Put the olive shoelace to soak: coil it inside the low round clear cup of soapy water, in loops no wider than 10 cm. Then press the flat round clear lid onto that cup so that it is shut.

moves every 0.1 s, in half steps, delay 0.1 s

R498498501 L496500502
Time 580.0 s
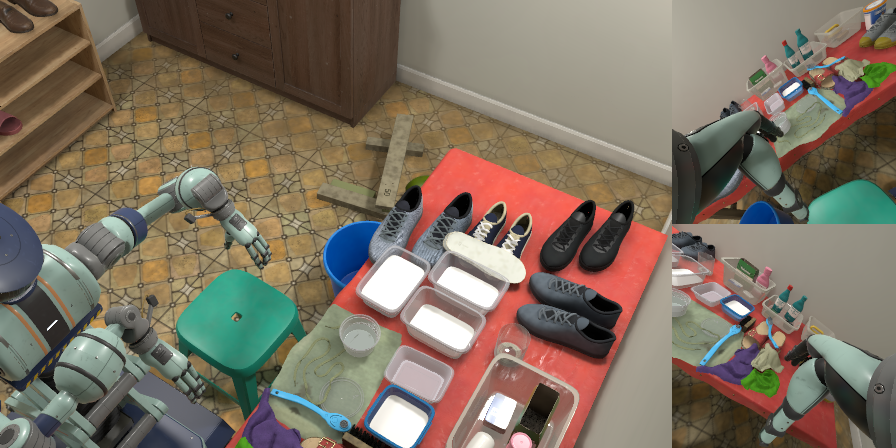C551 R400878445500600500584500446096t515488623i521606624m504606625r487607622e337833387 L427890543501600500416501554096t515512623i521394624m504394625r487393622e369898606

L498498501m500502500
Li498500500m500519499r500511501
Li496500500m500544485r500542494
Li495500500m502554462r502563467
Lm502539457r503549448
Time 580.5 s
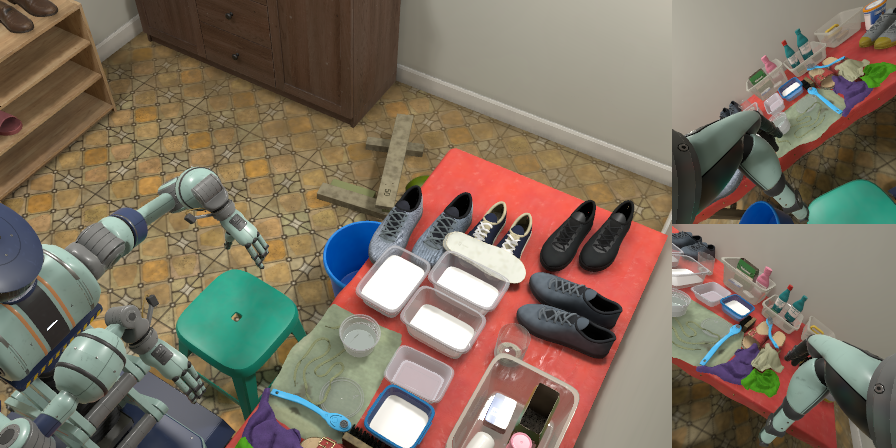C551 R400878445500600500584500446096t515488623i521606624m504606625r487607622e337833387 L427890543501600500416500554085t515512623i518395624m504430616r487425619e369897606

Li498500500m502516470r502521457
Lr501502478
Lm500501494r500500492
Lm500500496r500500497
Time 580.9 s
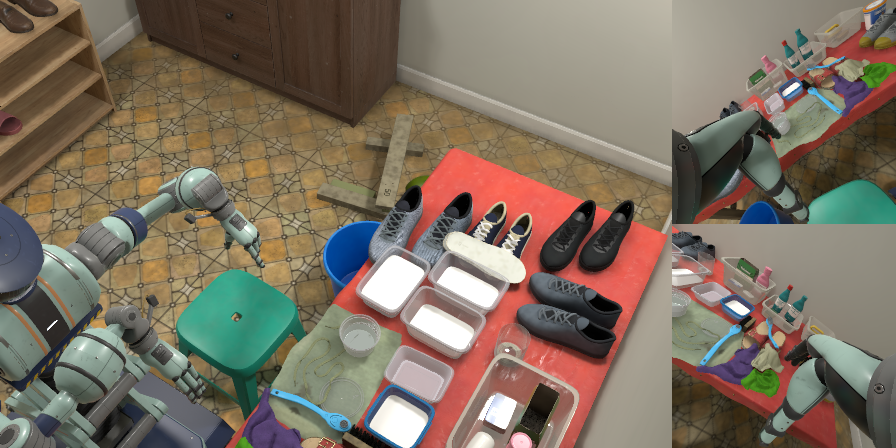C551 R400878445500600500584500446096t515488623i521606624m504606625r487607622e337833387 L427890543501600500416501554072t515512623i515395624m506456578r490460568e369897606

hold
L500502500
L504506498498498501500
L507510497497494503500e515494495
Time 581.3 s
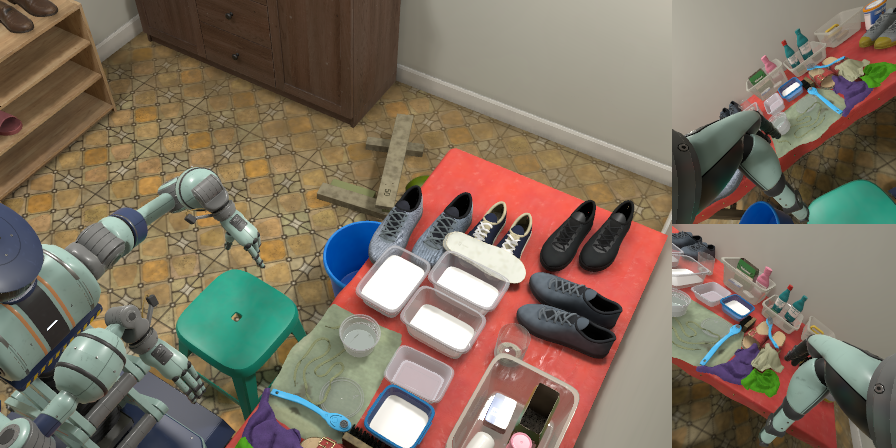C551 R400878445500600500584500446096t515488623i521606624m504606625r487607622e337833387 L427891542501600500416500554072t515512623i515394624m506456575r490460566e369897606

L511514495497492503500e520498491
L514518492497492503500e520500491
L517524488497490503500e521504488
L519528485495488504500e524502485
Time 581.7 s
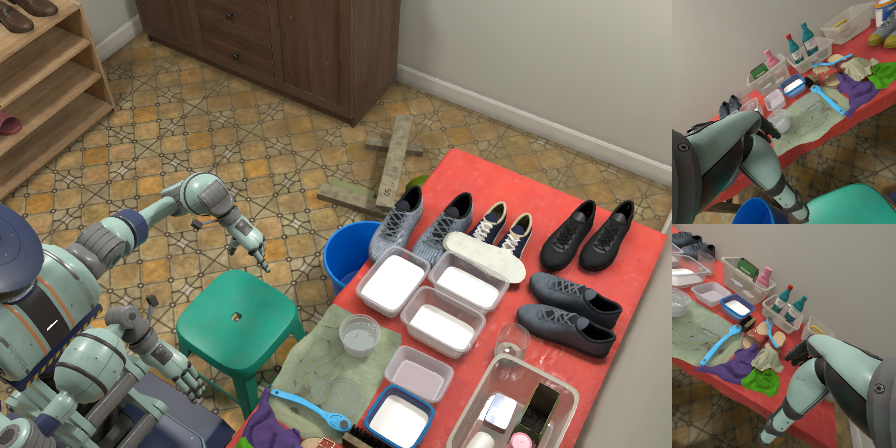C551 R400878445500600500584500446096t515488623i521606624m504606625r487607622e337833387 L430894540498600498413499549072t515512623i515394624m506456575r490460566e371900604

L522532481495488504500e524502485
L523534479495488504500e527504481
L525536473496488506500e530506480
L525538469498488505500e533506476
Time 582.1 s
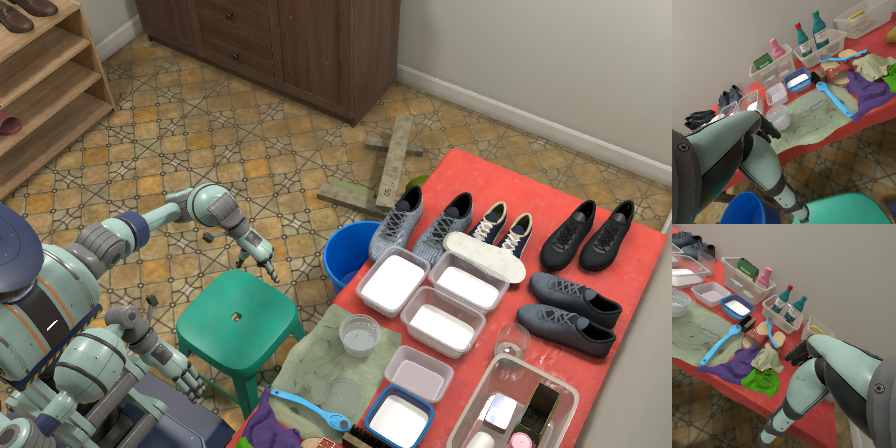C551 R400878445500600500584500446096t515488623i521606624m504606625r487607622e337833387 L435901536494600495409497541072t515512623i515394624m506456575r490460566e374904600

L524540465499488503500e532506474
L525540463499486503500e535508471
R496500502 L523540459499488503500e536508468
L522538457500490500500e536508468
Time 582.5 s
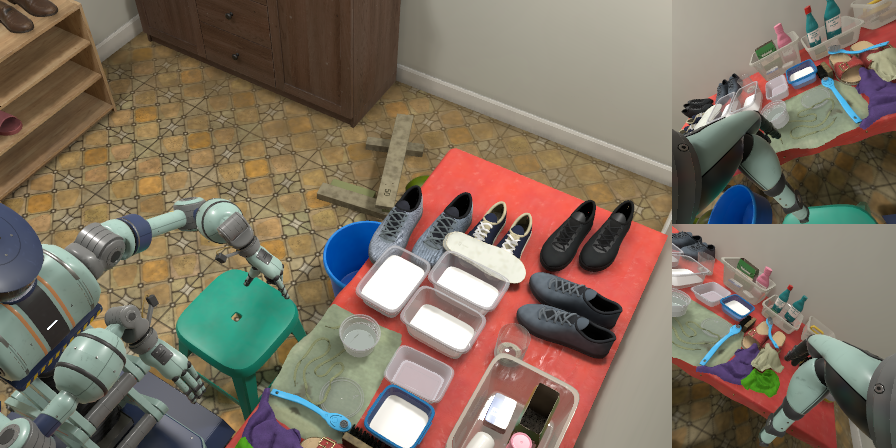C551 R400878445500600500584500446096t515488623i521606624m504606625r487607622e337833387 L442911527490599493405493531072t515512623i515394624m506456575r490460566e379907594

L520538456502490499500e537508466
L517536455502490499500
L517532455501490497500
L517528455503492497500e535506460
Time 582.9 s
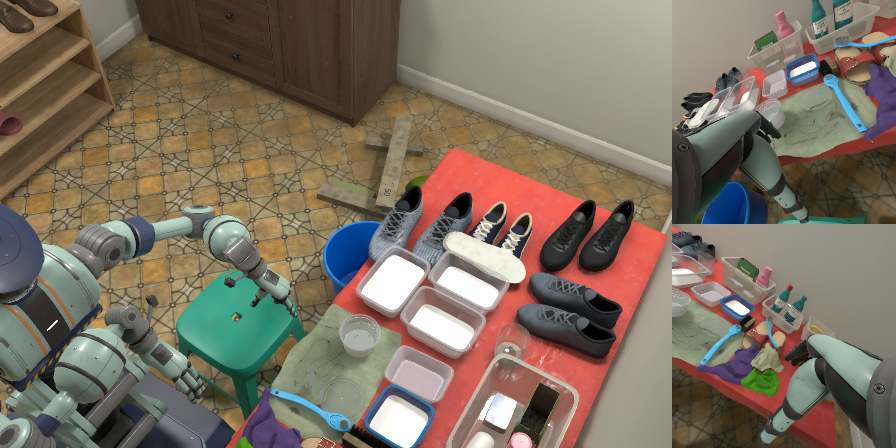C551 R400878445500600500584500446096t515488623i521606624m504606625r487607622e337833387 L447919517491599494403492523072t515512623i515394624m506456575r490460566e385909588

L513524457504494494500e535504460
L511522460504494494500e531506462
L510520463504496494500e528506461
L509514467504496494500e526504464
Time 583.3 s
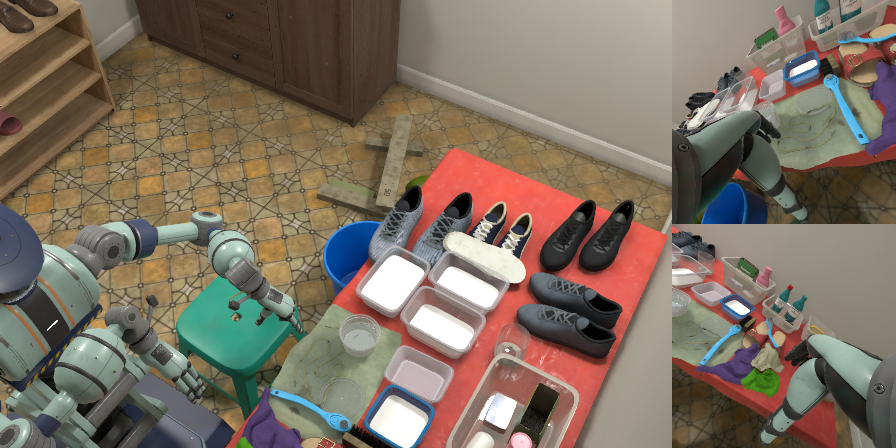C551 R400878445500600500584500446096t515488623i521606624m504606625r487607622e337833387 L450925507494600497402495518072t515512623i515394624m506456575r490460566e391909582

L507512473502496495500e523506468
L505512478502498495500e519506469
L503508481502500495500e516506473
L502504486500498496500e515504476
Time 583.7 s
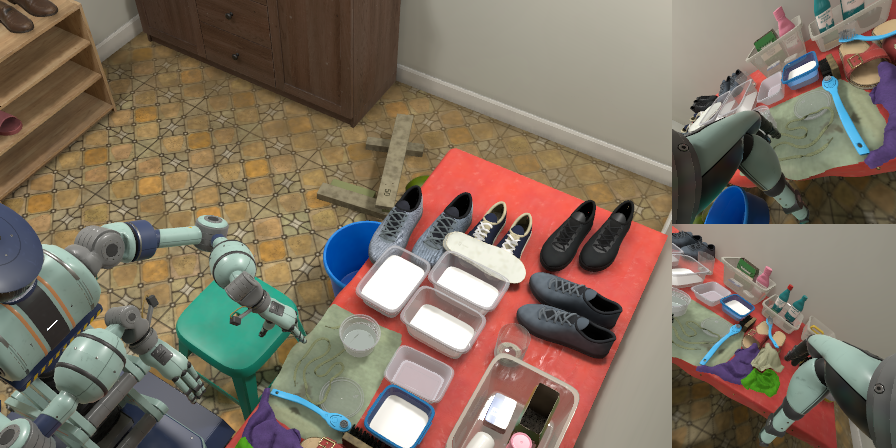C551 R400878445500600500584500446096t515488623i521606624m504606625r487607622e337833387 L453928501498600500401498516072t515512623i515394624m506456575r490460566e395909578

L500502491501498497500e512506479
hold
hold
hold
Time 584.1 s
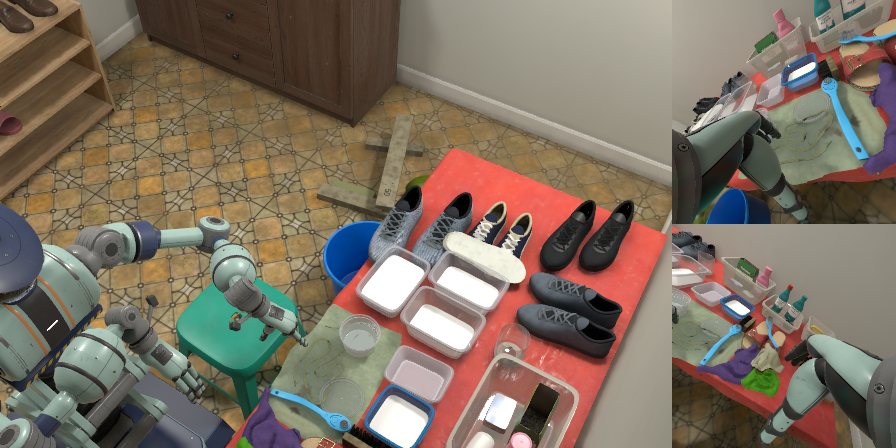C551 R400878445500600500584500446096t515488623i521606624m504606625r487607622e337833387 L453929499500600500401500515072t515512623i515394624m506456575r490460566e396908576

hold
hold
L497498503
hold
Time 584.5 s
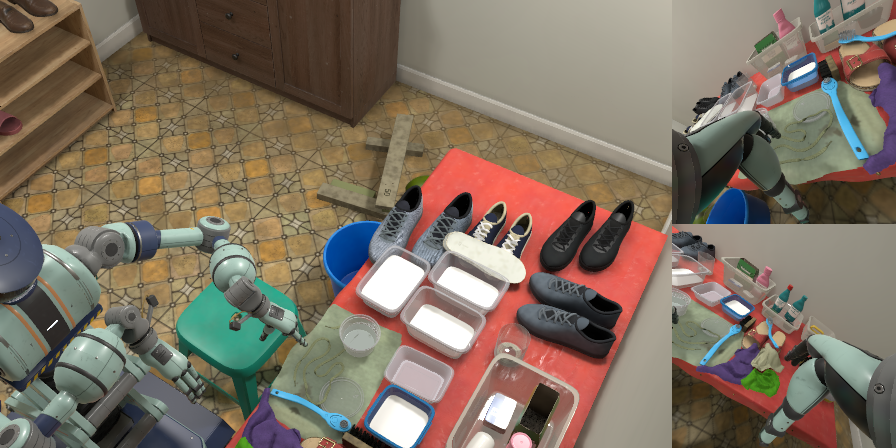C551 R400878445500600500584500446096t515488623i521606624m504606625r487607622e337833387 L453929499500600500401500515072t515512623i515394624m506456575r490460566e396908576

hold
hold
L500510496t500497501i500502501
L506522489t500494502i500506502
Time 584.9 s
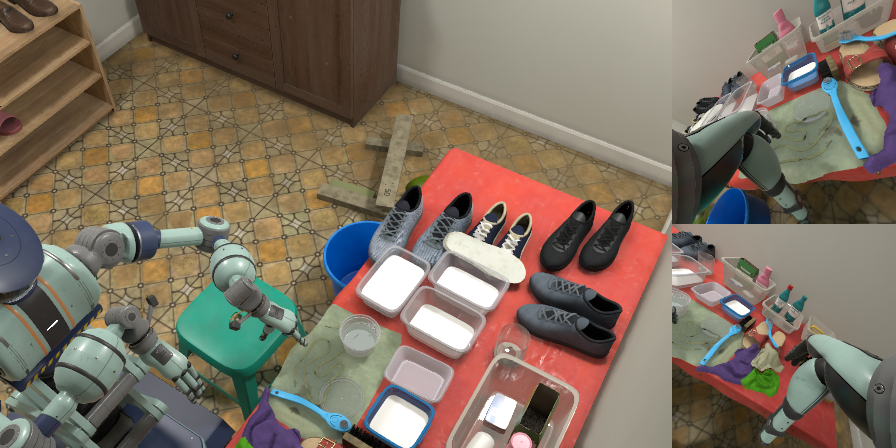C551 R400878445500600500584500446096t515488623i521606624m504606625r487607622e337833387 L453929499500600500401500515072t515512623i515394624m506456575r490460566e396908576

L511538482t500491501i500509501
L513548476499500498500t500490501i500510501
L515554474t500490499i500509498
L515554474t500491495i500509493
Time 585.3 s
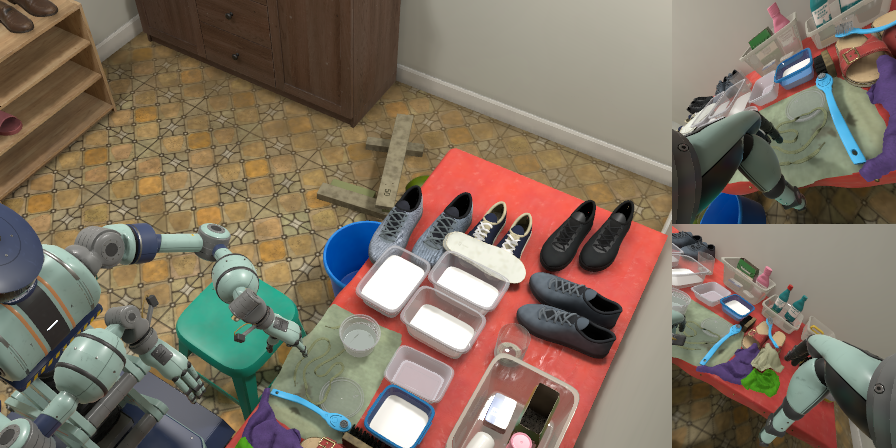C551 R400878445500600500584500446096t515488623i521606624m504606625r487607622e337833387 L456938495500600500401500515055t515501625i515406626m506456575r490460566e396912572

L512544477t500490489i500509488
L508532483t500490485i500509485
L506522489t501491487i501509489
L505518491t501491492i501509494
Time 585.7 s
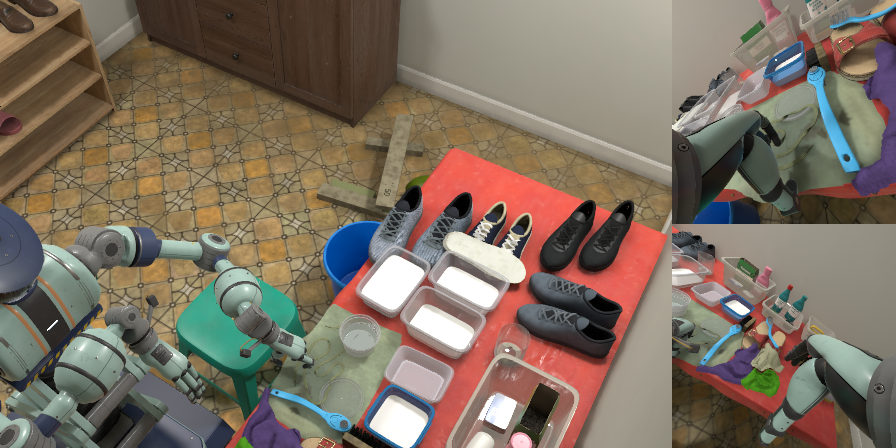C551 R400878445500600500584500446096t515488623i521606624m504606625r487607622e337833387 L459947490500600500401500515034t516487612i516420611m506456575r490460566e395917567

Lt501490497i501509499
Li501507500
Lt501493499i501505500
Lt500498500i500501500
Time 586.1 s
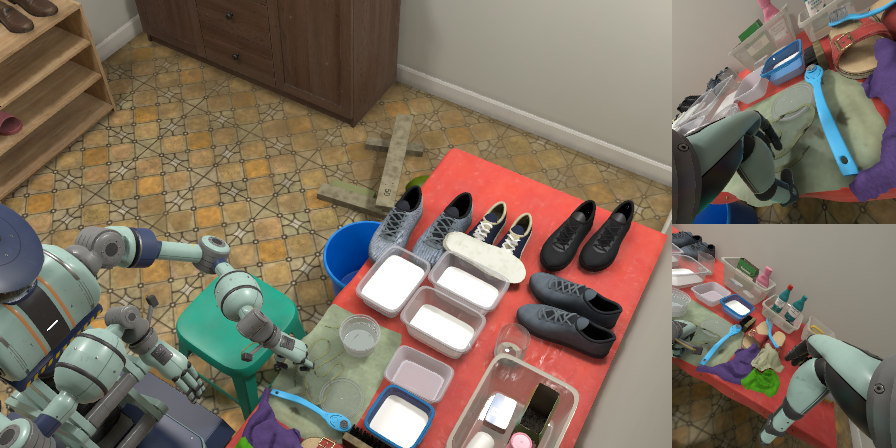C551 R400878445500600500584500446096t515488623i521606624m504606625r487607622e337833387 L460949489500600500401500515018t517476607i517431608m506456575r490460566e395918565

L498498501t499502499i500503499m500500498r500500498
Lt499503500i500502500m500500499r500500499
Lt500499500i500502500m500500501
Lt501496500m500500501r500500501
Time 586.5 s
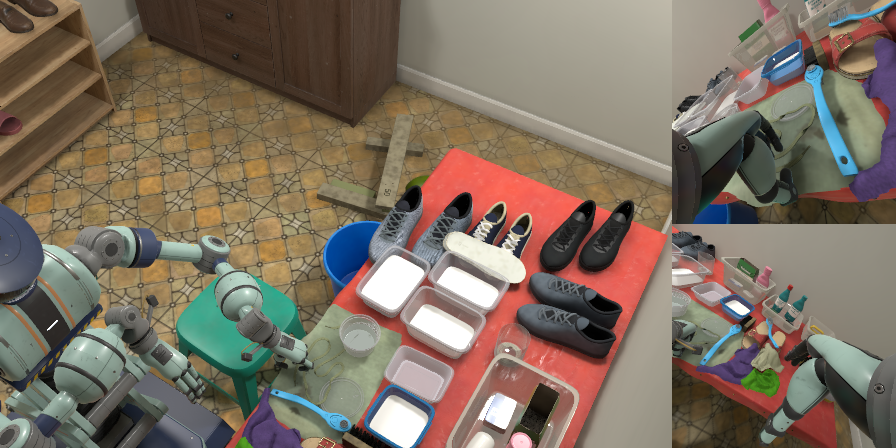C551 R400878445500600500584500446096t515488623i521606624m504606625r487607622e337833387 L460949489500600500401500515017t516477606i517433607m506456573r490460565e395918566

Lt501496500i500501500
L498500501t500499499i500503499m500500499r500499500
L496504495t500499500i500503500m500500501
L495508489t500497500i500504500m500500501
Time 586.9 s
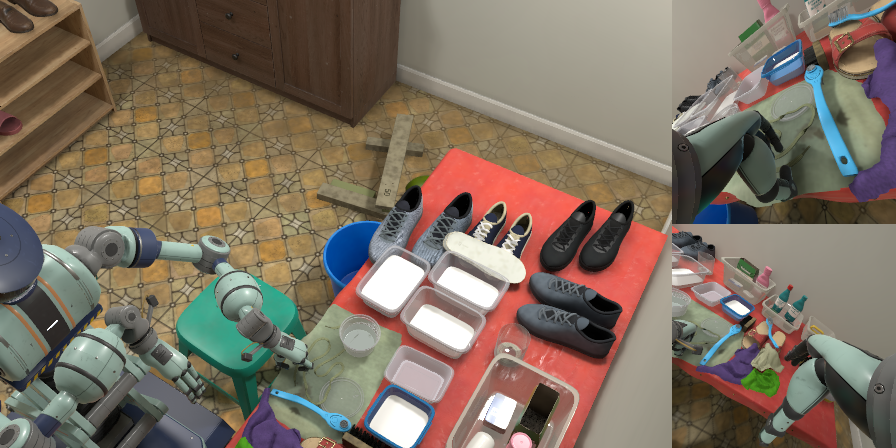C551 R400878445500600500584500446096t515488623i521606624m504606625r487607622e337833387 L460950488500600500401500515012t517473606i518435607m506457574r490460566e395918565

L496512491t500496501
L496514495t500496500i500502500r500501501
L497510499t500499499i500502499m500500499r500501500
Lt500501500i500501500m500499500
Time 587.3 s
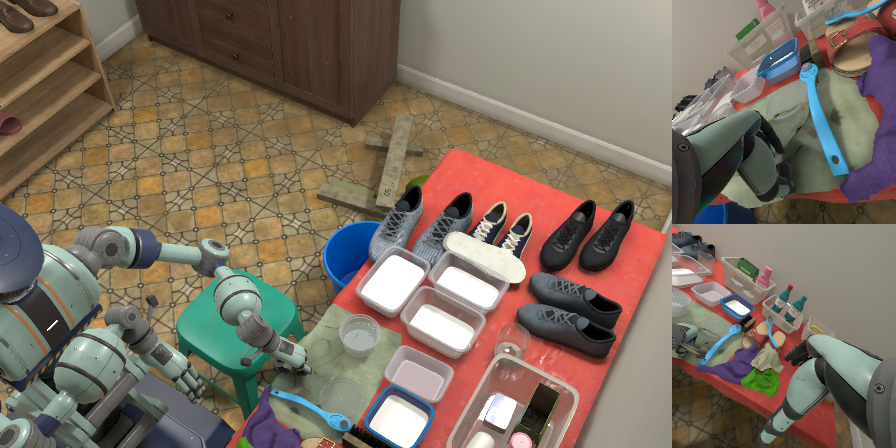C551 R400878445500600500584500446096t515488623i521606624m504606625r487607622e337833387 L459952486500600500401500515006t517469606i518438608m506457574r490460566e395920564

Lt500501500
Lt500498499i500502499m500500499
Lt500499500i500500501m500501500
L496502502i500501500
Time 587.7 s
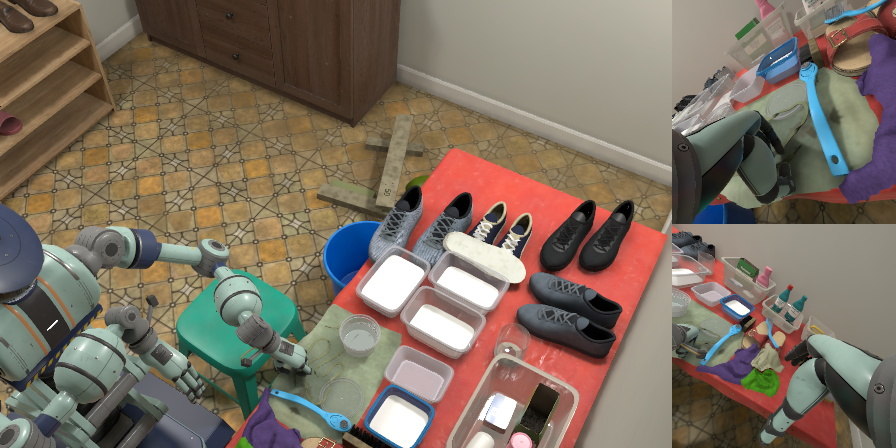C551 R400878445500600500584500446096t515488623i521606624m504606625r487607622e337833387 L459953486500600500401500515005t517468606i518439607m506456573r490460566e394920564

L496506502t501500501i500499501m500500501
L498508501
L499508503
L498508501
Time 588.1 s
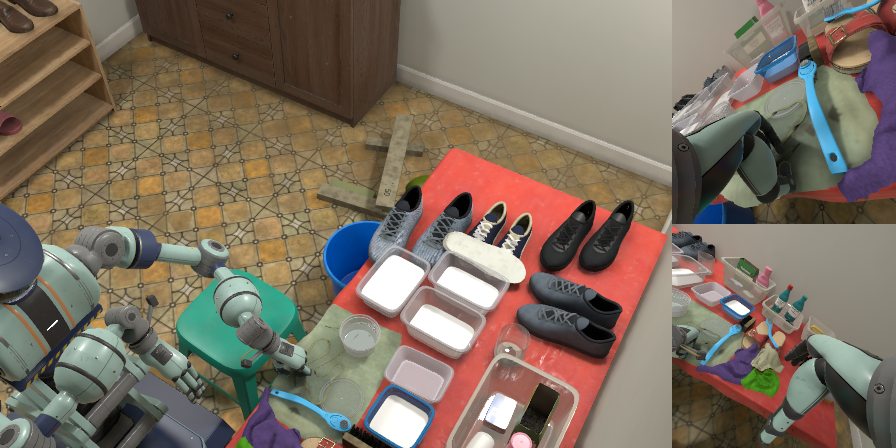C551 R400878445500600500584500446096t515488623i521606624m504606625r487607622e337833387 L459954486500600500401500515005t518468606i518438608m506457574r490460566e394920564

L498506501
L498506501
L498498501
hold
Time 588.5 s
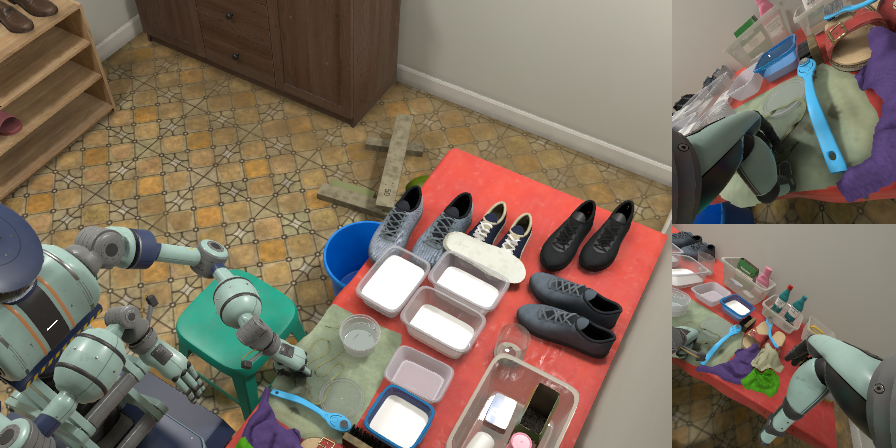C551 R399878445500600500584500446096t515488623i521606624m504606625r487607622e337833387 L459956486500600500401501515005t518468606i518439608m506457574r490460566e393921564

hold
hold
hold
Li500500499
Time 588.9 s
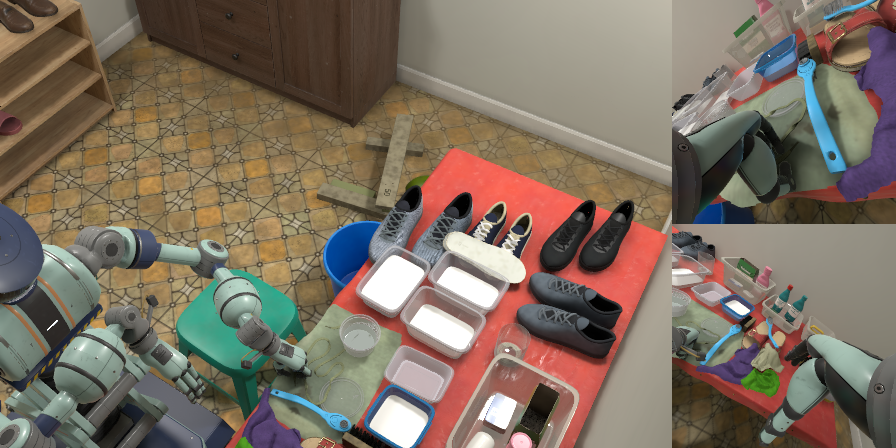C551 R400878445500600500584500446096t515488623i521606624m504606625r487607622e337833387 L459955486500600500401500515005t518468606i518438608m506457574r490460566e394921564

Lt499498500i500503500
Lt499495500i500505500
L499498503
Lt500497500i501505500
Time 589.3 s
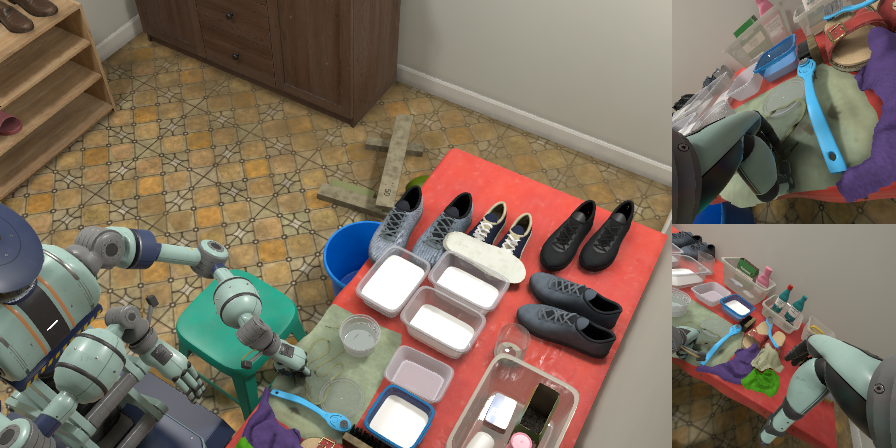C551 R400878445500600500584500446096t515488623i521606624m504606625r487607622e337833387 L459955486500600500401500515001t517465607i518441608m506457574r490460566e394921564

Li501505500
L498500501i501505500
Lt500498500i500505499
L496502502t500497500i500505499
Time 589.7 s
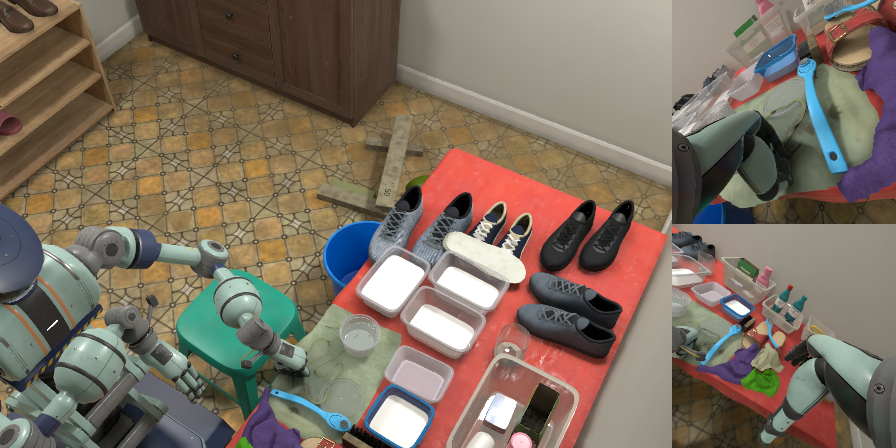C551 R400878445500600500584500446096t515488623i521606624m504606625r487607622e337833387 L459955486500600500401500515000t517463607i519447608m506457574r490460566e394921564

L496500502t500496500i500505499
Lt500495500i501504499
Lt500495499i500500499
Lt500499499i500501499
Lt501497497i501504497m500500499
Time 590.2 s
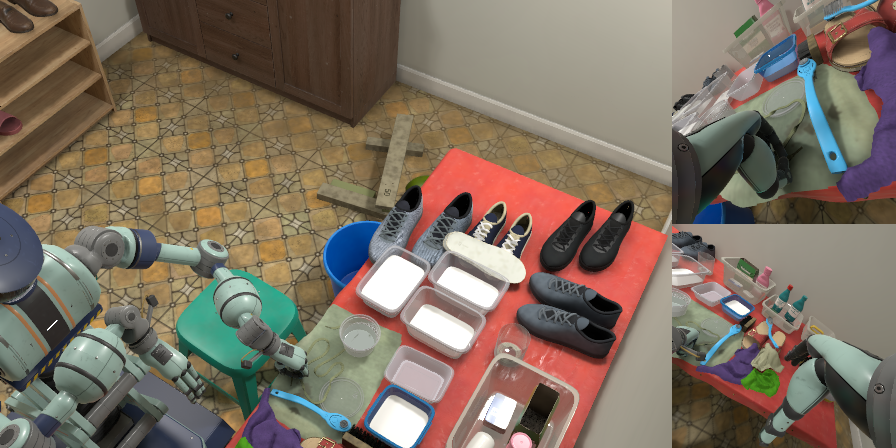C551 R400878445500600500584500446096t515488623i521606624m504606625r487607622e337833387 L459955486500600500401500515000t517460608i519448609m506457574r490460566e394921564

Lt501495496i501507496m500500497r500500497
Lt501495497i501506497
Lm500500497r500500497
Lm500500497r500500497
Lm500500497
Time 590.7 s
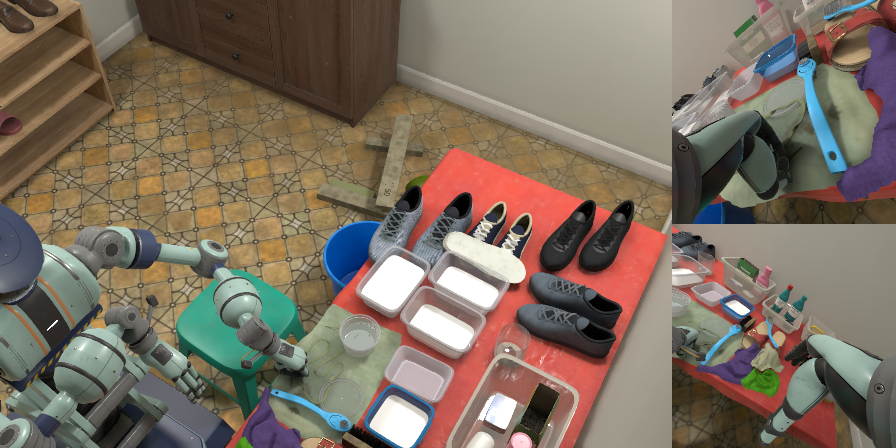C551 R400878445500600500584500446096t515488623i521606624m504606625r487607622e337833387 L459955486500600500401500515000t517460607i519449608m506457571r490460563e394921564

L498498501m500500497r500500497
Lm500500497r500499497
Lm500500497
L499496503m500500497
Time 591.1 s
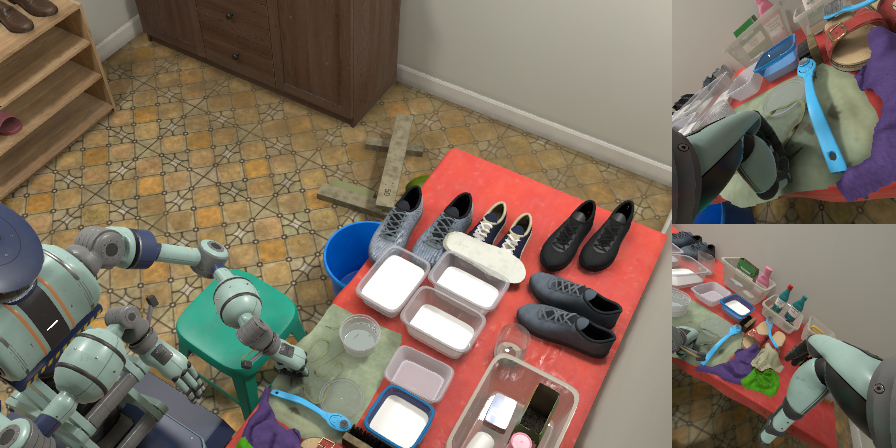C551 R400878445500600500584500446096t515488623i521606624m504606625r487607622e337833387 L459955486500600500401500515000t517460607i519449608m507456567r490460559e394921564

L498486505r500499499
L499472507m500499498
L500458509r500499499
L500454511r500499499
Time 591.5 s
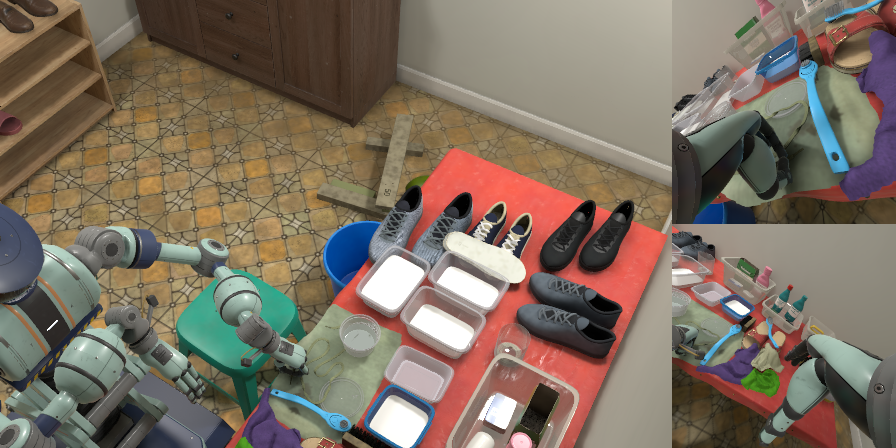C551 R400878445500600500584500446096t515488623i521606624m504606625r487607622e337833387 L459953487500600500401500515000t517460607i519449608m507456564r490458557e394920564

L500462509
L500472509
L500484504
hold
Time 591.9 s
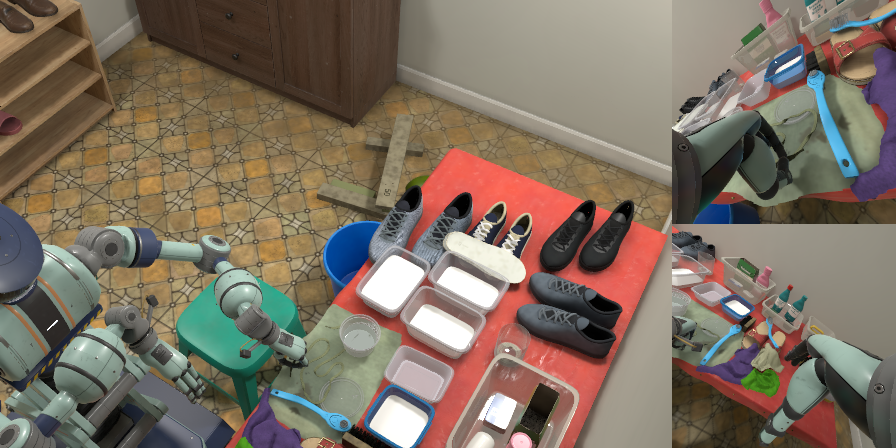C551 R400878445500600500584500446096t515488623i521606624m504606625r487607622e337833387 L459945489500600500401500515000t517460607i519449608m507455564r490457556e396917566

hold
hold
R498496501 L498496501
R498486501e503498497 L498486501e505488487
R496472502e503484497 L498472501e506474489
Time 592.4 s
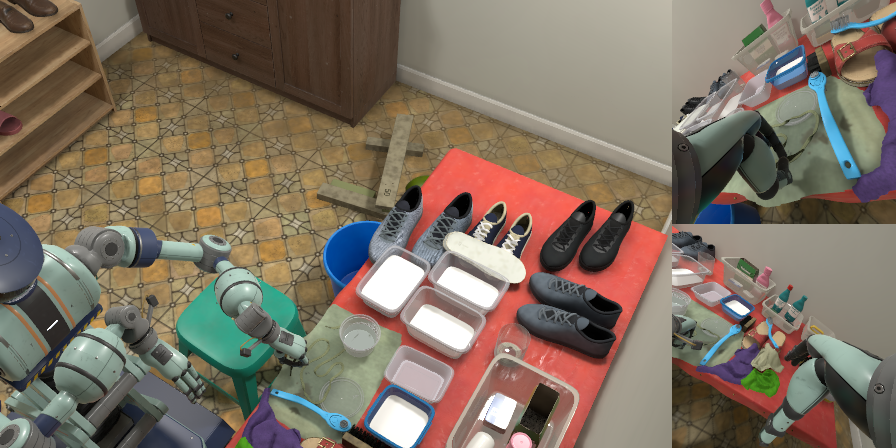C551 R400877445500600500584500446096t515488623i521606624m504606625r487607622e337833387 L459944489500600500401500515000t517460607i519449608m507455564r490457556e396917565

R496460502e503472497 L499460503e505464487
R496452502e501466497 L496452502e504462485
R498446501e501464497 L496446502e506458484
R498450501e501466497 L498450501e507460486
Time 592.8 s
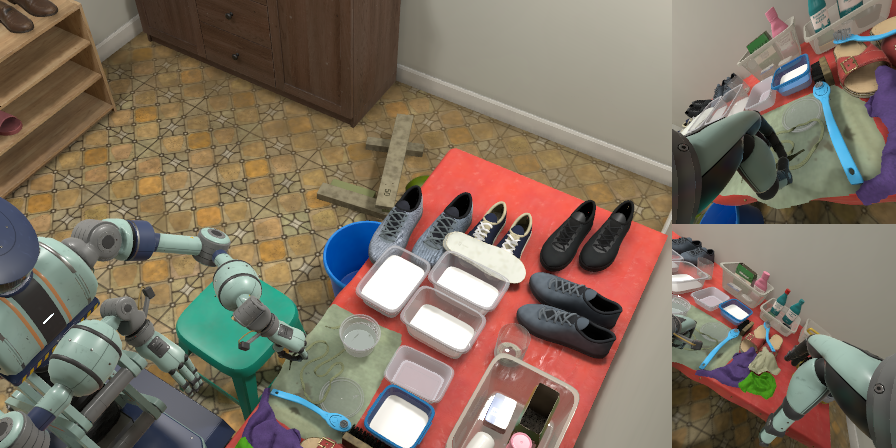C551 R399869445500600500584500446096t515488623i521606624m504606625r487607622e336825387 L459936489500600500401500515000t517460607i519449608m507455564r490457556e396909566

R499460503e503470497 L499460503e504464485
R499460503e503470497 L499460503e504464485
R496460502e503472497 L498460501e504464485
R496460502e503472497 L498460501e504464485
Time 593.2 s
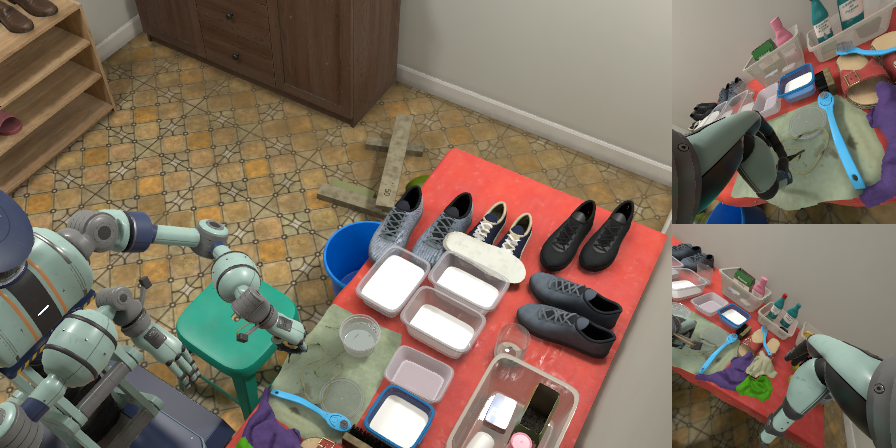C551 R400858445500600500584500446096t515488623i521606624m504606625r487607622e336816387 L459925489500600500401500515000t517460607i519449608m507455564r490457556e397900566

R496460502e503472497 L498460501e504464485
R499460503e503472497 L498460501e504464485
R499458503e503472497 L496458502e506464484
R496460502e503474497 L497460503e504466485
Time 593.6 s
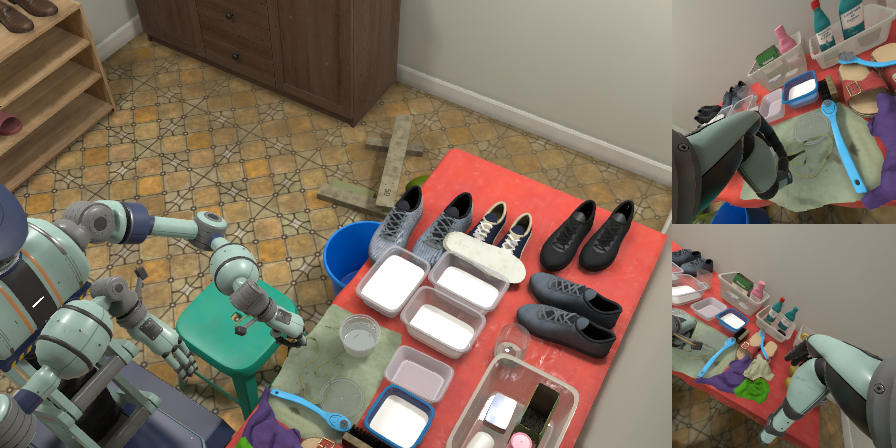C551 R400850445500600500584500446096t515488623i521606624m504606625r487607622e336807387 L459916489500600500401500515000t517460607i519449608m507455564r490457556e397891566

R496460502e503472497 L499460503e504466485
R496460502e503472497 L498460501e505464482
R496462502e505472496 L498462501e505464482
R498472501e505478496 L498470501e502466484
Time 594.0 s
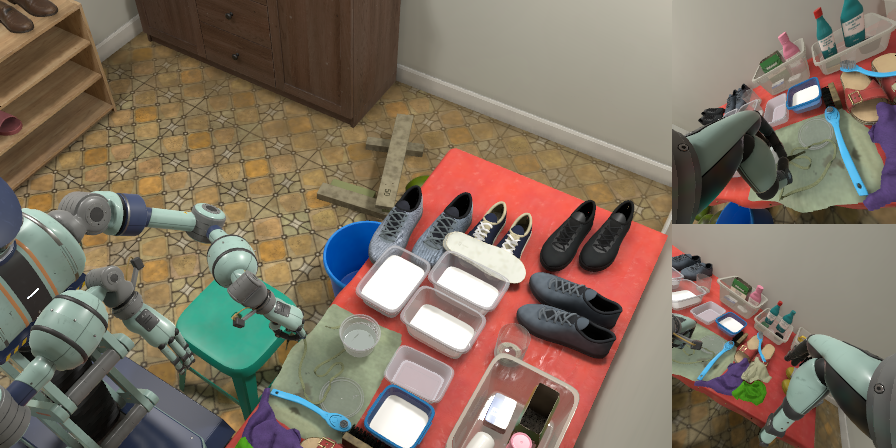C551 R399841445500600500584500446096t515488623i521606624m504606625r487607622e336798387 L459907489500600500401500515000t517460607i519449608m507455564r490457556e397882566

R499484503e505490496 L496484502e502482484
hold
hold
hold
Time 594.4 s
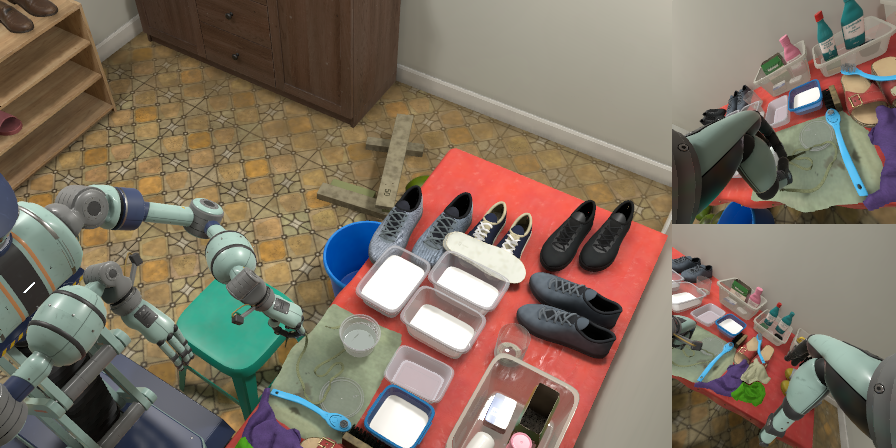C551 R400838445500600500584500446096t515488623i521606624m504606625r487607622e337793387 L459905489500600500401500515000t517460607i519449608m507455564r490457556e396877566

R496496502
hold
L499496503
hold
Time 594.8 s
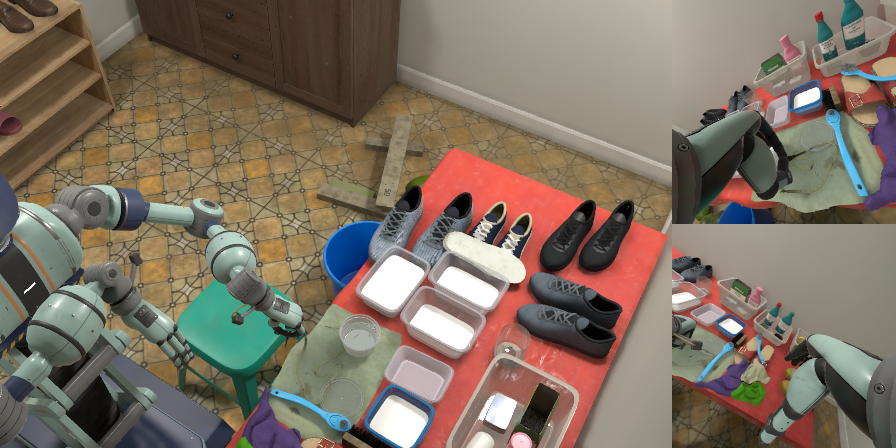C551 R400838445500600500584500446096t515488623i521606624m504606625r487607622e337793387 L459905489500600500401500515000t517460607i519449608m507455564r490457556e396877566

hold
hold
L502482505500502496500
L508464512498502490500
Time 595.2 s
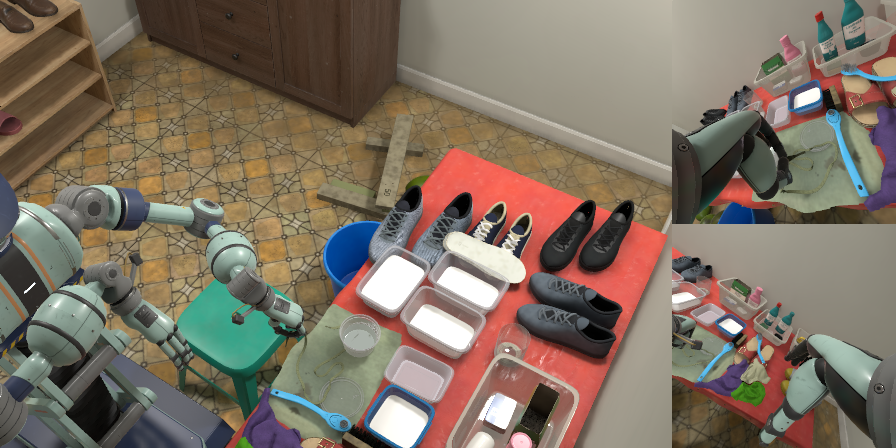C551 R400838445500600500584500446096t515488623i521606624m504606625r487607622e337793387 L459904489500600500401500515000t517460607i519449608m507455564r490457556e396877566

L513444520496500486500
L519432527497500484500
L522422530497500479500
L522418530496500477500
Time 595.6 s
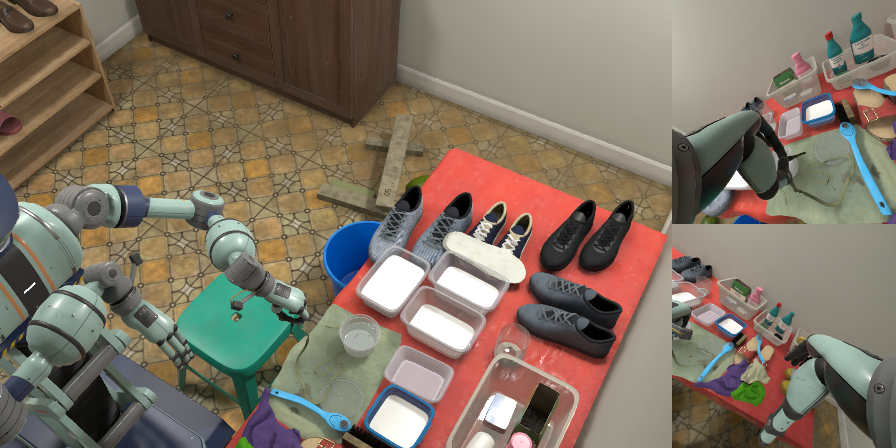C551 R400838445500600500584500446096t515488623i521606624m504606625r487607622e337793387 L464891493512599498402512516000t517460607i519449608m507455564r490457556e397873570

L525414531496502477500
L526412532496502477500
L526408534496500476500
L529404535495500474500e512468512
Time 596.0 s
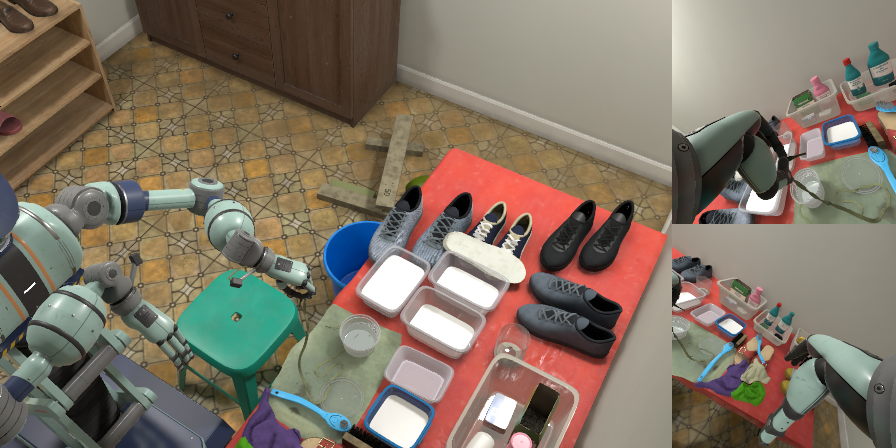C551 R400838445500600500584500446096t515488623i521606624m504606625r487607622e337793387 L470872500529596495406530516000t517460607i519449608m507455564r490457556e398866576

L529402535495502474500
L528402538495502474500
L528404538495500474500
L528404538495500474500
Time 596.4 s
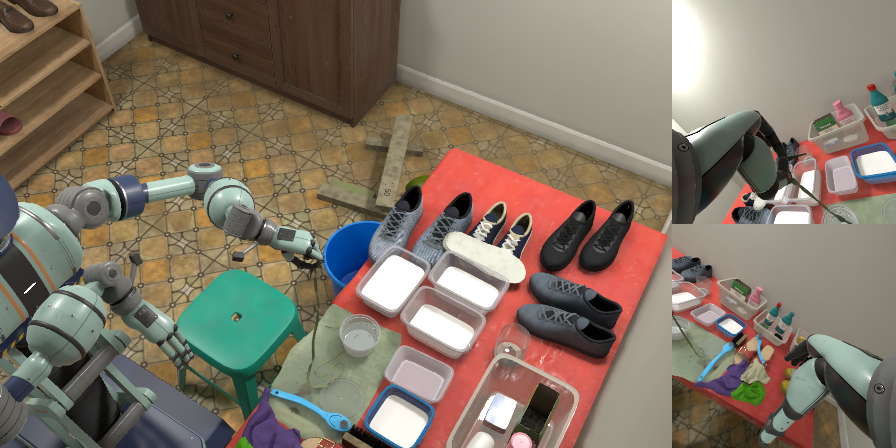C551 R400838445500600500584500446096t515488623i521606624m504606625r487607622e337793387 L478851507547588491414548516000t517460607i519449608m507455564r490457556e398858583

L527402536497500473500
L523400531496500471500
L512398523495500469500
L505396515494500468500
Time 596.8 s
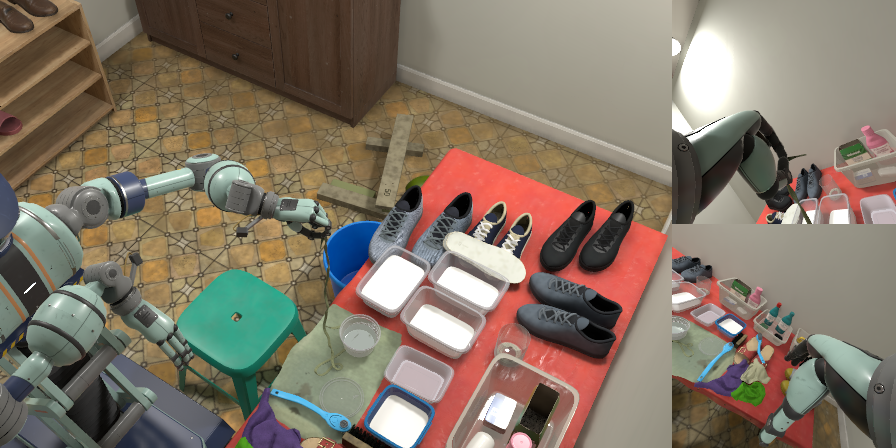C551 R400838445500600500584500446096t515488623i521606624m504606625r487607622e337793387 L484828513564576488426566514000t517460607i519449608m507455564r490457556e398852586

L497396508493500466500e519498478
L495398504493500464500
L495398504493500464500
L495402502493500466500
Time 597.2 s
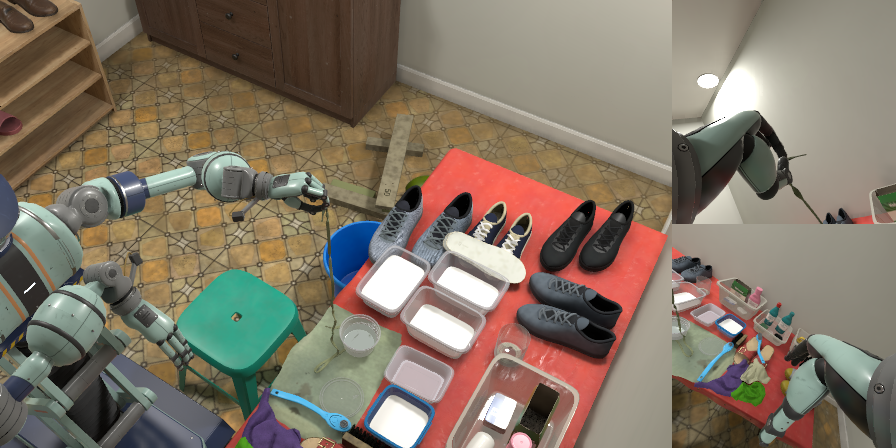C551 R400838445500600500584500446096t515488623i521606624m504606625r487607622e337793387 L485805514582556485445583510000t517460607i519449608m507455564r490457556e400849584

L495400502493500466500
L495400502493500464500
L495398502494500463500e530500454
L496400502495502465500e531496451
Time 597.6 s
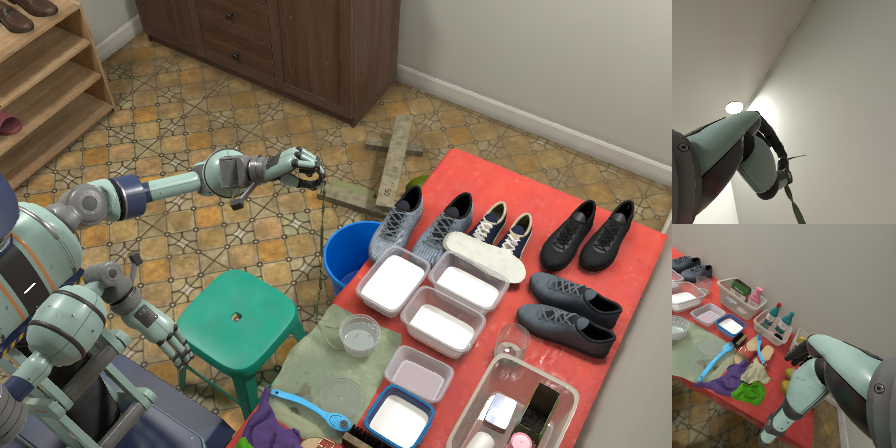C551 R400838445500600500584500446096t515488623i521606624m504606625r487607622e337793387 L485782514593532483469595506000t517460607i519449608m507455564r490457556e405849579

L497398503494502468500e534490445
L497396503493500470500e537480442
L498394501496500476500
L496396502496500482500
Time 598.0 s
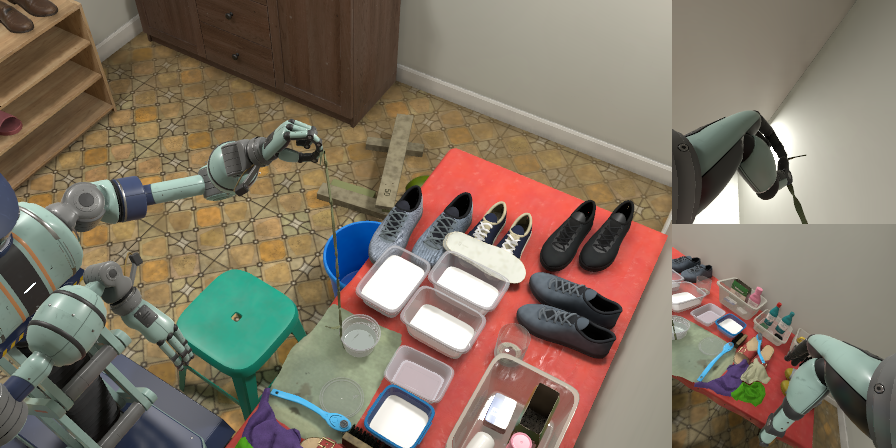C551 R400838445500600500584500446096t515488623i521606624m504606625r487607622e337793387 L485758514598509482491600502000t517460607i519449608m507455563r490457556e410845571

L495398502497500484500
L495402502497500484500
L496410502496500486500
L498418501497502488500
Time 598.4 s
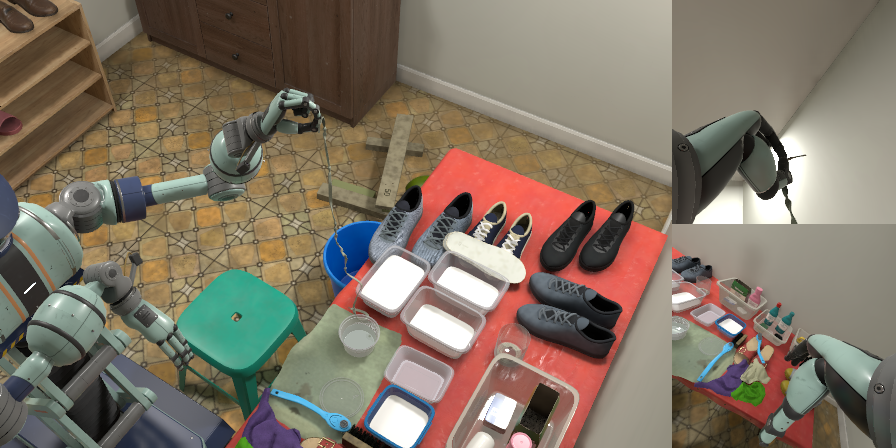C551 R400838445500600500584500446096t515488623i521606624m504606625r487607622e337793387 L484736514598497482503600500000t517460607i519449608m507455563r490457556e416834562

L496424502497502488500
Re503510497 L495428502497500488500e511456460
L496434502500500489500e509460461
L495438504499500492500e508462459
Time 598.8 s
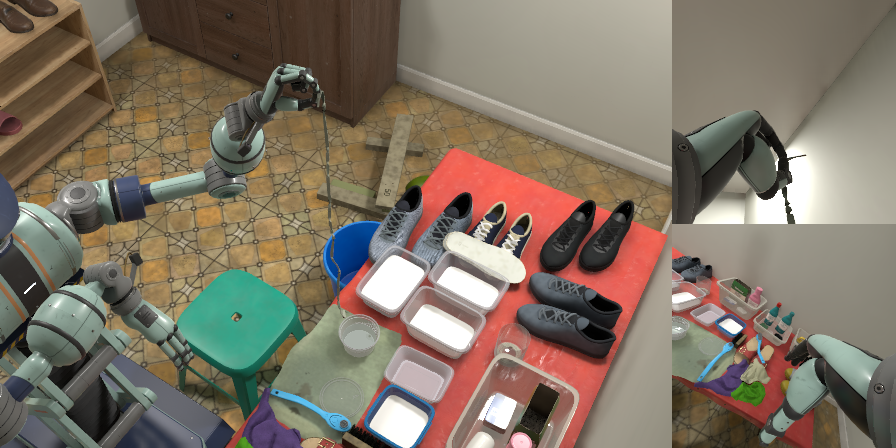C551 R400838445500600500584500446096t515488623i521606624m504606625r487607622e337793387 L485719514598489482511599498000t517460607i519449608m507455563r490457556e418824555

L496446502499500492500e506468460
L498450501499500492500e505466463
L504458498498500495500
L505462498498500496500
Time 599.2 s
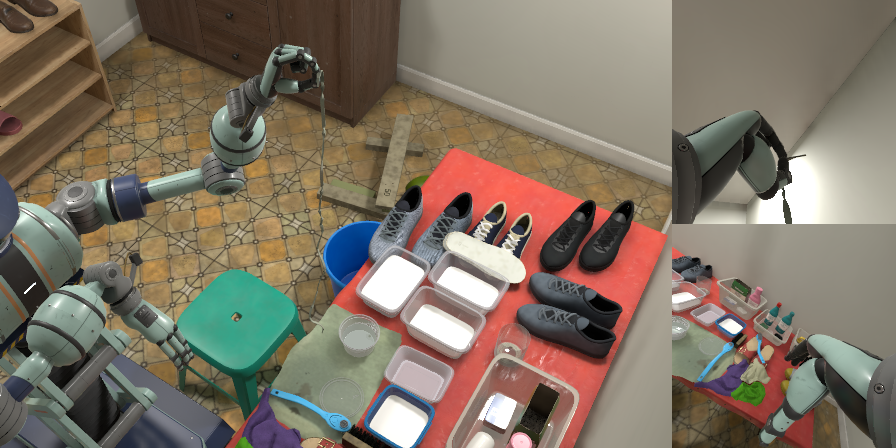C551 R400838445500600500584500446096t515488623i521606624m504606625r487607622e337793387 L485707514597483482516599497000t517460607i519449608m507455563r490457556e419815550

L508472494
L509476496499500498500
L513482494
L514484492499500498500
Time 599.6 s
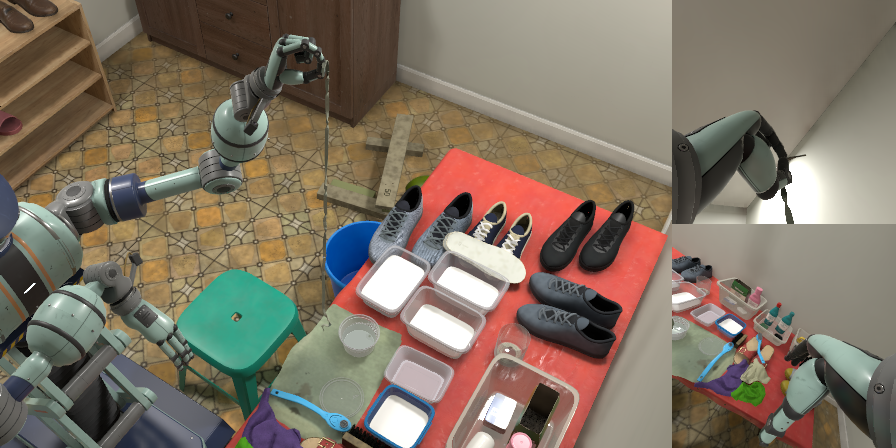C551 R400838445500600500584500446096t515488623i521606624m504606625r487607622e337793387 L488702512597482482518598496000t517460607i519449608m507455563r490457556e419809546

L514488492
L514488492
L516490493
L516490491500500500500
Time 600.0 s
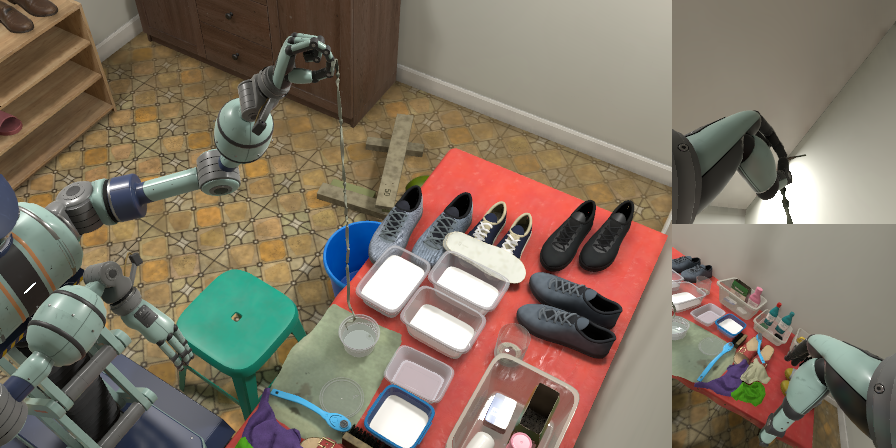C551 R400838445500600500584500446096t515488623i521606624m504606625r487607622e337793387 L492699510597482482518598496000t517460607i519449608m507455563r490457556e418805542

L516490491
L516492491501500502500
L516492491
L515492493
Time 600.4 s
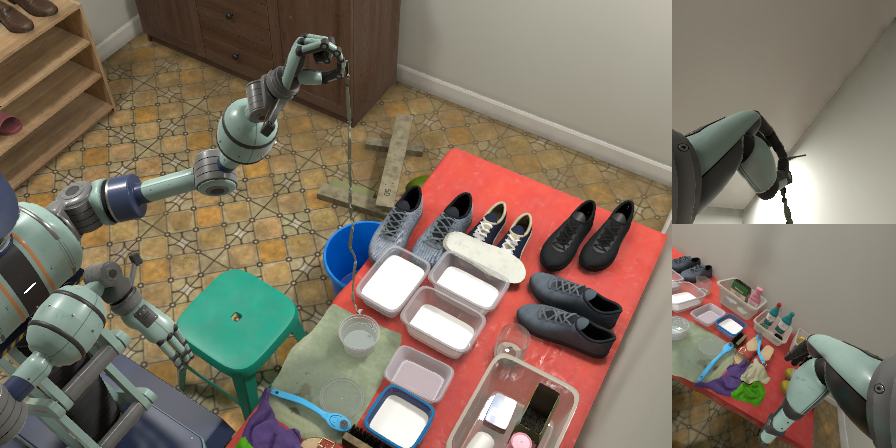C551 R400838445500600500584500446096t515488623i521606624m504606625r487607622e337793387 L497697507597483482517599497000t517460607i519449608m507455563r490457556e418801538

L514492492
L515492493
L515492493498500501500
L509492496
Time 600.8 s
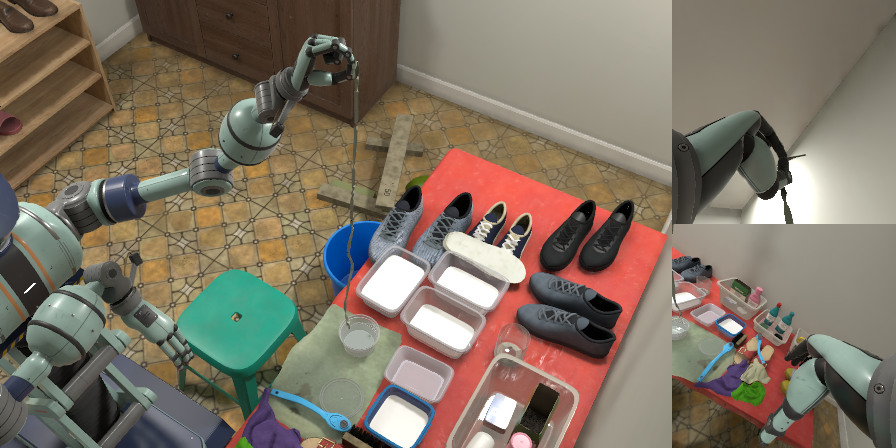C551 R400838445500600500584500446096t515488623i521606624m504606625r487607622e337793387 L501696504597483481517599497000t517460607i519449608m507455563r490457556e416797534

L502496499
L496498506500498500500
hold
L493498508
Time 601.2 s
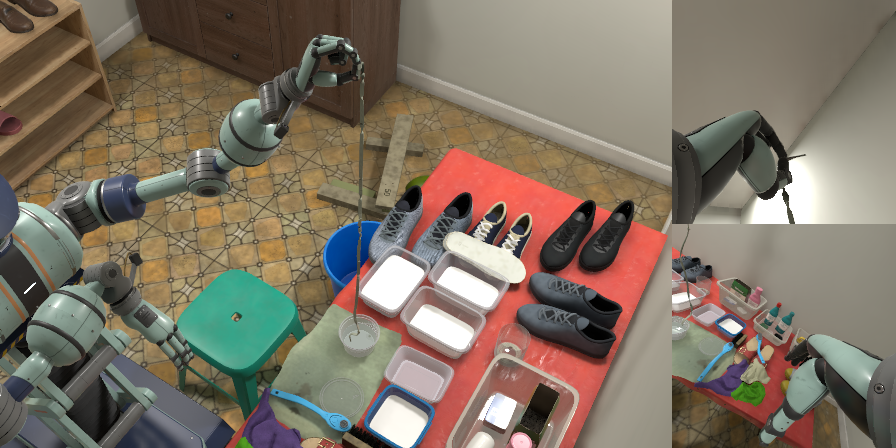C551 R400838445500600500584500446096t515488623i521606624m504606625r487607622e337793387 L503695503597484482516599497000t517460607i519449608m507455563r490457556e415794531

hold
hold
L492498506
L492498506
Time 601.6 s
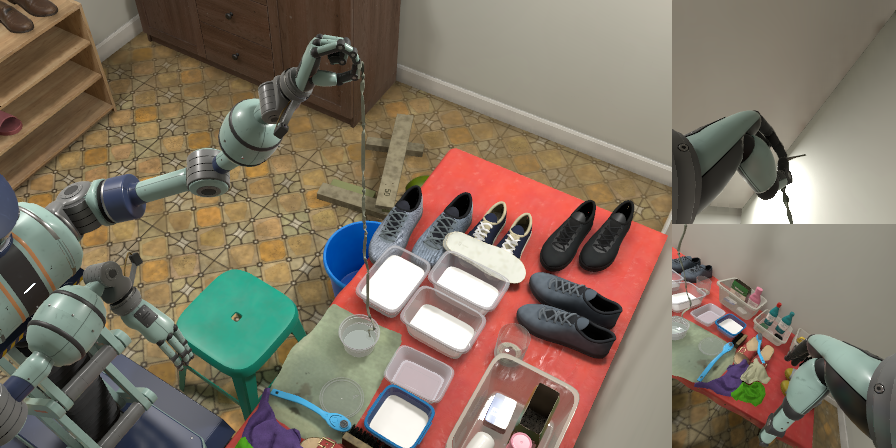C551 R400838445500600500584500446096t515488623i521606624m504606625r487607622e337793387 L503695503597484482516599497000t517460607i519449608m507455563r490457556e415794531

hold
hold
hold
hold
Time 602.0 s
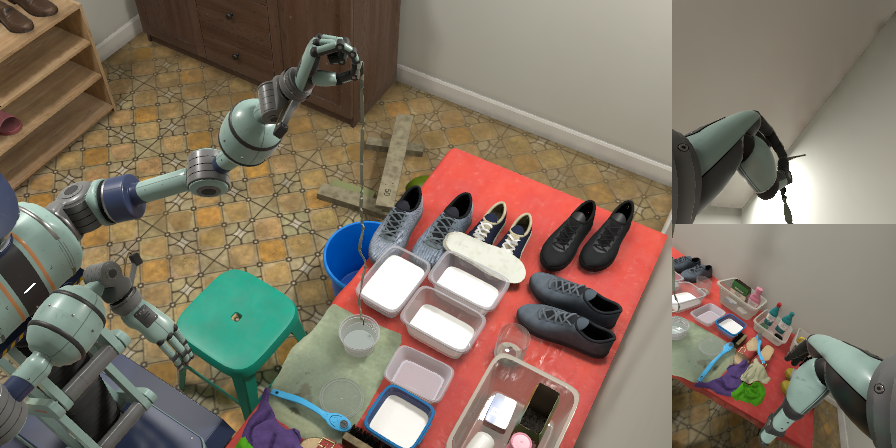C551 R400838445500600500584500446096t515488623i521606624m504606625r487607622e337793387 L503695503597484482516599497000t517460607i519449608m507455563r490457556e415794531

hold
hold
hold
hold
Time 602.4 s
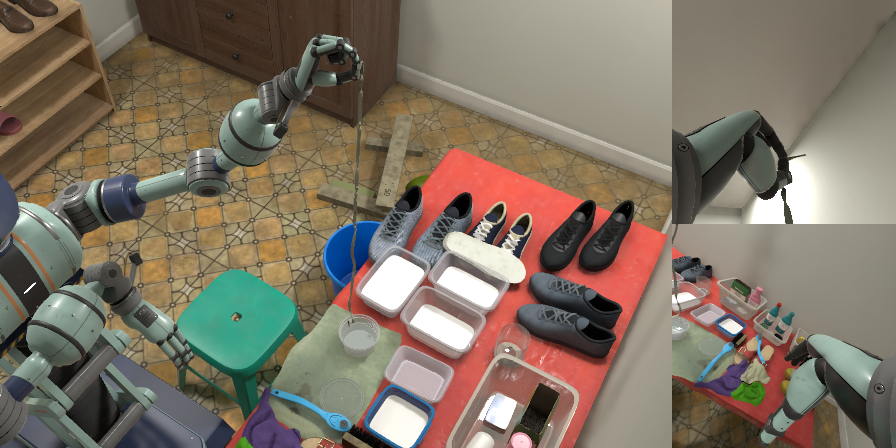C551 R400838445500600500584500446096t515488623i521606624m504606625r487607622e337793387 L503695503597484482516599497000t517460607i519449608m507455563r490457556e415794531

hold
hold
hold
hold
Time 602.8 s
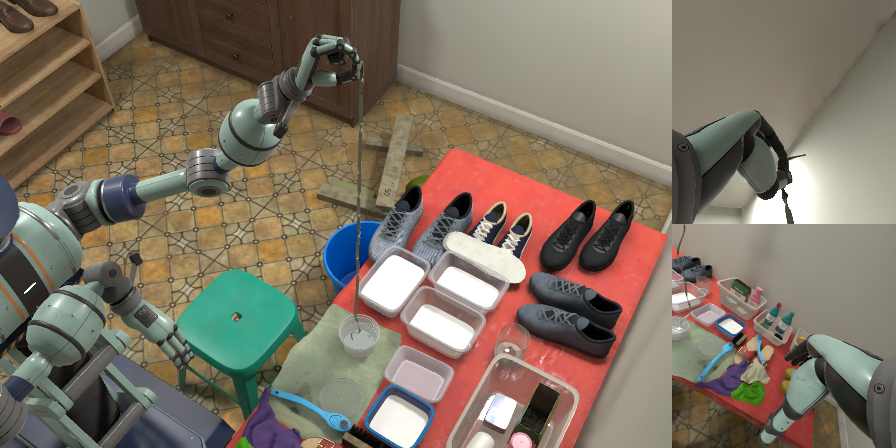C551 R400838445500600500584500446096t515488623i521606624m504606625r487607622e337793387 L503695503597484482516599497000t517460607i519449608m507455563r490457556e415794531

hold
hold
hold
hold
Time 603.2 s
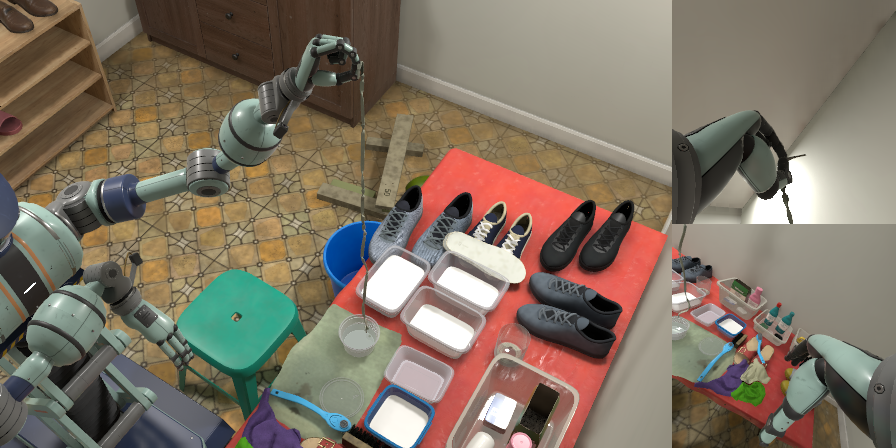C551 R400838445500600500584500446096t515488623i521606624m504606625r487607622e337793387 L503695503597484482516599497000t517460607i519449608m507455563r490457556e415794531

hold
hold
hold
hold
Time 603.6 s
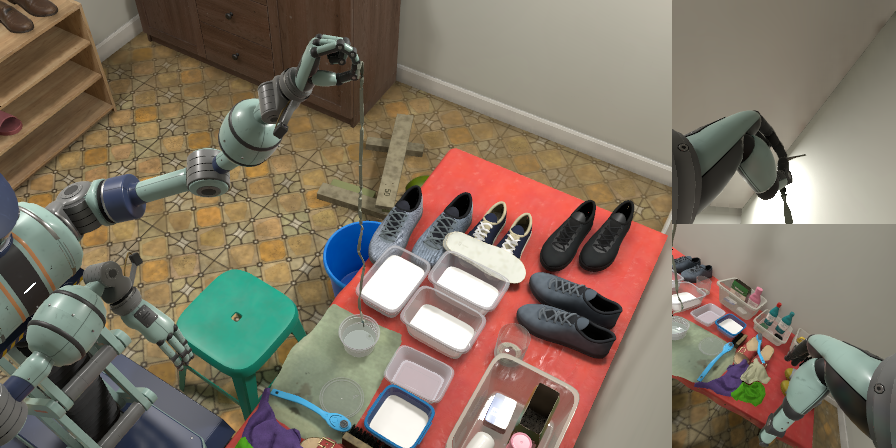C551 R400838445500600500584500446096t515488623i521606624m504606625r487607622e337793387 L503695503597484482516599497000t517460607i519449608m507455563r490457556e415794531

hold
hold
hold
hold
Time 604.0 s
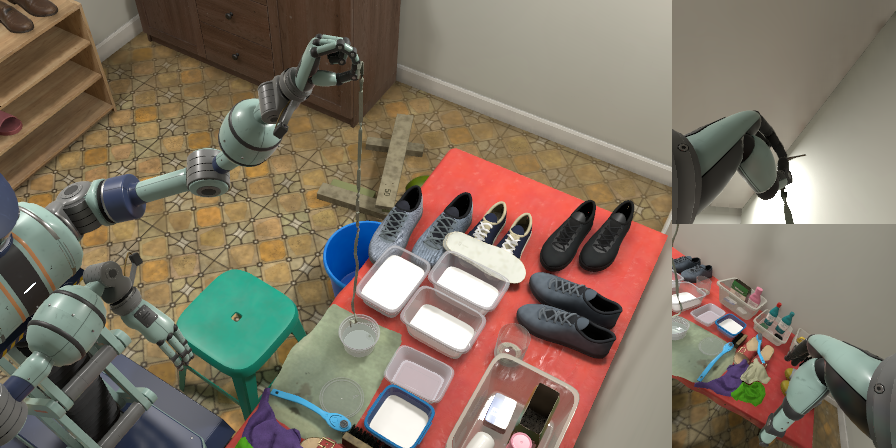C551 R400838445500600500584500446096t515488623i521606624m504606625r487607622e337793387 L503695503597484482516599497000t517460607i519449608m507455563r490457556e415794531

hold
hold
hold
hold
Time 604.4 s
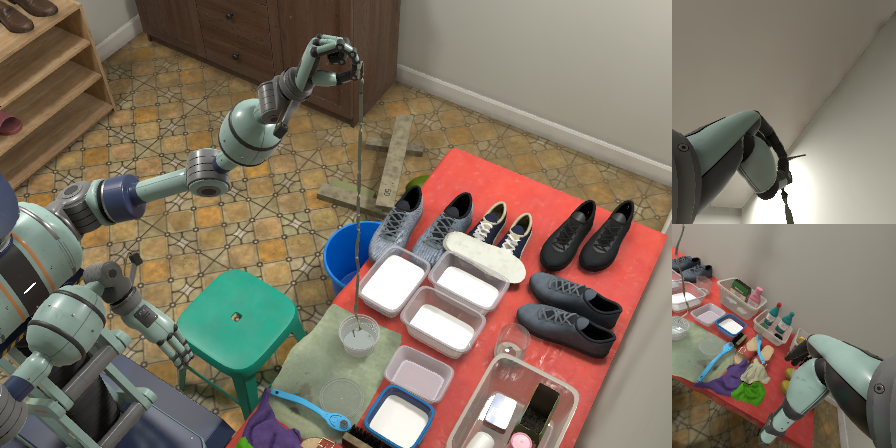C551 R400838445500600500584500446096t515488623i521606624m504606625r487607622e337793387 L503695503597484482516599497000t517460607i519449608m507455563r490457556e415794531

hold
hold
hold
hold
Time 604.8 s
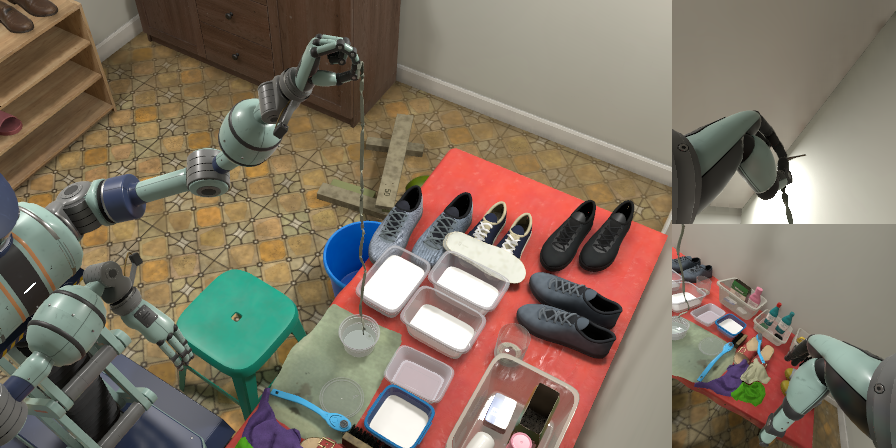C551 R400838445500600500584500446096t515488623i521606624m504606625r487607622e337793387 L503695503597484482516599497000t517460607i519449608m507455563r490457556e415794531

hold
hold
hold
hold
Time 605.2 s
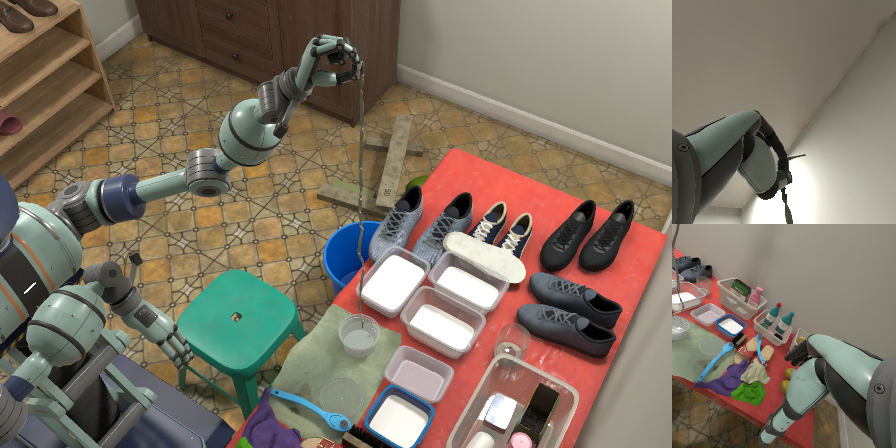C551 R400838445500600500584500446096t515488623i521606624m504606625r487607622e337793387 L503695503597484482516599497000t517460607i519449608m507455563r490457556e415794531

hold
hold
hold
hold
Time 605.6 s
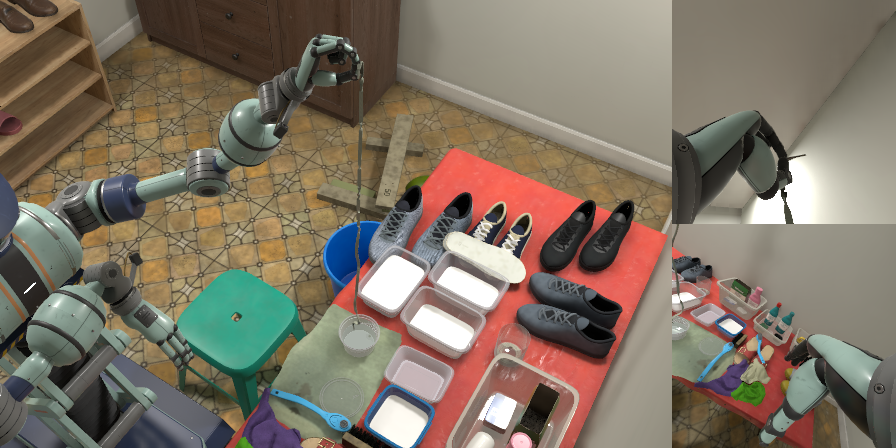C551 R400838445500600500584500446096t515488623i521606624m504606625r487607622e337793387 L503695503597484482516599497000t517460607i519449608m507455563r490457556e415794531

hold
hold
hold
hold
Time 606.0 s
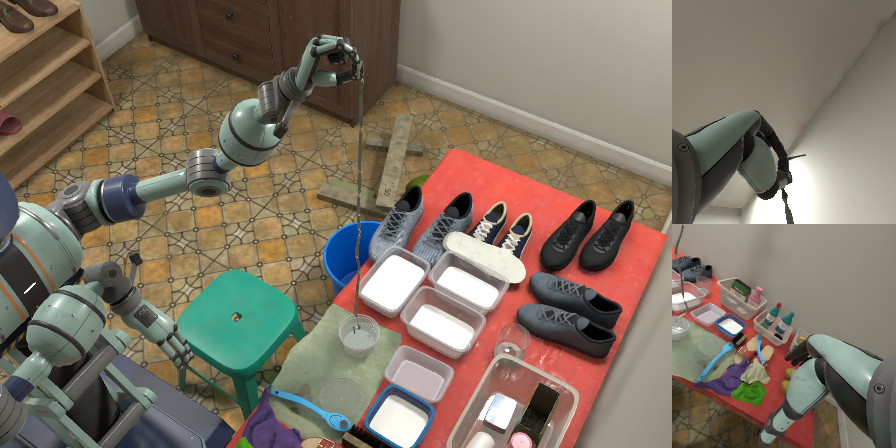C551 R400838445500600500584500446096t515488623i521606624m504606625r487607622e337793387 L503695503597484482516599497000t517460607i519449608m507455563r490457556e415794531

hold
hold
hold
hold
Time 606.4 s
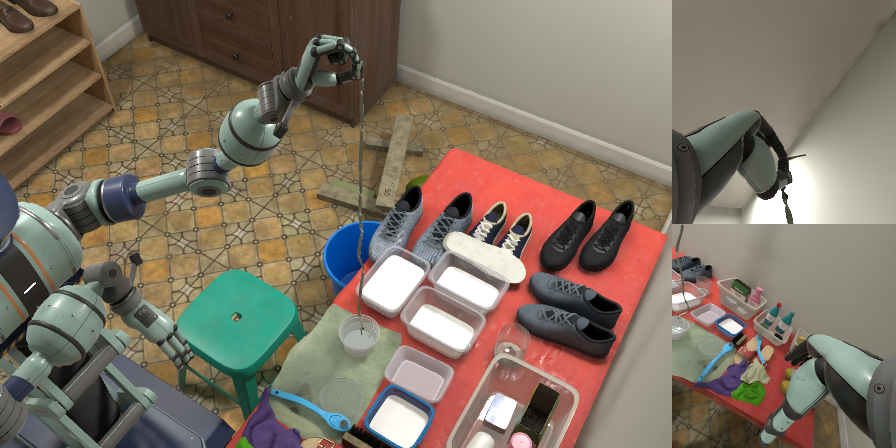C551 R400838445500600500584500446096t515488623i521606624m504606625r487607622e337793387 L503695503597484482516599497000t517460607i519449608m507455563r490457556e415794531

hold
hold
hold
hold
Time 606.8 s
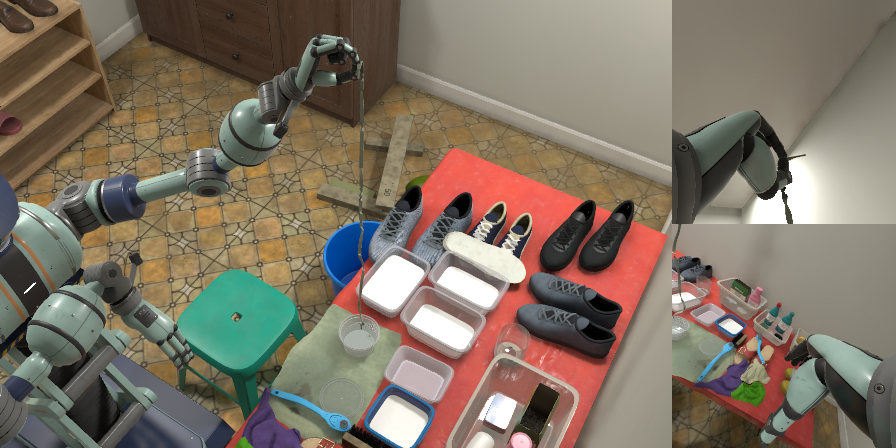C551 R400838445500600500584500446096t515488623i521606624m504606625r487607622e337793387 L503695503597484482516599497000t517460607i519449608m507455563r490457556e415794531

hold
hold
hold
hold
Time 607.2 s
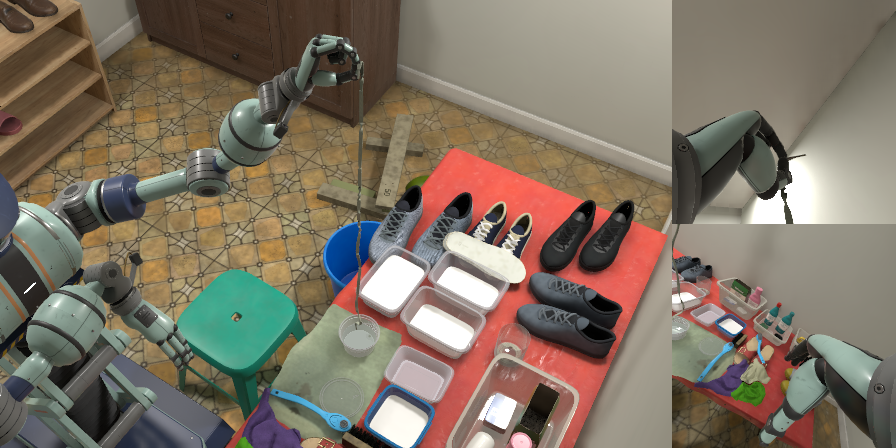C551 R400838445500600500584500446096t515488623i521606624m504606625r487607622e337793387 L503695503597484482516599497000t517460607i519449608m507455563r490457556e415794531

hold
hold
hold
hold
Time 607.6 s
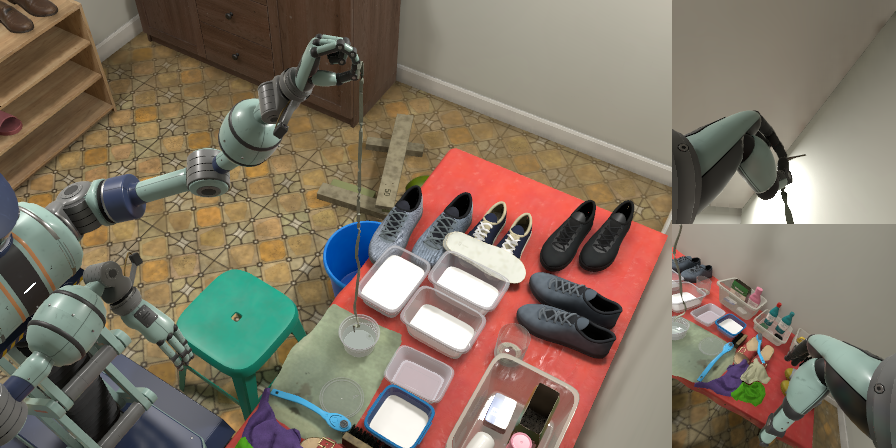C551 R400838445500600500584500446096t515488623i521606624m504606625r487607622e337793387 L503695503597484482516599497000t517460607i519449608m507455563r490457556e415794531

hold
hold
hold
hold
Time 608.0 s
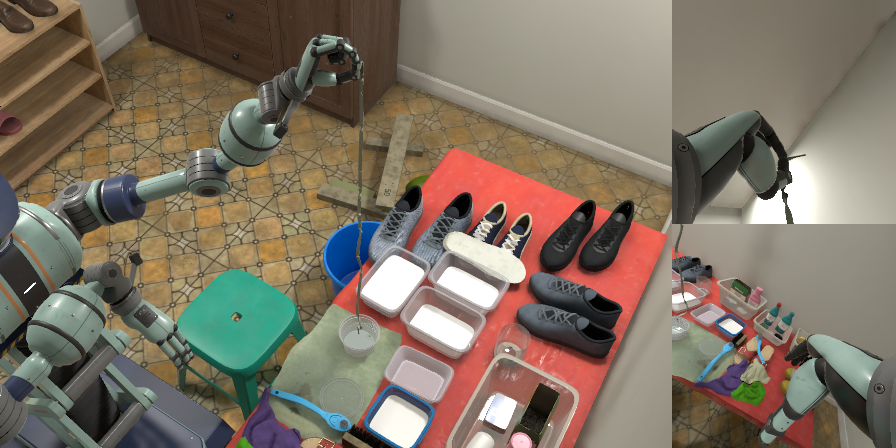C551 R400838445500600500584500446096t515488623i521606624m504606625r487607622e337793387 L503695503597484482516599497000t517460607i519449608m507455563r490457556e415794531

hold
hold
hold
hold
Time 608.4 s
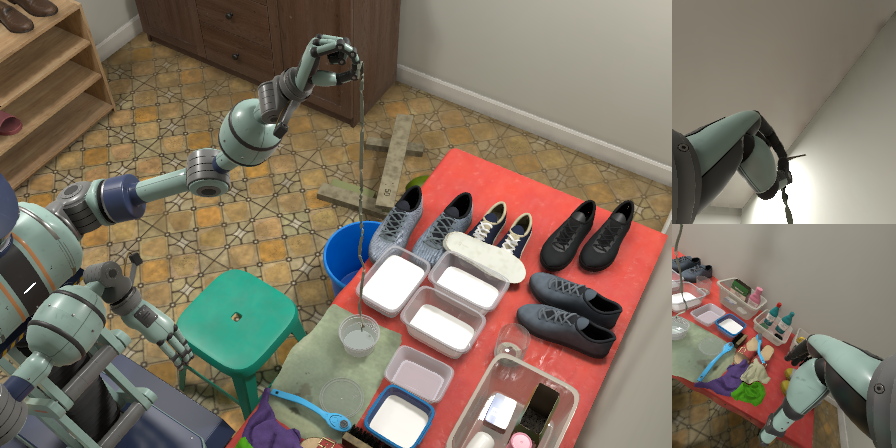C551 R400838445500600500584500446096t515488623i521606624m504606625r487607622e337793387 L503695503597484482516599497000t517460607i519449608m507455563r490457556e415794531

hold
hold
hold
hold
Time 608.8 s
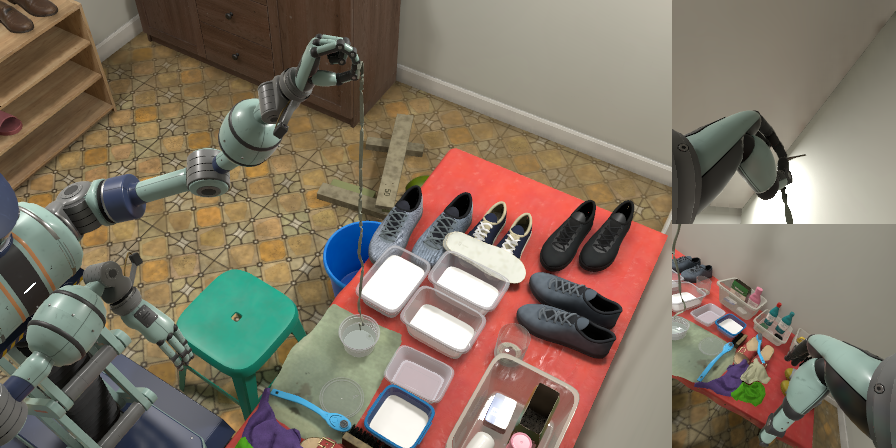C551 R400838445500600500584500446096t515488623i521606624m504606625r487607622e337793387 L503695503597484482516599497000t517460607i519449608m507455563r490457556e415794531

hold
hold
hold
hold
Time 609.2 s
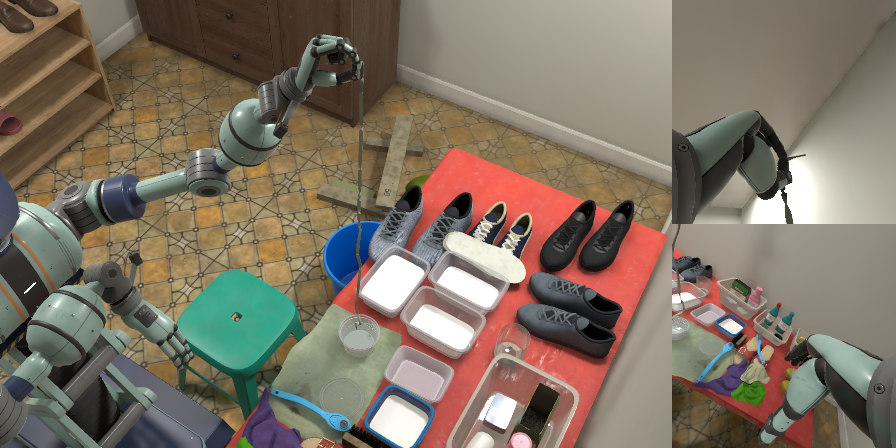C551 R400838445500600500584500446096t515488623i521606624m504606625r487607622e337793387 L503695503597484482516599497000t517460607i519449608m507455563r490457556e415794531

hold
hold
hold
hold
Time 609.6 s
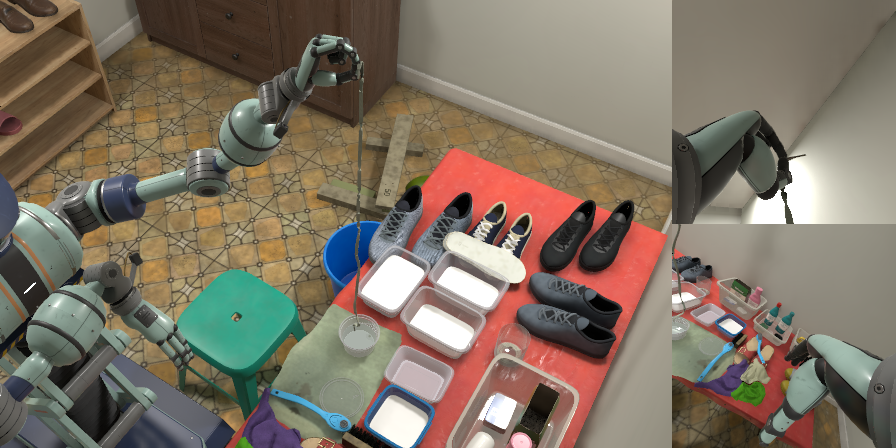C551 R400838445500600500584500446096t515488623i521606624m504606625r487607622e337793387 L503695503597484482516599497000t517460607i519449608m507455563r490457556e415794531

hold
hold
hold
hold
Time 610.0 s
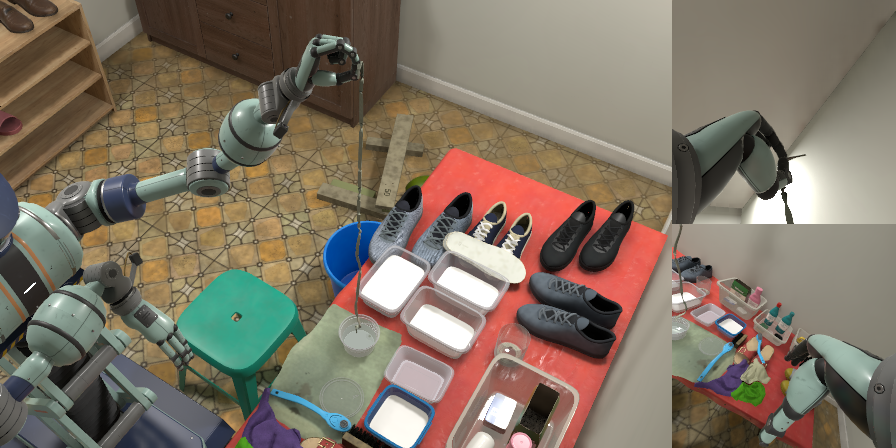C551 R400838445500600500584500446096t515488623i521606624m504606625r487607622e337793387 L503695503597484482516599497000t517460607i519449608m507455563r490457556e415794531

hold
hold
hold
hold
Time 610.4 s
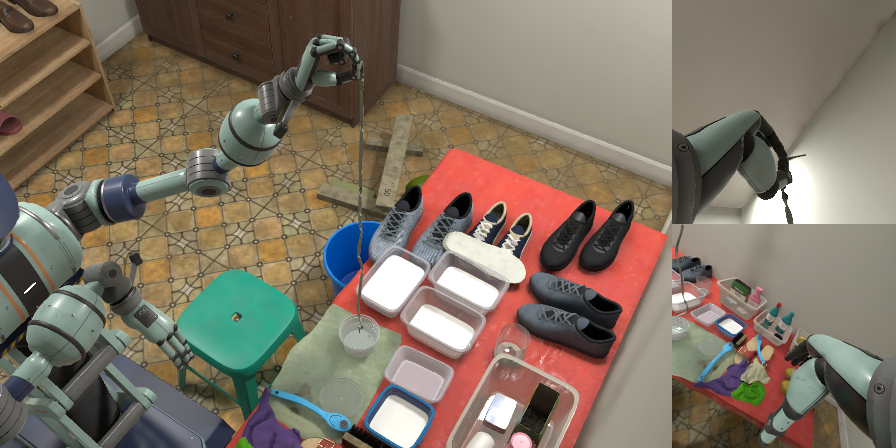C551 R400838445500600500584500446096t515488623i521606624m504606625r487607622e337793387 L503695503597484482516599497000t517460607i519449608m507455563r490457556e415794531

hold
hold
hold
hold
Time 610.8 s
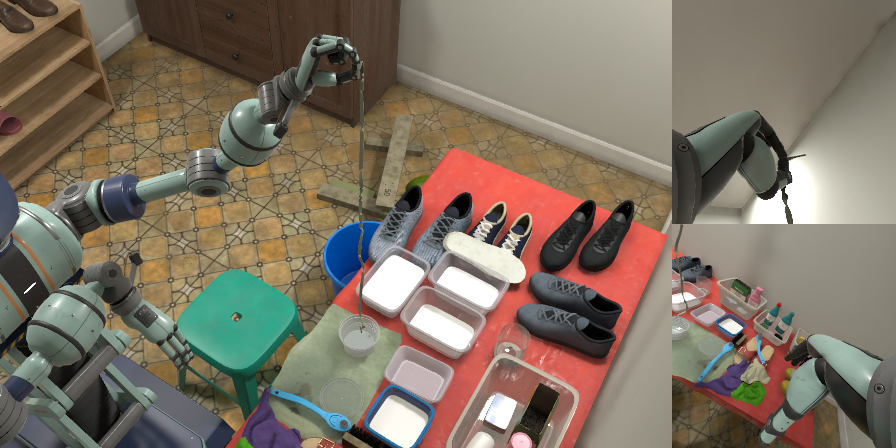C551 R400838445500600500584500446096t515488623i521606624m504606625r487607622e337793387 L503695503597484482516599497000t517460607i519449608m507455563r490457556e415794531

hold
hold
hold
hold
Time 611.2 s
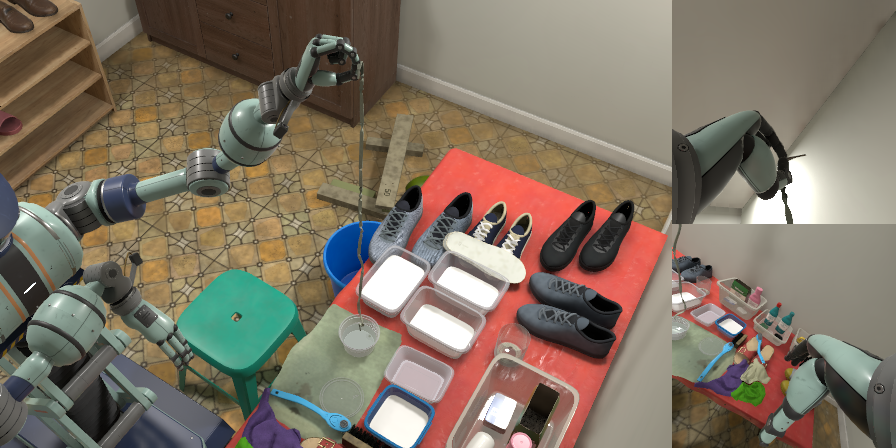C551 R400838445500600500584500446096t515488623i521606624m504606625r487607622e337793387 L503695503597484482516599497000t517460607i519449608m507455563r490457556e415794531

hold
hold
hold
hold
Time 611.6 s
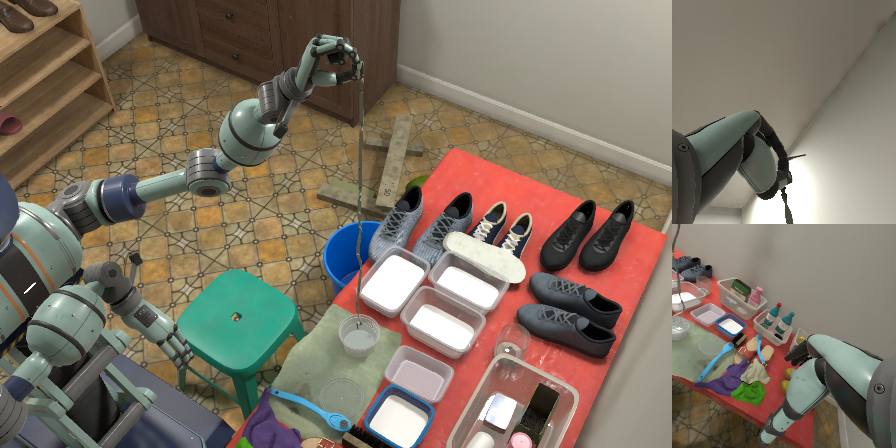C551 R400838445500600500584500446096t515488623i521606624m504606625r487607622e337793387 L503695503597484482516599497000t517460607i519449608m507455563r490457556e415794531

hold
hold
hold
hold
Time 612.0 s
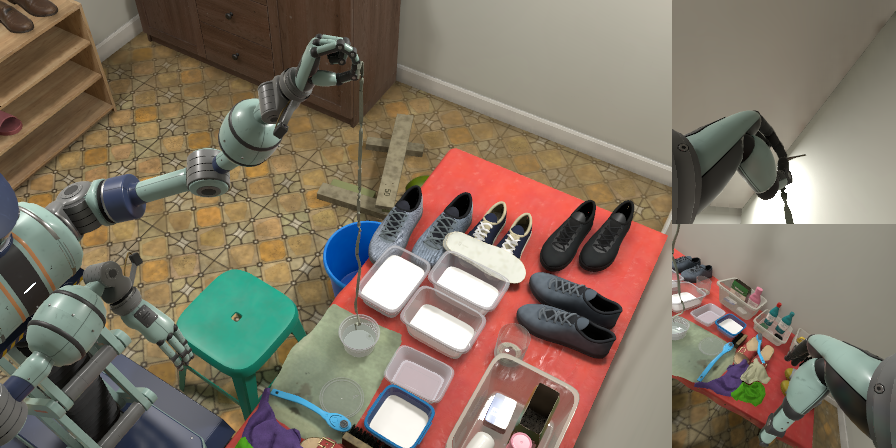C551 R400838445500600500584500446096t515488623i521606624m504606625r487607622e337793387 L503695503597484482516599497000t517460607i519449608m507455563r490457556e415794531

hold
hold
hold
hold
hold
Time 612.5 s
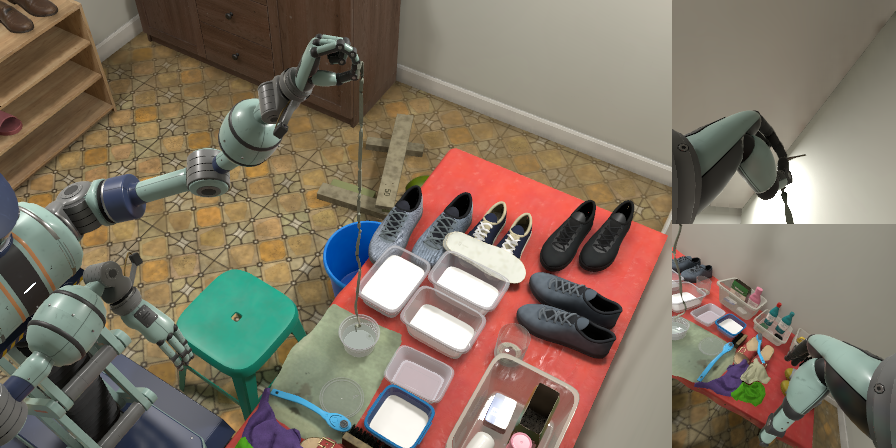C551 R400838445500600500584500446096t515488623i521606624m504606625r487607622e337793387 L503695503597484482516599497000t517460607i519449608m507455563r490457556e415794531

hold
hold
hold
hold
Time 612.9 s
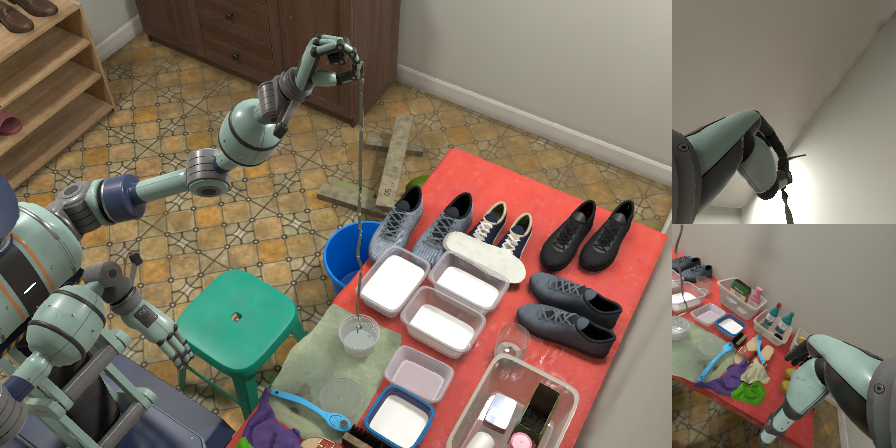C551 R400838445500600500584500446096t515488623i521606624m504606625r487607622e337793387 L503695503597484482516599497000t517460607i519449608m507455563r490457556e415794531

hold
hold
hold
hold
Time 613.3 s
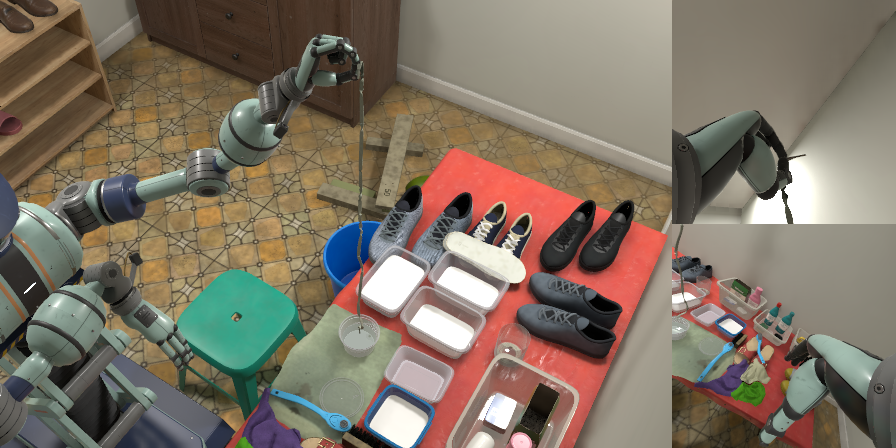C551 R400838445500600500584500446096t515488623i521606624m504606625r487607622e337793387 L503695503597484482516599497000t517460607i519449608m507455563r490457556e415794531

hold
hold
hold
hold
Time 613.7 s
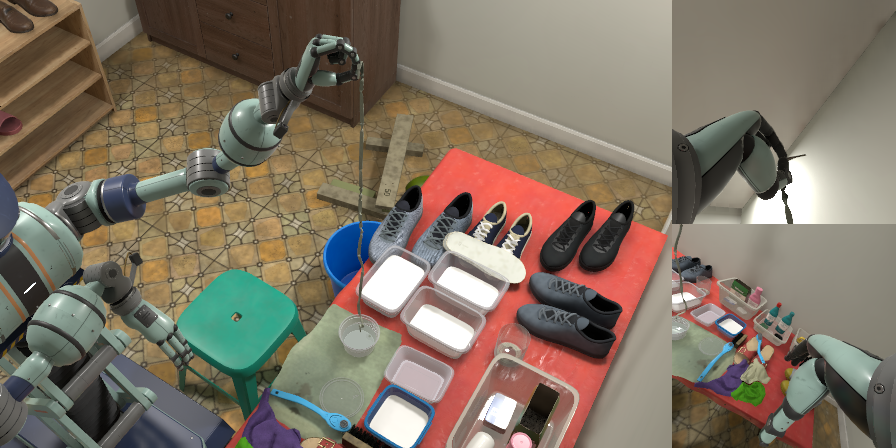C551 R400838445500600500584500446096t515488623i521606624m504606625r487607622e337793387 L503695503597484482516599497000t517460607i519449608m507455563r490457556e415794531

hold
hold
hold
hold
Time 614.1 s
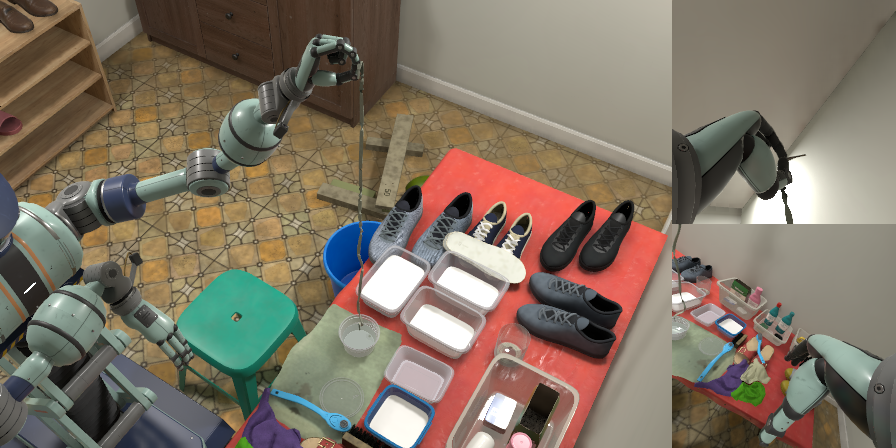C551 R400838445500600500584500446096t515488623i521606624m504606625r487607622e337793387 L503695503597484482516599497000t517460607i519449608m507455563r490457556e415794531

hold
hold
hold
hold
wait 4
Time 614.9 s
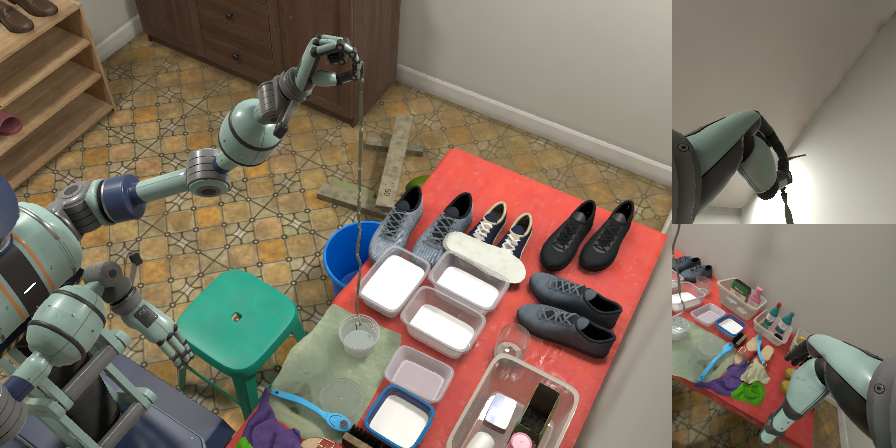C551 R400838445500600500584500446096t515488623i521606624m504606625r487607622e337793387 L503695503597484482516599497000t517460607i519449608m507455563r490457556e415794531

hold
hold
hold
hold
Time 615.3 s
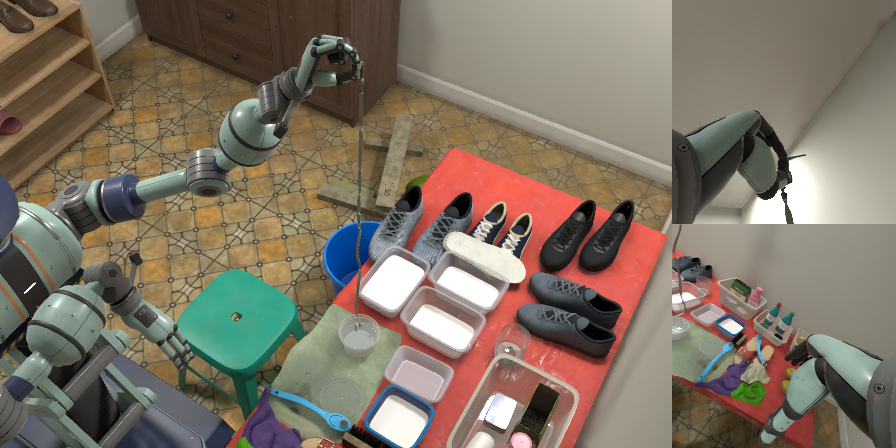C551 R400838445500600500584500446096t515488623i521606624m504606625r487607622e337793387 L503695503597484482516599497000t517460607i519449608m507455563r490457556e415794531

hold
hold
hold
hold
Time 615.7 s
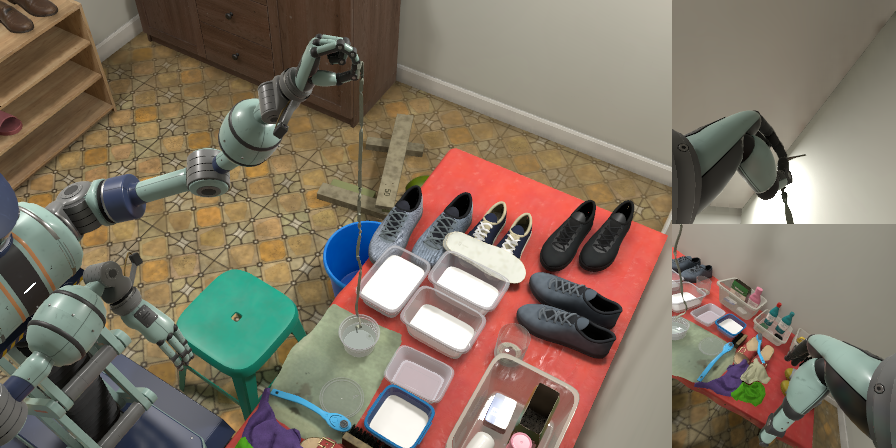C551 R400838445500600500584500446096t515488623i521606624m504606625r487607622e337793387 L503695503597484482516599497000t517460607i519449608m507455563r490457556e415794531

hold
hold
hold
hold
hold
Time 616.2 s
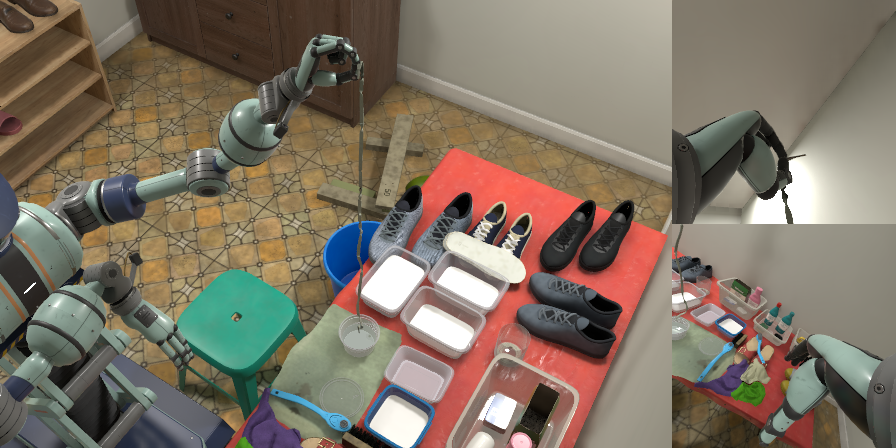C551 R400838445500600500584500446096t515488623i521606624m504606625r487607622e337793387 L503695503597484482516599497000t517460607i519449608m507455563r490457556e415794531

R496506502e503520497 L494506505e496498482
R496520502e503534497 L494520505e496514482
R498536501e503548497 L493536508e497532479
R499548503e503556497 L494548507e500544480
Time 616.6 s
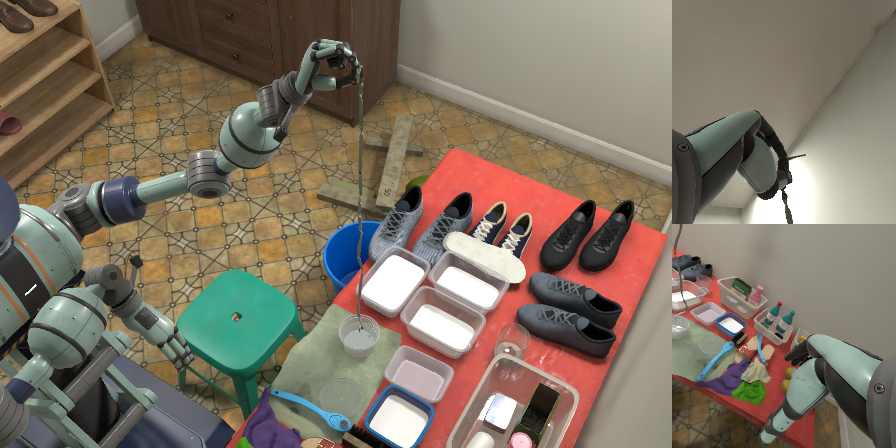C551 R399841445500600500584500446096t515488623i521606624m504606625r487607622e337796387 L503699503597483482516599497000t517460607i519449608m507455563r490457556e415796532

R499550503e505560496 L496552506e500548480
R498542501e503556497 L494544507e499540478
R496538502e503552497 L494540507e496534477
R496538502e503552497 L492538506e496532477
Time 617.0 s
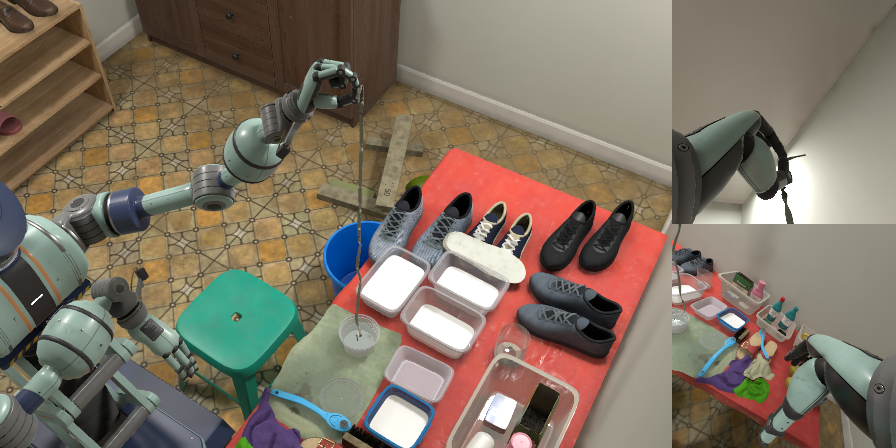C551 R400852445500600500584500446096t515488623i521606624m504606625r487607622e337806387 L503710503597484482516599497000t517460607i519449608m507455563r490457556e416807532

R496534502e501550497 L493534503e494528476
R498524501e501542497 L494522505e491514475
L494508505e492500477
Le495494478
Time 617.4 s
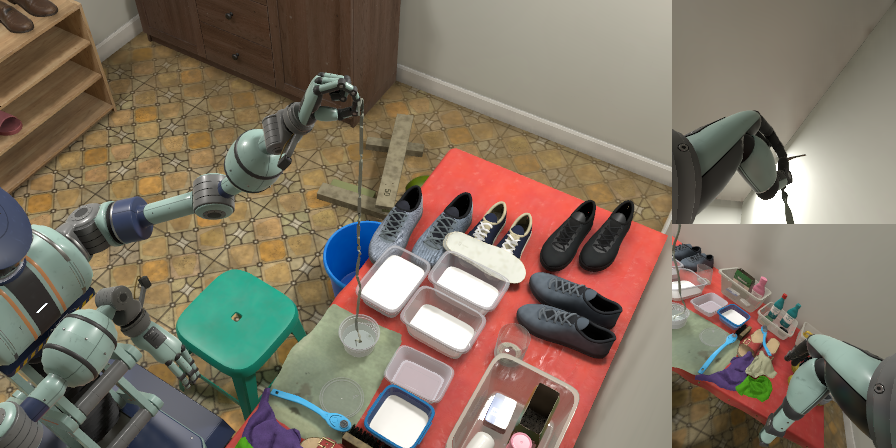C551 R400859444500600500584500446096t515488623i521606624m504606625r487607622e337814387 L503716503597484482516599497000t517460607i519449608m507455563r490457556e415814531

hold
R497500503
hold
hold
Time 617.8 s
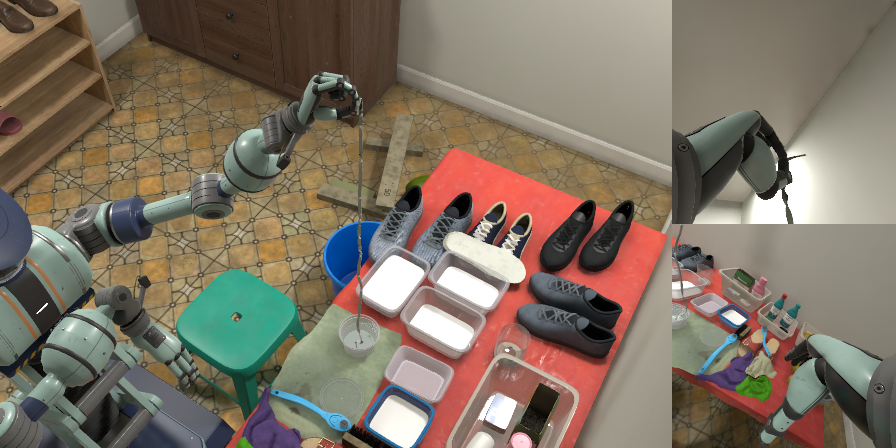C551 R400859445500600500584500446096t515488623i521606624m504606625r487607622e337814387 L503716503597483482516599497000t517460607i519449608m507455563r490457556e415814531

hold
hold
hold
L494518507501500502500
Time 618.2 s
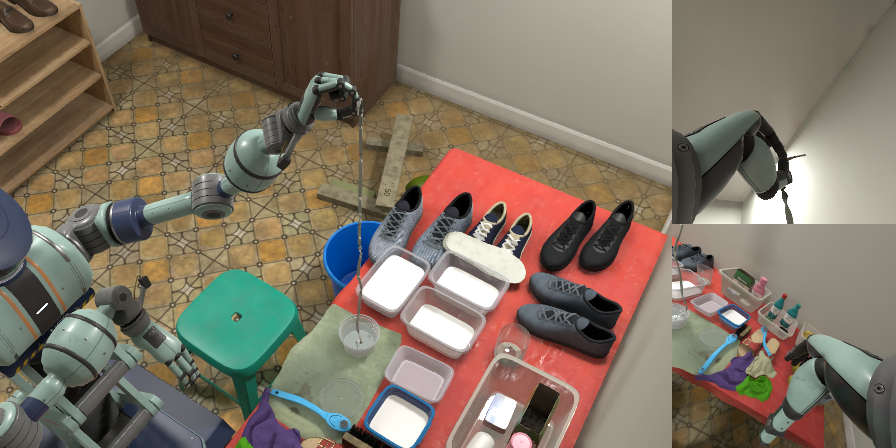C551 R400859445500600500584500446096t515488623i521606624m504606625r487607622e337815387 L503716503597483482516599497000t517460607i519449608m507455563r490457556e415814531

L494534507
L493542510499500503500
L488546508500500504500
L483548501500500504500
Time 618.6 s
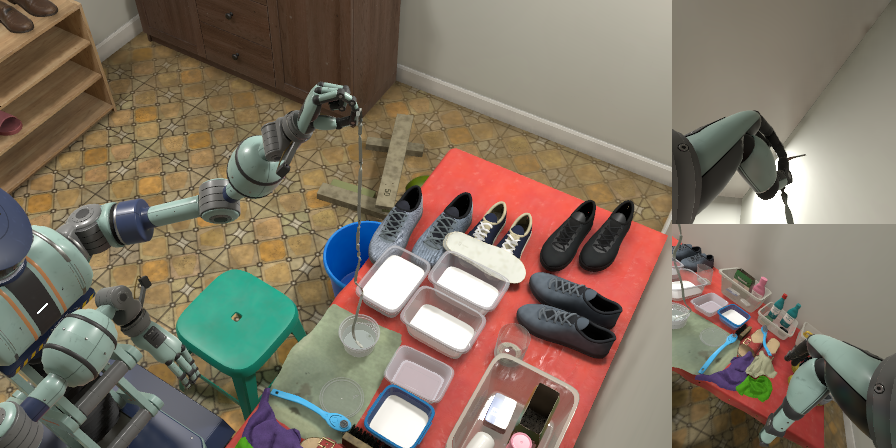C551 R400859445500600500584500446096t515488623i521606624m504606625r487607622e337815387 L503724503597486482514599497000t517460607i519449608m507455563r490457556e418822534

L480546496500500504500
L487548486501500506500
L493546479501500506500
L504546474501500506500
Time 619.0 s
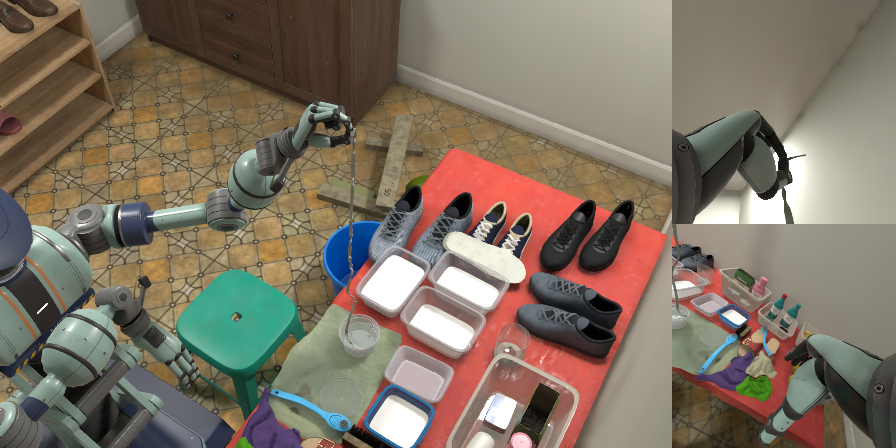C551 R400859445500600500584500446096t515488623i521606624m504606625r487607622e337815387 L500735501598490482510599498000t517460607i519449608m507455563r490457556e420833537

L514548478501500506500
L524548489501500508500
L530548504501500508500
L530546517501500508500
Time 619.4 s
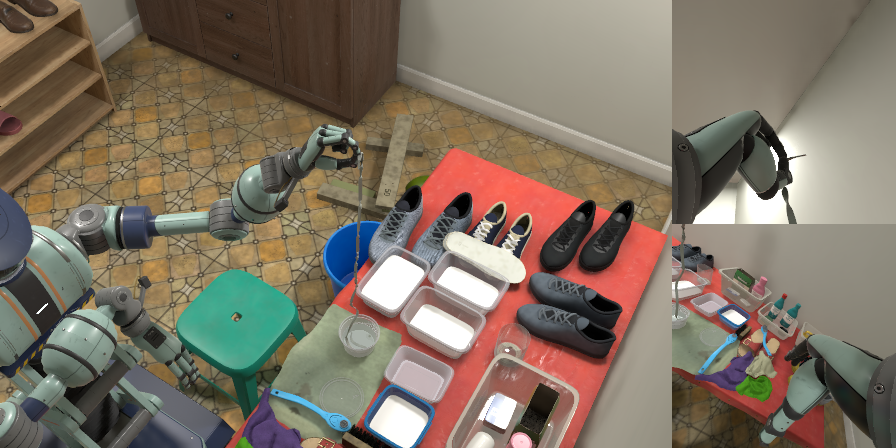C551 R400859445500600500584500446096t515488623i521606624m504606625r487607622e337815387 L505746496598496482504600499000t517460607i519449608m507455563r490457556e421840535

L524546524501500508500
L514546531501500508500
L507546536501500506500
L498546538501500506500
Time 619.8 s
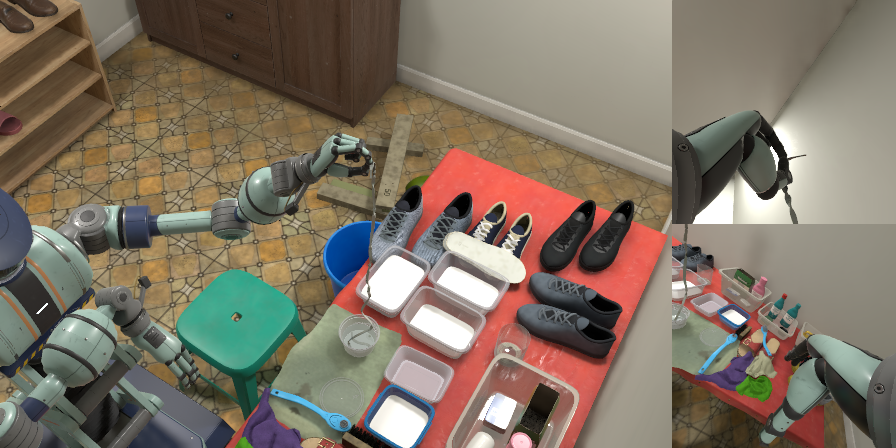C551 R400859445500600500584500446096t515488623i521606624m504606625r487607622e337815387 L510757502598502482498600500000t517460607i519449608m507455563r490457556e421845540

L489548538501500506500
L480546533501500506500
L473546528
L467546519500500504500e490538526
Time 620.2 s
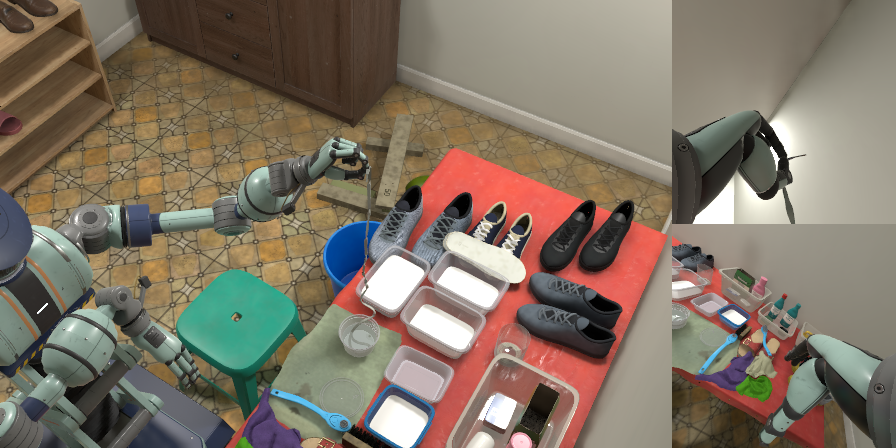C551 R400859445500600500584500446096t515488623i521606624m504606625r487607622e337815387 L508768509598506482494600501000t517460607i519449608m507455563r490457556e420854549

L465548509501500506500
L464546499501500506500
L465546490501500506500
L471546480501500506500
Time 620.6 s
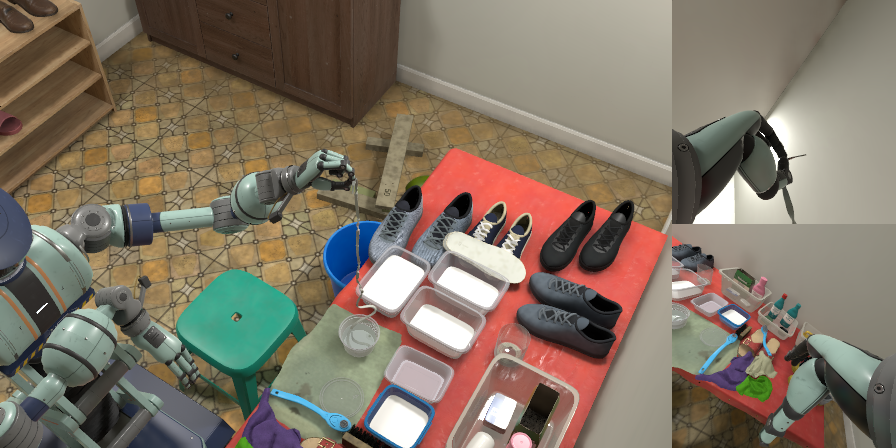C551 R400859445500600500584500446096t515488623i521606624m504606625r487607622e337814387 L500779509598510481490600502000t517460607i519449608m507455563r490457556e416863557

L477548473501500506500
L488548468501500506500
L496546467501500508500
L506546469501500508500
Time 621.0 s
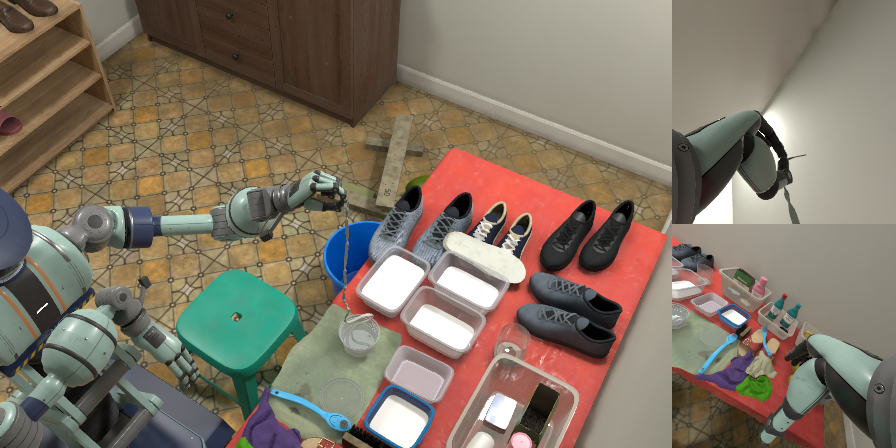C551 R400859445500600500584500446096t515488623i521606624m504606625r487607622e337814387 L497790503597515481485599502000t517460607i519449608m507455563r490457556e415870556

L514546472501500508500
L524548480502500510500
L529546487502500510500
L531546497502500510500e501510482
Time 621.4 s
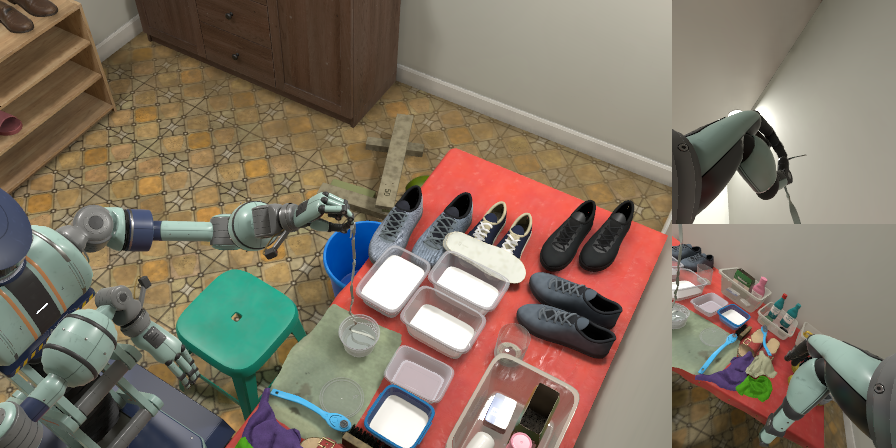C551 R400859445500600500584500446096t515488623i521606624m504606625r487607622e337814387 L501801497596522482478598504000t517460607i519449608m507455563r490457556e414875552

L531548506501500508500e499508492
L528548518501500508500
L523546527501500508500
L515546533501500508500
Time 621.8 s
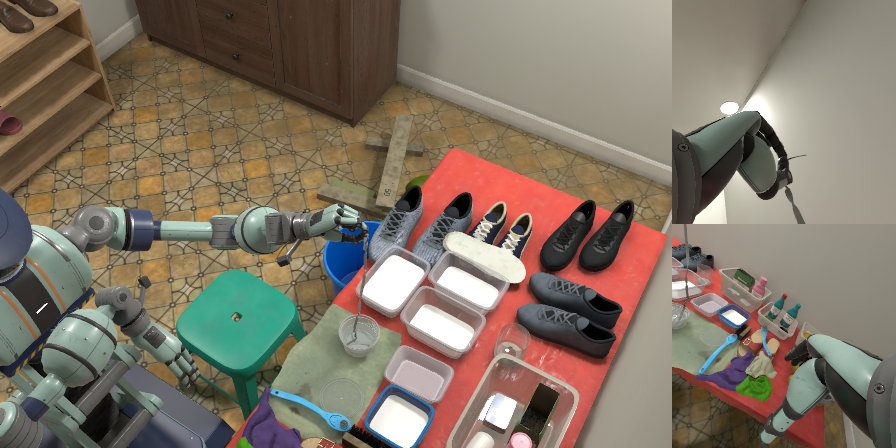C551 R400859445500600500584500446096t515488623i521606624m504606625r487607622e337814387 L509812498594528482472596505000t517460607i519449608m507455563r490457556e413877554

L507546536501500508500
L498546538501498508500
L488546536501498506500
L479546531499500507500
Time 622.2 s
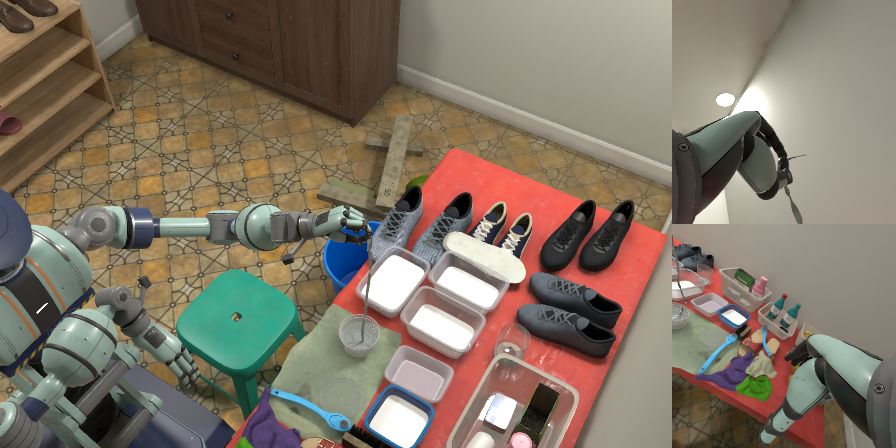C551 R400859445500600500584500446096t515488623i521606624m504606625r487607622e337814387 L510823506592534483467594507000t517460607i519449608m507455563r490457556e409880561

L472546526500500509500
L466548517501500508500
L464548507501500508500
L464546499501500508500e486522504
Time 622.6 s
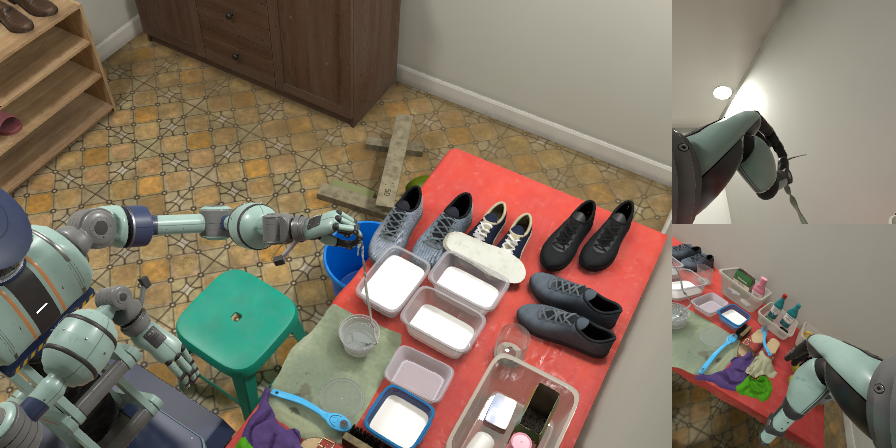C551 R400859445500600500584500446096t515488623i521606624m504606625r487607622e337814387 L504834510590540483461592507000t517460607i519449608m507455563r490457556e403885569

L466546489501500508500e491522495
L472548477501498508500e495524480
L481546471501500508500e499526470
L490546467501500508500e505524463
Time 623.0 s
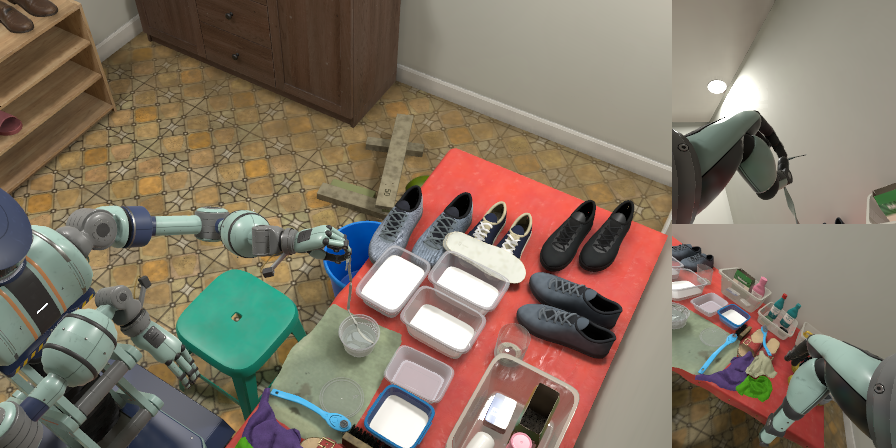C551 R400859445500600500584500446096t515488623i521606624m504606625r487607622e337814387 L498844506588545483456589508000t517460607i519449608m507455563r490457556e399890571

L498548466502500510500e507524457
L508546470502500510500e511518456
L516546473501500508500e511516456
L524548480501500508500e510512458
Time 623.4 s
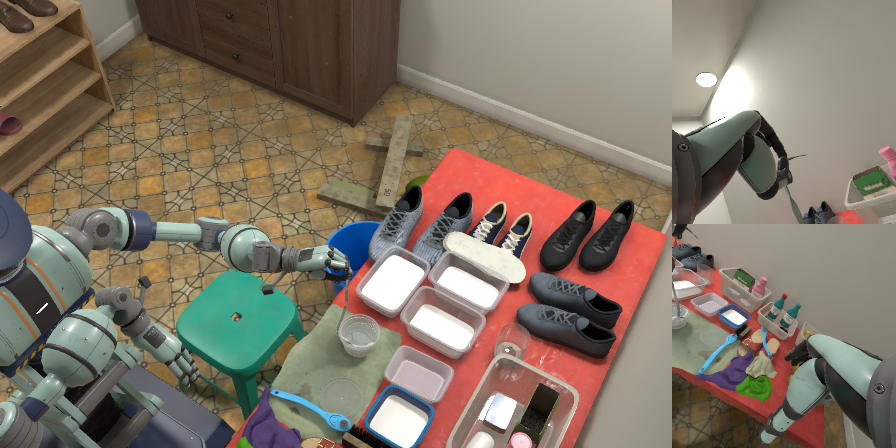C551 R400859445500600500584500446096t515488623i521606624m504606625r487607622e337815387 L498854499585551484450586509000t518460607i519449608m507455563r490457556e399894566

L528546490501500508500e510508463
L530548499501500506500e508506470
L533548509501500506500
L528546518501500508500
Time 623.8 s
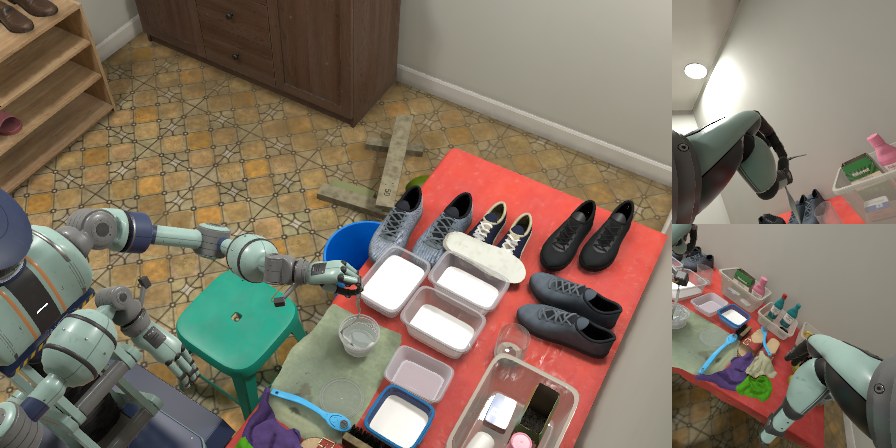C551 R400859445500600500584500446096t515488623i521606624m504606625r487607622e337814387 L506867496581556485445583510000t518460607i519449608m507455563r490457556e399896562

L522546525501500508500
L513548534501500506500
L506546537501500506500
L495546537501500508500
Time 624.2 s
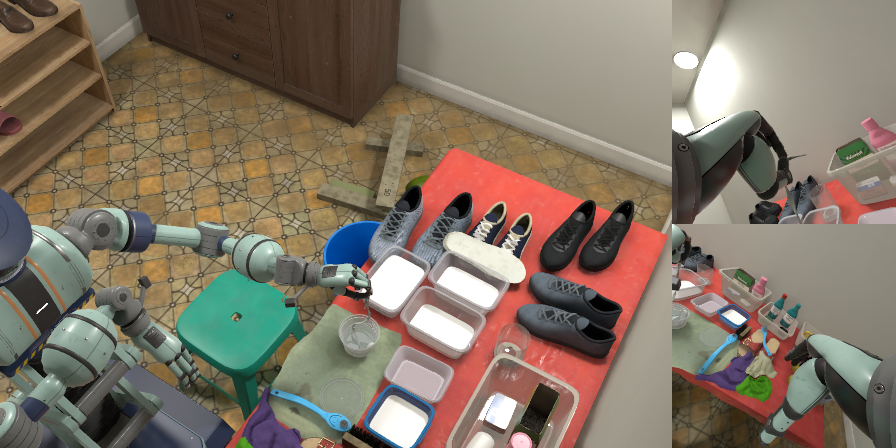C551 R400859445500600500584500446096t515488623i521606624m504606625r487607622e337814387 L510878502578561485440579511000t518460607i519449608m507455563r490457556e398897563

L488546536501500508500
L478546530501500508500
L471544524501498508500
L476532515501498506500
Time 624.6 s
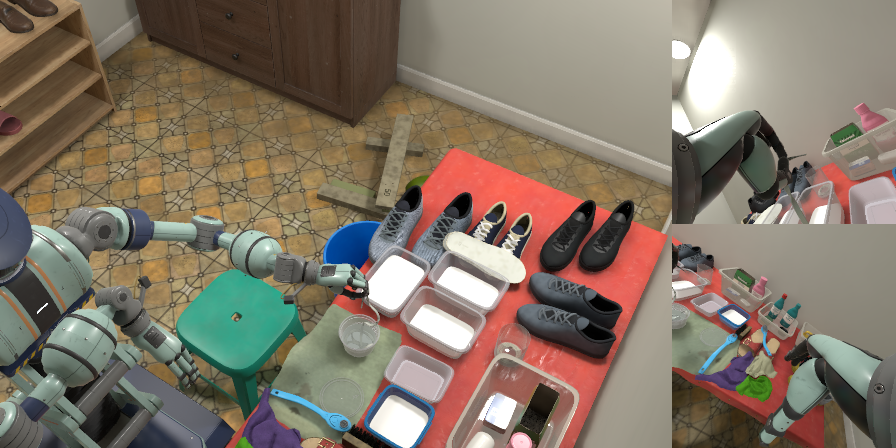C551 R400859445500600500584500446096t515488623i521606624m504606625r487607622e337814387 L508888509574566486435575512000t518460607i519449608m507455563r490457556e394898570

L486516508500500504500
hold
L496500502
hold
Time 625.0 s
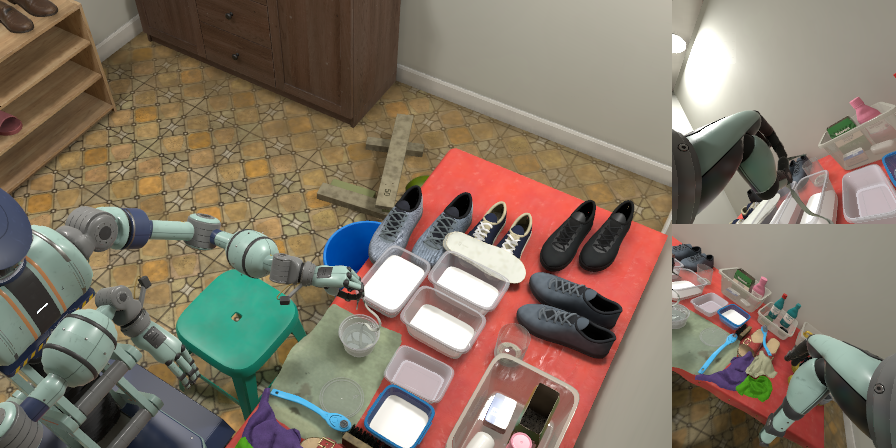C551 R400859445500600500584500446096t515488623i521606624m504606625r487607622e337814387 L505892510572568486433574512000t518460607i519449608m507455563r490457556e391900572

hold
hold
hold
hold
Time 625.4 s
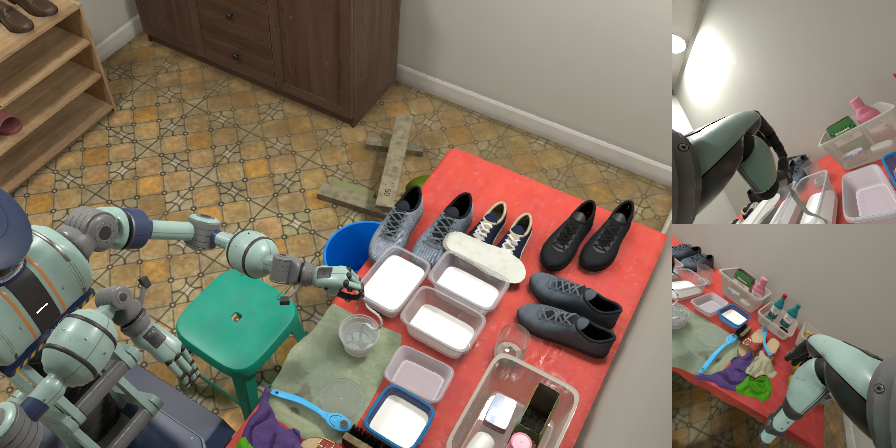C551 R400859445500600500584500446096t515488623i521606624m504606625r487607622e337814387 L505892510572568486433573512000t518460607i519449608m507455563r490457556e391900572

hold
hold
hold
hold
L490510502501504508500
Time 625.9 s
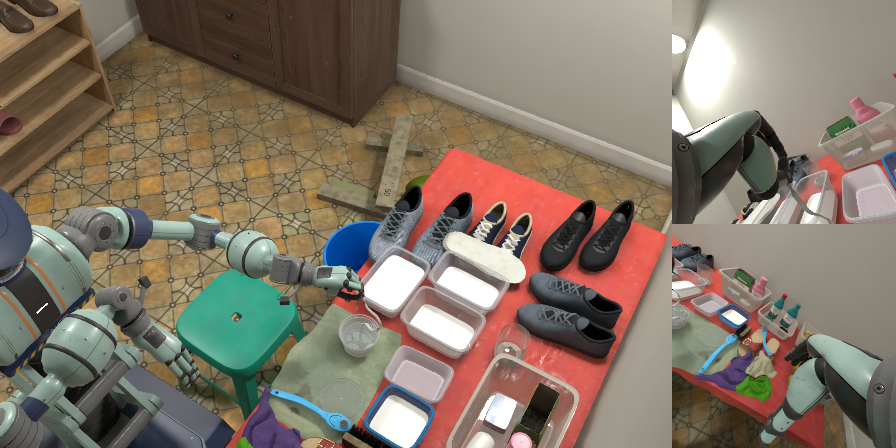C551 R400859445500600500584500446096t515488623i521606624m504606625r487607622e337814387 L505892510572568486433573513000t518460607i519449608m507455563r490457556e391900572

L484524503505508515500
L480530505504510518500e514470518
L479534503505512520500
L479536503505512522500
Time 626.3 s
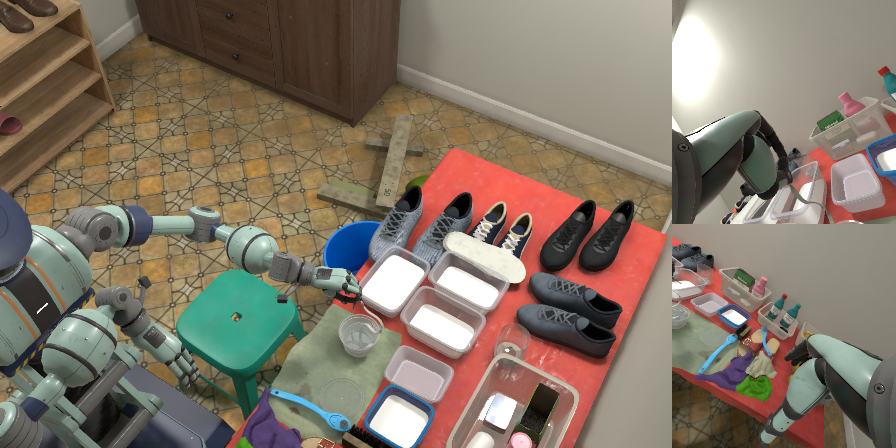C551 R400859445500600500584500446096t515488623i521606624m504606625r487607622e337815387 L503897510565574485428567518000t518460607i519449608m507455563r490457556e391895577

L482536504506512524500
L485538507506514524500
L489538509508514523500
L494538511507514521500
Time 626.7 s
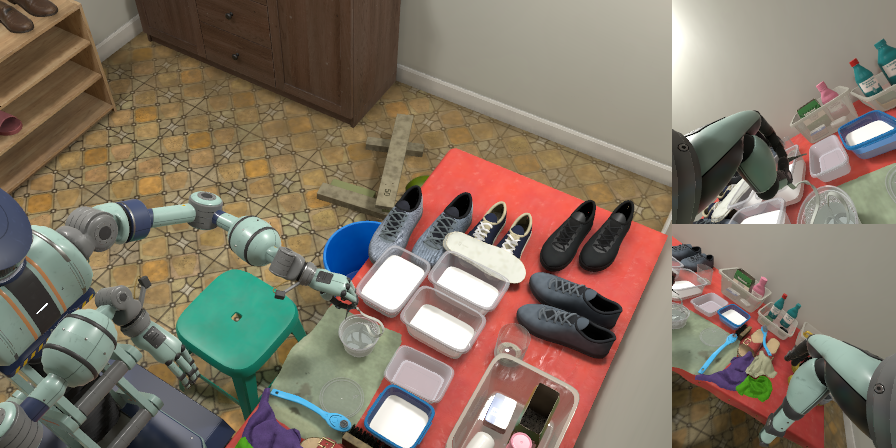C551 R400859445500600500584500446096t515488623i521606624m504606625r487607622e337815387 L499906510550585483420553529000t518460607i519449608m507455563r490457556e393887583

L496538511507516521500
L499540512509516520500
L501540513509514520500
L503540512509514520500
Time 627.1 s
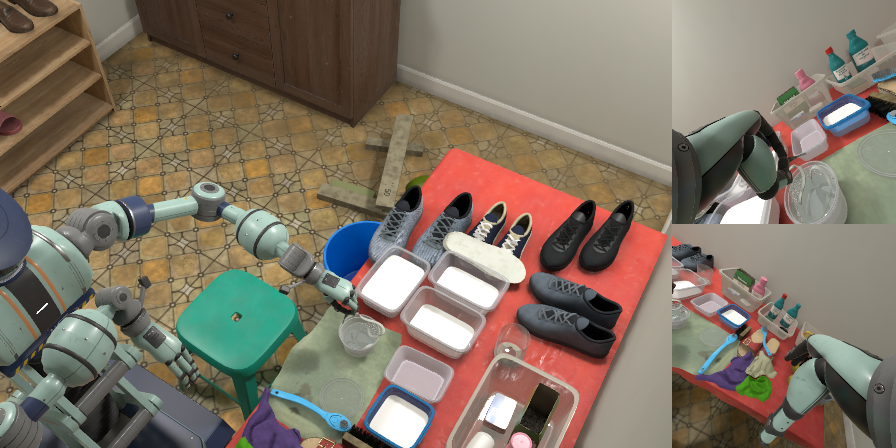C551 R400859445500600500584500446096t515488623i521606624m504606625r487607622e337814387 L498915512534593484417537541000t518460607i519449608m507455563r490457556e396880584

L507538510508514518500
L510538508510514517500
L512538508510512517500
L513538505509510516500
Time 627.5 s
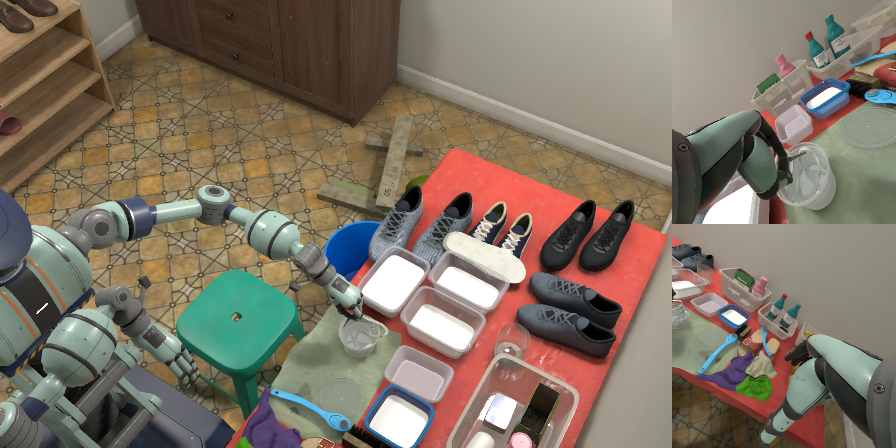C551 R400859445500600500584500446096t515488623i521606624m504606625r487607622e337815387 L500925514518598489418521552000t518460607i519449608m507455563r490457556e401879578

L516538502511508515500
L517532499510504513500
L516528497509500509500
L512522497505498506500
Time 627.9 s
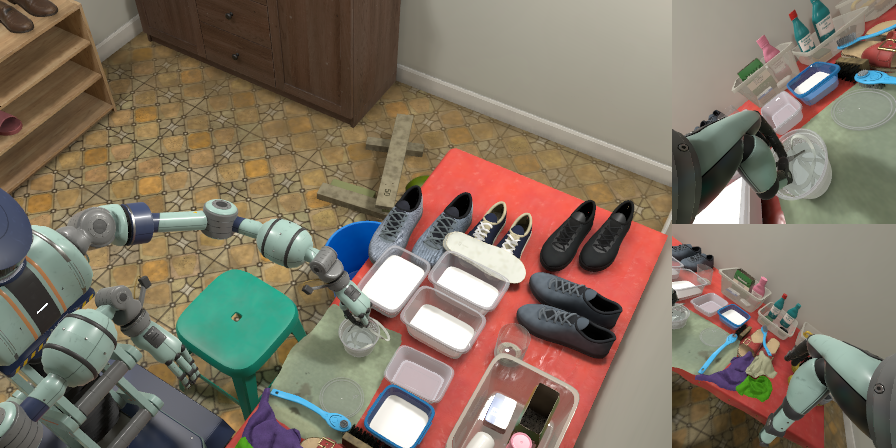C551 R400859445500600500584500446096t515488623i521606624m504606625r487607622e337814387 L504933514506600495419508558000t518460607i519450608m507455563r490457556e406881567

L507516497503500503500
L505514498503500501500
L503514497
L499508498501500502500
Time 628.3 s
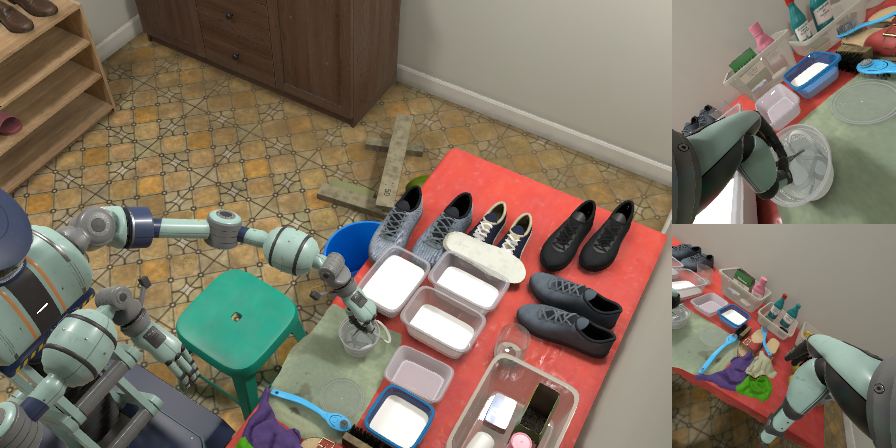C551 R400859445500600500584500446096t515488623i521606624m504606625r487607622e337814387 L507938514502600498419503559000t518460607i519450608m507455563r490457556e409882559

hold
hold
hold
hold
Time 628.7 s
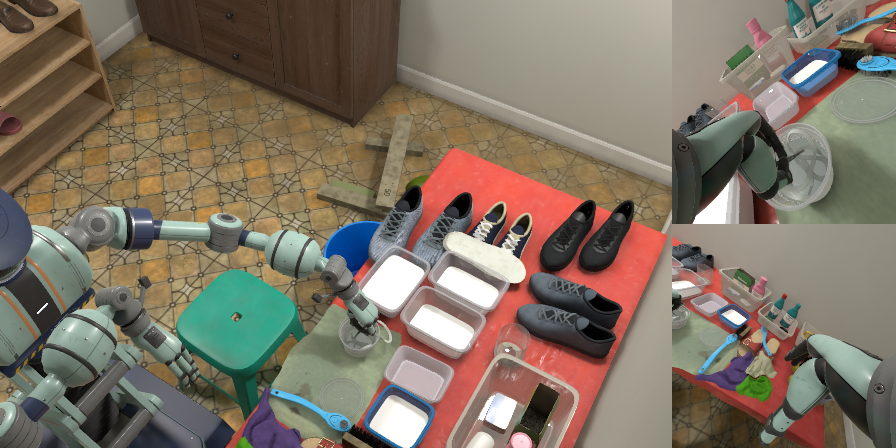C551 R400859445500600500584500446096t515488623i521606624m504606625r487607622e337814387 L507940513501600499419502559000t518460607i519450608m507455563r490457556e410882557

hold
L496498502
hold
L496496502
hold
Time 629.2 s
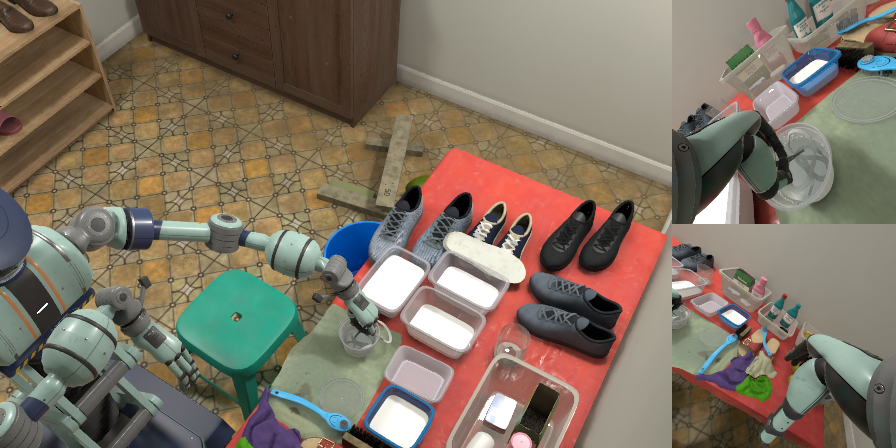C551 R400859445500600500584500446096t515488623i521606624m504606625r487607622e337815387 L507940513501600499419502559000t518460607i519450608m507455563r490457556e410882557

hold
hold
hold
hold
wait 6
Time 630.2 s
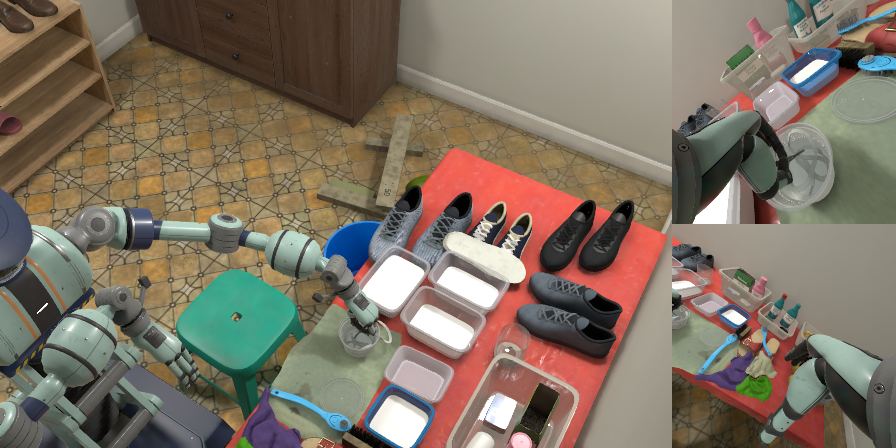C551 R400859445500600500584500446096t515488623i521606624m504606625r487607622e337814387 L508940513501600499419502559000t518460607i519450608m507455563r490457556e410882557

hold
hold
hold
hold
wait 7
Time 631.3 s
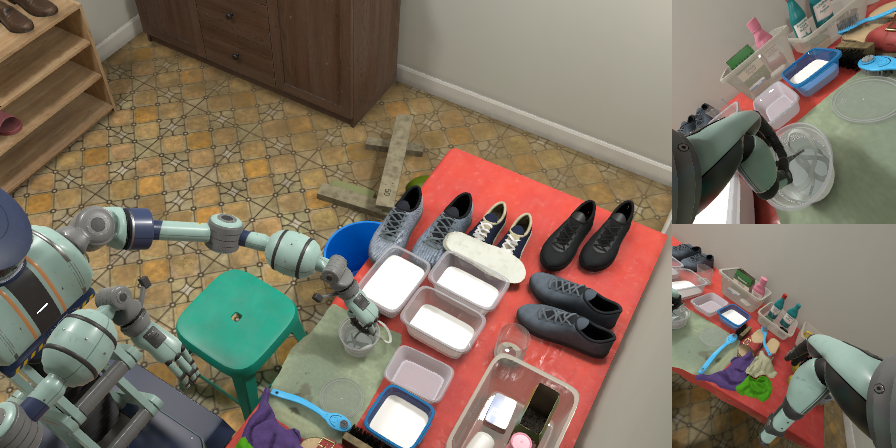C551 R400859445500600500584500446096t515488623i521606624m504606625r487607622e337814387 L508940513501600499419502559000t518460607i519450608m507455563r490457556e410882557

hold
hold
hold
hold
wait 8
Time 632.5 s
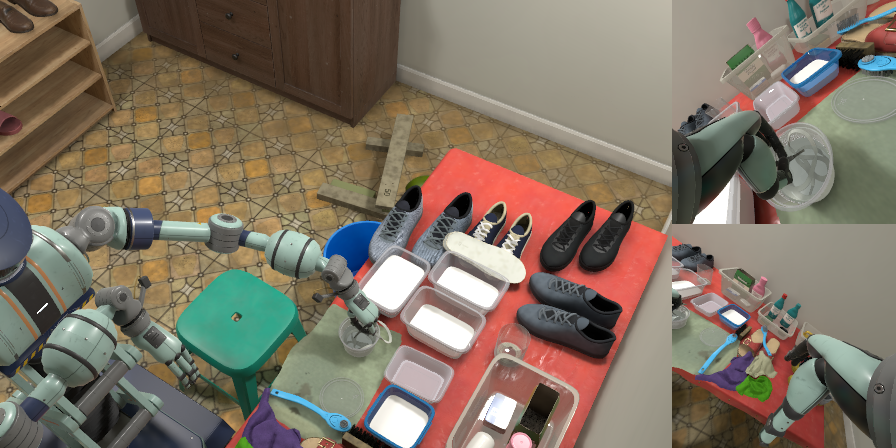C551 R400859445500600500584500446096t515488623i521606624m504606625r487607622e337814387 L508940513501600499419502559000t518460607i519450608m507455563r490457556e410882557

hold
hold
hold
hold
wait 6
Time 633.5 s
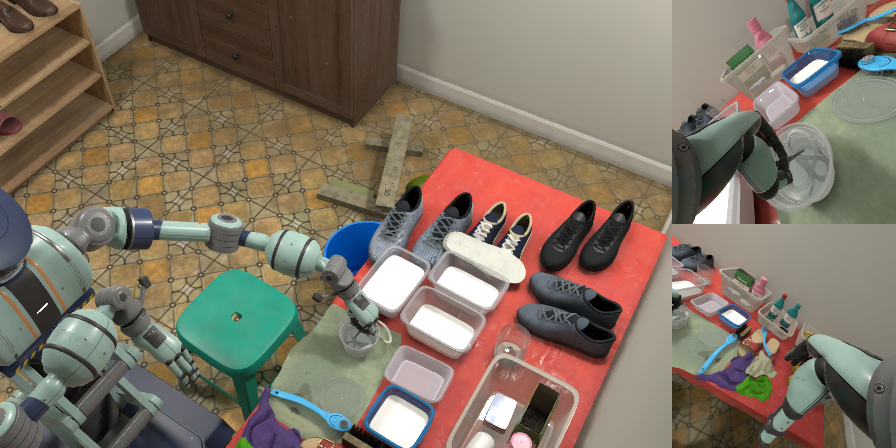C551 R400859445500600500584500446096t515488623i521606624m504606625r487607622e337814387 L508940513501600499419502559000t518460607i519450608m507455563r490457556e410882557

hold
hold
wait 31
L493484499
L489472496499504498500
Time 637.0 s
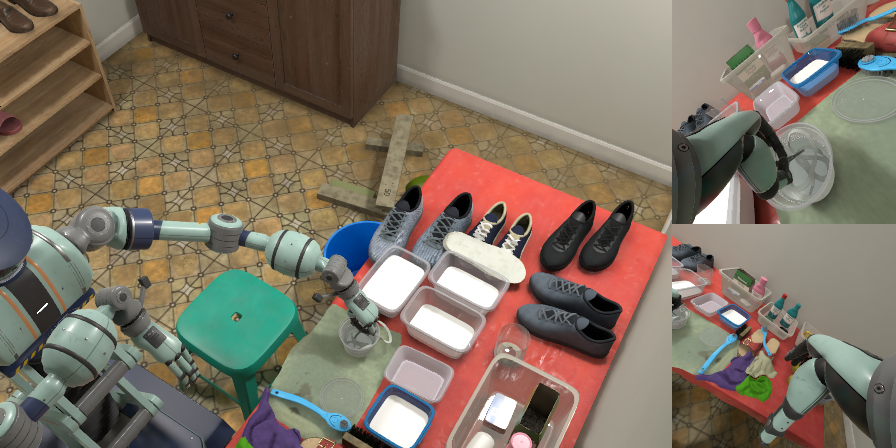C551 R400859445500600500584500446096t515488623i521606624m504606625r487607622e337814387 L508940513501600499419502559000t518460607i519450608m507455563r490457556e410882557

L480472494499512498500
L471480489500520500500
L465486485500522500500
L464490483500524500500
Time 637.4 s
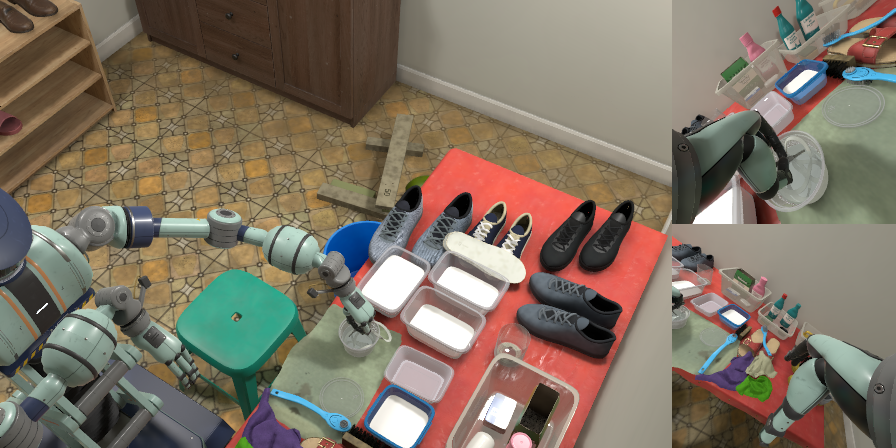C551 R400859445500600500584500446096t515488623i521606624m504606625r487607622e337815387 L503935511502600499426502567000t518460607i519450608m507455563r490457556e409881560

L462494484498524501500
L463494486498522501500
L462494489500520500500
L462496489500518500500
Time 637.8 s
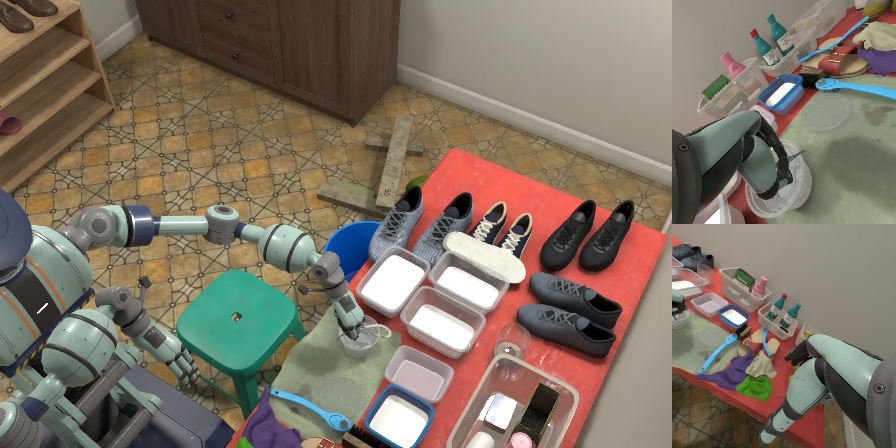C551 R400859445500600500584500446096t515488623i521606624m504606625r487607622e337815387 L496934507502600498439502579000t518460607i519450608m507455563r490457556e407882564

L465496490498518501500
L470498492498516501500
L480498496
L491498500501502502500
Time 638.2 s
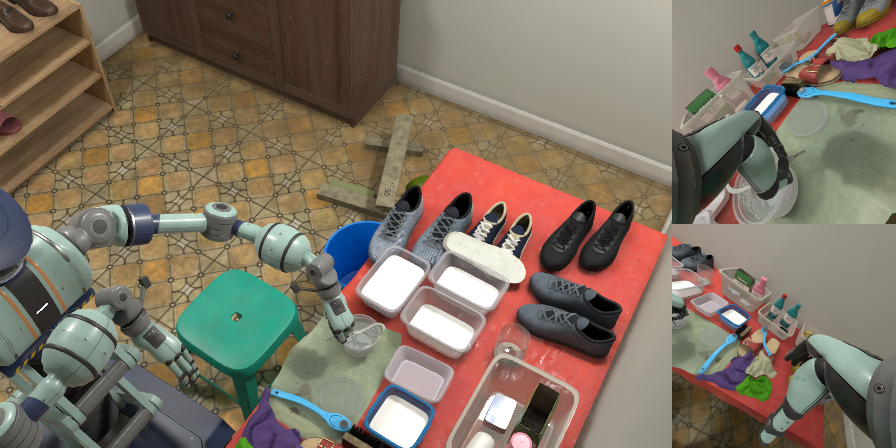C551 R400859445500600500584500446096t515488623i521606624m504606625r487607622e337815387 L489933505502600498449503586000t518460607i519450608m507455563r490457556e405883568

hold
hold
hold
hold
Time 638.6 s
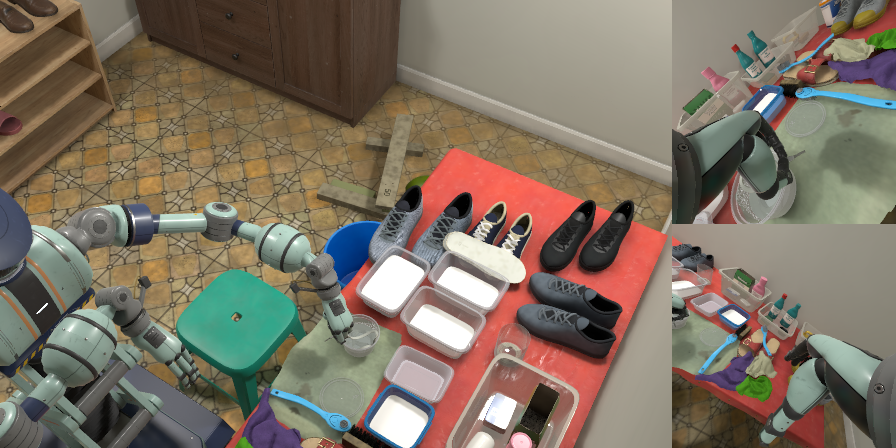C551 R400859445500600500584500446096t515488623i521606624m504606625r487607622e337815387 L489933505501600499450502586000t518460607i519450608m507455563r490457556e406883567

hold
hold
L505500511499494498500
L515504519499488498500
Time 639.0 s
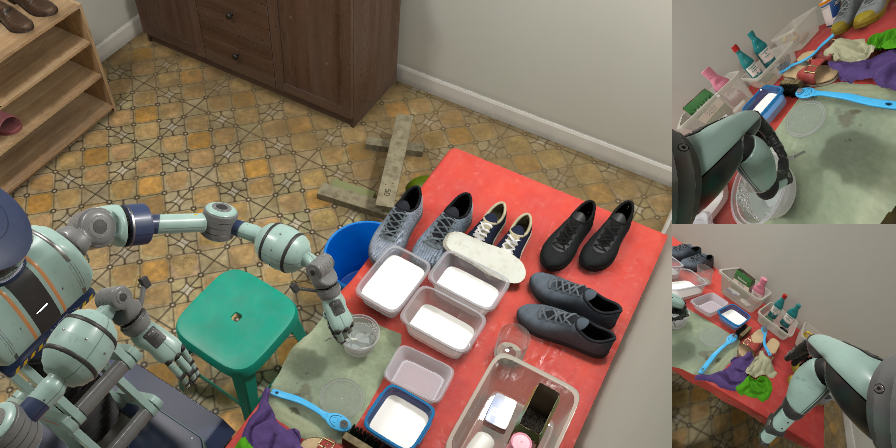C551 R400859445500600500584500446096t515488623i521606624m504606625r487607622e337815387 L489933505501600498449502586000t518460607i519450608m507455563r490457556e406883567

L519506522500484500500
L518504520500484500500
L520502520500484500500
L522502519502484499500
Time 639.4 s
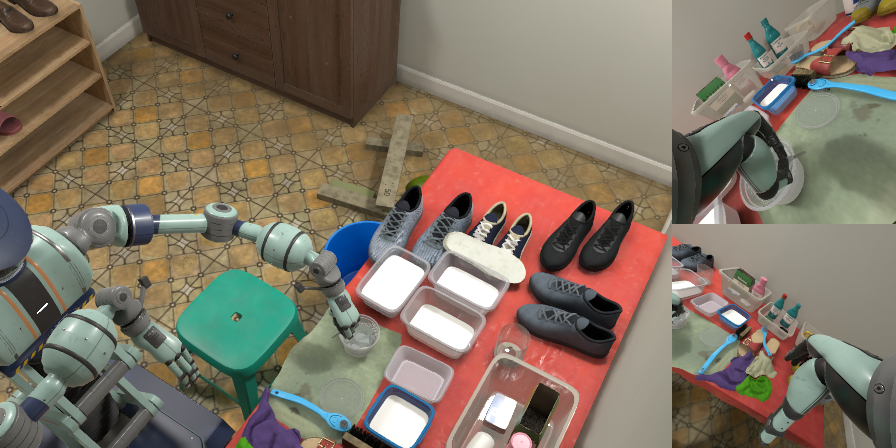C551 R400859445500600500584500446096t515488623i521606624m504606625r487607622e337815387 L494935509501600498440502580000t518460607i519450608m507455563r490457556e406883567

L523502518501484497500
L524504513499484498500
L524506509500482500500
L522508505500480500500
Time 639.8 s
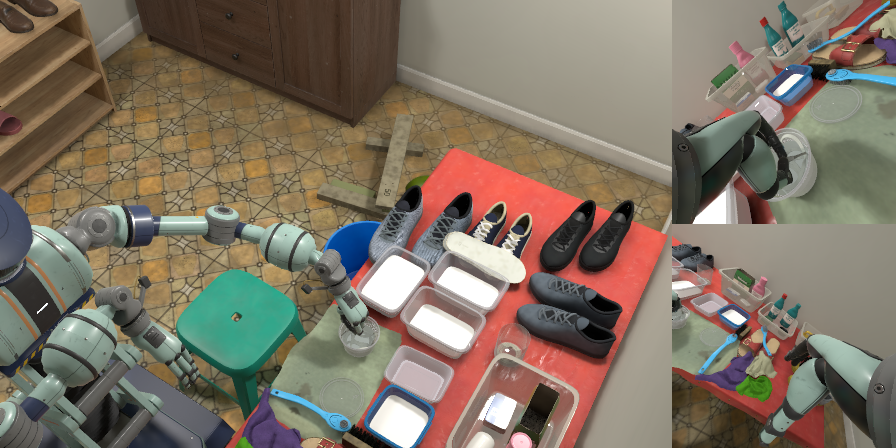C551 R400859445500600500584500446096t515488623i521606624m504606625r487607622e337815387 L500936512501600498430502572000t518460607i519450608m507455563r490457556e407882564

L518508505501482497500
L512508503501486497500
L510508502500486500500
L507508501500488500500
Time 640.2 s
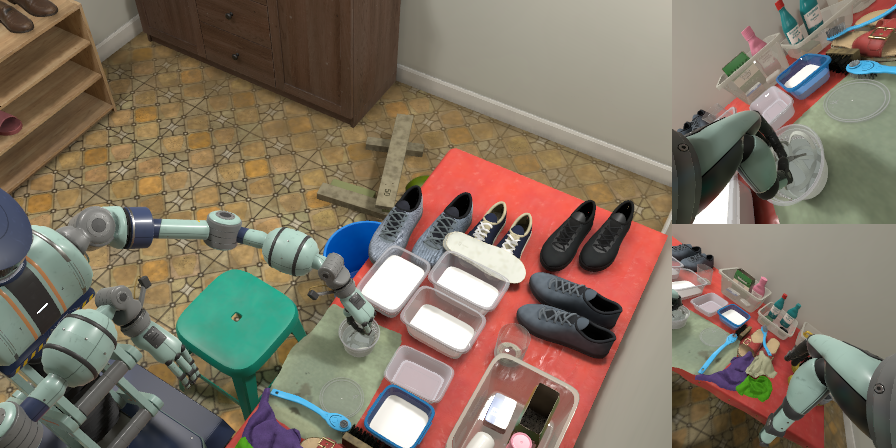C551 R400859445500600500584500446096t515488623i521606624m504606625r487607622e337814387 L505939513502600499422502562000t518460607i519450608m507455563r490457556e409883560

L502504499
L497500499499498498500
hold
L495496502
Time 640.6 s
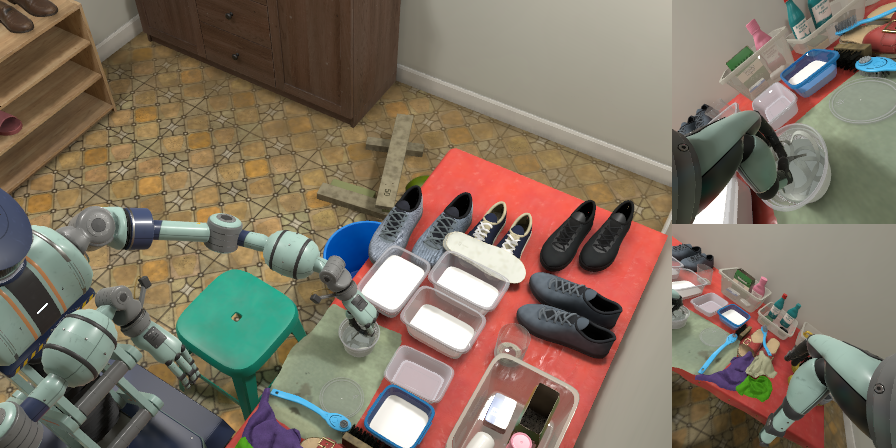C551 R400859445500600500584500446096t515488623i521606624m504606625r487607622e337814387 L506940512502600499419502559000t518460607i519450608m507455563r490457556e409883558

hold
hold
hold
hold
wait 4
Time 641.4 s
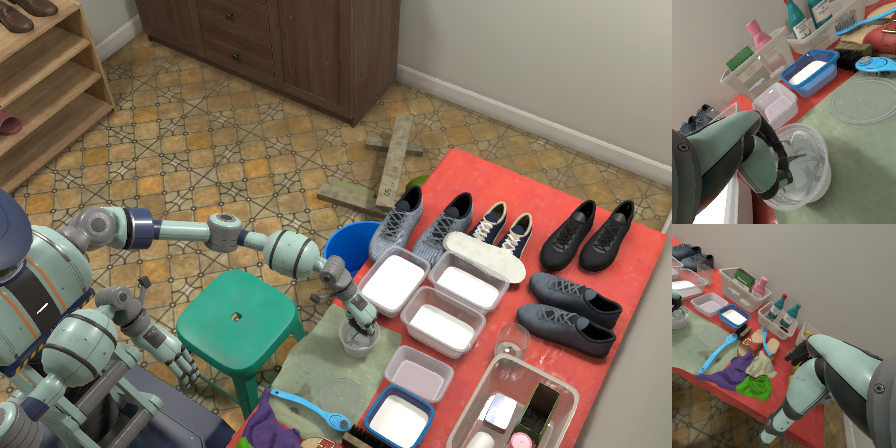C551 R400859445500600500584500446096t515488623i521606624m504606625r487607622e337815387 L506940513502600499419502559000t518460607i519450608m507455563r490457556e409883558

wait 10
Lt500496498i500502498m500500501r500500501
Lt500502498i499495499m500502504r500501505
Lt500507499i499489500m500501506r500501505
Lt500509501i499489501r500501506
Lt500506501m500500503r500501505
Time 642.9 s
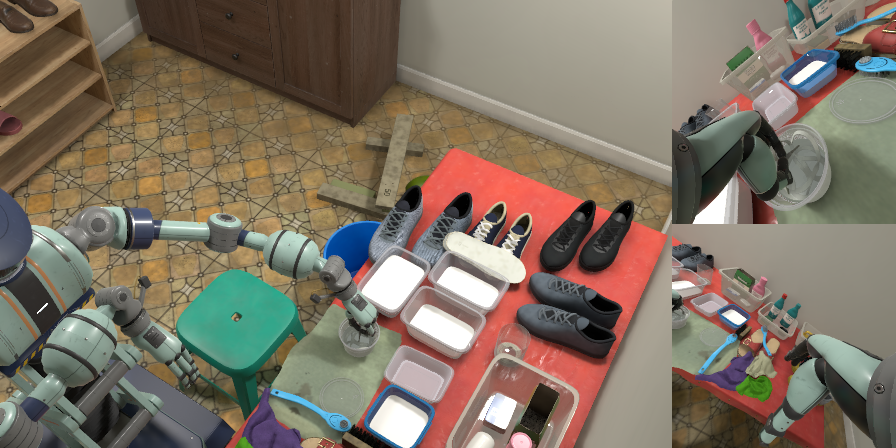C551 R400859445500600500584500446096t515488623i521606624m504606625r487607622e337815387 L506940513502600499419502559000t518462606i519444607m507457567r490458560e409883558

Lt500503500m500500505r500501504
hold
hold
hold
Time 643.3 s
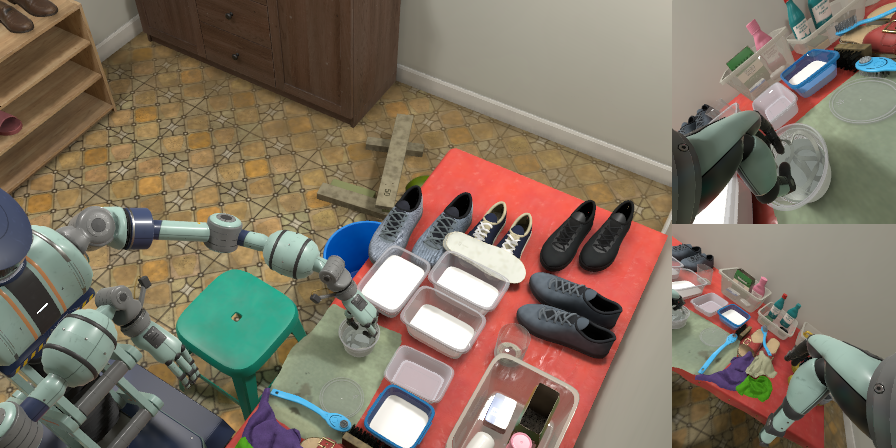C551 R400859445500600500584500446096t515488623i521606624m504606625r487607622e337815387 L506940513502600499419502559006t518469606i518438608m507457573r490460566e409883558

hold
hold
L496494502500498500500
L496490502
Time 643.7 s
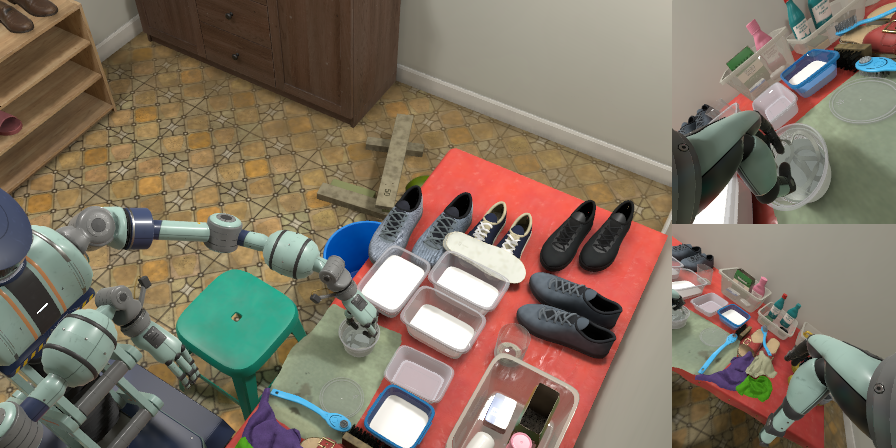C551 R400859445500600500584500446096t515488623i521606624m504606625r487607622e337815387 L506940513502600499419502559007t518469606i518438608m507457574r490460566e409883558

L495486502
L495478502e513486481
L496474502
L498466501
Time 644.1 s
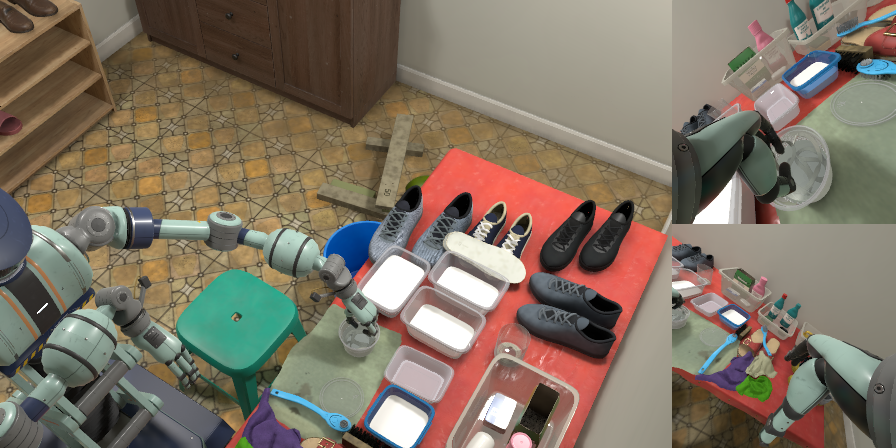C551 R400859445500600500584500446096t515488623i521606624m504606625r487607622e337814387 L506937513502600499419502558007t518469606i518437608m507457574r490460566e409882559

L496462500
L496458502
L496458502
L496470502
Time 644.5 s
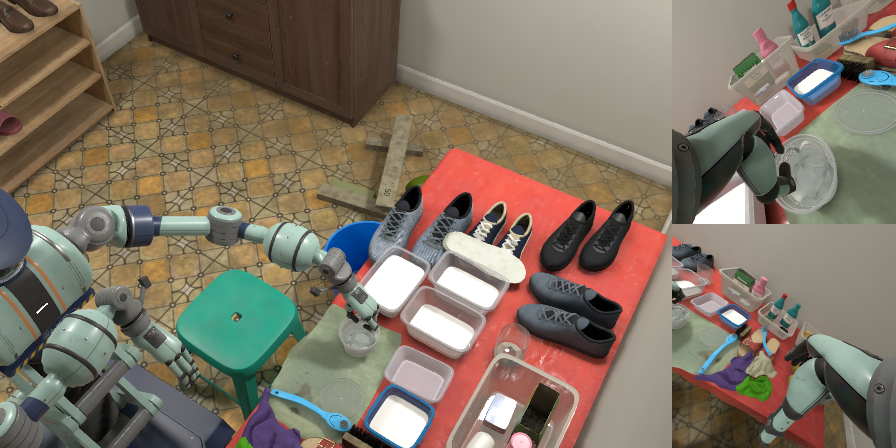C551 R400859445500600500584500446096t515488623i521606624m504606625r487607622e337814387 L507930513502600499419502558007t518469606i518437608m507457574r490460566e410879561

hold
hold
L489502490500496500500
L478504475500492500500t500504500i499496499
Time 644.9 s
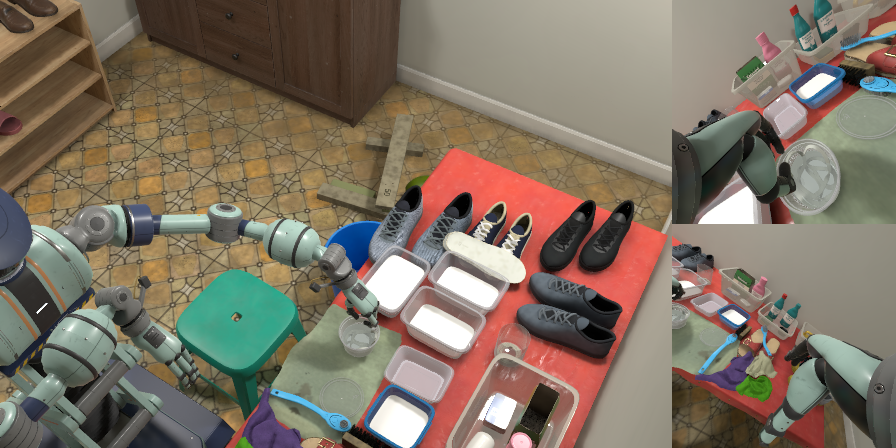C551 R400859445500600500584500446096t515488623i521606624m504606625r487607622e337814387 L507926513502600499419502558007t518469606i518437608m507457574r490460566e410877562

L466510458500488500500
L460514446500484500500i499497500
L453518434500482500500
L450518428500480500500
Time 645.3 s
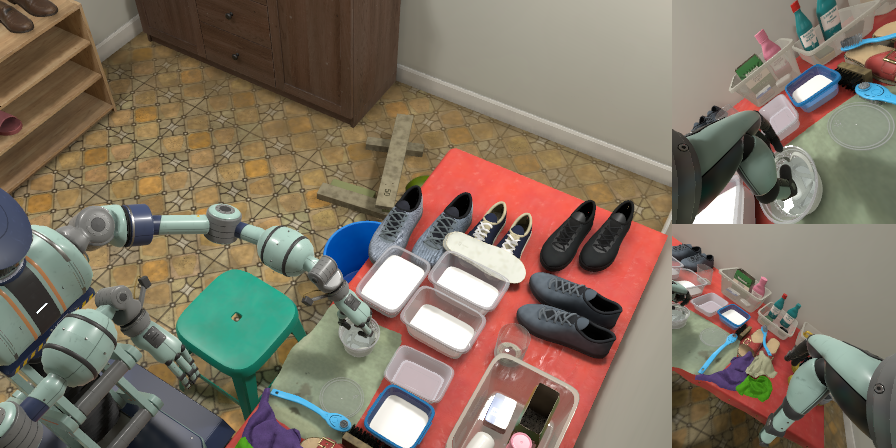C551 R400859445500600500584500446096t515488623i521606624m504606625r487607622e337814387 L501929504502600499414502551012t517472606i517434607m507457574r490460566e409880563

L447520427501478502500
L447518427501478502500
L447520425500478500500e505528443
L449522426500480500500
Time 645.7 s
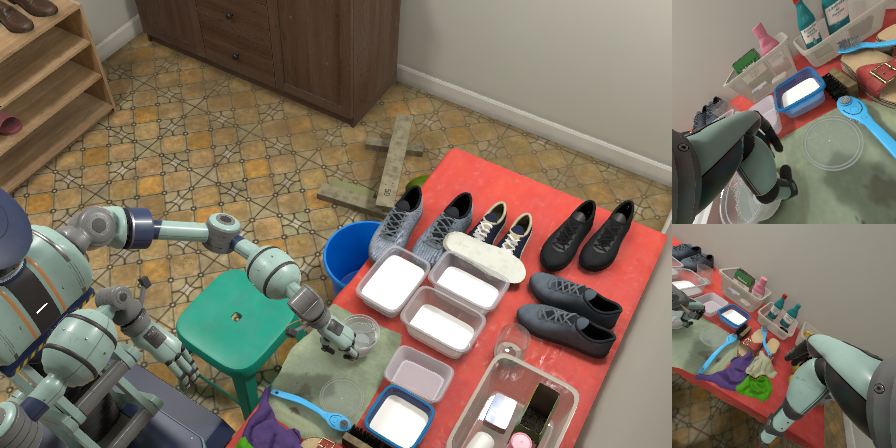C551 R400859445500600500584500446096t515488623i521606624m504606625r487607622e337814387 L490933488501600500407501536012t518473606i517433608m507457574r490460566e408886558

L456530436500482500500
L463542453500486500500
L478546475
L490542493500498500500
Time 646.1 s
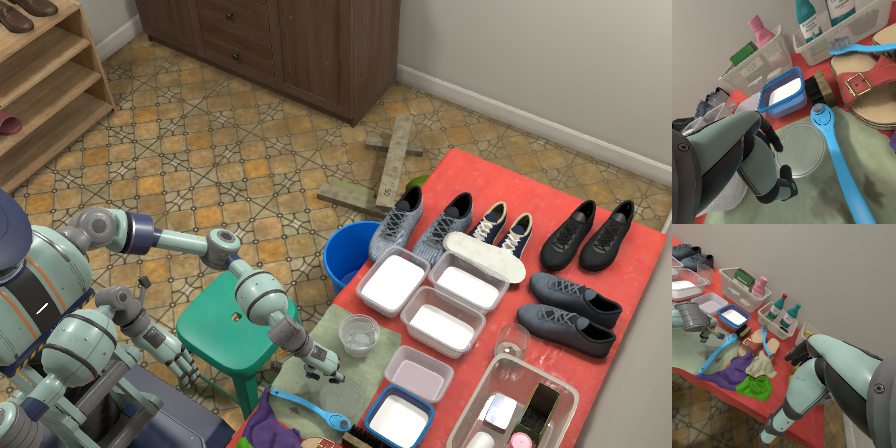C551 R400859445500600500584500446096t515488623i521606624m504606625r487607622e337814387 L481941474501600500403501523013t518473606i517433608m507457574r490460566e407892549

L496534502
L496524502
L498512501
L498502501
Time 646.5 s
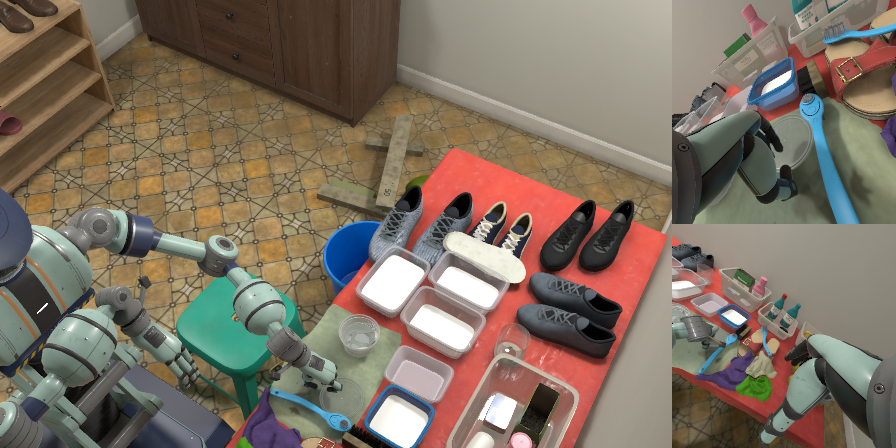C551 R400859445500600500584500446096t515488623i521606624m504606625r487607622e337814387 L480949473501600500402501522013t518473606i517433608m507457574r490460566e405895547

hold
hold
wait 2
L498502501
L498506501
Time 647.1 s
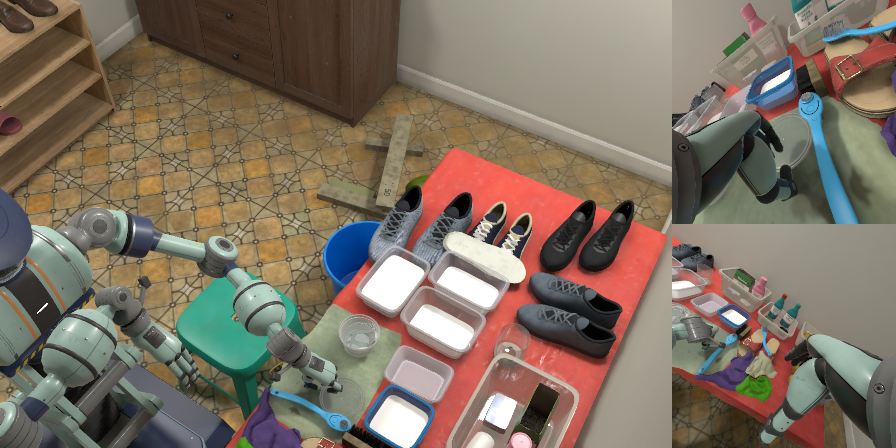C551 R400859445500600500584500446096t515488623i521606624m504606625r487607622e337814387 L480949473501600500402501522013t518473606i517433608m507457574r490460566e405895547

L498510501
L500510500
L498510501
L497508499
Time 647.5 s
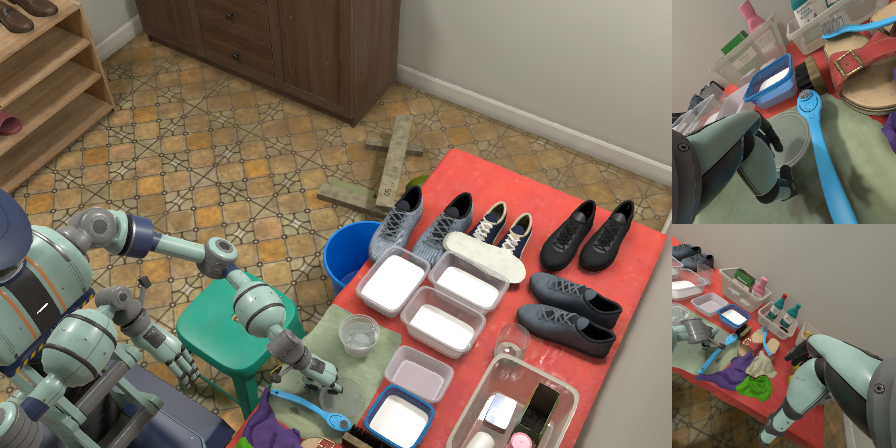C551 R400859445500600500584500446096t515488623i521606624m504606625r487607622e337814387 L480952473501600500402501522013t518473606i517433608m507457574r490460566e405896546

L496508502
L496508502
L497508503
L498506501
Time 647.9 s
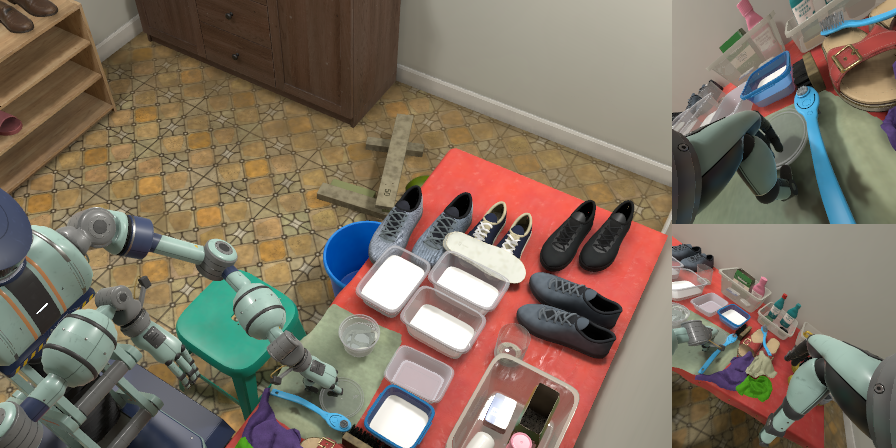C551 R400859445500600500584500446096t515488623i521606624m504606625r487607622e337814387 L480954472501600500402501522013t518473606i517433608m507457574r490460566e404897545

L498506501
L496498502
L496496502
R498500501
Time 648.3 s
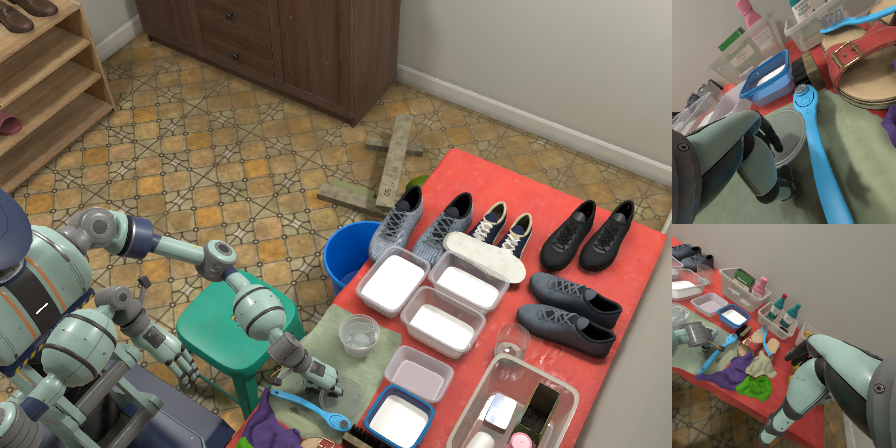C551 R400859445500600500584500446096t515488623i521606624m504606625r487607622e337814387 L480955472501600500402501522012t518473606i517434607m507457574r490460566e404897545

Li500499500
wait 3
Lt500496500i500504500
Lt500495500
Li501505500
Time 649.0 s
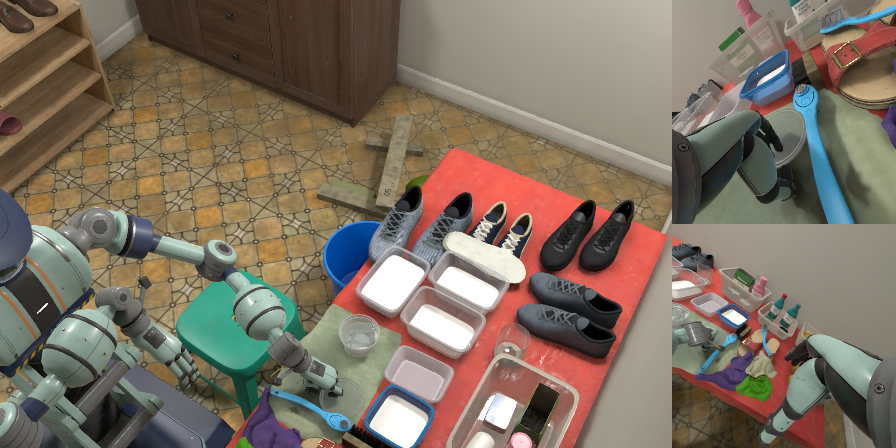C551 R400859445500600500584500446096t515488623i521606624m504606625r487607622e337815387 L480955472501600500402501522012t518472606i517434608m507457574r490460566e404897545

Li501505500
Lt500499500i501505500
Lt500499500i500505500
Lt500497500i500505500
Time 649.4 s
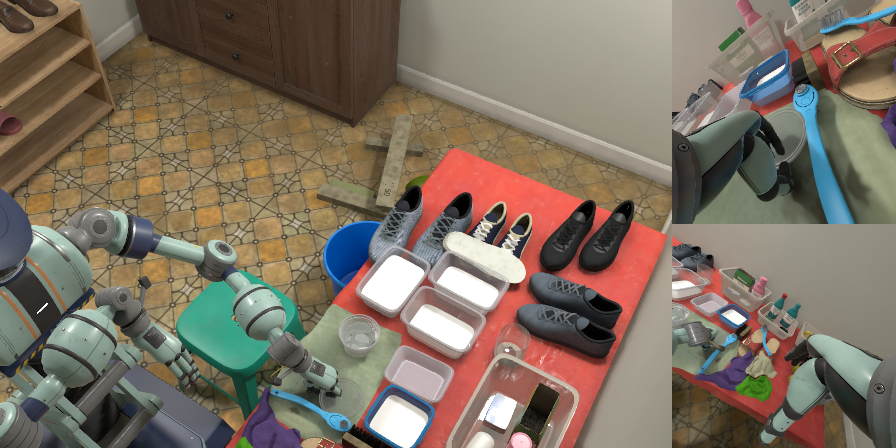C551 R400859445500600500584500446096t515488623i521606624m504606625r487607622e337815387 L480955472501600500402501522004t518467606i519440608m507457574r490460566e404897545

Lt500497500i500505500
Lt500501500i501505500
L496500502t500501500i500500499
Lt500497499i500502499m500500499r500500499
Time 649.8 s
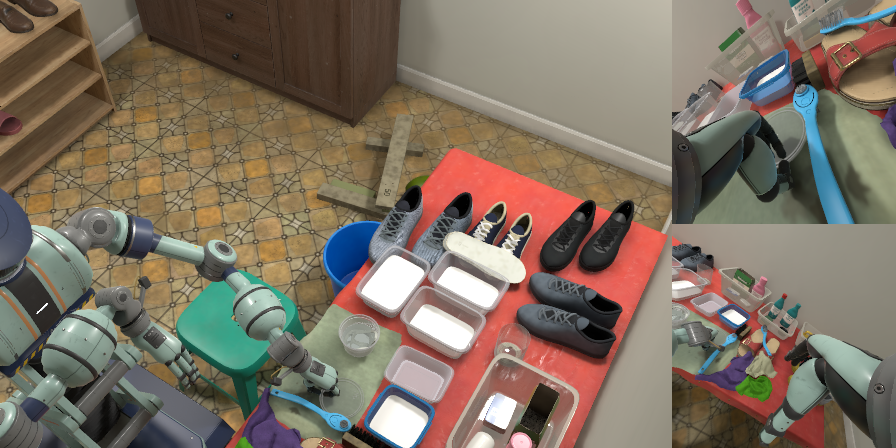C551 R400859445500600500584500446096t515488623i521606624m504606625r487607622e337815387 L480955472501600500402501522000t518465606i519446608m507457574r490460566e404897545

L498500501t500495498i500503498m500500497r500500497
L498500501
Lm500500497r500500497
Lm500500497r500500497
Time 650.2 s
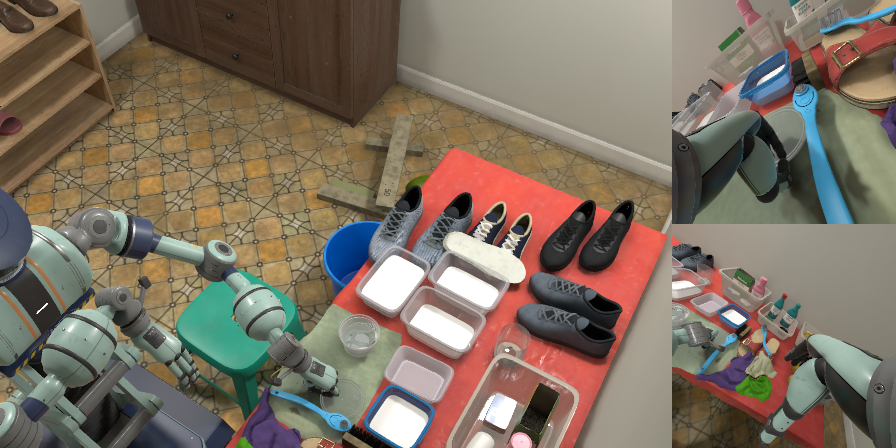C551 R400859445500600500584500446096t515488623i521606624m504606625r487607622e337815387 L480955472501600500402501522000t517464605i519448606m507457571r490460563e404897545

Lm500500497
L497500503m500500497r500500497
Lt500497499m500500497
Li500502500r500499498
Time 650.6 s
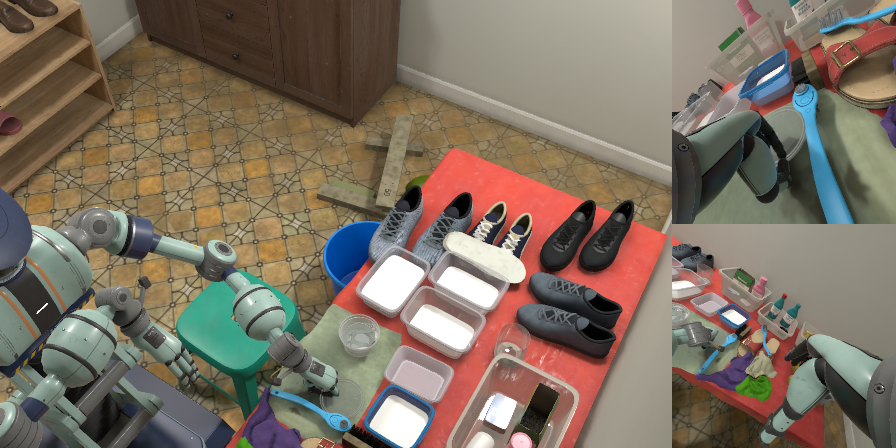C551 R400859445500600500584500446096t515488623i521606624m504606625r487607622e337815387 L480955472501600500402501522000t517463605i519448606m507456567r490460559e404897545

L498500501m500499498
hold
Lt501497499i501503499r500499499
hold
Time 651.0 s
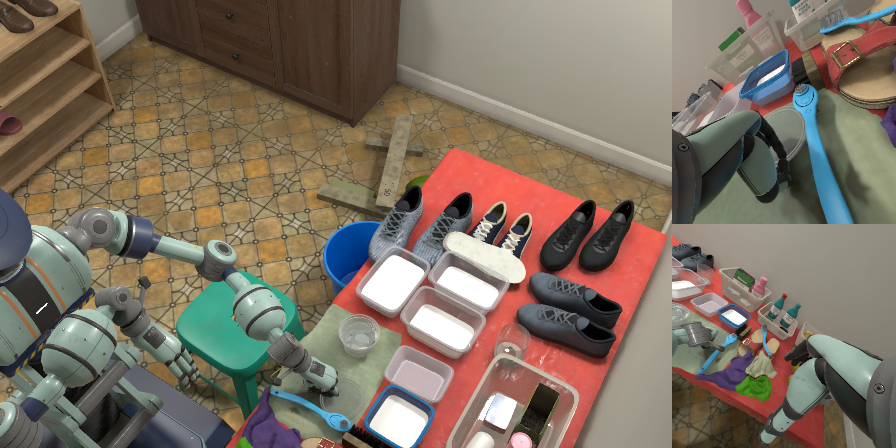C551 R400859445500600500584500446096t515488623i521606624m504606625r487607622e337815387 L480955472501600500402501522000t517463605i519449607m507456565r490459558e404897545

L495492504
L493480508
L491464513t500496499
L487448515i500503498
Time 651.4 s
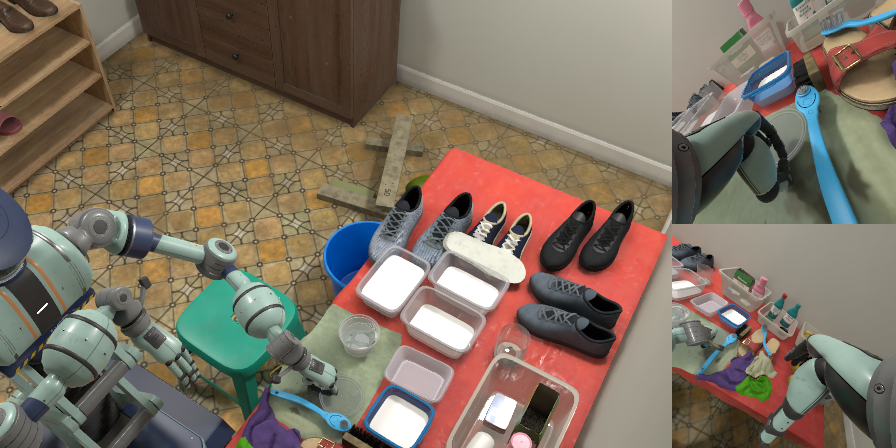C551 R400859445500600500584500446096t515488623i521606624m504606625r487607622e337815387 L480953473501600500402501522000t518463606i520449607m507455565r490458557e404897546

L487432515
L489420514i500504498
L493412514496496502500
L496410515495492502500
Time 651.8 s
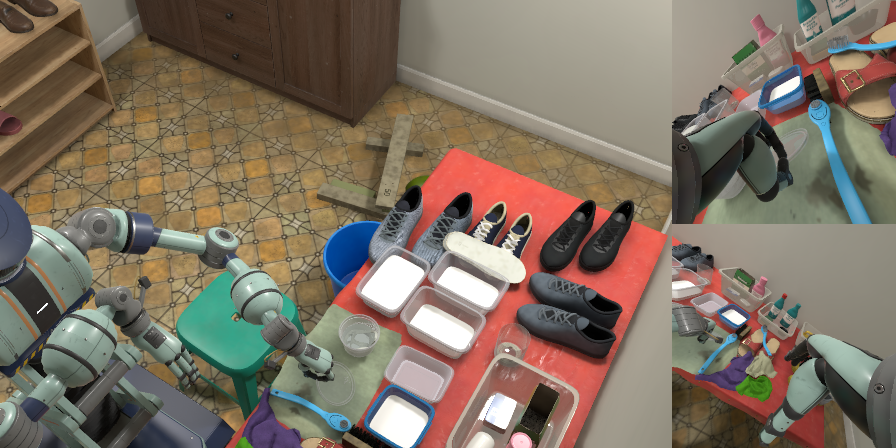C551 R400859445500600500584500446096t515488623i521606624m504606625r487607622e337815387 L477937476501600500402501522000t518462606i519449607m507456565r490458557e405893553

L502422514489484500500e514478498
L507444516483474501500
L511460519481470502500
L513468518478470501500
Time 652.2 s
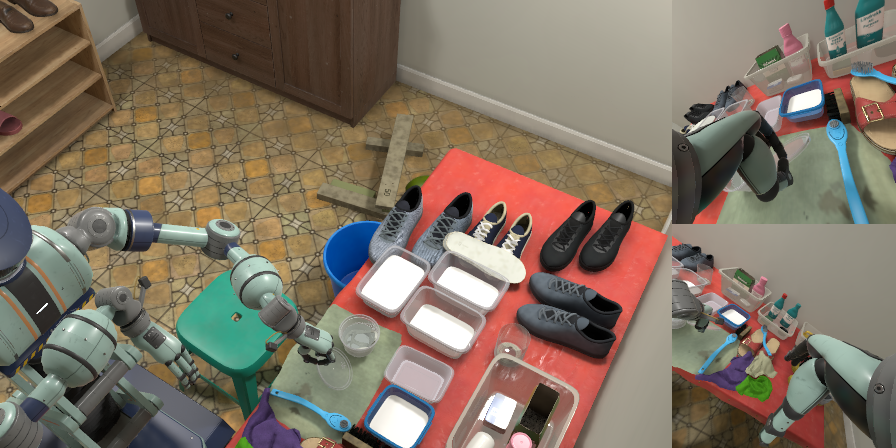C551 R400859445500600500584500446096t515488623i521606624m504606625r487607622e337815387 L478922479501599490400502507000t518462606i519449608m507456565r490458557e407888557

L513472518478470501500
L511474519478470501500
L510474517478470501500
L510476517478470501500
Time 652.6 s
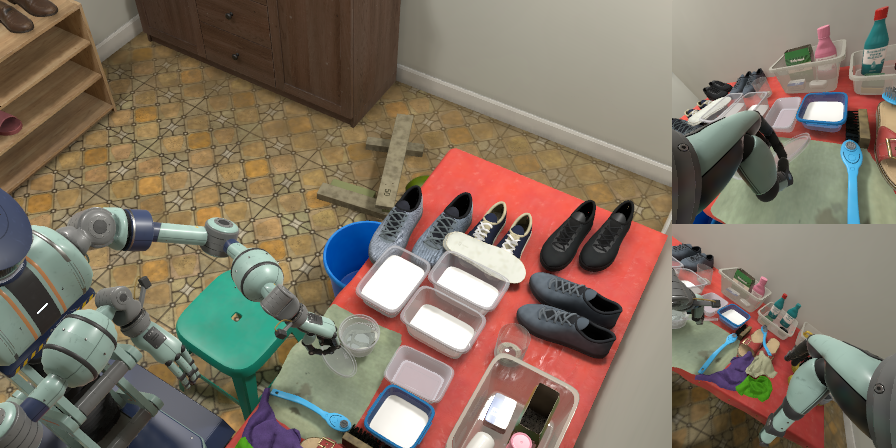C551 R400859445500600500584500446096t515488623i521606624m504606625r487607622e337815387 L481916482504596474401500484000t518462606i519449608m507456565r490458557e406889559

L510478517478470501500
L511480519477472502500
L510480517477472502500
L510482517477472502500
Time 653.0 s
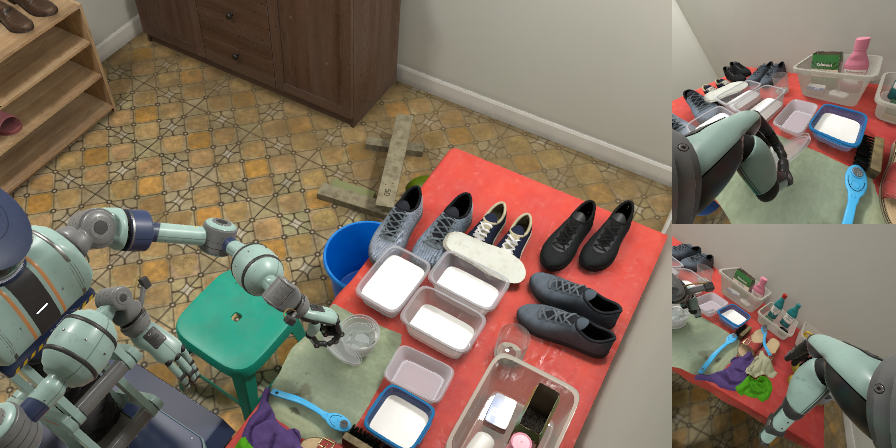C551 R400859445500600500584500446096t515488623i521606624m504606625r487607622e337815387 L484911486510591459407493463000t518462606i519449608m507456565r490458557e405890560

L510482517477472502500e501504488
L510484517477472502500
L510484517475472503500
L508486518476474504500
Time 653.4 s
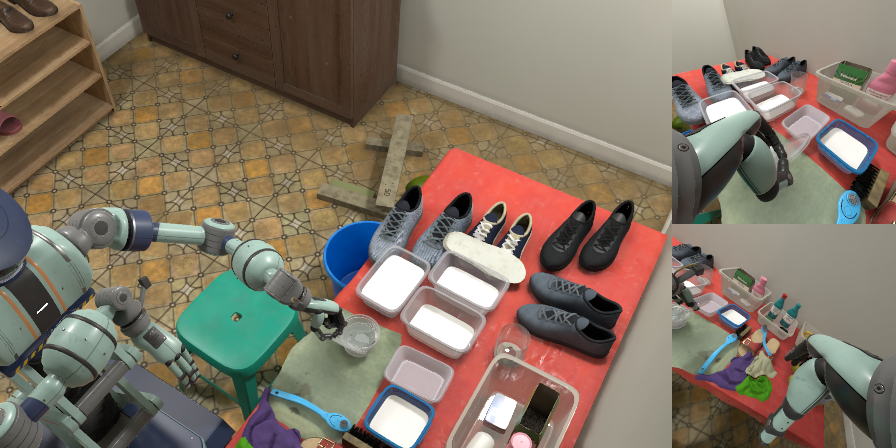C551 R400859445500600500584500446096t515488623i521606624m504606625r487607622e337815387 L488907489519582446417483446000t518462606i519449608m507456565r490458557e403891561

L508488518476474504500
L510490517473474503500
L510490517473474503500
L509492516475474503500
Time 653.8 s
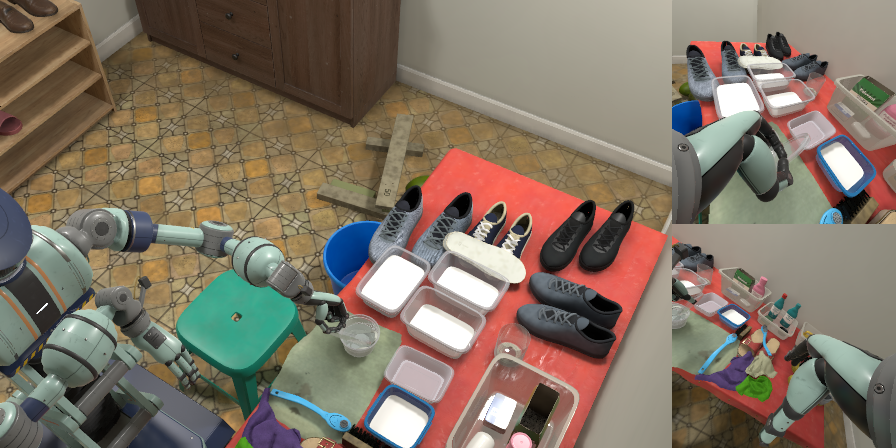C551 R400859445500600500584500446096t515488623i521606624m504606625r487607622e337815387 L490905491527572436428470437000t518462606i519449608m507456565r490458557e402894561

L509492516473474503500
L510494517474476505500t500498500i501504497
L510494517474476505500
L509496516473476503500
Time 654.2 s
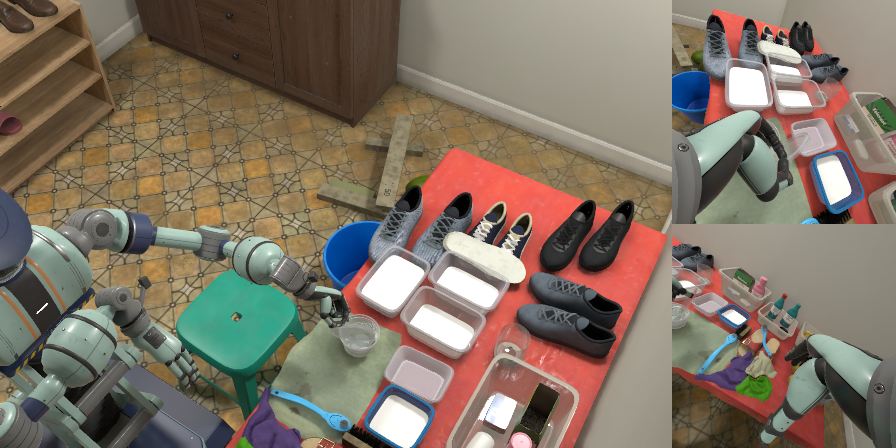C551 R400859445500600500584500446096t515488623i521606624m504606625r487607622e337815387 L494903495539558428444453432000t518462606i519449608m507456565r490458557e400897560

L509498516471476504500
L508498514472476506500
L509498516472476506500e501510478
L509500516472476506500
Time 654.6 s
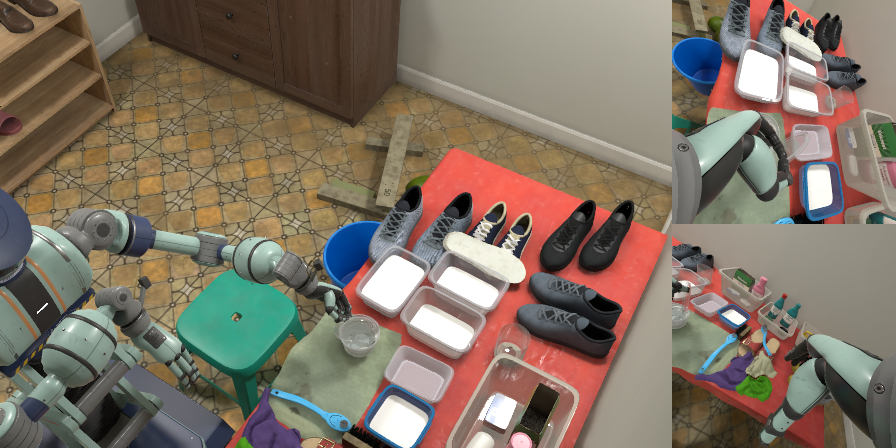C551 R400859445500600500584500446096t515488623i521606624m504606625r487607622e337815387 L497902498550544425459436435000t518462606i519449608m507456565r490458557e397901558

L509502516472478506500
L508502514471478504500
L508504514469478505500
L508504514470480507500
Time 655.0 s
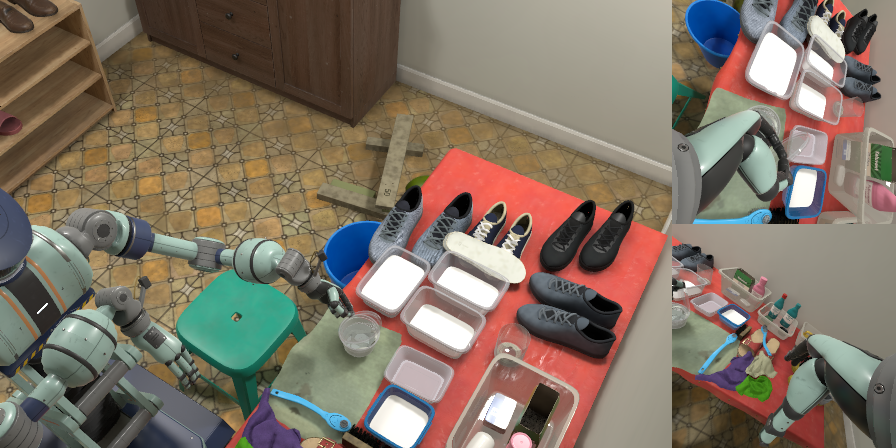C551 R400859445500600500584500446096t515488623i521606624m504606625r487607622e337815387 L500902501561530426473421445000t518462606i519449608m507456565r490458557e395904555

L508506514470480507500
L510506513470480507500
L510508513470480507500
L510508513470480507500
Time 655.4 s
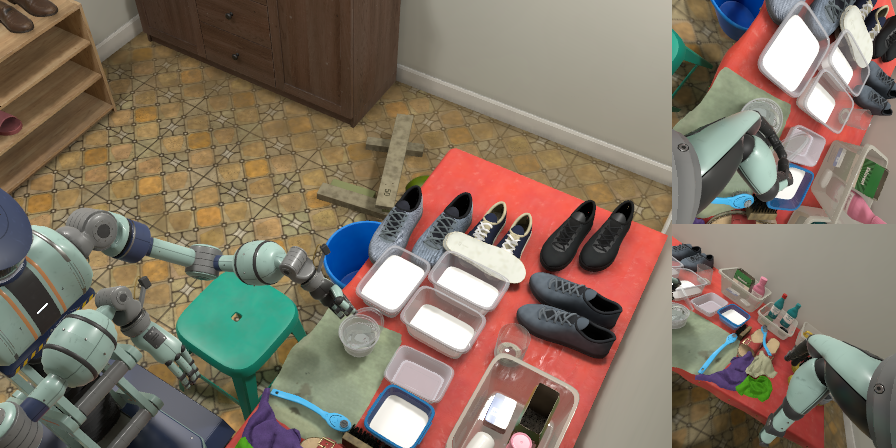C551 R400859445500600500584500446096t515488623i521606624m504606625r487607622e337815387 L503903504570517431485409462000t518462606i519449608m507456565r490458557e393908551

L508510514468480508500
L508512512468480508500e502504475
L509512511470482507500
L509512511472484506500
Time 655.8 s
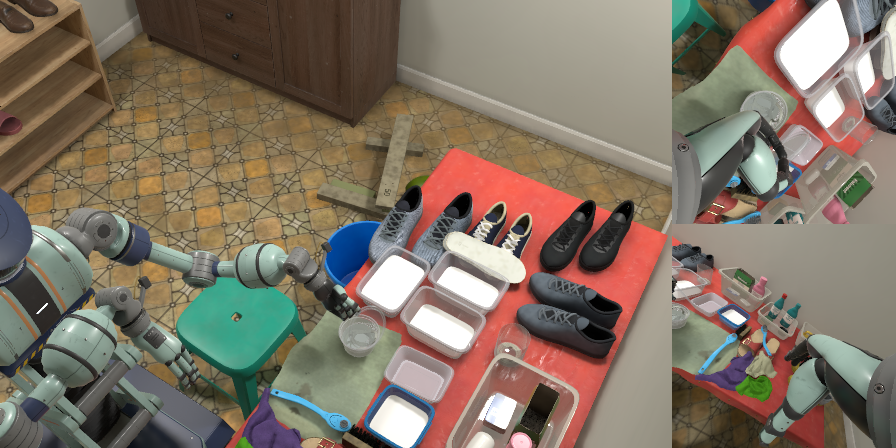C551 R400859445500600500584500446096t515488623i521606624m504606625r487607622e337815387 L506906507579506439495402484000t518462606i519449608m507456565r490458557e391911547

L507510510476486506500
L503508507482490504500
L502502505490494502500
hold
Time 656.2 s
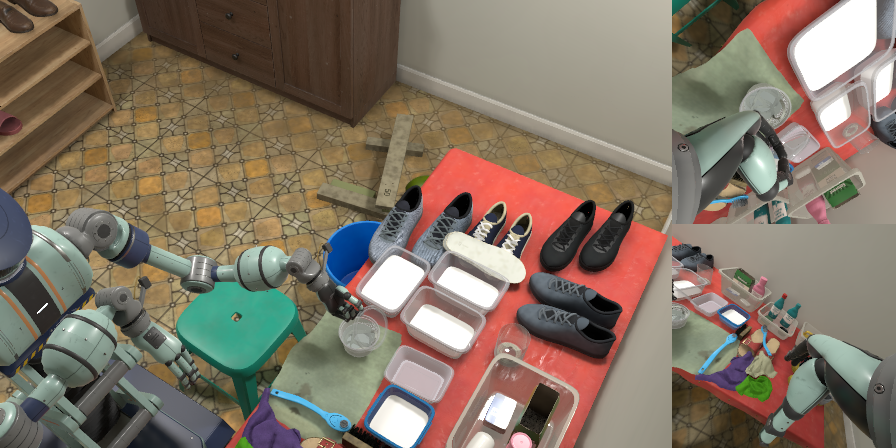C551 R400859445500600500584500446096t515488623i521606624m504606625r487607622e337815387 L508908509584500446499400499000t518462606i519449608m507456565r490458557e390912544

hold
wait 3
L496496502
hold
hold
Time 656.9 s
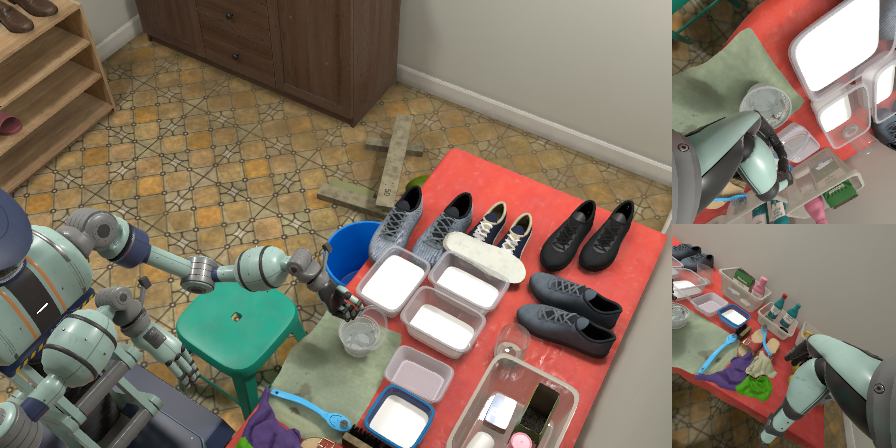C551 R400859445500600500584500446096t515488623i521606624m504606625r487607622e337815387 L508908509585500447500400500000t518462606i519449608m507456565r490458557e390912544

L496500502
L496508506
L494518511
L495526513
L495528513
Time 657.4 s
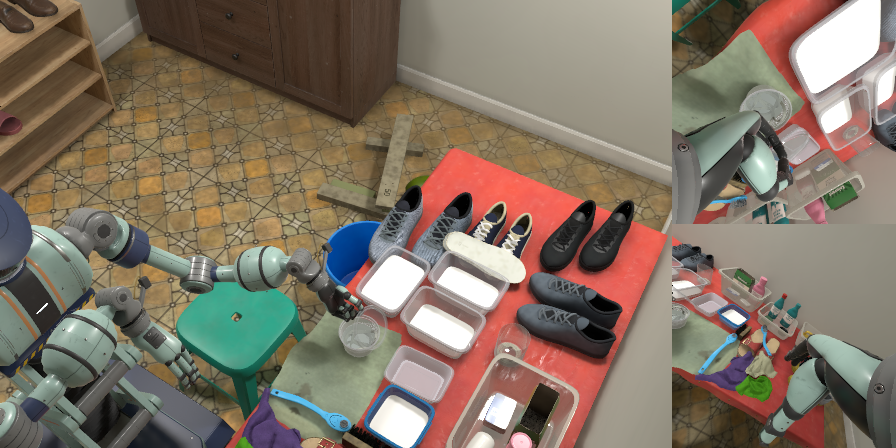C551 R400859445500600500584500446096t515488623i521606624m504606625r487607622e337815387 L508910510585500447500400500000t518462606i519449608m507456565r490458557e389913544

L493524514
L493524514
L491524515
L487522515
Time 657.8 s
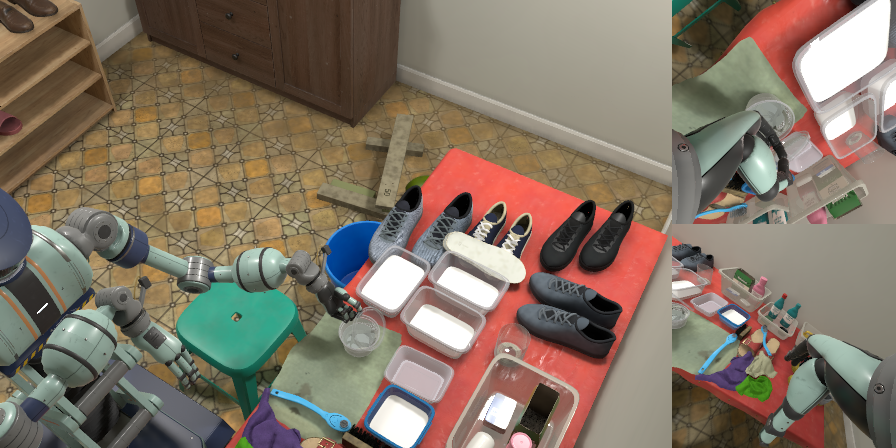C551 R400859445500600500584500446096t515488623i521606624m504606625r487607622e337815387 L507916513585500447500400500000t518462606i519449608m507456565r490458557e387915546

L482520514
L480518513501500502500
L478516514502500505500
L478518514504500509500
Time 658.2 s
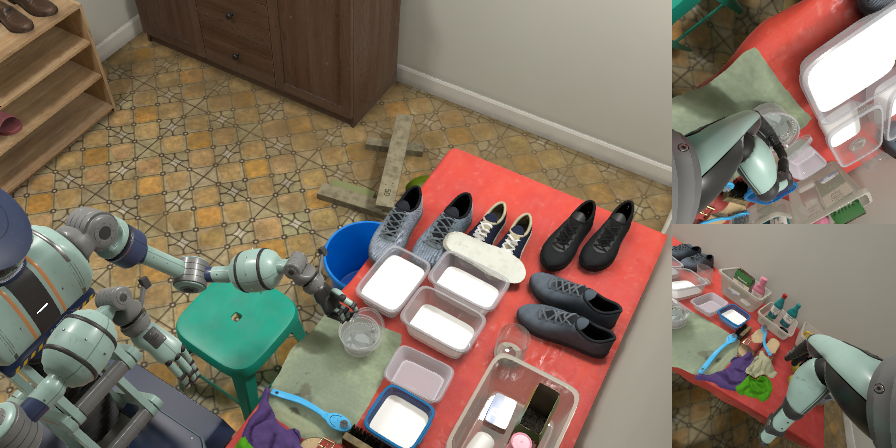C551 R400859445500600500584500446096t515488623i521606624m504606625r487607622e337815387 L504921516585501447500400499000t518462606i519449608m507456565r490458557e383917547

L482518513507500510500
L481518511507500510500
L481518511508500512500
L483518510509500516500
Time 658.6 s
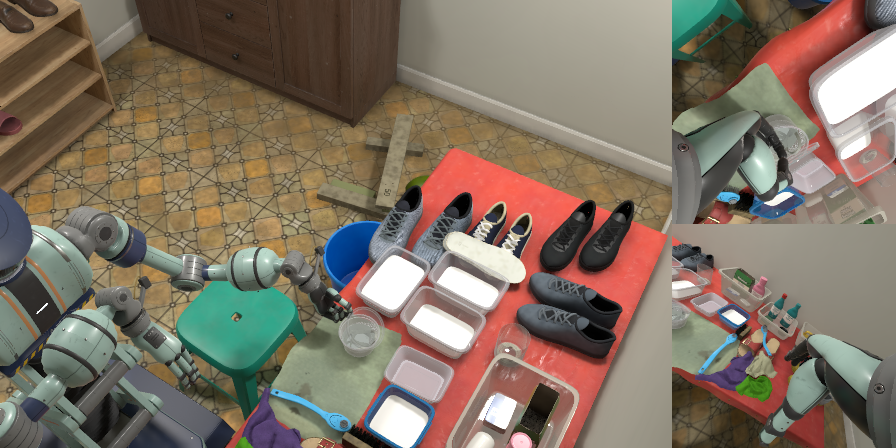C551 R400859445500600500584500446096t515488623i521606624m504606625r487607622e337815387 L500926518584509447507400495000t517462606i519449608m507456565r490458557e381918549

L484520509510500517500e520486504
L486520508510500517500
L489518509511500515500
L490512507508500514500e521488479
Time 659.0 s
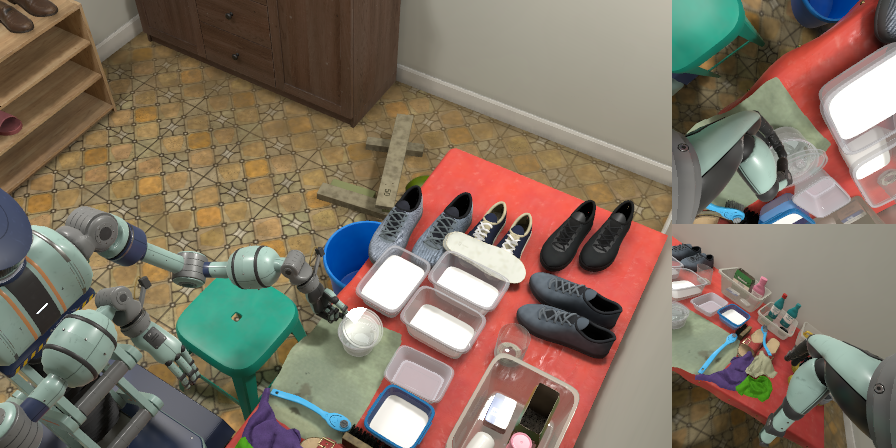C551 R400859445500600500584500446096t515488623i521606624m504606625r487607622e337815387 L497931520582523448520403488000t517461605i519448609m507456565r490458557e382917552

L493506503504500509500e518492477
L496502500t501497499i501504497
hold
hold
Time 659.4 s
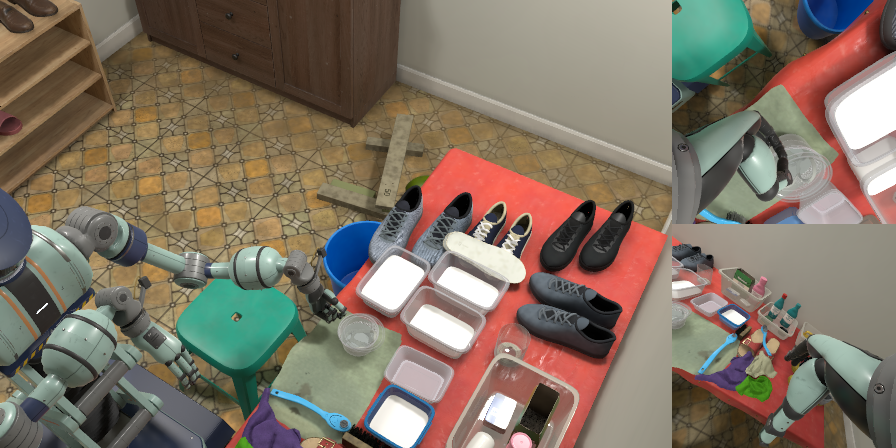C551 R400859444500600500584500446096t515488623i521606624m504606625r487607622e337815387 L496934521581530449526405484000t517461606i520450607m507456565r490458557e383916550

hold
hold
L495498502
L489498505t501499500i500502500
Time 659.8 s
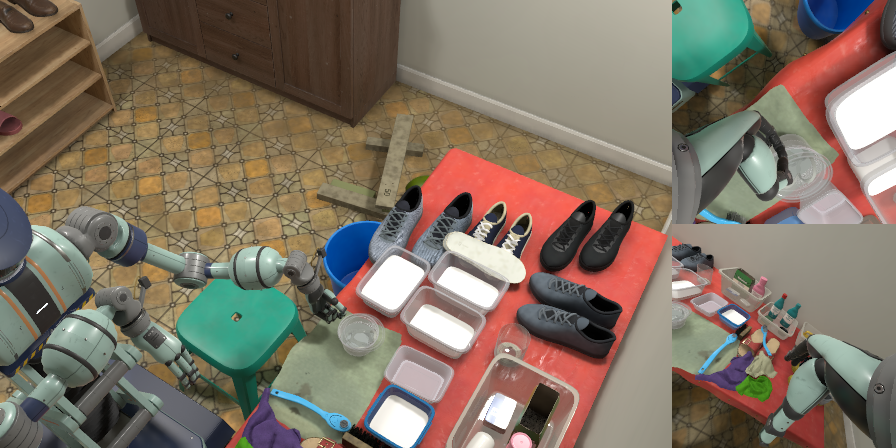C551 R400859445500600500584500446096t515488623i521606624m504606625r487607622e337815387 L496934521581530449526405484000t517461606i520450607m507456565r490458557e383916550

L484496509m499500501r500500501
L481496511t500498500i500502499m499500502r500501502e498504486
L478494514r500501502e496510476
L475490513502502499500m500501502r500500502e495508485
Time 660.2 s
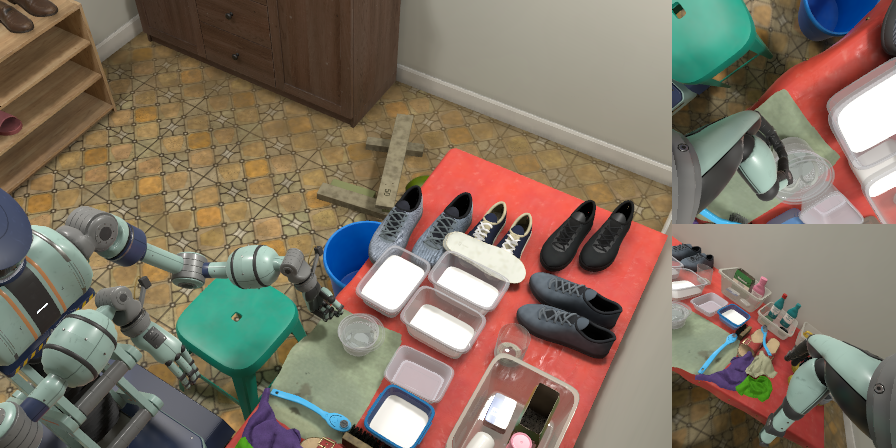C551 R400859445500600500584500446096t515488623i521606624m504606625r487607622e337815387 L493933523581530449526405484000t518461606i520450608m506456566r490458558e381918550

L482482513507506497500r500500501
L487474510515512495500i500501498r500500501
L491468509521516493500
L490466507525520493500
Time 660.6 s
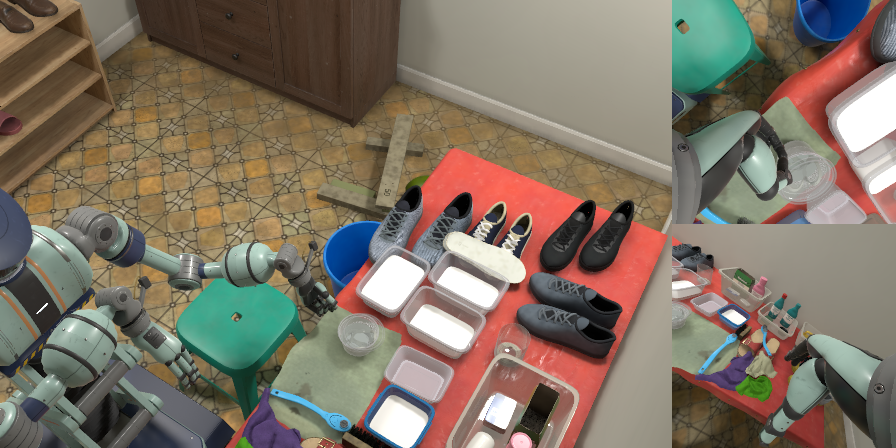C551 R400859445500600500584500446096t515488623i521606624m504606625r487607622e337815387 L489930525579532447523405477000t517461606i519449608m506457567r490459560e379919552

L492468506529522491500
L495472504529522491500
L499480503527522492500
L500484500528524494500
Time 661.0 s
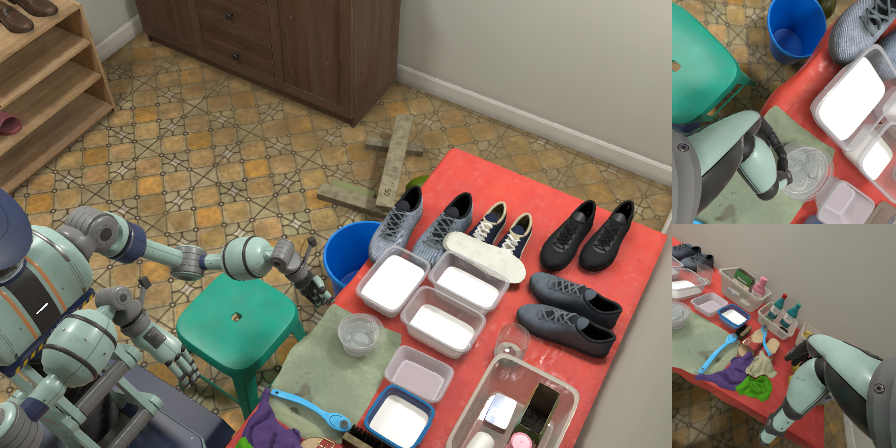C551 R400859445500600500584500446096t515488623i521606624m504606625r487607622e337815387 L488924526572539443511412455000t517460606i519449608m506457568r490459560e380916558

L502488499528524494500
L502488499528522494500e524474515
L502488499528522494500
L500488500528524494500
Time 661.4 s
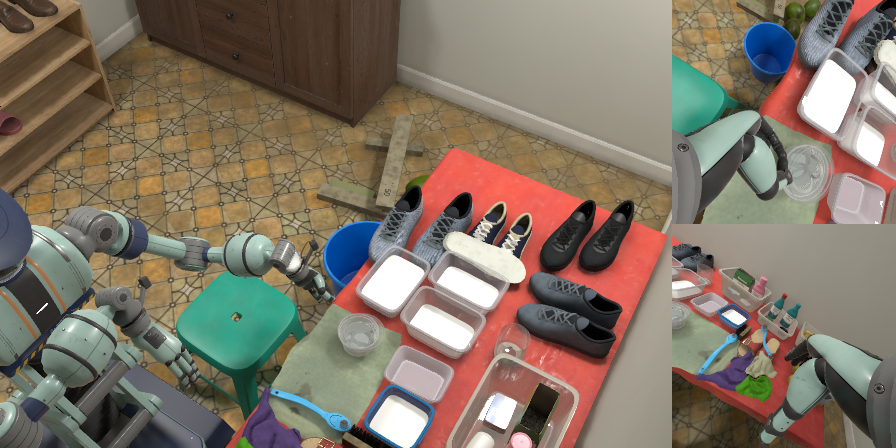C551 R400859445500600500584500446096t515488623i521606624m504606625r487607622e337815387 L488922525565547440499422438000t517460606i519449608m506457568r490459560e383912563

L501490497526524495500
L501490497527522497500t501499499
L501490497527522497500
L501490497527524497500
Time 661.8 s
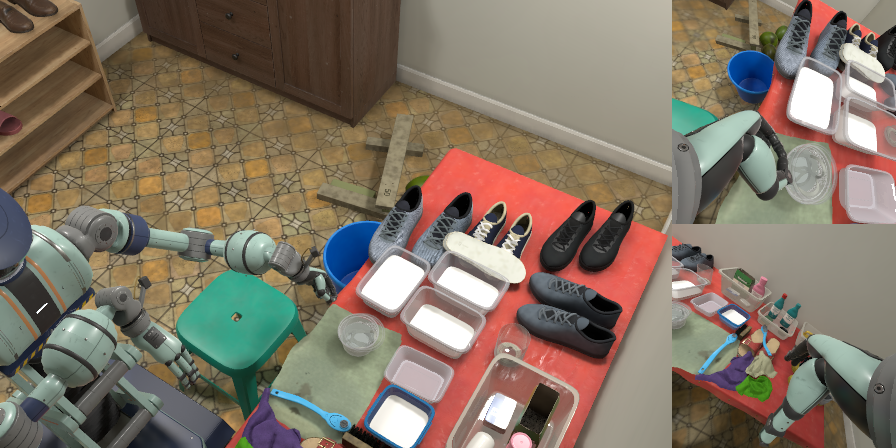C551 R400859445500600500584500446096t515488623i521606624m504606625r487607622e337815387 L489920525556559441482440422000t517460606i519449608m506457568r490459560e386907567

L501490497528524498500t500499500
L501492497528524498500
L501492497528524498500
L501492497528524498500
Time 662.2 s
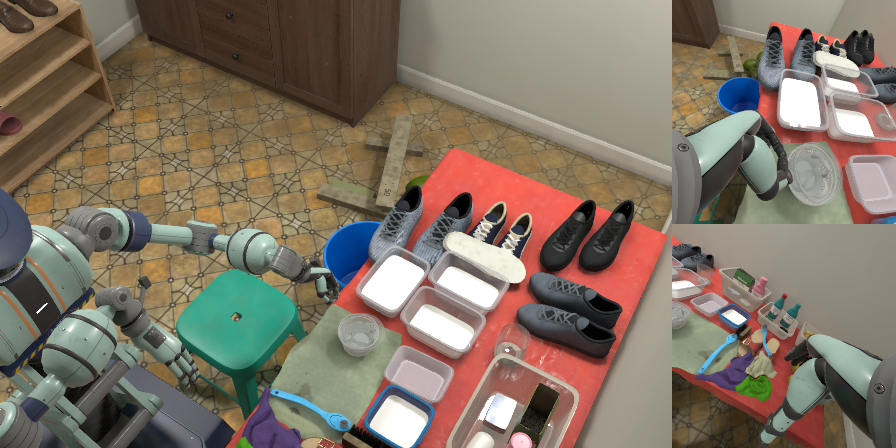C551 R400859445500600500584500446096t515488623i521606624m504606625r487607622e337815387 L489919524546570446466458416000t517460606i519449607m506457568r490459560e389903570

L501494497528524498500
L501496497528524498500
L501496497527524501500
L501496497527524501500
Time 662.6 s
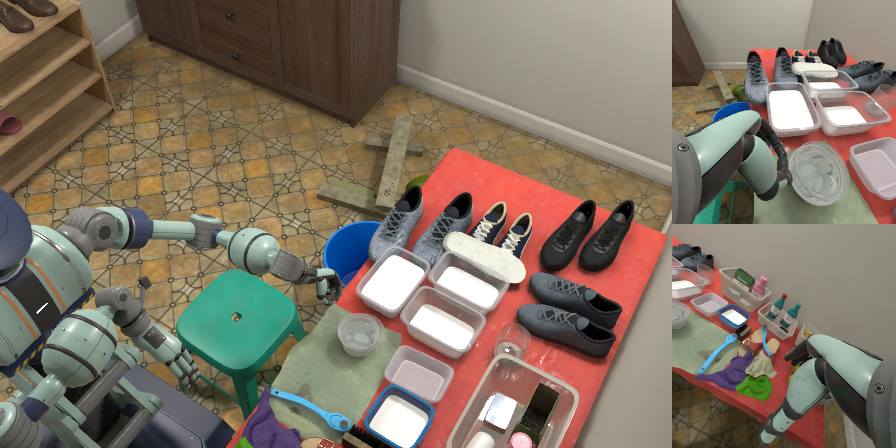C551 R400859445500600500584500446096t515488623i521606624m504606625r487607622e337815387 L489918523538581455451477416000t517460606i519449607m506457568r490459560e392898572

L502498495527524501500
L500498496527524501500e525482487
L500496496527524501500
L500498496528524503500
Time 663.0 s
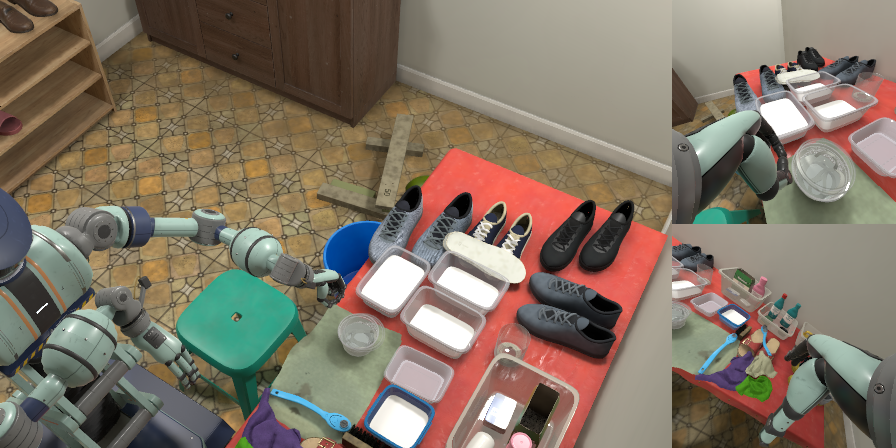C551 R400859445500600500584500446096t515488623i521606624m504606625r487607622e337815387 L490918522530589467436494424000t517460606i519449607m506457568r490459560e396894573

L500500496528524503500
L500500496526524504500
L500502496527524506500
L502502495527524506500
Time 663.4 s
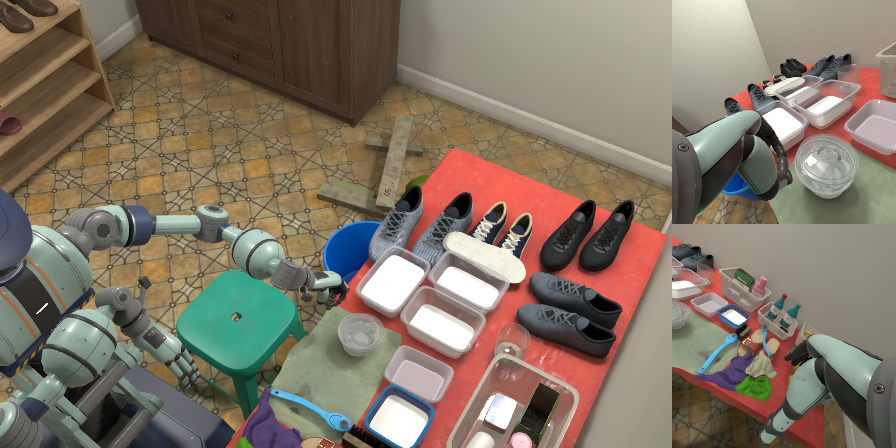C551 R400859445500600500584500446096t515488623i521606624m504606625r487607622e337815387 L490919521524595480424506435000t517460606i519449607m506457568r490459560e398891572

L502502495527524506500
L500502496527522506500
L499500498523520503500
L498500496516516502500
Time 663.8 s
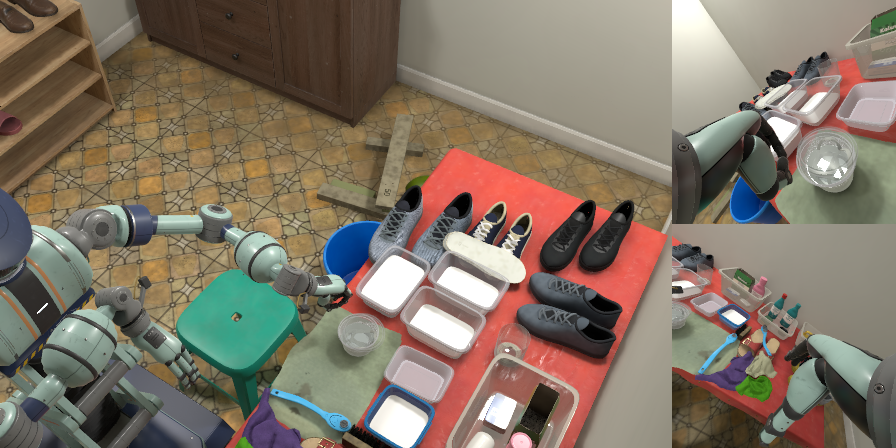C551 R400859445500600500584500446096t515488623i521606624m504606625r487607622e337815387 L491920521517598500413515454000t517460606i519449607m506457568r490459560e401888570

L497500499509508500500
L496500502503502501500
hold
hold
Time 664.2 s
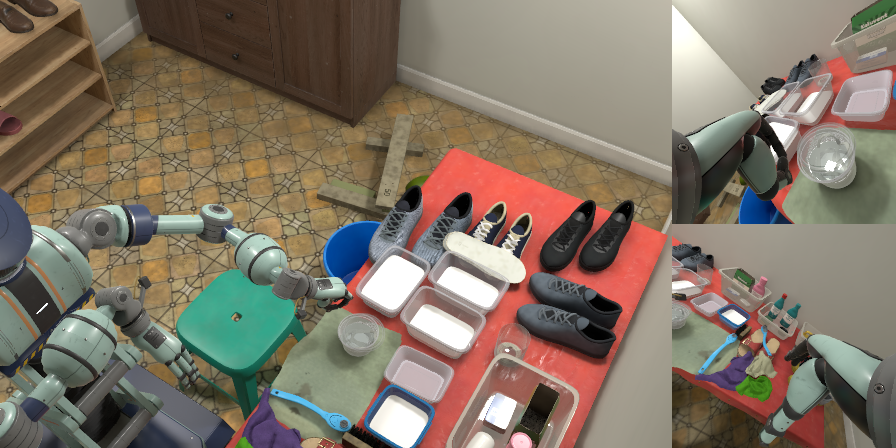C551 R400859445500600500584500446096t515488623i521606624m504606625r487607622e337815387 L491920520517598507409518462000t517460606i519449607m506457568r490459560e402888570

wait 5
Lt502499501i500498501m500500501
Lt521489501i497481511m500501515r500502506
Lt538475495i498443511m498477549r499498532
Lt541461483i505425497m496425552r496461557
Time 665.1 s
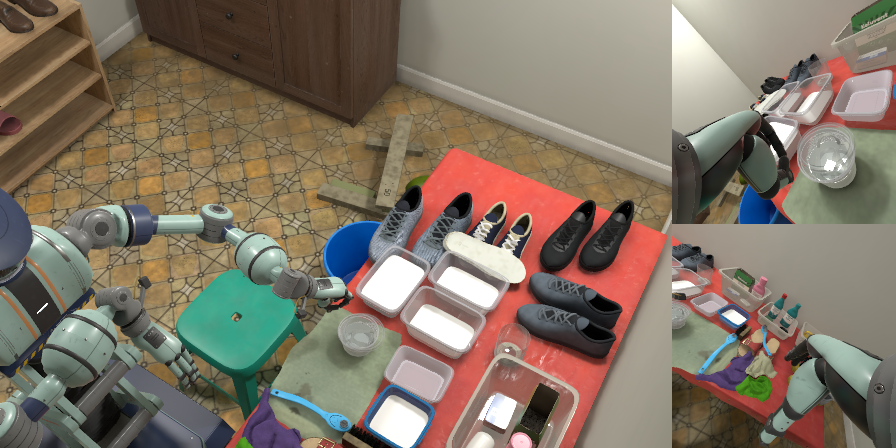C551 R400859445500600500584500446096t515488623i521606624m504606625r487607622e337815387 L491920520517598506409518462000t524458607i518443612m506458572r490459562e402887570

Lt523455473i509434479m499394516r493406537
Lt501459471i508469482m501422488r494402501
Lt491473480i504490490
Lt493488491i501502501m500495496r499481485
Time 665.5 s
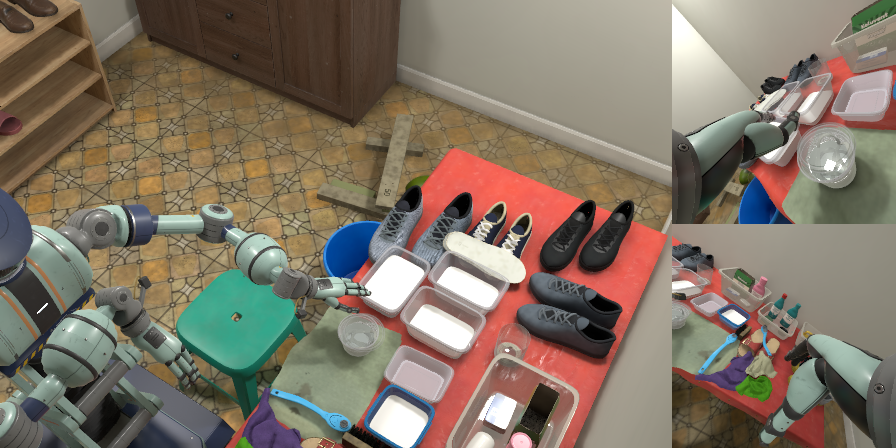C551 R400859445500600500584500446096t515488623i521606624m504606625r487607622e337815387 L491920520517598506409518462033t565408582i524362603m504359613r483376614e402887570

L497500503t498505504i495519514m499521513r500505504
Lt495522513i491550523m499568514r502549521
Lt485537513i493574516m501594480r506590501
L498498501t472544503i498563504m503572453r507586461
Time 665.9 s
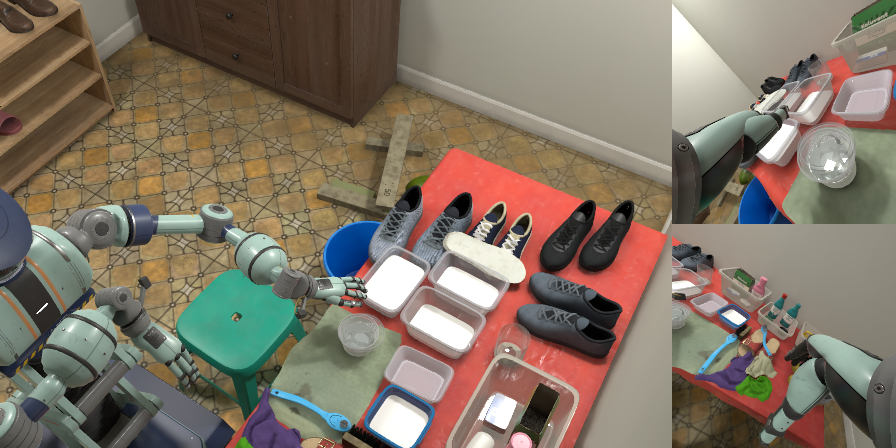C551 R400859445500600500584500446096t515488623i521606624m504606625r487607622e337815387 L491920521517598506409518462004t556405581i519388621m503384624r483374612e401888570

Lt472537495m502531456r504548451
Lt482522494
Lt492509497m500501494
Lt497503499r500500494
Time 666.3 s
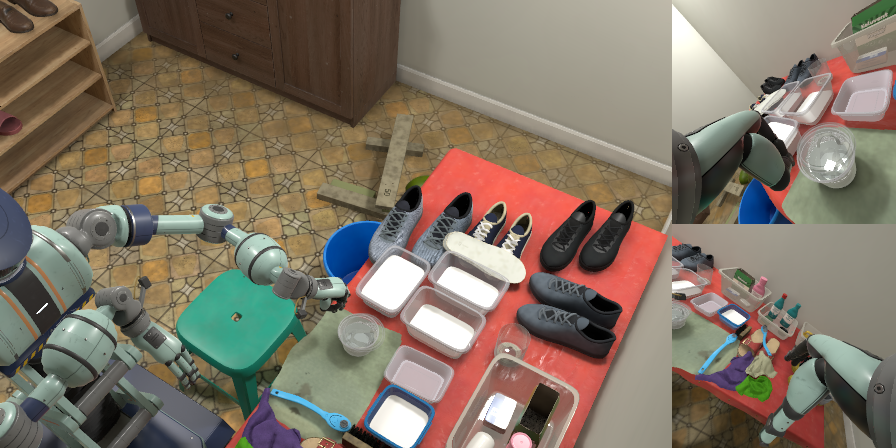C551 R400859445500600500584500446096t515488623i521606624m504606625r487607622e337815387 L491920520517598506409518462000t526452583i517450625m506456577r490460572e402888570

L504500500t497503499i500502500m500500499
L517502494501504497500
L534504487501508493500t498501499
L548506480502510490500
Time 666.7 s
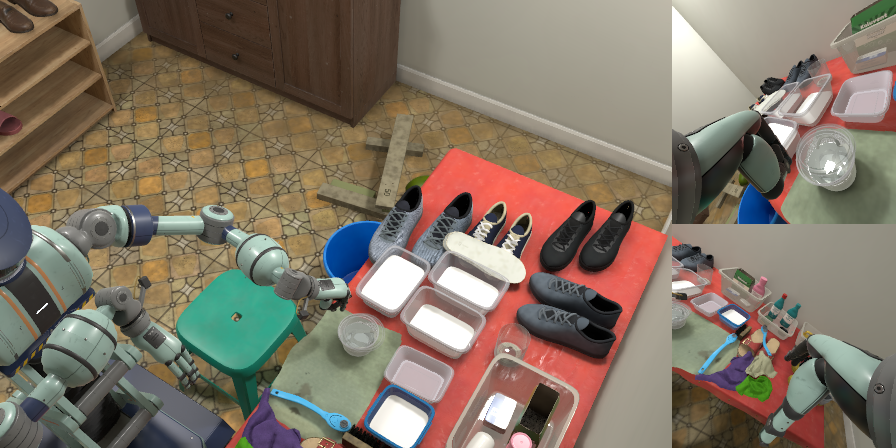C551 R400859445500600500584500446096t515488623i521606624m504606625r487607622e337815387 L493920520517598507409518463000t522456581i517452625m506457575r490460567e402888568

L556508479504510489500
L561508479503512488500
L561508479503512488500
L560508477503512488500e527492433
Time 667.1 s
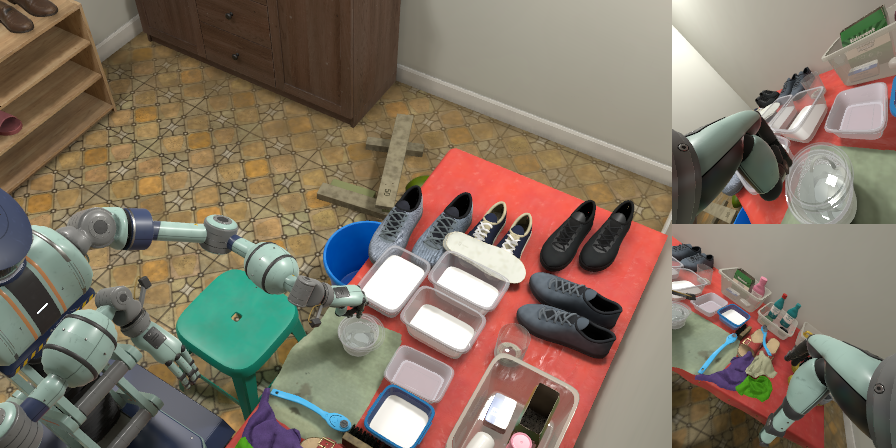C551 R400859445500600500584500446096t515488623i521606624m504606625r487607622e337815387 L506922515525597507408526471000t521456581i518453624m506457575r490460566e406889560

L560508477502512486500
L558510478502512486500
L547522483502510490500
L528540490501506493500
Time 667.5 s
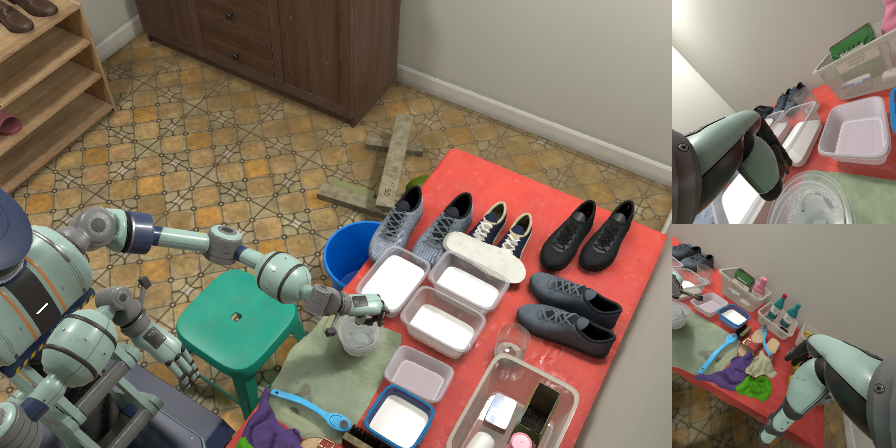C551 R400859445500600500584500446096t515488623i521606624m504606625r487607622e337815387 L520925510534594507408535480000t521456581i518454624m506457575r490460566e410887549

L509546496500504496500
L498540501
L493524503
L488508503
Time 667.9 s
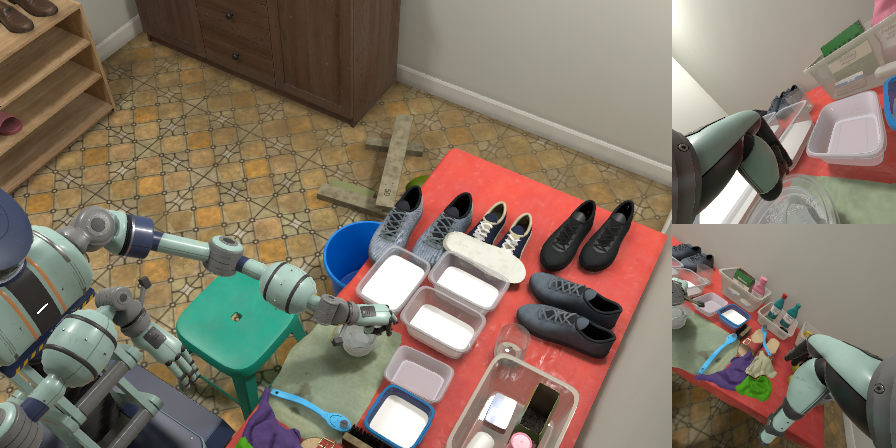C551 R400859444500600500584500446096t515488623i521606624m504606625r487607622e337815387 L525933508536593506409537483000t521456581i518454624m506457575r490460566e410888542

L486498504
L485498505
L486498504
L488498503
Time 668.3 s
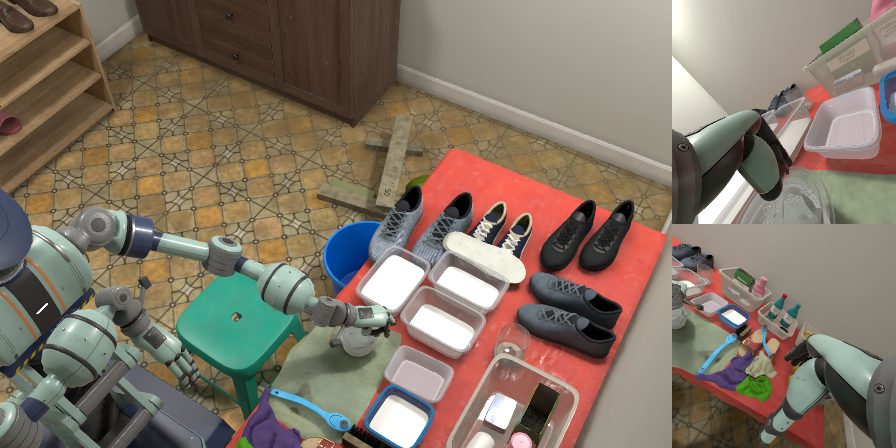C551 R400859445500600500584500446096t515488623i521606624m504606625r487607622e337815387 L523936508537593506409537483000t521456581i518453624m506457575r490460566e409890544

L486498504
L486498504
L486498504
L486496504
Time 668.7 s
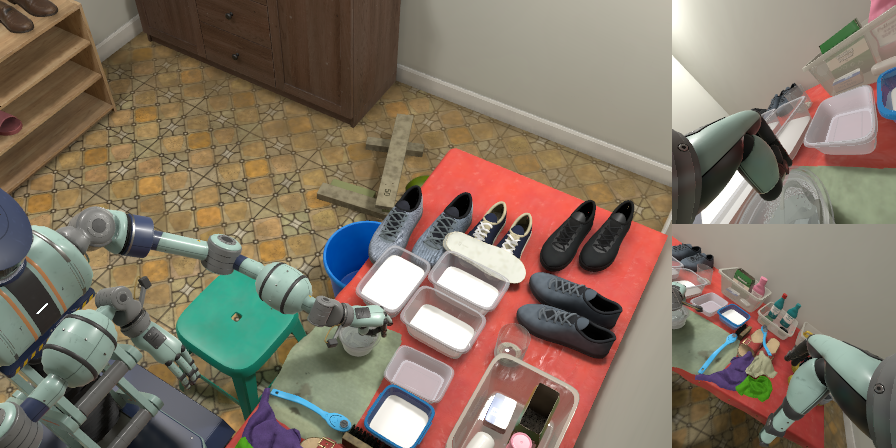C551 R400859445500600500584500446096t515488623i521606624m504606625r487607622e337815387 L521936509537593506409537483000t521456581i518453624m506457575r490460566e408891546

L486496504
L486498504
L488498503i499498501
hold
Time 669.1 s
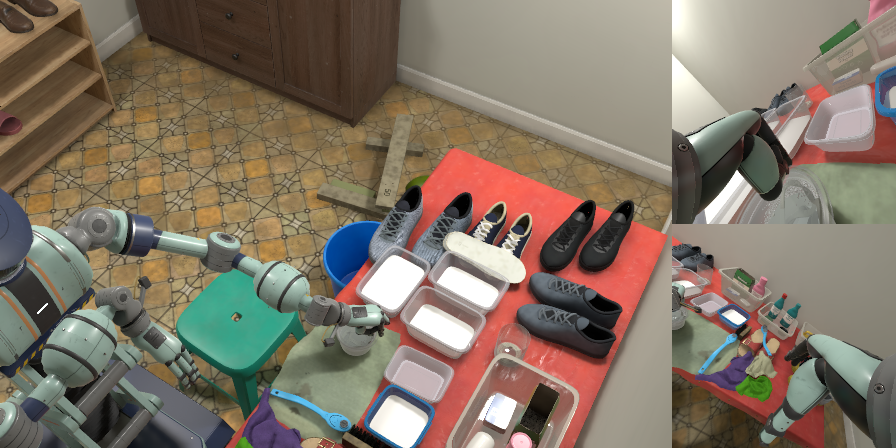C551 R400859445500600500584500446096t515488623i521606624m504606625r487607622e337815387 L519936509537593506409537483000t521456581i518453624m506457575r490460566e407892548

L498492501
L504482500
L501468502500498500500i500501500
L488458503499496503500
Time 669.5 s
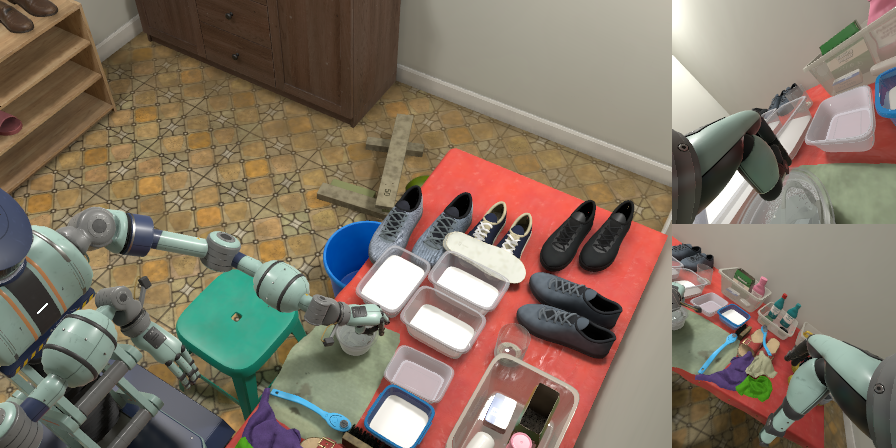C551 R400859445500600500584500446096t515488623i521606624m504606625r487607622e337815387 L520934509537593506409537483000t521456581i517451625m506457575r490460566e408891548

L473466508497492508500
L457484511496484515500e505492496
L448498512495480518500
L448498512495480518500
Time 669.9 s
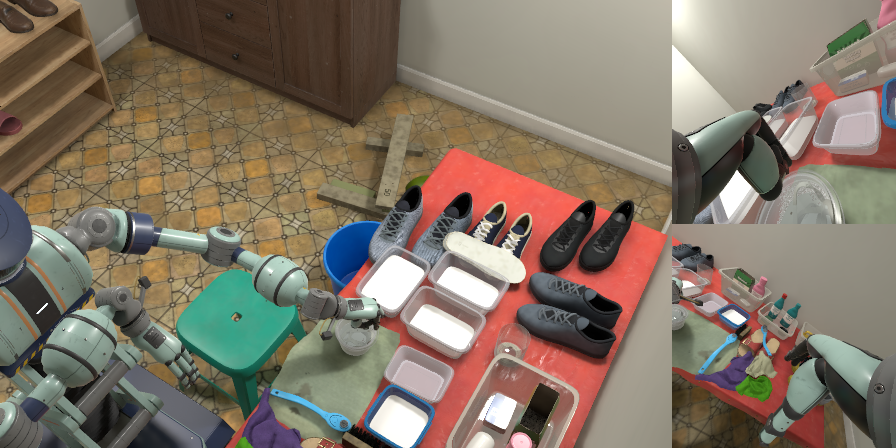C551 R400859445500600500584500446096t515488623i521606624m504606625r487607622e337815387 L514928510531595507408531476000t521456581i517453624m506457575r490460566e408890552

L454500510495482518500
L465502509495486513500
L476500506497492508500
hold
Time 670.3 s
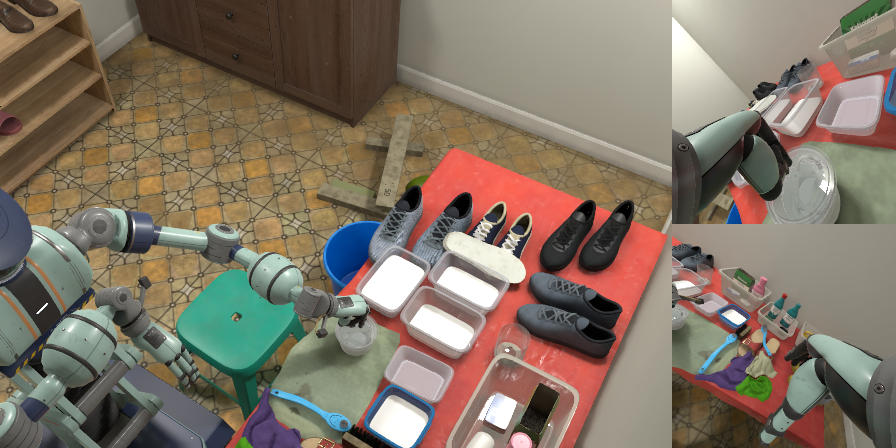C551 R400859445500600500584500446096t515488623i521606624m504606625r487607622e337815387 L505929512518598506409519463000t521456581i517453624m506457575r490460566e406890554

hold
hold
hold
L510498493501504497500
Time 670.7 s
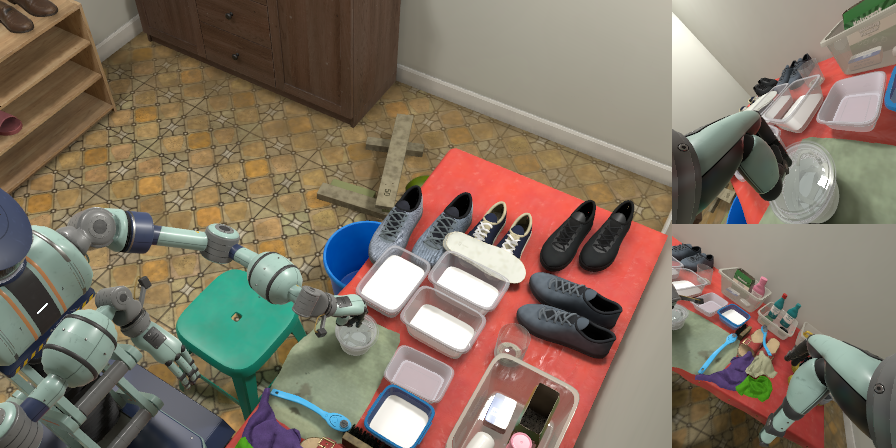C551 R400859445500600500584500446096t515488623i521606624m504606625r487607622e337815387 L504929512517598506409518462000t521456581i517453624m506457575r490460566e406890555

L526498484503508492500
L539498474505512487500
L545500469506514484500
L543506470504514485500
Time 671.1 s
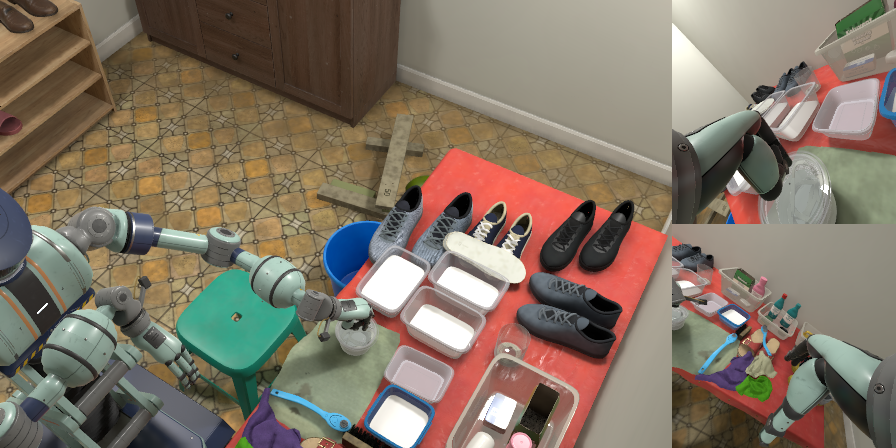C551 R400859445500600500584500446096t515488623i521606624m504606625r487607622e337815387 L510929509522597507408523468000t521456581i517453624m506457575r490460566e408890550

L535518475502512486500
L518526487
L503528497500502496500
L493516503
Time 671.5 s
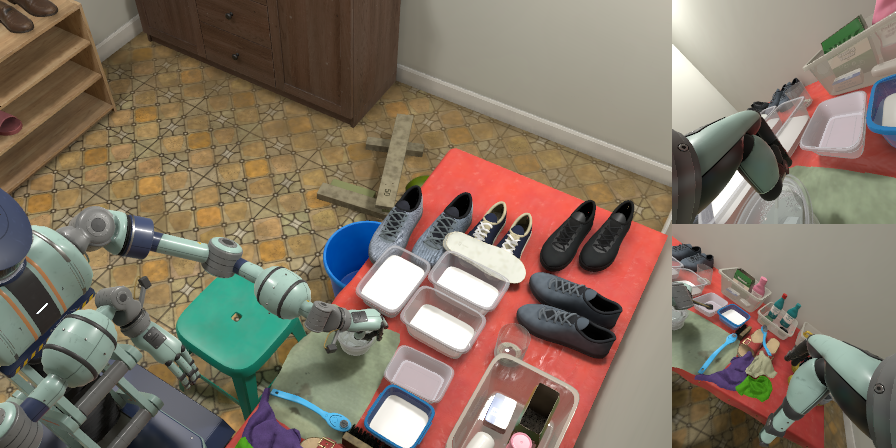C551 R400859445500600500584500446096t515488623i521606624m504606625r487607622e337815387 L518933503531595508408532476000t521456581i517453624m506457575r490460566e409890542

L487504506
L488496508
L490498507
L492500506
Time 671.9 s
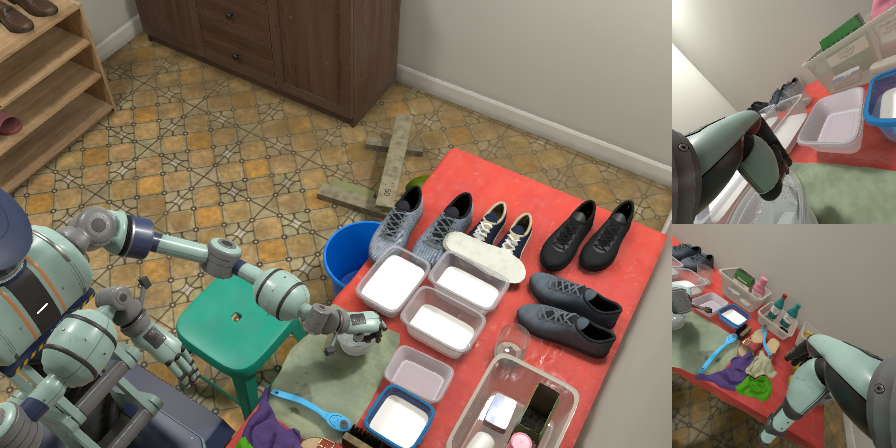C551 R400859445500600500584500446096t515488623i521606624m504606625r487607622e337815387 L517935504532594508409533476000t521456581i517453624m506457575r490460566e408891543

L492498506
L491496504
L491496504
L493498503
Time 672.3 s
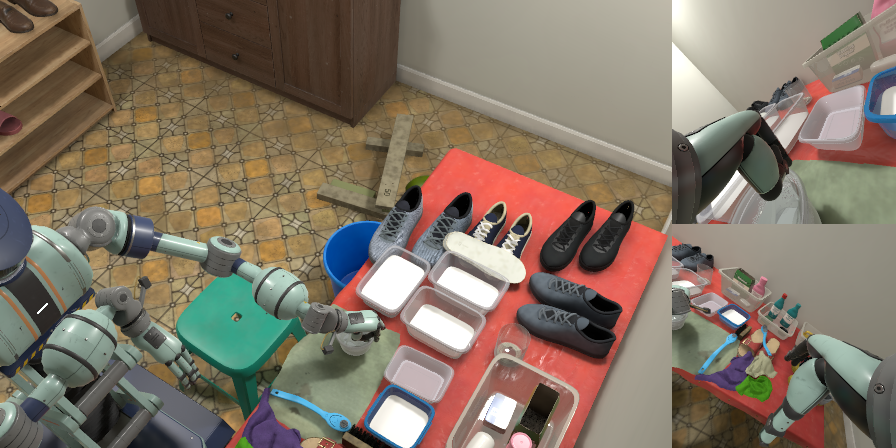C551 R400859445500600500584500446096t515488623i521606624m504606625r487607622e337815387 L516935504532594508409533476000t521456581i517453624m506457575r490460566e408892544

L496498502
L500488500
L502476499
L494466505499498503500
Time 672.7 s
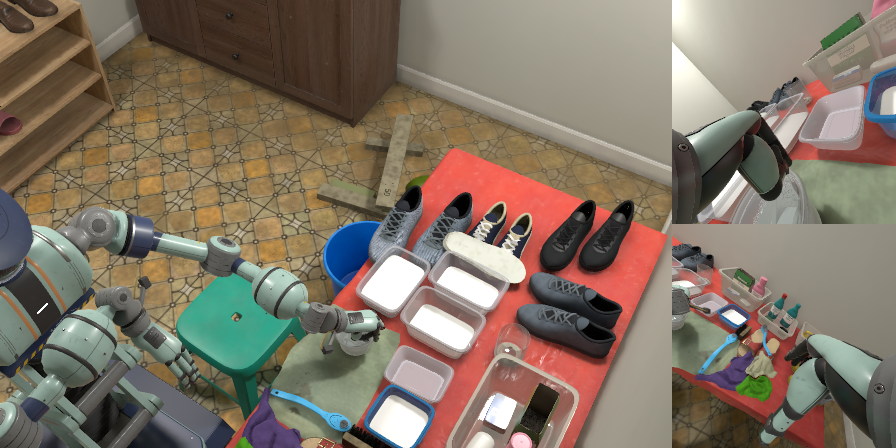C551 R400859445500600500584500446096t515488623i521606624m504606625r487607622e337815387 L516934504532594508409533476000t521456581i517453624m506457575r490460566e408892545

L480464513498494505500
L464476523498492510500e502490510
L456492529495488513500
L454500529495486513500
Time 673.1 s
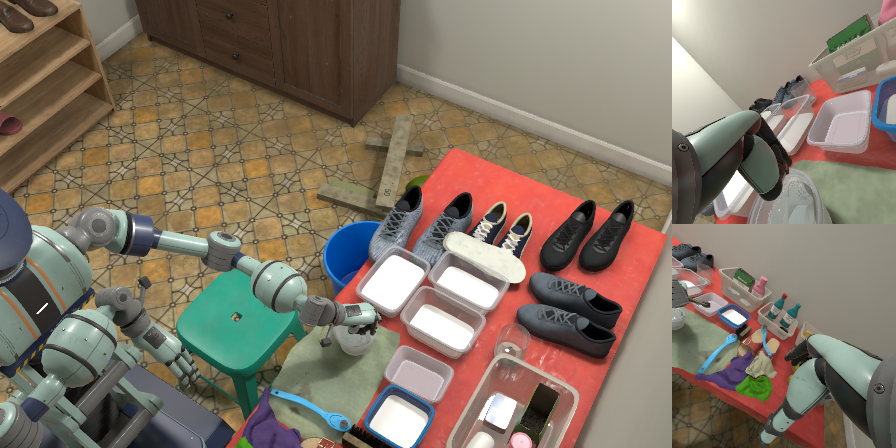C551 R400859445500600500584500446096t515488623i521606624m504606625r487607622e337815387 L512928507528596508408529472000t521456581i517453624m506457575r490460566e408890549

L456502529495488513500
L465500525496490511500
L472498517497492508500
L483498510
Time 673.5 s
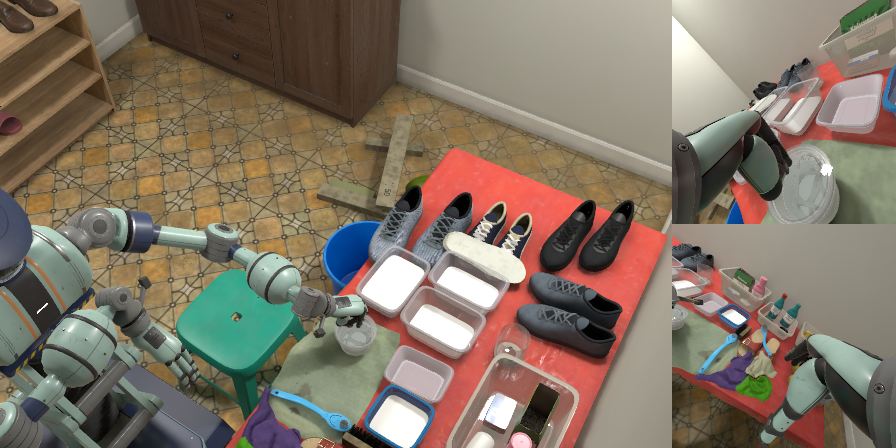C551 R400859445500600500584500446096t515488623i521606624m504606625r487607622e337815387 L504929512519598506409520464000t521456581i517453624m506457575r490460566e406891556

hold
hold
hold
L498506501
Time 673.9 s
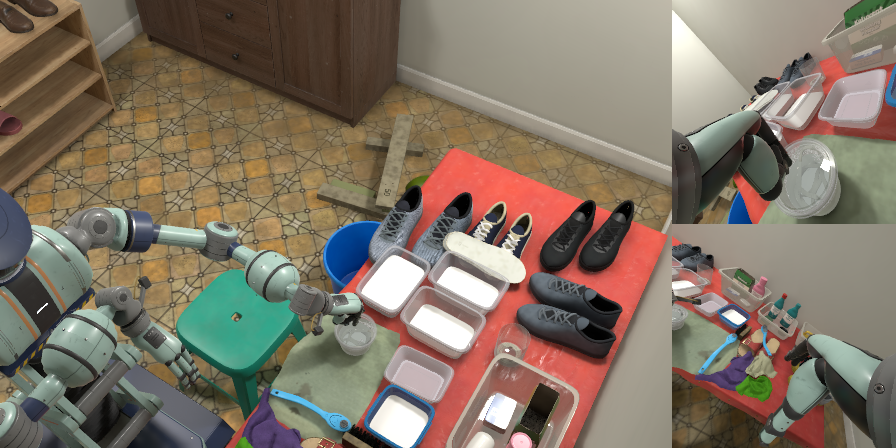C551 R400859445500600500584500446096t515488623i521606624m504606625r487607622e337815387 L501929513517598506409518462000t521456581i517453624m506457575r490460566e405891557

L498514501
L498516501
L498512501
hold
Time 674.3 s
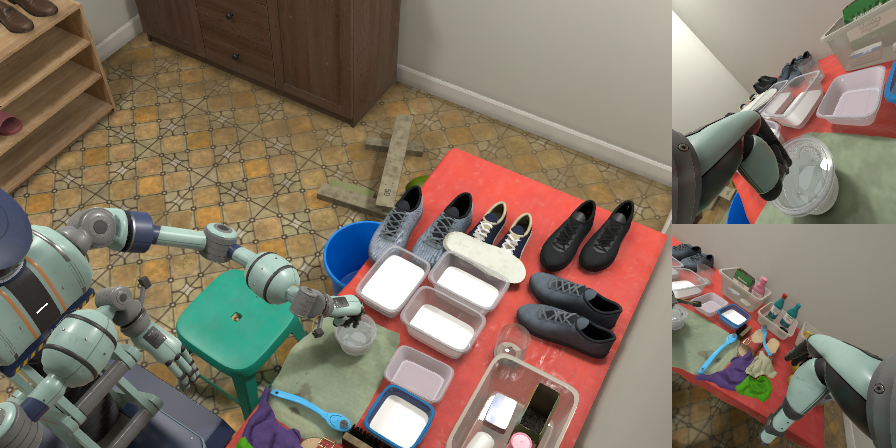C551 R400859445500600500584500446096t515488623i521606624m504606625r487607622e337815387 L502931513516598506409518462000t521456581i517453624m506457575r490460566e405892556

L497500503
hold
hold
L496500502
L496504502
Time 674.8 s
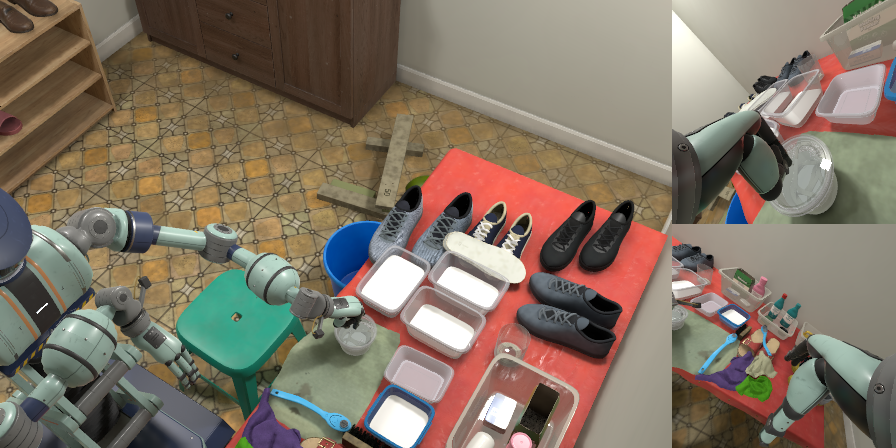C551 R400859445500600500584500446096t515488623i521606624m504606625r487607622e337815387 L502932513517598506409518462000t521456581i517453624m506457575r490460566e405892556

L496510502
L496512502
L498512501
R498500501 L496518502
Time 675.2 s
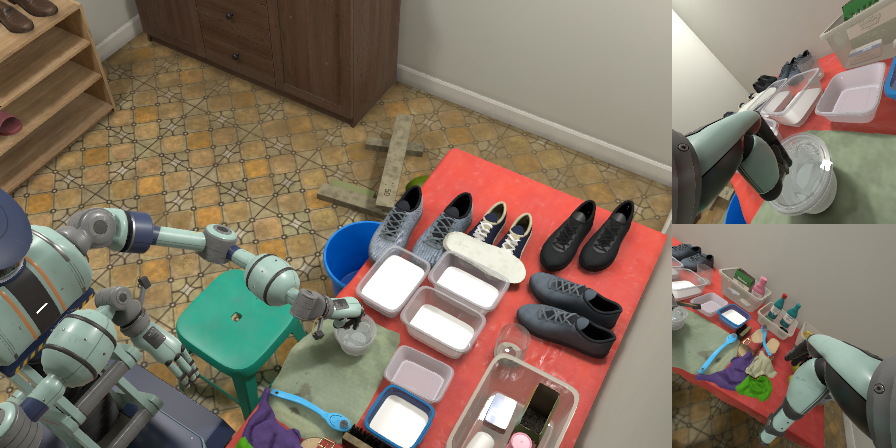C551 R399859445500600500584500446096t515488623i521606624m504606625r487607622e337814387 L502934513517598506409518462000t521456581i517453624m506457575r490460566e404893556

L496522500
L496526500i500497501
L496528500
L496528500
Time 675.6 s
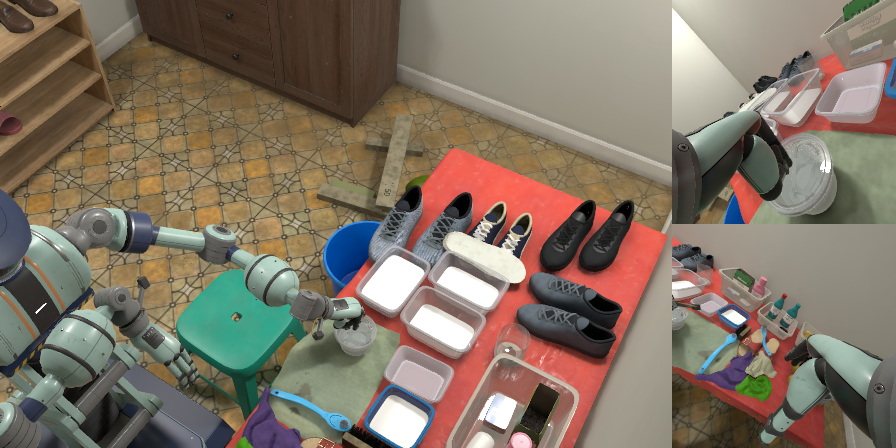C551 R399859444500600500584500446096t515488623i521606624m504606625r487607622e337815387 L502934513518598506410519462000t521456581i518454624m506457575r490460566e404893555

L496532500i499497501
L496534500i499496501
L494536501
hold
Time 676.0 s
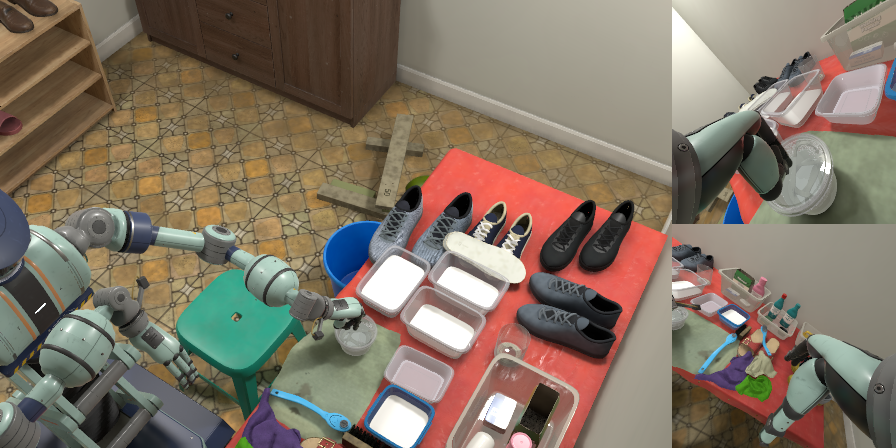C551 R399859444500600500584500446096t515488623i521606624m504606625r487607622e337815387 L502934513519598506410520461000t521456581i518454624m506457575r490460566e404893555

hold
hold
L496522500i499495502
L496504500
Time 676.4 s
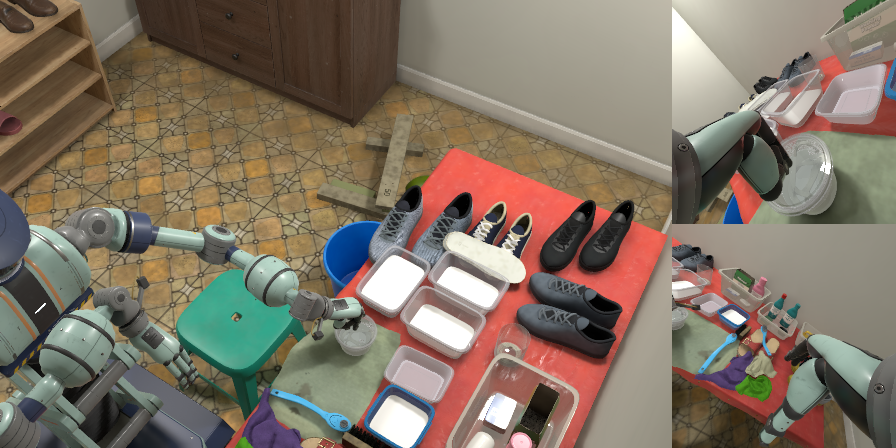C551 R399859444500600500584500446096t515488623i521606624m504606625r487607622e337815387 L502934513519598506410519462000t521456580i518454624m506457575r490460566e404893555

L496478502i499495502
L495450502
L475428503i500501500
L452428506
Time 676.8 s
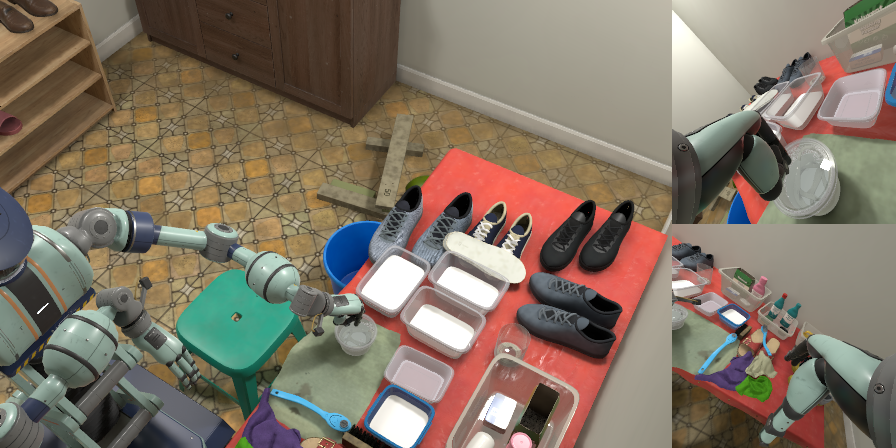C551 R400859444500600500584500446096t515488623i521606624m504606625r487607622e337815387 L501927513517598506409518462000t521456581i517449625m506457575r490460566e405892556

L436442509i500503499
L428452510i500501500
L425456509e492490530
L423456510
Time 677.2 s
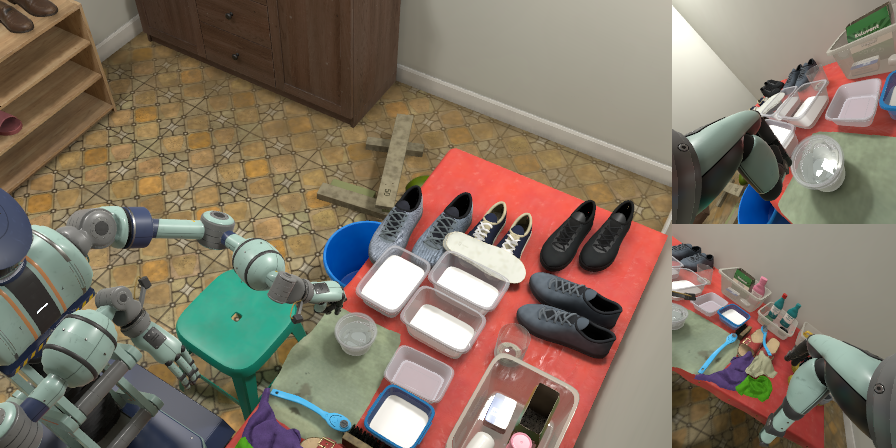C551 R400859444500600500584500446096t515488623i521606624m504606625r487607622e337815387 L487915515517598506409518462000t521456581i517453624m506457575r490460566e402890566

L430458510
L440466507
L455476507
L469482505
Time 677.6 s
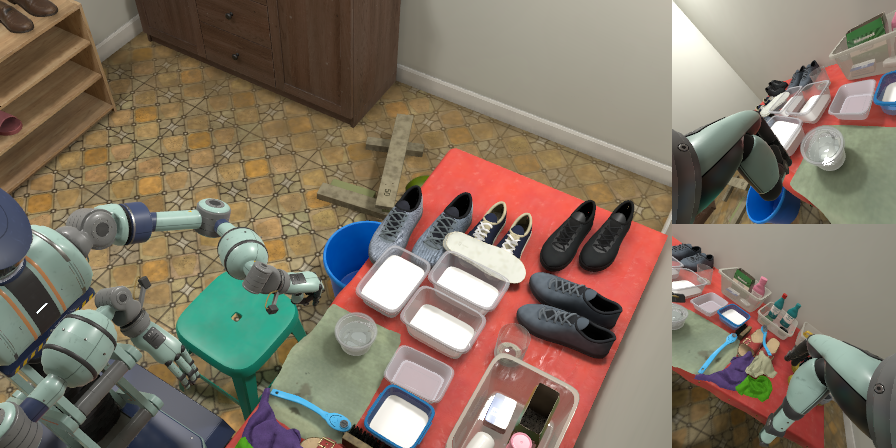C551 R400859444500600500584500446096t515488623i521606624m504606625r487607622e337815387 L473907516517598506409518462000t521456581i517452625m506457575r490460566e399887574

L484490503
L493496503
hold
hold
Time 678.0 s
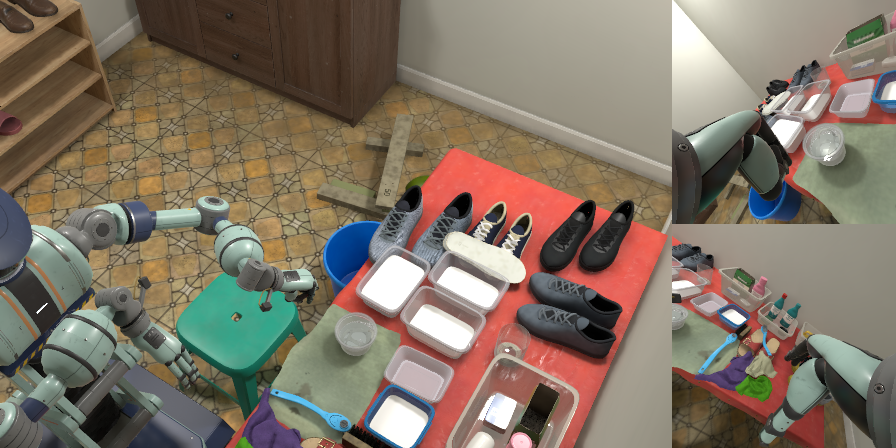C551 R400859444500600500584500446096t515488623i521606624m504606625r487607622e337815387 L470906517517598506409518462000t521456581i517452625m506457575r490460566e399886576

hold
Lt500500508i499491503m500500504r500500501
Lt498508529i499477504m499496521r500502512
Lt496533542i500457503m498473543r499490538
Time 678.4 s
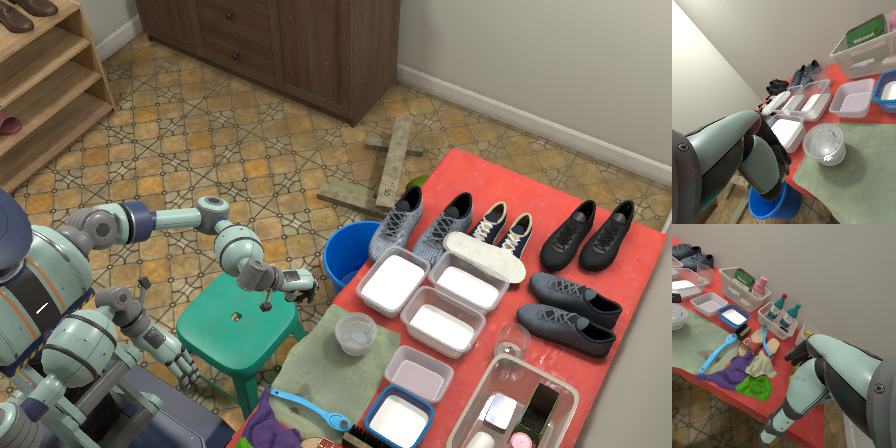C551 R400859444500600500584500446096t515488623i521606624m504606625r487607622e337815387 L470906517517598506409518462000t521456586i517447626m506457578r490461567e399886576

Lt495551532i503459499m498448543r497454552
Lt497544513i504470496m499450525r498436539
Li502485497m500469507r499448514
Lt499510498i502489497m500485500r500480500
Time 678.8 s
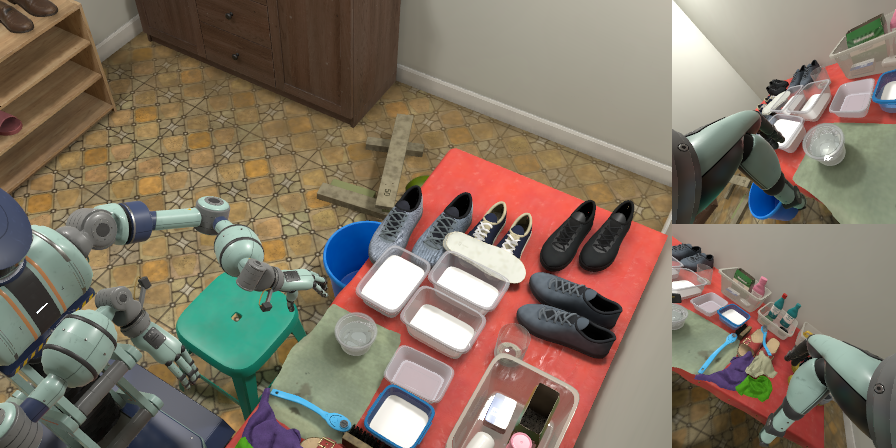C551 R400859444500600500584500446096t515488623i521606624m504606625r487607622e337815387 L470906517517598506409518462086t516505625i519403627m504406626r487409624e399886576

Lm500491499r500491498
Lt500503499
Lm500497500
hold
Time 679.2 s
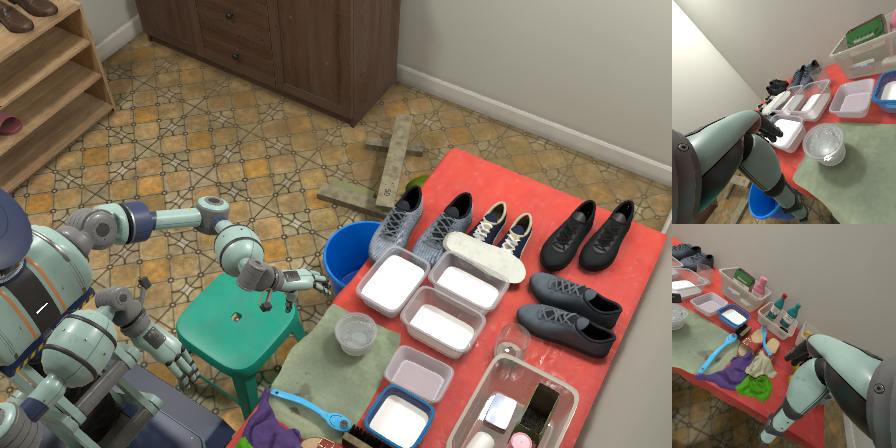C551 R400859444500600500584500446096t515488623i521606624m504606625r487607622e337815387 L470906517517598506409518462096t515512623i521394624m504394625r487394622e399886576

Lr500499500
hold
hold
hold
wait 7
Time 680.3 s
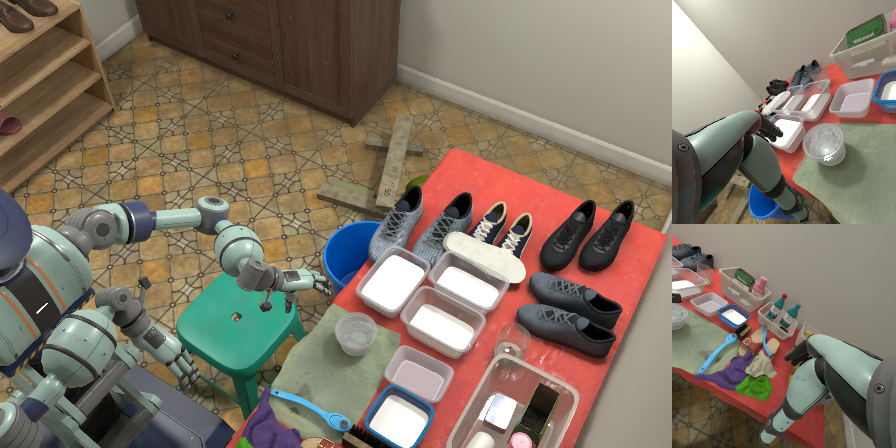C551 R400859444500600500584500446096t515488623i521606624m504606625r487607622e337815387 L470906517517598506409518462096t515512623i521394624m504393625r487393621e399886576

done
